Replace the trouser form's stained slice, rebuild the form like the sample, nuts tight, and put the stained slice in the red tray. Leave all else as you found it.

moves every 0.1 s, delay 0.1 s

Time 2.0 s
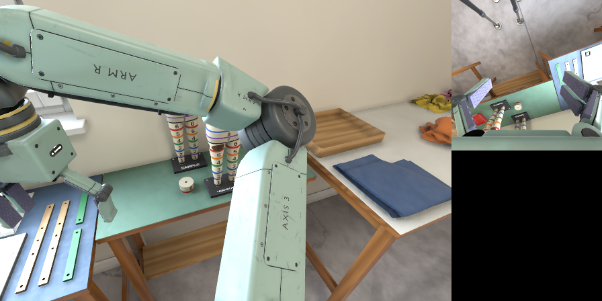C536 R440566299500600500400500503120e518543325

hold
B504500500
B514502500
B528503500
B542505500
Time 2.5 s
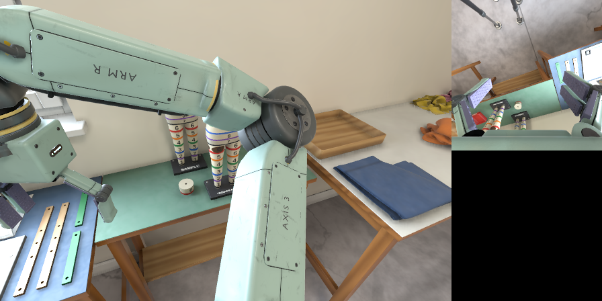C536 R440566299500600500400500503120e518543324

B553506500
B560507500
B563507500
B565507500
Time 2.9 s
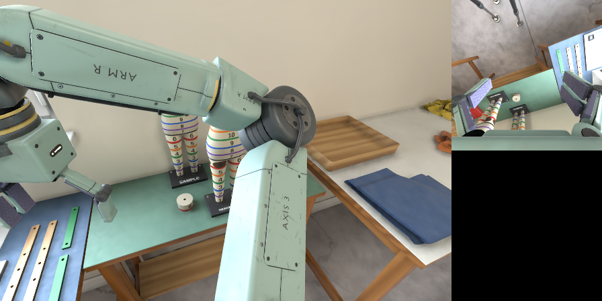C536 R440566299500600500400500503120e518543322

B561507500
B553506500
B541505500
B530503500
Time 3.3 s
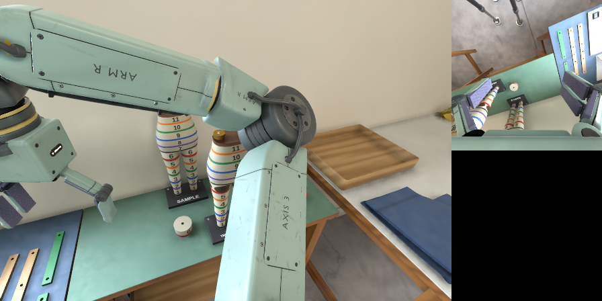C536 R440566299500600500400500503120e518543322

B516502500
hold
hold
hold
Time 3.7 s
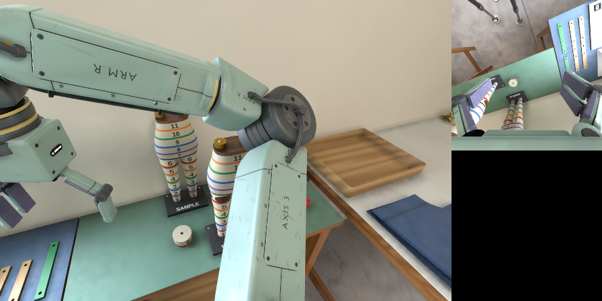C536 R440566299500600500400500503120e518543325

hold
hold
hold
R500498499499500500460
R497491493494499500460
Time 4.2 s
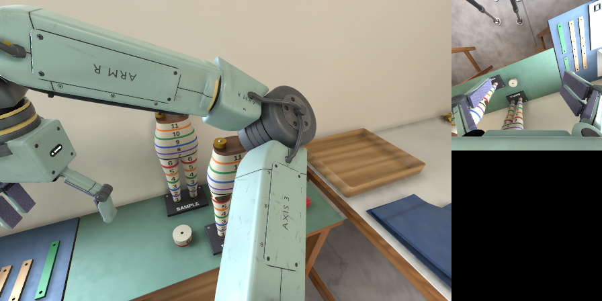C536 R440566299500600500400500503120e518543325

R494482486487497500460
R490470476479495500460
R487461469472494499460
R486454464467493498460
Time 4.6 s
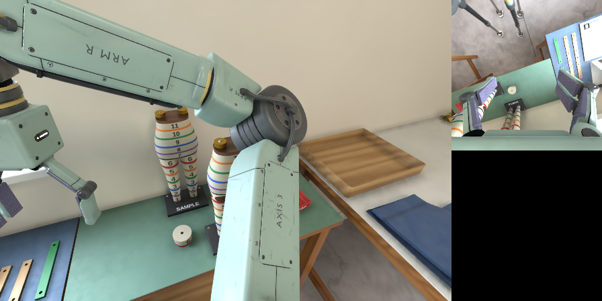C536 R438559294500599483400500499103e513543326

R485453463465493498460
R485450462464493497460
R485451463465493496467e464507503
R485450462465492494500e464510502
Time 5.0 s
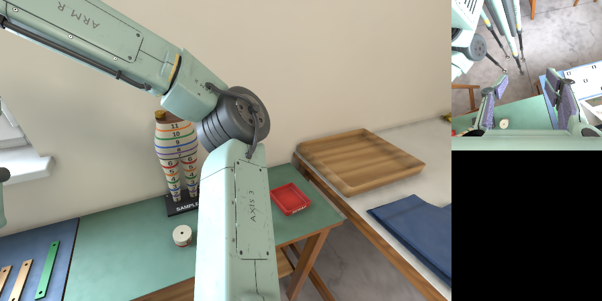C536 R432539279506580441401500489066e499544328

R485450463464492494500e463513502
R485449463464492493500
R486449464464493491500
R489451465466491490500
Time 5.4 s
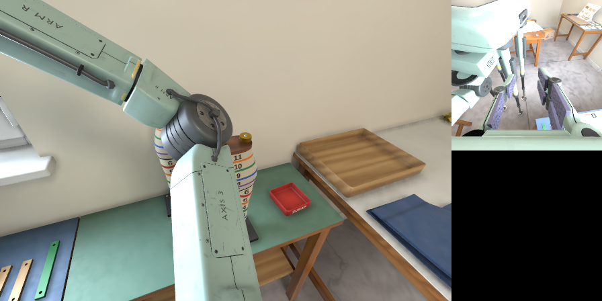C536 R426519264520542412403500478042e484548329

R493453468467489489500e462525498
R502461476472485489500e464524496
R511470484477482490500e468525495
R524485496485478493500e474523495
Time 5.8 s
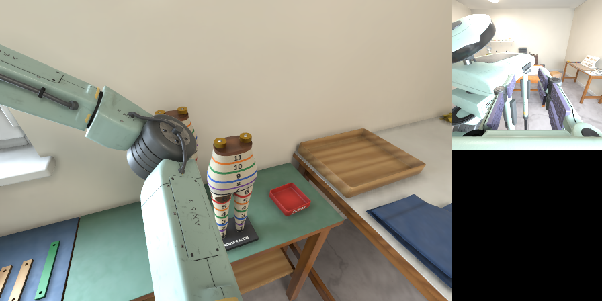C536 R423500251538497408408501462042e468558328

R535498507493474496500
R545514520501473501500
R550525527507473506500e494514500
R553532532509473511500e498511501
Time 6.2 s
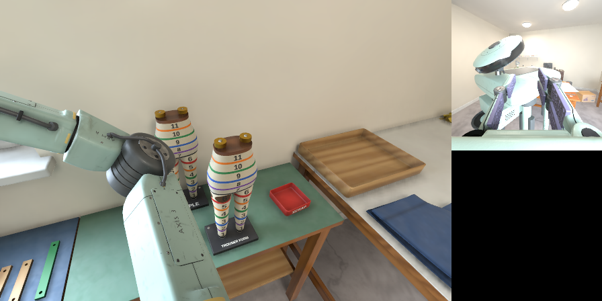C536 R436498253566484426425500434042e459566326

R552533533510474514500e488522497
R551534534509474515500e473539490
R550535534508475516500e462545482
R547534533506476516500e459543474
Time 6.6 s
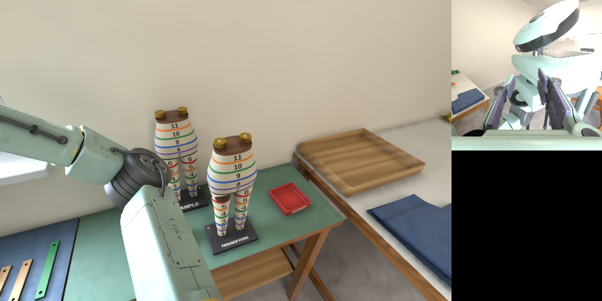C536 R458511266588505454454500411042e455576325

R544532531505477515500e459537469
R537526526503481513500e465528470
R527520519502486510500e473519474
R514511510501492505500e484509484
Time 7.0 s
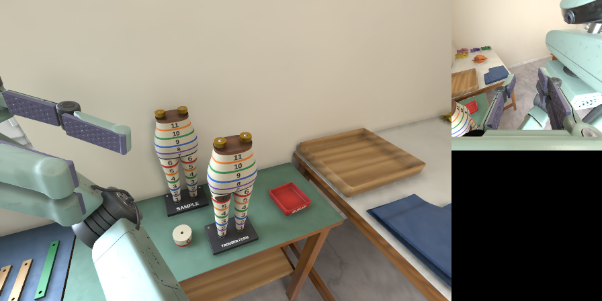C536 R476523279595527483483499402042e440590314

Re493504493
R501501500
hold
hold
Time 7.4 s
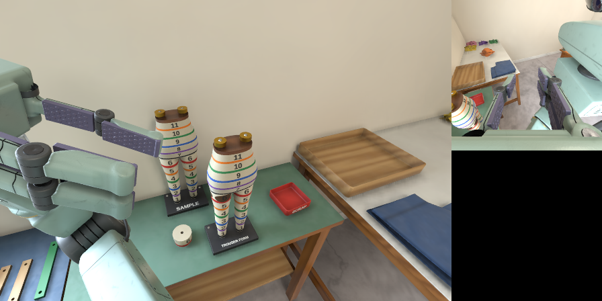C536 R479525281595531490489500401042e436593310

hold
hold
R500500499
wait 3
R511507507501495504500e490504489
R523515515501489508500e479508476
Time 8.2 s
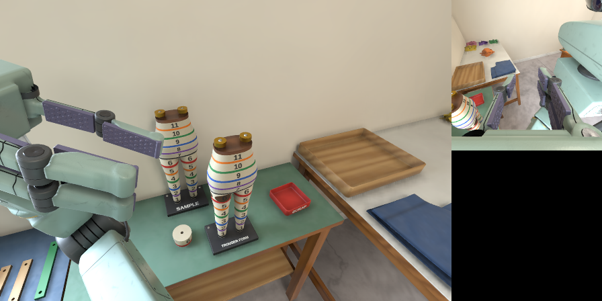C536 R479525281595531490489500401042e436593310

R535524524500482512500e469508462
R543530530499479515500e467500457
R548534534497478517500e468489456
R550536536496479519500e479475472
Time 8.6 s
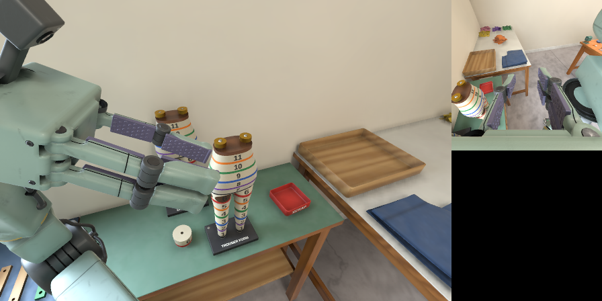C536 R493534290589545509510500401042e425595298

R547535536496489520500e498468501
R545533535495501522500e512464523
R539527531496515523500e515458523
R531521526498527522500e517455520
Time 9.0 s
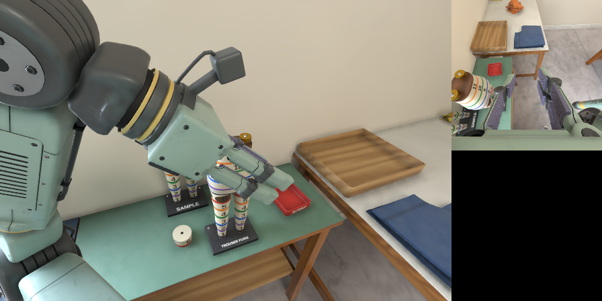C536 R512549304570569518525500403042e423584296

R519514519500536520500e516456515
R512509515502541518500e517453511
R506505512505545516500e517447504
R502503509506546513500e519446499
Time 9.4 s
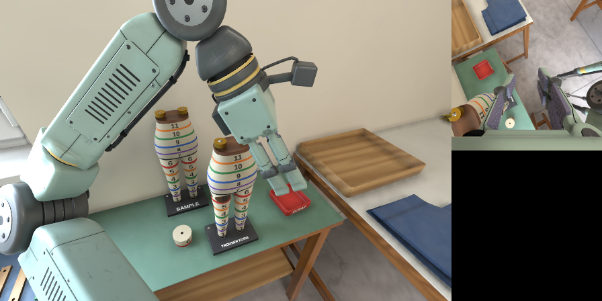C536 R521555313547587489478500402042e430565302

R499500508508550512500e524455505
R497499509510551510500e527469512
R496499511513554508500e524471507
R495499514514555506500e516464492
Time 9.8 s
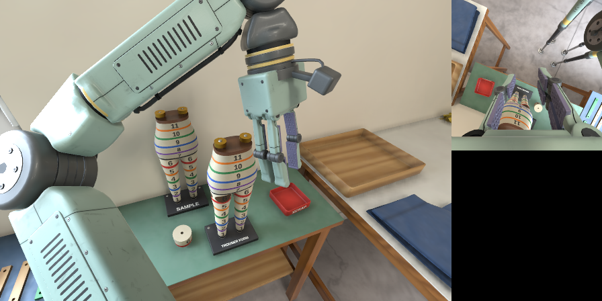C536 R521556316518595476421500439042e439547305

R494498519515555503500e510467485
R492497526515555501500e505478487
R490498535513548498500e501493495
R488498543510539497500e499502502
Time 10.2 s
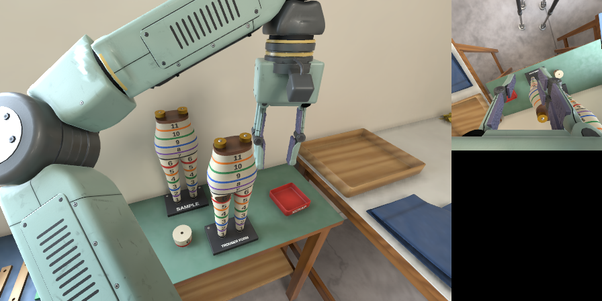C536 R519555324499599490401500513042e444535302

R486498552506526498500e503503506
R486498554503514499500e508500507
R488498545e509499506
R492499530502502500500e506499504
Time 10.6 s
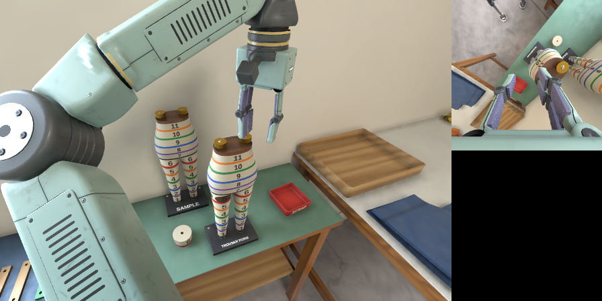C536 R514554344500600498414500551042e446535303

R496499517e503499502
R498500509
hold
R500500502
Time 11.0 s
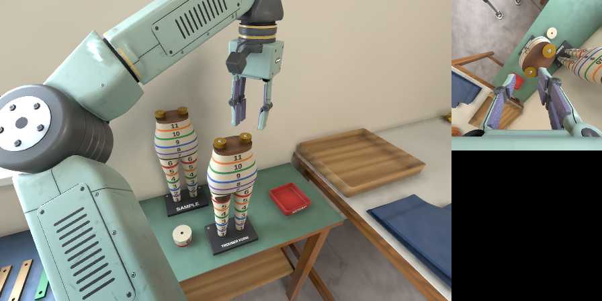C536 R511554352499600500415500553042e448535305

hold
hold
hold
R497512501500504500500
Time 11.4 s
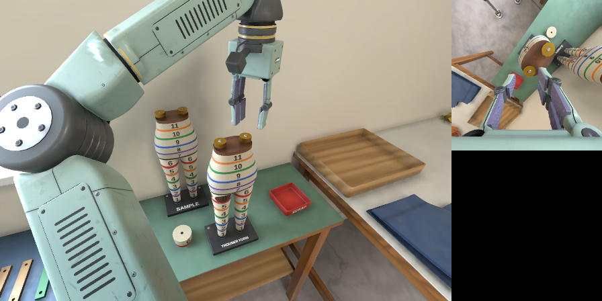C536 R511554353500600500415500552042e448535305

R494523502500508500500
R494528502500507500500
R497524501500503499476
R500514500
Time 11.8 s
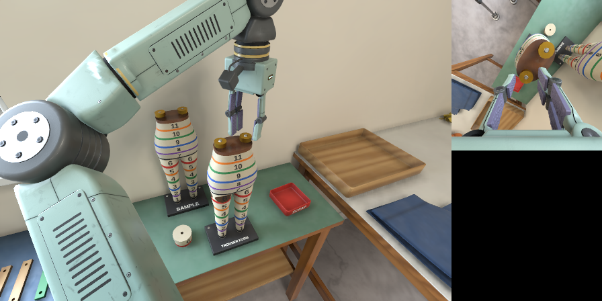C536 R510562354500600500419500559042e445540305

R500505500500500500500
hold
hold
hold
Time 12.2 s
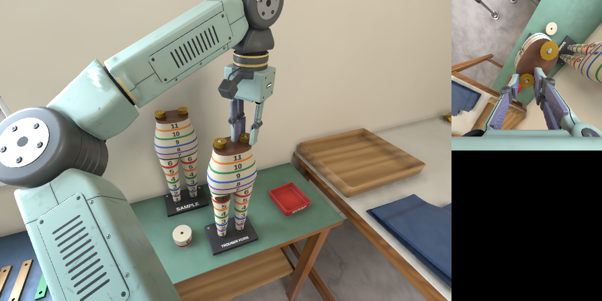C536 R510565354500600500419500559027e443542306

hold
hold
R499500501500496500490
R499500501500476500500e500488492
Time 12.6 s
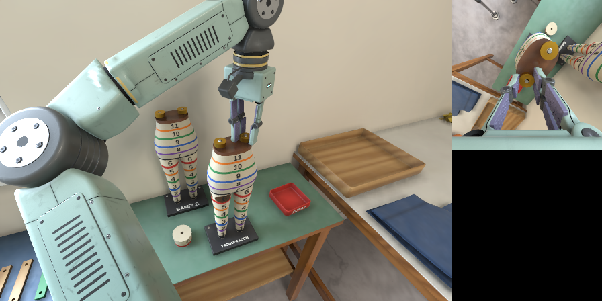C536 R510565354500600500419500559026e443542306

R500500501500453500500
R500500501500441500500
R500500501500438500500e502486490
R500500501500438500500e501496497
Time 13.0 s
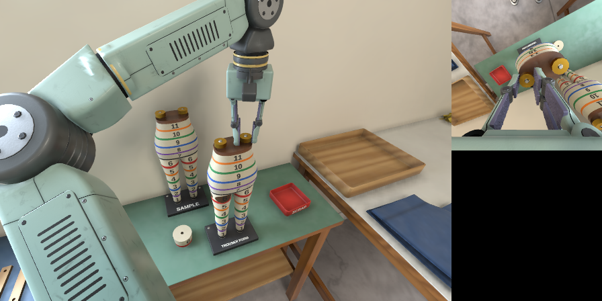C536 R510565354500600500400500499026e443536301

R500500501500439500500e501499500
R500500501500439500500e501498500
R500500501500439500500e500501501
R501500501500440500500e501501502
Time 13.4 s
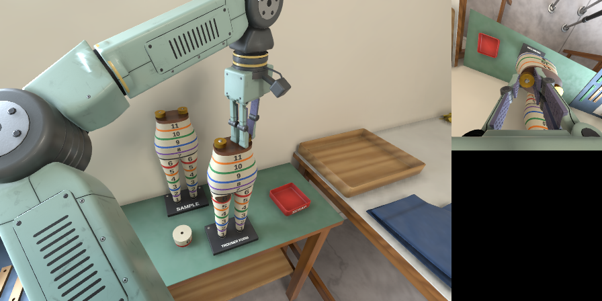C536 R509565354500600500436500423026e443535300

R501500501500440500500e501498499
R501500501500440500500e501498499
R501500501500439500500e501498499
R501500502500440500500e501498499
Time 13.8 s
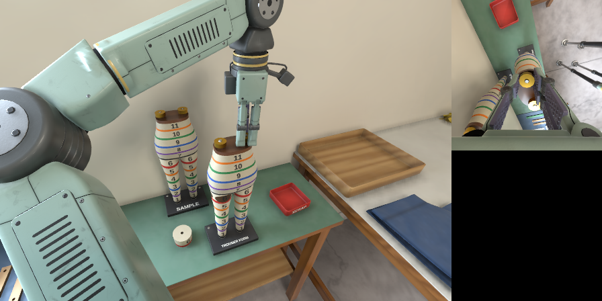C536 R509565353500600500516500401026e443534300

R501500502500438500500e501500501
R501500502500439500500e500501501
R501500502501439500500e500499499
R501500502501438500500e500500500
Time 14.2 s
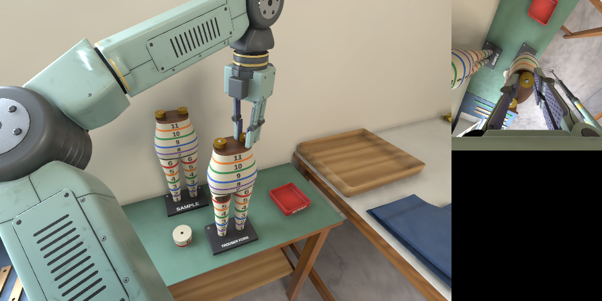C536 R509565353499600499586500449026e444534300

R501500502501439500500e499505503
R501500503501438500500e500500500
R500500503501438500500e501498499
R500500503501440500500e500499500
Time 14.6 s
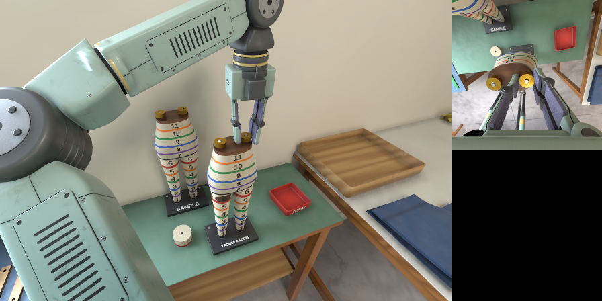C536 R510565353500600499595500532026e444534300

R500500503501440500500e500499500
R500500502501439501500e501500501
R500500502501443501500e501504504
R500500502500463500500
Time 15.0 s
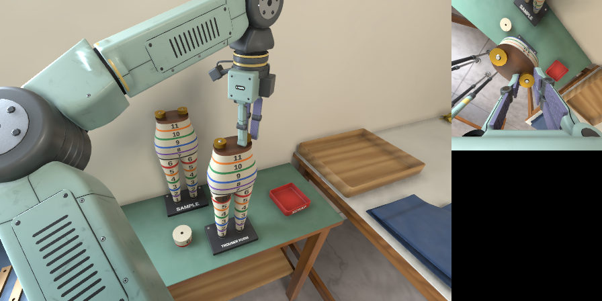C536 R510565353500600500537500593026e444534300

R499500502500485500500
hold
hold
R500500500500500500500
hold
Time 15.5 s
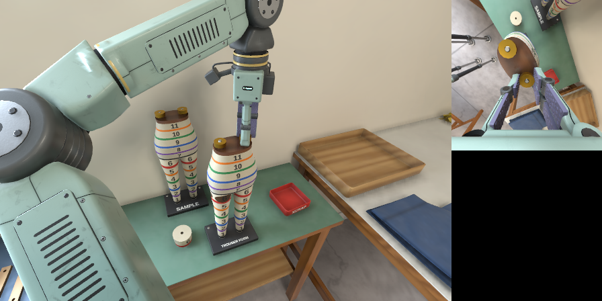C536 R510565353500600500516500599026e443535300

hold
hold
R500500501500526500514
R499500501500550500509
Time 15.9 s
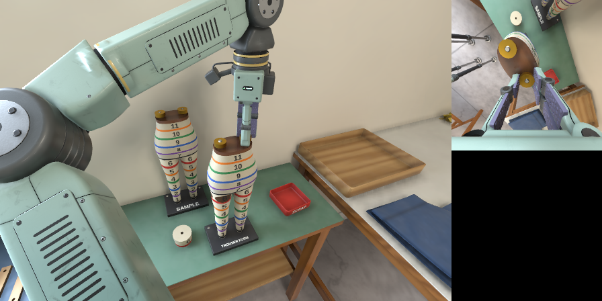C536 R510565353500600500518500598026e443534300

R500500501500562500500
R500500501500564500500e500515511
R500500500500564500500e500506504
R500500500501562500500e500503502
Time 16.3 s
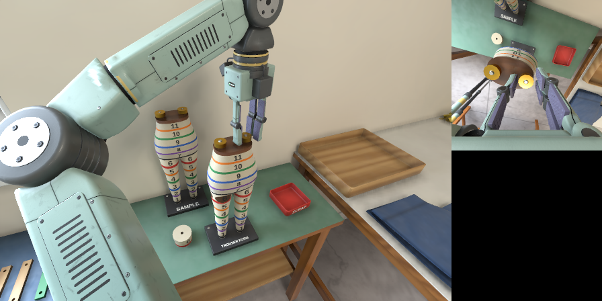C536 R510565354500600500587500549035e443542306

R500500500501562500500e500501501
R500500500500563500500e500501501
R500500499500564501500e500500500
R500501500500563500500e500498498
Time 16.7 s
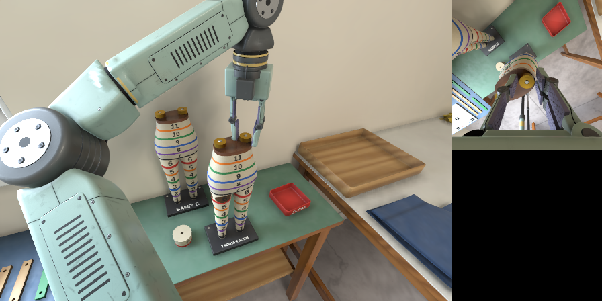C536 R510565354500600500593500463035e443543306

R500500500500563500500e500497498
R500500500500563500500e500501501
R500500500500563500500e500501501
R500501500500564500500e500501501
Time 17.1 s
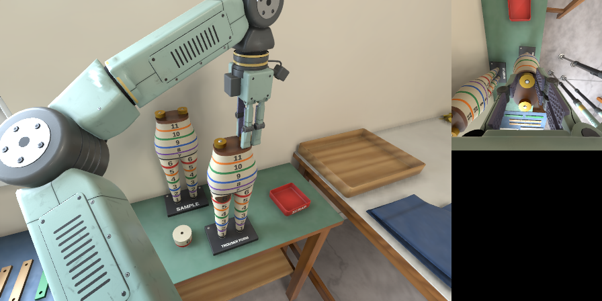C536 R510565354500600500530500405035e443542306

R500500500500564500500e500500500
R500500500500564500500e500499499
R500500500500564500500e500498498
R500500500500564500500e500501501
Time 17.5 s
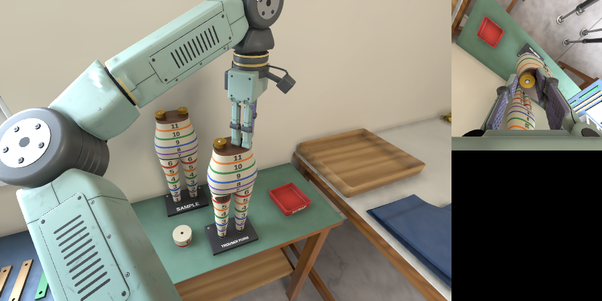C536 R510565354500600500443500418035e443542306

R500500500500562500500e500501501
R500500500500564500500e501501501
R500500500500563500500e501500500
R500499500500555500487e501500501
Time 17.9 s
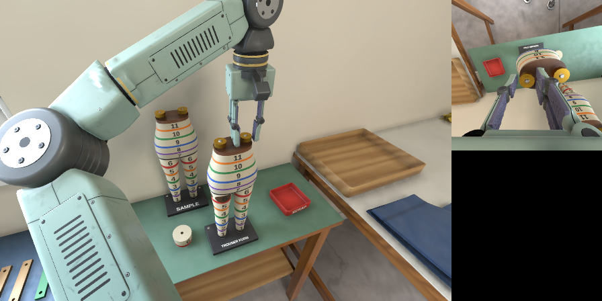C536 R510564354500600500400500493035e443542306

R500500500500514500500
R500500500500469500500e500481487
R500500500500442500500
R500499500500437500500
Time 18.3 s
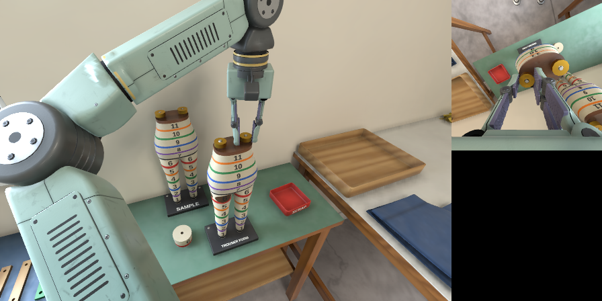C536 R510565354500600500400500495027e443540304

R500499500500436500500e502485489
R500500500500437500495e501497498
R501500500500436500500e500504504
R501499500500436500500e500501502
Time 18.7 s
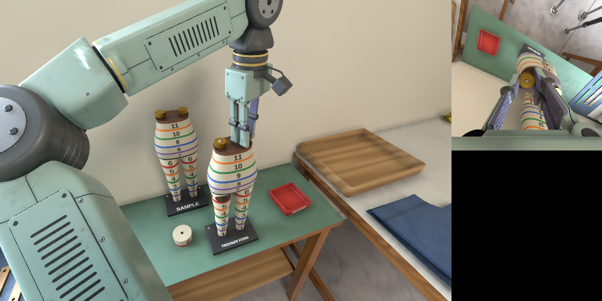C536 R509564354500600500442500419026e444533299

R501499500500436500500e501498500
R501500501500437500500e501500500
R501500501500437500500e501500500
R501500501500436500500e500501501
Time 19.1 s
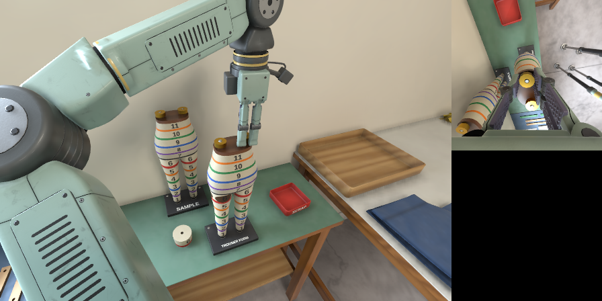C536 R509564353500600500528500404026e444533300

R501500501501436500500e500500501
R501500501501436500500e500502502
R501500502501437500500e500501501
R501499502501436500500e501498499
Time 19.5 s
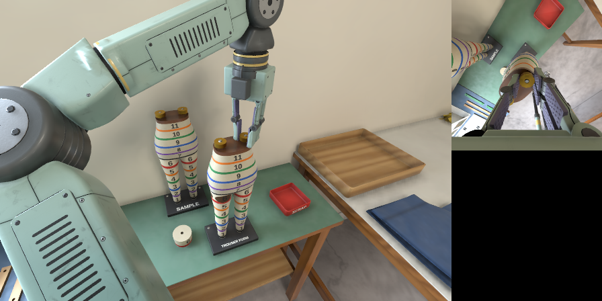C536 R509564353500600499593500462026e444534300

R501500502501437500500e501499500
R500500502501437500500e500500500
R500500502501437500500e500501501
R500500502500438500500e501499500
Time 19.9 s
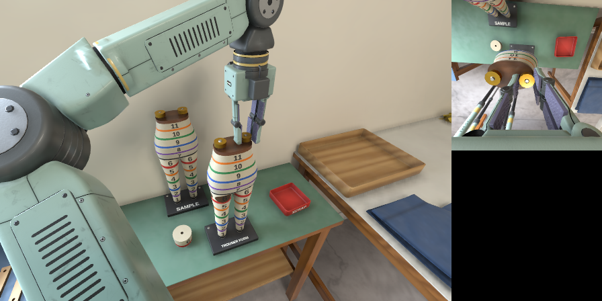C536 R510564353500600500587500549026e444534300

R500500502500436500500e501500501
R500500502500440500500e501499500
R500500502500461501500e501500501
hold
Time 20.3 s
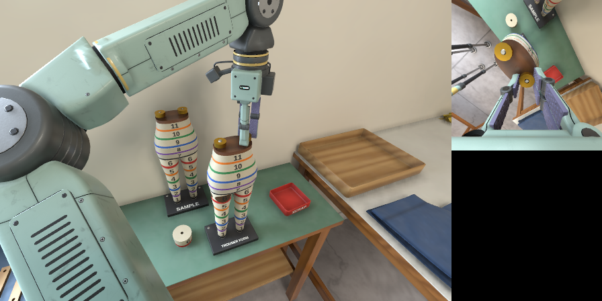C536 R510564353501600500522500598026e444533299

hold
R499500502501500500500
hold
hold
R500500500500500500500
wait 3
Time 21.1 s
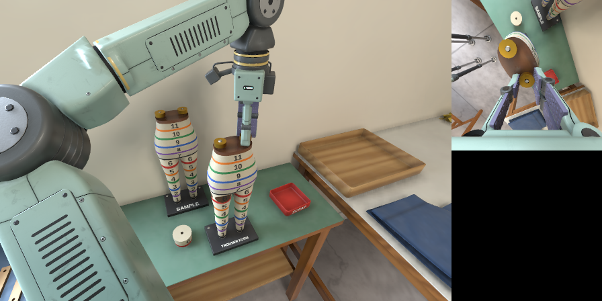C536 R510564353500600500515500599026e444533299

R499500501500526500514
R499500502500551500509
R500500501500564500500
R500500500500564500500e500518513
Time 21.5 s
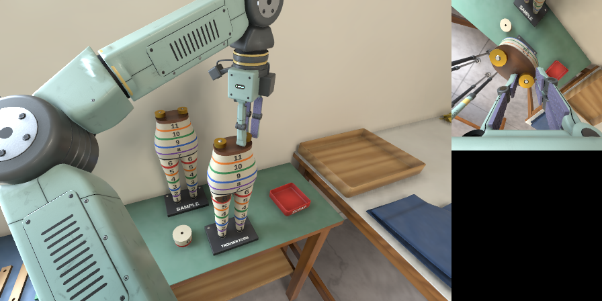C536 R510564354500600500556500583035e443537302

R500500500500563500500e500512508
R500500500500564500500e500504503
R500500500500563500500e500500500
R500500500500564500500e500500500
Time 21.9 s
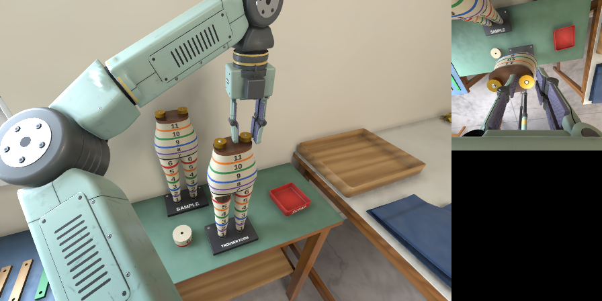C536 R510564354500600500600500507035e444543306

R500500500500562500500e500499499
R500500500500563500500e500497498
R500500500500563500500e500502501
R500500500500563500500e500501501
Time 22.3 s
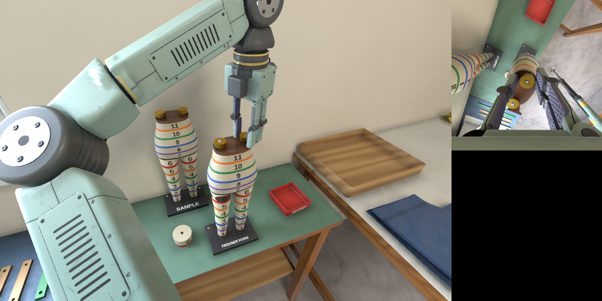C536 R510564354500600500568500427035e444542306

R500500500500564500500e500500500
R500500500500564500500e500500500
R500500500500563500500e500500500
R500500500500564500500e500498499
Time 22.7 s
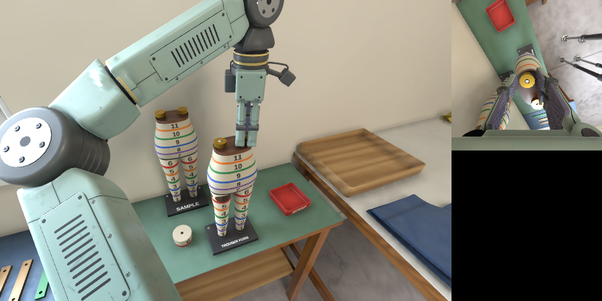C536 R510564354500600500484500401035e444542306

R500500500500562500500e500501501
R500500500500564500500e500501500
R500500500500563500500e500500500
R500500500500564500500e500500500
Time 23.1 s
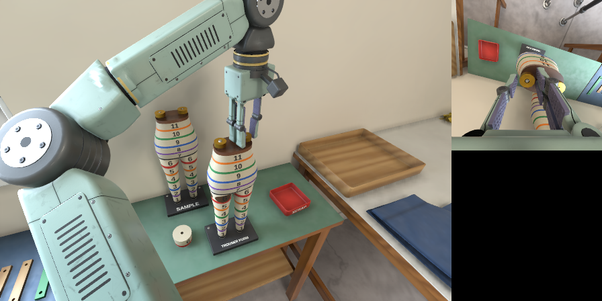C536 R510564354500600500413500450035e444542306

R500500500500564500500e500498499
R500500500500555500487
R500500500500513500500e500496498
R501500500500468500500
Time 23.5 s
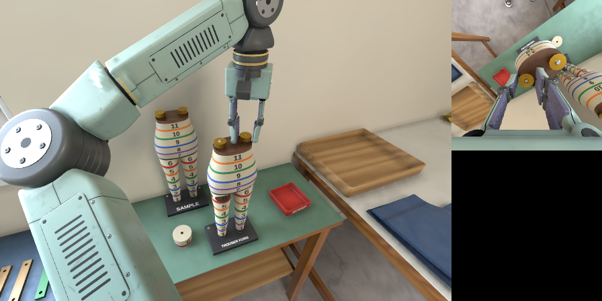C536 R510564354500600500404500527031e443543306

R500499500500442500500
R500499500500436500500
R500499500500437500494e502484488
R500499500500436500500e502493495
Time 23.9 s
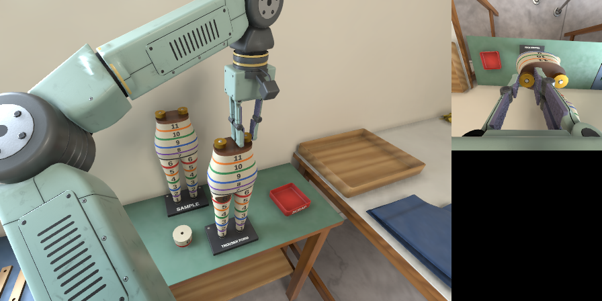C536 R510565354500600500413500451026e443536301

R501499500500437500500e501496497
R501499500500437500500e501497499
R501499500500437500500e501500501
R501499501500438500500e500503503
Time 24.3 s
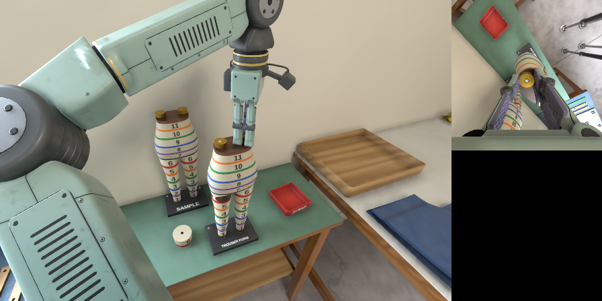C536 R509564353500600500483500401026e444533299

R501499501500436500500e501500501
R502499501500437500500e501499500
R501499502501438499500e500501501
R501499502501436500500e500500500
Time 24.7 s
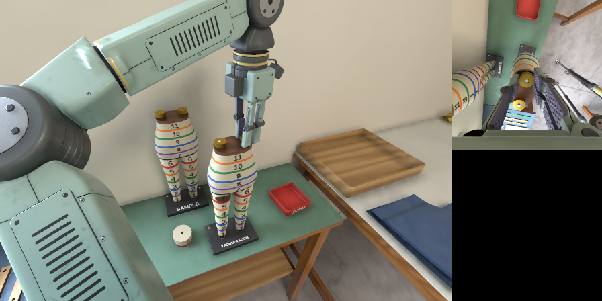C536 R509564353499600499567500426026e444533300

R501499502501437500500e500498498
R501499502501436500500e501499500
R501499502501437500500e500503502
R500499503501437500500e500501501
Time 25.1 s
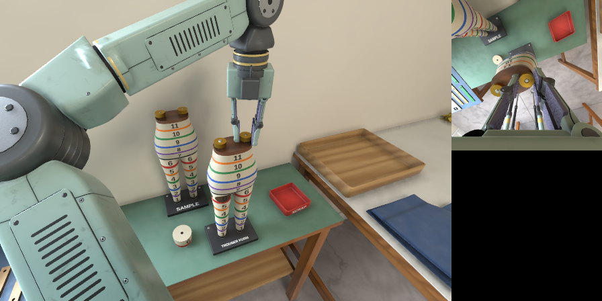C536 R510564353500600499600500506026e444533299

R500499503501437500500e501498499
R500499502501436501500e500499500
R499499502501435501500e501499500
R499499502500440500500e501498499
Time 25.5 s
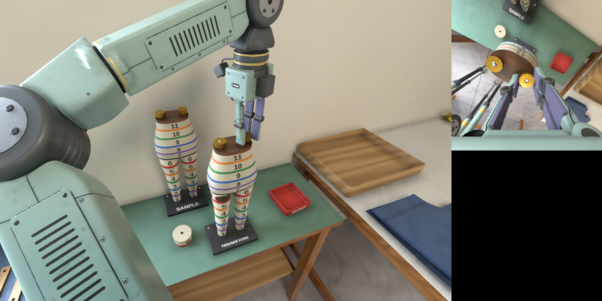C536 R510564353500600500558500582026e444533300

R499500502500462500500
R499500502500484500500
hold
hold
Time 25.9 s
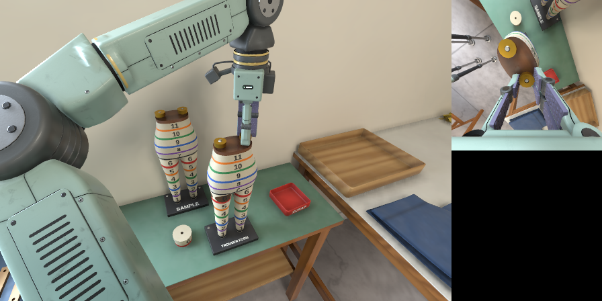C536 R510564353501600500516500599026e444532299

R500500500500500500500
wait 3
R499500501500526501515
R499500501501550501509
R499500502500563500500
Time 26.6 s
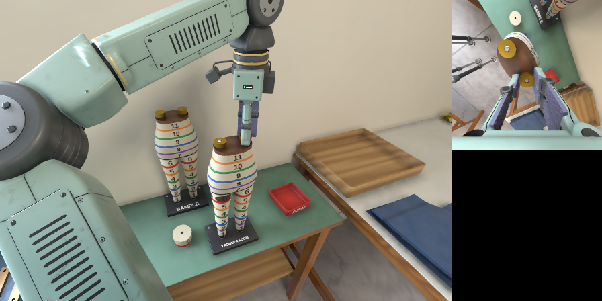C536 R510564353500600500526500597028e444533300

R500500501500563500500
R500500500500564500500e501514511
R500500500500563500500e500504503
R500500499500563500500e500501501
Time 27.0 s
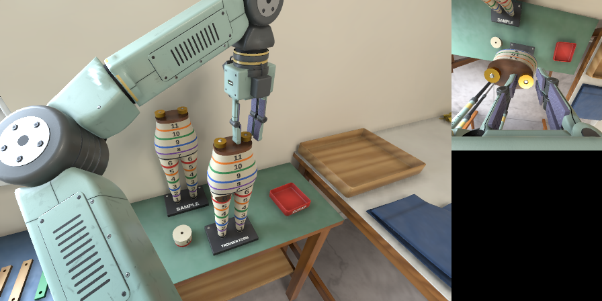C536 R510564354500600500592500540036e444542306

R500500500500564500500e500500500
R500501500500563500500e500501501
R500500500500564500500e501502502
R500500500500563500500e500500500
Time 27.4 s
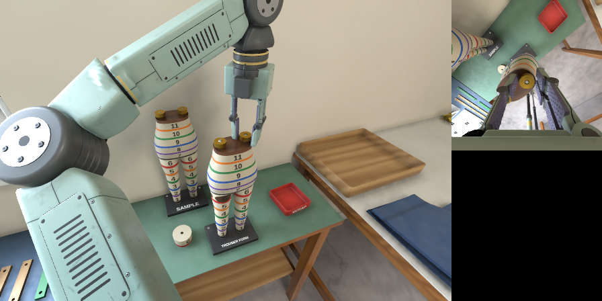C536 R510564354500600500588500453035e444542306

R500500500500563500500e500497498
R500500500500563500500e500499499
R500500500500562500500e500500500
R500500500500563500500e500501501
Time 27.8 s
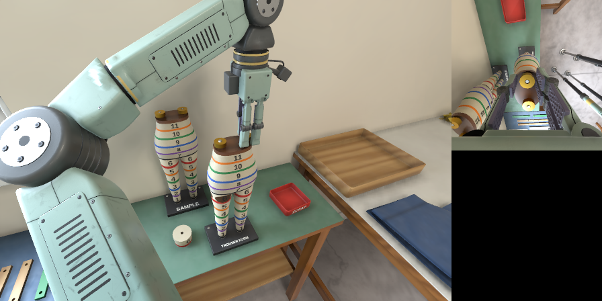C536 R510564354500600500518500402035e444542306

R500500500500564500500e500502501
R500500500500564500500e500500500
R500500500500563500500e500497498
R500499500500564500500e500499499
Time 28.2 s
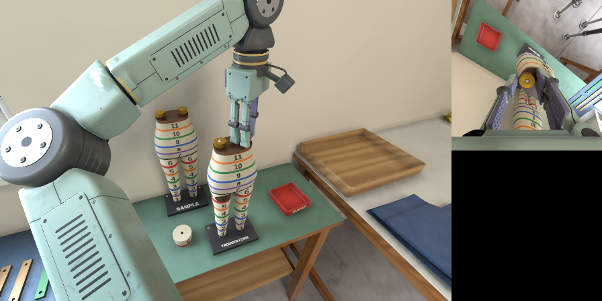C536 R510564354500600500435500424035e444542306

R500500500500564500500e500500500
R500500500500563500500e500501501
R500500500500555500487e500500500
R500500500500514500500
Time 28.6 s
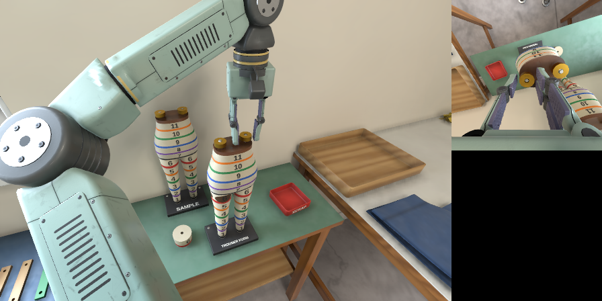C536 R510564354500600500400500504035e444542306

R500500500500468500500e500482487
R500500500500442500500
R500500500500436500500
R500500500500436500500e502485489
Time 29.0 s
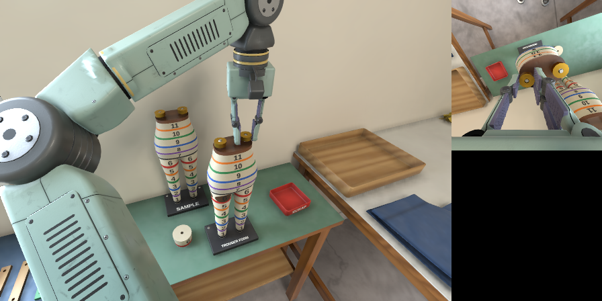C536 R510564354500600500401500484027e444537302

R500500500500436500495e501496497
R501500500500437500500e500504503
R501500500500436500500e500502502
R501500500500436500500e500499500
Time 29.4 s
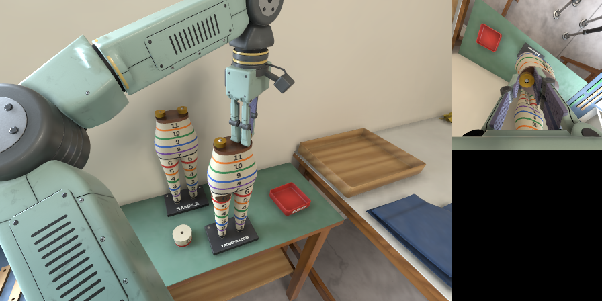C536 R509564353500600500451500413026e444533300

R501500501500437500500e500500501
R501500501500438500500e501500501
R501500501500436500500e500501501
R501500501501436500500e500500500
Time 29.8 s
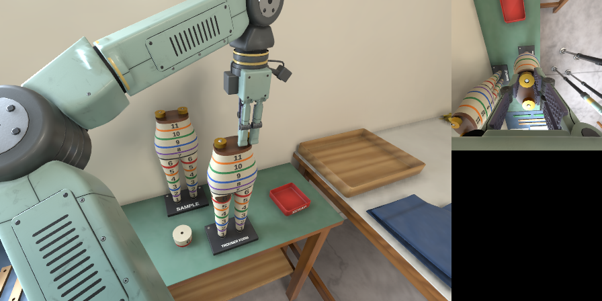C536 R509564353500600500538500407026e444533300

R501500502501437500500e500502502
R501500502501436500500e500501501
R501500502501437500500e500498498
R501500502501437500500e501498499
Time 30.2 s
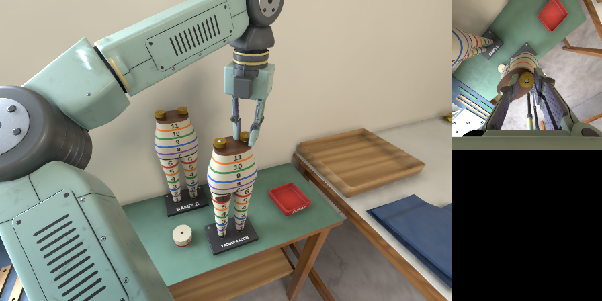C536 R510564353500600499596500473026e444534300

R500500502501436500500e500500500
R500500502501437500500e500502502
R500500502501436500500e501499500
R500500502500436500500e501500500
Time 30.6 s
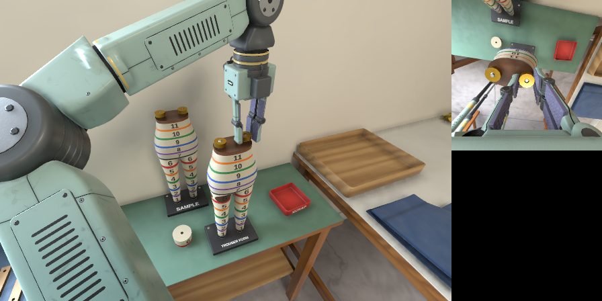C536 R510564353500600500582500558026e444533300

R499500502500441500500e501499500
R499500502500462500500
R499500502500484501500e500500501
hold
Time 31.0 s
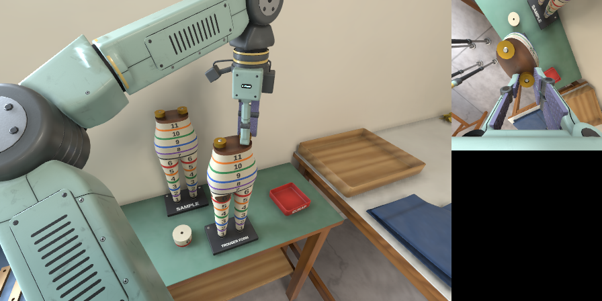C536 R510564353501600500518500598026e444533299

hold
R500500500500500500500
hold
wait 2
R499500501500525500514
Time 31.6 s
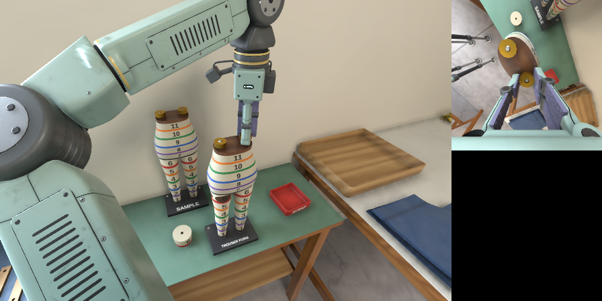C536 R510564353500600500515500599026e444533300

R499500501500550500509
R499500502500563500500
R499500501500563500500e500518513
R500500500500563500500e500512508
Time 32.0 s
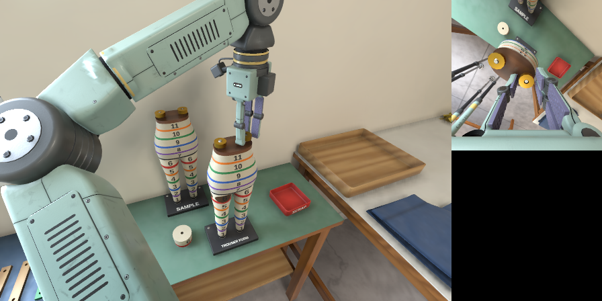C536 R510564354500600500566500575036e444539304

R500500499500563500500e500503502
R500500500500563500500e500500500
R500500500500563500500e500501500
R500500500500563500500e500499499
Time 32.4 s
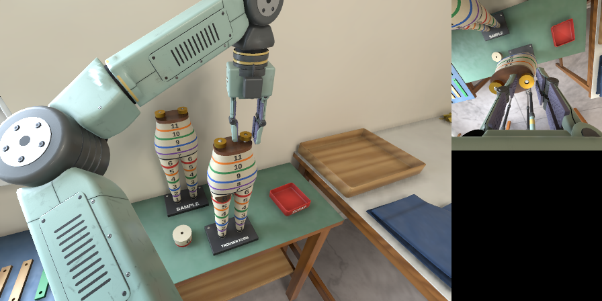C536 R510564354500600500600500496035e444542306

R500500500500563500500e500497498
R500500500500564500500e500501501
R500500500500564500500e500502501
R500500500500563500500e500500500
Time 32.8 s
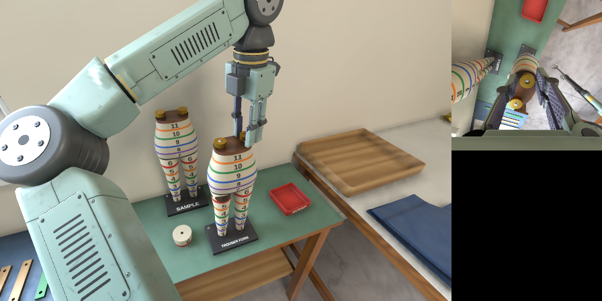C536 R509564354500600500559500419035e444542306

R500500500500564500500e500500500
R500500500500563500500e499499499
R500500500500563500500e499498498
R500500500500564500500e500501501
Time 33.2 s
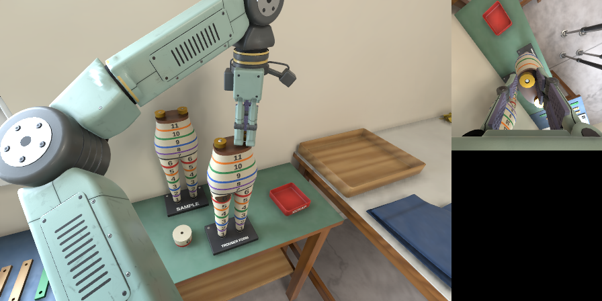C536 R510564354500600500474500403035e444542306

R500500500500563500500e500501501
R501500500500564500500e500500500
R500500500500563500500e500500500
R500500500500562500500e500499499
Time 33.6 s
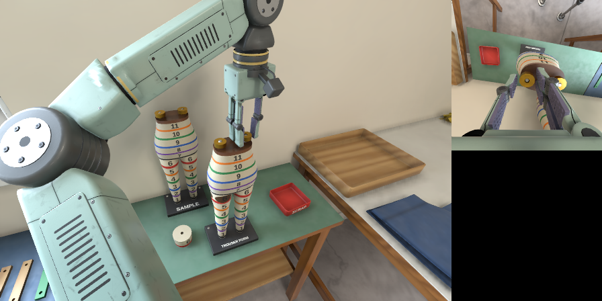C536 R510564354500600500408500461035e444542306

R500500500500554500487
R500500500500514500500e500497498
R500500500500468500500
R500499500500442500500
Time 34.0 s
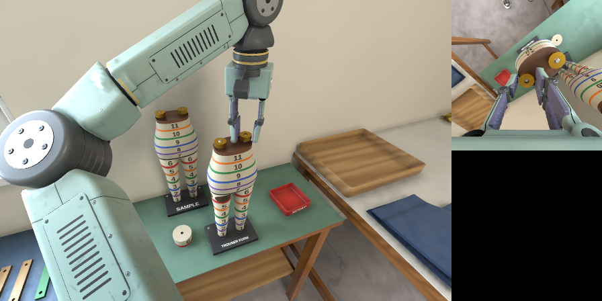C536 R510564354500600500403500523030e444543306

R500499499500436500500
R500499500500436500500e502483488
R500499500500435500495e502492495
R501499500500437500500e501496497
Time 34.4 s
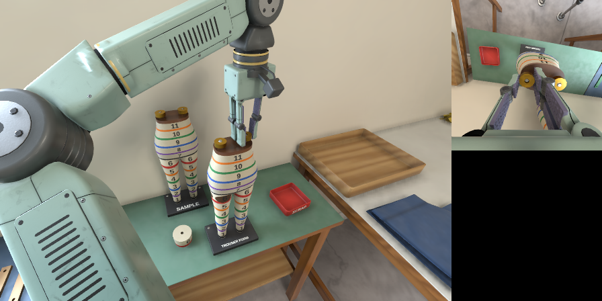C536 R509564354500600500419500442026e444534300

R501499500500436500500e501497499
R501499500500437500500e501500501
R501499501500437499500e501499500
R501499501500438499500e501499500
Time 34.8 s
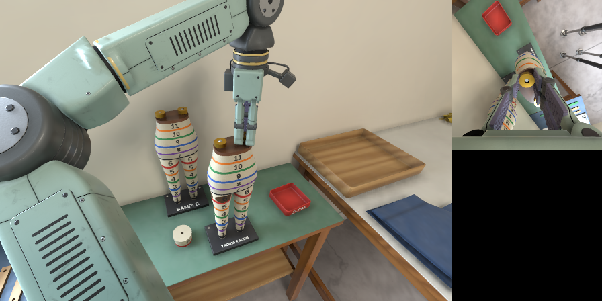C536 R509564353499600500496500400026e444533300

R501499501501437500500e500501501
R501499501501437500500e500503503
R501499502501436500500e500500500
R501499502501436500500e501497498
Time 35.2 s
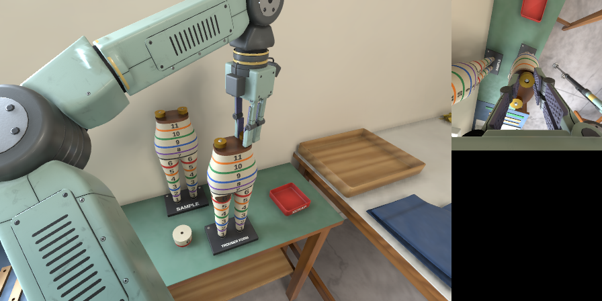C536 R509564353500600500574500433026e444534300

R501499502501436500500e500499499
R501499502501437500500e500503503
R500499502501437500500e500501501
R500499502501437500500e501498499
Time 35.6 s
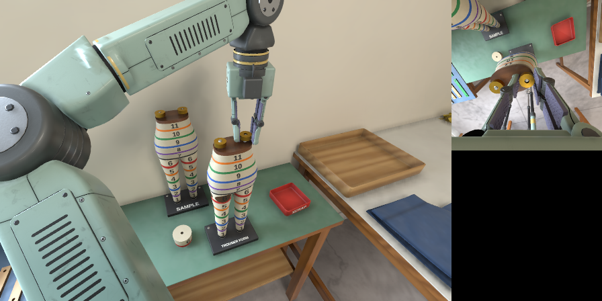C536 R510564353500600499599500517026e444533300

R500499502501436500500e501499500
R500499502501435500500e501499500
R500499502500440500500e501498499
R499499502500461500500
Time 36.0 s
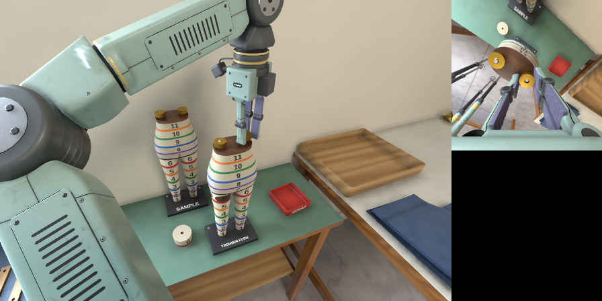C536 R510564353500600500548500588026e444533299

hold
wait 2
R500500500500500500500
hold
hold
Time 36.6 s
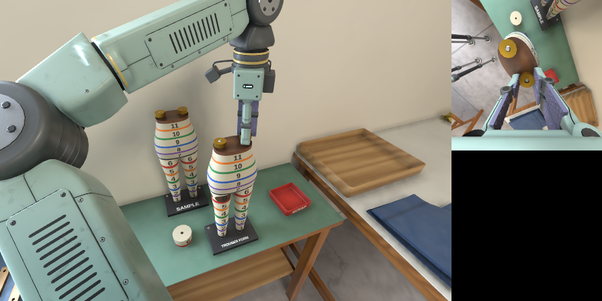C536 R510564353500600500516500599026e444532299

hold
R499500501500525500514
R499499502501550500509
R500500502500563500500
R500500500500562501500
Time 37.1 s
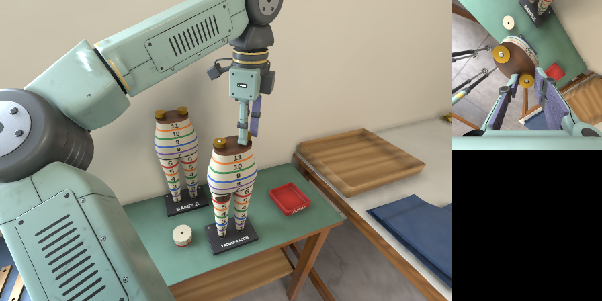C536 R510563353500600500548500588034e444536301

R500500500500564500500e501515511
R500500500500564500500e500505503
R500500500500563500500e500501501
R500500500500564500500e500499500
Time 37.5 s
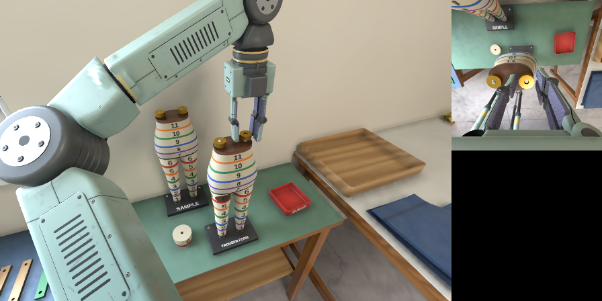C536 R510563354500600500598500519035e444542306

R500501500500564500500e500501501
R500500500500563500500e500502501
R500500500500563500500e500500500
R500500500500563500500e500497498
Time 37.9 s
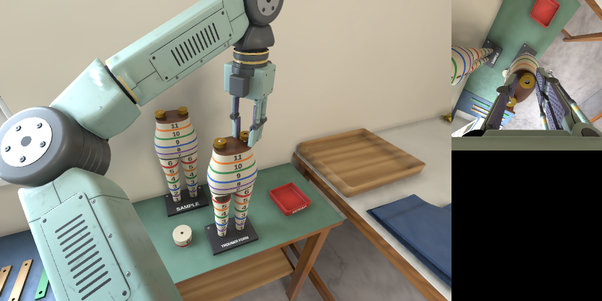C536 R510564354500600500575500434035e444542306

R500500500500564500500e500499499
R500500500500563500500e500500500
R500500500500563500500e500501501
R500500500500563500500e500502501
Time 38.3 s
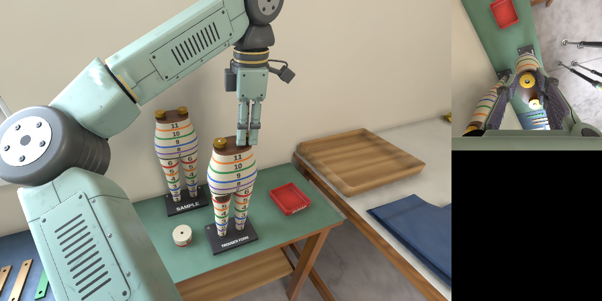C536 R510563354500600500495500400035e444542306

R500500500500564500500e500500500
R500500500500562500500e500497498
R500500500500562500500e500499500
R500500500500563500500e500500500
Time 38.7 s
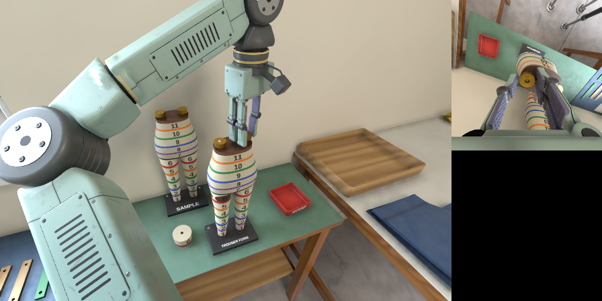C536 R510563354500600500419500441035e444542306

R501500500500564500500e500498499
R500500500500555500487e500499499
R500500500500514500500
R500500500500468500500
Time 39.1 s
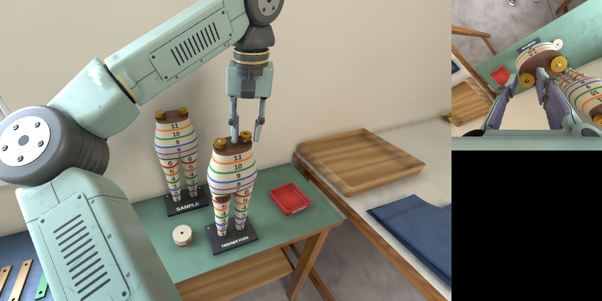C536 R510564354500600500403500522035e444542306

R500499500500442500500
R500499500500437500500
R500499500500438500500e502484489
R500499500500437500495e501495496
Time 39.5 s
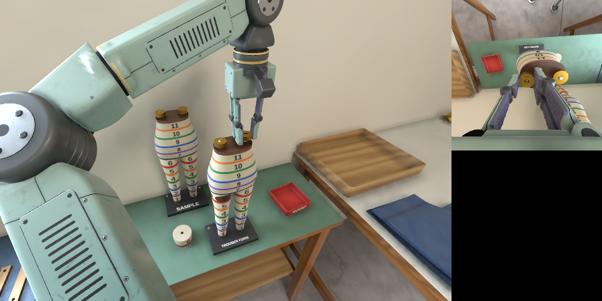C536 R510564354500600500408500461026e444535301

R501499500500438500500e500500500
R501499500500436500500e500501501
R501499500500436500500e500500500
R501499501500437500500e500502501
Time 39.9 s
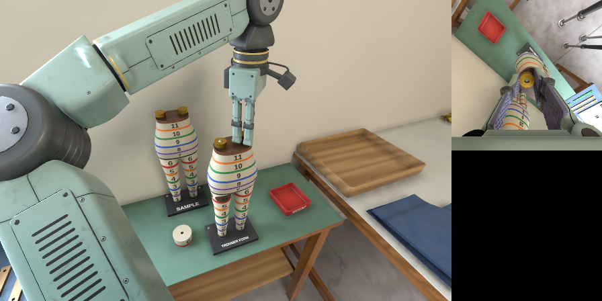C536 R509564353500600500473500404026e444533300

R501499501500436500500e501500501
R502499501501436500500e500498499
R501499501501436500500e500499499
R501499502501437500500e499503502
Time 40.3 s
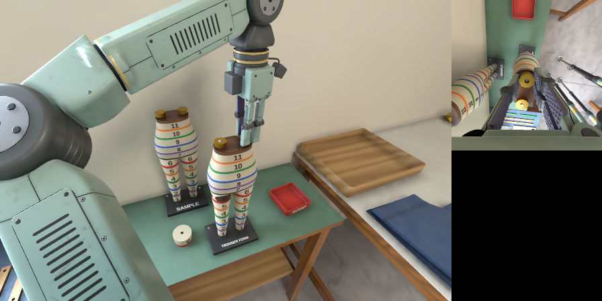C536 R509564353499600499558500419026e444533300

R501499502501436500500e500503502
R501499502501437500500e500498499
R501499502501437500500e500499499
R500499502501436500500e500500500
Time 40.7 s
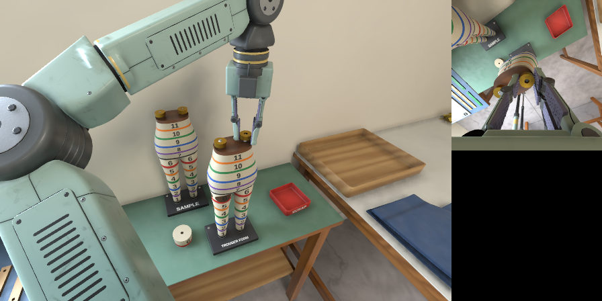C536 R510563353500600499600500494026e444533300

R500499502501438500500e500502501
R500499502501438500500e501499500
R500499502501436501500e501500501
R500499502501440501500e501498500
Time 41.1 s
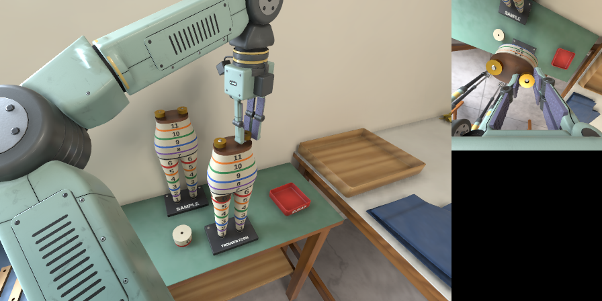C536 R510563353500600499567500574026e444533300

R499499502500462500500
R499499502500484500500
hold
hold
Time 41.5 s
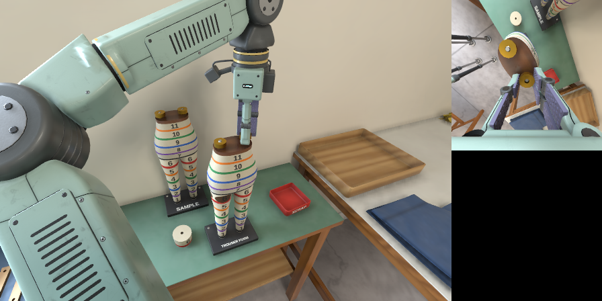C536 R510564353500600500516500599026e444533299

R500500500500500500500
hold
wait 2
R499500501501526500515
R499499502501551500509
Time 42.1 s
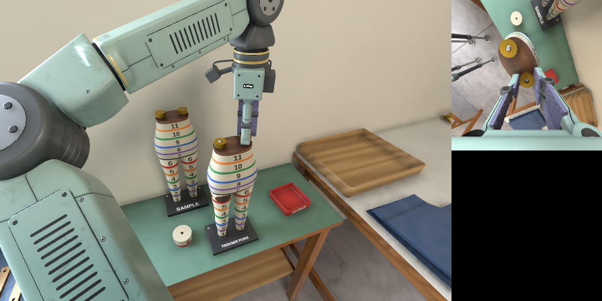C536 R510564353500600500515500599026e444532299

R499499502500562500500
R500500501500563500500
R501501500500564500500e501513510
R500500500500563501500e500501501
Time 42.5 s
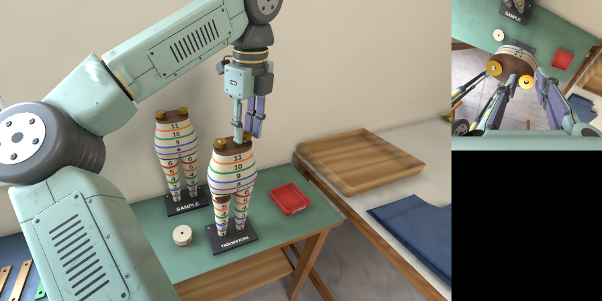C536 R510563354500600500581500559035e444541305

R500500499500564501500e501501501
R500500500500564500500e500502501
R500501500500564500500e499500499
R500500500500564500500e499499499
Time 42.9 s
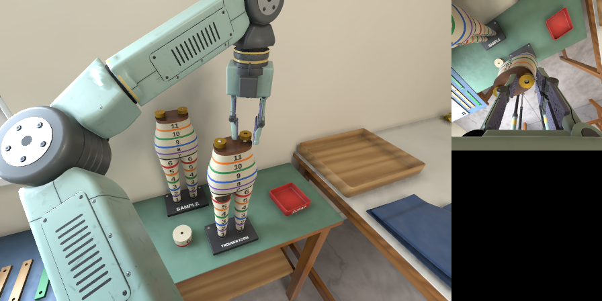C536 R510563354500600500597500474035e444542307

R500500500500562500500e500500500
R500500500500563500500e500498498
R500500500500564500500e500501501
R500499500500564500500e500502502
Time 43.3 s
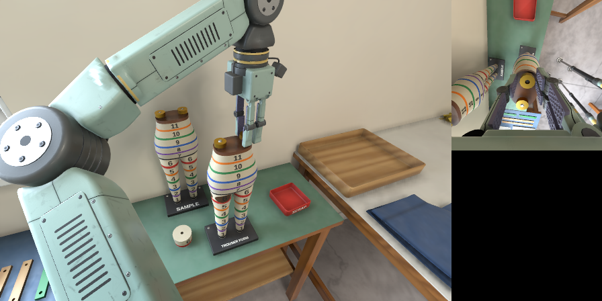C536 R510563354500600500540500408035e444542306

R500500500500563500500e500499500
R500500500500563500500e500499499
R500500500500564500500e500500500
R500500500500562500500e500498499
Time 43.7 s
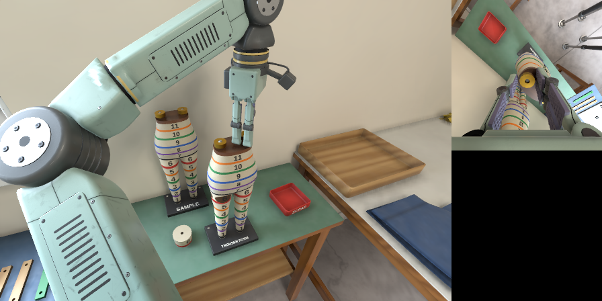C536 R510564354500600500452500412035e444542306

R500500500500563500500e501503503
R500500500500564500500e502507506
R500500500500564500500e501507505
R500500500500555500487e501500501
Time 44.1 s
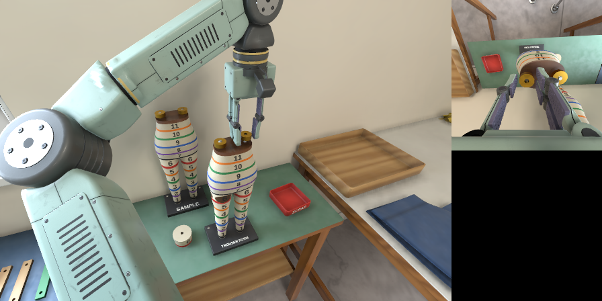C536 R510563354500600500402500482035e444544307

R500500500500513500500
R500500500500468500500e499480486
R500500500500442500500
R500499500500436500500
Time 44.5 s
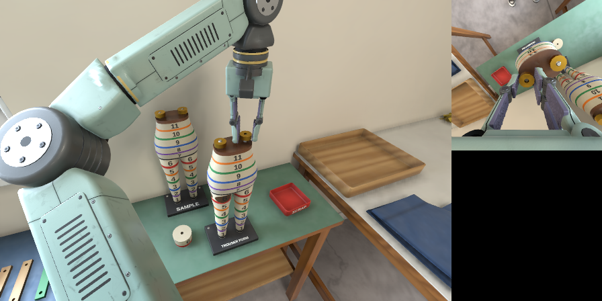C536 R510564354500600500400500506027e444541305

R500499500500437500500e502483487
R500499500500437500495e502490492
R501499500500436500500e501497498
R501499500500437500500e501500501
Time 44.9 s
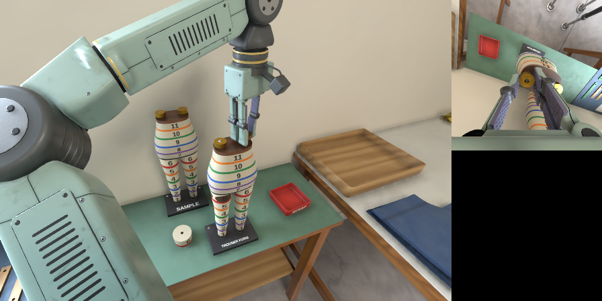C536 R509563354500600500434500425026e444533299

R501499500500437500500e500502503
R501499500500437500500e501500501
R501499501500436500500e501498499
R502499501500437499500e501500500
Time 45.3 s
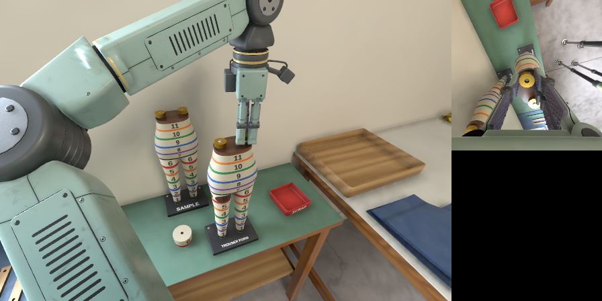C536 R509564353500600500518500402026e444533300

R501499501500436499500e500503503
R501499502501437500500e500501502
R501499502501436500500e500499500
R501499502501436500500e500500500
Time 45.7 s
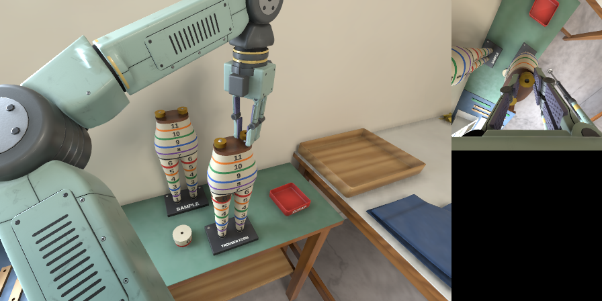C536 R509563353500600499587500452026e444533300

R501499502501437500500e500500500
R501499502501436500500e500501501
R500499502501437500500e500500500
R500499503501437500500e500501501
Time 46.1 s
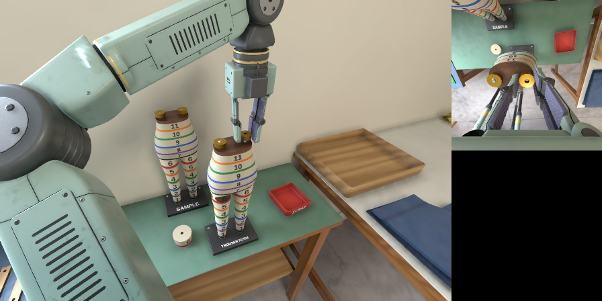C536 R510563353500600499592500539026e444533300

R500499502501437500500e501500501
R499499502501441500500e501498499
R499500502500462500500
R499500502500485501500
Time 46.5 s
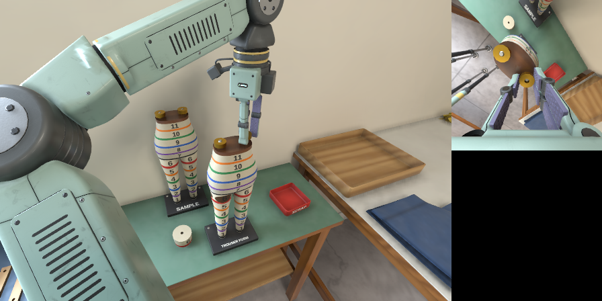C536 R510563353500600500528500596026e444533299

hold
hold
R500500500500500500500
hold
hold
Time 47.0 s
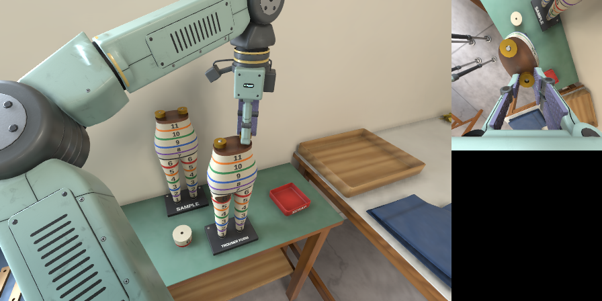C536 R510563353500600500515500599026e444532299

hold
R499500501500526500514
R499500502500551500509
R499500502500562500500
R499500501500562500500
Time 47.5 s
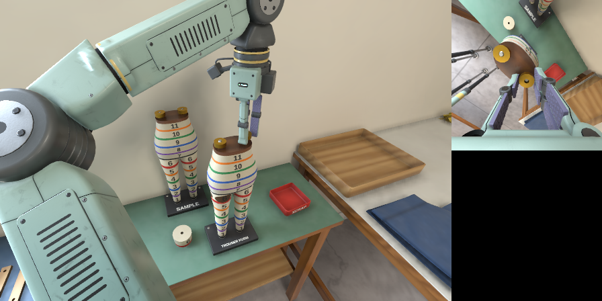C536 R510563353500600500548500588031e444536302

R500500500500563500500e500513509
R500500500500564500500
R500500500500563500500e501507505
R501500500500563500500e500503502
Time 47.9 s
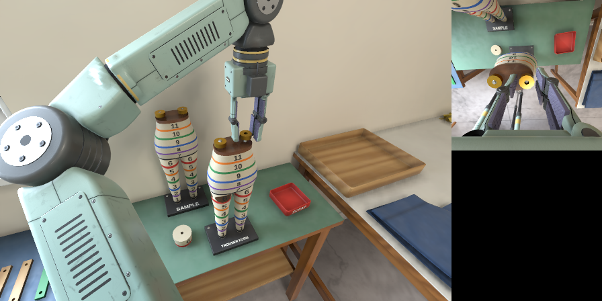C536 R509563354500600500598500518035e444543307

R500500500500563500500e500499499
R500500499500563500500e500500500
R500500500500563500500e500500500
R500500500500563500500e500500500
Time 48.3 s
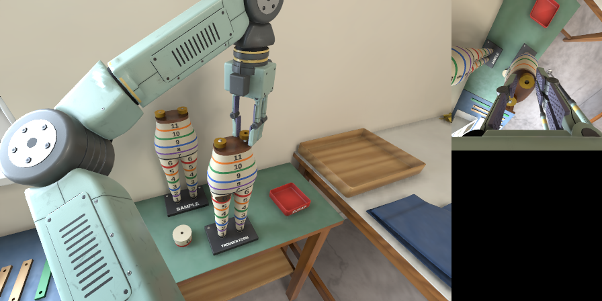C536 R510563354500600500575500434035e444544308

R500500500500564500500e500500500
R500500500500563500500e500500500
R500500500500564500500e500499500
R500500500500564500500e500500500
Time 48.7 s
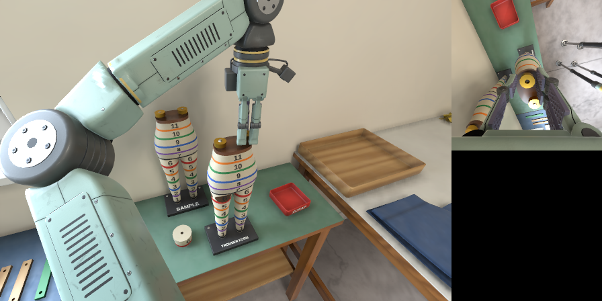C536 R510563354500600500496500400035e444544308

R500500500500562500500e500500500
R500500500500562500500e500500500
R500500500500562500500e500499500
R500500500500564500500e500500500
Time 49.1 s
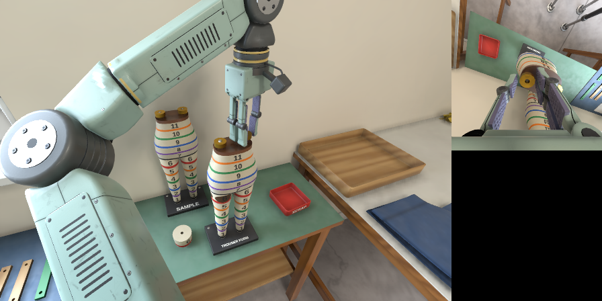C536 R510563354500600500420500441035e444544308

R500500500500564500500e500500500
R500500500500556500487e500498499
R500500500500513500500
R500500500500468500500e499481486
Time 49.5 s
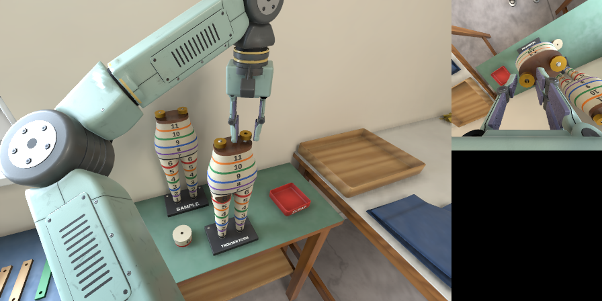C536 R510563354500600500403500523035e444544307

R500499500500442500500
R500499500500437500500
R500499500500436500500e502482487
R500499500500437500495e501494495
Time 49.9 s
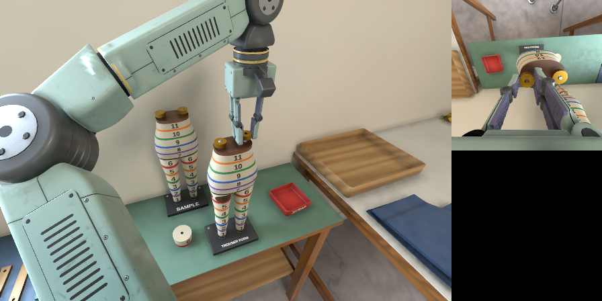C536 R510563354500600500408500461026e444535301

R501499500500436500500e501497498
R501499500500438500500e501499500
R501499500500437500500e500500501
R501499501500436500500e500499500
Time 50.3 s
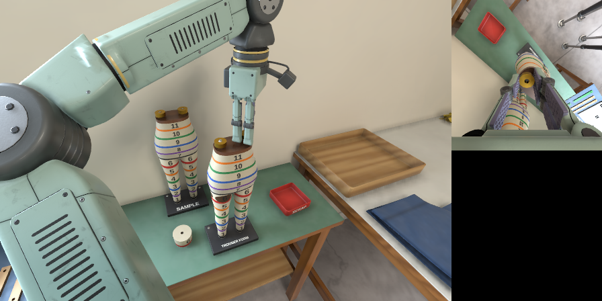C536 R509563353500600500472500404026e444533299

R501499501500438500500e500499500
R501499501501436500500e500501501
R501499501501437500500e500503502
R501499501501436500500e501500500
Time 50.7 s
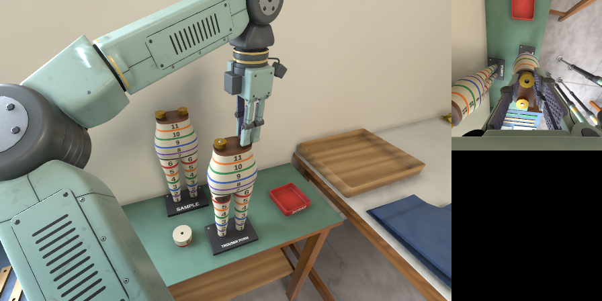C536 R509563353500600500558500418026e444533300

R501499502501437500500e501497498
R501500502501438500500e500499500
R500500502500437500500e500500500
R500500502500437500500e500501501
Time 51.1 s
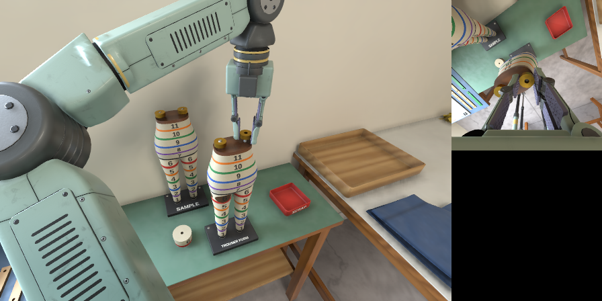C536 R510563353500600500600500495026e444533300

R500500502501436500500e500501500
R500499502501437500500e499502501
R500499502501437500500e500500500
R500498502500436500500e501496497
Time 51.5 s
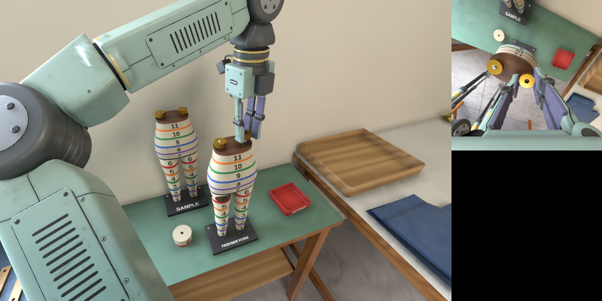C536 R510563353500600500567500575026e444533300

R499498501500437500500e501496497
R499498501500440500500e502493495
R500499501501462500500
R500500501501485501500
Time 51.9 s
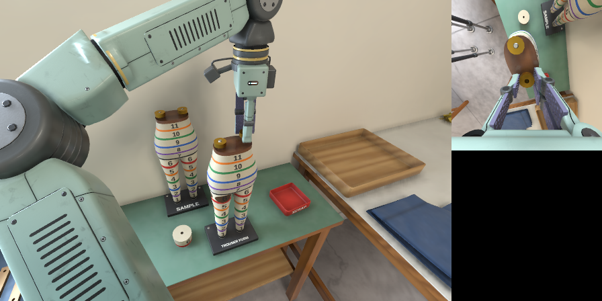C536 R510562353500600499484501599026e445531298

hold
R499500500500500500500
R499499500500500500490
R500493500
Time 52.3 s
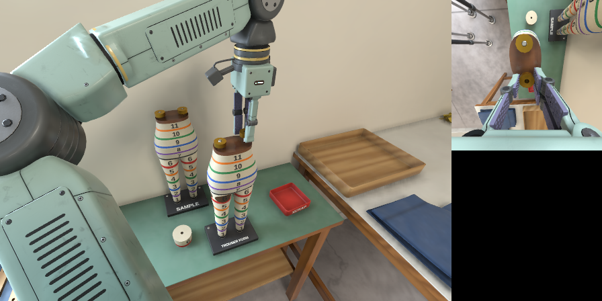C536 R510562353500600500471500596026e445530297

R498486499500501500500
R489485498500506500500e497501498
R476489496500511500500e487508495
R458495495500519500500
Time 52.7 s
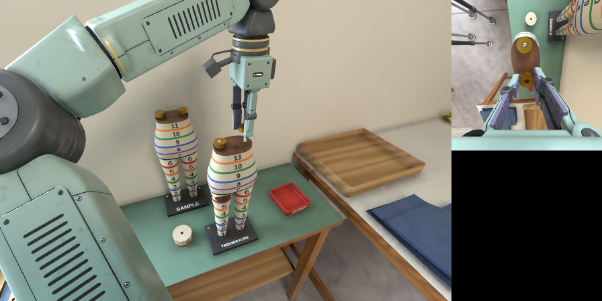C536 R508558353500600500474500597026e445529297

R446499494500525500500
R438501492499528500500
R436502492499530501500e472515473
R435507492500532501500e474510466
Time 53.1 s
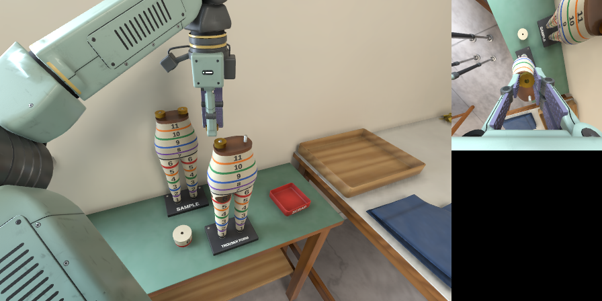C536 R488557351501600500506500600026e434537291

R436513492500534501500e475511465
R444527493500535501500e477515467
R453541494500537501500e479515467
R465553496500536501500e481520472
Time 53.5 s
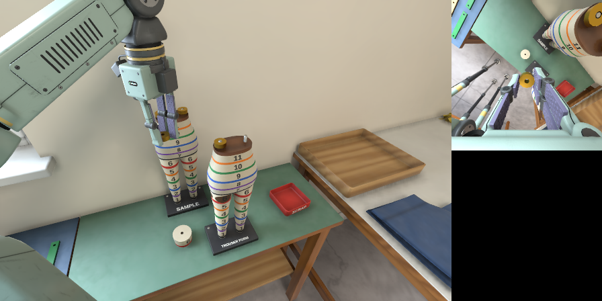C536 R462563348501600500551500586026e423542277

R475558497500534500500e484519476
R481563498500533500500e484527482
R485564498500532500500e486526484
R487564498500530500500e489524486
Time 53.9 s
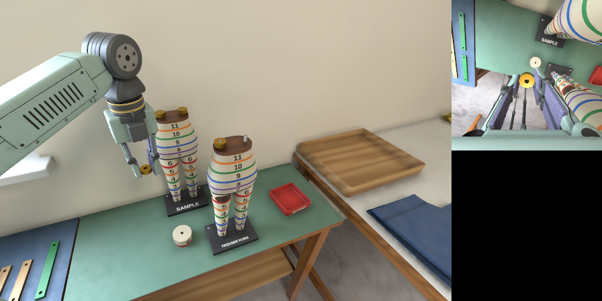C536 R450586346500600500586500551026e416551267

R487564498500530500500
R487565498501531500500
R488565498501531500500
R487564498500530500500
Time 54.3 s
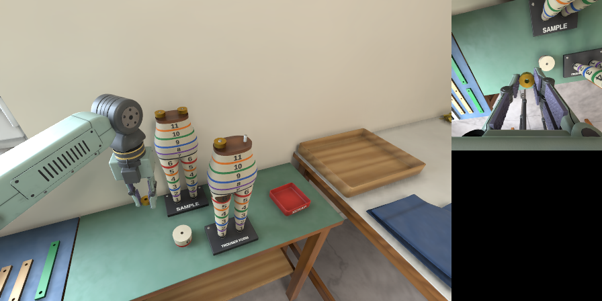C536 R445613346500600500599500511026e411564263

R488559499500527500500
R491551499501522500500
R493541499501516500500
R495535499500511501500
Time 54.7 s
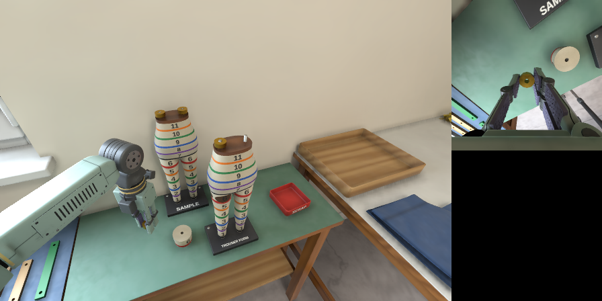C536 R440638345500600500596499473026e409578260

R497530499500507501500
R499526500500504500500
R499521499
R500513500
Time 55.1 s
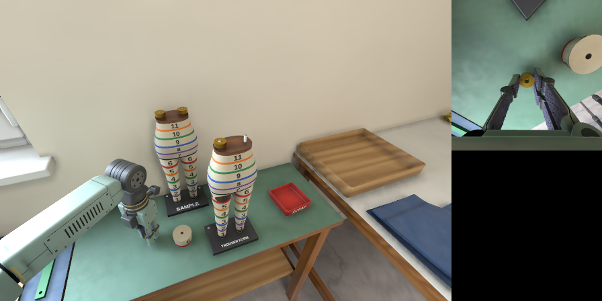C536 R439651345500600500592500461026e409584260

R500506500501500500516
hold
hold
hold
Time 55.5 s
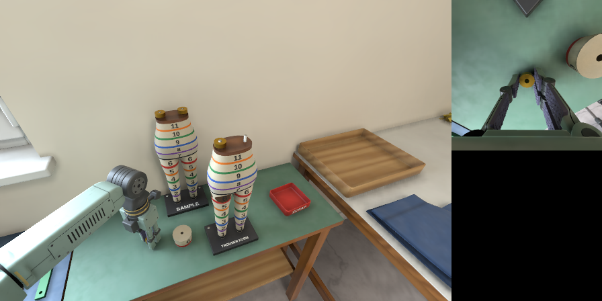C536 R439654345500600500592500461030e409586260

hold
hold
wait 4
R500500501
hold
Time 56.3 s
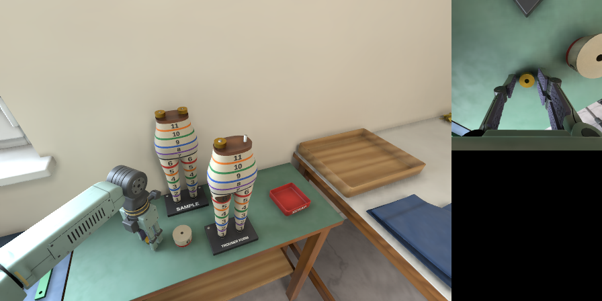C536 R439654345500600500592500461042e409586260

hold
hold
R500488500
R500475500500501500500
R502463500500507500500
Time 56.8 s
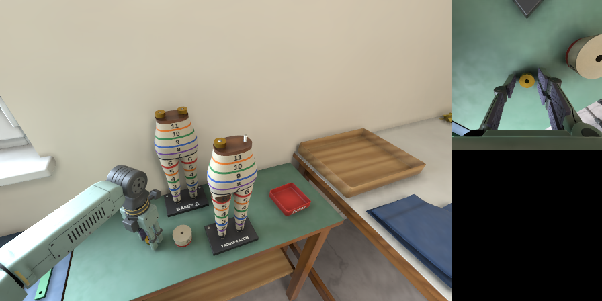C536 R439653345500600500592500461042e409585260

R506457500500516500500e501480503
R511448501499529500500e502477507
R515440501499541500500e503475509
R516437502500548500500
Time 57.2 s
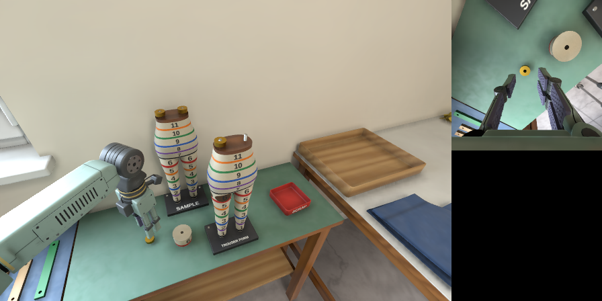C536 R441635345500600500581500441042e409576260

R518435501500553500500e507464510
R519433502500555500500e510458512
R519432501499555500500e512455510
R519433502499555500500e514460512
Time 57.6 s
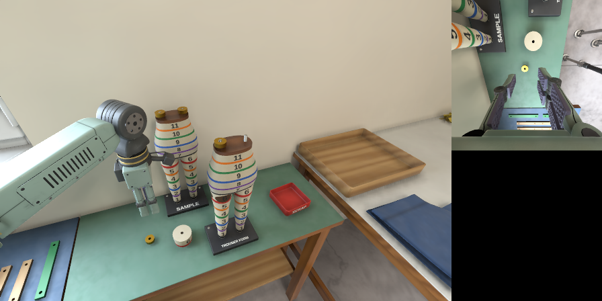C536 R448609346500600501523501403042e412563264

R519434502499554500500e513472516
R522435502500555500500e514477520
R526435502500558500500e518470519
R533441502499560500500e520474525
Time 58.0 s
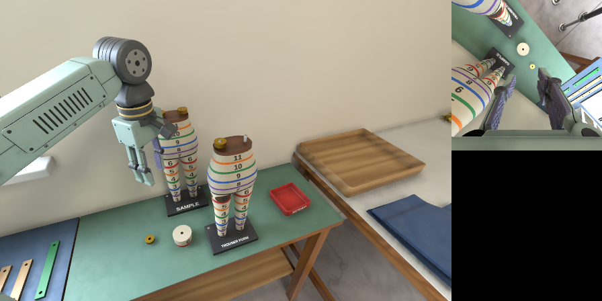C536 R456581346500600500448500414042e417550270

R540451503499560500500e521484533
R550464505499561500500e523488536
R558476505500560500500e526486535
R558489505500551500500e524491533
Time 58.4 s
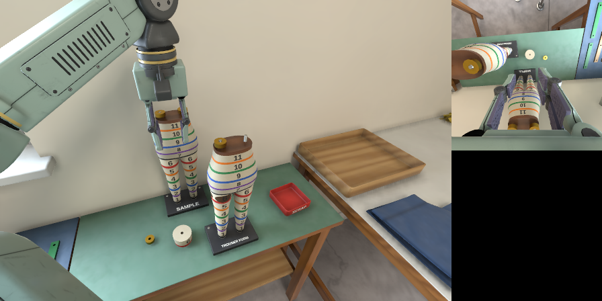C536 R473560347500600500401500484042e426541282

R552498504500542500500e521498531
R537507503500529499500e514504524
R521512502500516499500
R507516501500506499500
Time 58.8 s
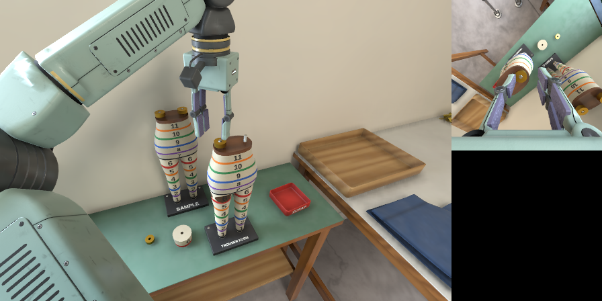C536 R493558348499600500410499544042e435539294

R502518500500502500476
R500513500
hold
hold
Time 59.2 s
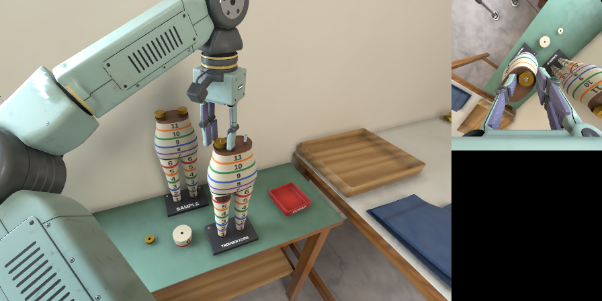C536 R495565349499600500413499550035e434542296

hold
hold
hold
hold
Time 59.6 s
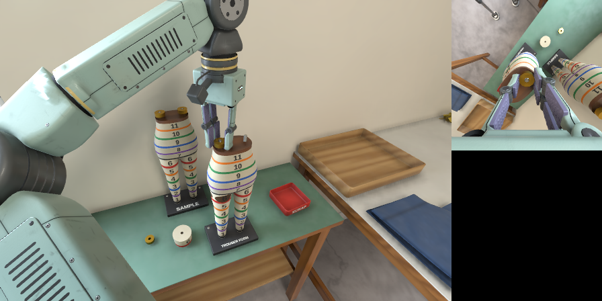C536 R495565349500600500413500550027e434543296

hold
hold
R499500501500476500500
R499500501500452500500e501478483
R499500500500439500500
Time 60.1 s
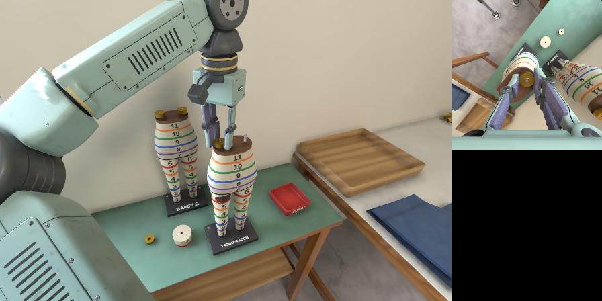C536 R496565349500600500409500540026e434542295

R499500500500440500500e503483486
R500500500500439500500e502492493
R500500500500439500500e501498499
R501500500500439500500e500499500
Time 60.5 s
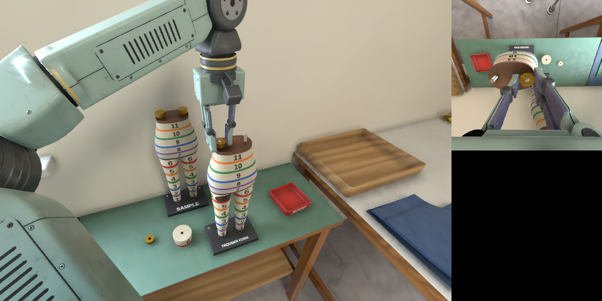C536 R495565349500600500409500458026e435534289

R501500501500440500500e500501502
R501500501500440500500e501500501
R502500501500439500500e501500501
R502500502500439500500e501500501
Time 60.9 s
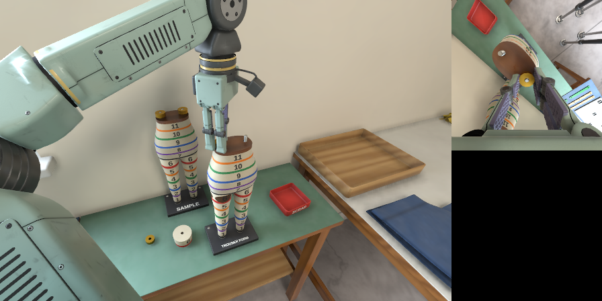C536 R495565348500600500473500404026e434534289

R502500502500441500500e500501502
R502500503501440499500e500500501
R502500503501440499500e500501501
R502500504501439500500e500500500
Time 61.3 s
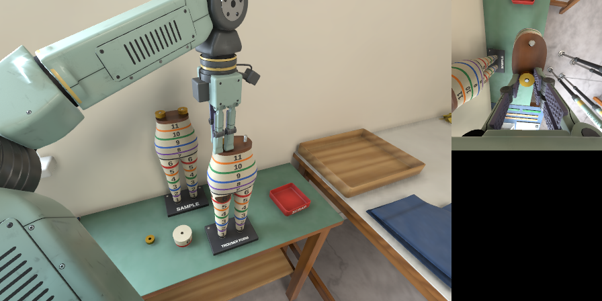C536 R495565348499600499555500416026e435534289

R501500504501440500500e500502502
R501500504501439500500e500501500
R501500504502439500500e501497498
R500500504502439500500e500498499
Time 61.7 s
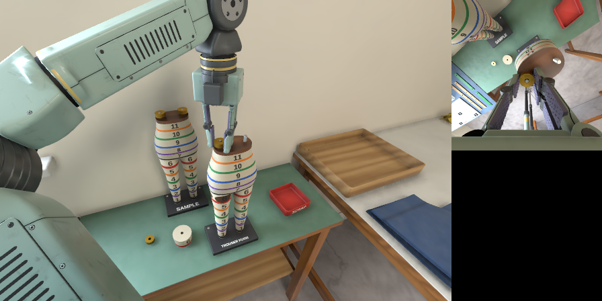C536 R495565348500600499599500486026e435534290

R500500504502439500500e499502502
R500500504501440500500e500502502
R500500504501439500500e502498499
R499500504501440501500e501498499
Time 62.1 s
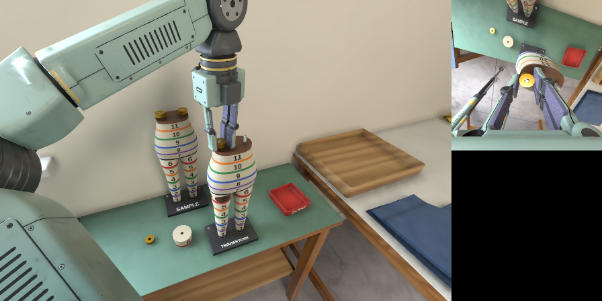C536 R495565348500600499575500566026e434535289

R499500504501444501500e500504504
R499500503501464501500e499506506
R499500503501485500500
hold
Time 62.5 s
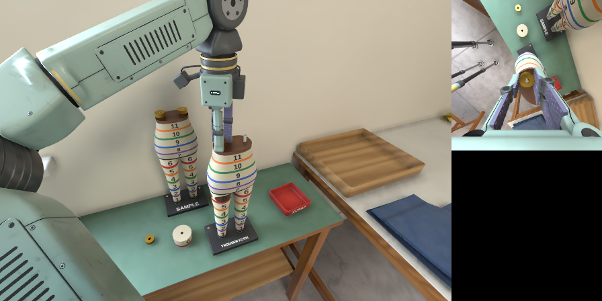C536 R496565348500600500512500599026e434535290

hold
R500500501500500500500
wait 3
R500500500500500500500
hold
hold
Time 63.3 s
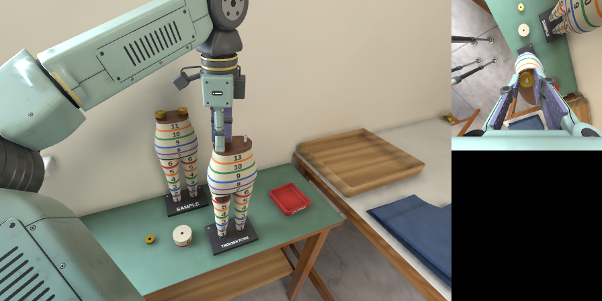C536 R496565348500600500508500600026e434535290

hold
R500500500500505500514
R499500502501526500509
R499500503501549500500
R499500502500561500500e499521517
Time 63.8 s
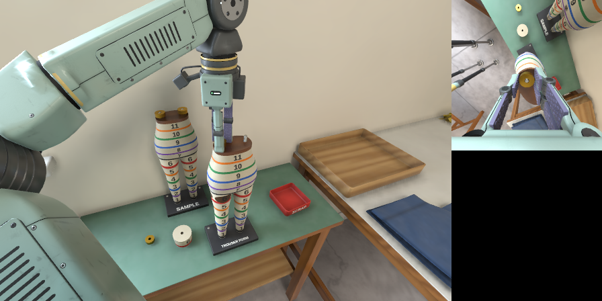C536 R495565348500600500522500598031e434537291

R500500501500563501500e500514512
R500500500500563501500e500504504
R500500500500563500500e500499500
R500500500500562500500e500497497
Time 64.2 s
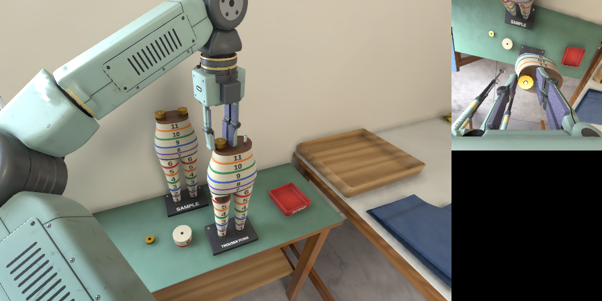C536 R495565349500600500590500545035e434543296

R500500500500563500500e500500499
R500500500500563500500e500499499
R500500500500563500500e500499499
R500500500500563500500e500502501
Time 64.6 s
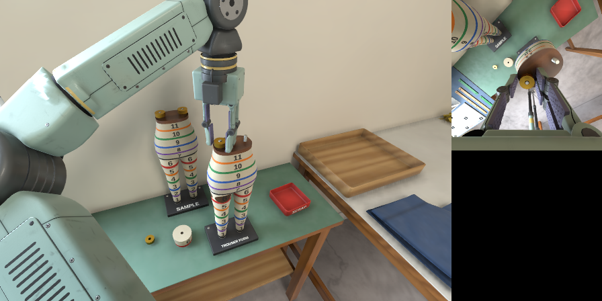C536 R495565349500600500591500458035e434543296

R500500500500564500500e500502502
R500500500500564500500e500500500
R500500500500562500500e500496497
R500500500500563500500e500500500
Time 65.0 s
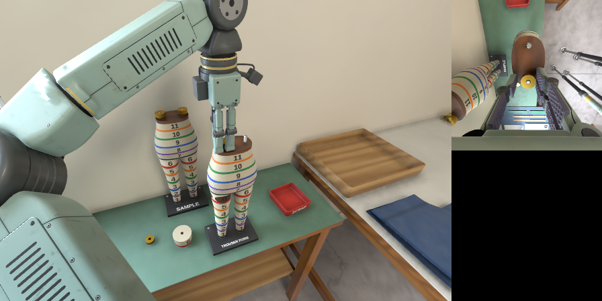C536 R495565349500600500524500403035e434543296

R500500500500563500500e500500501
R500501500500563500500e500500500
R500500500500563500500e500500500
R500500500500564500500e500502502
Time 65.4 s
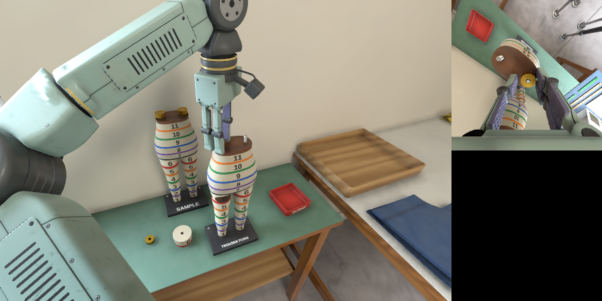C536 R495565349500600500439500420035e434543296

R500500500500563500500e500500500
R500500500500563500500e500500500
R500499500500554500487e501499500
R500500500500513500500
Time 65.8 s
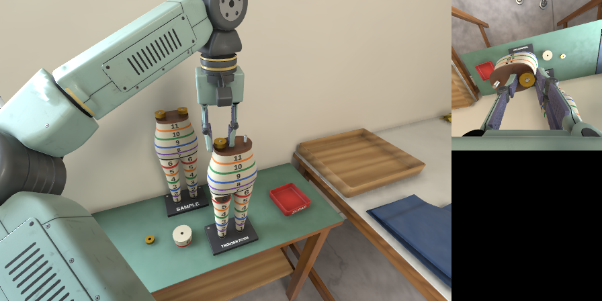C536 R495565349500600500400500499035e433543296

R500500500500467500500e502480485
R500500500500442500500
R500499500500436500500e504478484
R500499500500437500500e503486490
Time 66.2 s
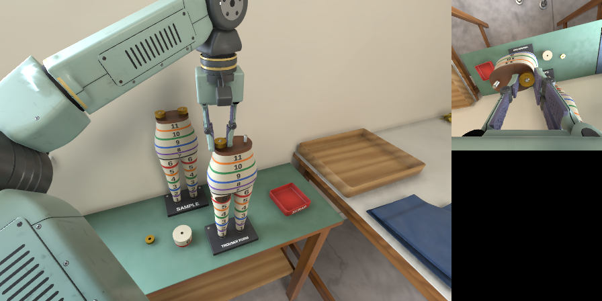C536 R495565349500600500403500477027e434537291

R501499500500438500494e502494496
R501499500500438500500e501500501
R502499501500437500500e500501502
R502499501500437500500e500501502
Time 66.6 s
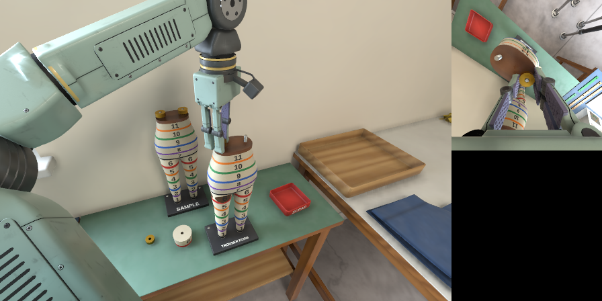C536 R495565348500600500458500409026e435533288

R502499502501438500500e501498499
R502499502501436500500e501499500
R502499503501437500500e500502502
R502499503501437499500e500501501
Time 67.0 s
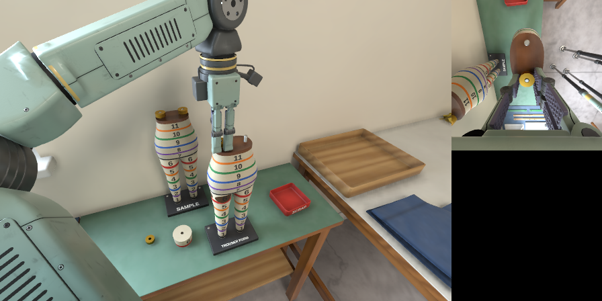C536 R495565348499600499544499410026e435533288

R502499503502436500500e500500500
R501499503502436500500e500500500
R501499504501436500500e500501501
R501499504501436500500e500501501
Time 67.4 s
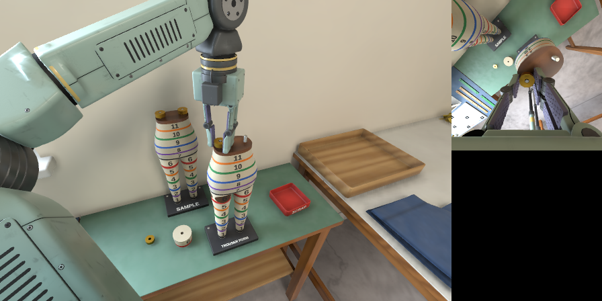C536 R495565348500600499598500478026e435533289

R501499504501437500500e500502502
R500499504502437501500e500499499
R500499504501437501500e501498499
R500499503501437501500e500500501
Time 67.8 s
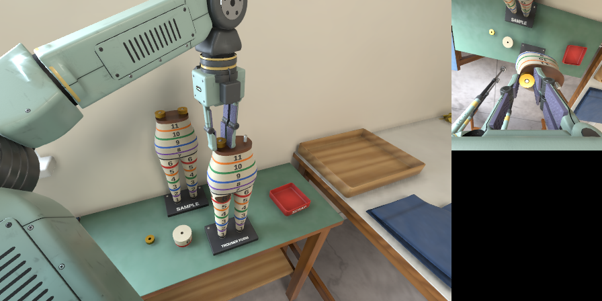C536 R495565348500600499578500563026e435533289

R500499503501440500500e501499500
R499499503501461500500
Re501499500
hold
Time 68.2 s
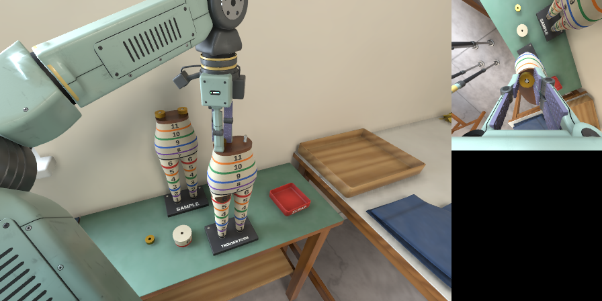C536 R495564348500600499512501599026e435532288

hold
R500500500500500500500
hold
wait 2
R499500502501525500515
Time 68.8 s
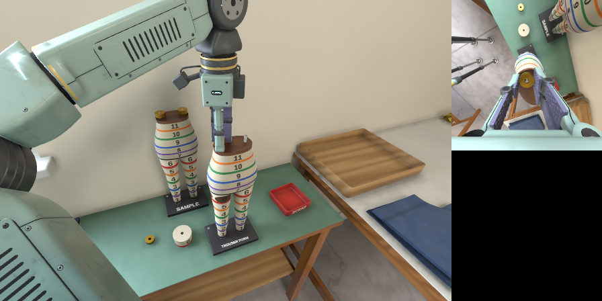C536 R496565348500600499509501600026e435533288

R499500503501550500509
R499499503501563500500
R500500502500563500500e499520516
R500500500500564501500e500513510
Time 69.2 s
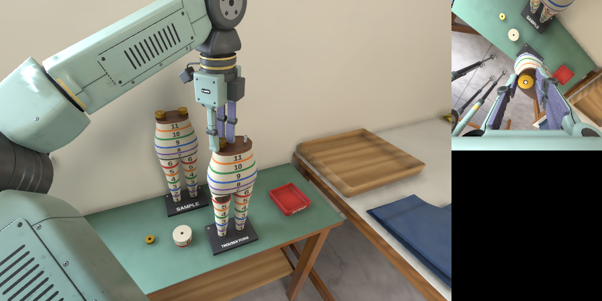C536 R495564349500600500560500580035e434540293

R500500500500564501500e500504504
R500500500500563500500e500499499
R500500500500563500500e500496497
R500500499500563500500e499500499
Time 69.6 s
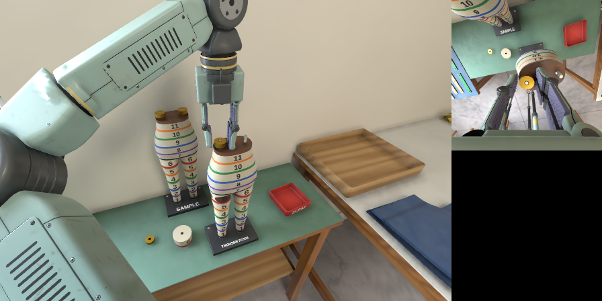C536 R495564349500600500600500502035e434543296

R500500500500563500500e499501500
R500501500500562500500e500500499
R500500500500564500500e500501500
R500499500500563500500e500502502
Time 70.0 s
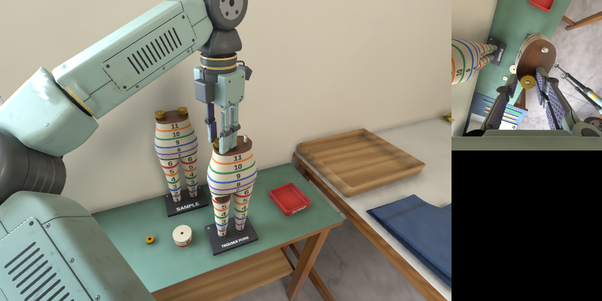C536 R495564349500600500564500423035e434542295

R500500500500563500500e500500500
R500500500500564500500e500500500
R500500500500564500500e500499499
R500500500500564500500e500499500
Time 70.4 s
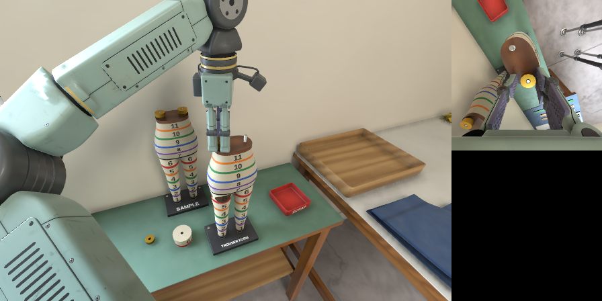C536 R495564349500600500480500402035e434543296

R500500500500563500500e500498498
R500500500500563500500e500499500
R500500500500563500500e500502502
R500500500500563500500e500501501
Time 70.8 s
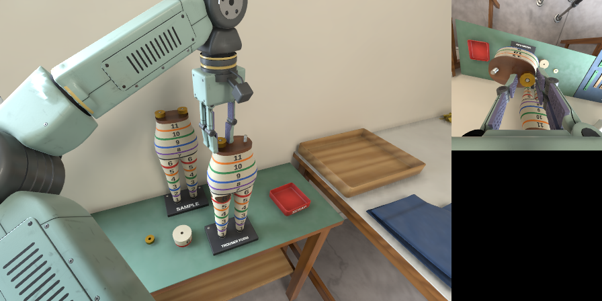C536 R495564349500600500411500455035e434542295

R500500500500556500487e501505504
R500500500500513500500
R500500500500468500500
R500499500500442500500e503472480
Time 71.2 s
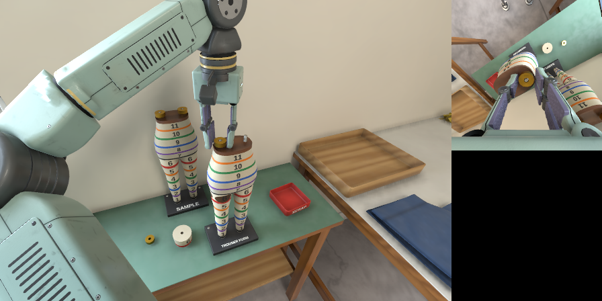C536 R495564349500600500401500517029e434543296

R500499500500436500500
R500499500500437500500e504481486
R501499500500437500494e502492495
R501499500500436500500e501499500
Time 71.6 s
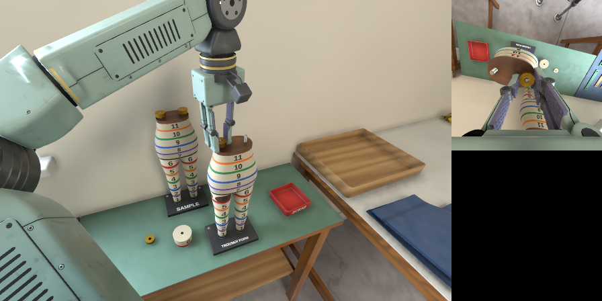C536 R495564349500600500422500437027e435534289

R502499501500436500500e501500502
R502499501500437500500e501500502
R502499502500437500500e501500502
R502499503500437499500e501502503
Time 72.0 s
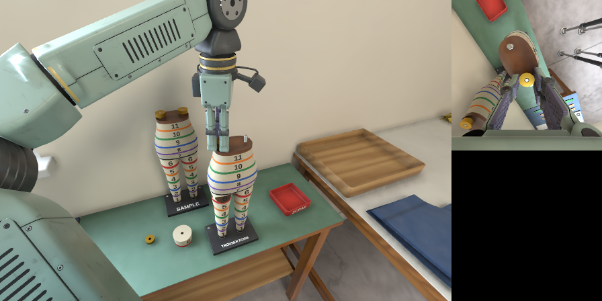C536 R495565348499600500501500400026e435533288

R502499503501437499500e501499500
R502499504501438500500e501499500
R502499504501437500500e501500501
R501499505502436500500e500501501
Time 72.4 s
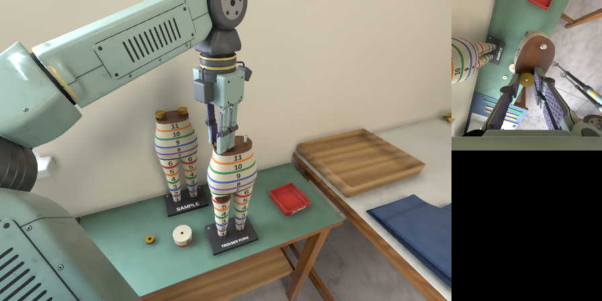C536 R495564348500600499578499438026e435533289

R501499505502436500500e499502501
R501500505502436500500e500498499
R500500505502437500500e501498499
R499500505502437501500e500501501
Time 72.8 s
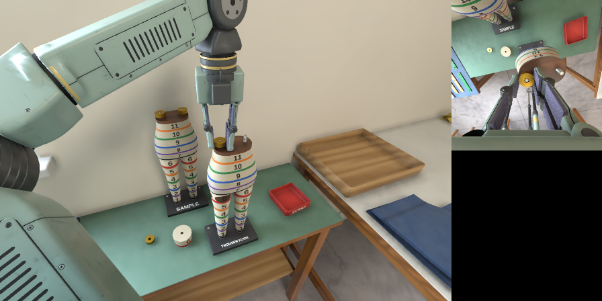C536 R495564348500600499597500524026e435533289

R499500505501437501500e500504504
R499500504501436501500e500501501
R498500504501440501500e501497498
R498500504501461501500e501496497
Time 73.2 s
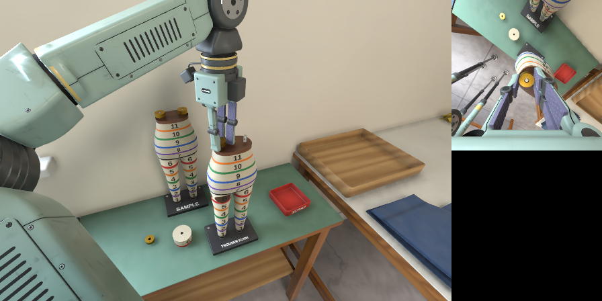C536 R496564348500600499543501590026e435533289

R498500503501483500500
hold
hold
R500500500500500500500
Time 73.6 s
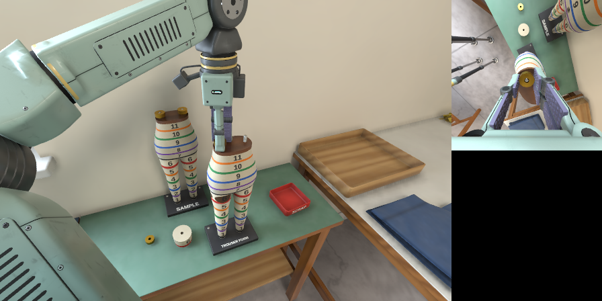C536 R496564348501600499509501600026e435532288

hold
hold
hold
R498500502501526501514
R498500503501551501509
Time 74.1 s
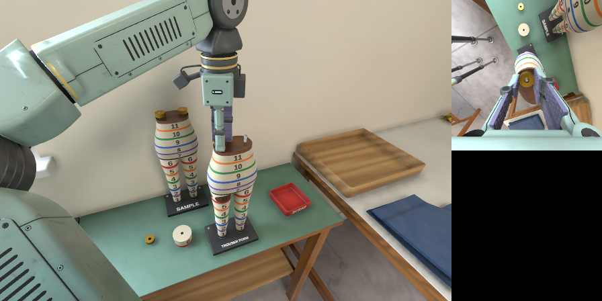C536 R496564348501600499509501600026e435532288

R498500503501564500500
R499500501500563500500e498521516
R500500500500564500500e500513511
R501500500500564500500e501504504
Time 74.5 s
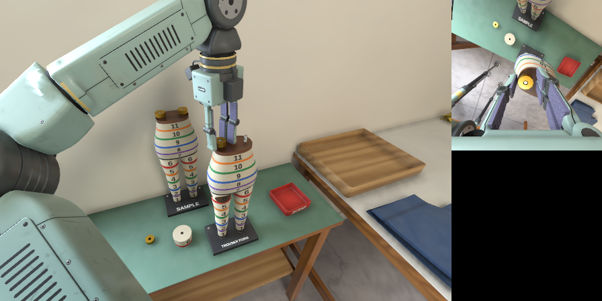C536 R495564349500600500577500564036e434541294

R500500500500562500500e500499500
R500500500500563500500e500500500
R500500500500564500500e500502502
R500500500500564500500e500501500
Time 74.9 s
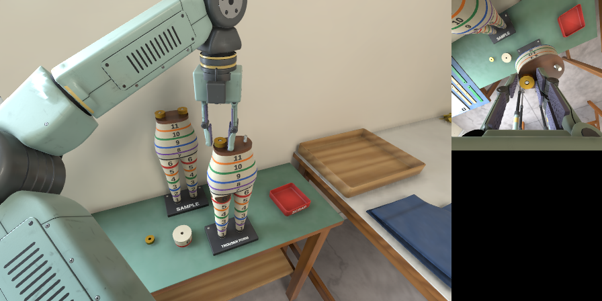C536 R495564349500600500598500480036e434542296

R500500500501564500500e500496497
R500500500501564500500e500498498
R500500500500564500500e500501501
R500500500500564500500e500501501
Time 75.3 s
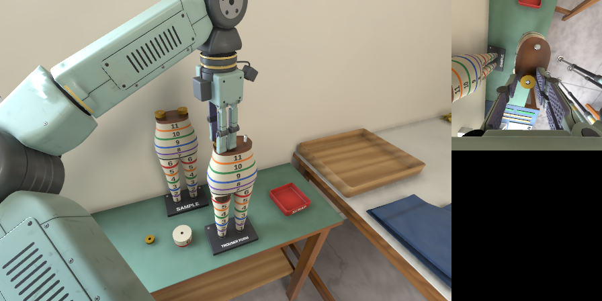C536 R495564349500600500546500411036e434542295

R500500500500563500500e500500500
R500500500500563500500e500502502
R500500500500564500500e500501501
R500500500500564500500e500496497
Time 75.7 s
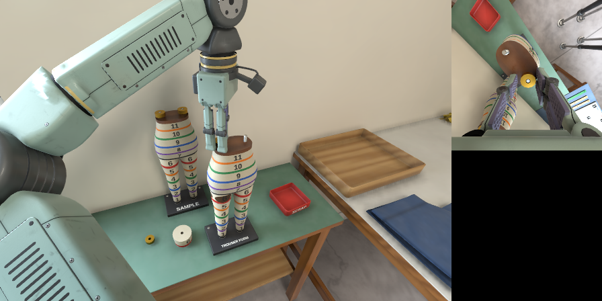C536 R495564349500600500459500409036e434543296

R500500499500563500500e500497497
R500500500500563500500e500501501
R500500501500564500500e500502501
R500500500500555500487e500505504
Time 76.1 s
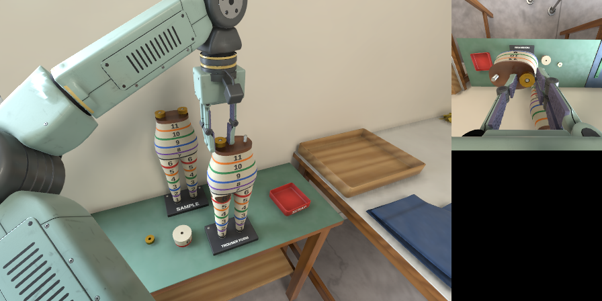C536 R495564349500600500403500476036e434543296

R500500499500513500500
R500500500500468500500
R500499500500442501500e503472479
R500499500500436500500
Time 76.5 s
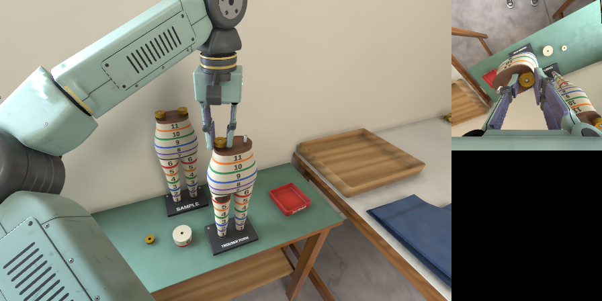C536 R495564349500600500400500500027e434541294

R500500500500436500495e504481486
R500500500500436500500e501495497
R501500501500436500500e501499500
R501500501500437500500e501500501
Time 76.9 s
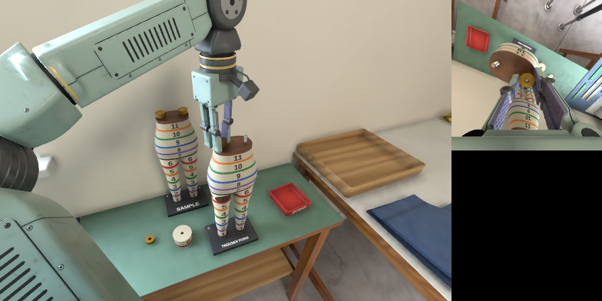C536 R495564349500600500438500421026e435534289

R502500501500436500500e501499500
R502499502500437500500e501500501
R502500502501437500500e500502502
R502500503501436500500e499504504
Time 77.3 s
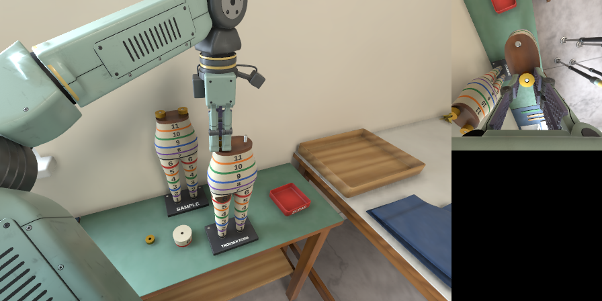C536 R495564348500600499522499403026e435533288

R501500503501436500500e500500500
R501499503501436500500e501498499
R501499503501436500500e500501500
R501499503501436500500e499501501
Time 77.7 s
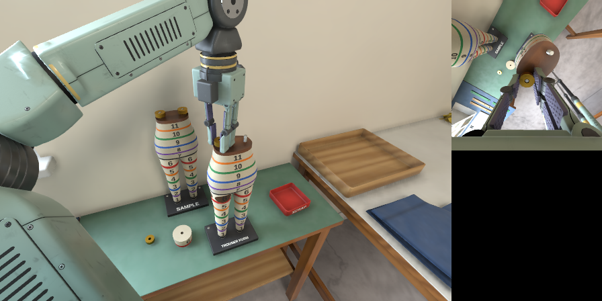C536 R495564348500600499590500457026e435533289

R500500504502436500500e499501501
R500500504502437501500e500498499
R500500504501438501500e501499499
R500500504501436500500e501501501
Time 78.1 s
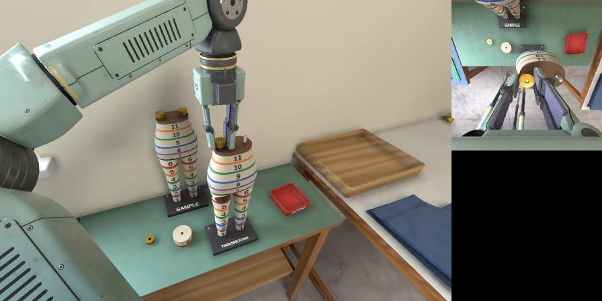C536 R495564348500600499590500544026e435533289

R499500503501437500500e500501501
R499500503501440500500e501497499
R499500503501462501500
hold
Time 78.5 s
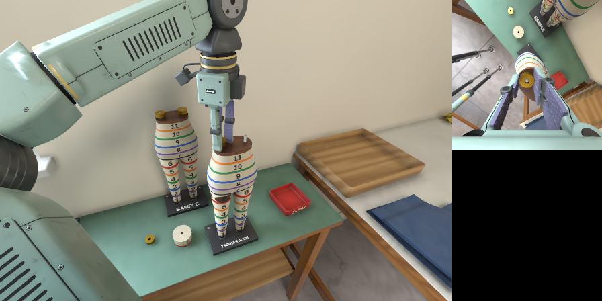C536 R495564348500600499523501597026e435533288

R499500503501497500500
hold
R500500501500500500500
hold
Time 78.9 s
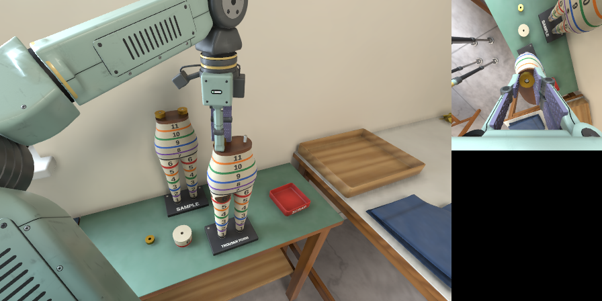C536 R495564348500600499509501600026e435532287

hold
hold
R500500500500500500500
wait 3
R500500500500505500515
R500500502501526500509
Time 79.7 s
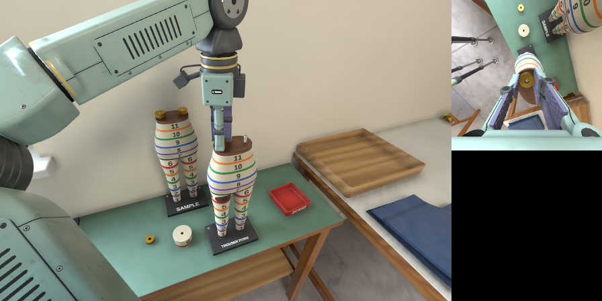C536 R495564348500600499509501600026e435531287

R499500503501548500500
R499500502500561500500
R499500501500564500500
R500500500500563500500e500516513
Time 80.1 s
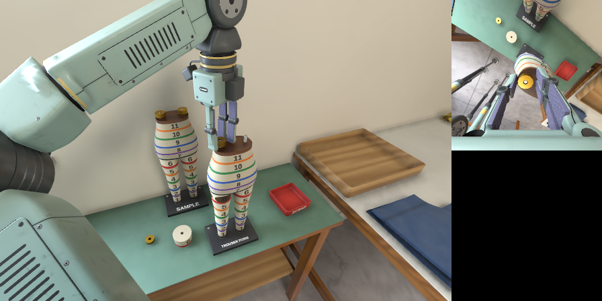C536 R495564349500600500569500572035e434539292

R500500500500564501500e501503503
R500500500500564501500e501498500
R500500500500564500500e500501502
R500501500500563500500e499501500
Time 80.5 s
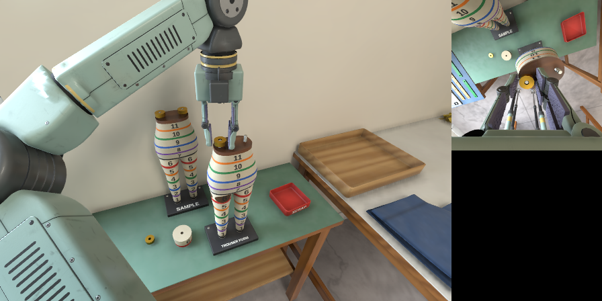C536 R495564349500600500600500491035e434542296

R500500500500563500500e500497497
R500499499500564500500e500497498
R500500500500563500500e500502501
R500501500500562500500e500501501
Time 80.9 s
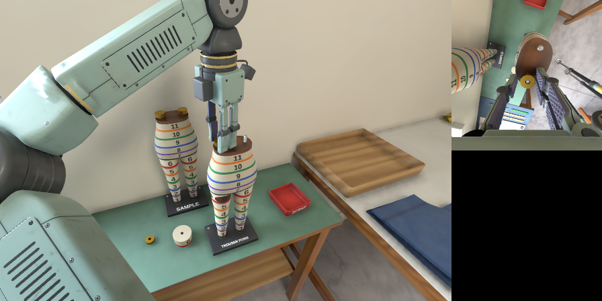C536 R495564349500600500555500417035e434542296

R500500500500564500500e500500500
R500499500500564500500e500501501
R500500500500564500500e500501501
R500501500500563500500e500498498
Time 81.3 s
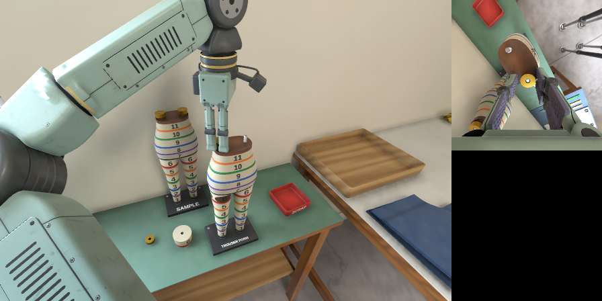C536 R495564349500600500469500405035e434543296

R500500500500563500500e500496497
R500500500500564500500e500501501
R500500500500563500500e500502502
R500500500500563500500e500500500
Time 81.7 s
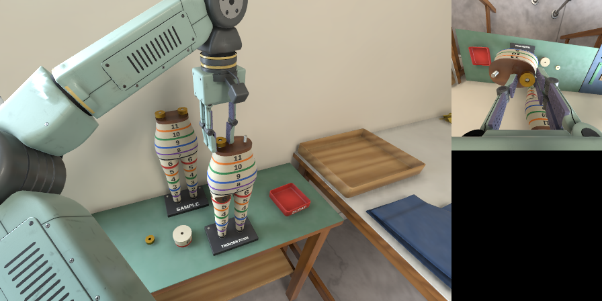C536 R495564349500600500406500465035e434542296

R500499500500555500487e501501501
R500499500500513500500
R500501500500469500500
R500500500500442500500e503472479
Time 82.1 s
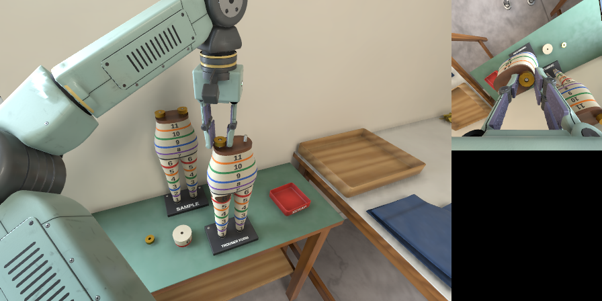C536 R495564349500600500400500510027e434542295

R500500500500436500500e504473480
R500500500500435500500e504482487
R501500500500437500495e502494496
R501500500500437500500e501500501
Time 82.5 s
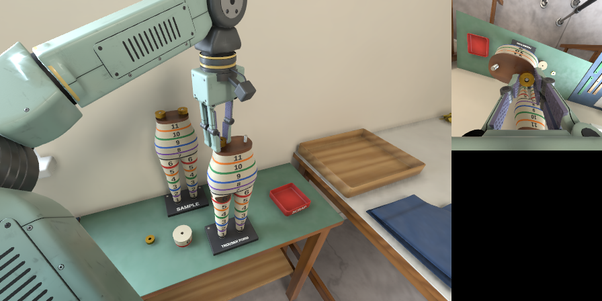C536 R495564349500600500429500429026e435533289

R502500501500436500500e500503504
R502500501500437500500e501500501
R502500502500437499500e501499500
R503500502501437499500e500501501
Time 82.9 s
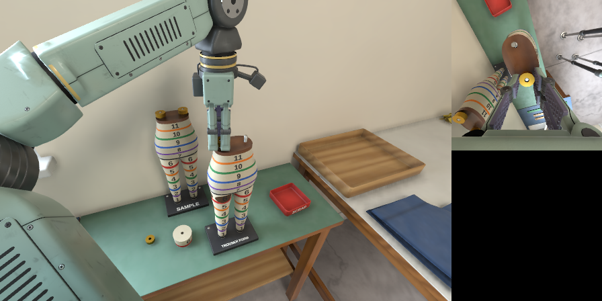C536 R495564348499600499512499401026e435533289

R503500503501436500500e500501502
R502500503501438500500e500501502
R501500503501436500500e500499499
R501500504502436500500e500500499
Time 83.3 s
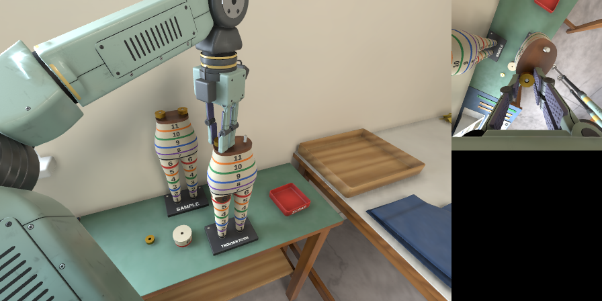C536 R495564348499600499585500448026e435533289

R501500504502437500500e500501501
R501500504501437500500e499504503
R500500504501437500500e499501501
R500500503501437500500e500500500
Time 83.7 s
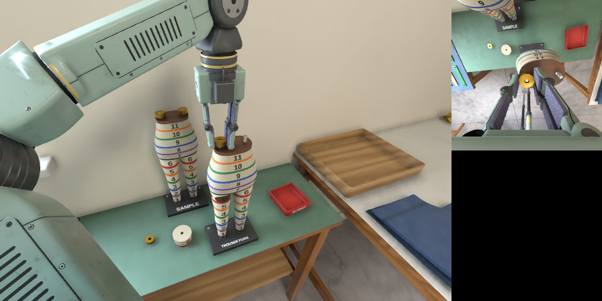C536 R495564348500600499594501533026e435533289

R500500503501436500500e500500499
R500500503501437501500e500500500
R500500503501440501500e500500500
R499500503501461501500
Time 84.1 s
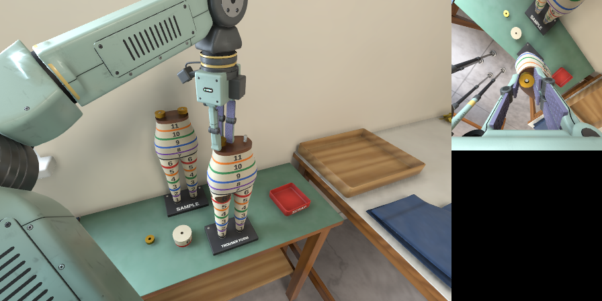C536 R495564348500600499533501594026e435533289

R499500503501484500500e500501501
R499500503501497500500
hold
hold
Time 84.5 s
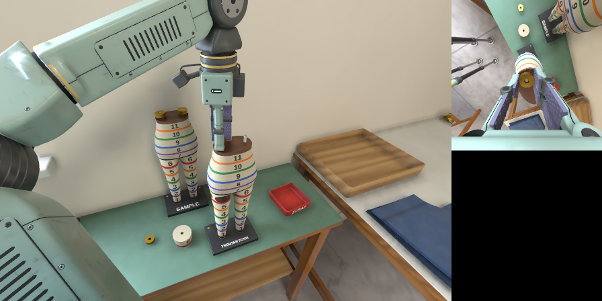C536 R495564348500600499509501600026e435533289

R500500500500500500500
hold
hold
hold
R499500502501526500514
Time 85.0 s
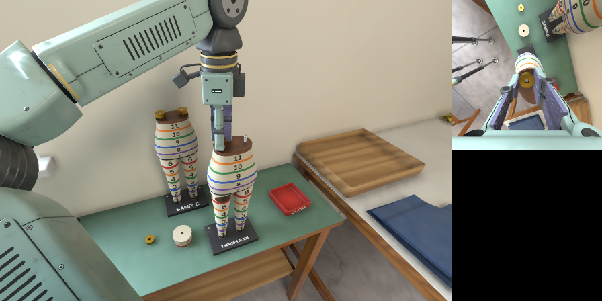C536 R495564348500600499509501600026e435533288

R499500503501551500509
R499500503500562500500
R500500501500564500500e499518514
R500500500500563500500e499508506
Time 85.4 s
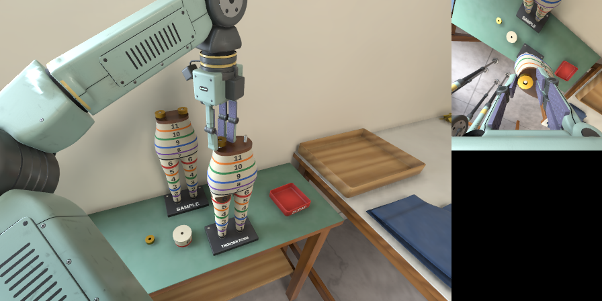C536 R495564349500600500569500573035e434540294

R500500499500564500500e500504503
R500500500500563500500e500501501
R500501500500563500500e500500500
R500500500501564500500e500501501
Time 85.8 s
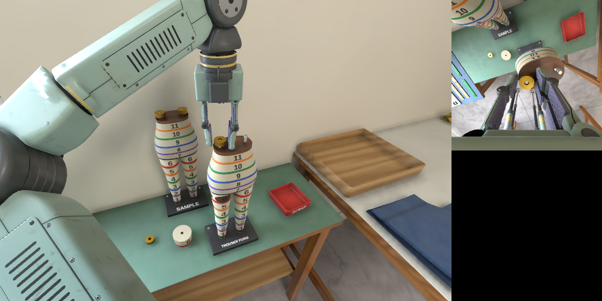C536 R495564349500600500600500491035e434542296

R500500500501563500500e500501500
R500500500500563500500e500497498
R500499500500564500500e500496498
R500500500500563500500e500501501
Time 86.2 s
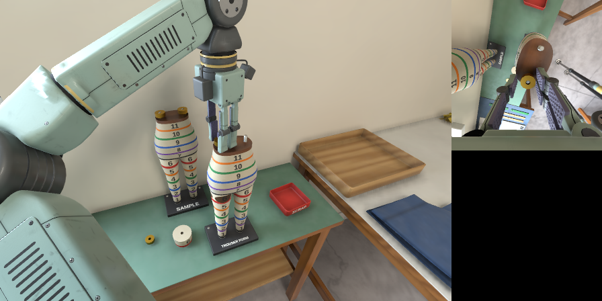C536 R495564349500600500555500417035e434542296

R500501500500564500500e500503501
R500500500500564500500e500500500
R500499500500563500500e500500501
R500500500500563500500e500500500
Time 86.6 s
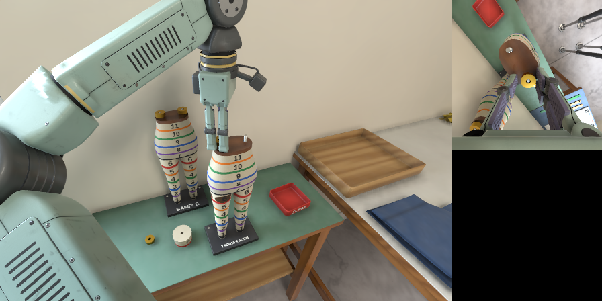C536 R495564349500600500469500405035e434543296

R500501500500564500500e500499499
R500500500500563500500e500497498
R500499500500562500500e500500500
R500500500500563500500e500503502
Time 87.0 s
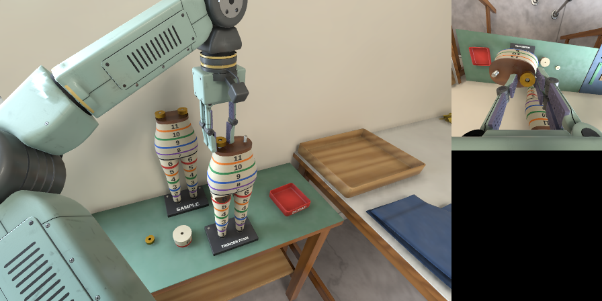C536 R495564349500600500406500465035e434542296

R500500500500555500487e500507505
R500500500500514500500
R500500500500468500500
R500500500500442500500e502473479
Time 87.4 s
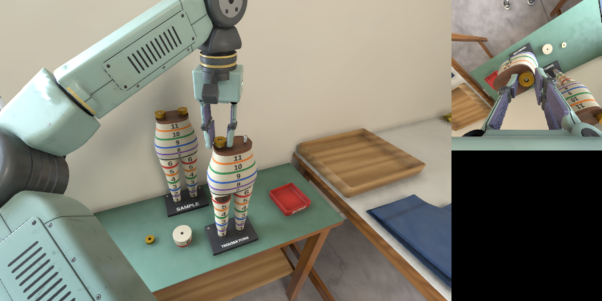C536 R495564349500600500401500510028e434543296

R500499500500435500500
R500500500500436500500e504481485
R501500500500436500494e502492494
R501500500500437500500e501499500
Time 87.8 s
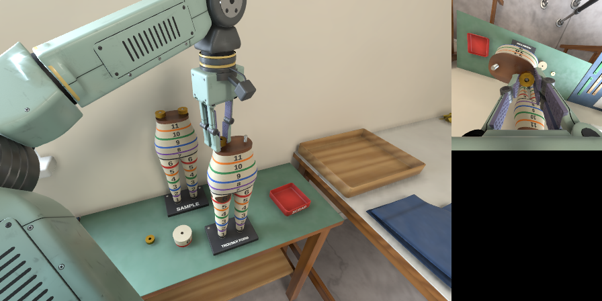C536 R495564349500600500430500429027e435533289

R502500501500437500500e500501502
R502500501500438500500e501500502
R502500502500437500500e501500502
R502500503501437500500e500502503
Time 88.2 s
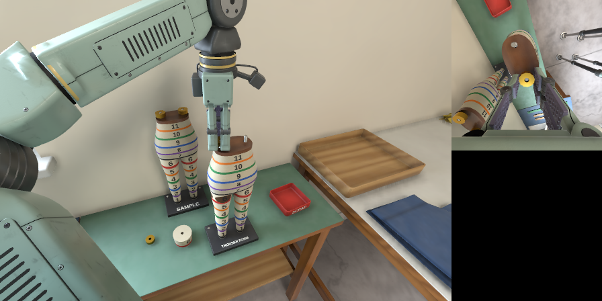C536 R495564348500600499512499401026e435533288

R502500503501437500500e501500501
R502500504501437500500e501499500
R502500504501437500500e501500500
R501500504502437500500e500501501
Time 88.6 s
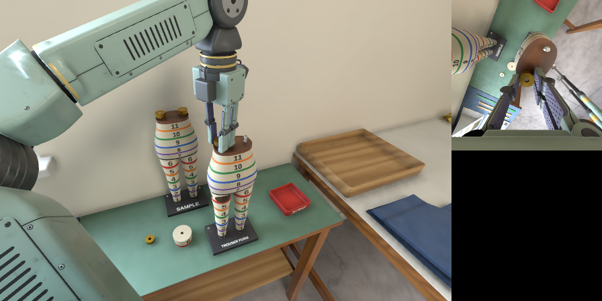C536 R495564348499600499585500448026e435533289

R501500504502437500500e499502501
R500500505502436500500e500498499
R500500505501437500500e501498499
R500500505501436500500e500501501
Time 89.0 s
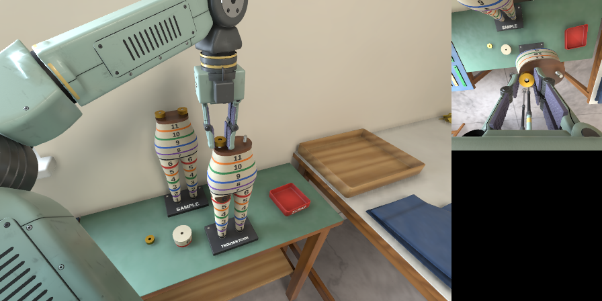C536 R495564348500600499594500533026e435533289

R499500504501436501500e499504504
R499500504501436501500e500501502
R498500504501441501500e501497498
R498500504501460501500e502496497
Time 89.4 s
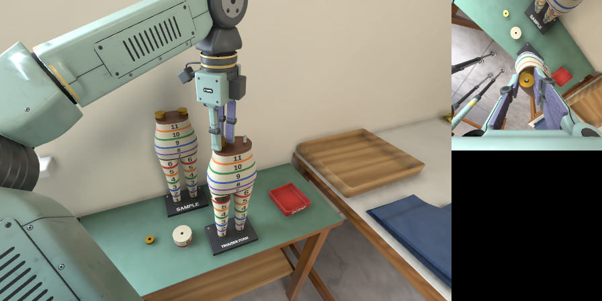C536 R496564348501600499534501594026e435533289

R498500503501483501500
hold
hold
R500500501500500500500
hold
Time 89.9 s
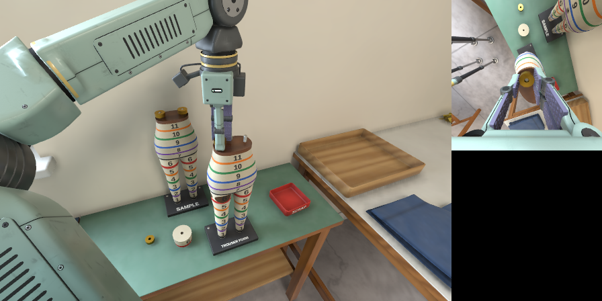C536 R496564348500600499509501600026e435532288

hold
hold
R500500500500500500500
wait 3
R500500500500505500514
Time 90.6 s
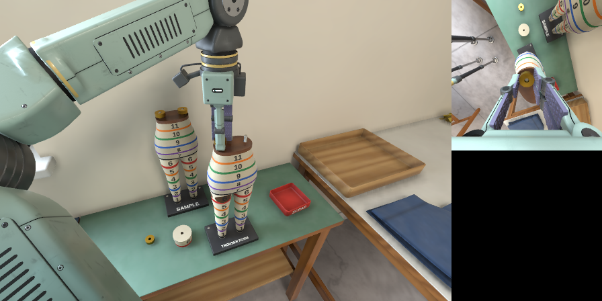C536 R496564348501600499508501600026e435532288

R499500501501526501509
R498500502501549501500
R499500503500562500500
R499500502500563500500
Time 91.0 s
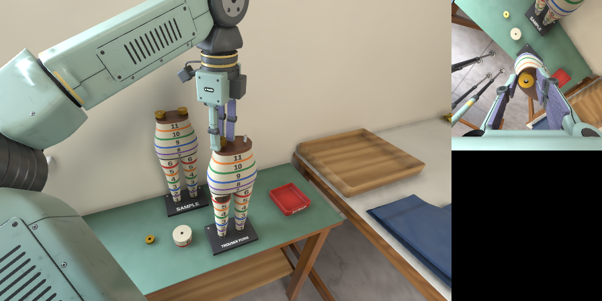C536 R495563349500600500552500585035e434536291

R500500500500562500500e499515512
R500500499500563500500e500503503
R500500500500564500500e501495497
R500500500500562500500e501498499
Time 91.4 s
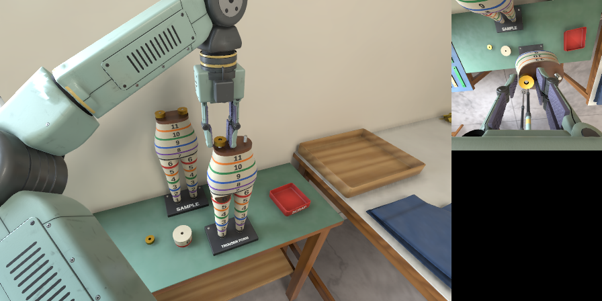C536 R495564349500600500599500513035e434543296

R500500500500563500500e500501501
R500500500500563500500e500500500
R500500500500564500500e500500500
R500500500500564500500e500499499
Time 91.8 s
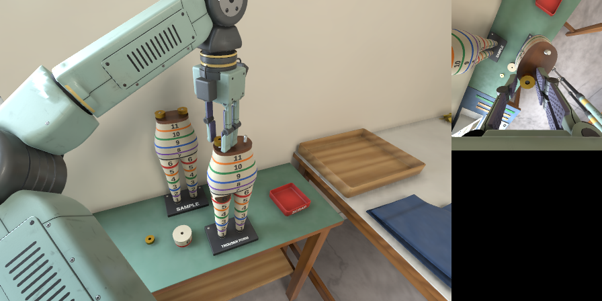C536 R495563349500600500572500431035e434542296

R500500500500563500500e500500500
R500500500500563500500e500499499
R500500500500563500500e500500500
R500500500500563500500e500502501
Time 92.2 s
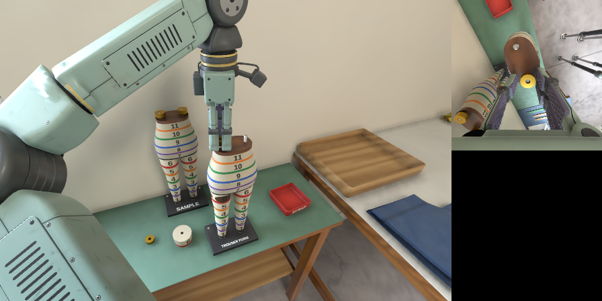C536 R495563349500600500490500400035e434542296

R500500500500563500500e500501500
R500500500500564500500e500500500
R500500500500564500500e500497498
R500500500500564500500e499500500
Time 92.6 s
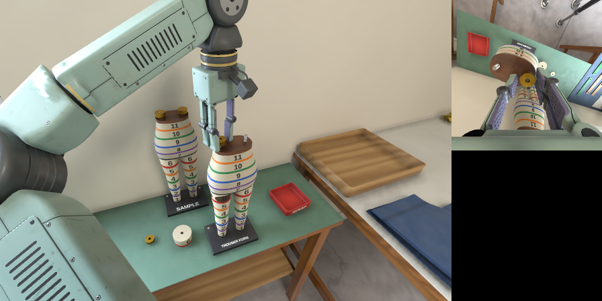C536 R495563349500600500417500445035e434542296

R500500500500563500500e500500500
R500500500500555500487e500504503
R500500500500515500500
R500500500500469500500
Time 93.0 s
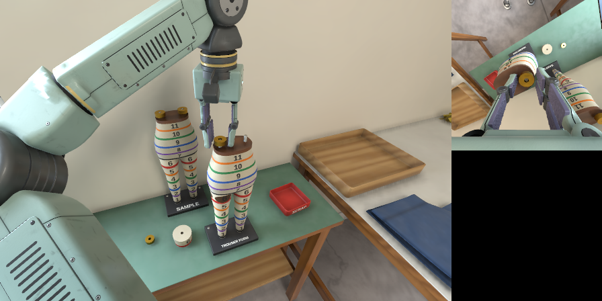C536 R495563349500600500402500521035e434543296

R500500500500441500500e503473480
R500500500500436500500
R501500500500437500500e504482487
R501500500500438500494e501496497
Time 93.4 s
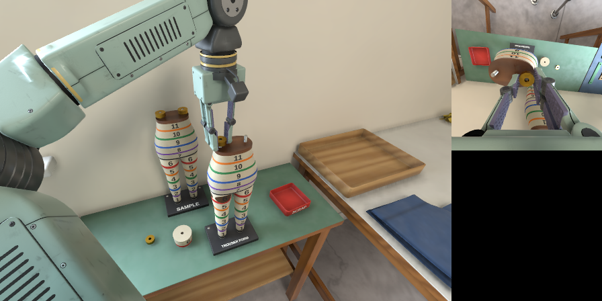C536 R495564349500600500416500446027e435534290

R502500500500437500500e500500500
R502500501500436500500e501499500
R502500501500437500500e500500501
R503500502501437499500e500502502
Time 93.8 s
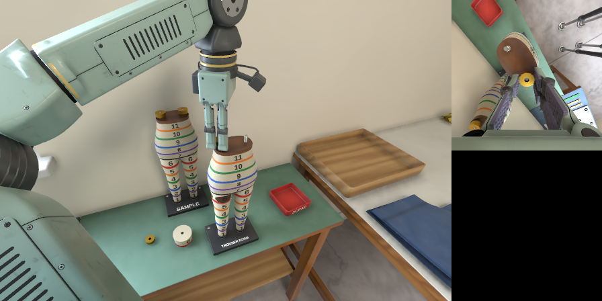C536 R495563348499600499489499401026e435533288

R503500502501436499500e500502502
R503500503501437499500e500503503
R503500504501438500500e501499500
R502500504501437500500e501498500
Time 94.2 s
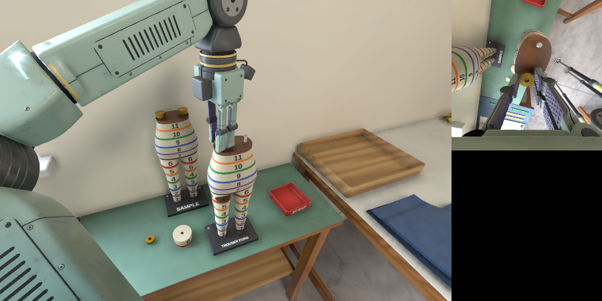C536 R495563348500600499572499430026e435533289

R502500504502437500500e500501501
R501500504502437500500e499502501
R501500505502436500500e500501501
R500500505501437500500e500501501
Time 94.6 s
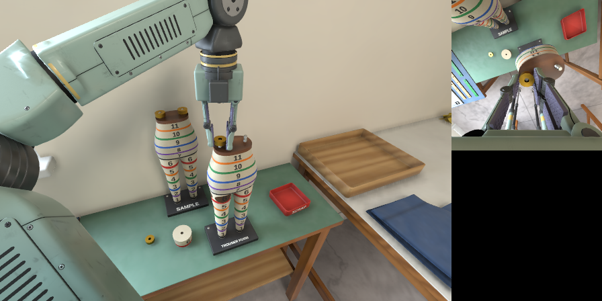C536 R495563348500600499599500511026e435533289

R500500505501436500500e500500500
R500500504501435501500e500500501
R499500504501436501500e500501502
R499500504501440501500e501497498
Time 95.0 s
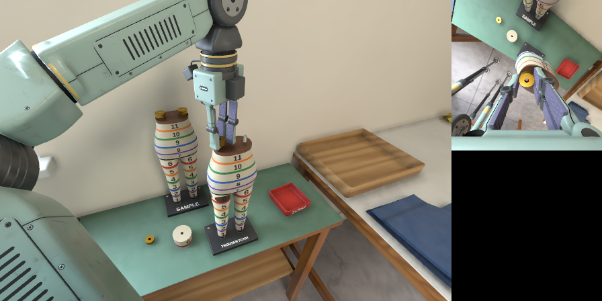C536 R496564348500600499553501585026e435533289

R498500503501461501500e502495496
R498500503501484501500
hold
hold
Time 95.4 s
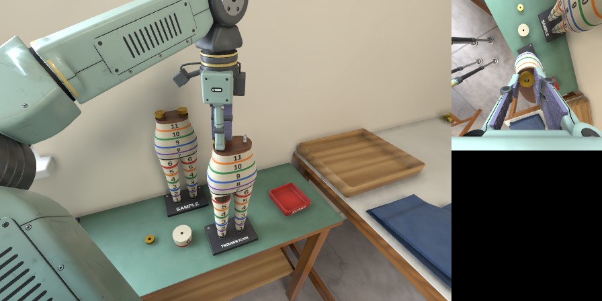C536 R496563348500600499510501600026e435532288

R500500500500500500500
hold
hold
hold
R498500502501525500514
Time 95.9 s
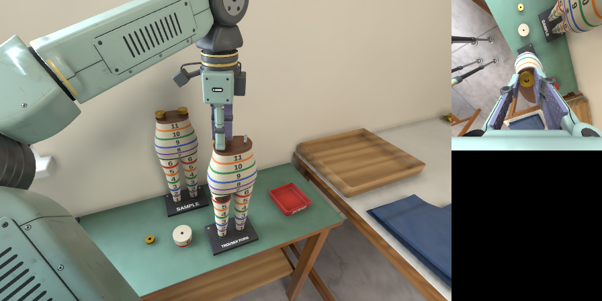C536 R496563348500600499509501600026e436532288

R498500503501550500509
R498500503501562500500
R499501501500564501500
R500500500500564501500e500516513
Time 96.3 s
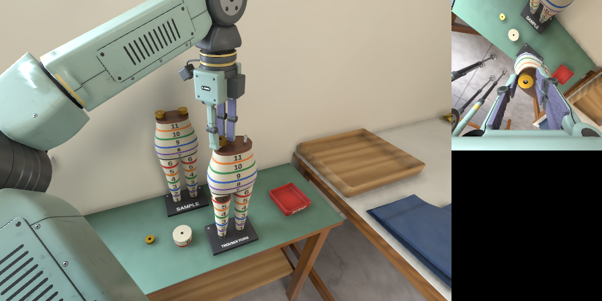C536 R495563349501600500560500580036e434539293

R500500500500564500500e501504504
R500500500500564500500e500496497
R500500500500564500500e500498499
R500500500500563500500e500501501
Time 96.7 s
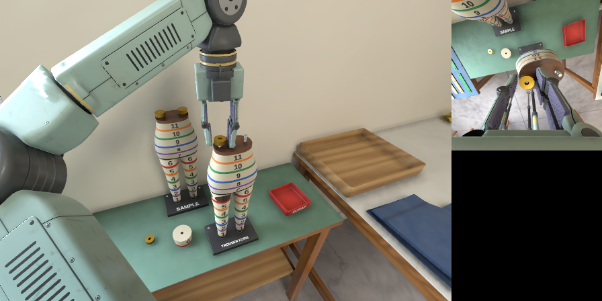C536 R495563349500600500600500501035e434542296

R500500500500562500500e500500500
R500500500500564500500e500500500
R500500500500563500500e500503502
R500500500500564500500e500507505
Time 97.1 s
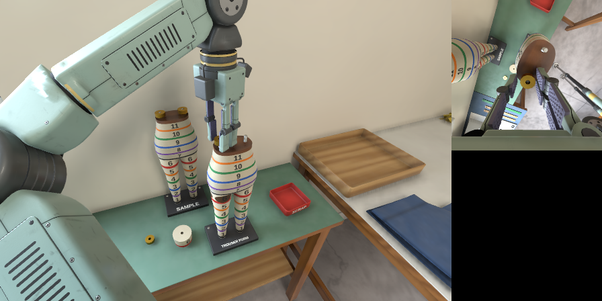C536 R495563349500600500565500424035e434542296

R500500500500563500500e500506504
R500500500500563500500e500502502
R500500500500563500500e500500501
R500500500500563500500e500500500
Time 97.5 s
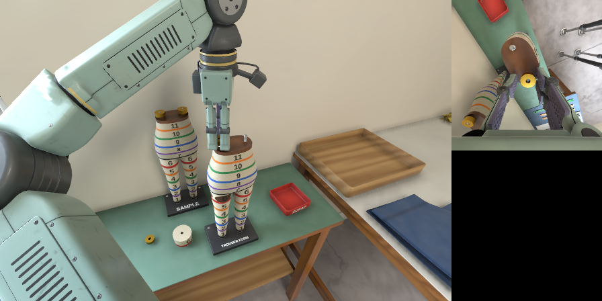C536 R495563349500600500480500402035e434544297

R500500500500563500500e500500500
R500500500500563500500e500500500
R500500500500563500500e500499500
R500501500500563500500e500500500
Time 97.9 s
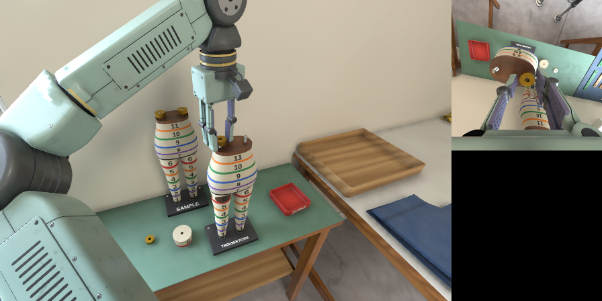C536 R495563349500600500411500455035e434544297

R500500500500555500487e500499499
R500500500500514500500e501489492
R500500500500468500500
R500499500500442500500
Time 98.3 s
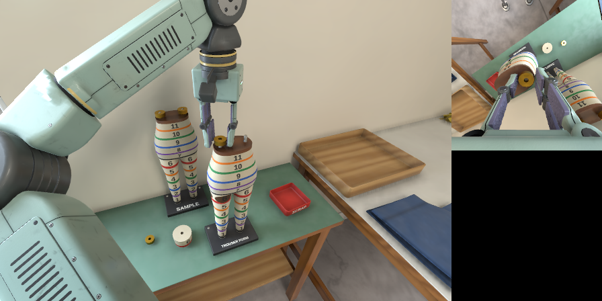C536 R495563349500600500401500517030e434543296

R500499500500437500500e505471478
R500499500500436500500e504480485
R501499500500436500495e502494496
R501499501500437500500e501499500
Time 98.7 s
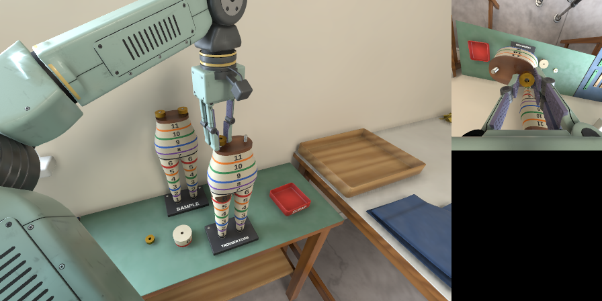C536 R495563349500600500423500437026e435533289

R501499501500437500500e501499501
R502499501500437500500e501500502
R502499502500437500500e501501503
R502499502500437500500e501501502
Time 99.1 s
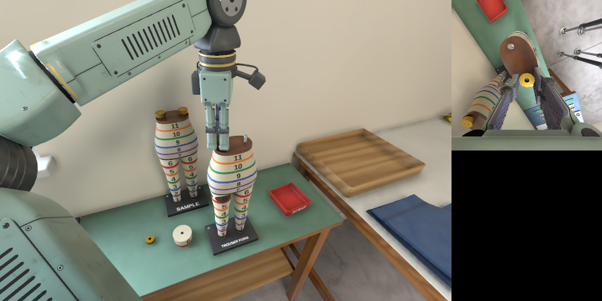C536 R495563348500600500502500400026e435533288

R502499503501437500500e500501502
R502499503501437500500e501498500
R502499504501437500500e501498499
R501499504502436500500e500501501
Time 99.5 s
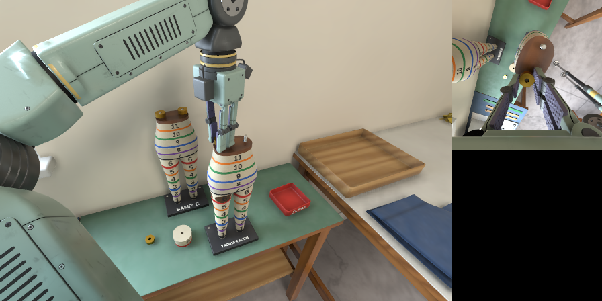C536 R495563348499600499578500438026e435533289

R501499505502437500500e500501501
R500499505502436500500e500501501
R500499504502436500500e500500501
R500499504501437501500e500499500
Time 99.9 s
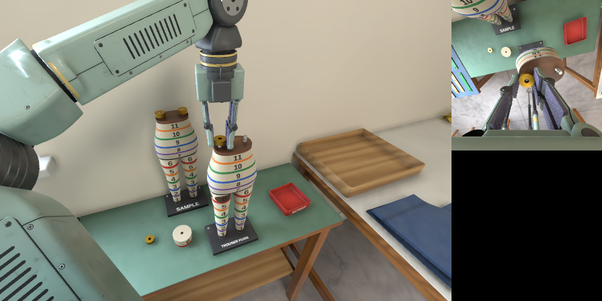C536 R495563348500600499597500524026e435533289

R499498504501437501500e501499500
R499498503501437501500e501501501
R499497503501436500500e501498499
R499497503501438500500e502495497
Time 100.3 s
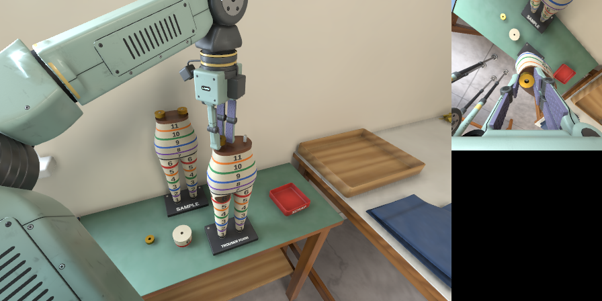C536 R495563348500600499542501591026e435533289

R499498502501441501500
R499499502501462501500e504488492
hold
R499499502501497500500
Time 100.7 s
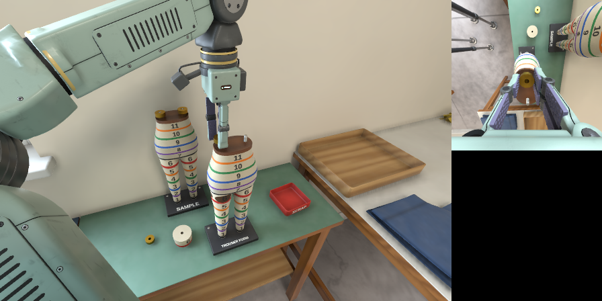C536 R495563348500600500468500595026e437529286

hold
hold
R500500502500526500515
R500502502500551500509
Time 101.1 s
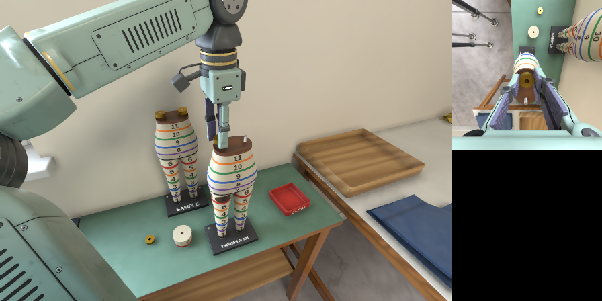C536 R495563348500600500465500594026e436529286

R499502502500563500500
R500501500500563500500e495531522
R500500499500563500500
R500501500500564500500e499519514
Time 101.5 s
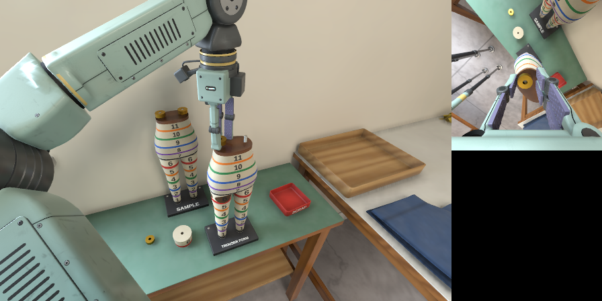C536 R495563349500600500541500591035e434539293

R500500501500563500500e500506505
R500500499500564500500e500501501
R500500499500564500500e500500500
R500500500500564500500e500499499
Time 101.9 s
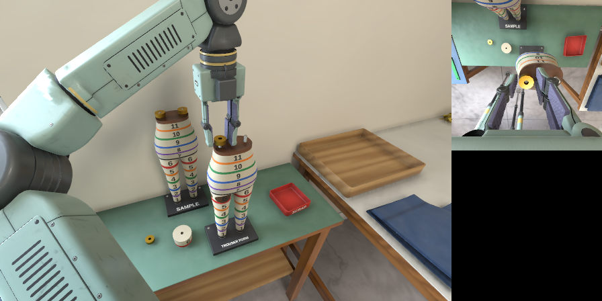C536 R495563349500600500597500525035e434544297

R500500500500562500500e500499499
R500500500500556500487e500498498
R500500500500515500500
R500500500500469500500
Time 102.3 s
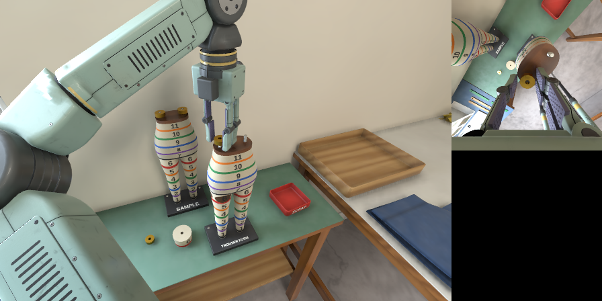C536 R495563349500600500582500443034e434544297

R500499500501441500500
R499499501501436500500
R500500501500436500500e504481486
R500500501500436500494e501495496
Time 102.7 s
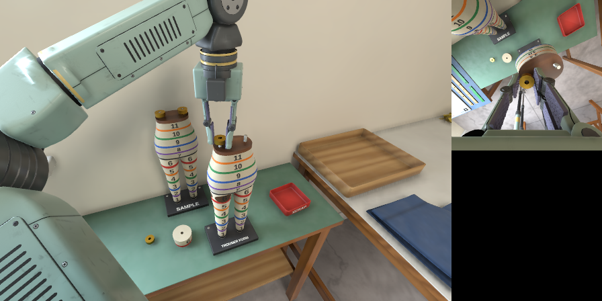C536 R495563349500600500600500501027e435534290

R500499501500436500500e499503502
R500499501501437500500e500500500
R501498501501437500500e500498499
R501498501501437500500e500499500
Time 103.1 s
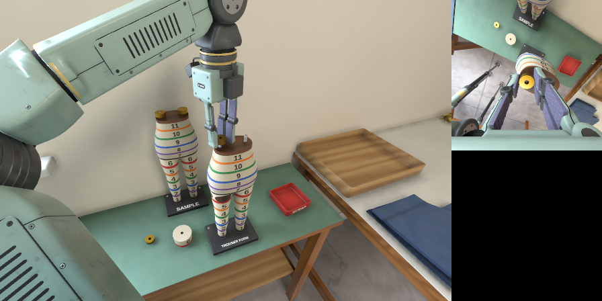C536 R495563348500600499561501579026e435533289

R501498502500437500500
R501499502500441500500e505487490
R501499502501462500500
R501499502501484500500
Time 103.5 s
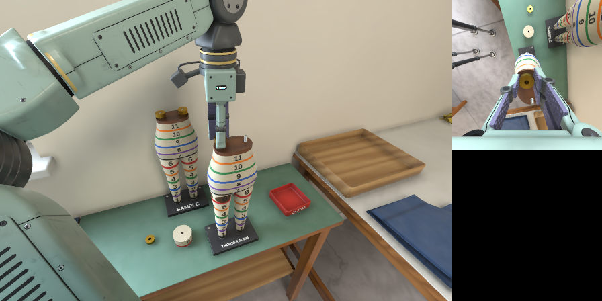C536 R495563348500600499479501598026e437529286

hold
hold
R501500502501525499515
R501502502501551499509e491527519
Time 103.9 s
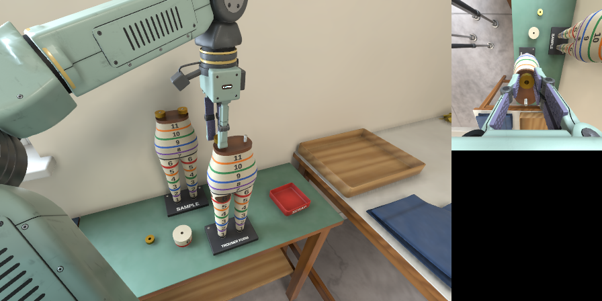C536 R495562348499600499465501594026e437528285

R501502502501564499500
R501501501501564500500
R500500500500564500500
R500500500500563500500e500518515
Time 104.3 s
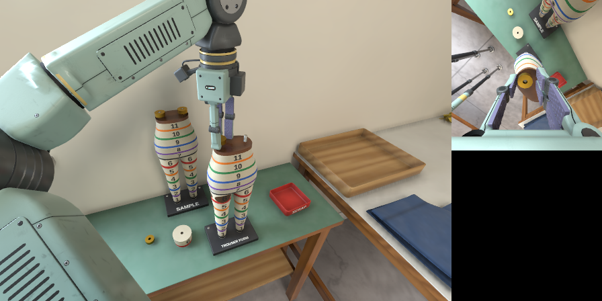C536 R495563349500600500542500591035e434539293

R500501500500563500500e500509507
R500500499500563501500e500501501
R500500499500564501500e500499500
R500500500500564500500e500499500
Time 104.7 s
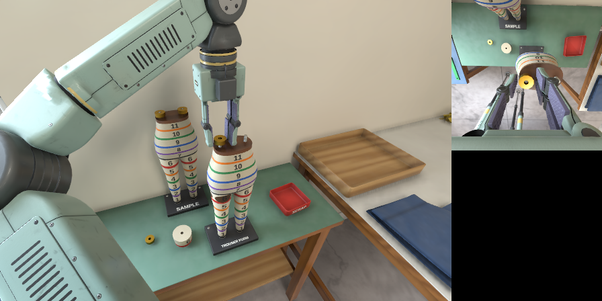C536 R495563349500600500597500525035e434544297

R500500501500563500500e500500500
R500500500500556500487e500499498
R500500500500513500500
R500500500500467500500
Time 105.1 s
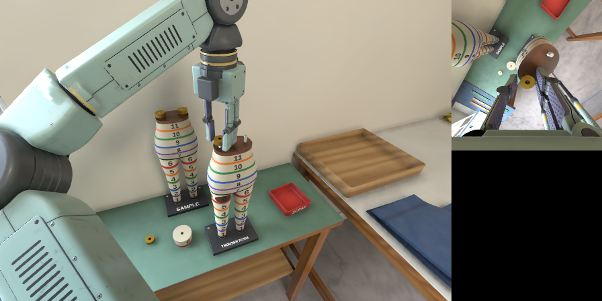C536 R495563349500600500581500442035e434544297

R500499500500442500500
R499499500500437500500
R499500500500436500500e503480484
R500500500501436500495e500494494
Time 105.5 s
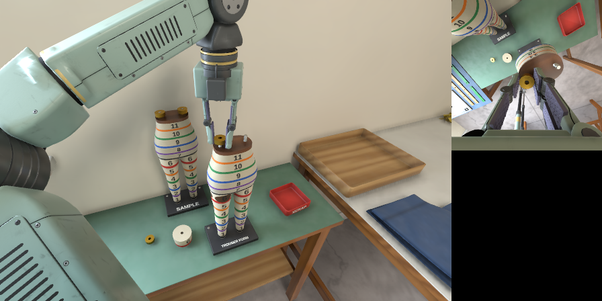C536 R495563349500600500600500500026e435534290

R500499500501437500500e499503502
R500499501500437499500e500500500
R501498501500437499500e501498499
R501498501500438500500e501498500
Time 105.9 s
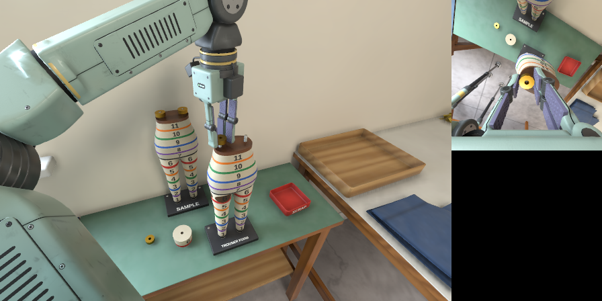C536 R495563348500600500561500579026e435533289

R501498501501437500500e504490494
R502498501501440500500e504487490
R502498502501462500500
hold
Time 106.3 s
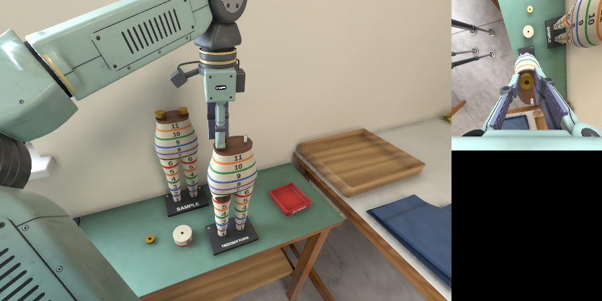C536 R495562348500600500478500598026e436530286

R501500503501497499500
hold
hold
R500494501501501500490e500501502
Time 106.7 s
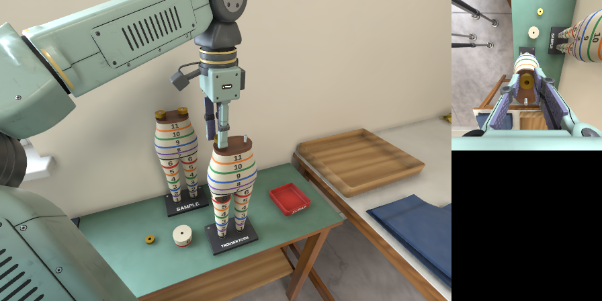C536 R495562348500600500465500594026e437528285

R498488500501502500500e500502502
R491486495500506500500
R481489489500513500500
R467493481500522500500
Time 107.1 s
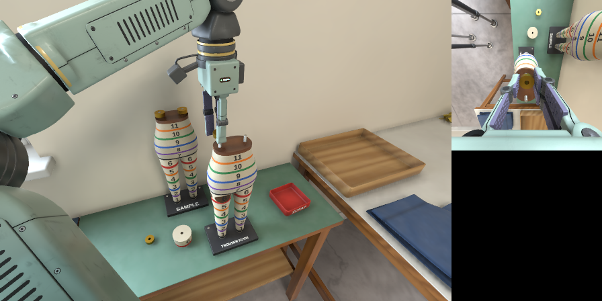C536 R494558347500600500468500595026e436529285

R455499474500530500500
R446505470499536500500e467530471
R446511470499540501500e470526463
R451525473499545501500e473525459
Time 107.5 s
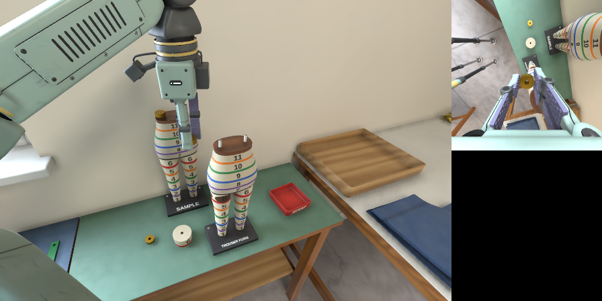C536 R477557338501600501506499600026e425538276

R460540477499547501500e478522456
R472554484499546501500e484516457
R483560490500543500500e490511463
R490563494500541500500e491517475
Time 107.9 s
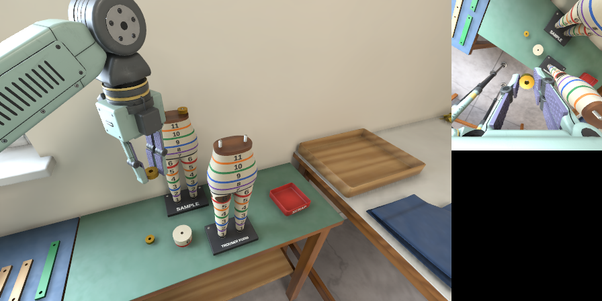C536 R460573329500600500565500576026e416547259

R494564496500539500500e490524484
R496564498500537500500e489533493
R496566498500538500500
R496566498500537500500
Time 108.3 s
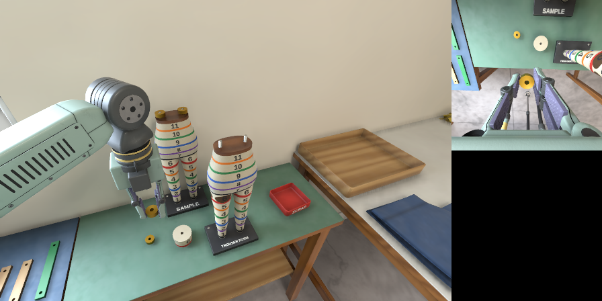C536 R457599327500600500595500530026e411556251

R496565497501537500500
R497564497501536500500
R497559498500534500500
R497552499500528500500
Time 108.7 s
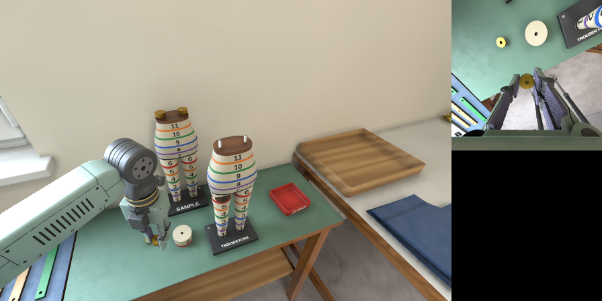C536 R455626326500600500598500479026e408575250

R498540499500519500500
R499534498501513500500
R499531499501509500500
R499526500
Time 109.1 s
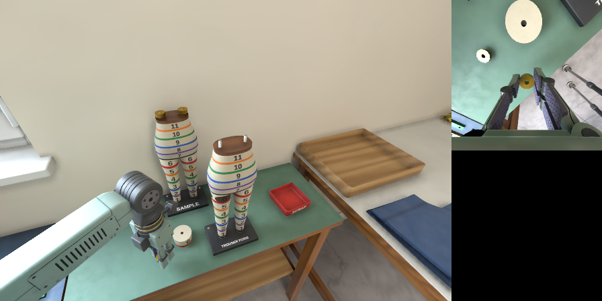C536 R454645326500600500586500450026e408585248

R500521500
R500513500
R500505500500500500516
hold
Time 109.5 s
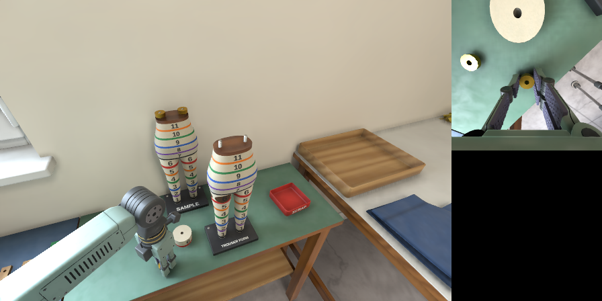C536 R454654325500600500584500446026e408590248

R500500500
hold
hold
hold
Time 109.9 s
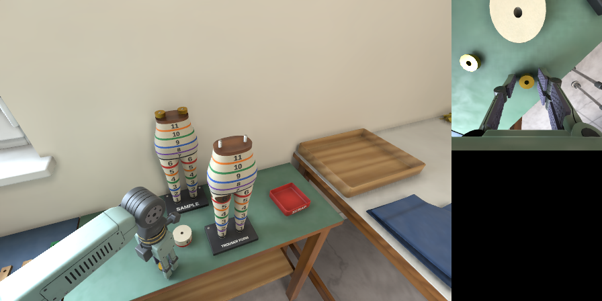C536 R454654326500600500584500446042e408590248

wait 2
R500487500
R501472500500500500540e499490500
R502459501500502500540
R505453502500504500540
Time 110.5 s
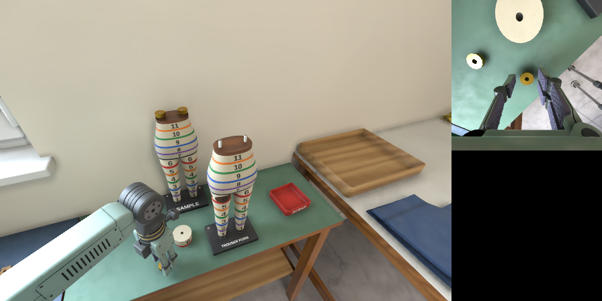C536 R454649326500600500584500446042e408587248

R508443505499507500537
R511436506499509500500
R512433507500510500500e506453516
R513430507500511500500e508448513
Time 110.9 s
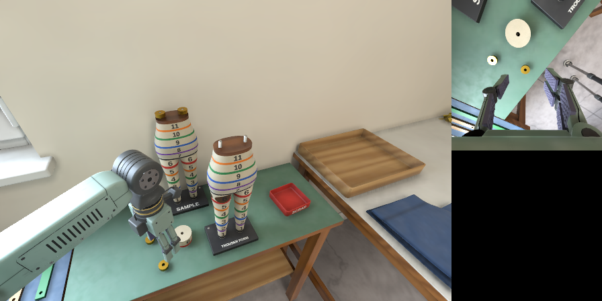C536 R457627327500600500579500439072e408576252

R514429507500512500500e511453516
R514431507499512500500
R514431508499511499500
R515431508499511499500
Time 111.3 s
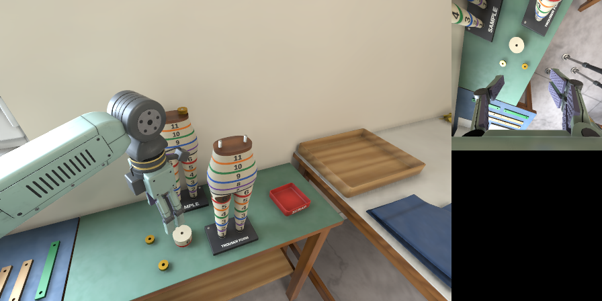C536 R463598330499600500569501427084e412557258

R519434510500512500500
R525436514500513500500
R536445520500513500500
R546457524500513500500
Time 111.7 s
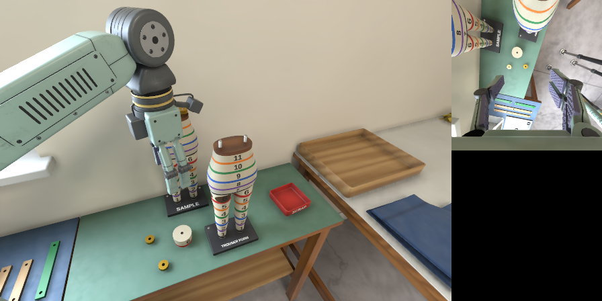C536 R470571334500600500555500417084e419544268

R554474529500513500500
R557488531500512500500e536489552
R551499528500509500500e531496545
R540506522501507500500
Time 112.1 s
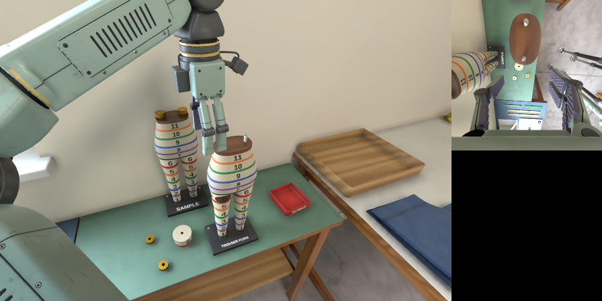C536 R491558345500600500540500408084e433535287

R524514513501504500500
R510521505
R502524502
R500523501500500499462
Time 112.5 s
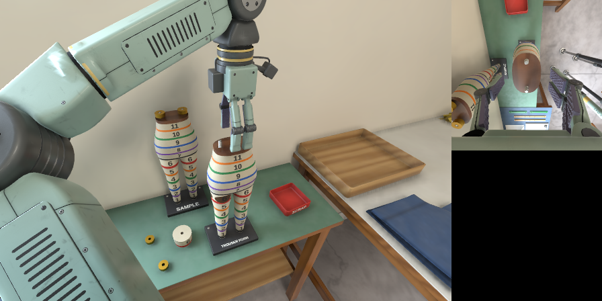C536 R502563351499600500534500406084e439536296

R500515500
hold
R500500500
hold
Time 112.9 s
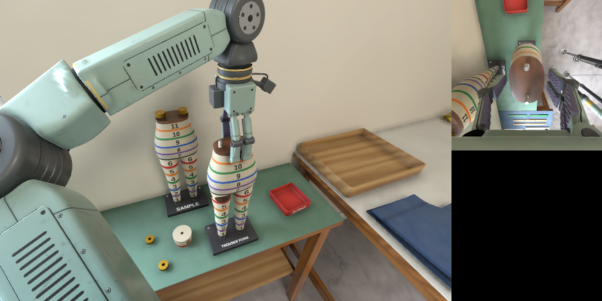C536 R502569351500600500534500406074e437539297

hold
hold
hold
hold
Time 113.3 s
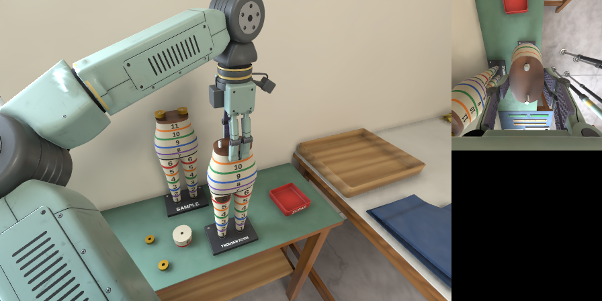C536 R502569351500600500534500406060e437539297

hold
hold
hold
R500487500
R500475500
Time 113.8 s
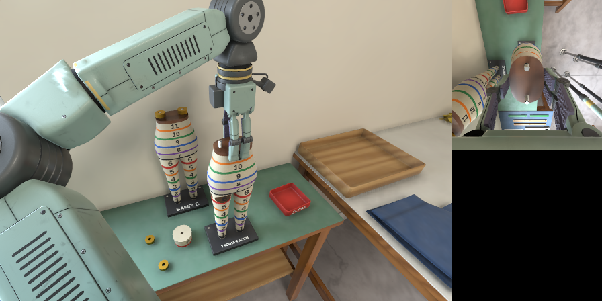C536 R502569351500600500534500406060e437539297

R500466500
R498468500
R491475501
R480485501
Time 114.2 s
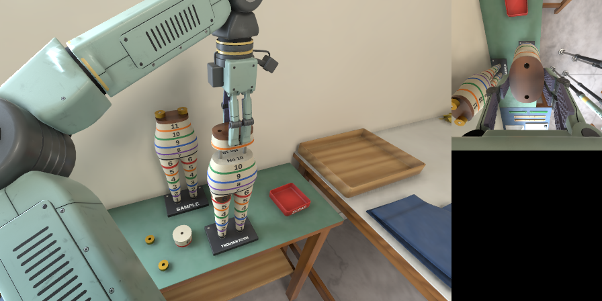C536 R502558351500600500534500406060e440534296

R463493502
R448498503e480506480
R439501504500499500500e479504474
R436504504e480503472
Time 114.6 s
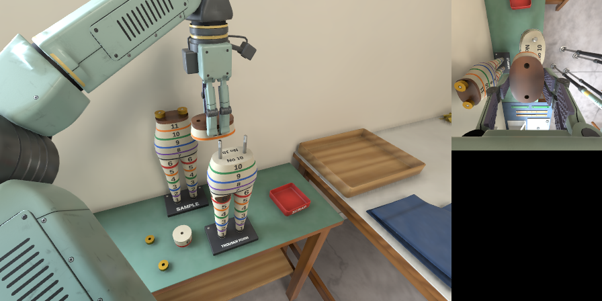C536 R488554352500600500533500406060e436535291

R436512504500499501500e479510475
R440523504500499501500
R446537503500499501500
R456546503e478526481
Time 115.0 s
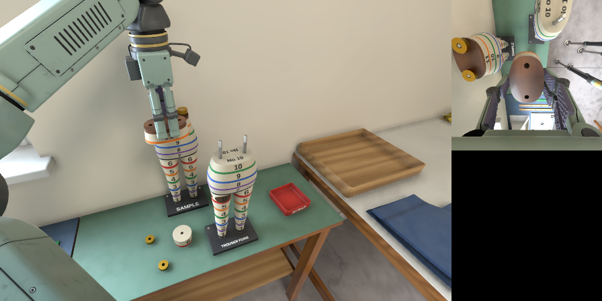C536 R463559353500600500535500406060e427539282

R463554502500499501500e482518478
R468558502e484518480
R472560502500499500500
R474560502
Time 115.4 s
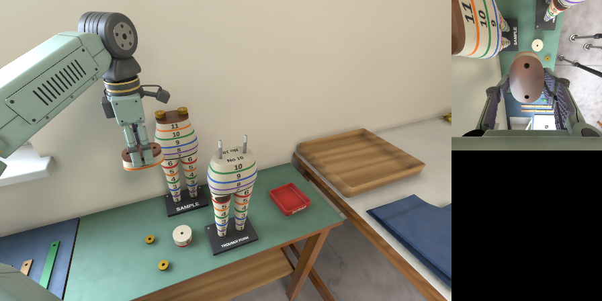C536 R446580355500600500536500407060e419548274

R475559501501499500500
R475561501501499500500
R475561501
R476560502500499500500
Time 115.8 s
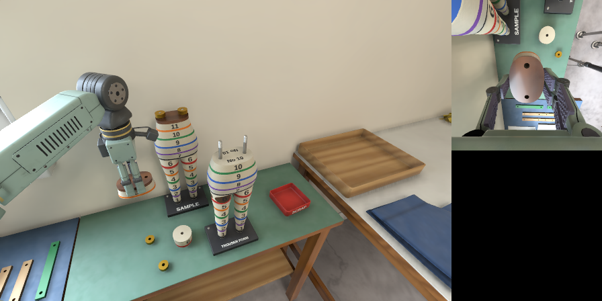C536 R436605355500600500537500407060e413561269

R476560501
R477557501
R481549501500499501500
R486540501
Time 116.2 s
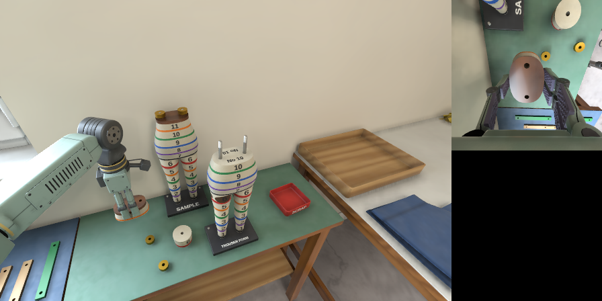C536 R426630356501600500538500407060e411574267

R491532501
R494531500
R497527500
R499521500
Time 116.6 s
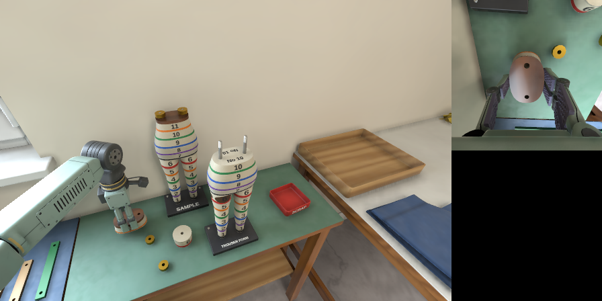C536 R422645356500600500539500408060e410581267

R500513500
R500505500500500500524
hold
hold
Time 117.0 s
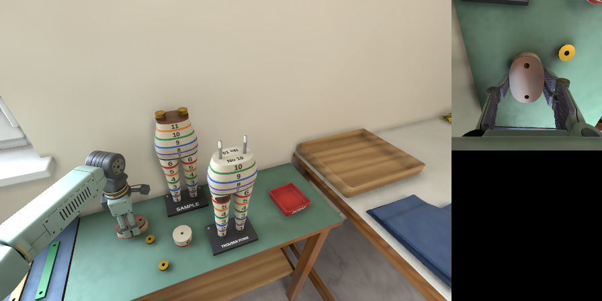C536 R421651356500600500539500408061e410584267

hold
R500500500
hold
hold
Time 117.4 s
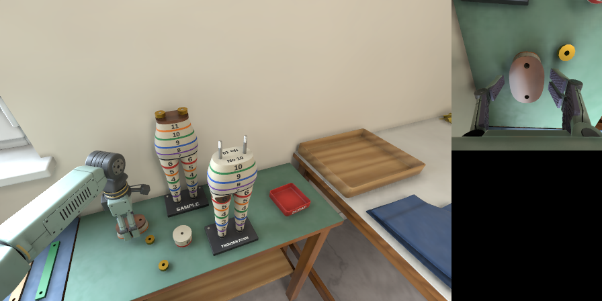C536 R421651356500600500539500408084e410584267

hold
R501488500
R502475500500500500510
R508463499
R515456498
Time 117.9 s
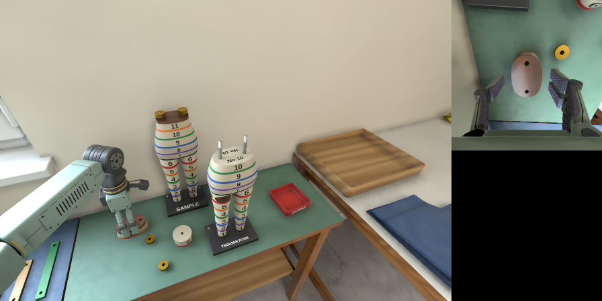C536 R422644356500600500539500408086e410582267

R525450499
R531446499500501499500
R535444498
R537444498500501500500
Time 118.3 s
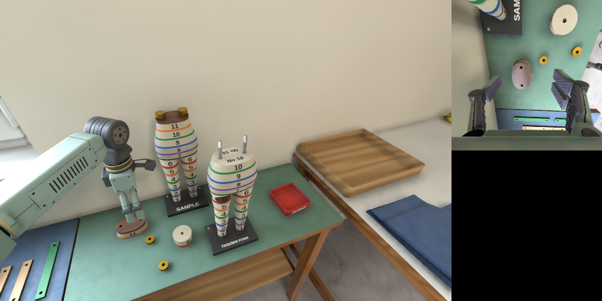C536 R432623355500600500538500407094e411571267

R538444498500501500500
R538443498
R536444498499501499500
R537443498
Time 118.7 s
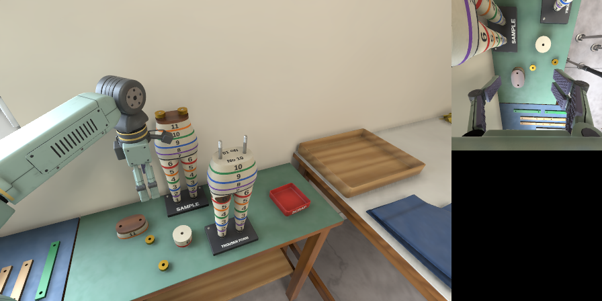C536 R448600354500600501537501407094e414559271

R537445498499501500500
R538445498500501500500
R541448497
R546450497500501499500
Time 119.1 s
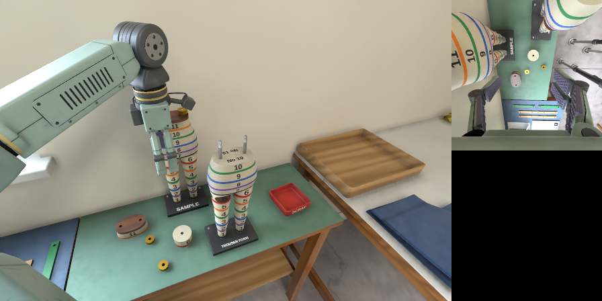C536 R463577353500600501536501407094e421546277

R551457497
R555466497499502500500
R558478497
R557489497e524492525
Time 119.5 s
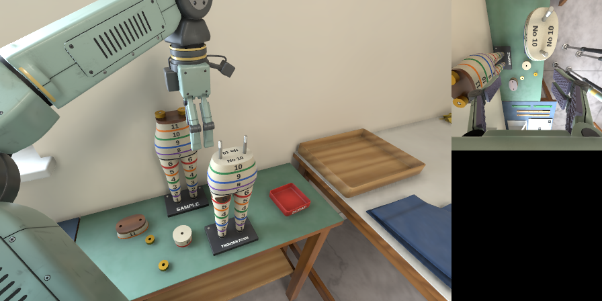C536 R485560352500600500534500406094e432534285

R546500497e516505526
R531508498e508509519
R515518500
R505527500
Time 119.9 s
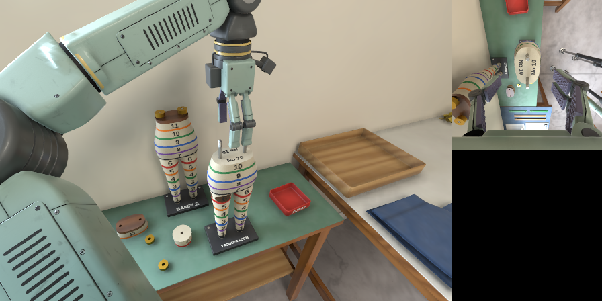C536 R502560351499600500534500406094e440533294

R500535500
R499537500
R500532500
R500524500500501499464
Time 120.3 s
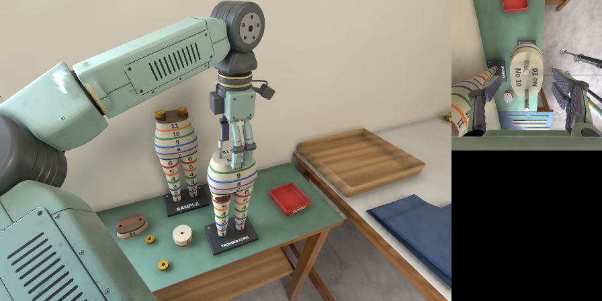C536 R502574351500600500534500406094e436538296

R500513500
hold
hold
R499500500
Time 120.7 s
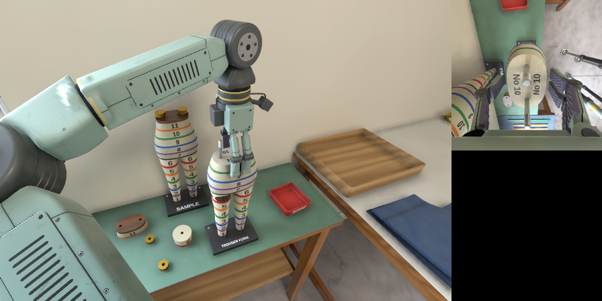C536 R502579351500600500533500406079e434542296

hold
hold
hold
hold
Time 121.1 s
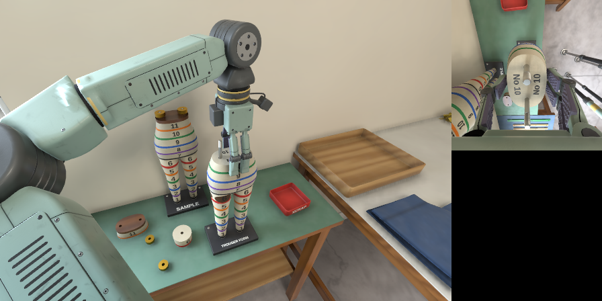C536 R502579351500600500533499406071e434542296

hold
R500487500
R500474500
R500461500
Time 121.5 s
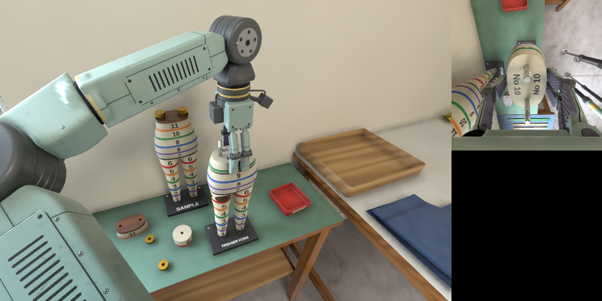C536 R502576351500600500533499406071e435541296

R500458500
R499461500
R495471500
R482483501
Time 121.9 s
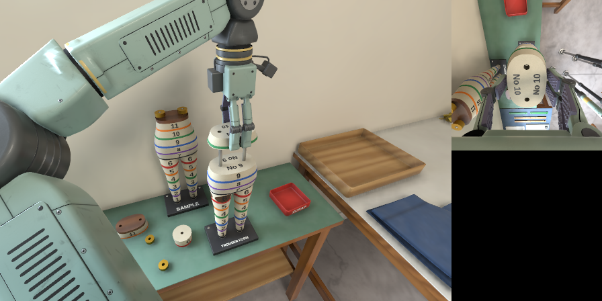C536 R502560351500600500533500406071e439534295

R467491502500499500500
R450497503
R439500504500499501500
R434502504500499501500
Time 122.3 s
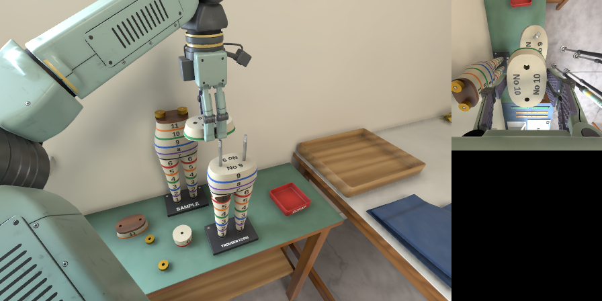C536 R486557352501600500534500406071e435535291

R433505504e480510476
R436516504500499501500e480513477
R440528504e480516478
R448542504500499500500e481514475
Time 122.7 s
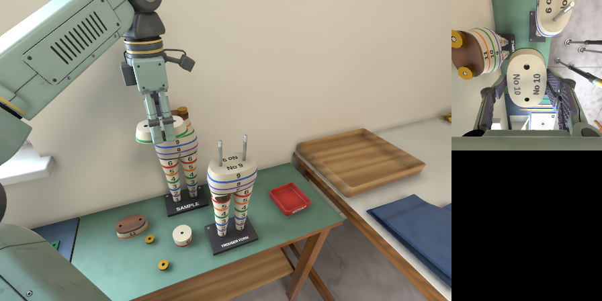C536 R460561354500600500535500406071e426540282

R456551503500499500500e482517477
R465557502
R471561502501499501500
R475562502e488520485
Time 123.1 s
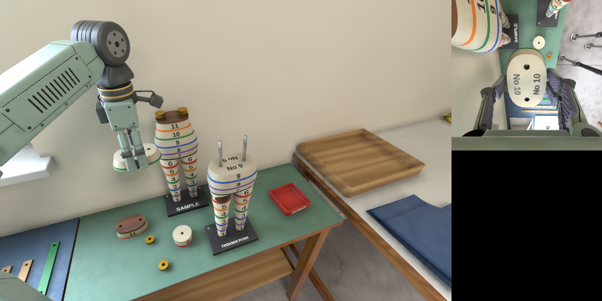C536 R443583355500600500536499407071e419549274

R475563501500499500500e490517485
R475562501500499500500
R475562502
R476561502501499500500
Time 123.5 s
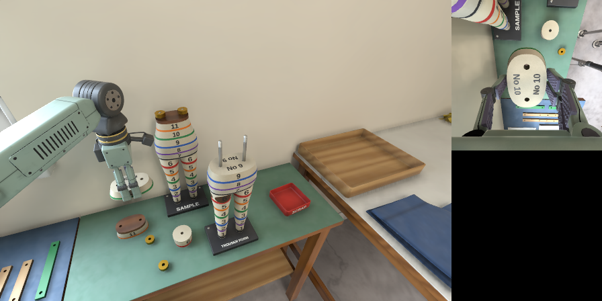C536 R432609355500600499537499407071e414558269

R477561501
R481552501
R486543501500499501500
R490535501
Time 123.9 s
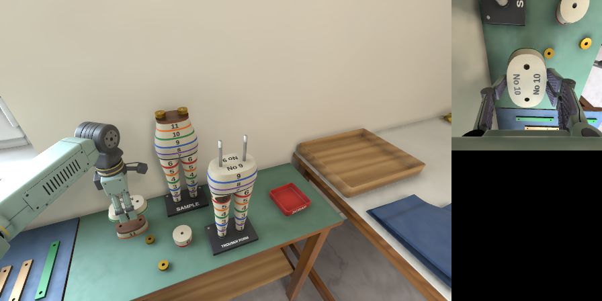C536 R424632356500600500538500408071e411571267

R494530500
R497528500
R499522500
R500513500
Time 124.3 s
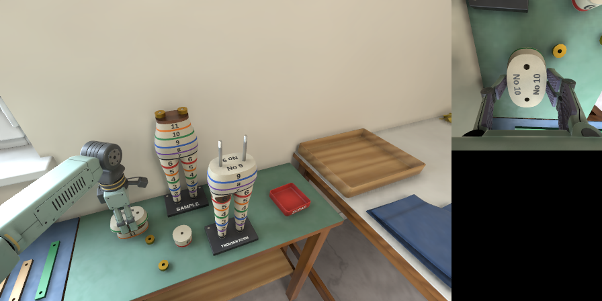C536 R421645356500600500539500408071e410577267

R500505500500500500523
hold
hold
hold
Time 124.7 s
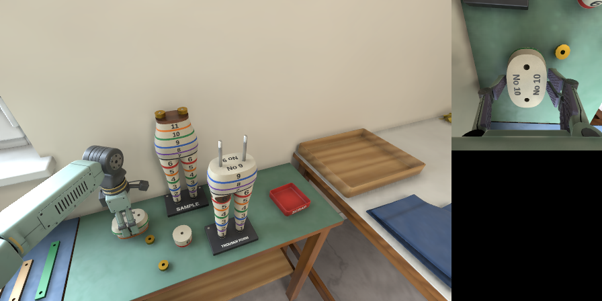C536 R421647356500600500539500408080e410579267

R500500500
hold
hold
hold
R500489500
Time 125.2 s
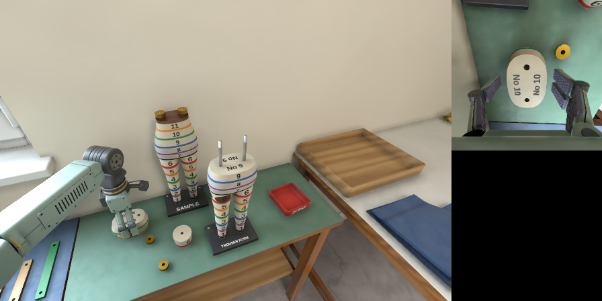C536 R421647356500600500539500408094e410579267

R501477500501500499508
R508467498502500496500
R517465496504500491500
R530462494507501483500
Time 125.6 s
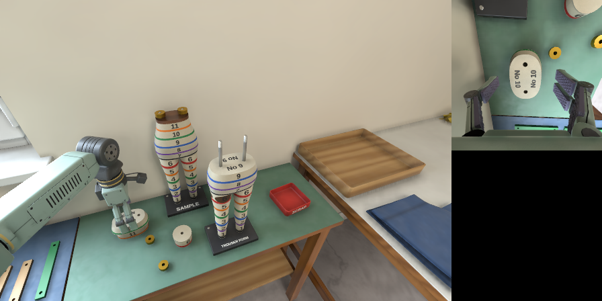C536 R423637356503600502539500408102e410576266

R540458491509501477500
R548457489511502473500
R551457489511502471500
R553457488511502469500
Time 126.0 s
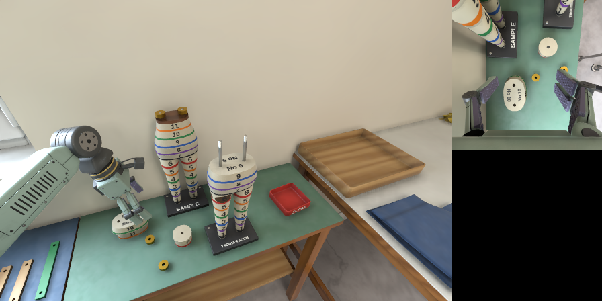C536 R440620352534593515537501407102e408578256

R552457488511502470500
R552456488512502469500
R552456489511502469500
R551458490510502470500
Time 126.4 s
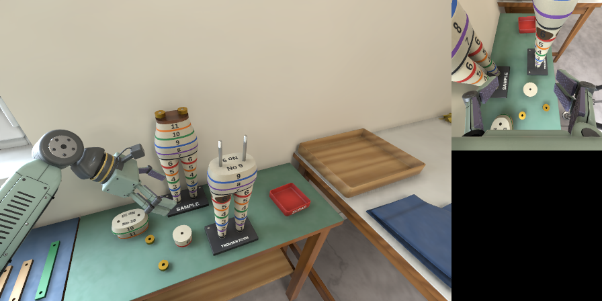C536 R461603347568568526535501406102e408591248

R550462492510502473500
R546471495508501479500
R539481500505501485500
R537491506
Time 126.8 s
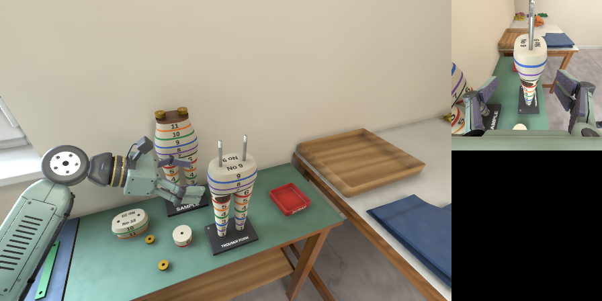C536 R480589344586540531534500406102e411606246

R537499511501501496500
R537503513
R535503512
R530502510
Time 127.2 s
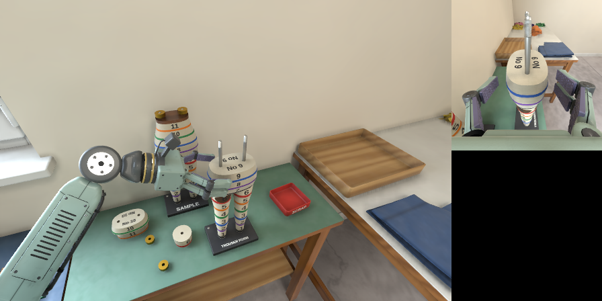C536 R495588348589535531533500406102e412609253

R523502508501499500466e500494512
R512502505e499494505
Re500498502
R500500500
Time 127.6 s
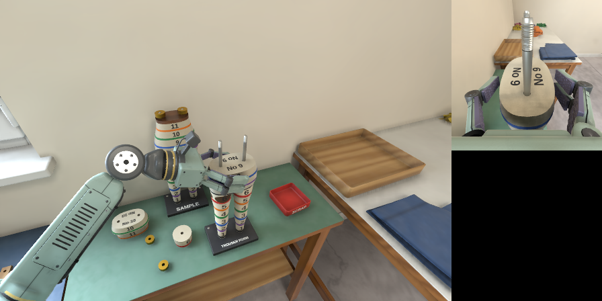C536 R503589351588534532533501406095e412606259

hold
hold
hold
hold
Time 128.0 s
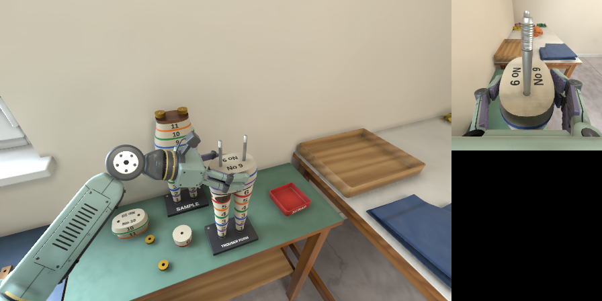C536 R503589351588534532534501406083e412607259

hold
hold
R500487500
R500474500
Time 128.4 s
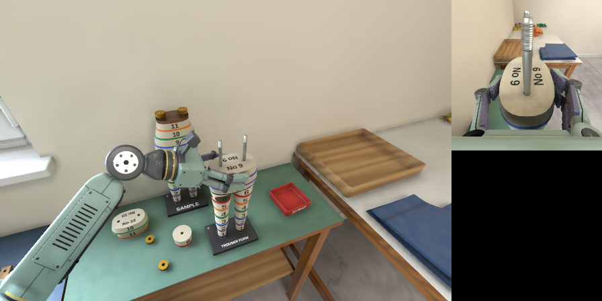C536 R503589351588534532534500406083e412607259

R500462500
R500457500
R500455500
R500455500500500499500
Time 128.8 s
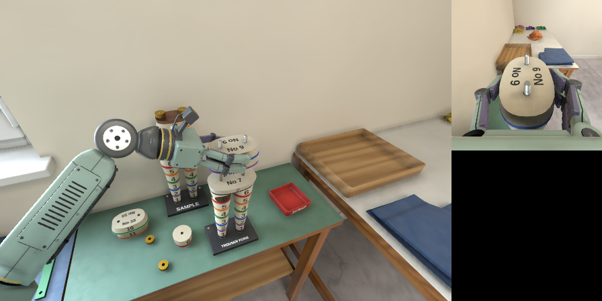C536 R503573351588535531533500406083e411598263

R500457500
R498462500
R492473500
R482483501e499491497
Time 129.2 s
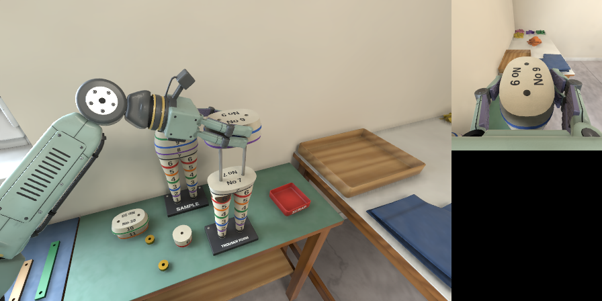C536 R503556351588535531533500406083e410587267

R465492503
R450497503
R439503504500499500500
R437508504
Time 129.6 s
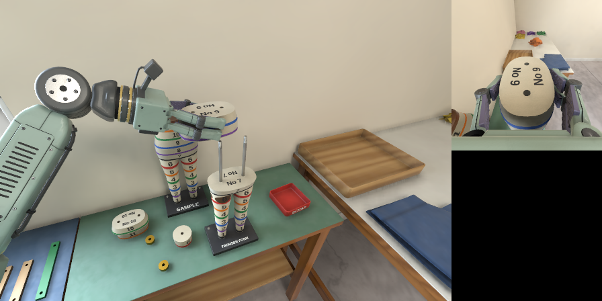C536 R487554352589534532534500406083e410587265

R438518504
R442529504500499500500
R448541504e501522488
R455548503499498501500e501521487
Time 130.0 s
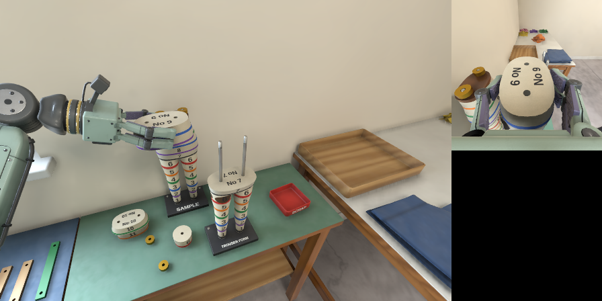C536 R462563354588533533535500406083e410594261

R461553503
R465556503
R468558502500499500500
R468560502
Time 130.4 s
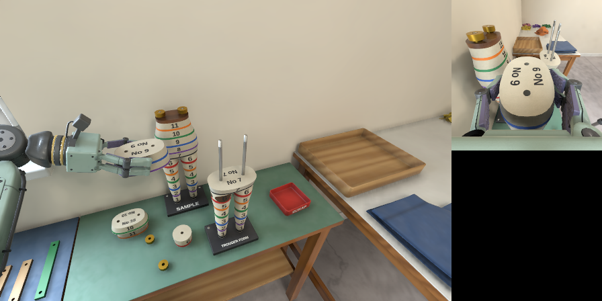C536 R446584355588534534536500407083e411603257

R468557502500499501500
R468558502
R469557502500499501500e506514501
R471556502e506512503
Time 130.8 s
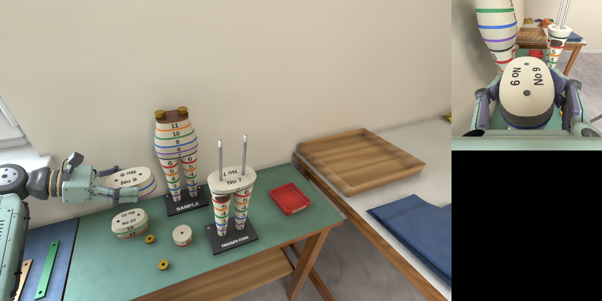C536 R433608356587534535537500407083e414614255

R477547502e505509504
R482540501499499501500
R488533501
R492529500
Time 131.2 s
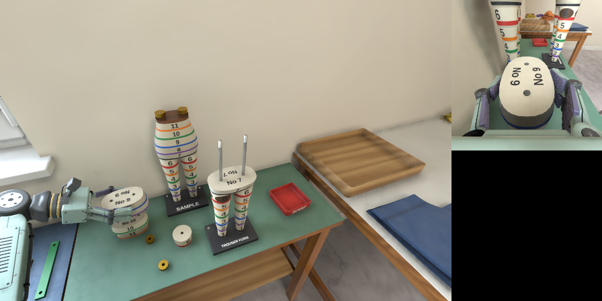C536 R424627356587534536539500408083e416619257

R497526500
R499521500
R500513501
R500506501500500500519
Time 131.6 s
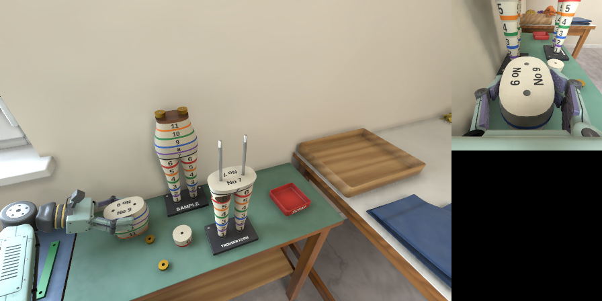C536 R422637356587534536539500408083e418622258

R500501500
hold
hold
hold
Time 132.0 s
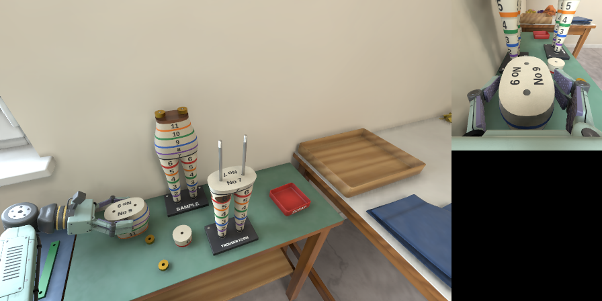C536 R422638357587534536539500408099e418622259

hold
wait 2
R495490498
R489479495
R484469493
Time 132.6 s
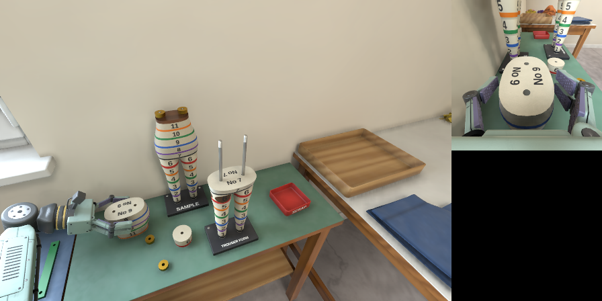C536 R422637356587534536539500408102e418622259

R484466492500500500496
R494468493
R507470493
R527473492500501500500
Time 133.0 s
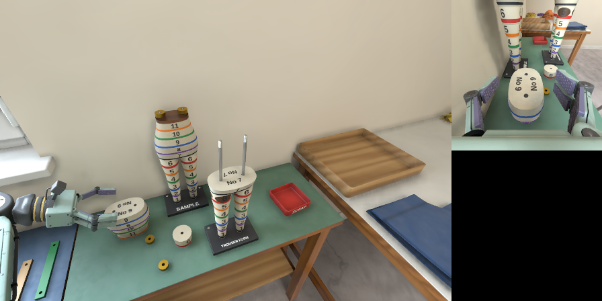C536 R416624353587534536539500408098e415615258

R543472491
R554472491500502500500e503509478
R558474491500502499500e503508482
R559474491500502499500
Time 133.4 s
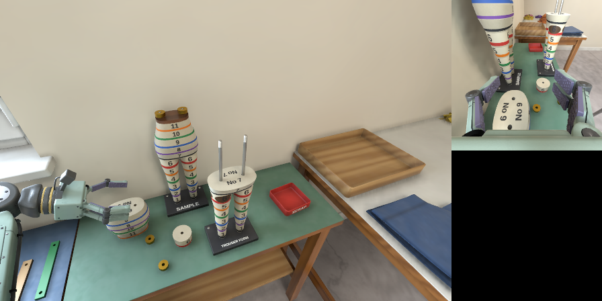C536 R432612350587535535538500407098e415618250

R561474491500502499500
R561473492501502499500
R559475492501502499500
R558476493500502499500
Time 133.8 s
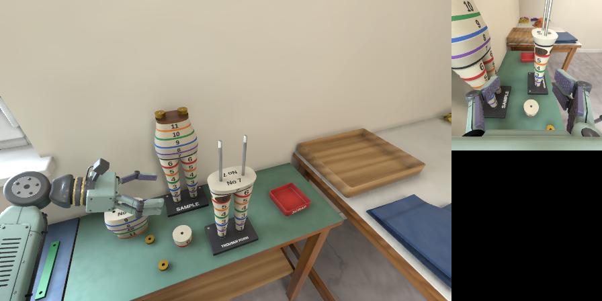C536 R456602346588535534536500407098e416620246

R554480495500502499500e497495505
R547485498
R542491502
R538497507
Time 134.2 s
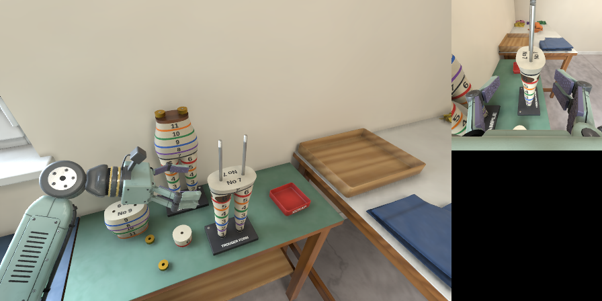C536 R478593344588535532534500406098e415618247

R537502511
R536504513
R534505513
R529504510
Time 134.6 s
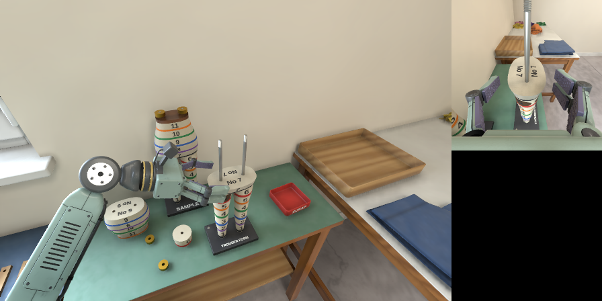C536 R494593348589534531533500406098e416618254

R522503508500500500466
R511501505
hold
R500500500
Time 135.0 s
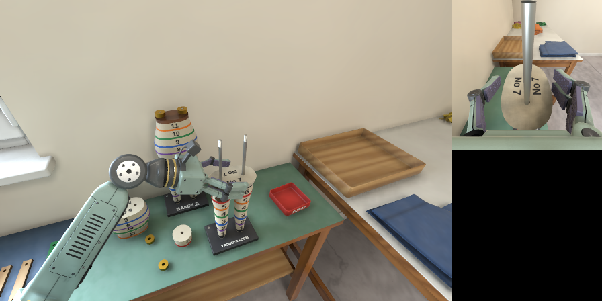C536 R503594351589534531533500406092e416617260

hold
hold
hold
hold
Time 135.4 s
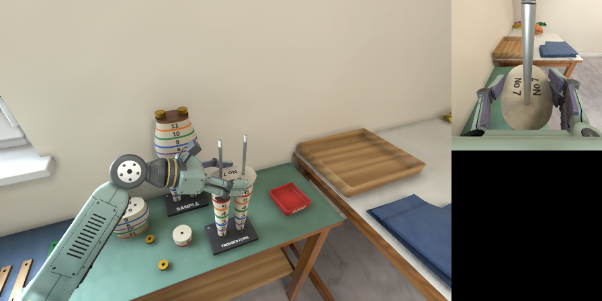C536 R503594351589534531533500406078e416617260

hold
hold
R500488500
R500475500
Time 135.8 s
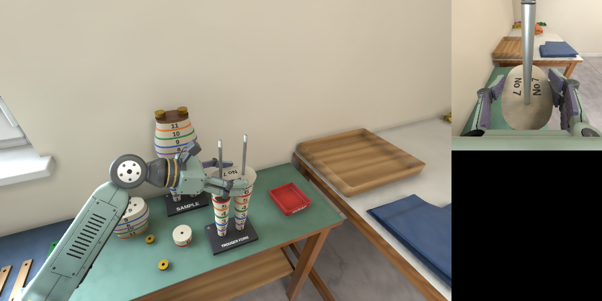C536 R503594351589534531533500406078e416617260

R500463500
R500457500
R500454500
R500454500
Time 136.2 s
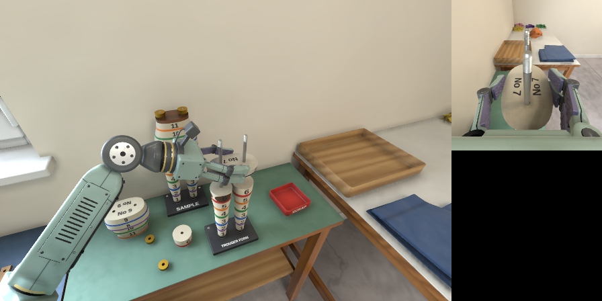C536 R503581351588535531533500406078e414608264

R500455500e496469511
R500456500e497469510
R499462500e498474508
R497470500
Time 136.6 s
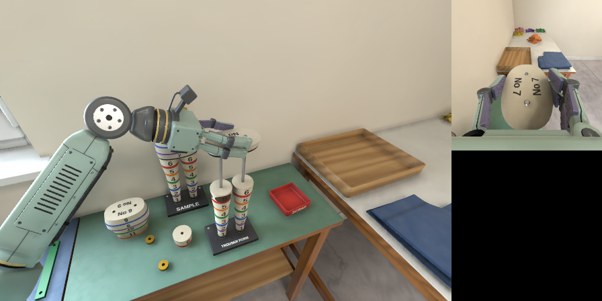C536 R503563351588535531533500406078e412595269

R485481501
R471489502
R454496503
R443501504500499500500
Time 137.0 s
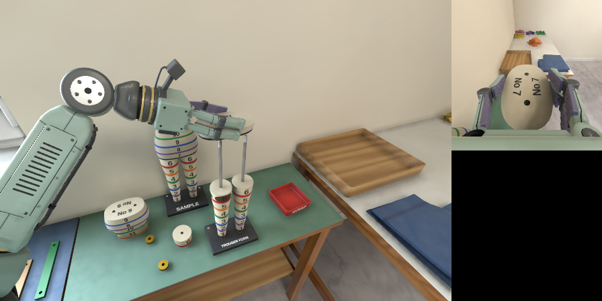C536 R497553351589534531533500406078e411590270

R435506505
R436511504500499500500
R438522504e499511487
R443533504500498501500
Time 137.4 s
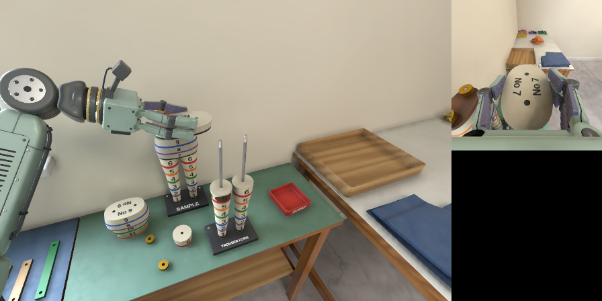C536 R473555353588534532534500406078e411594266

R450542504
R454549503
R459554503499499500500
R463555503
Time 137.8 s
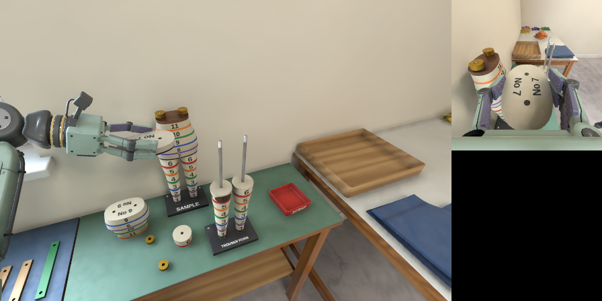C536 R451571354588534534536500407078e411602261

R465555503500499501500
R465555503500499501500
R465556502500498501500
R467554502
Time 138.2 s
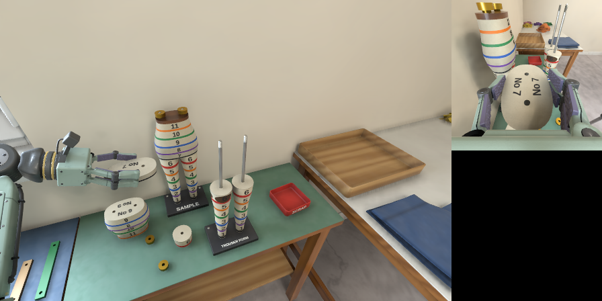C536 R436594356588533535537500407078e414612259

R473547501
R480539502
R487533501499499501500e502505500
R492529501
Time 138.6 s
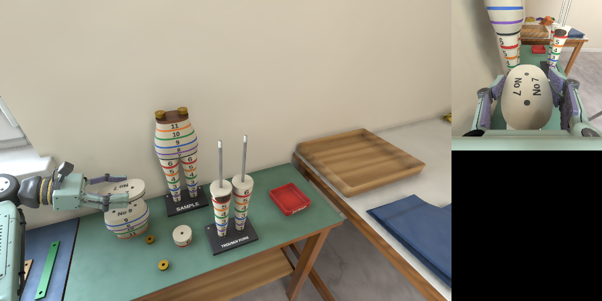C536 R424614356587533536538500408078e416618260

R496526500
R499521500
R500514500
R499506500500500500520
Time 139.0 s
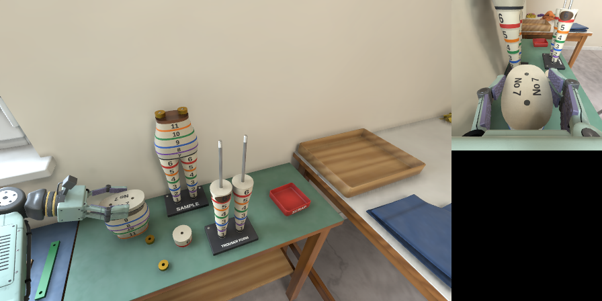C536 R422625356587534536539500408078e418621260

hold
hold
hold
hold
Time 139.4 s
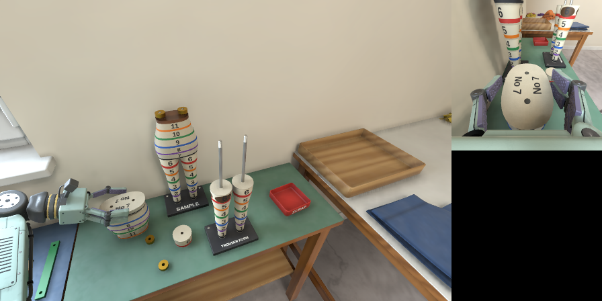C536 R422626356587534537539500408094e418621260

hold
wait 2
R494490497
R488479495
R486473492
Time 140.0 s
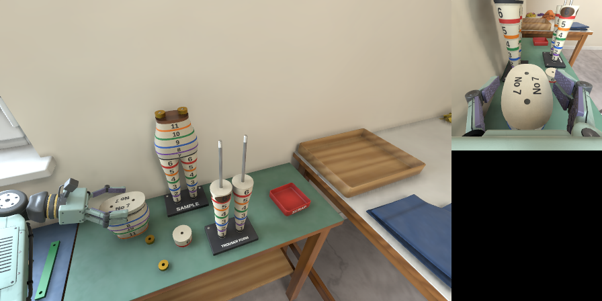C536 R422625356587534536539500408098e418620260

R493475492500499501480
R510476490499498502500
R529478489499497503500
R547481488499496503500
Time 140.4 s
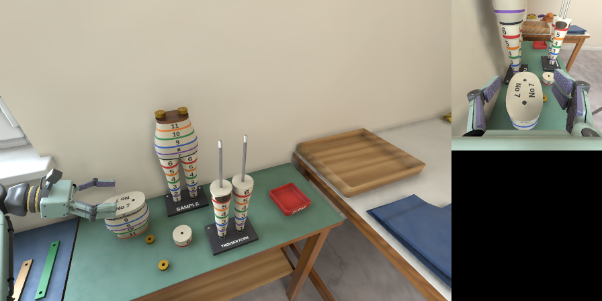C536 R420614353586536538540500408092e415616257

R557482487498495503500
R563484486498495503500e506514472
R564484486498496504500
R564484486498496504500
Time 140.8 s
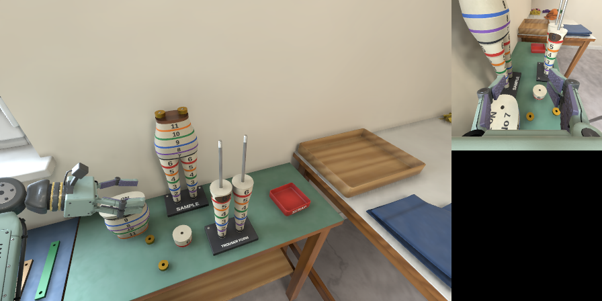C536 R441607348581541542547500411078e417622245

R564484486498495503500
R563485488498495503500
R560487490498496503500
R552492497498497502500
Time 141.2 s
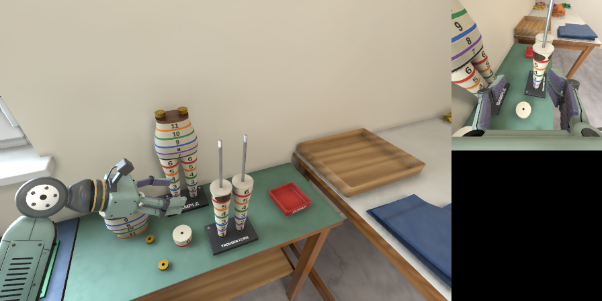C536 R468600342575547547553500415078e418623239

R545496503
R538502512500499500500
R534505518
R528506517
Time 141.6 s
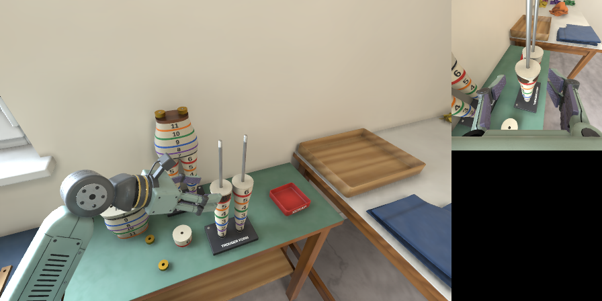C536 R487598343572550548556500417078e416619244

R520505514500500500467
R511503508
hold
hold
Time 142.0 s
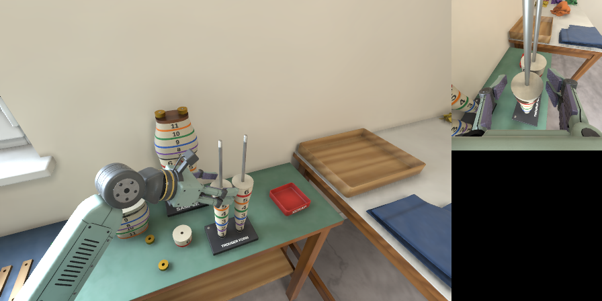C536 R495600348572550548556500417071e415618252

hold
hold
hold
hold
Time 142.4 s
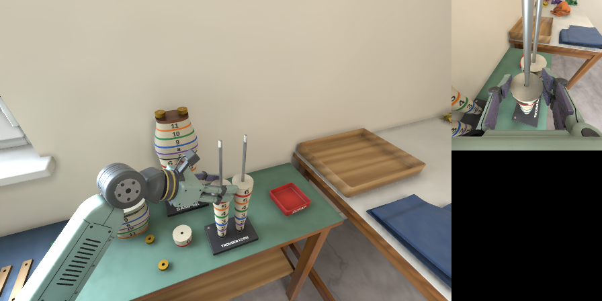C536 R496600348572550548556500417055e416618252

hold
hold
hold
Re506511505
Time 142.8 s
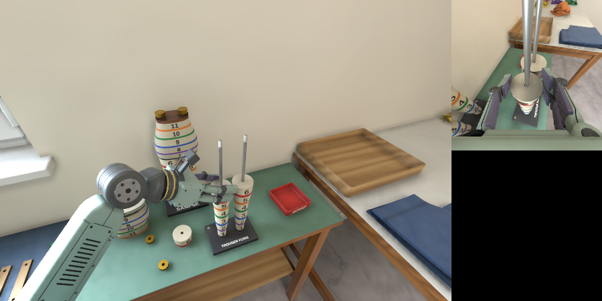C536 R496600348572550548556500417055e416618252

Re510519509
R500499500e511520511
R500489500e503505512
R500476500
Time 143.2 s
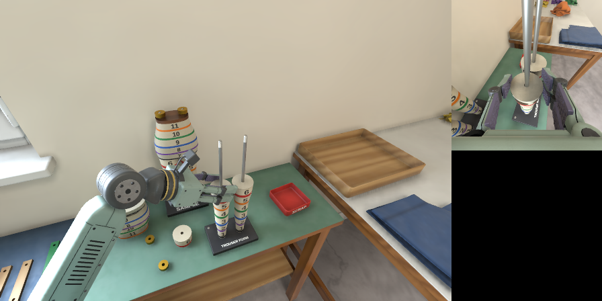C536 R495600348572550548556500417055e419624254

R500464500
R500458500
R500455500
R500454500
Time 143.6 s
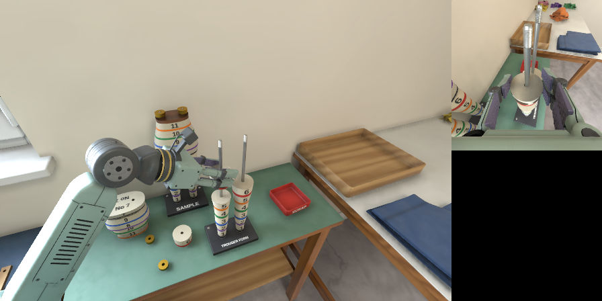C536 R496585348571551548556500417055e415615260

R500456500
R500454500
R500456500
R500456500
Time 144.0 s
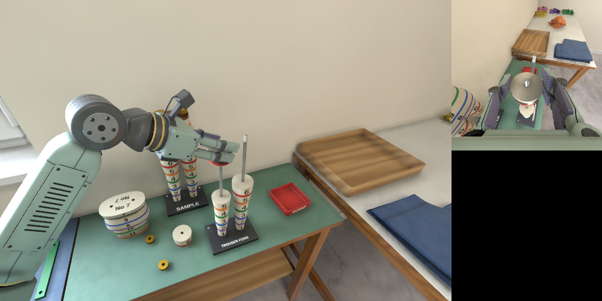C536 R496566348571551548556500417055e412600267

R499462500
R497470499
R487481494
R475489488500499499500
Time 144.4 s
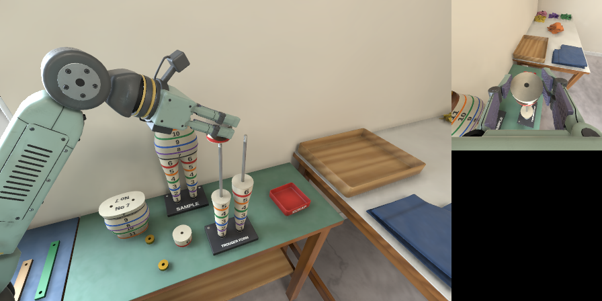C536 R495552348572550548556500417055e411587271

R459497481500498499500
R449504475500497500500
R445515473500497500500
R448527475500497500500
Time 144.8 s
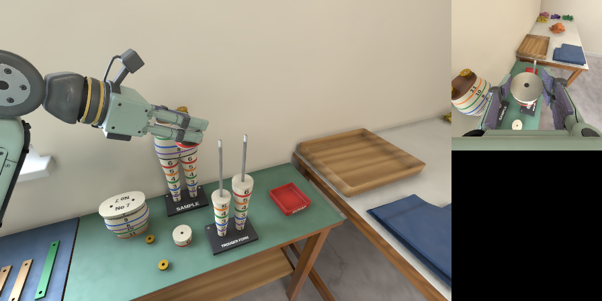C536 R477551340570549551559500419055e410592261

R453539478499497501500
R460549481499497501500
R467555484499497501500
R472559487499497501500
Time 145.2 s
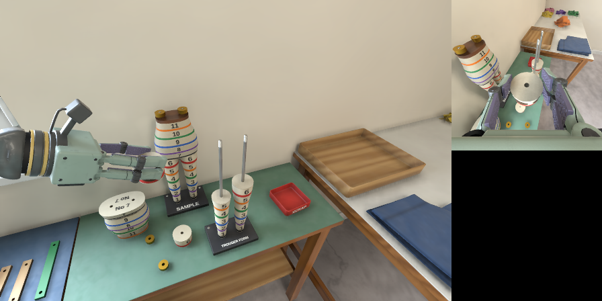C536 R459568331568549554562500422055e412609247

R475560488499497501500
R476561488499497501500
R476560488499497501500e531543479
R476560489499498501500e533539481
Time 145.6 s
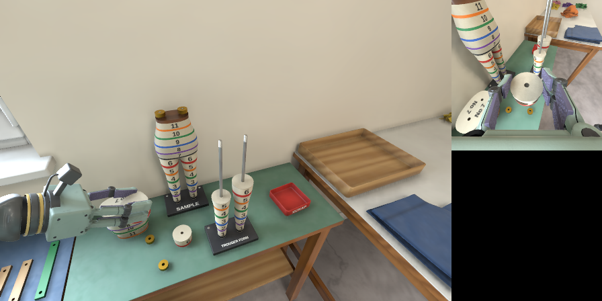C536 R448593326566549557566500424055e422630237

R477560489499498501500e535538488
R477560489499497500500e537537495
R477559489499497500500
R477558489499497501500e535529500
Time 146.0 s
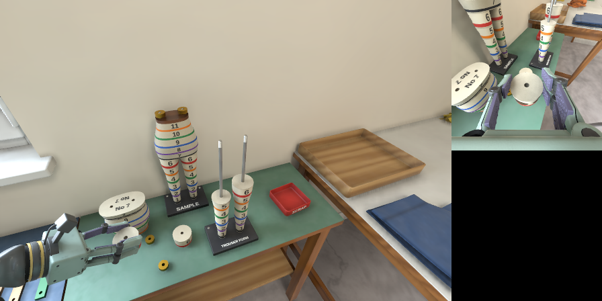C536 R439618321564549560568500427055e437647231

R482550491e529522503
R487541494499498501500
R491534496
R494531497e513507496
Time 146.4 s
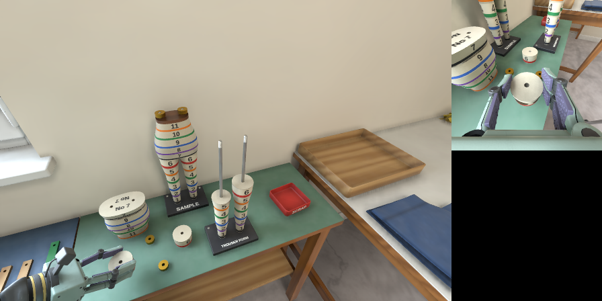C536 R432638318562549562571500429055e450657232

R497527498e510505496
R498523499
R500514500
R500506500499500500523
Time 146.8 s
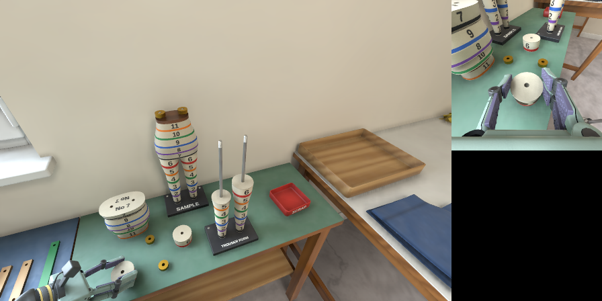C536 R431648318561549561571500429055e456660231

R500501500
hold
R500500500
hold
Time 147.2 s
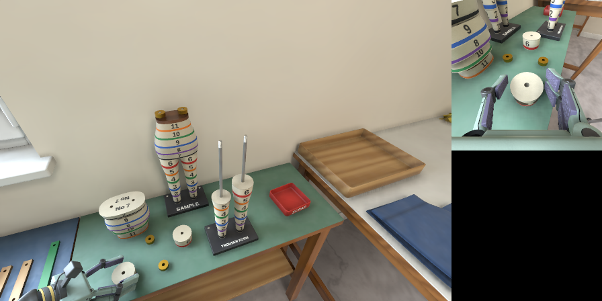C536 R431649318561550561571500429075e456661231

hold
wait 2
R494491493
R487481487e488493498
R486477486e486492500
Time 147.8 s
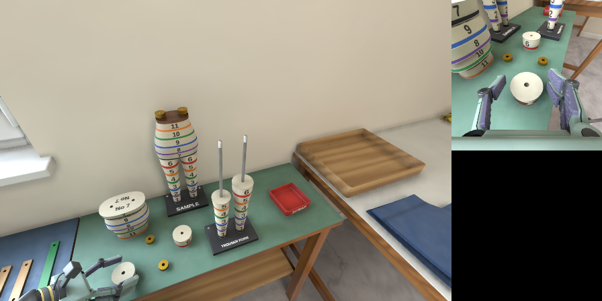C536 R430648317561550561571500429078e455660231

R491479491e488493501
R503484502500502500500e491495502
R518489517501503500500e494497503
R533494532501504500500e495497501
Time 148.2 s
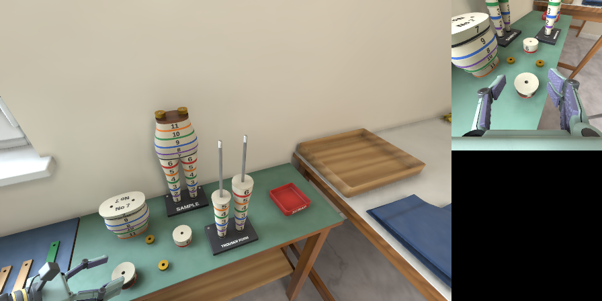C536 R426639313562550561570500429078e450657231

R543497541500505500500e492494499
R548499545500506500500e487491500
R547500544500505500500e488494509
R539500536501504500500e493498514
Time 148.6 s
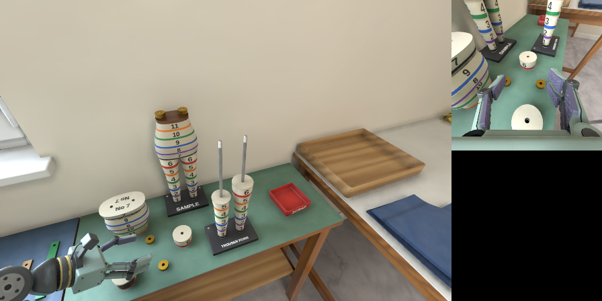C536 R442638328566550556565500424078e447655231

R526500525501503500500
R515499514
R507500507
R503500503
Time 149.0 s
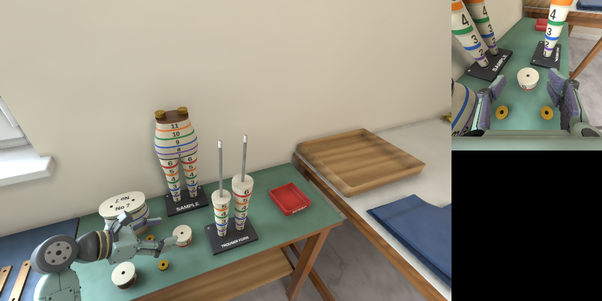C536 R454638339568551553561500421078e444653237

R501500501
hold
hold
hold
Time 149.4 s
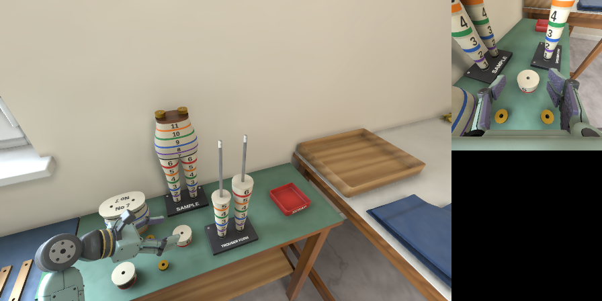C536 R455638340568550553561500421078e444654237

R507507505
R513515509
R519521512
R519522512
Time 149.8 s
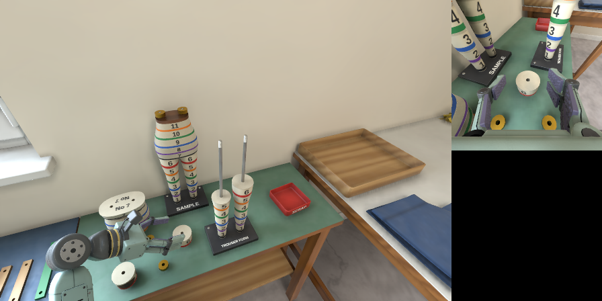C536 R459642343568550553561500421078e446655238

R518518511
R514514509
R507508504
hold
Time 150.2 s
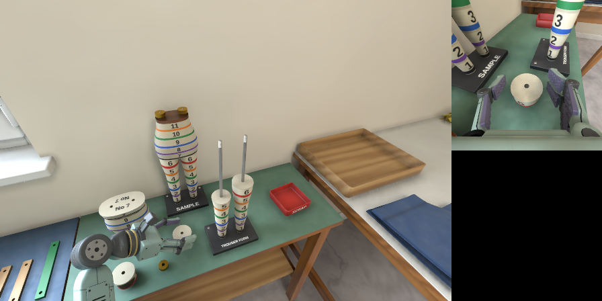C536 R465648347568550553561500421078e452660240

hold
R500499500500500500467
hold
R500500500
hold
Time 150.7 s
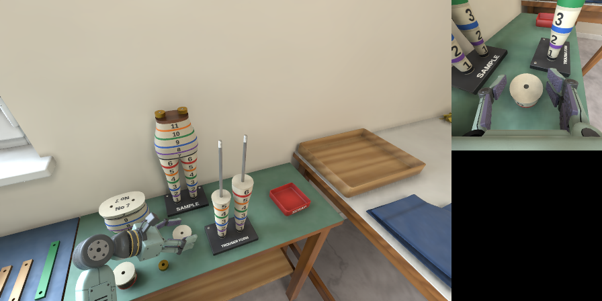C536 R466649347568550553561500421073e453660240

hold
hold
hold
hold
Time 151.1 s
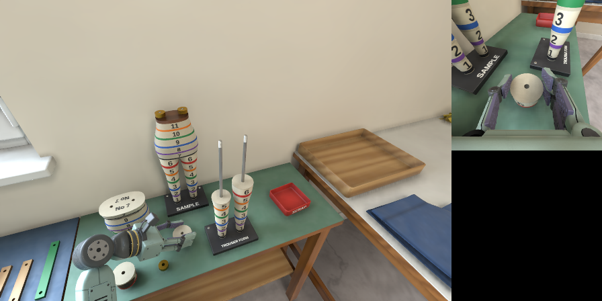C536 R466649347568550553561500421055e453660240

hold
hold
R500488500
R500474499
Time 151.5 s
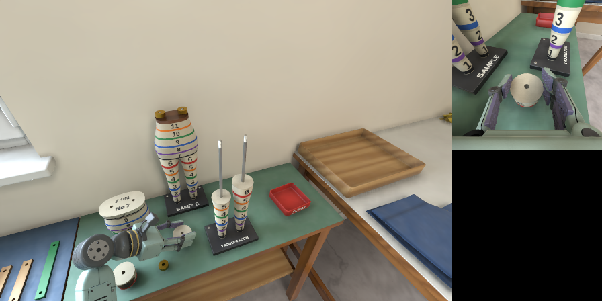C536 R466649347568550553561500421055e453660240

R501461494
R502454488
R504447482500501499500
R507441477
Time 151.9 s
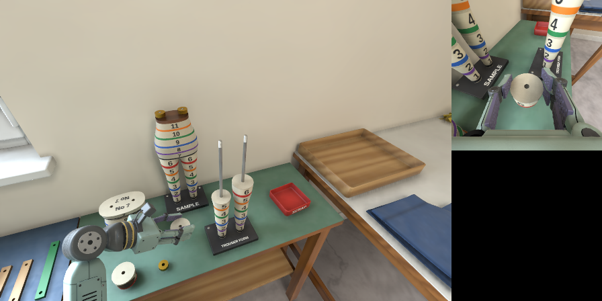C536 R466635344568551553561500421055e445655240

R510438476
R511438478
R511437481501501499500
R511435483
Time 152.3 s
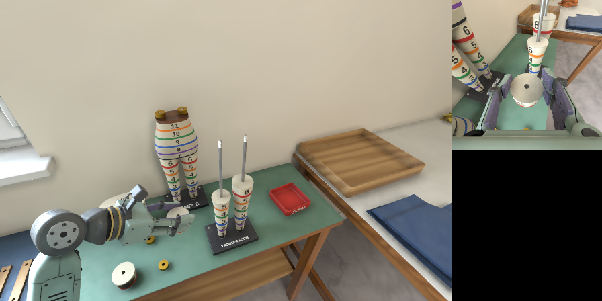C536 R469610335568551552561500421055e432644240

R509435487501502499500
R507434491
R505434496
R505433500
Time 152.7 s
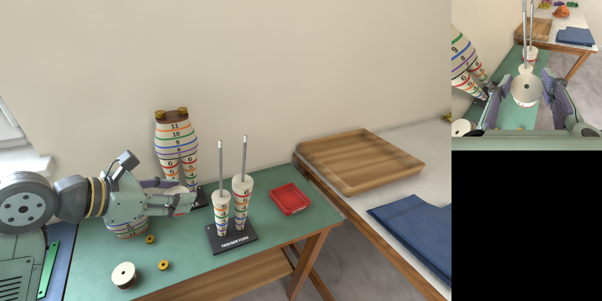C536 R473584330569551551560500420055e418624244

R509435507
R516443515500501499500
R528457526
R538470534501501499500
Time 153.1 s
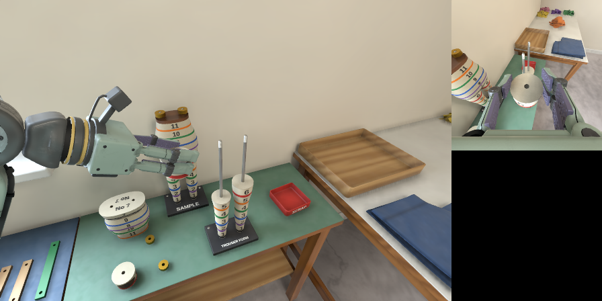C536 R477558332570551551559500419055e410600254

R539486535e502472531
R533496531e504483526
R523501522e504493519
R514504515e503499512
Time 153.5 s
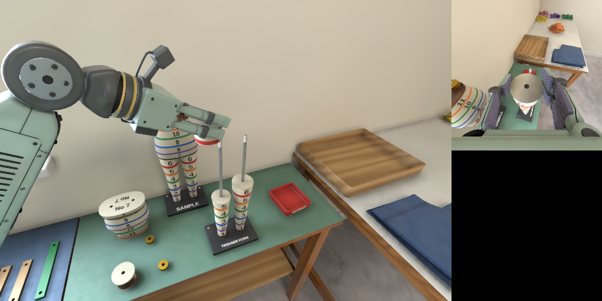C536 R492550344570551550558500418055e410587267

R506508508
R503512504
R501513501
R500513501
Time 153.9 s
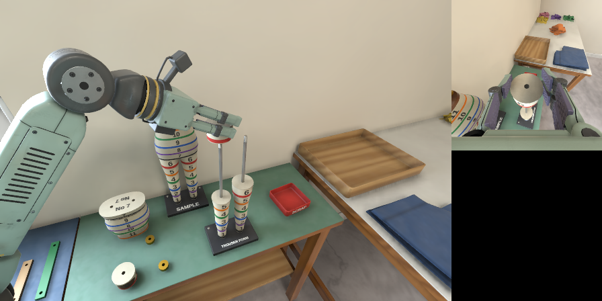C536 R496554348570550550558500419055e411588270

R500508500
hold
hold
hold
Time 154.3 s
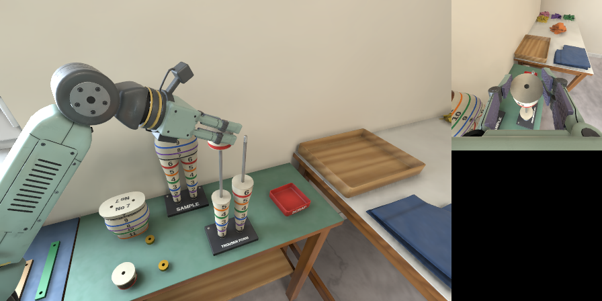C536 R496557349571550550558500419055e411591269

R499504500
R500507500
R500508500
R500507500
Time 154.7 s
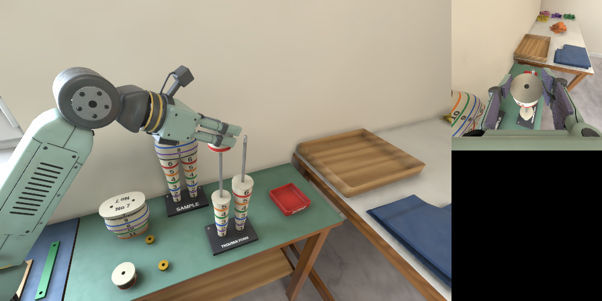C536 R496559349571550550558500419055e411592269

R499506500
hold
R500501500
hold
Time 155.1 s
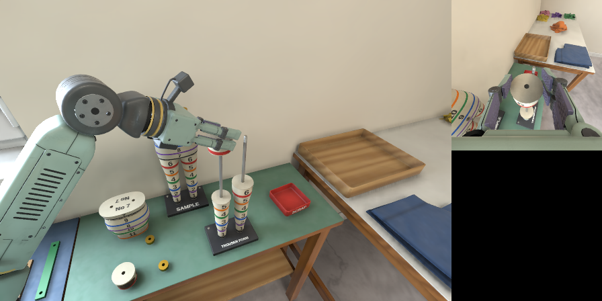C536 R496561349570550551558500419055e411594268

hold
R500513500
R500527500
R500538500
R500543500
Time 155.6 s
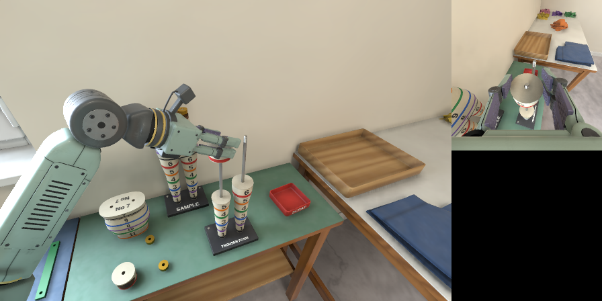C536 R496568349571550551558500419055e412598267

R500546500
R500547500
R499545500
R499544499
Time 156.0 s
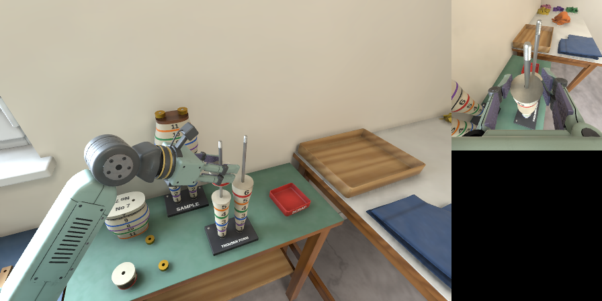C536 R496587349571549551558500419055e415614261

R500536499
R500527500
R499515500
R500506500499500501523
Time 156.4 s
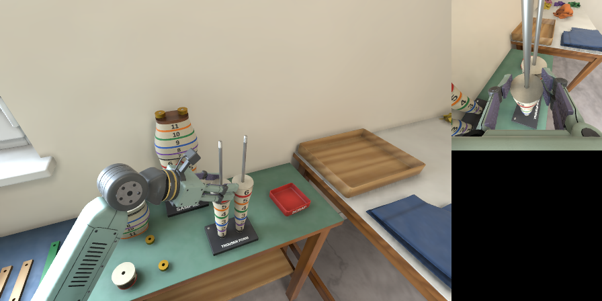C536 R496600349571549551558500419055e420625255

R500502500
R500501500500500500500
hold
hold
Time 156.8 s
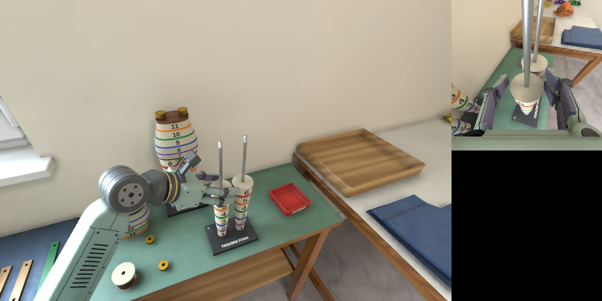C536 R496601349570550550558500419072e420626255

hold
hold
hold
R490498493
R480495486
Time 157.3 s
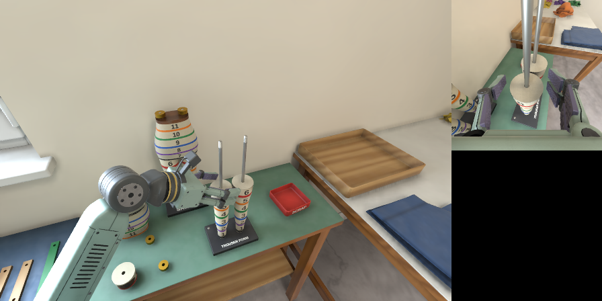C536 R496601348570550550558500419078e420626255

R469493480
R464494480500501500520
R456499488501503499500
R449505497501504498500
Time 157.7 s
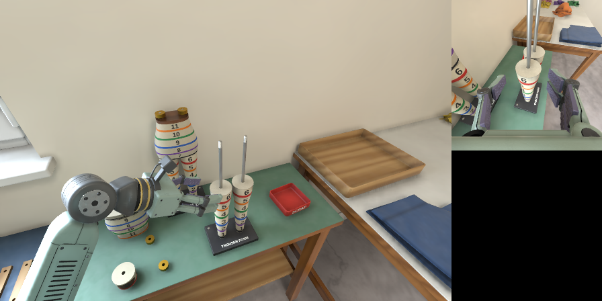C536 R483599341571550550558501418080e420627246

R442510506501505497500
R439514510502506496500
R437515513502506496500
R436516514502506496500
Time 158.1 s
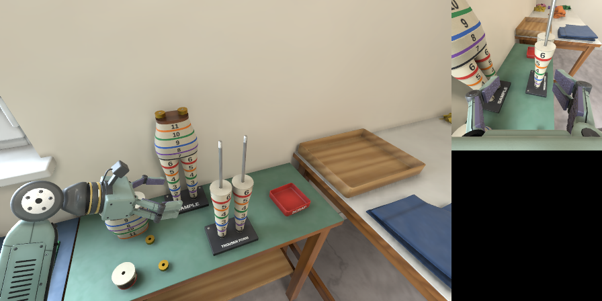C536 R459603343577544546552500414098e422630243

R437516514502506496500
R437516514502506496500
R438515515502505497500
R443514514502505497500
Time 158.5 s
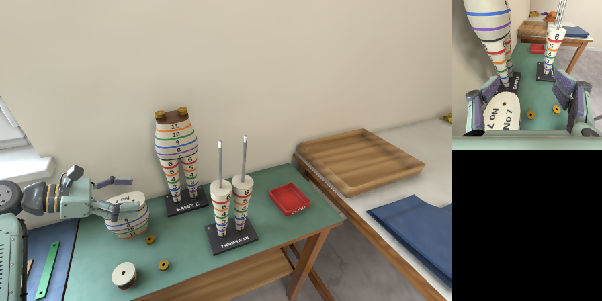C536 R433609349583538540544499410098e419626250

R455511511502504498500
R468508508501502499500
R483504504
R492502503500500500500
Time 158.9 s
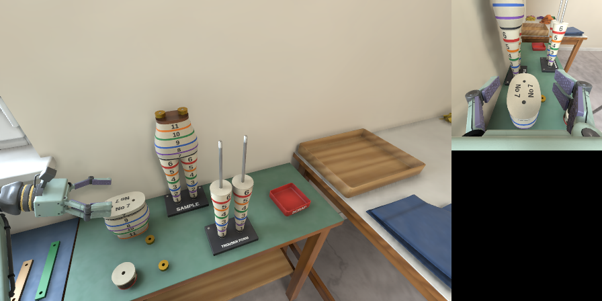C536 R416613353587534537539500408098e416617261

R497501502
R498501501
hold
hold
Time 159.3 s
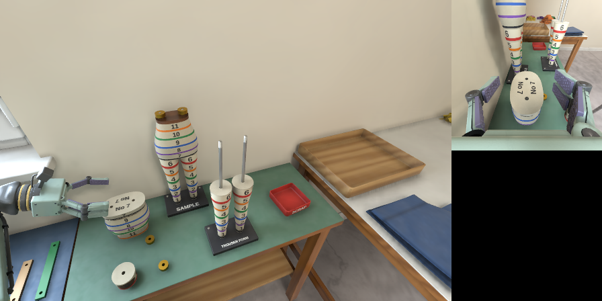C536 R414614353587534537539500408098e416615262

hold
R505508503
R511516505
R515524507
R515525507
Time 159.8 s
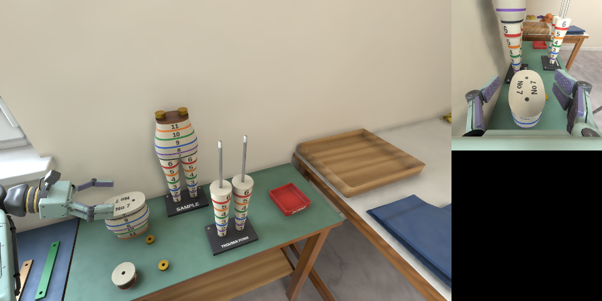C536 R417618354587534537539500408098e417618262

R514522506
R511516504
R505508502
R502503501
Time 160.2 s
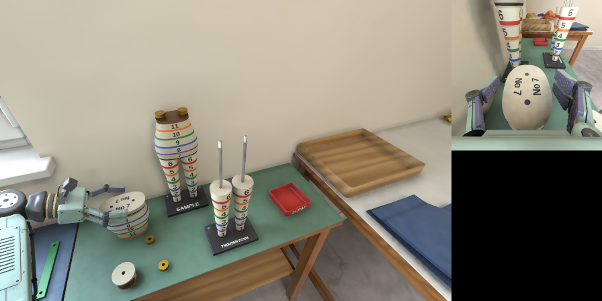C536 R422626357587534537539500408098e419623262

R500500500
R500500500500500500466
hold
hold
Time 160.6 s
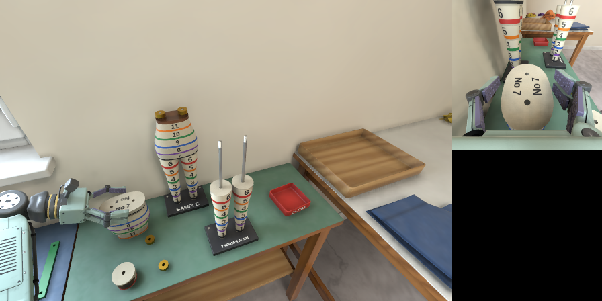C536 R422626357587534537539500408095e420624262

hold
hold
hold
hold
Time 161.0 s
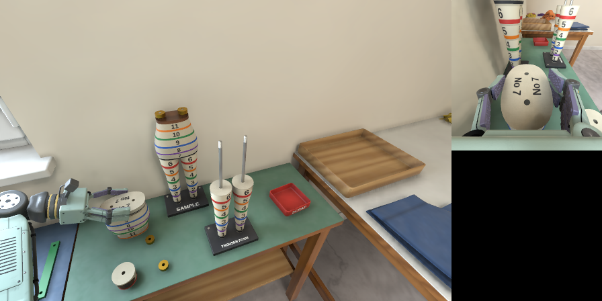C536 R422626357587534537539500408079e420624262

hold
hold
hold
R500488500
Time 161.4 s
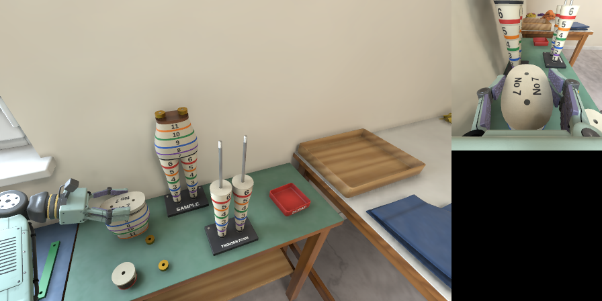C536 R422626357587534537539500408078e420624262

R502474500
R507463499
R514459499500501500500
R522452498
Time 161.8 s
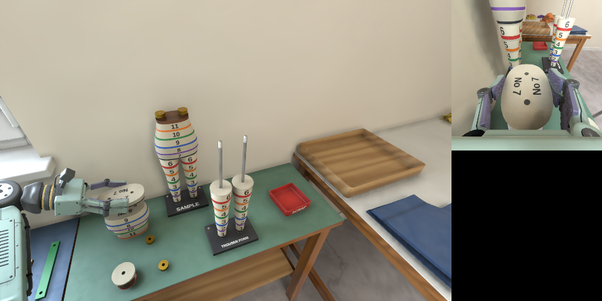C536 R424616356586534537539500408078e418621261

R529447498e493487497
R533445498500501499500e493485498
R535445498
R536444498
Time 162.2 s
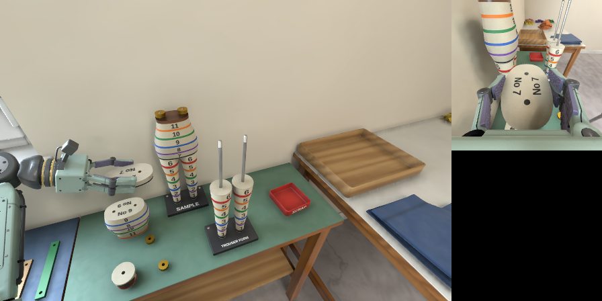C536 R436594356587535535538500407078e416615261

R536444497501501500500
R538445497501502500500
R540448497500502499500
R545453497
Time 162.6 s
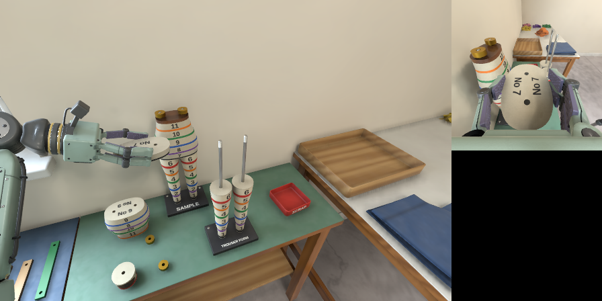C536 R452571355587535534536500407078e413607263

R550458497500501499500
R556468496e499483510
R561478496501501499500e500486510
R563488496501502499500
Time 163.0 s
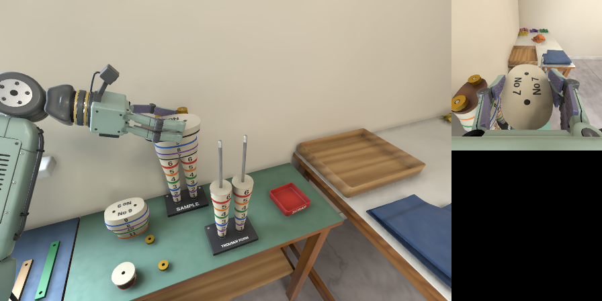C536 R473556353588535533535500406078e412598268

R561495496
R551499497
R541502497
R528504498
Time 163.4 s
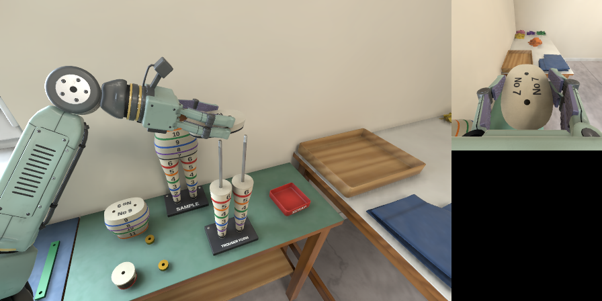C536 R496553351588534532534500406078e413595273

R517505499
R508508500500501500500
R504511500
R501513500
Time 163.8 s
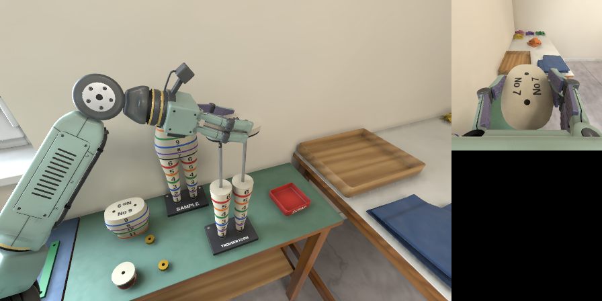C536 R503556351589534531533500406078e413595275

R500513500
R499508500
hold
hold
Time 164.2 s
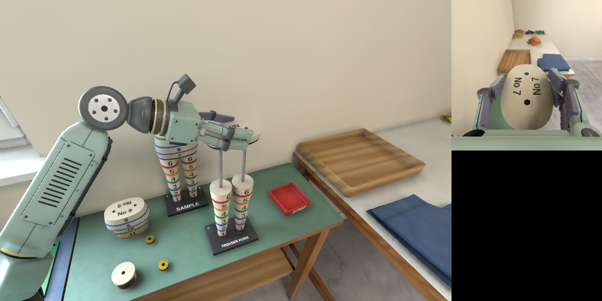C536 R503560351589534531533500406078e414599274

hold
R500504500
R500508500
R500509500
R500507500
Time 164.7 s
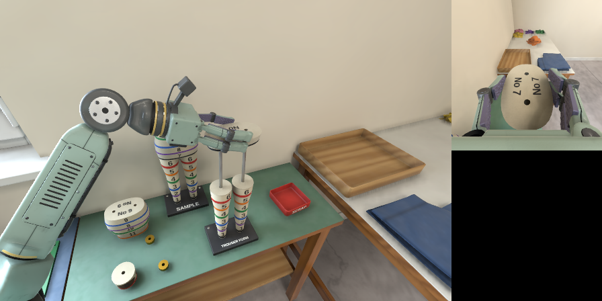C536 R503561351589534531533500406078e414600273

R500505500
R500503500
hold
hold
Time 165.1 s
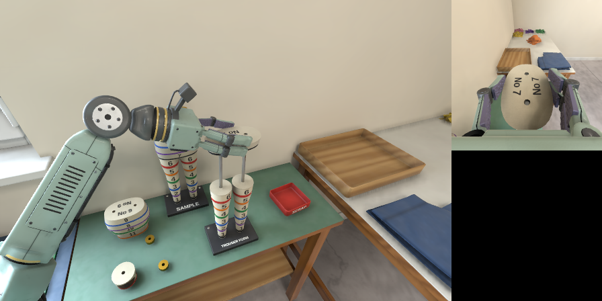C536 R503564351589534531533500406078e414602273

R500513500
R500527500
R500539500
R499542500
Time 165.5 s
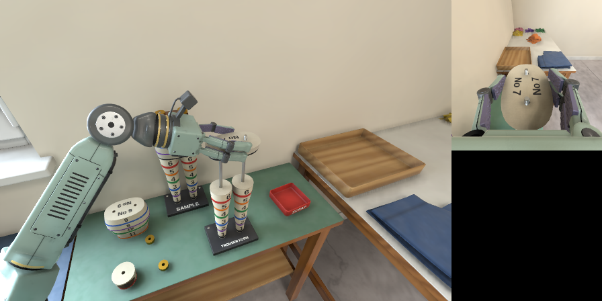C536 R503569351589534531533500406078e415606271

R500546500e507530483
R500544500
R500537499
R500527500
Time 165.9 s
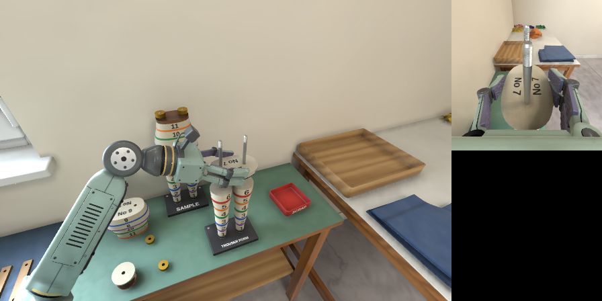C536 R503588351589534531533500406078e418619265

R500515500
R500506500500500501520
hold
hold
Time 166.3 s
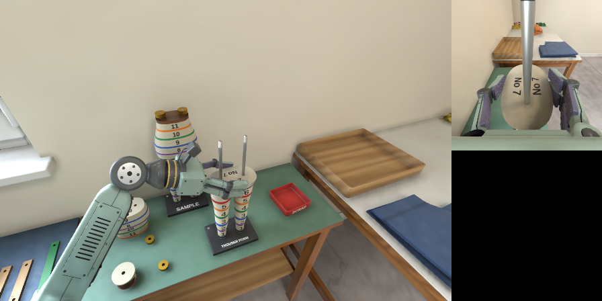C536 R503595351589534531533500406079e420624262

hold
hold
hold
hold
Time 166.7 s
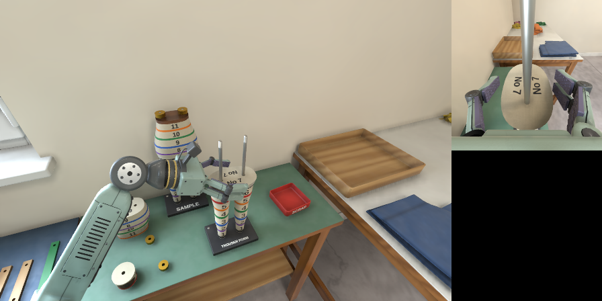C536 R503595351589534531533500406098e420624262

hold
R489499496
R477497492
R465495487
R459495486
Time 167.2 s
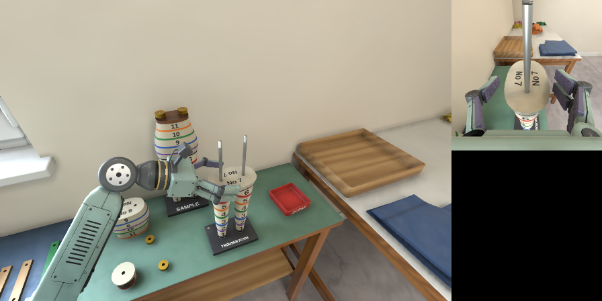C536 R497594349589534531533501406098e419624259

R455497487
R454501489499500500504
R452508495
R448515501500499500500
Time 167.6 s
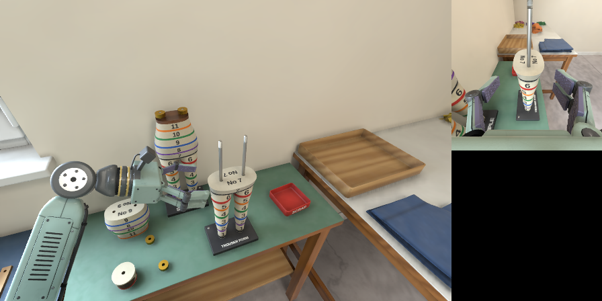C536 R479594344588534531533500406099e419625251

R443521506
R440525508500498500500
R440526509
R440526510e495491504
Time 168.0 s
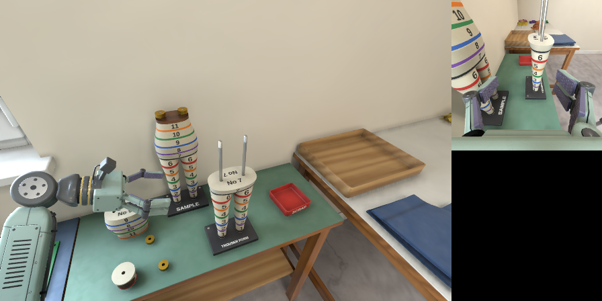C536 R455603346588533533535500406102e419626249

R440526510499498501500
R439527510
R442526509500498501500
R446524509500498501500
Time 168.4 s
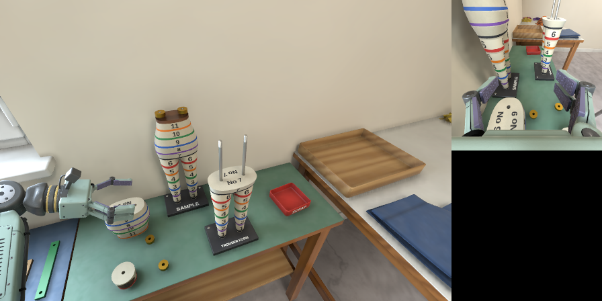C536 R431613350588534535537500407102e417622252

R457519507
R471512505
R484507504
R492504502
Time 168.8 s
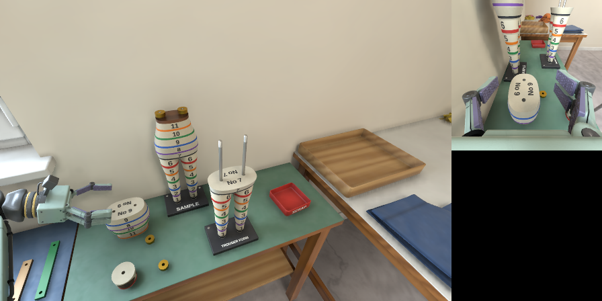C536 R414619352587534536538500408102e416616259

R497503502
hold
hold
R499500500
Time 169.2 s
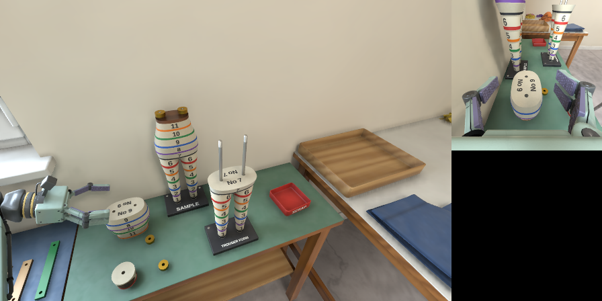C536 R413620353587534536538500408102e415615261

hold
hold
hold
R506511503
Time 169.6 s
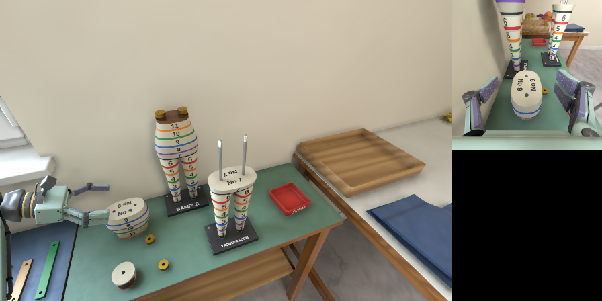C536 R413620353587534536538500408102e415615261

R512522505
R517532507
R518533507
R516530507
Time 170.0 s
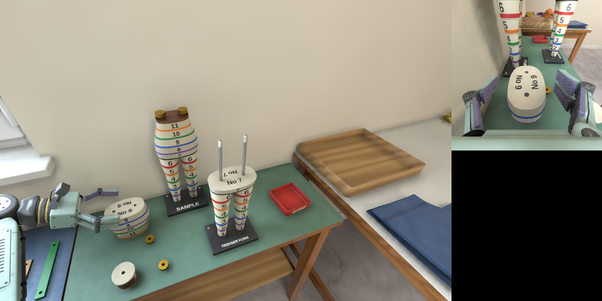C536 R418630355587534536538500408102e417619260

R512523505
R506513503
hold
R500500500
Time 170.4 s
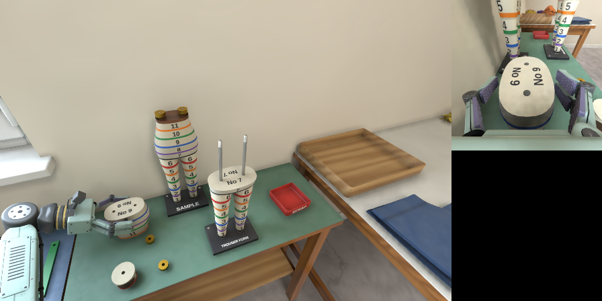C536 R422638357587534536538500408102e420625260

R500499500500499500466
hold
R500500500500500500500
hold
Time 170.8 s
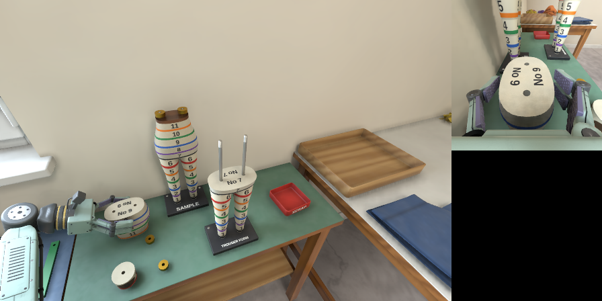C536 R422638357587534537539500408093e420625260

hold
hold
hold
hold
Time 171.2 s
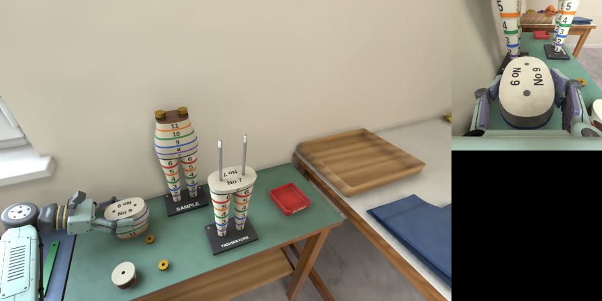C536 R422638357587534536539500408083e420625260

hold
hold
R500488500
R501475500
R506463499
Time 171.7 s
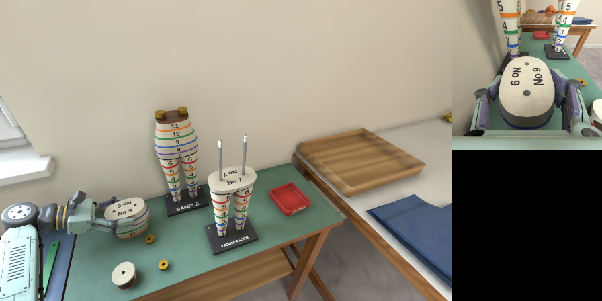C536 R422637357587534536539500408083e420625260

R512458499
R519452499e493488493
R524448498500501499500
R528444497
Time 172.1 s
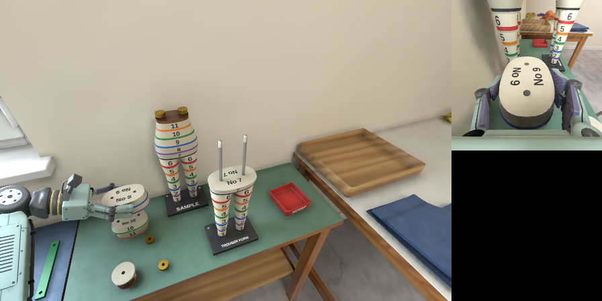C536 R427620356586535536539500408083e418621258

R530443498
R531444498501501500500
R531444498
R531443498500501499500
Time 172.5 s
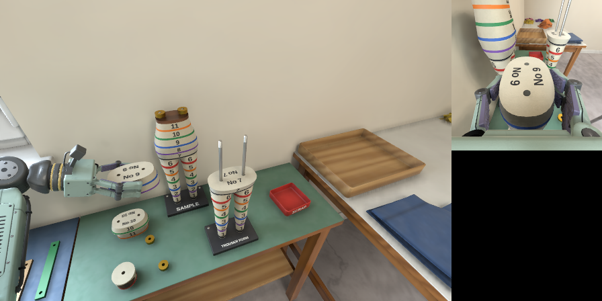C536 R439597355587535535538500407083e415614257

R531444498500501499500
R533446497e493473507
R537446497501501499500e494472508
R542452497e496474509
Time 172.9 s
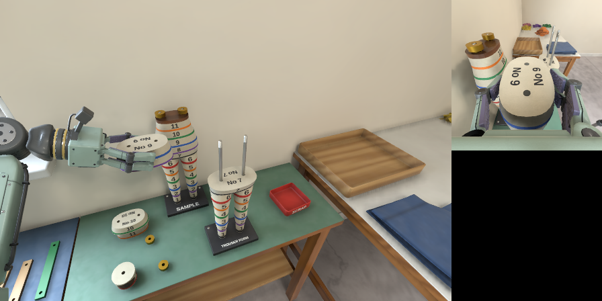C536 R452574355587535534537500407083e412604260

R546458497500501499500
R554467496500501499500
R558477496
R560488496501501499500
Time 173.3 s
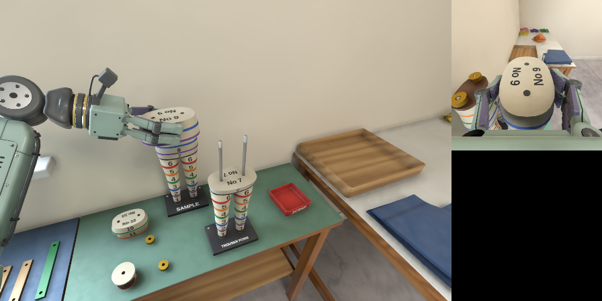C536 R472557353588535533536500407083e411594265

R559495497
R550500497e502493510
R537501497e501493506
R524503498
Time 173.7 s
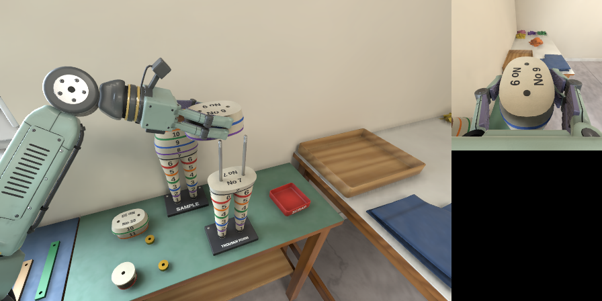C536 R495553352588534532535500406083e411590269

R516505499500501500500
R508508500
R503511500500500500500
R500513500
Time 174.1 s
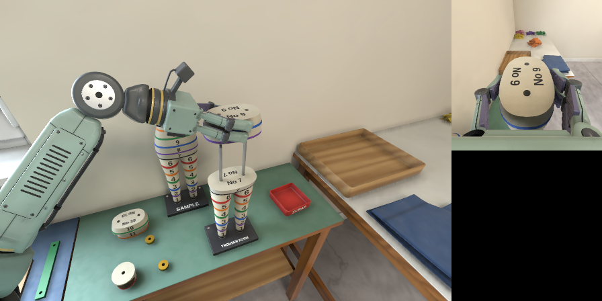C536 R503555351588534532534500406083e412590271

R500512500
R500507500
hold
R499500500
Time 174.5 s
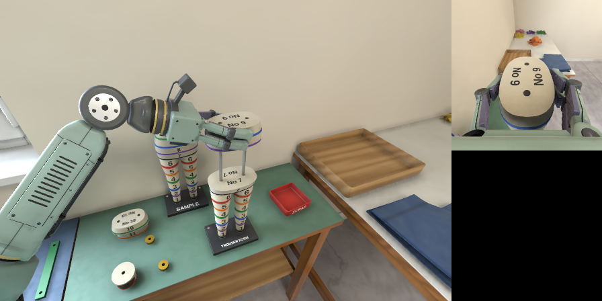C536 R503560351588534532534500406083e412593270

hold
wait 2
R500503500
R500507500
R500509500
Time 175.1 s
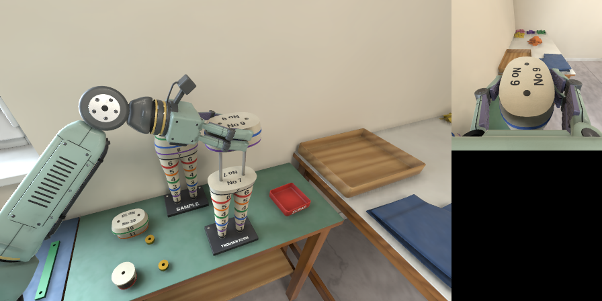C536 R503560351588534532534500406083e412594269

R500507500
R500505500
hold
R500503500
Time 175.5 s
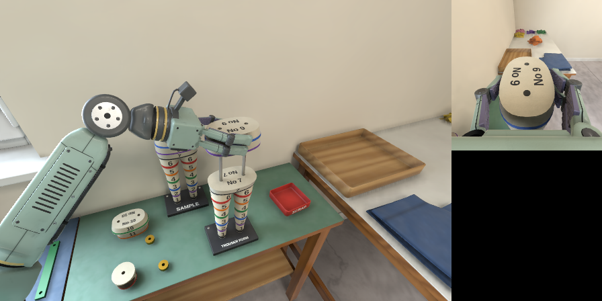C536 R503563351588534532534500406083e412596269

hold
hold
R499502501
R498502501
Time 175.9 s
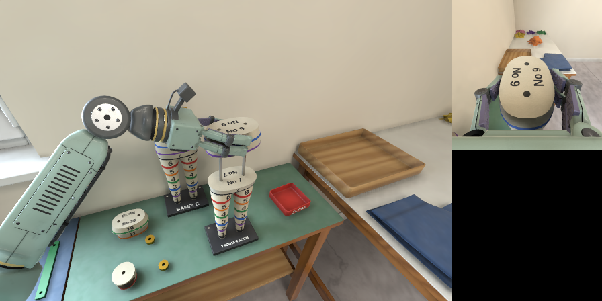C536 R503563351589533532534500406083e412597269

R501502500
R504501499
R504501501
R502501503
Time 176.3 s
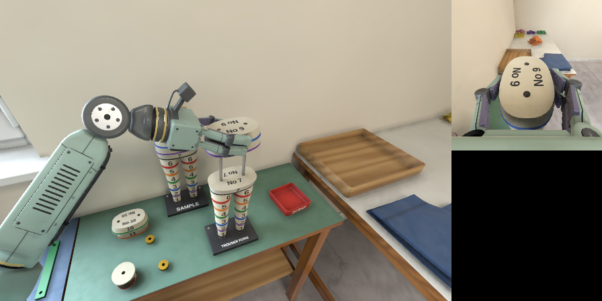C536 R503563351588534532534500406083e412596269

R499500500
R498500497
R499500498
R500500500
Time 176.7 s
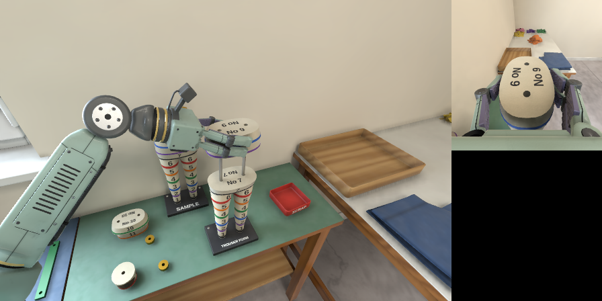C536 R503564351588534532534500406082e412596268

R500500501
hold
hold
hold
R500506500
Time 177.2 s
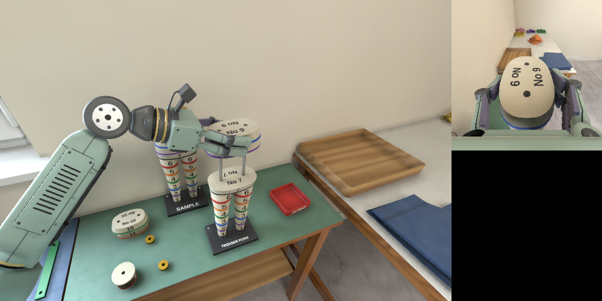C536 R503564351588534532534500406082e412596268

R500513500
R500514500
R500510500
R500506500
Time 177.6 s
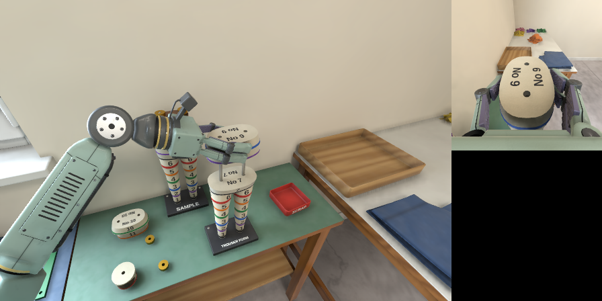C536 R503569351588534532534500406082e412600267

R500504500
hold
hold
hold
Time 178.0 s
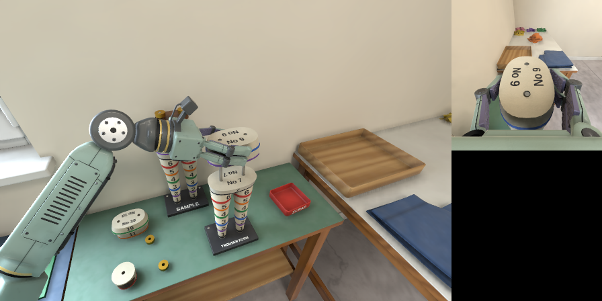C536 R503570351588534532534500406082e412601267

R500511499
R500523499
R500534500
R500537500
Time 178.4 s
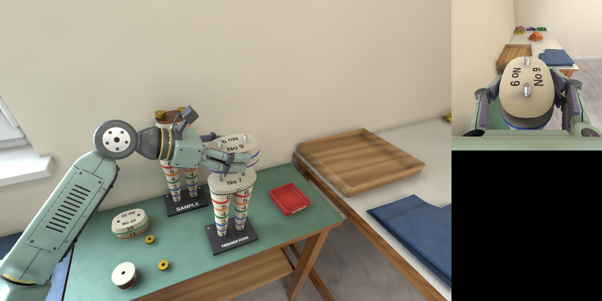C536 R503576351588534532534500406083e413604265

R500533500e504520489
R500524500
R500513500
R500506500500500500519
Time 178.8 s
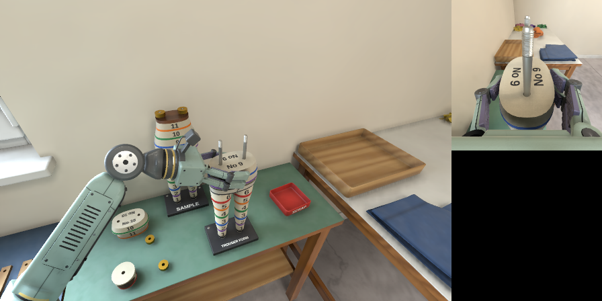C536 R503588351588534532534500406083e415613261

hold
hold
hold
hold
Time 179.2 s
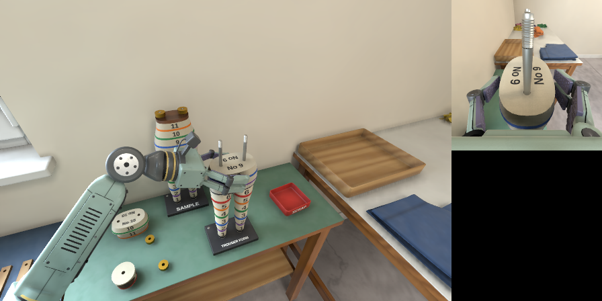C536 R503589351588534532534500406100e415614261

hold
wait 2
R488499495
R476498491
R464496487
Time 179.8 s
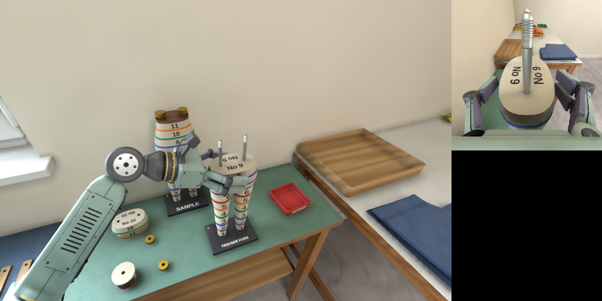C536 R502589350588534532534500406102e415614260

R458497485500500501500
R456500487499500503500
R456505490498500506492
R455517497495500513500
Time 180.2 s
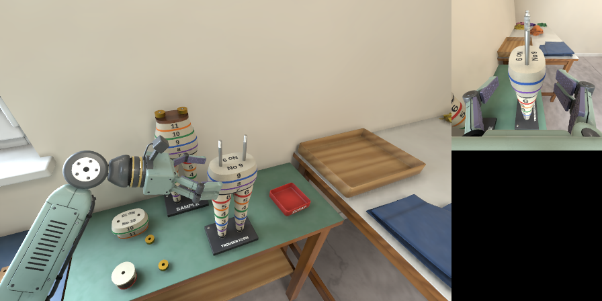C536 R486588345588535533535500406102e414615251

R453529504492500520500
R449538509489499526500e488459502
R448543511488499529500e489456506
R447545512488499531500e491455509
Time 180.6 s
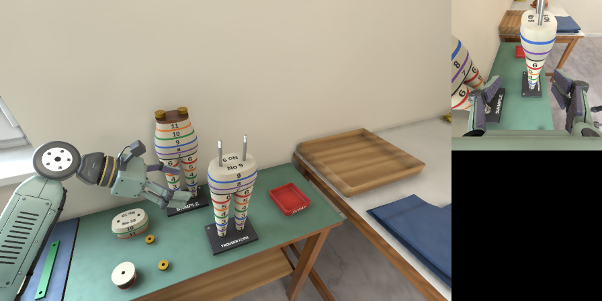C536 R467598346576558529535500406094e411606249

R447545513488499531500e494459514
R446544513488498531500e497464518
R446544513488498531500
R447543513488498531500
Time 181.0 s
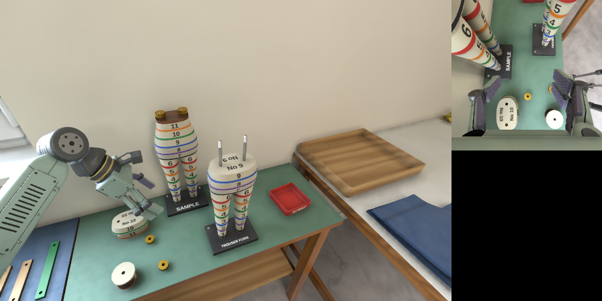C536 R445616351546587517536499407094e408590254

R451539512489499529500
R461530509491499524500
R473520506494499517500
R484512504497499510500
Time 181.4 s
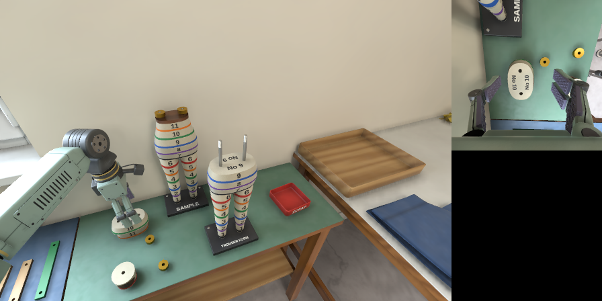C536 R426632355510599503538499408094e410581264

R492506502499500505500
R497503501
R499501501500500502500
hold
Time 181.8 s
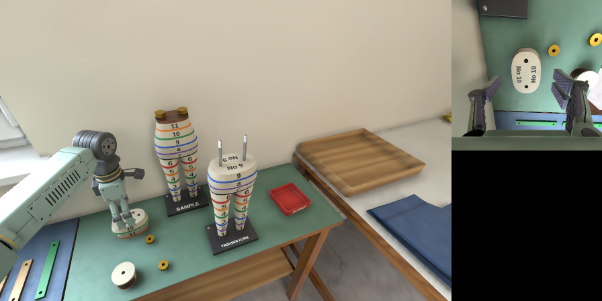C536 R422635356501600500539500408094e410579266

R499500500
hold
hold
hold
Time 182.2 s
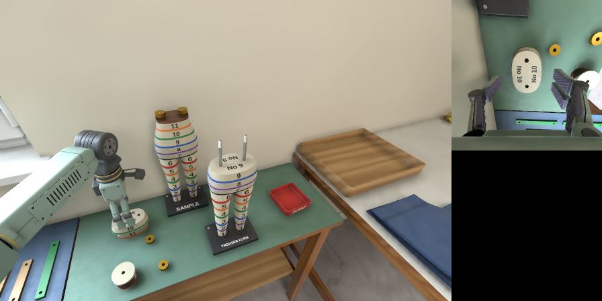C536 R421635356500600500539500408094e410579266

R501513500
R500525500
R500529500
R500523500
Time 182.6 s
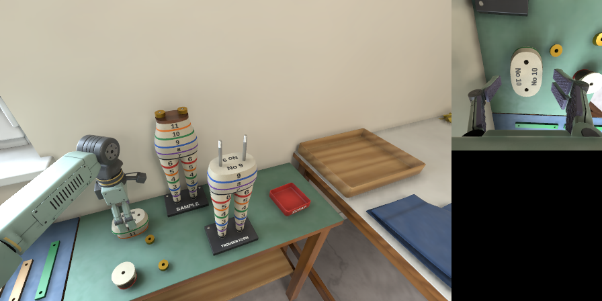C536 R421640356500600500539500408094e410582266

R501514500
R500505500
hold
R500500500500500500464
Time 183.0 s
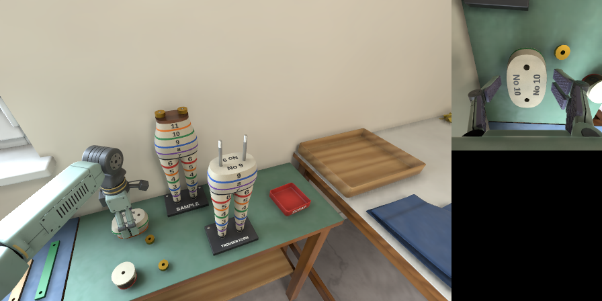C536 R421647356500600500539500408094e410585266

hold
hold
hold
hold
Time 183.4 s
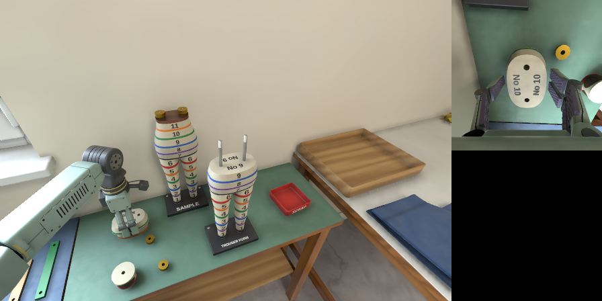C536 R421647356500600500539500408079e410585266

hold
hold
hold
hold
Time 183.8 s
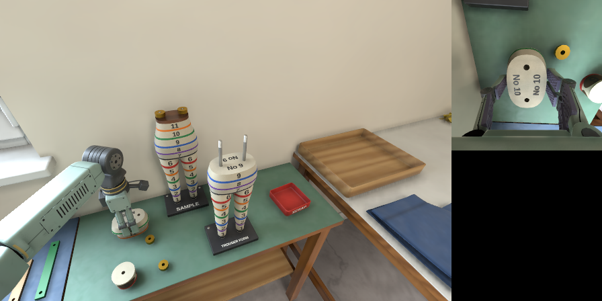C536 R421647356500600500539500408072e410585266

hold
R500488500
R501474500
R505462499
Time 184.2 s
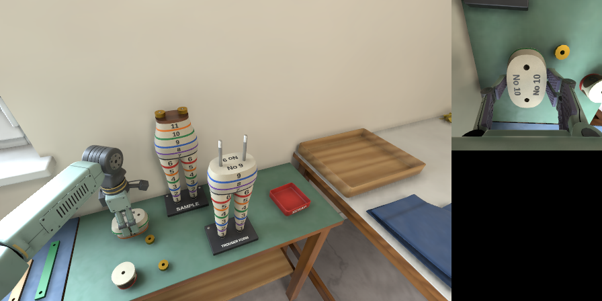C536 R422645356500600500539500408071e410584266

R510456499
R515449499
R520443499499501500500
R523440499
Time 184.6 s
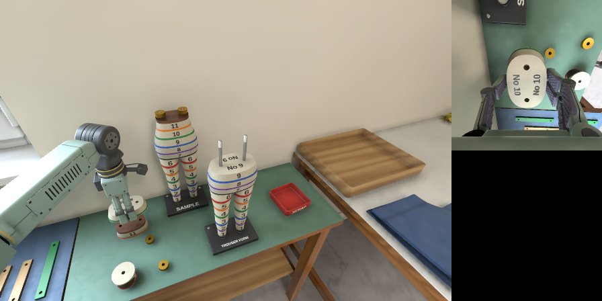C536 R425627356500600501539501408071e410575267

R525437499e509457505
R525438499500501499500e511456505
R524439499
R524439499500501500500
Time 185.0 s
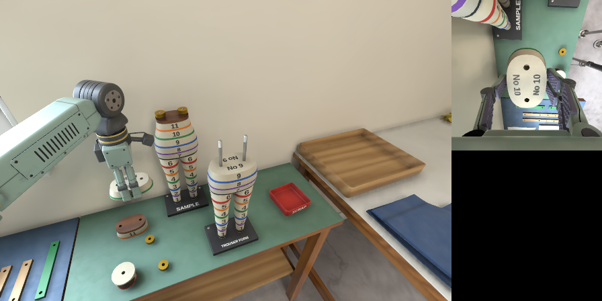C536 R435602355500600500538500407071e414559269

R525437499499501500500
R528441498499501500500
R532444498500501500500
R540449498500501500500
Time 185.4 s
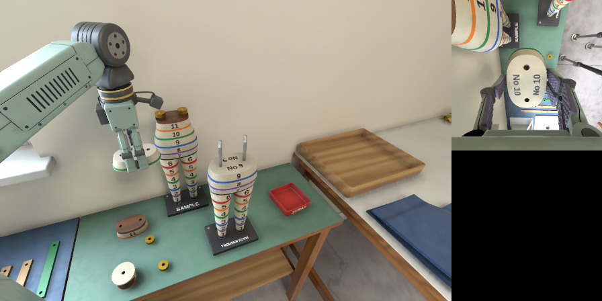C536 R445577355500600500536500407071e420545273

R548456497500501500500e520479518
R556470497
R561482497500501500500
R565491496500502499500
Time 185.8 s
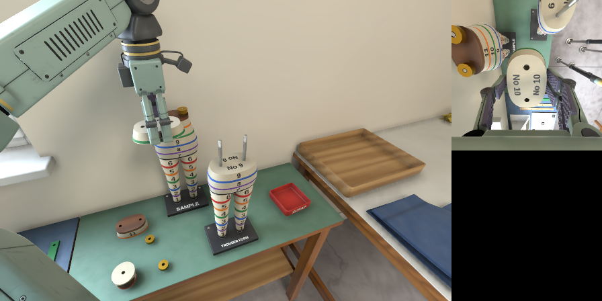C536 R464559353499600500535500406071e428535280

R564496496
R558500496e519493522
R550501497e517497522
R537502498e512504522
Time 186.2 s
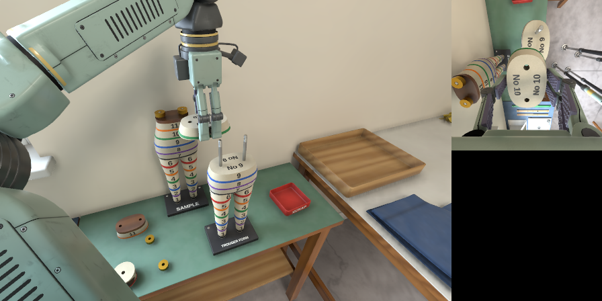C536 R490557352499600500534500406071e437530288

R524503499e506510520
R513507499e502511514
R508510499500501500500
R504512500
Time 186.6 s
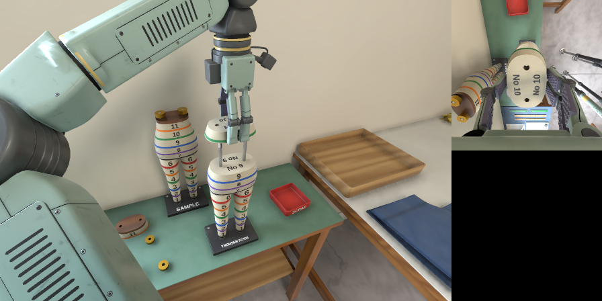C536 R502558351500600500533500406071e440533295

R501512500
R500508500
R499503500
R500500500
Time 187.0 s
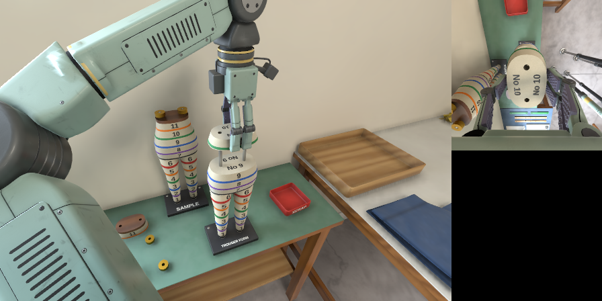C536 R503563351500600500533500406071e439535296

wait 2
R500503500
R500507500
R500509500
R500507500
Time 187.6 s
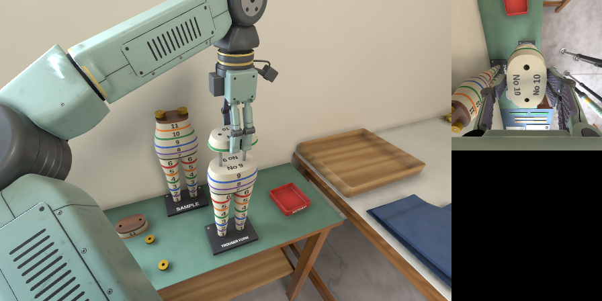C536 R503564351500600500533500405071e439536296

R500505500
hold
R500501500
hold
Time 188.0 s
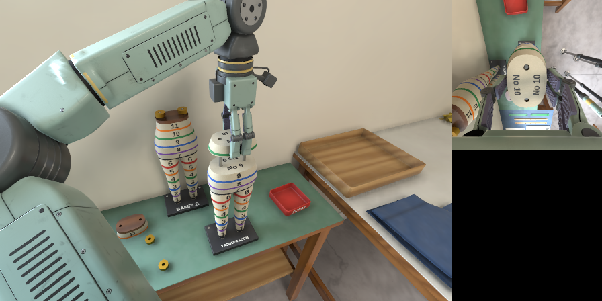C536 R503566351500600500533500406071e438537296

hold
R500508500
R500516500
R500524500
R500526500
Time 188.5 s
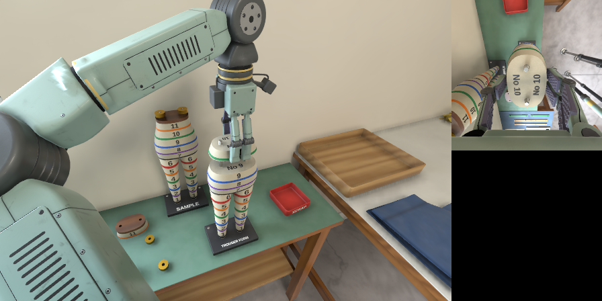C536 R503571351500600500533500406071e437538296

R500523500
R500515500
R500509500
R500503500500500500522
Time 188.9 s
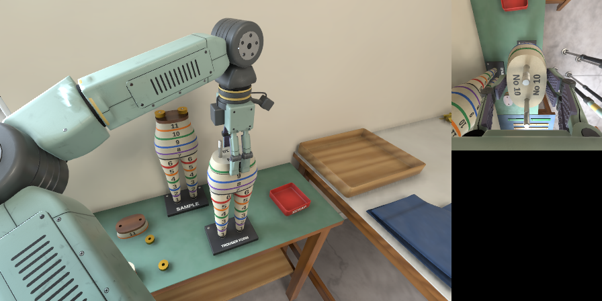C536 R503579351500600500533500405071e435542296

R500501500
hold
hold
hold
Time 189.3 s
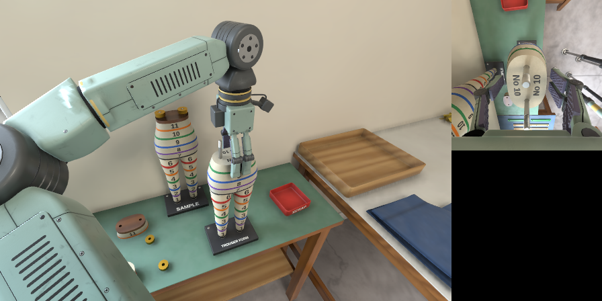C536 R503580351500600500533500405089e434543297

hold
hold
hold
R500488500
R500475500
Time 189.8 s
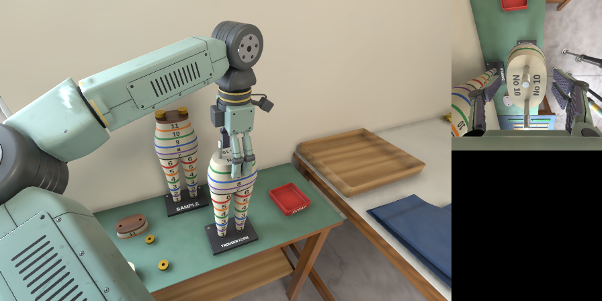C536 R503580351500600500533500405094e434543297

R500463500
R499459500
R499464500
R496473500500500500490
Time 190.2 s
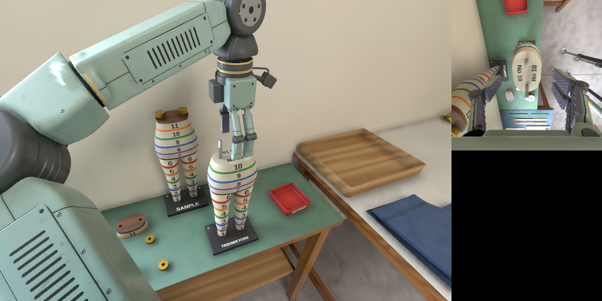C536 R502564351500600500533500405094e438537296

R484485501
R468493502500499500500
R454502503
R444510504
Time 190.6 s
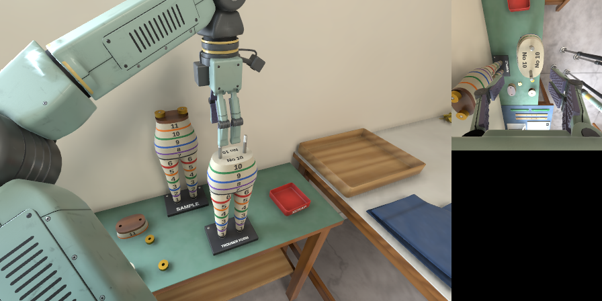C536 R494559351500600500533500406084e437535294

R441522504500499500500
R444533504
R450543503499499501500e477516473
R455548503499499501500e481512472
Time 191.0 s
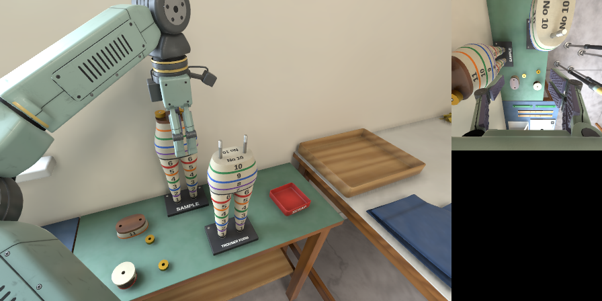C536 R471569353501600500534500406084e426544286

R459550502500498501500
R462553502
R464555503e484525483
R464555502500499500500e488515481
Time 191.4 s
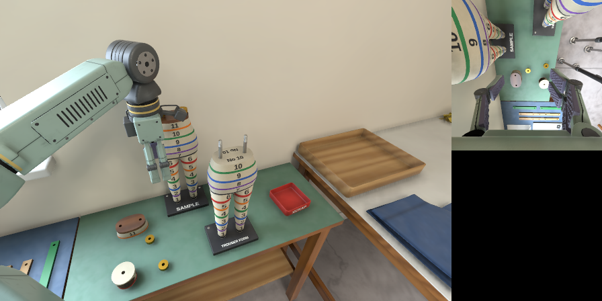C536 R454590354500600500536500407084e418552276

R465553502e490515483
R464554502501499500500
R464555503501499500500
R464553502
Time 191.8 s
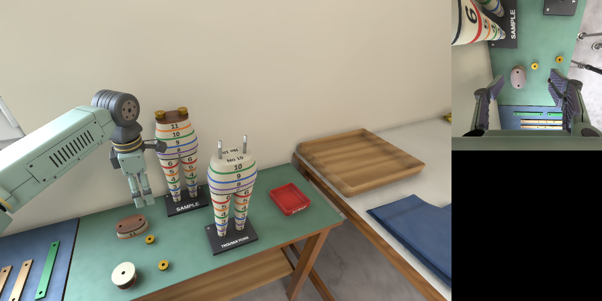C536 R439613355501600500537500407084e413561270

R466551502500499501500
R467548502
R474539502
R482527501501499500500
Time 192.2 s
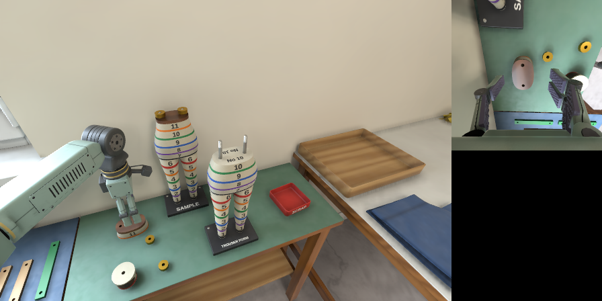C536 R425634356500600499538499408084e411572267

R491514501
R496506501
R498502500
R499501500
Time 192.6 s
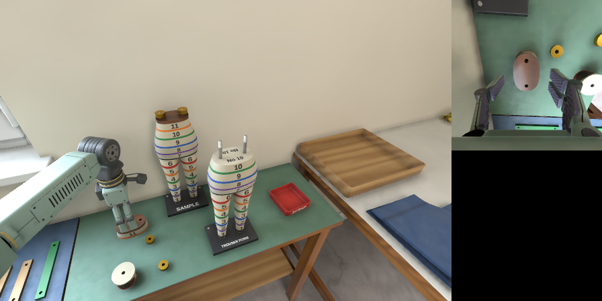C536 R422640356500600500539500408084e410576266

hold
hold
hold
R500512500
R500523500
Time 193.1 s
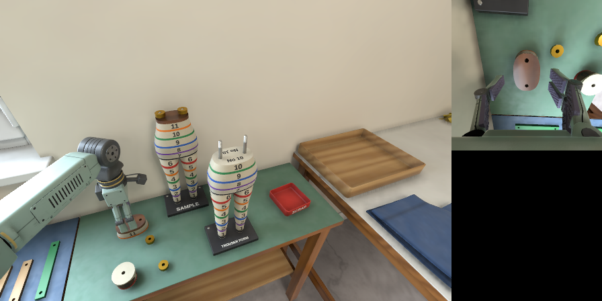C536 R421640356500600500539500408084e410576266

R500528500
R500522500
R500513500
hold
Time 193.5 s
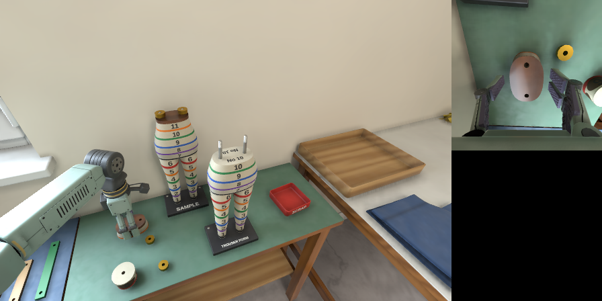C536 R421650356500600500539500408084e410581267

hold
R500500500500500500462
hold
hold
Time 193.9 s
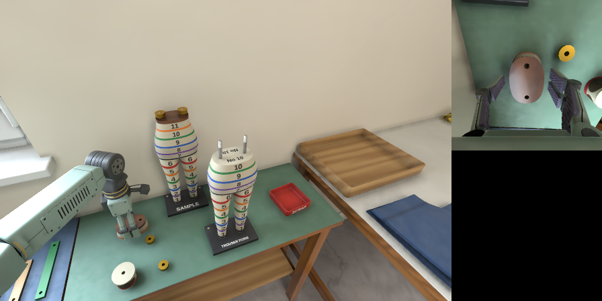C536 R421651356500600500539500408079e410581267

hold
hold
hold
hold
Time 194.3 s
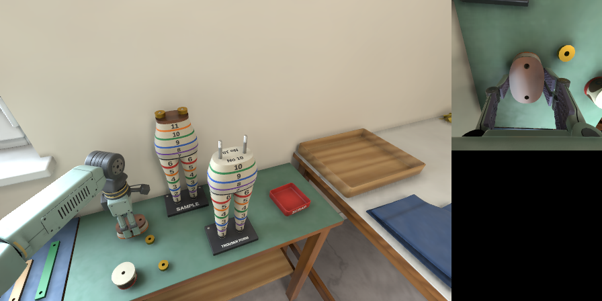C536 R421651356500600500539500408060e410581267

hold
hold
hold
R500487500
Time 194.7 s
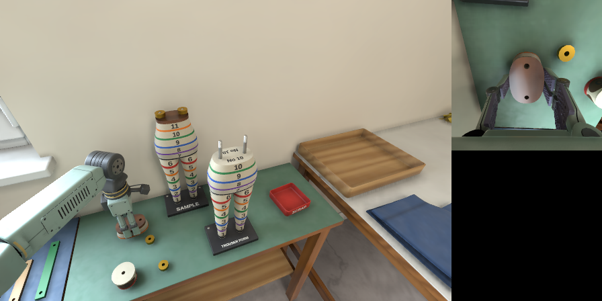C536 R421651356500600500539500408060e410581267

R501473500
R505461499
R510457499
R516449499
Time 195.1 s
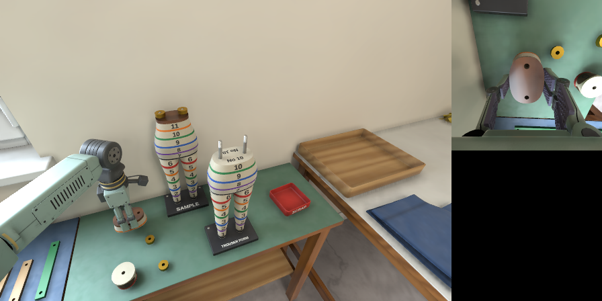C536 R423639356500600500539500408060e410577266

R521442499499501500500
R524440498
R526438499500501500500
R526439499500501500500
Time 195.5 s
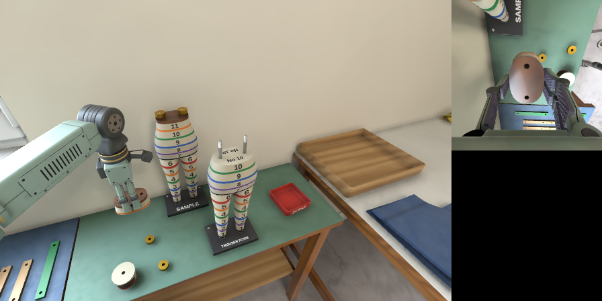C536 R431616355500600500538500408060e412565267

R526437499
R526437499
R526438499
R527439498500501500500
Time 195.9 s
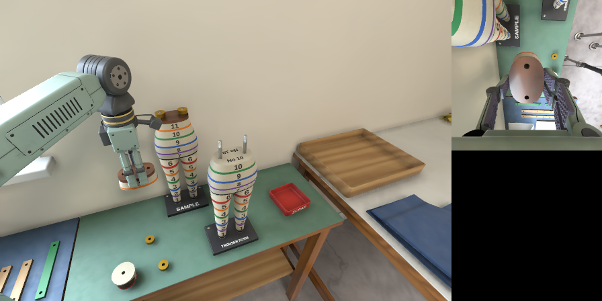C536 R442590355500600500537500407060e416552270

R528440498
R534442498500501500500e519476517
R540446498499501499500e520479520
R547458498499501500500e519485523
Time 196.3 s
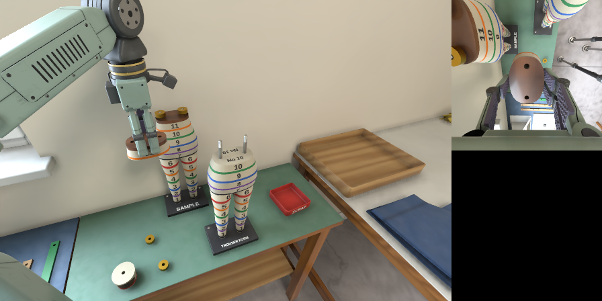C536 R455566354500600501536501407060e423539275

R555466497500501500500e521484523
R562480496500501500500e522485521
R565490496e523485519
R561498497e522487518
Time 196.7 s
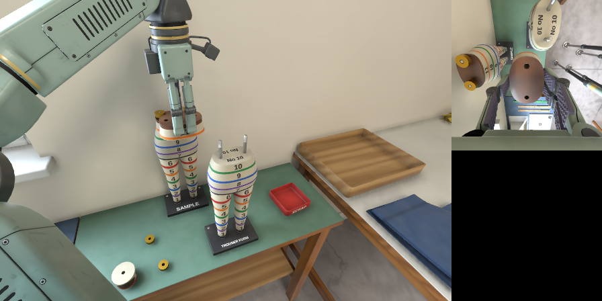C536 R478554352499600500535500406060e432532284

R556500497500501499500e520490519
R542501497e515496516
R529503498e510500513
R518506499e504505511
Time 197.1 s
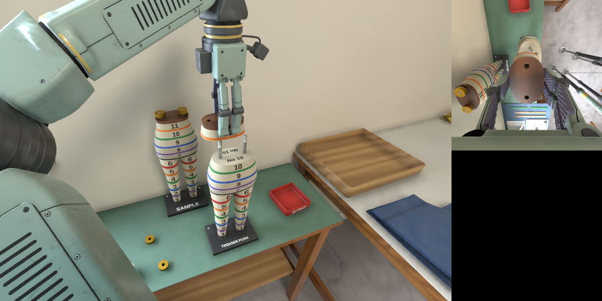C536 R498553351500600500534500406060e441528291

R511508500e500509511
R505511500e497512509
R502512500e496513508
R500508500
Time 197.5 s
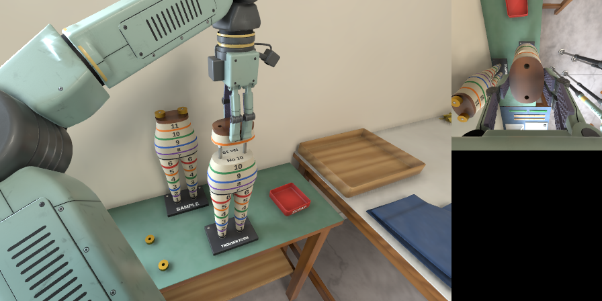C536 R503557351500600500534500406060e441531295

hold
hold
R500503500
R500507500
R500509500
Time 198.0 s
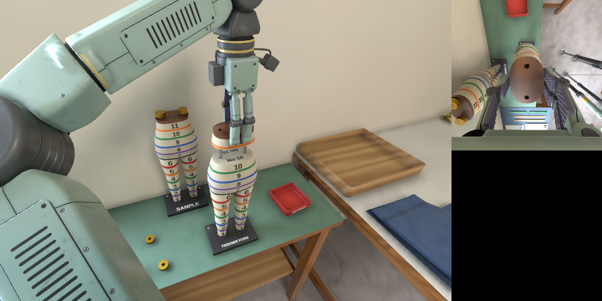C536 R503559351500600500534500406060e440534296

R500507500
R499505500
R499503500
hold
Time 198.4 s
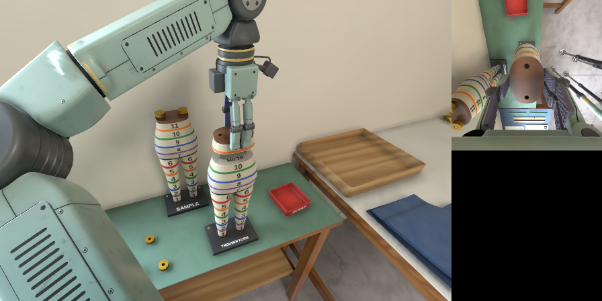C536 R503562351500600500534500406060e439535296

hold
hold
R500508500
R500515500
R500518500
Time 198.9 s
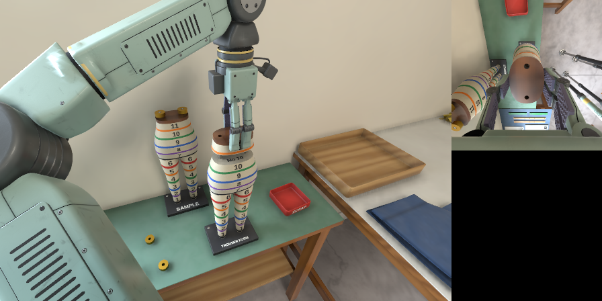C536 R503563351500600500534500406060e439536296

R500513500
R500508500
R500504500500500500524
hold
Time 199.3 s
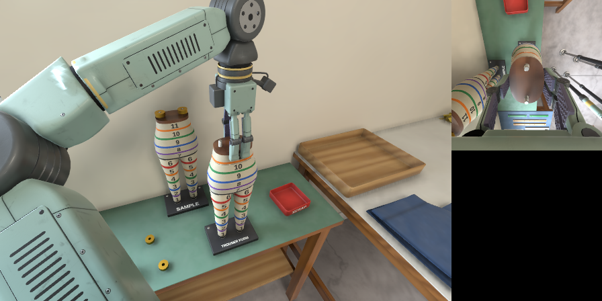C536 R503569351500600500534500406060e437538296

hold
hold
hold
hold
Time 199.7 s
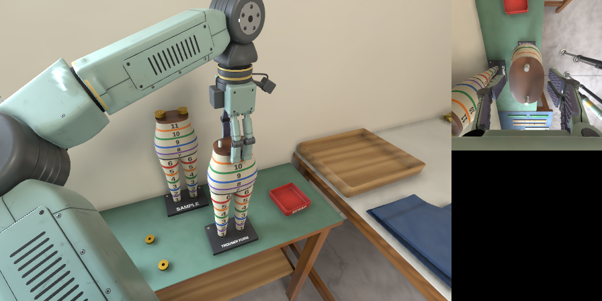C536 R503570351500600500534500406083e437538296

hold
hold
R500488500
R500477500
R499474499
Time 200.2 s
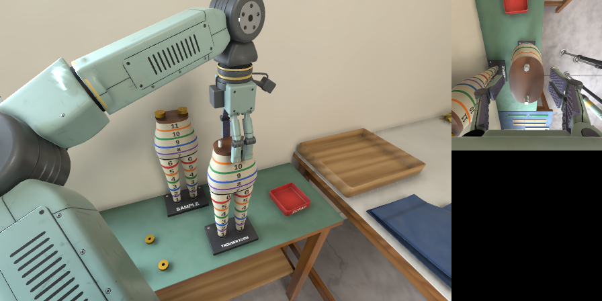C536 R503568351500600500534500406084e437538296

R495479497500499500460
R482486491500497500460
R468493484500494500460
R455502477500492500500
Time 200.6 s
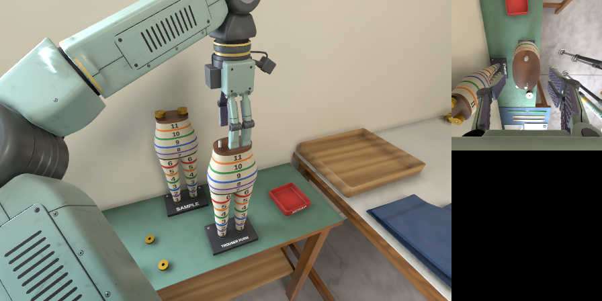C536 R500559349500600500536500407076e438534294

R448510473500490500500
R448524473499488500500
R454538475499487501500
R464551481499487501500
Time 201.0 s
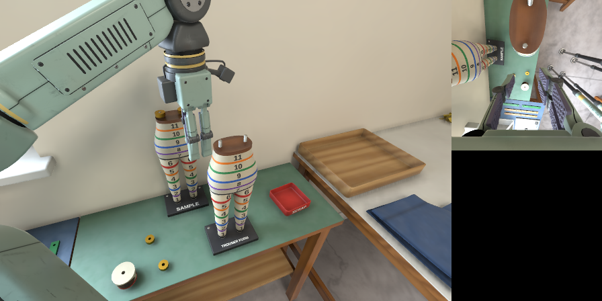C536 R480563339501600501548500412042e425540278

R471559485499487500500e478526465
R478562489499488500500e485515465
R483563490500489500500e489514470
R485565491500489500500e489521476
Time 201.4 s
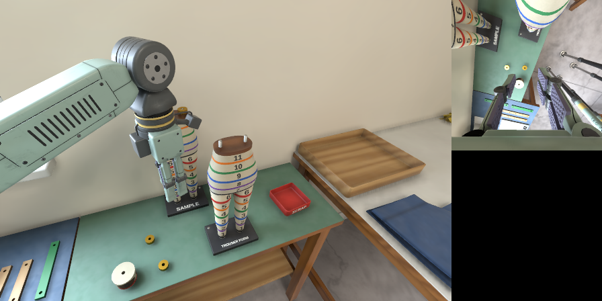C536 R467586333500600500563500422042e415550263

R485565492500490500500
R485565492500490500500
R485564492500489500500
R485562492501489500500
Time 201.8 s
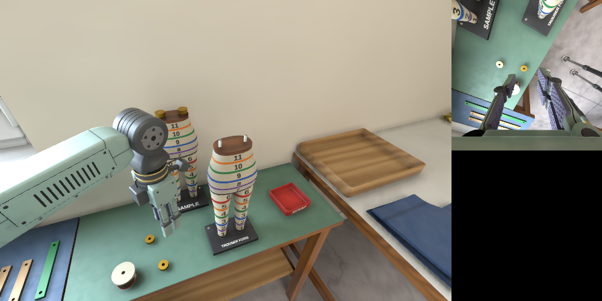C536 R461613329500600499574500433042e411560255

R486559493501490500500
R489546494500493500500
R493531496500495501500
R496517498
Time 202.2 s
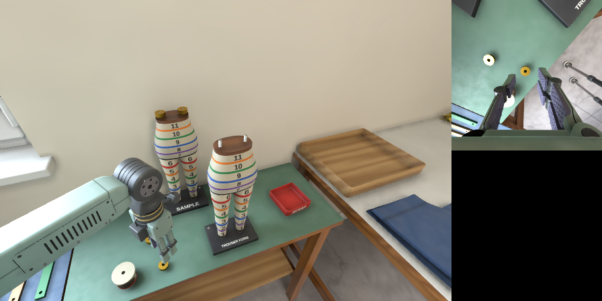C536 R456637326501600500583499444042e409571249

R498508498501498500500
R499503499
R499501500
hold
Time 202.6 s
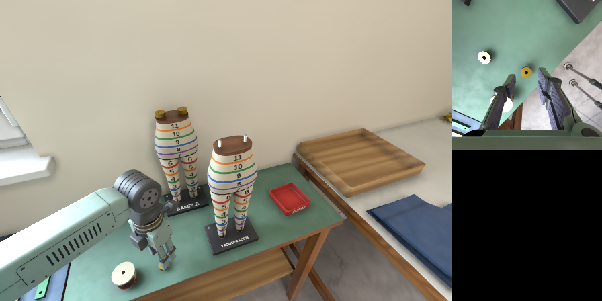C536 R454642325500600500584500446042e408573248

hold
R500500500
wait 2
R500514500
R500526500
R500531500
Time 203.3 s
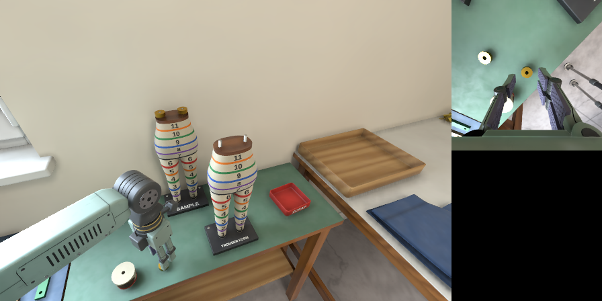C536 R454643326500600501584500446042e408574248

R500525500
R500515499
hold
R500500500
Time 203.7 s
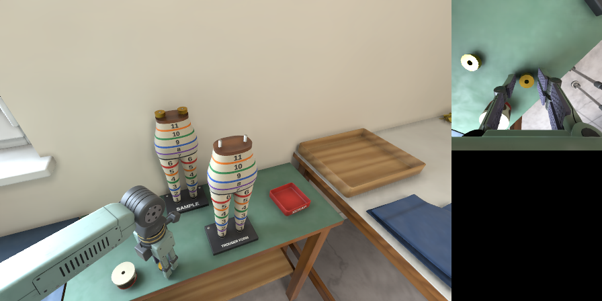C536 R454654325500600500584500446042e408579249

R500500500500500500476
hold
hold
hold
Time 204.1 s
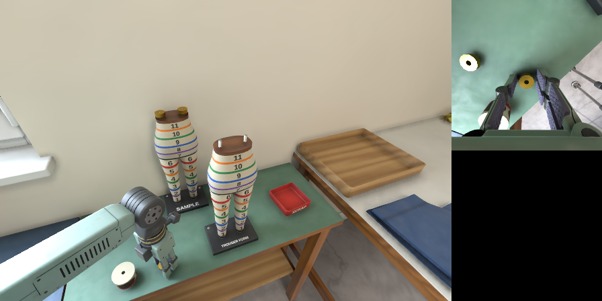C536 R454654325500600500584500446034e408579249

hold
hold
hold
hold
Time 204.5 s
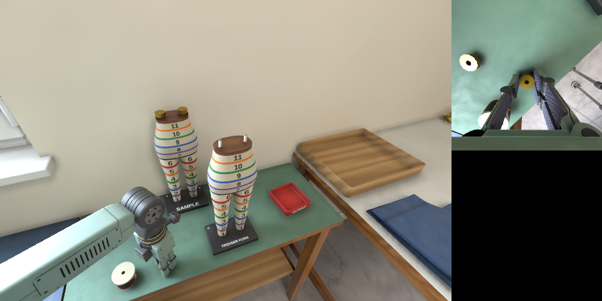C536 R454654325500600500584500446026e408579249

R500499500500500500490
hold
hold
hold
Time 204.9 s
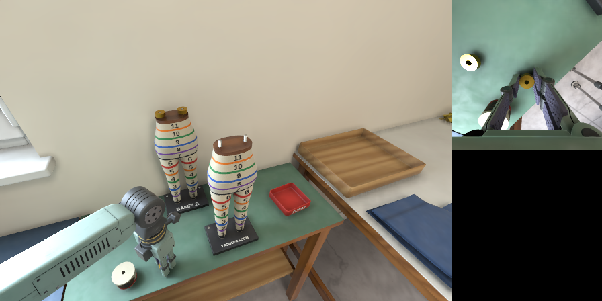C536 R454654325500600500584500446026e408579249

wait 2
Re500508501
Re499517500
Re501526497
Re501532497
R500492500
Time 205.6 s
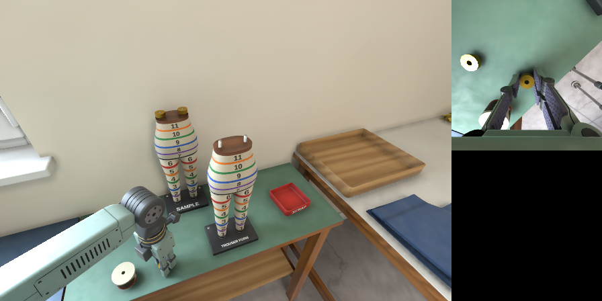C536 R454655325500600500584500446026e408584248

R500481500e500490502
R501466501500496501500
R502460500500490500500
R502453501500481500500
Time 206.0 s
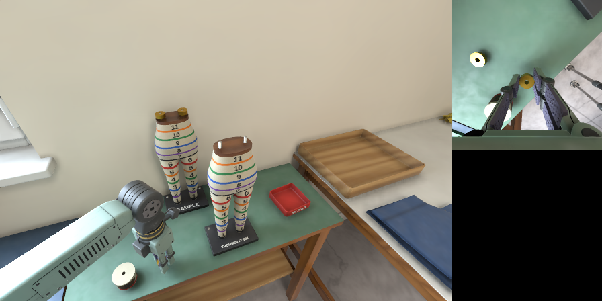C536 R454648326500600500585500448026e408584248

R502445502499474500500
R503440502499469500500
R503437502499466500500
R503435502500464500500
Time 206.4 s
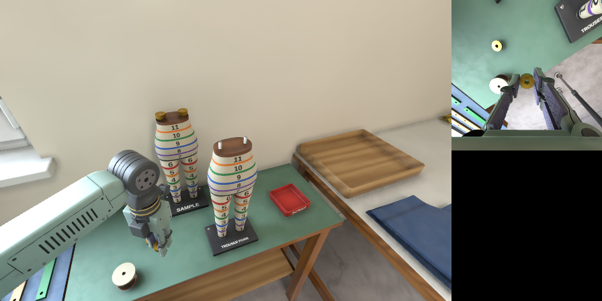C536 R455626326500600500598500478026e408572249

R503436502500464499500
R503435502500464499500
R503435502499464500500e515458501
R505436503500464500500e514469508
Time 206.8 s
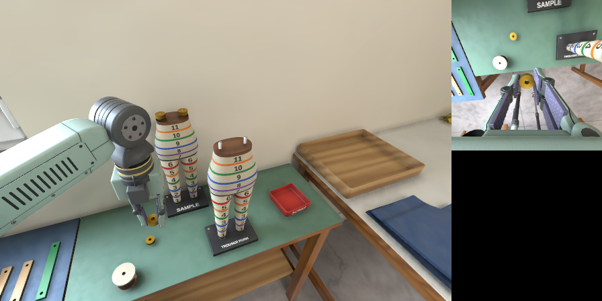C536 R457600327500600500596500528026e412555249

R507437504500463500500e509484519
R512439508500460500500e506492533
R519441512499456500500e510491544
R531453518499455500500e516485546
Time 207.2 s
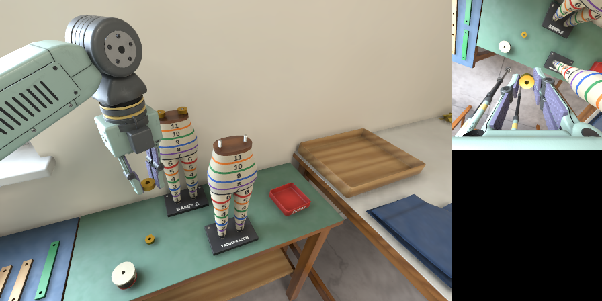C536 R460573328500600501568499573026e416545256

R542464524499455500500e522481548
R549480528500459500500e527478544
R553491530500462500500e530478540
R548498527501468500500e528479530
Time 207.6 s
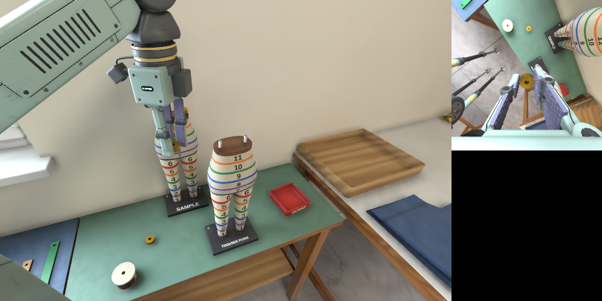C536 R475557337500600499514501599026e425538275

R539500522501475500500
R528502516501482499500
R518504512501488499500
R510507507501493499500
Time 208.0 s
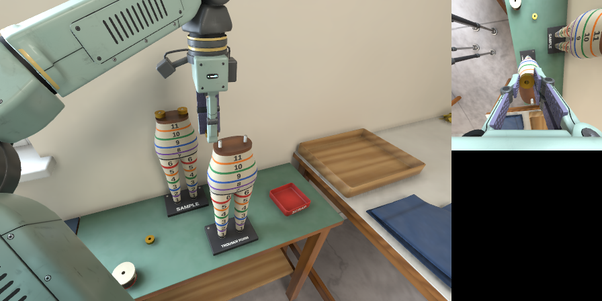C536 R492557346499600499477501597026e435530285

R505510504
R502512501500498500500
R501512500500499500500
R500509500
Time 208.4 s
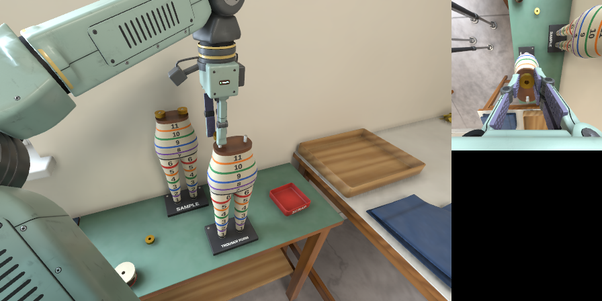C536 R495561348500600500470500595026e436529286

hold
hold
R500500501500524500505
R500501501500548500500
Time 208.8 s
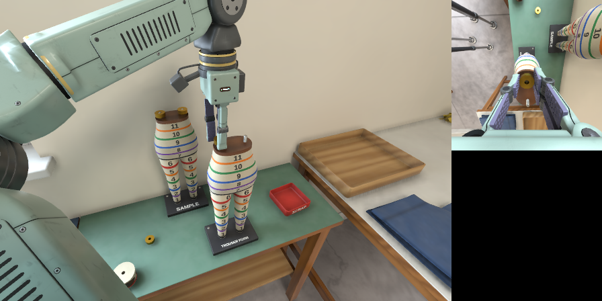C536 R495563348500600500470500595026e436530286

R500501502500561500500e494531524
R500501502500560500500
R500501501500561499500e498517513
R500500501500561499500e500505504
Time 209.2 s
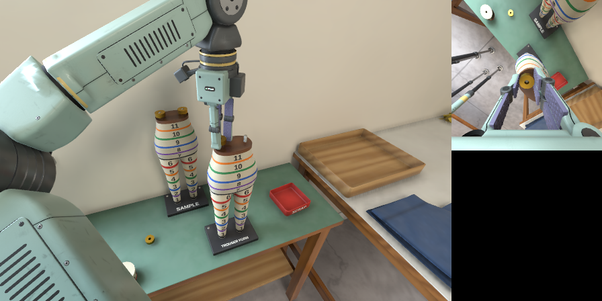C536 R495563348499600500542500591026e434540294

R500500501500560500500e500502502
R501500501500560500500e501501502
R501500501500561500500e500498499
R501500500500560500500e500500500
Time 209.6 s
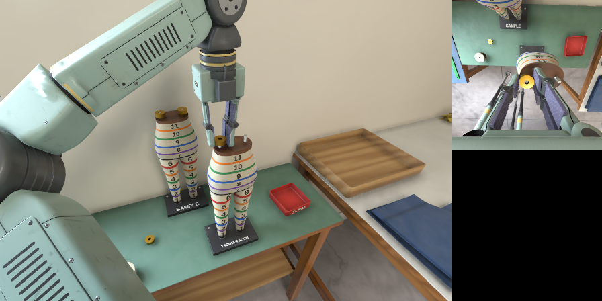C536 R495563348500600500597500526026e434542295

R501500500500560500500e500502501
R501500500500561500500e500500499
R500500500500560500500e500499499
R500500500500561500500e499502501
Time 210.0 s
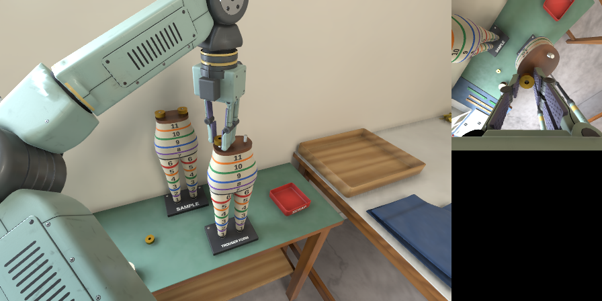C536 R496563348500600500583500444026e434541295

R500500500500560500500e499501500
R500500499500561500500e499499498
R500500499500560500500e499501499
R500500499500561500500e499501500
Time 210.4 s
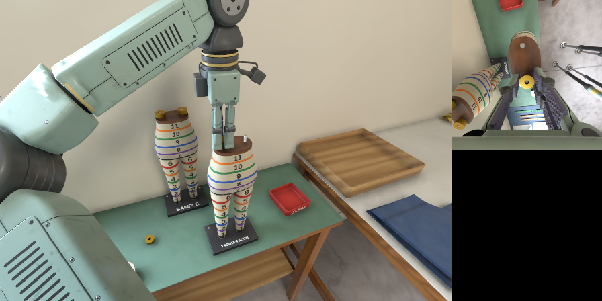C536 R496563348500600500513500401026e434542295

R499500499500561500500e500499499
R499500500500561500500e499501499
R499500500500560500500e500502501
R499500500500561500500e499500499
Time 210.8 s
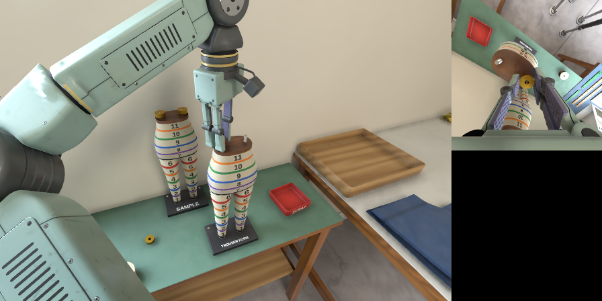C536 R496563348500600500433500426026e434542295

R499500500500561500500e499499499
R498500500500561500500e499502501
R498500501500560500500e500501500
R499500501500558500500e500505503
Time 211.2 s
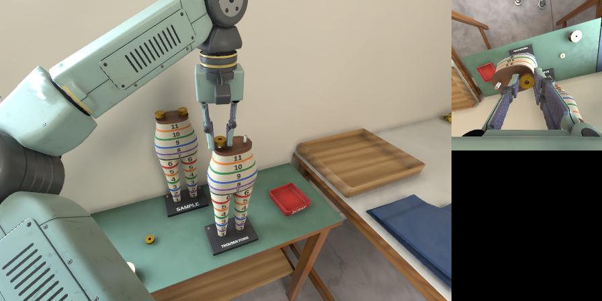C536 R495563348500600500400500501026e433543295

R499500501500536500500
R499500501500514500500
hold
hold
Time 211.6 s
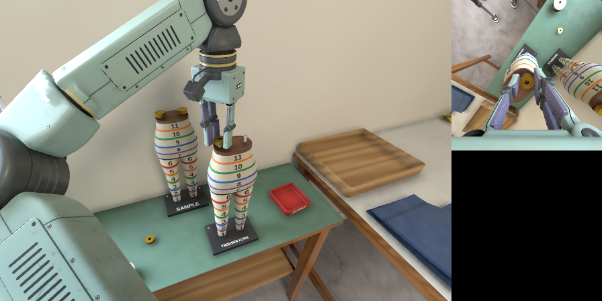C536 R495563348500600500416500554026e433544297

R500500500500500500500
hold
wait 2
R500500500500474500514
R500500501500449500509
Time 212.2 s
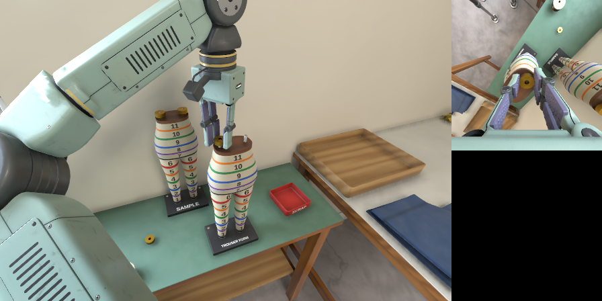C536 R495563348500600500415500552026e433544297

R500500501500438500500e503471478
R500500502500438500500
R500500501500438500500e504483487
R500500500500437500500e501496497
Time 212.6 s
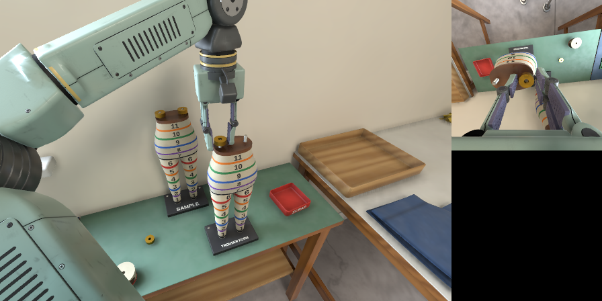C536 R495563348500600500405500468035e435534289

R501500500500437500500e499503502
R501500500500437500500e500499500
R500500500500437500500e500498498
R499500500500437500500e500500499
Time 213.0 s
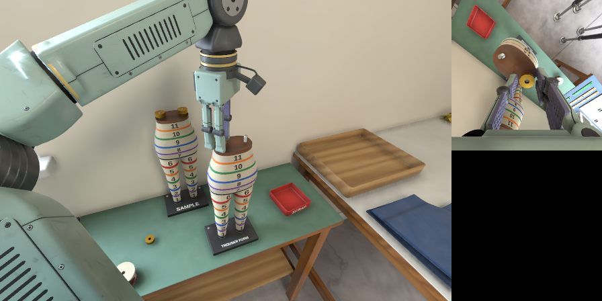C536 R495563348500600500466500406035e435533288

R500500500500437500500e499503502
R500500500500436500500e499502501
R500500500500437500500e500500501
R500500500500437501500e501497498
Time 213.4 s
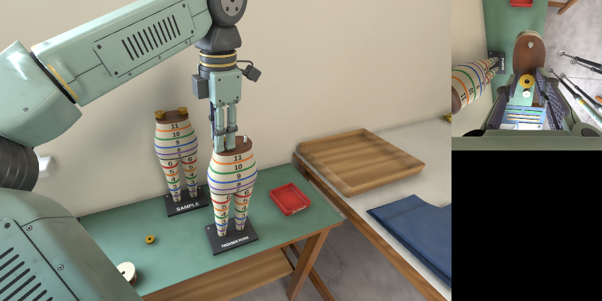C536 R495563348500600500552500415035e435533288

R500500500500437500500e501498499
R500500500500437500500e500501501
R500500500500436500500e499504503
R500500500500437500500e500500500
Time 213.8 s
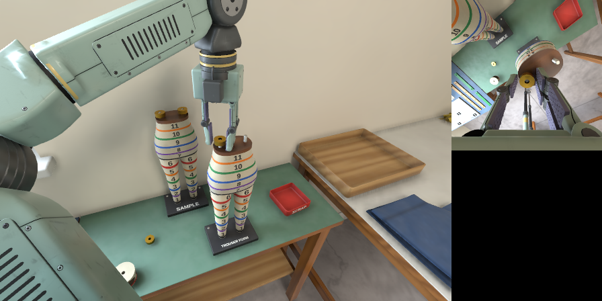C536 R495563348500600500599500489035e435533288

R500500500500438500500e501498499
R500500500500436500500e501498499
R500500500500436500500e500500501
R500500500500436500500e500501501
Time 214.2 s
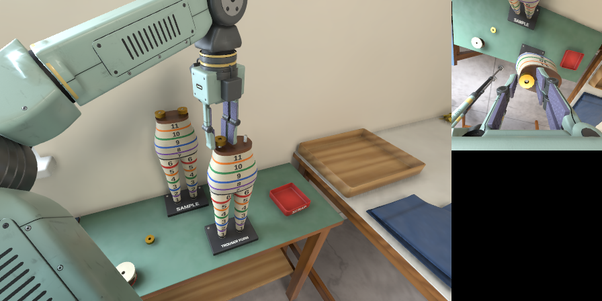C536 R495563348500600500572500570035e435533288

R500500500500436500500e501498499
R500500500500444500487e500501501
R500500500500486500500
R500500500500533500500e496523518
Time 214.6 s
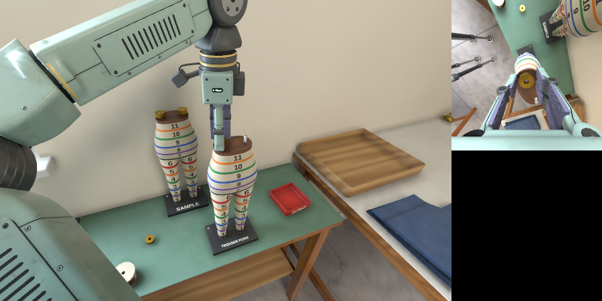C536 R495563348500600500499500600034e435533288

R500501500500558500500
R500501501500563500500e498521516
R500501501500564500500e500512510
R500501501500564500495e500504503
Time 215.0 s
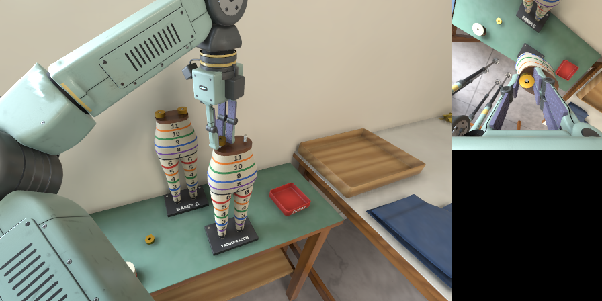C536 R495563348500600500570500572026e434541295

R500501501500564500500e500498499
R500501500500564500500e500497498
R500501500500564500500e500502501
R500501500500565500500e500503502
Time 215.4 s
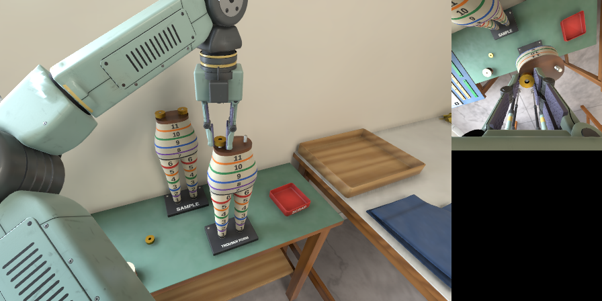C536 R495563348500600500599500490026e434542295

R500501500500564500500e500500500
R500501500500562500500e500497498
R500501500500562500500e500500500
R500501500500563500500e500500500
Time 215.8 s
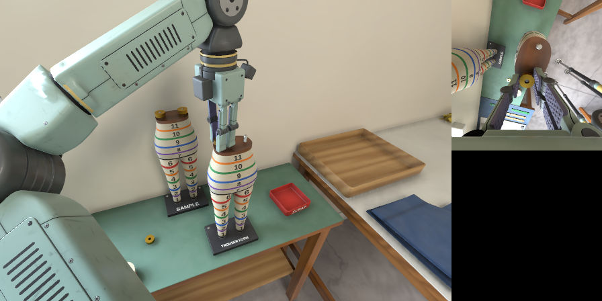C536 R495563348500600500553500415026e434542295

R500501500500563500500e500500500
R500501500500563500500e500502501
R500500500500563500500e500501501
R500500500500563500500e500499499
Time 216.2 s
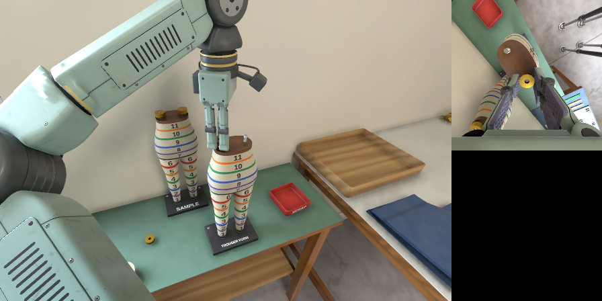C536 R495563348500600500468500405026e434542296

R500500500500564500500e500497498
R499500500500564500500e500501501
R499500500500564500500e500503502
R499500501500564500500e500501501
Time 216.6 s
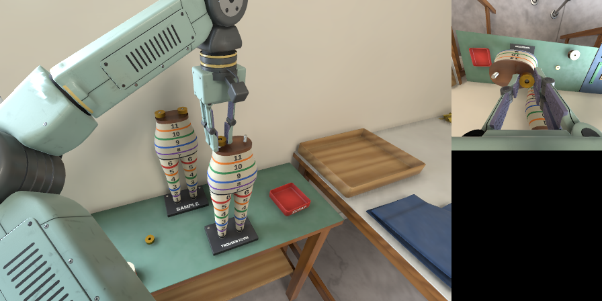C536 R495563348500600500406500466026e434542295

R500500501500564500500e500504504
R500500501500560500500e500506505
R500500501500538500500
hold
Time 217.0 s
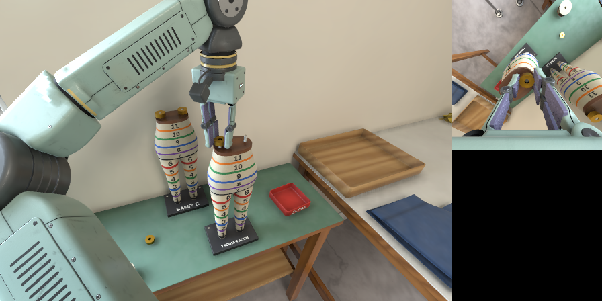C536 R495564348500600500413500549026e434544297

hold
hold
R500500500500500500500
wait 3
R500500501500475500514
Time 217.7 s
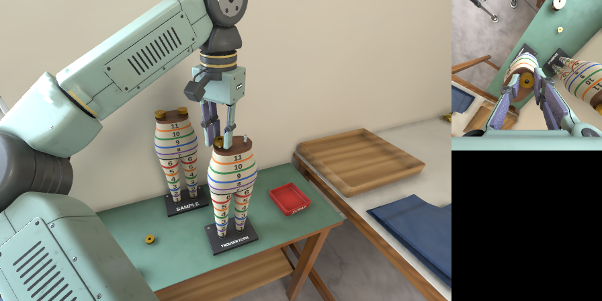C536 R495563348500600500416500554026e434545298

R500500501500450500509e501477482
R499500500500438500500
R499500499500437500500
R500500500500437500500e502483486
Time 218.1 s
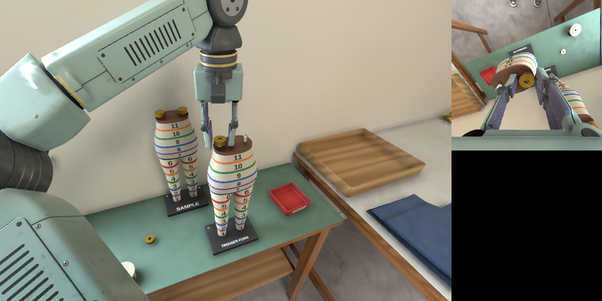C536 R495563348500600500401500490035e434538292

R500500500500437500500e501492494
R500500500500437500500e500499499
R500500500500436500500e500498498
R500500500500437500500e500499499
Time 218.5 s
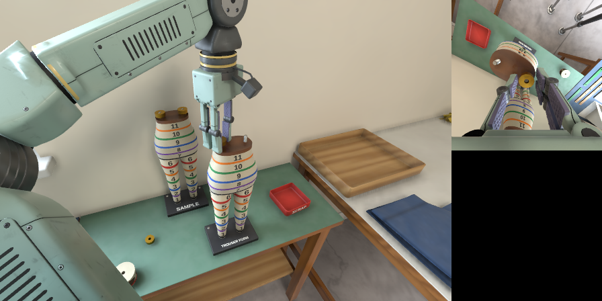C536 R495564348500600500446500416035e435533288

R500500500500436500500e500501501
R500500500500437500500e499504503
R500500501501438500500e500500500
R500500500500437500500e500499499
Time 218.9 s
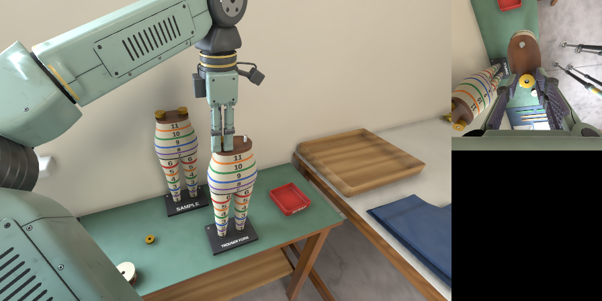C536 R495564348500600500531500405035e435533288

R500500500500436500500e500500500
R500500500500437500500e500502502
R500500500500437500500e500501501
R500500500500437500500e500500501
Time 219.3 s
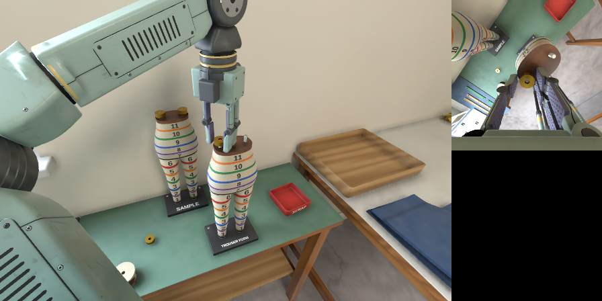C536 R495564348500600500594500467035e435533288

R500500500500438500500e501497498
R500500500500437500500e501498499
R500500500500436500500e500501501
R500500500500437500500e499503503
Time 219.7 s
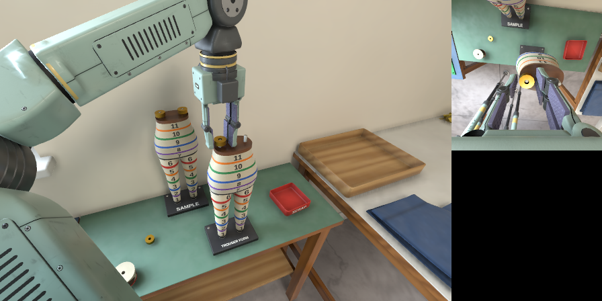C536 R495564348500600500585500553035e435533288

R500500500500437500500e501500500
R500500500500437500500e502496497
R500500500500445500487e500501501
R500500500500486500500e497514512
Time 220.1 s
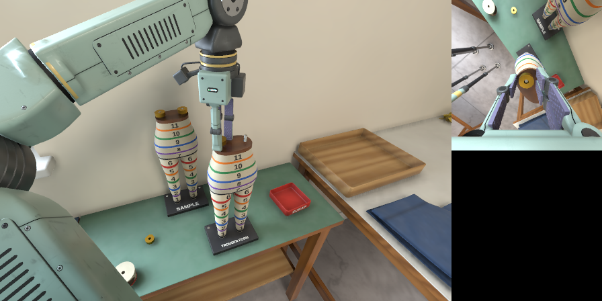C536 R495563348500600500513500599035e435532288

R500500500500532500500
R500501500499557500500
R500500501500562500500e499517514
R500500501500565500500e499509507
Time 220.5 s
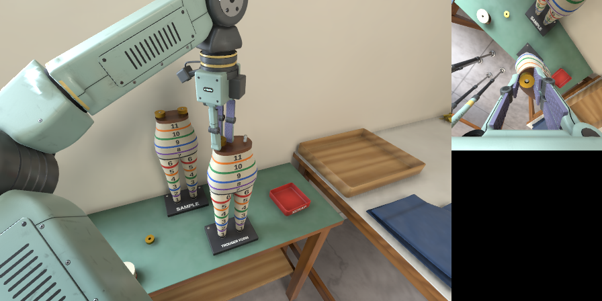C536 R495563348500600500553500585026e434540294

R500500501500563500495e500501501
R500500501500564500500e500501500
R500500501500563500500e500499498
R500500501500563500500e500500500
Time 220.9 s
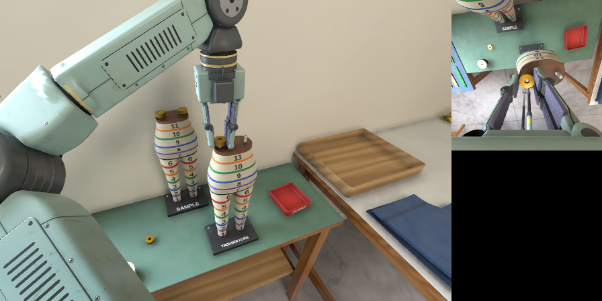C536 R495563348500600500599500512026e434542296

R500500501500564500500e499502501
R500500501500564500500e499501500
R500500500500564500500e500497497
R500500500500564500500e500498498
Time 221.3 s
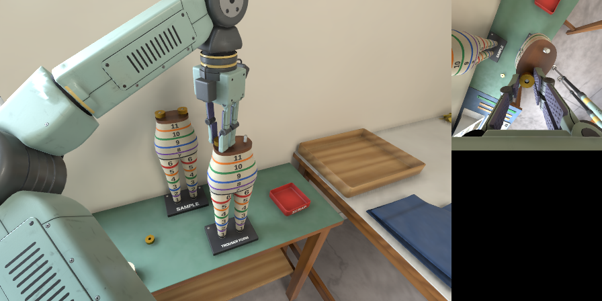C536 R495564348500600500571500429026e434543296

R500500500500563500500e500502501
R500500500500564500500e500501501
R500500500500564500500e500500500
R500500500500564500500e500498499
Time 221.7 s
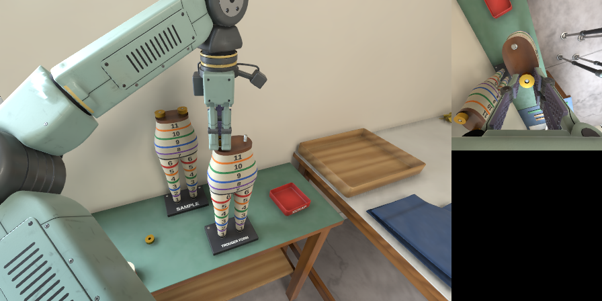C536 R495564348500600500490500401026e434542296

R500500500500564500500e500500500
R500500500500562500500e500499500
R500500500500564500500e500500500
R500500500500563500500e500502502
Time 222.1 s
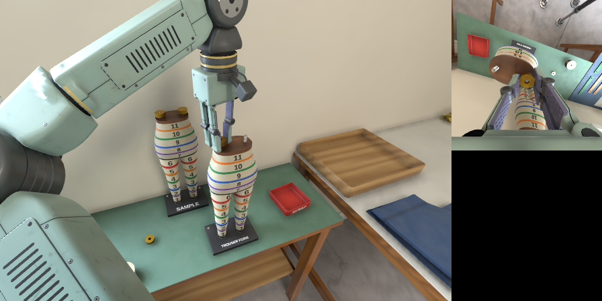C536 R495564348500600500415500447026e434542295

R500500500500563500500e500502502
R500500500500564500500e500506505
R500500500500559500500e501506505
R500500501500539500500
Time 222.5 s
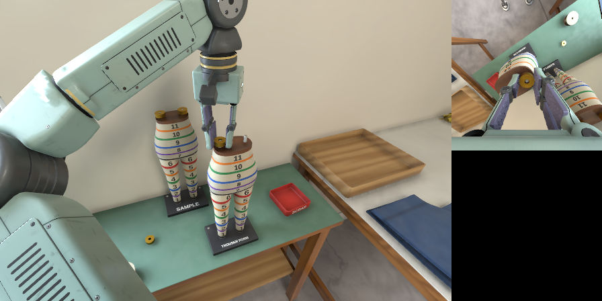C536 R495564348500600500405500533026e433544296

R500500501500516500500
hold
hold
R500500501500474500514e500486490
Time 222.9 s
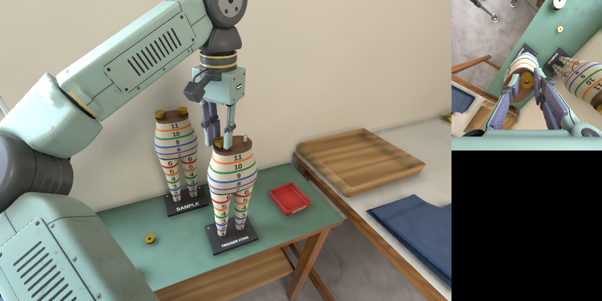C536 R495564348500600500416500554026e434545298

R500500501500449500509
R499500500500437500500
R500500500500436500500e504471477
R500500500500436500500e504481485
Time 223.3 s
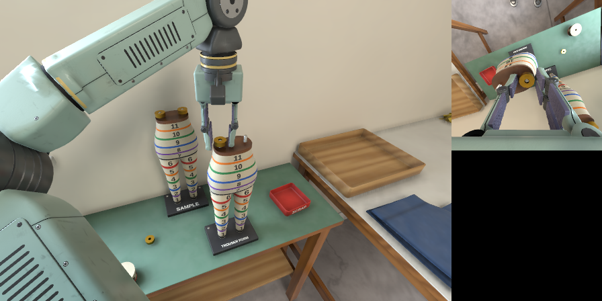C536 R495564348500600500401500490035e434538292

R500500500500437500500e501495496
R500500500500438500500e499501500
R500500500500436500500e500499499
R500500500500436500500e500498498
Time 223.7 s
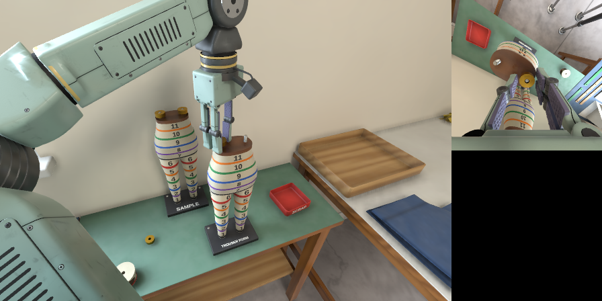C536 R495564348500600500446500416035e435533289

R500500500500437500500e500500499
R500500500500437500500e499502501
R500500500500437500500e499504502
R500500500500437500500e500499499
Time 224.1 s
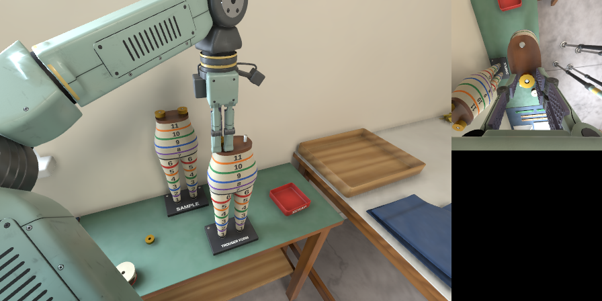C536 R495564348500600500532500405035e435533288

R500500500500437500500e500498498
R500499500500438500500e500500500
R500500500500438500500e500501501
R500500500500436500500e500501501
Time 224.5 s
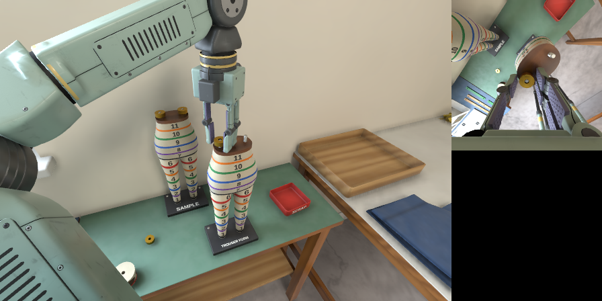C536 R495564348500600500594500466035e435533288

R500500500500436500500e500501501
R500500500500436500500e500499500
R500500500500437500500e500499500
R500500500500437500500e500501501
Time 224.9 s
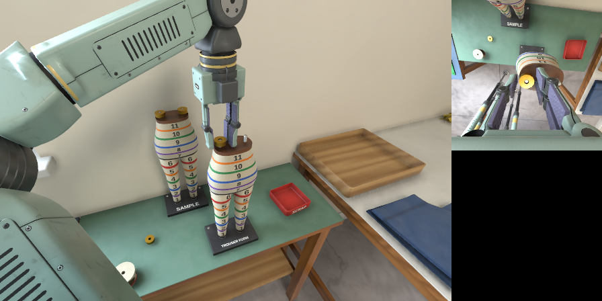C536 R495564348500600500585500552035e435533288

R500500500500436500500e501499499
R500500500500436500500e502496497
R500500500500445500487e500501501
R500500500500486500500e497515512
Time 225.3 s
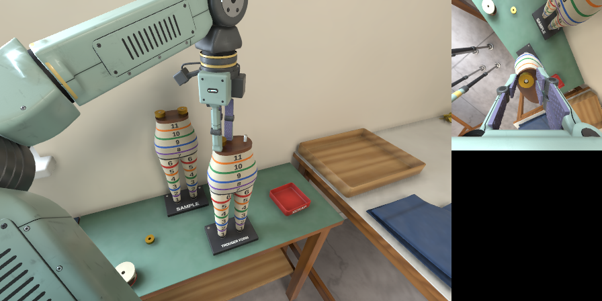C536 R495564348500600500513500599035e435532288

R500500500499532500500
R500501500499558500500
R500501501500564500500e498518514
R500501501500563500500e499508506
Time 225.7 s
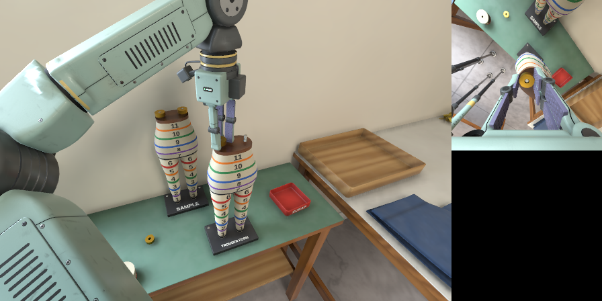C536 R495563348500600500553500585026e434540294

R500501501500563500495e499505503
R500501501500564500500e499503501
R500501501500563500500e499498497
R500501501500564500500e499498497
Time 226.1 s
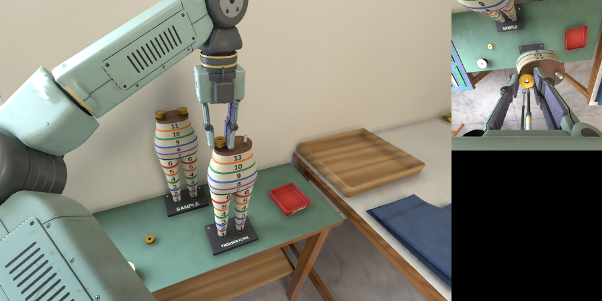C536 R495564348500600500599500511026e434543296

R500501501500563499500e499503501
R500501501500564499500e499503501
R500501501500563500500e499500499
R500501501500564500500e500498498
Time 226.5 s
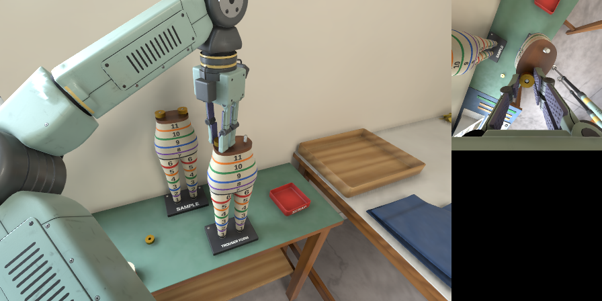C536 R495564348500600500571500429026e434543296

R500501500500563500500e500501500
R500501500500563500500e500499499
R500501500500564500500e499501500
R500501500500563500500e500502502
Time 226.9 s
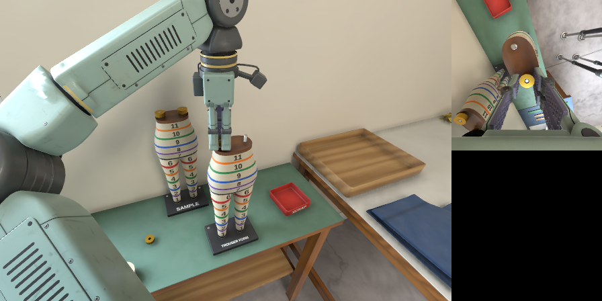C536 R495564348500600500489500401026e434542295

R500501500500563500500e500502502
R500501500500564500500e500500500
R500501500500563500500e500497498
R500501500499564500500e500500500
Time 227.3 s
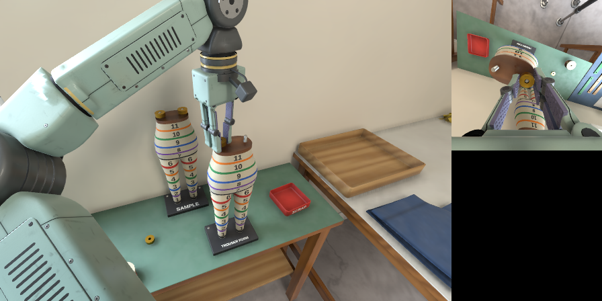C536 R495564348500600500416500446026e433543296

R500501500500564500500e500501501
R500501500500564500500e500508506
R500501500500558500500e500508506
R500501500500537500500
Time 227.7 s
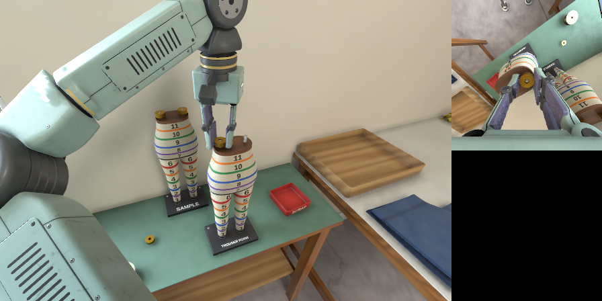C536 R495564348500600500405500532026e433544296

R500501500500516500500
hold
hold
R500501501500475500515e500487490
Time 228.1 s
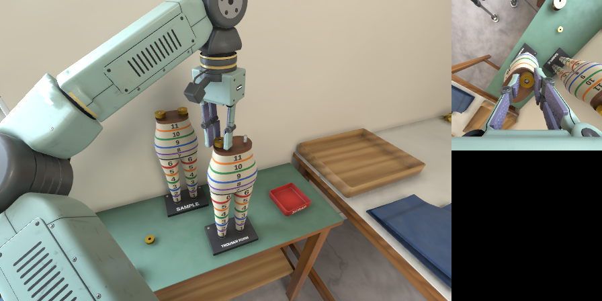C536 R495564348500600500416500554026e434545298

R500501501500450500509
R499501500500436500500
R500499500500437500500
R500499500500437500500e504481486
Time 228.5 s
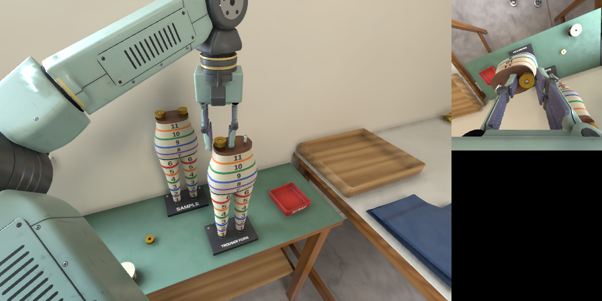C536 R495564348500600500400500490035e434538292

R500499500500436500500e502491493
R500500500500436500500e500498498
R500500500500436500500e500501500
R500500500500438500500e500500499
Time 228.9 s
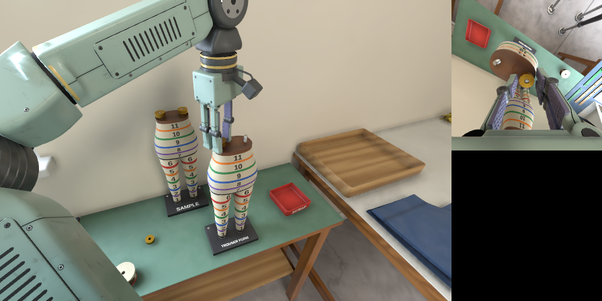C536 R495564348500600500447500415035e435533288

R500500500500438500500e500500500
R500500500500436500500e499501501
R500500500500437500500e499500499
R500500500500436500500e500499499
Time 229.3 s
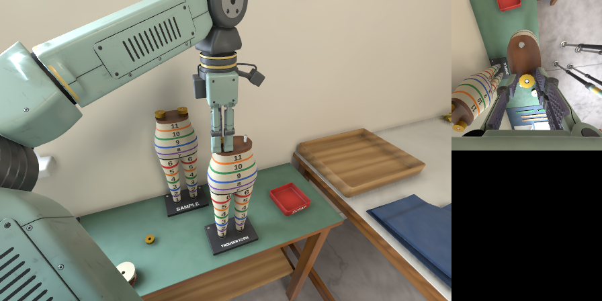C536 R495564348500600499531499405035e435533288

R500500500500436500500e500500500
R500500500500437500500e499503502
R500500500500437501500e500501501
R500500500500438501500e500500500
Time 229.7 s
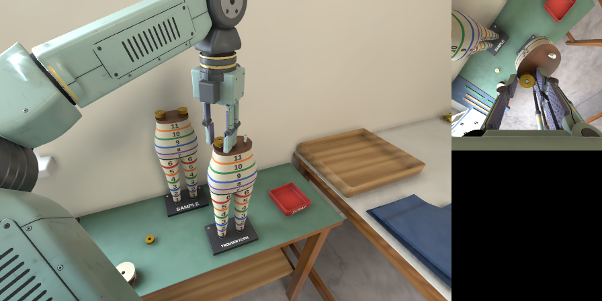C536 R495564348500600500594500467035e435533288

R500500500500438500500e501497498
R500500500500436500500e500499498
R500500500500436500500e500501501
R500500500500436500500e499504503
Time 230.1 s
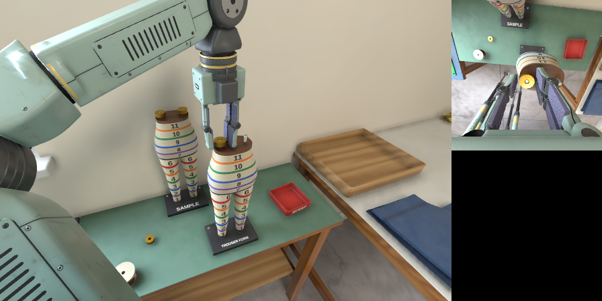C536 R495564348500600500585500553035e435533288

R500500500500438500500e500500500
R500500500500437500500e501496497
R500500500500445500483e501495496
R500500500500486500500
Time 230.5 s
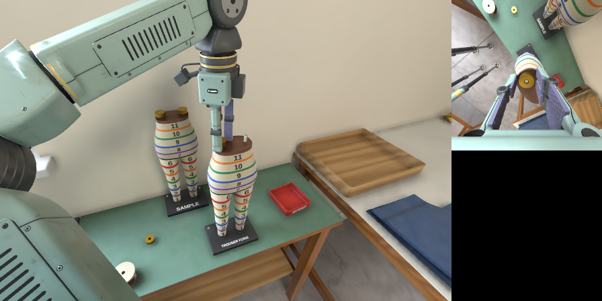C536 R495564348500600500513500599035e435533288

R500500500500532500500e496521516
R500500501500558500500
R500501501500563500500
R500500501500565500500e499515512
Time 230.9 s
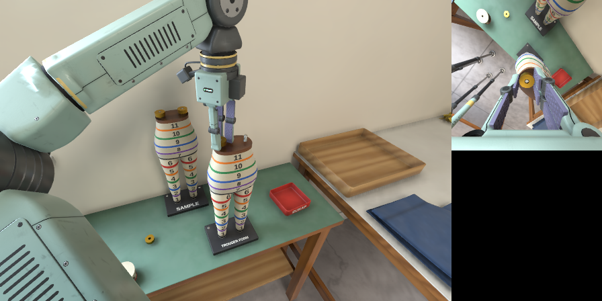C536 R495564348500600500552500586026e434538292

R500500501500565500490e500503503
R500500501500564500500e499500500
R500500501500563500500e499500499
R500500500500563500500e500500499
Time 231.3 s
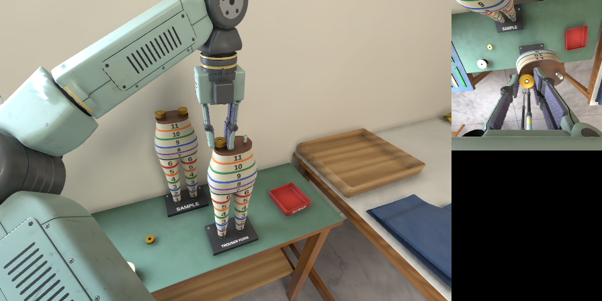C536 R495564348500600500599500511026e434543296

R500500500500563500500e500498498
R500500500500563500500e499500499
R500500500500563500500e499503502
R500500500500564500500e500502501
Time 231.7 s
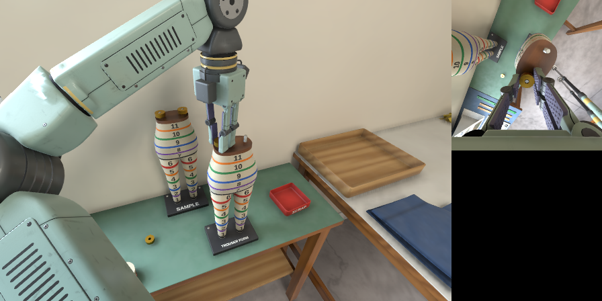C536 R495564348500600500571500430025e433542295

R500500500500563500500e500497497
R500500500500562500500e500497498
R500500500500563500500e500502502
R500500500500564500500e500502501
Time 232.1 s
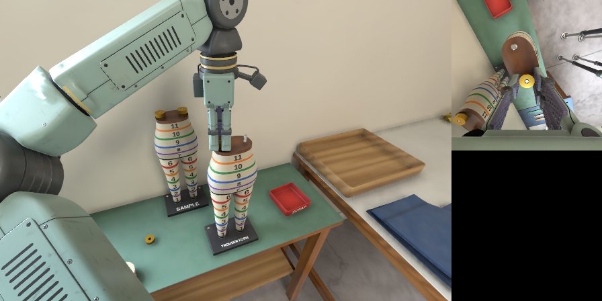C536 R495564348500600500489500401025e433542295

R500500500500563500500e500500500
R500500500500564500500e500501501
R500500500500563500500e500501501
R500500500500563500500e500498498
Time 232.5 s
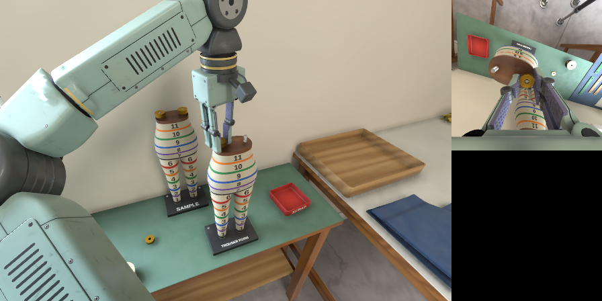C536 R495564348500600500415500447025e433543296

R500500501500564500500e500497498
R500500501500564500500e500504503
R500500501500560500500e500510508
R500500500500540500500
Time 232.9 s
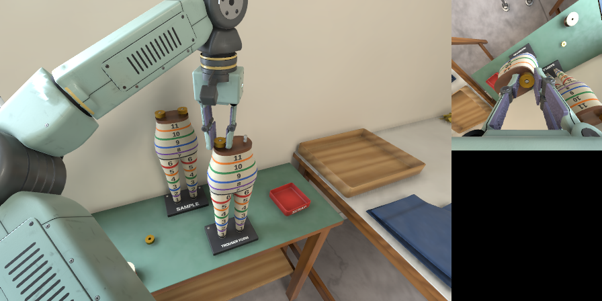C536 R495564348500600499405500531027e433543296

hold
R499500500500504500500
hold
hold
R499500500500476500514
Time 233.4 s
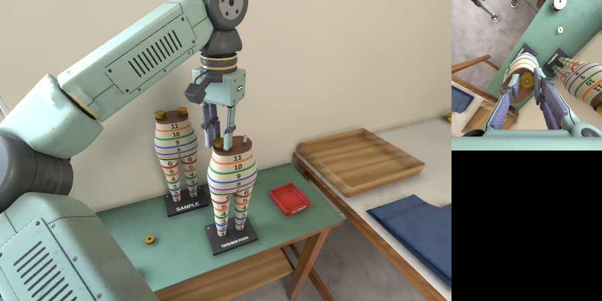C536 R495564348500600500415500553026e433545298

R499500500500451500509e500477482
R500500500500438500500
R500500500500438500500
R500500500500438500500e503483486
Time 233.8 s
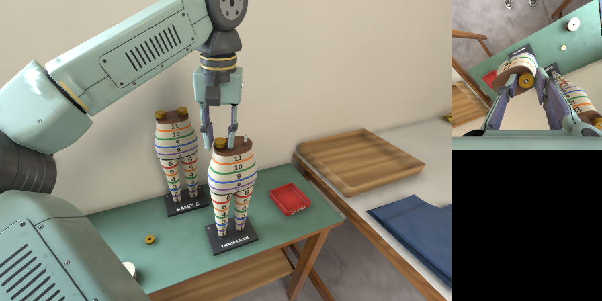C536 R495565348500600500400500500035e434538292

R500500500501444500483e502492493
R500500500501486500500
R500500501500532500500
R500500500499558500500
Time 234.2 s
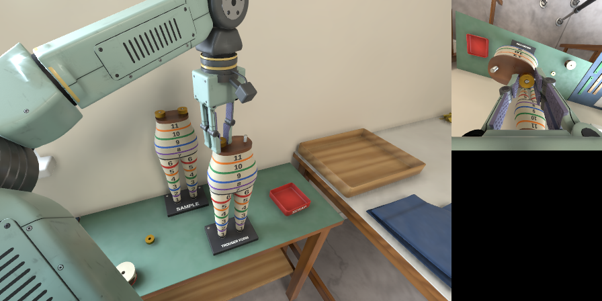C536 R495564348500600500419500441027e434534289

R499500501500563499500e497522516
R500500500500565500500e499515511
R500500500500560500500e500511508
R500500500500540500500
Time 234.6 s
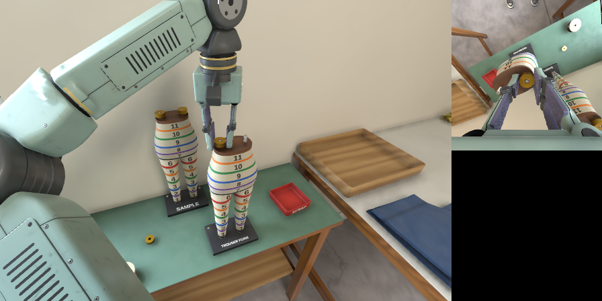C536 R495564348500600500402500521027e433543296

R500500501500517499500
hold
hold
R499500500500500500516
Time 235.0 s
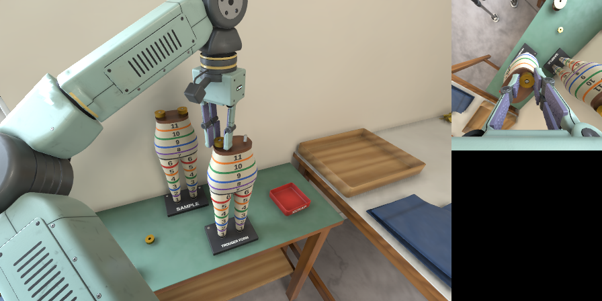C536 R495564348500600500415500553026e434546298

hold
hold
hold
hold
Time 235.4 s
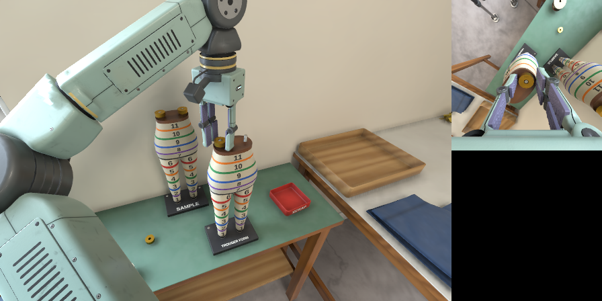C536 R495564348500600500415500553040e433546298

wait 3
R500498500
R500490500e503488496
R500482500e505480492
R494481499500495500500e503481489
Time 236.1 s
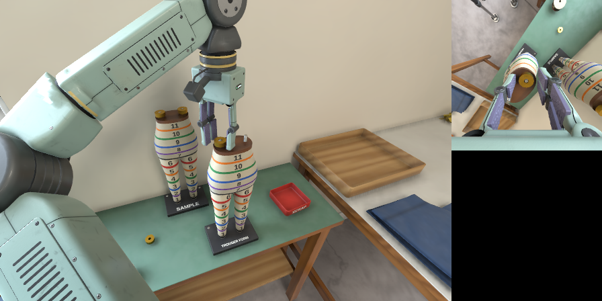C536 R495563348500600500415500553042e434544297

R485487499500488500500e498487486
R469494499500476500500e490491477
R454499498500464500500e483494468
R444507496500452500500e480496460
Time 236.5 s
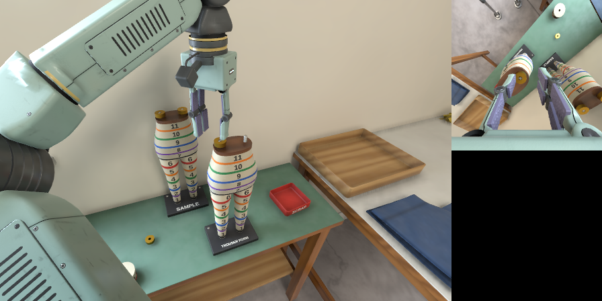C536 R489557348500600500408500538042e433538291

R442517496500445500500e479501460
R447531497500441501500e479510465
R456542498500441501500e480516472
R466552498500442500500
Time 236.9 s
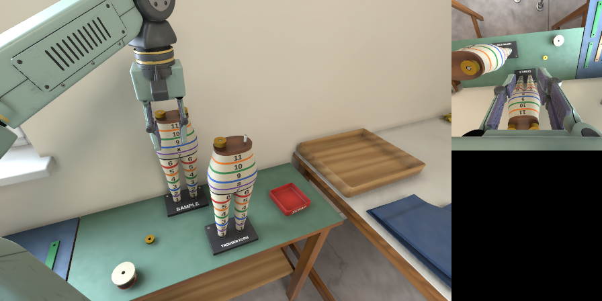C536 R466564347500600500406500465042e424539275

R472559498500443500500
R478562498500446500500
R481562499500447500500
R482562499500447500500e488523489
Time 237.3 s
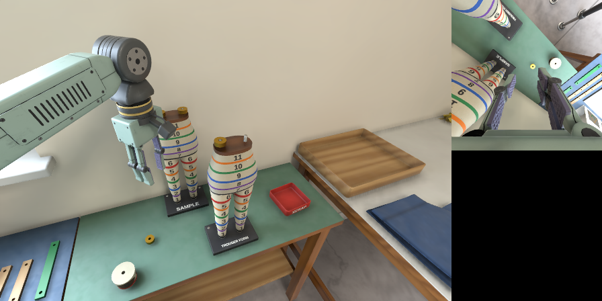C536 R454588346500600500461500408042e418545265

R482564499500447500500e488526492
R483564499501448500500e491522493
R483563499501447501500
R483562498500448501500
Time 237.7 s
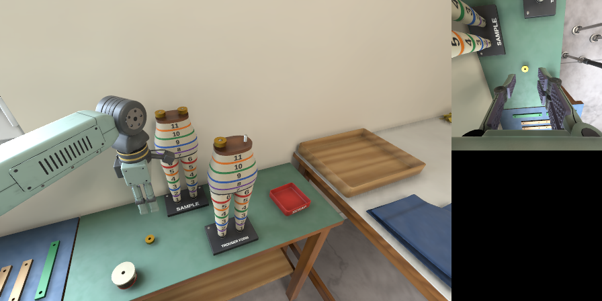C536 R447614346501600499534499406042e414553262

R484557499500452500500
R487546499501462500500
R491530499501475500500
R495516499500485501500
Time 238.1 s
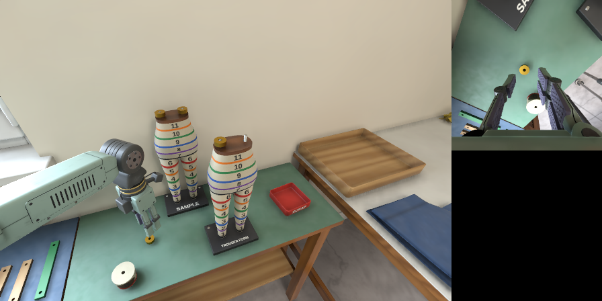C536 R440637345500600500585499447042e412560261

R497509500500492501500
R499503501500497500500
R500501500
hold
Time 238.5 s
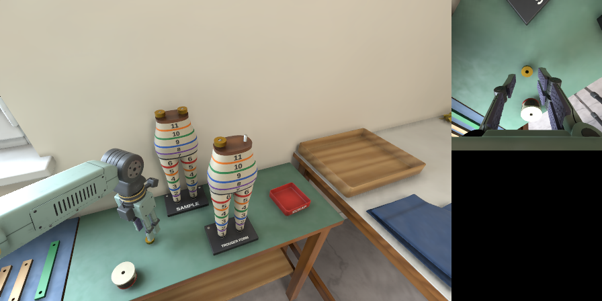C536 R439642345500600500592500461042e411561261

R500500500
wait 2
R500513500
R500526500
R500531500
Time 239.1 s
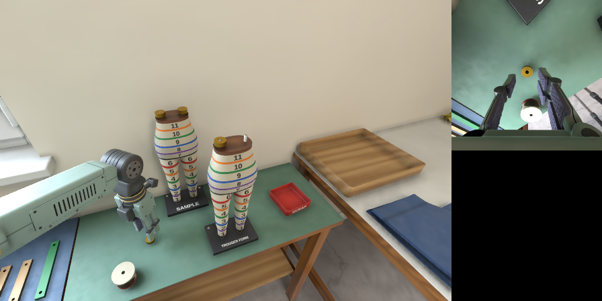C536 R439644345500600500592500461042e411562262

R500525500
R500515500
hold
hold
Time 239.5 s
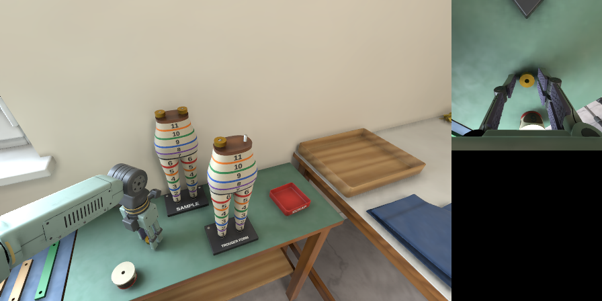C536 R439654345500600499592499461042e411567263

R500500500501499500476
hold
R500500500500500500500
hold
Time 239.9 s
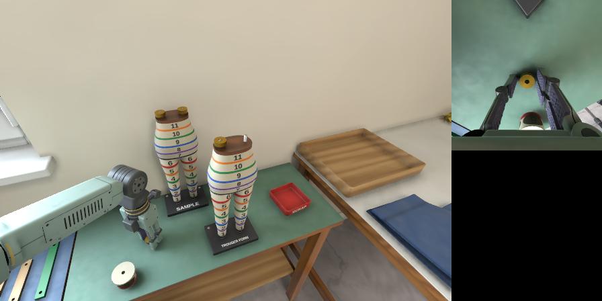C536 R439654345500600500592500462035e410567263

hold
hold
hold
hold
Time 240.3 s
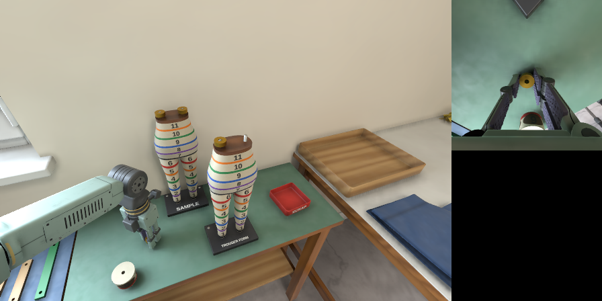C536 R439654345500600500592500461026e411567263

hold
hold
R500488500
R500475500500499500500
R502462500500495500500
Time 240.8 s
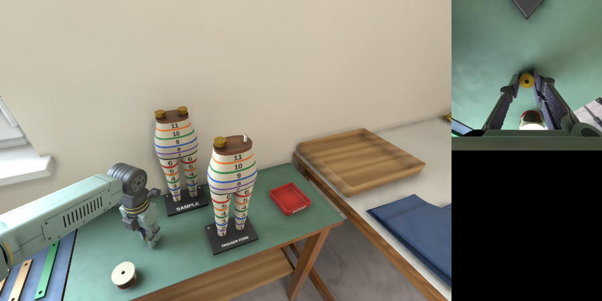C536 R439651345500600500592500461026e411567263

R505457500500489500500
R508448501500483500500
R510443502499478500500e507473498
R512439502499474500500e505483500
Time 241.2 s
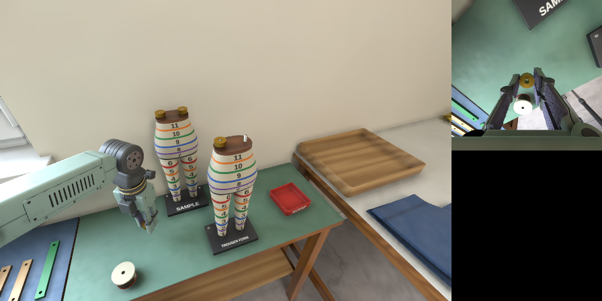C536 R441632345500600501598500478026e412557261

R513437502499471500500e504489502
R512438501500471500500e505488503
R512437502500472500500e506486506
R513436502500471500500e508484509
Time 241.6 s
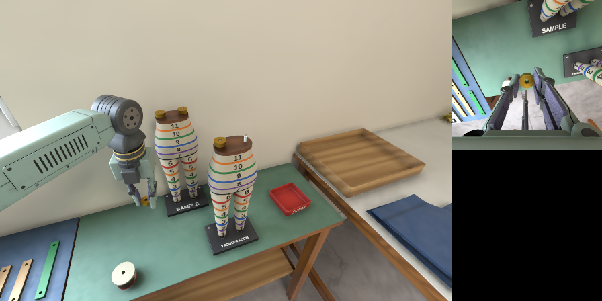C536 R446607346499600501598500518026e415550261

R514435502499471499500e509486514
R515436502499470499500e510487517
R517438503499470500500e510489521
R523442504500468501500e514486525
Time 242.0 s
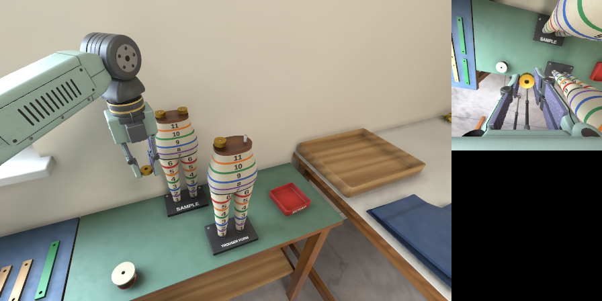C536 R452580346500600500583500556026e418544265

R532446505500466500500e517485529
R544457506499465500500e521482530
R554469507499465500500e524482531
R560484508500468500500e526480527
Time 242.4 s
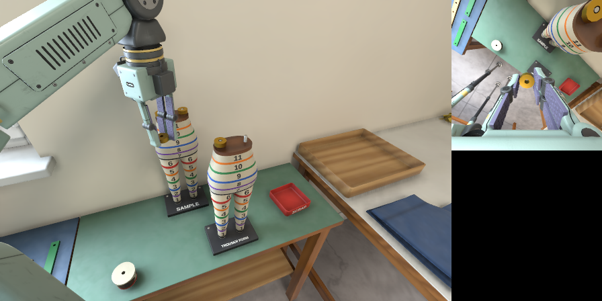C536 R467560348500600500548500588026e425538276

R563493508500470500500e527480524
R564498508500471499500e527487529
R561499507500473499500e527491529
R552501507501477499500e524494525
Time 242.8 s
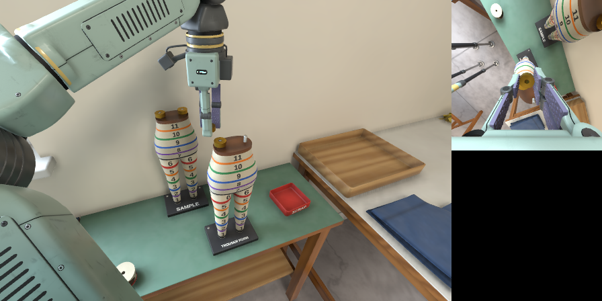C536 R493557351499600499507501600026e436530287

R540501505501482499500e520497520
R527503503500487499500e513501515
R517505502500492499500e507502510
R509508502500496500500e502503506
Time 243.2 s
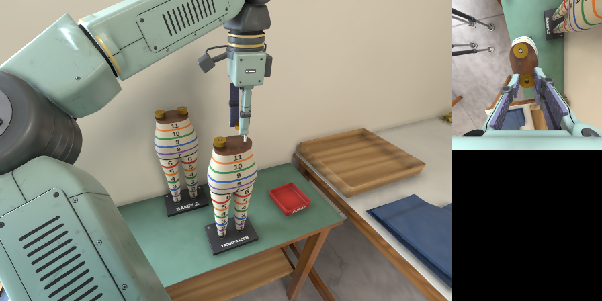C536 R508557353500600500483500599026e445528296

R505511501500498500500
R502513500
R500512500
R500508500
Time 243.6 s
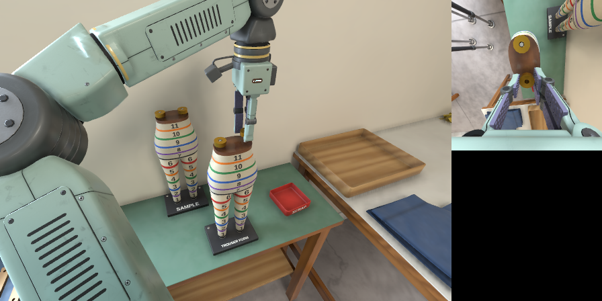C536 R510562353500600500480500598026e445530298

hold
hold
R500500500500500500500
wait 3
R500500500500524499505
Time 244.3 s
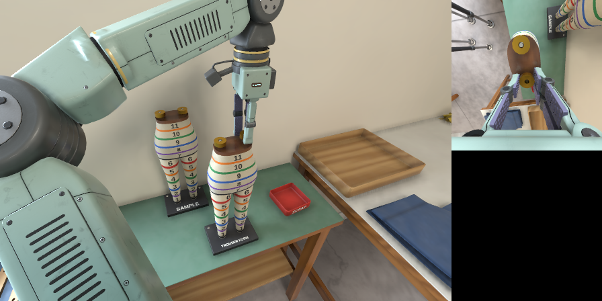C536 R510563353500600500480500598026e445530298

R500501500500548499500
R500501500500560500500
R501501500500560500500e499526520
R501501500500560500500e500521515
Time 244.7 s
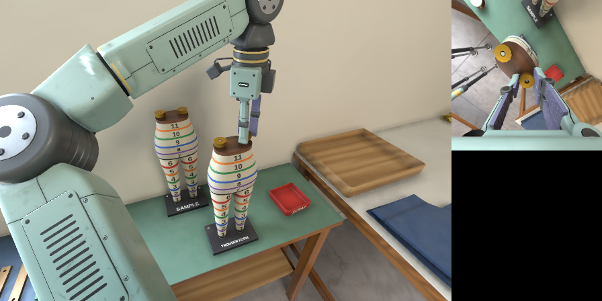C536 R510563353500600500543500590026e444537302

R501501500500560499500e500511508
R500501500500560500500e500501500
R500501500500560500500e500501501
R500501500500561500500e500502501
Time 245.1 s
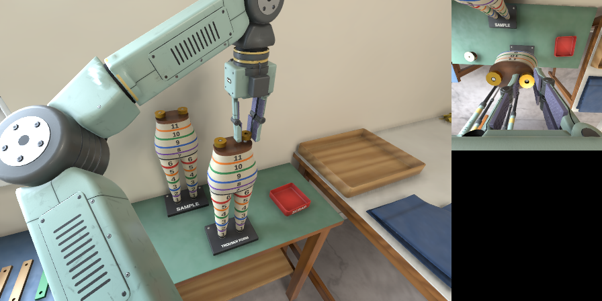C536 R510563353500600500596500527026e444542306

R500501500500561500500e500499499
R501501500500561500500e500501501
R500501500500561500500e500501501
R500501500500561500500e500498499
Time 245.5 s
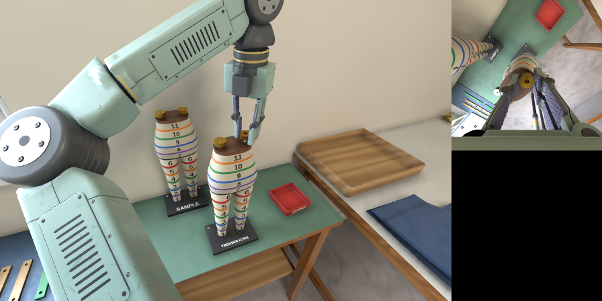C536 R510563353500600500583500444026e444542306

R500501500500560500500e500498498
R500501500500560500500e500500500
R500501500500560500500e500500500
R500501500500560500500e500501501
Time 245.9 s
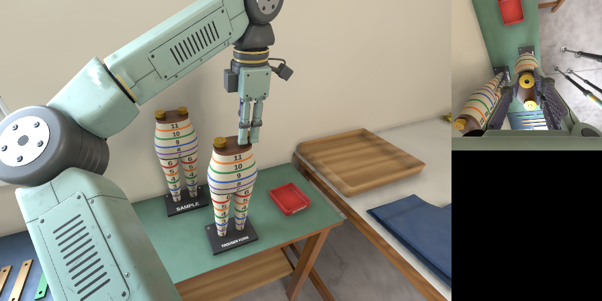C536 R510563353500600500513500401026e444542306

R500501500500561500500e500500500
R500501500500561500500e500501501
R500501500500559500500e500501501
R500501500500560500500e500499499
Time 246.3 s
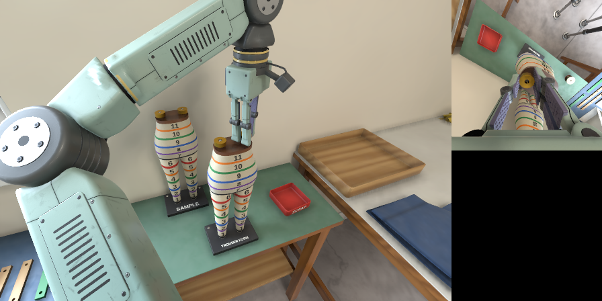C536 R510563353500600500434500425026e444542306

R500501500500561500500e500501501
R500501500500561500500e500502501
R500501500500561500500e500499499
R500501500500561500500e500503502
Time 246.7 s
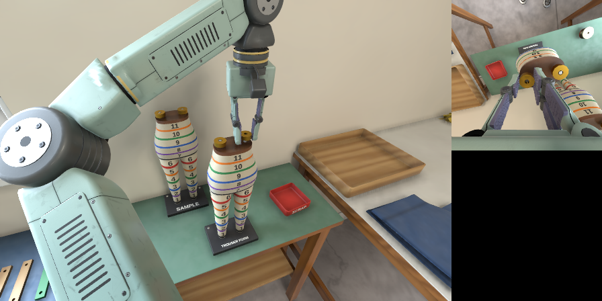C536 R510563353500600500400500502026e444542306

R500501500500556500500e500508506
R500501500500536500500
R500501500500514500500
R500501500500503500500
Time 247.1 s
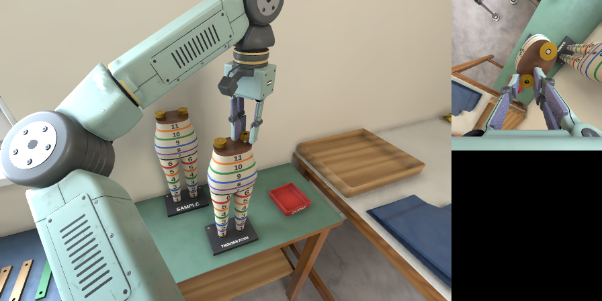C536 R510564353500600500421500561026e444544308

hold
R500501500500496500515
R500501500500475500509
R500500500500451500500e499479484
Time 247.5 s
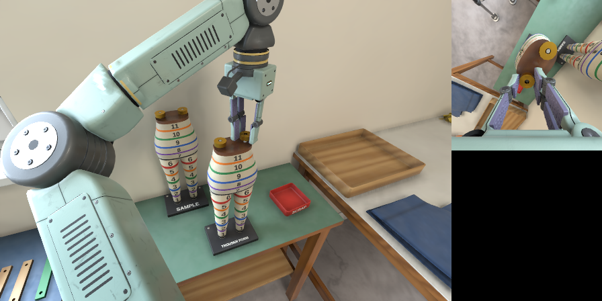C536 R510564353500600500419500558031e444545308

R500499500500439500500
R500499500500437500500
R500500500500438500500e501483487
R499500500500437500500e500490492
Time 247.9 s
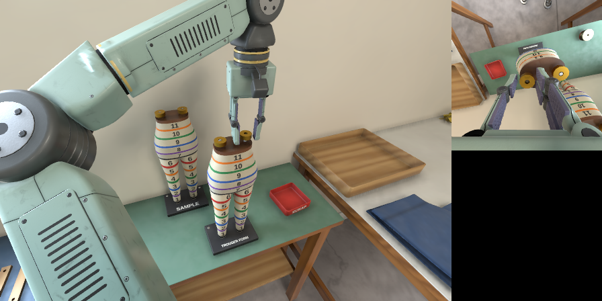C536 R510563353500600500402500478035e444535301

R500500500500436500500e499497497
R500500501500436500500e499501501
R500500501500437500500e499503502
R500500500500436500500e500500500
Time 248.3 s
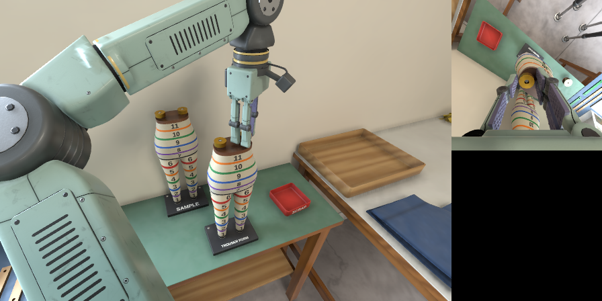C536 R510564353500600500456500410035e444533300

R500500500500436500500e500498498
R500500500500437500500e500500499
R500500500500437500500e499504502
R500500500500437500500e500502501
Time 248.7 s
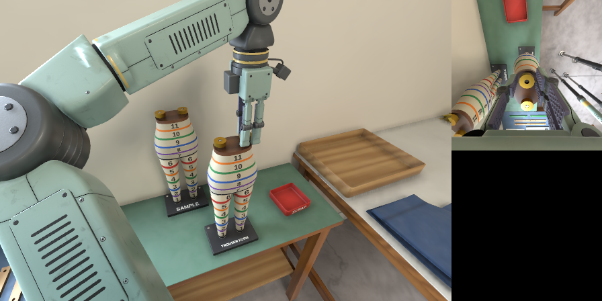C536 R510563353500600500543500410035e444533299

R500500500500437501500e500498499
R500500500500436501500e500499500
R500500500500437500500e500500500
R500500500500437500500e500501500
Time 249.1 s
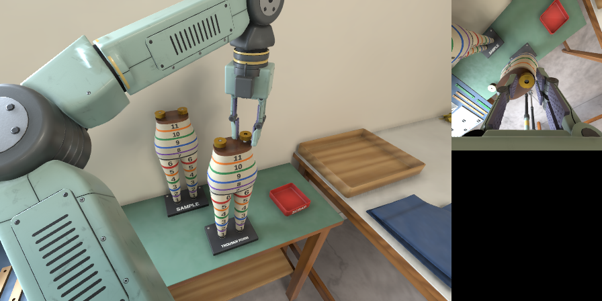C536 R510564353500600500597500478035e444533300

R500500500500437500500e500500499
R500500500500436500500e500501501
R500500500500436500500e500500500
R500500500500437500500e500497498
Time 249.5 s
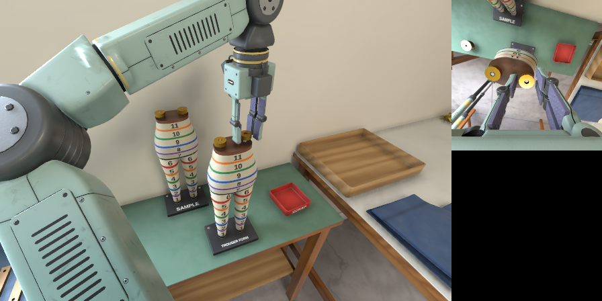C536 R510563353500600500578500563035e444533299

R500500500500438500500e500498499
R500500500500445500487e501495497
R500500500500486500500
R500500499500532500500
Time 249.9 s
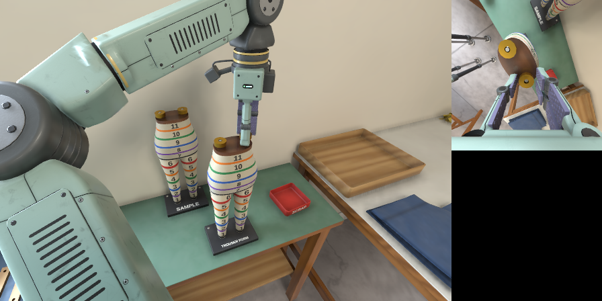C536 R510564353500600500510500599034e444532299

R500500500500558500500
R500501500500564500500e500528521
R500501500500564500500e500519514
R500501500500564500495e501509507
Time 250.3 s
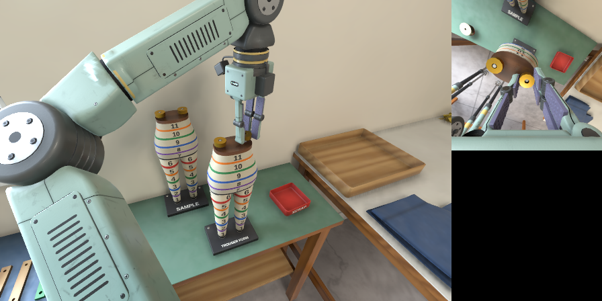C536 R510563353500600500577500564026e443539304

R500501500500565500500e500502502
R500501501500564500500e500501501
R500501500500563500500e500502502
R500501500500564500500e500501501
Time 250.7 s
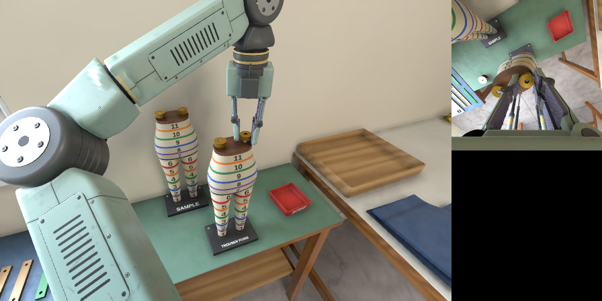C536 R510564353500600500598500480026e444542306

R501501500500564500500e500499499
R501501500500563500500e500499499
R501501500500563500500e500500500
R500501500500563500500e500501500
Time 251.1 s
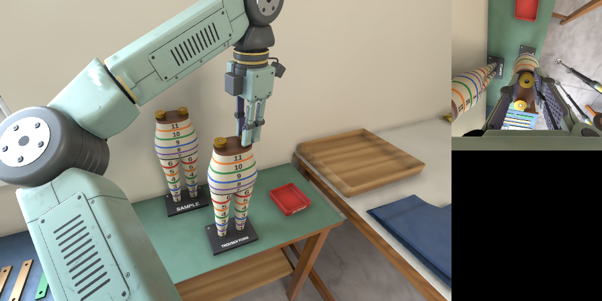C536 R510564353500600500544500410026e444542306

R500501500500563500500e500503502
R500501500500564500500e500501501
R501501500500564500500e500498499
R501501500500562500500e500499499
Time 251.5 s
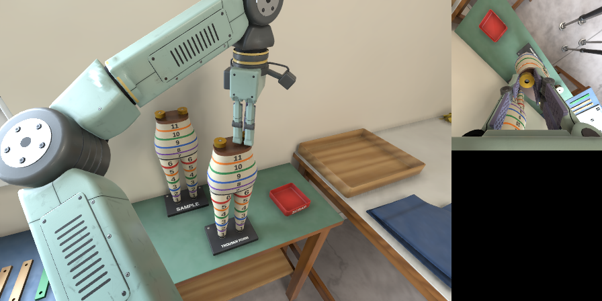C536 R510564353500600500457500410026e444543306

R500501500500563500500e500500500
R500501500500563500500e500498498
R500501500500563500500e500502501
R500501500500563500500e500503502
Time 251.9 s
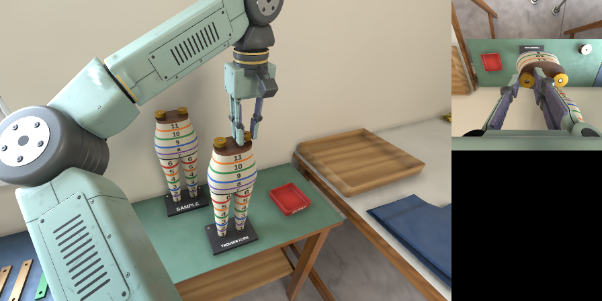C536 R510563353500600500403500476026e444542306

R500501500500564500500e500508506
R500501500500559500500e500507505
R500501500500538500500
R500501500500516500500
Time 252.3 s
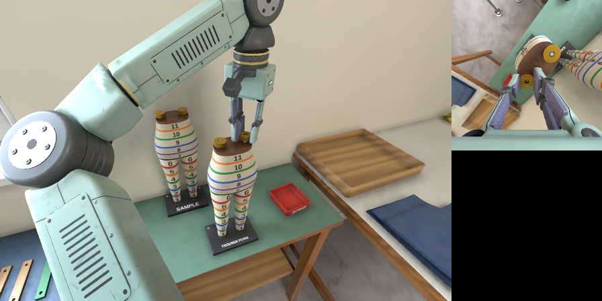C536 R510564353500600500418500557026e444544308

hold
hold
R500501500500475500514
R500501500500450500509e498479484
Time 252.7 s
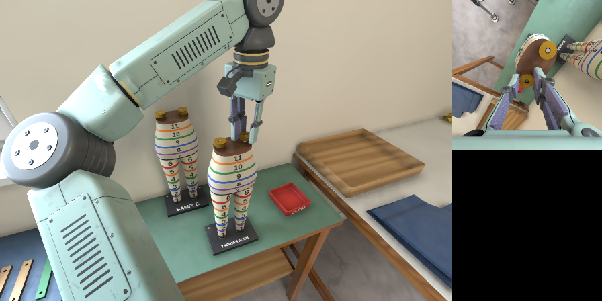C536 R510564353500600500420500561026e444545308

R500501500500437500500
R500499500500435500500
R500499500500436500500e501483487
R499500500500438500500e501491493
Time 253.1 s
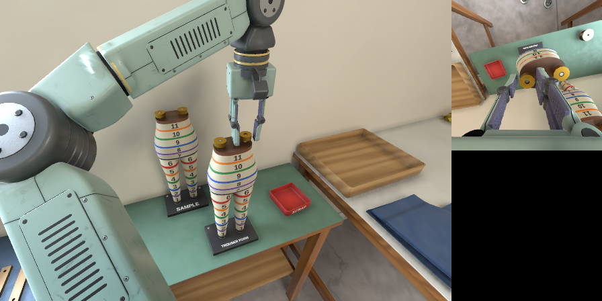C536 R510564353500600500403500477035e444536301

R500500500500438500500e500496496
R500500500500437500500e500499499
R500500500501436500500e499503502
R500500500501436500500e499502501
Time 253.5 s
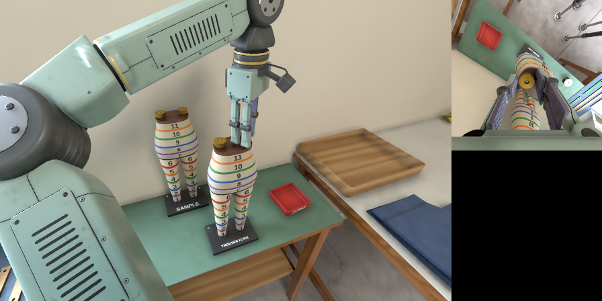C536 R510564353500600500456499410035e444533299

R500500500500436500500e500499499
R500500500500437500500e500499499
R500500500500436500500e500500500
R500500500500436500500e500501501
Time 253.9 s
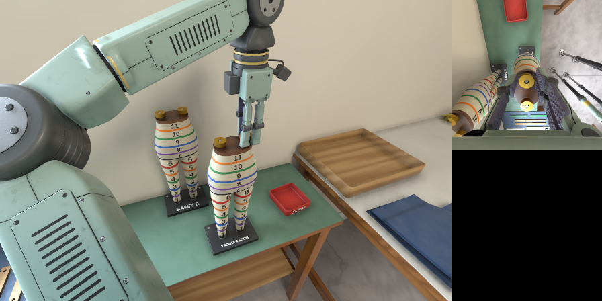C536 R510564353500600500543500410035e444533299

R500500500500437500500e500500500
R500500500500437500500e500502501
R500500500500436500500e500500500
R500500500500437500500e500498498
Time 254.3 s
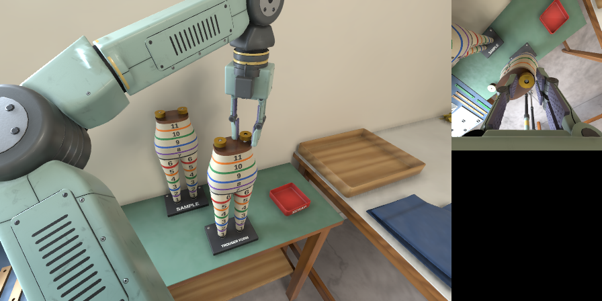C536 R510564353500600500598500478035e444533300

R500500500500437500500e500498499
R500500500500436500500e499503502
R500500500500436500500e500502502
R500500500500437500500e501498499
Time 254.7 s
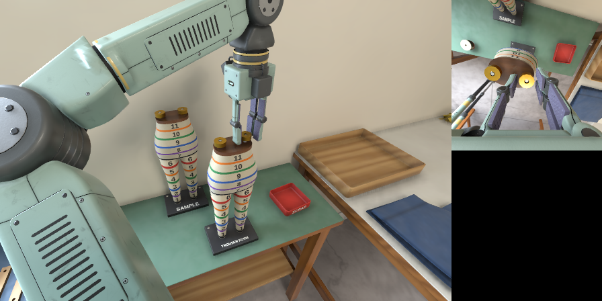C536 R510564353500600500578500562035e444533300

R500500500500436500500e501498499
R500500500500446500487e501496497
R500500500500487500500
R500500500500532500500
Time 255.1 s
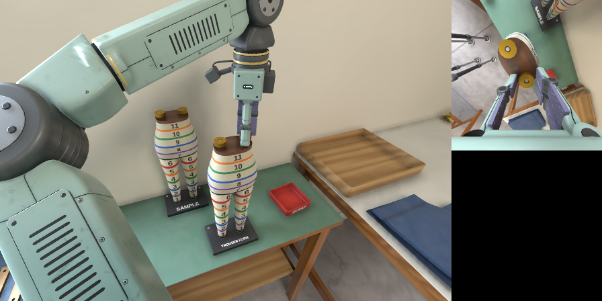C536 R510564353500600500510500599033e444532299

R500500500500558500500
R500501500500564500500
R500501500500565500500e500518514
R500501501500563500495e501509508
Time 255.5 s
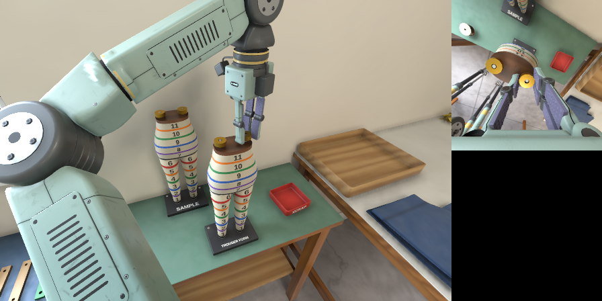C536 R510564353500600500578500563026e443540304

R500501501500563500500e500503502
R500501501500563500500e500499499
R500501500500563500500e500502501
R500501500500563500500e500503502
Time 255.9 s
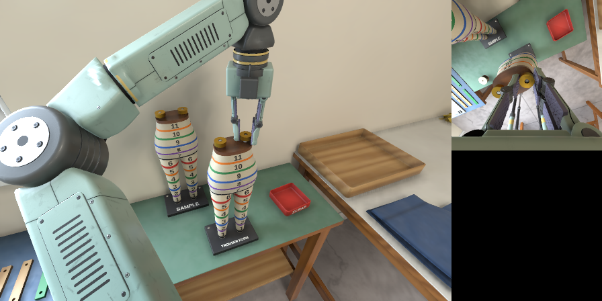C536 R510564353500600500598500479026e443542306

R501501500500563500500e500500500
R501501500500563500500e500499500
R501501500500563500500e500500500
R500501500500563500500e500498498
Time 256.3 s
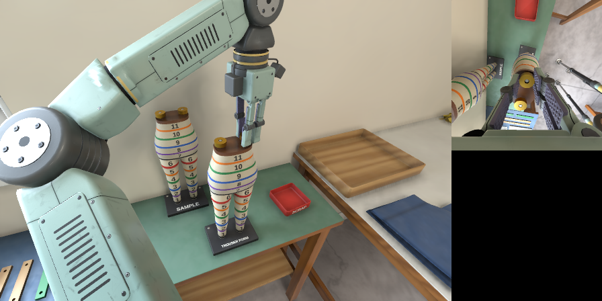C536 R510564353500600500545500411026e444542306

R500501500500564500500e500502501
R501501500500563500500e500502502
R501501500500563500500e500500500
R501501500500565500500e500499499
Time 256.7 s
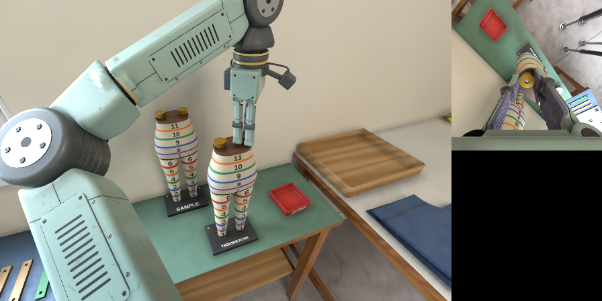C536 R510564353500600500458500409026e444543306

R500501500500564500500e500501500
R500501500500564500500e499499499
R500501500500564500500e500498499
R500501500500563500500e500500500
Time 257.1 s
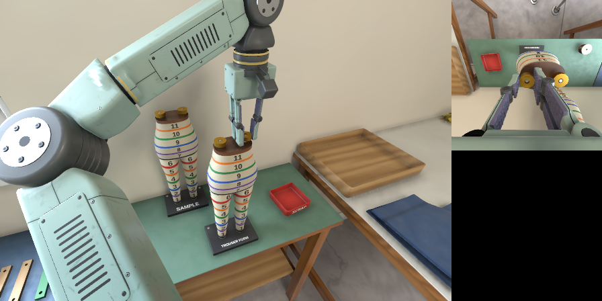C536 R510564353500600500403500476026e444542306

R500501500500564500500
R500501500500559500500e501510507
R500501500500537500500
R500501500500516500500
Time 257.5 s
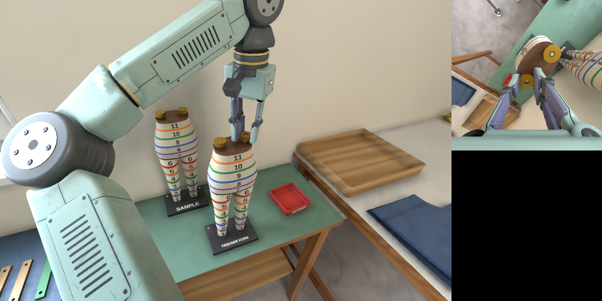C536 R510564353500600500418500557026e444545308

hold
hold
R500501500500475500515e498489492
R500501500500450500509
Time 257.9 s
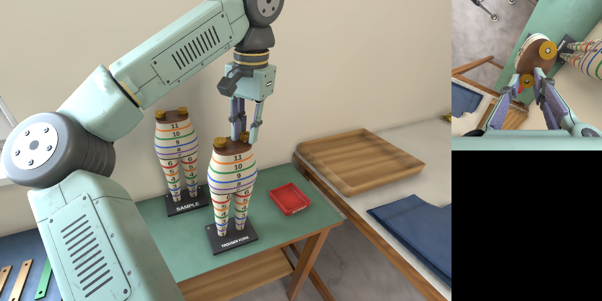C536 R510564353500600500420500560026e444545308

R500500500500437500500
R500499500500437500500e501474480
R499499500500437500500e501482486
R499500500500437500500e501491493
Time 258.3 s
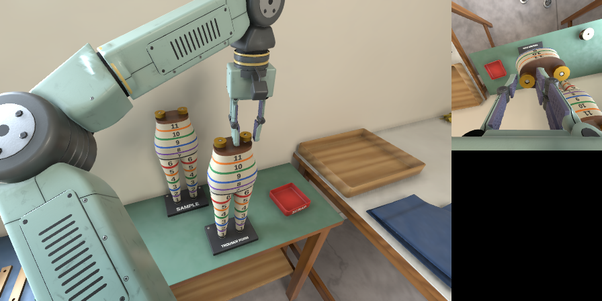C536 R510564353500600500402499479035e444536302

R500500500500436499500e500496497
R500500500500437500500e500500499
R500500500500437500500e500500500
R500500500500436500500e500501501
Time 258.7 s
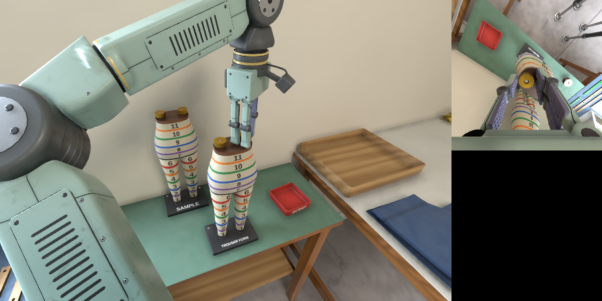C536 R510564353500600500457500410035e444533299

R500500500500437500500e500500500
R500500500500436500500e500502501
R500500500500437500500e500500500
R500500500500437500500e500497498
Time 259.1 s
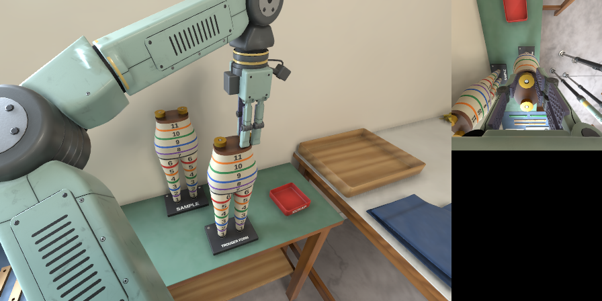C536 R510564353500600500544500410035e444533300

R500500500500437500500e500498499
R500500500500437500500e500503503
R500500500500437500500e500503503
R500500500500437501500e501498499
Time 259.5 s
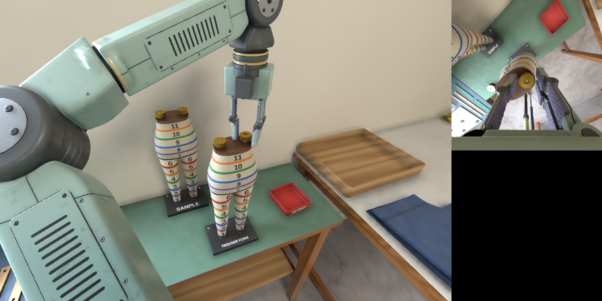C536 R510564353500600500598500478035e444533299

R500500500500437501500e501498499
R500500500500437500500e500500500
R500500500500437500500e499503502
R500500500500437500500e500500500
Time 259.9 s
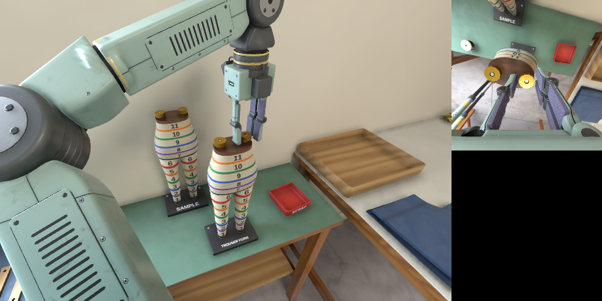C536 R510564353500600500579500562035e444533299

R501500500500436500500e500500500
R500500500500446500487e501495496
R500500500500487500500
R500500500500531500500
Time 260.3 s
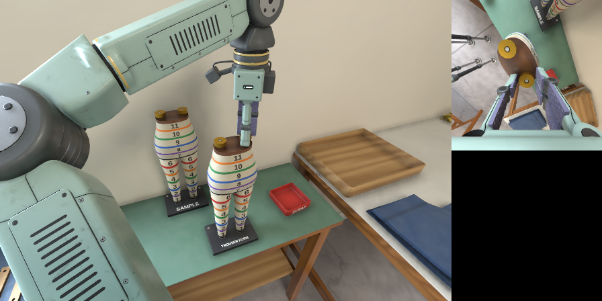C536 R510564353500600500510500599032e444533299

R500500500500558500500
R500501500500563500500e499528521
R500501500500564500500e500519514
R500501501500564500495e500509506
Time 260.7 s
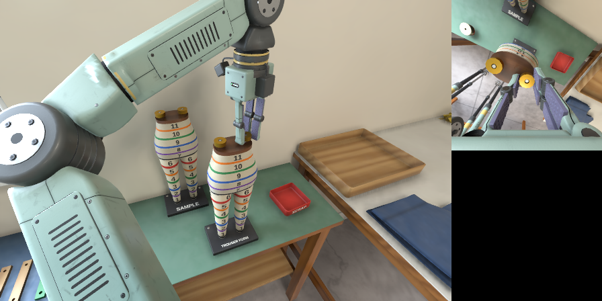C536 R510564353500600500576500564026e443540305

R500501500500565500500e500502501
R500501500500563500500e500499499
R500501500500563500500e500498499
R501501500500564500500e500501501
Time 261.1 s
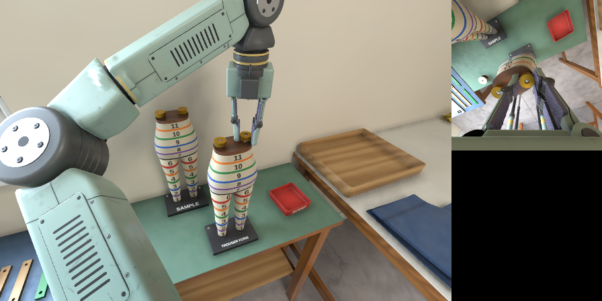C536 R510564353500600500598500479026e443542306

R501501500500563500500e500501501
R501501500500562500500e500501501
R500501500500563500500e500501501
R500501500500564500500e500499499
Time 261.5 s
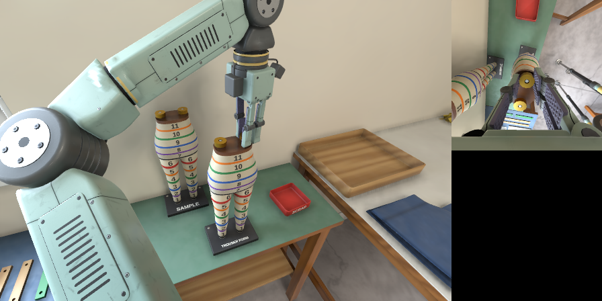C536 R510564353500600500545500411026e443542306

R501501500500563500500e501498499
R501501500500562500500e501501501
R500501500500564500500e500501501
R500501500500564500500e500501501
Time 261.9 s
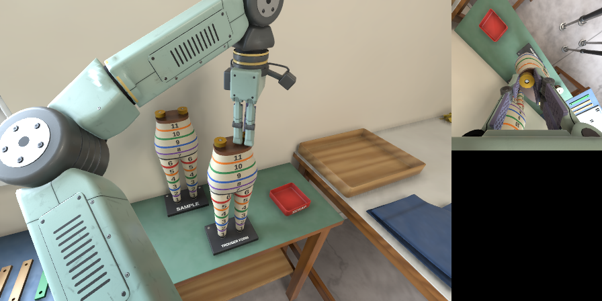C536 R510564353500600500458500409026e443542306

R500501500500563500500e500501501
R500501500500563500500e500498499
R500501500500562500500e500497498
R500501500500564500500e500501501
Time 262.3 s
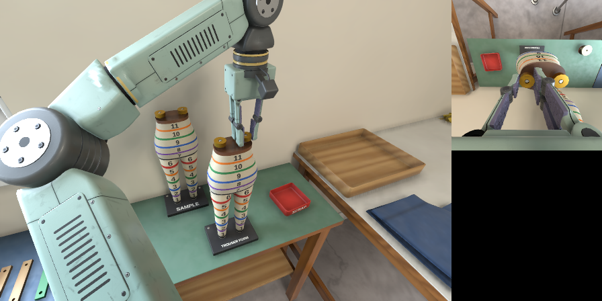C536 R510564353500600500403500476026e443543306

R500501500500564500500e501510507
R500501500500560500500e501510507
R500501500500538500500
R500501500500516500500
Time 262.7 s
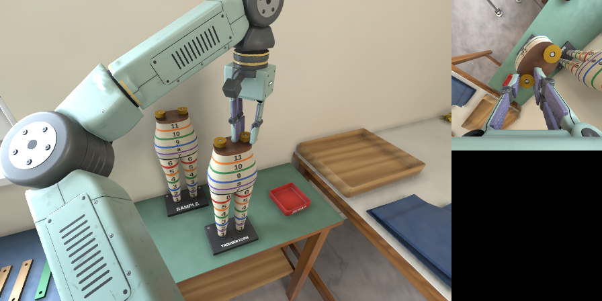C536 R510564353500600500418500557026e444544308

hold
hold
R500501500500475500515
R500500500500450500509e498479484
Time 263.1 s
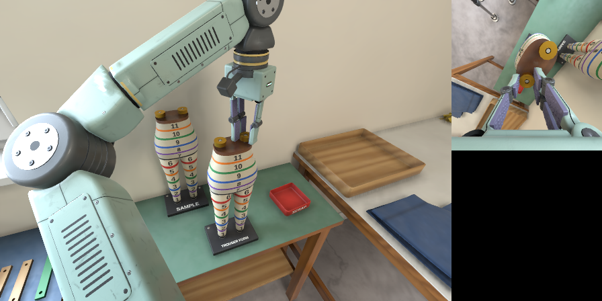C536 R510564353500600500420500560026e444545308

R500500500500438500500
R500499500500437500500
R499500500500436500500e500482487
R499500500500437500500e500490492
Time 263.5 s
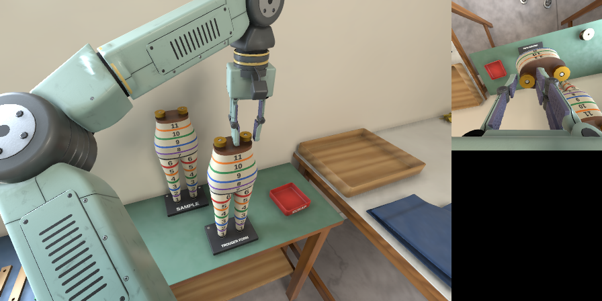C536 R510564353500600500403500477035e444536302

R500500500500438500500e500496496
R501500500500437500500e500500500
R500500500500436500500e500500500
R500500500500437500500e500498498
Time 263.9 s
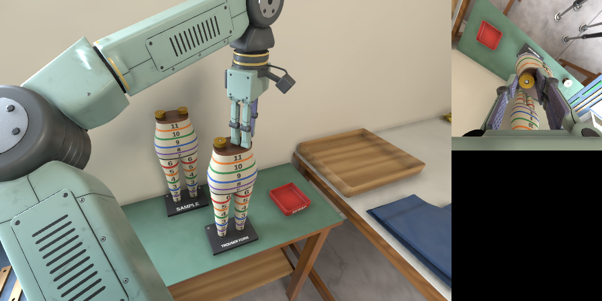C536 R510564353500600500457500410035e444534300

R500500500500438500500e500499499
R500500500500438500500e499503502
R500500500500438500500e499503502
R500500501500437500500e500498499
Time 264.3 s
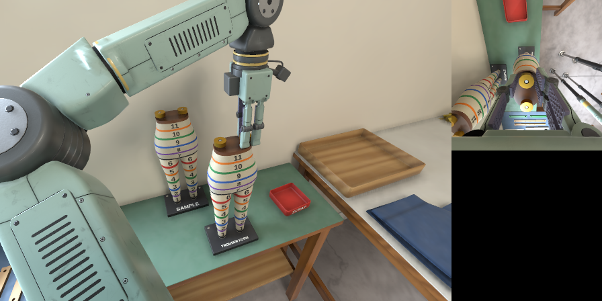C536 R510564353500600500543500410035e444533300

R500500500500436501500e501498499
R500500500500437501500e500500500
R500500500500436500500e500503502
R500500500500437500500e500500500
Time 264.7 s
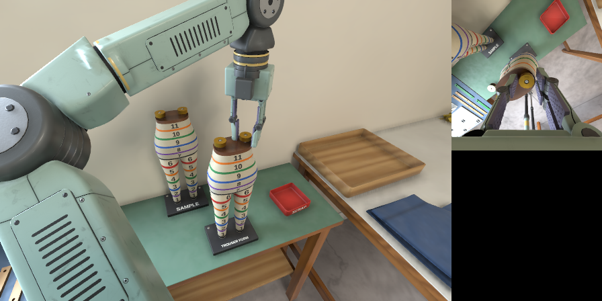C536 R510564353500600500597500478035e444533299

R500500500500437500500e500501500
R500500500500436500500e500500500
R500500500500437500500e500498498
R500500500500437500500e500498499
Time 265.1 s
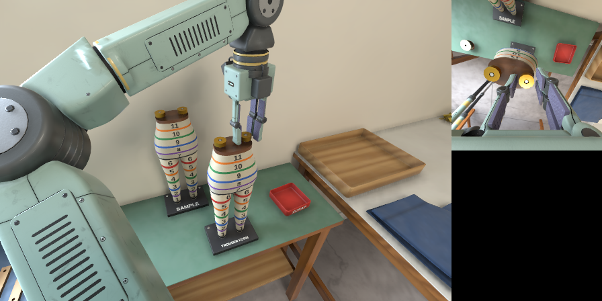C536 R510564353500600500578500562035e444533300

R500500500500436500500e500502502
R500500500500446500483e500499499
R500500500500487500500
R500500500500532500500
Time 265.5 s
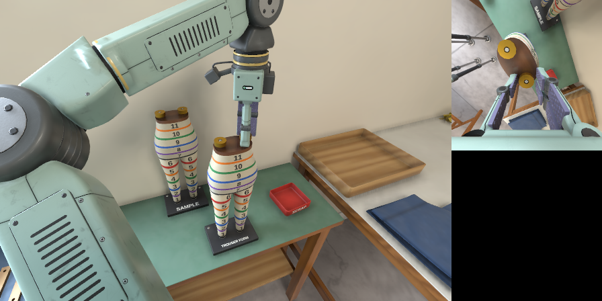C536 R510564353500600500510500599034e444533299

R500501500500557500500
R500501500500564500500
R500501500500564500500e500516512
R500501500500564500500e501510508
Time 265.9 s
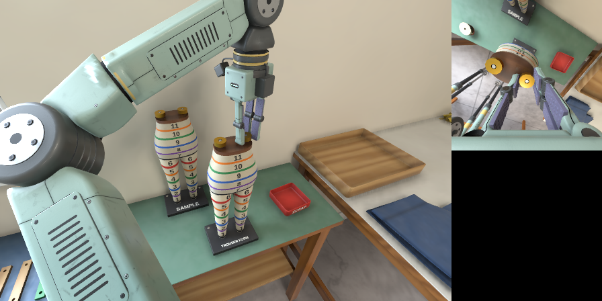C536 R510564353500600500577500564026e443540304

R500501500500564500500e500504503
R500501500500564500490e500500500
R500501500500564500500e500498498
R501501500500563500500e500500500
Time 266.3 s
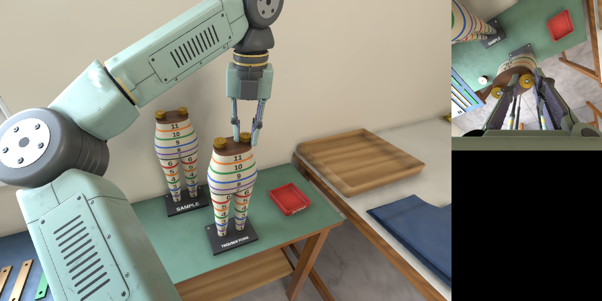C536 R510564353500600500598500479026e443543306

R501501500500563500500e500499499
R501501500500563500500e500502502
R500501500500562500500e500503502
R500501500500564500500e500500500
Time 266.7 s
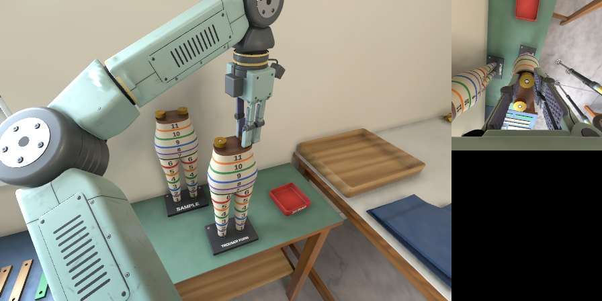C536 R510564353500600500545500411026e443542306

R500501500500565500500e500498498
R501501500500564500500e500500500
R500501500500562500500e500499500
R500501500500563500500e500502501
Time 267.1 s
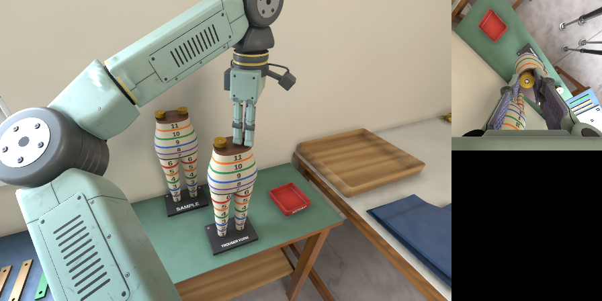C536 R510564353500600500457500410026e443542306

R500501500500563500500e500503502
R500501500500564500500e500500500
R500501500500563500500e499498498
R500501500500562500500e500501501
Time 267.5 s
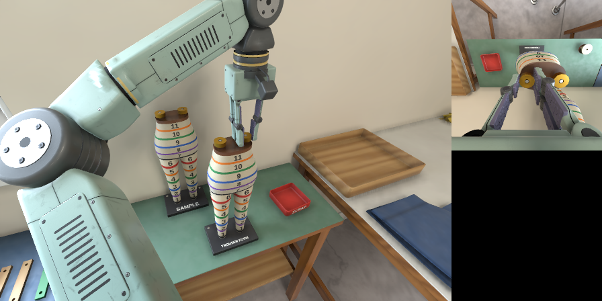C536 R510564353500600500403500477026e443543306

R500501500500564500500e501508506
R500501500500560500500e501510507
R500501500500539500500
R500500501500518500500
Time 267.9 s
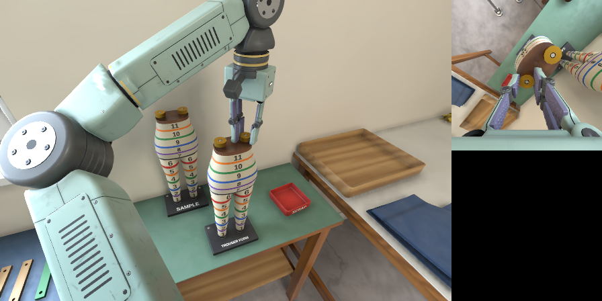C536 R510564353500600500417500556026e444544308

R500500500
hold
R500500500500501500516
hold
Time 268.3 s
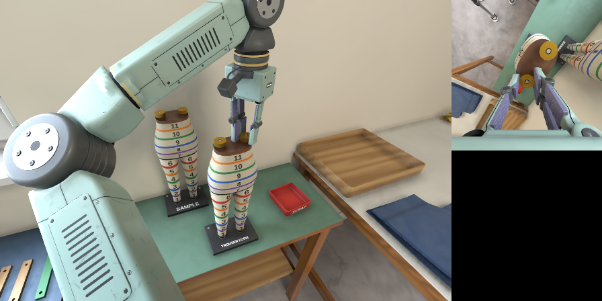C536 R510564353500600500421500562025e444545308

hold
hold
hold
hold
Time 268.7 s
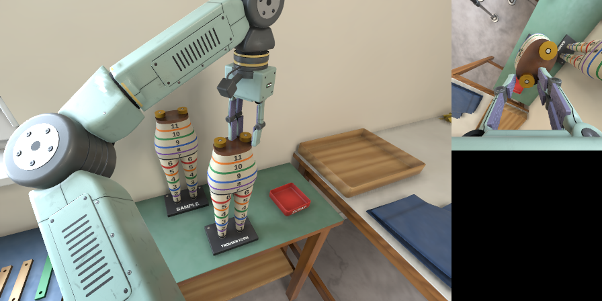C536 R510564353500600500422500562042e444545308

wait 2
R500498500e500496497
R500490500e502488494
R499481500500498500538e503482491
R492481497500494500500e499483488
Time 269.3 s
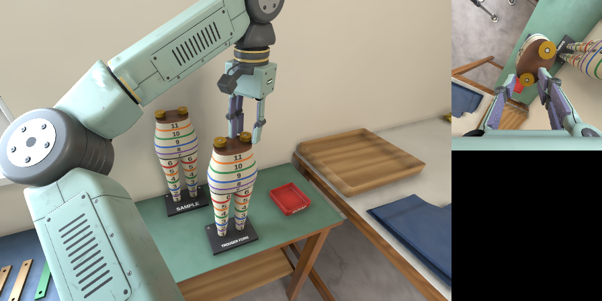C536 R510562353500600500422500562042e444543307

R483486493500487500500e491488483
R467493486500474500500e478492471
R452497480500462500500e468493457
R442501476500455500500e464494447
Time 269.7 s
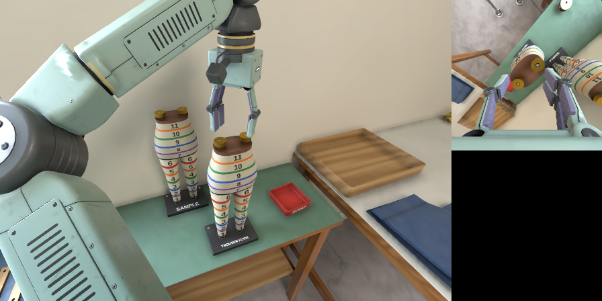C536 R500557349500600500408500539070e441538300

R438503474500449500500
R441511475500446500500e469505447
R446520477499444500500e471518456
R459535483499446500500e476520464
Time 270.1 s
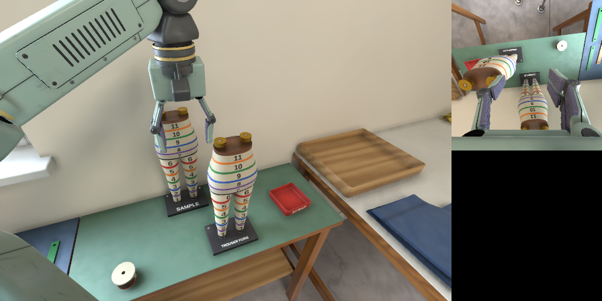C536 R476560339500600501405500468080e426537278

R473547489499448500500e483513466
R481556491500449500500e486512468
R481558489500449500500e487515469
R475553485500452500500
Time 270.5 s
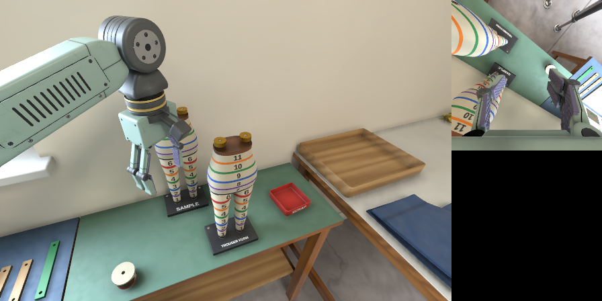C536 R464580334500600500453500412080e418544263

R471547483500455500500
R467547481500453500500
R464553482500450500500
R463557482500448500500
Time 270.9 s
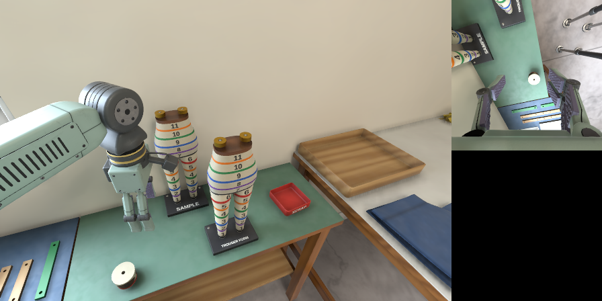C536 R452600327500600500518500402080e414549248

R464558483500448500500
R465556483500449500500
R468552485500453500500
R474542488500463501500
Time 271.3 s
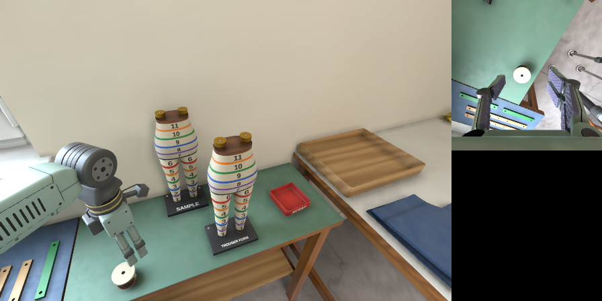C536 R437624320501600500579499439080e413553235

R482529492500474501500
R491515496500486501500
R495507498500492501500
R498503499
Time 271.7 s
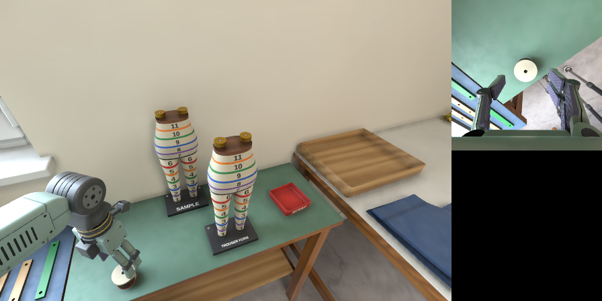C536 R431635317500600499595500468080e413557231

R499501500500499500500
hold
R500500500
hold
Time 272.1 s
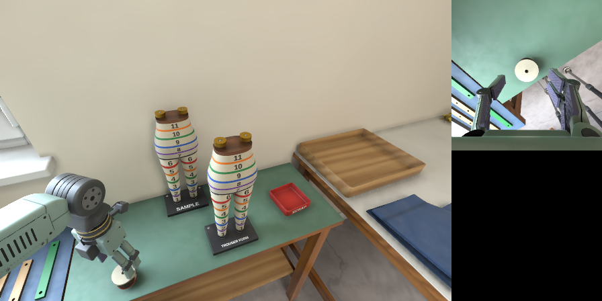C536 R430636317500600499595500470080e412557231

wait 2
R500509500
R500518500
R500526500
R501527499
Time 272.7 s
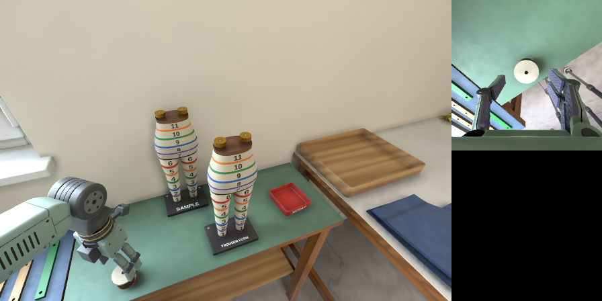C536 R430639317500600499595500470080e412559231

R501523499
R501517499
R500509500
hold
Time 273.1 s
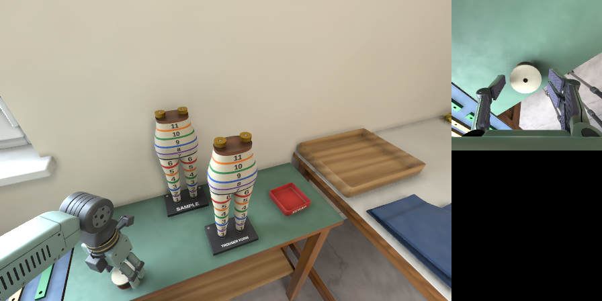C536 R431649317500600499595500470080e411563232

hold
R500499500501500500465
hold
R499500500
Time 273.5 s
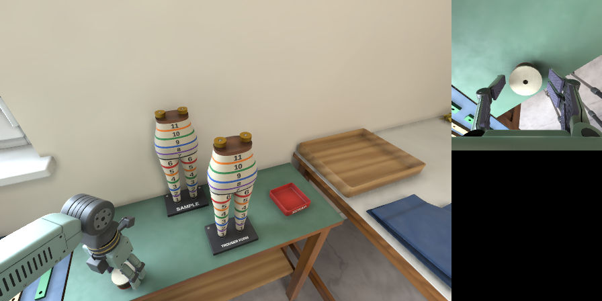C536 R431649317500600500595500470079e411564232

hold
hold
hold
hold
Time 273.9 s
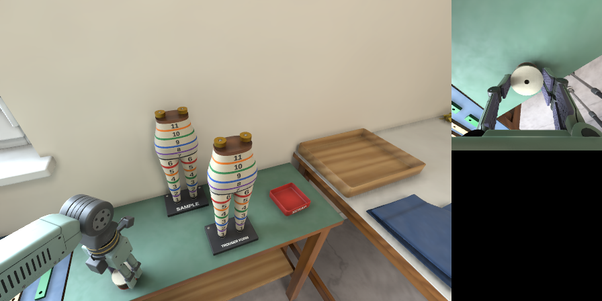C536 R430649317500600500595500470056e411564232

hold
hold
hold
R500490500
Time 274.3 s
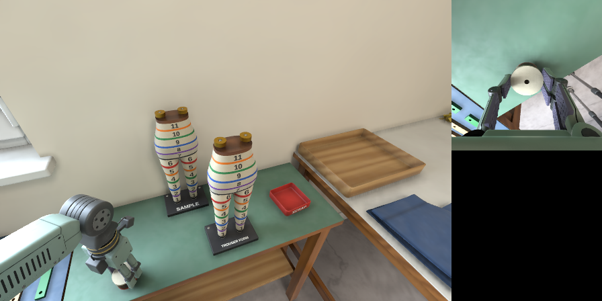C536 R430649317500600500595500470055e411564232

R501479499500501500500
R502469496500508500500
R503464492499517500500
R504459486499529500500
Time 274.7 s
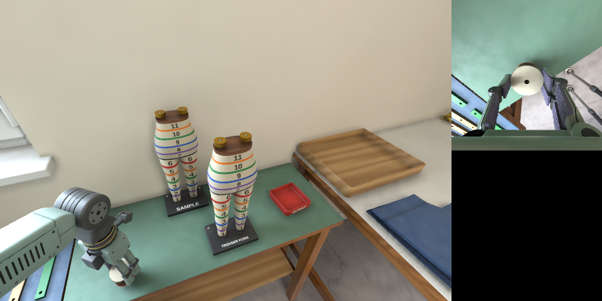C536 R431642316500600501594500466055e412560230

R506457482500537500500
R506465483500533500500
R504475487499526500500
R502487493499516499500
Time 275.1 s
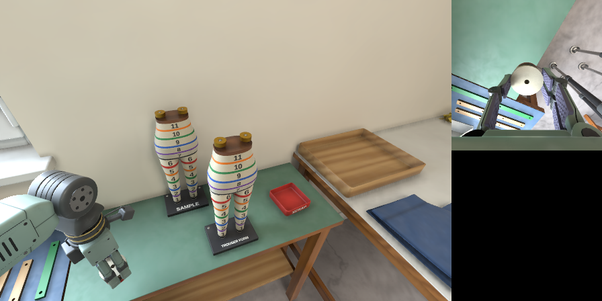C536 R433626310499600501571501429055e415554222

R501493496499509499500
hold
R500499499500501500500
hold
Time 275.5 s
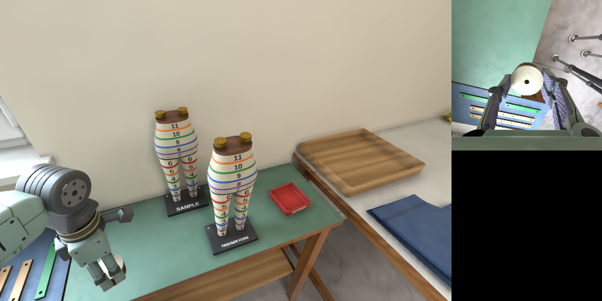C536 R434622308500600500559500419055e416554220

hold
hold
B500499499
B500494494
B501488487
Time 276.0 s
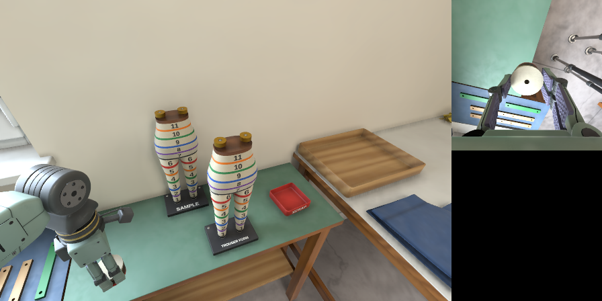C536 R434622308500600500558500419055e416554219

B501481480
R501499500 B501475475
B501469470
B501464464
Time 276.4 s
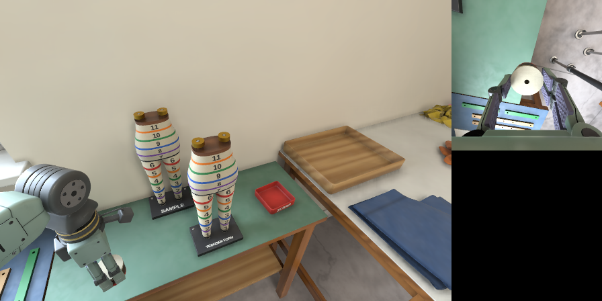C536 R434622308500600500558500419055e416554219

B500460459
B500458457
B500457456
R500500500 B501457455
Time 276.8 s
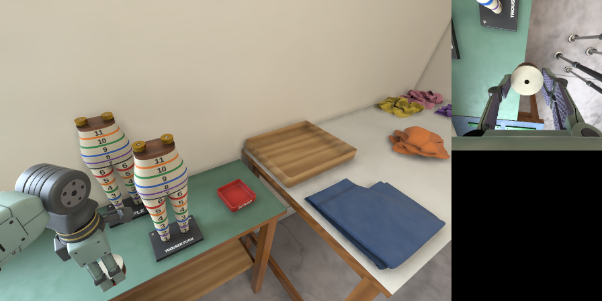C536 R434622308500600500558500419055e416554219

B501458457
B501458457
B500462461
B500466465
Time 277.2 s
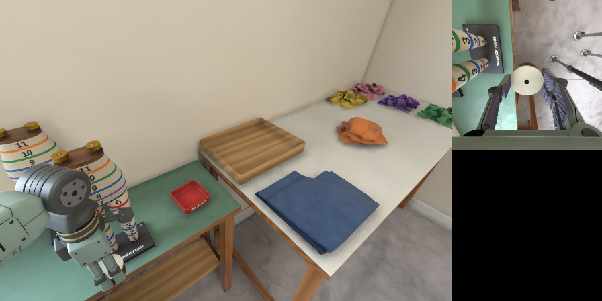C536 R434622308500600500558500419055e416554219

B501470469
B501475475
B501481480
B500488487
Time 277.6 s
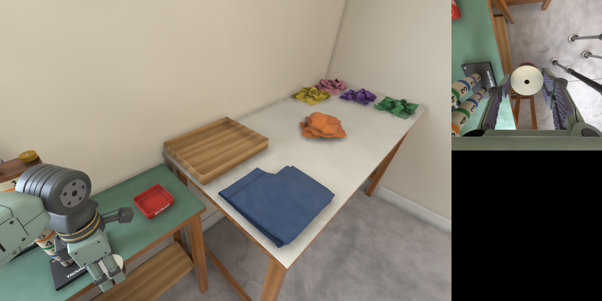C536 R433622308500600500558500419055e416554219

hold
hold
hold
R498499512
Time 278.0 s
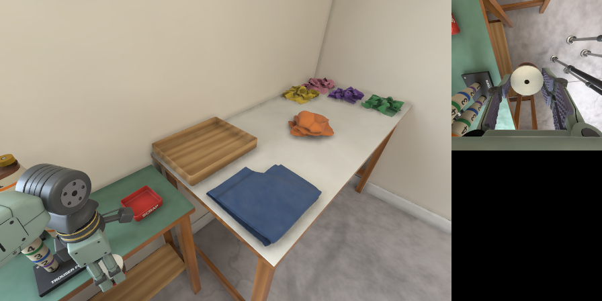C536 R434622308500600500558500419055e416554219

R496498525
R493499541
R491500552
R490500560
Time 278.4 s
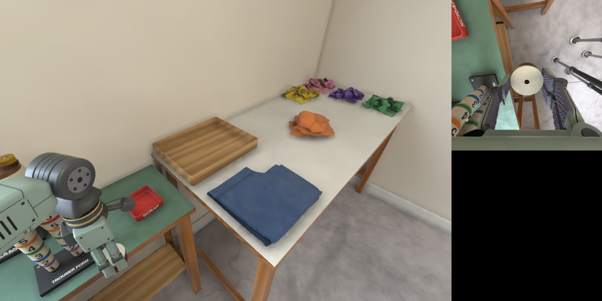C536 R432621317501600500559499419055e414554229

R490501561
R490505563501499501500
R490508563
R489514563
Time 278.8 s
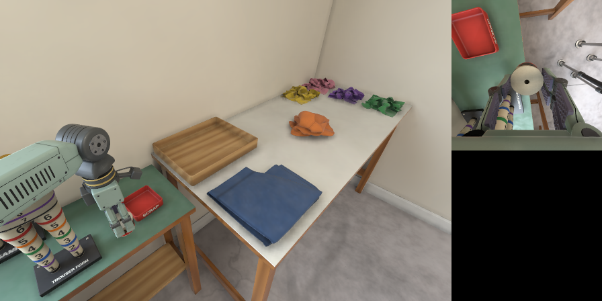C536 R428622341501600499559499419055e412556253

R489518560
R490522558
R491523553
R492520541
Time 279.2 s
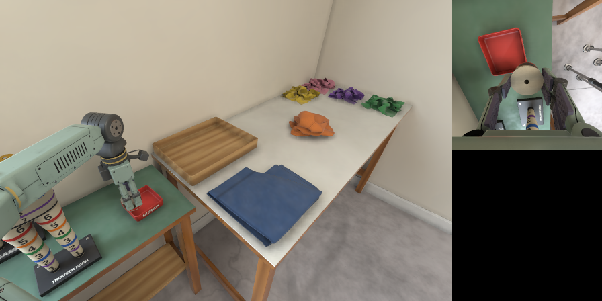C536 R424629367501600499559499419055e416563277

R494516528
R496510516501499500500
R498505508501499500500
hold
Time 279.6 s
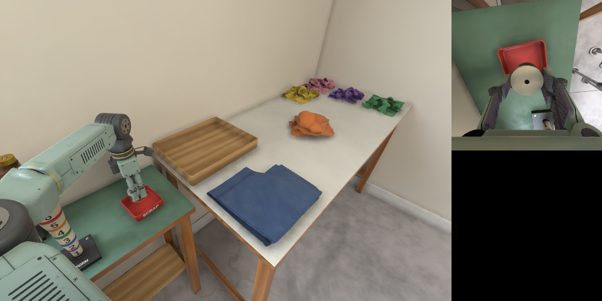C536 R422636379500600499560499420055e420568290

hold
R500500500
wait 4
R501500501
hold
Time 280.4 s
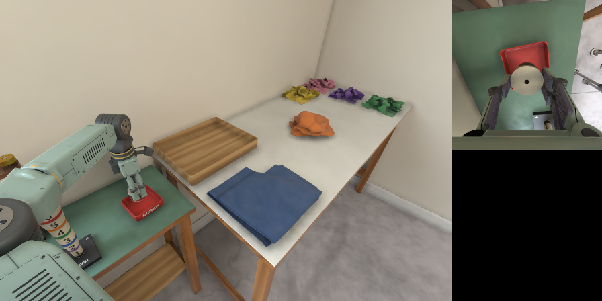C536 R421636380500600500560500420055e420568290

R501500500
hold
hold
R501507500
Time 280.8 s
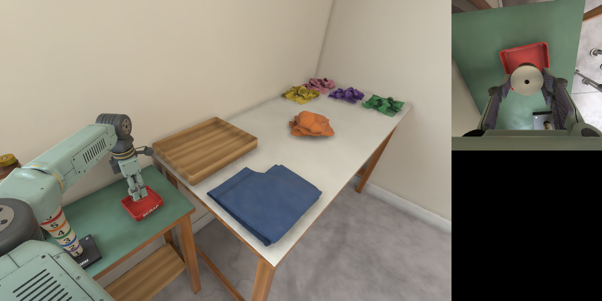C536 R422636380500600500560500420055e420569290

R502514500
R502522500
R501523500
R500522500
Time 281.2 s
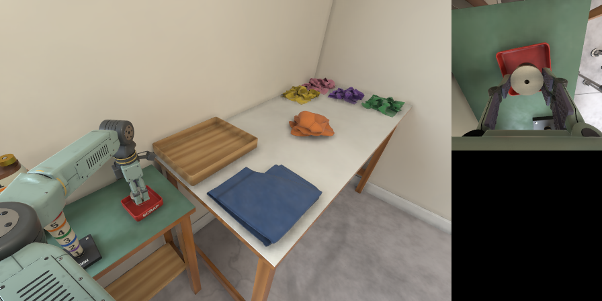C536 R422642380500600500560500420055e420571290

R500517499
R500510500
R500505500500500500515
R500502500500500500511
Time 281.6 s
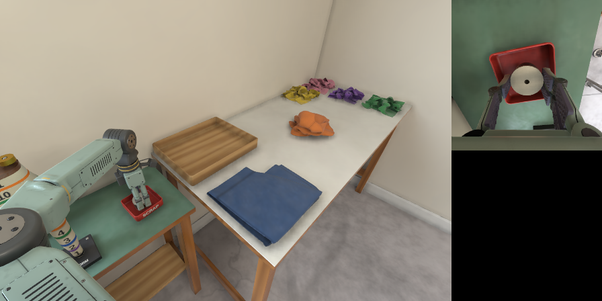C536 R422648380500600500560500420055e420575291

R500501500
hold
hold
hold
R500487500500500500506
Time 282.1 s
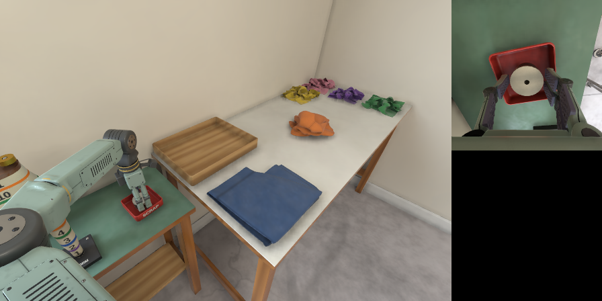C536 R422649380500600500560500420066e420575291

R500474499500500500534
R502461497
R506457493
R513457486
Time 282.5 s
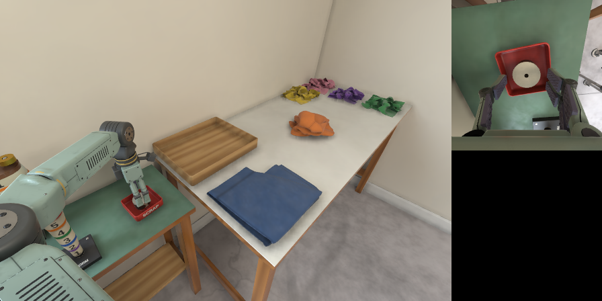C536 R423640380500600500560500420079e420570290

R519460480
R519470480
R514480486
R507490493
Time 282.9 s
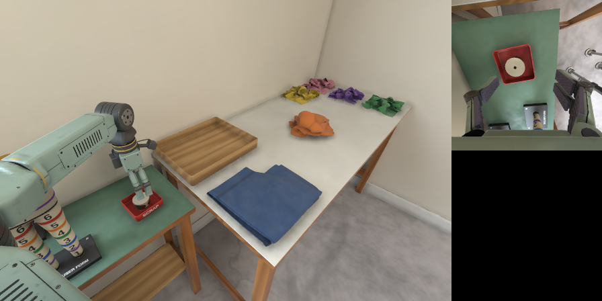C536 R429624373500600500560500420100e418560283

hold
hold
hold
hold
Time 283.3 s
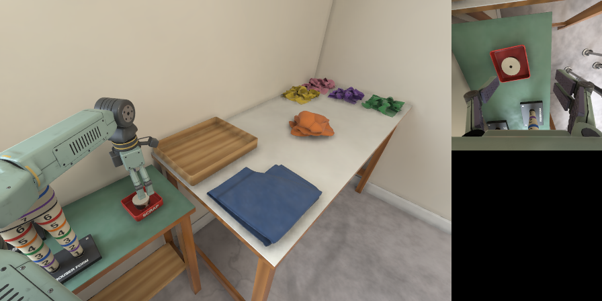C536 R431621371500600500560500420100e418559282

hold
hold
hold
hold
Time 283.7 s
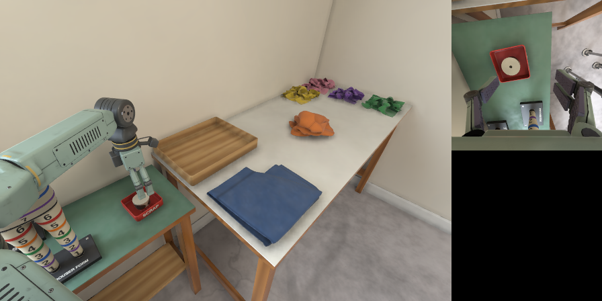C536 R431621371500600500560500420100e418559282

hold
hold
hold
hold
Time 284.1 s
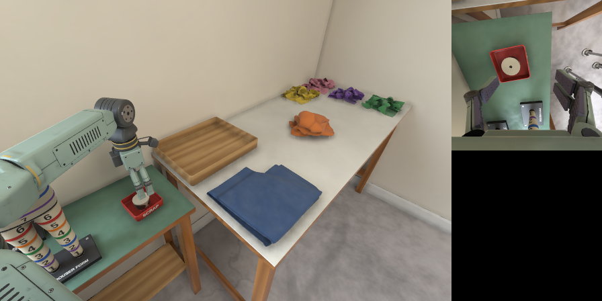C536 R431621371500600500560500420100e418559282

done
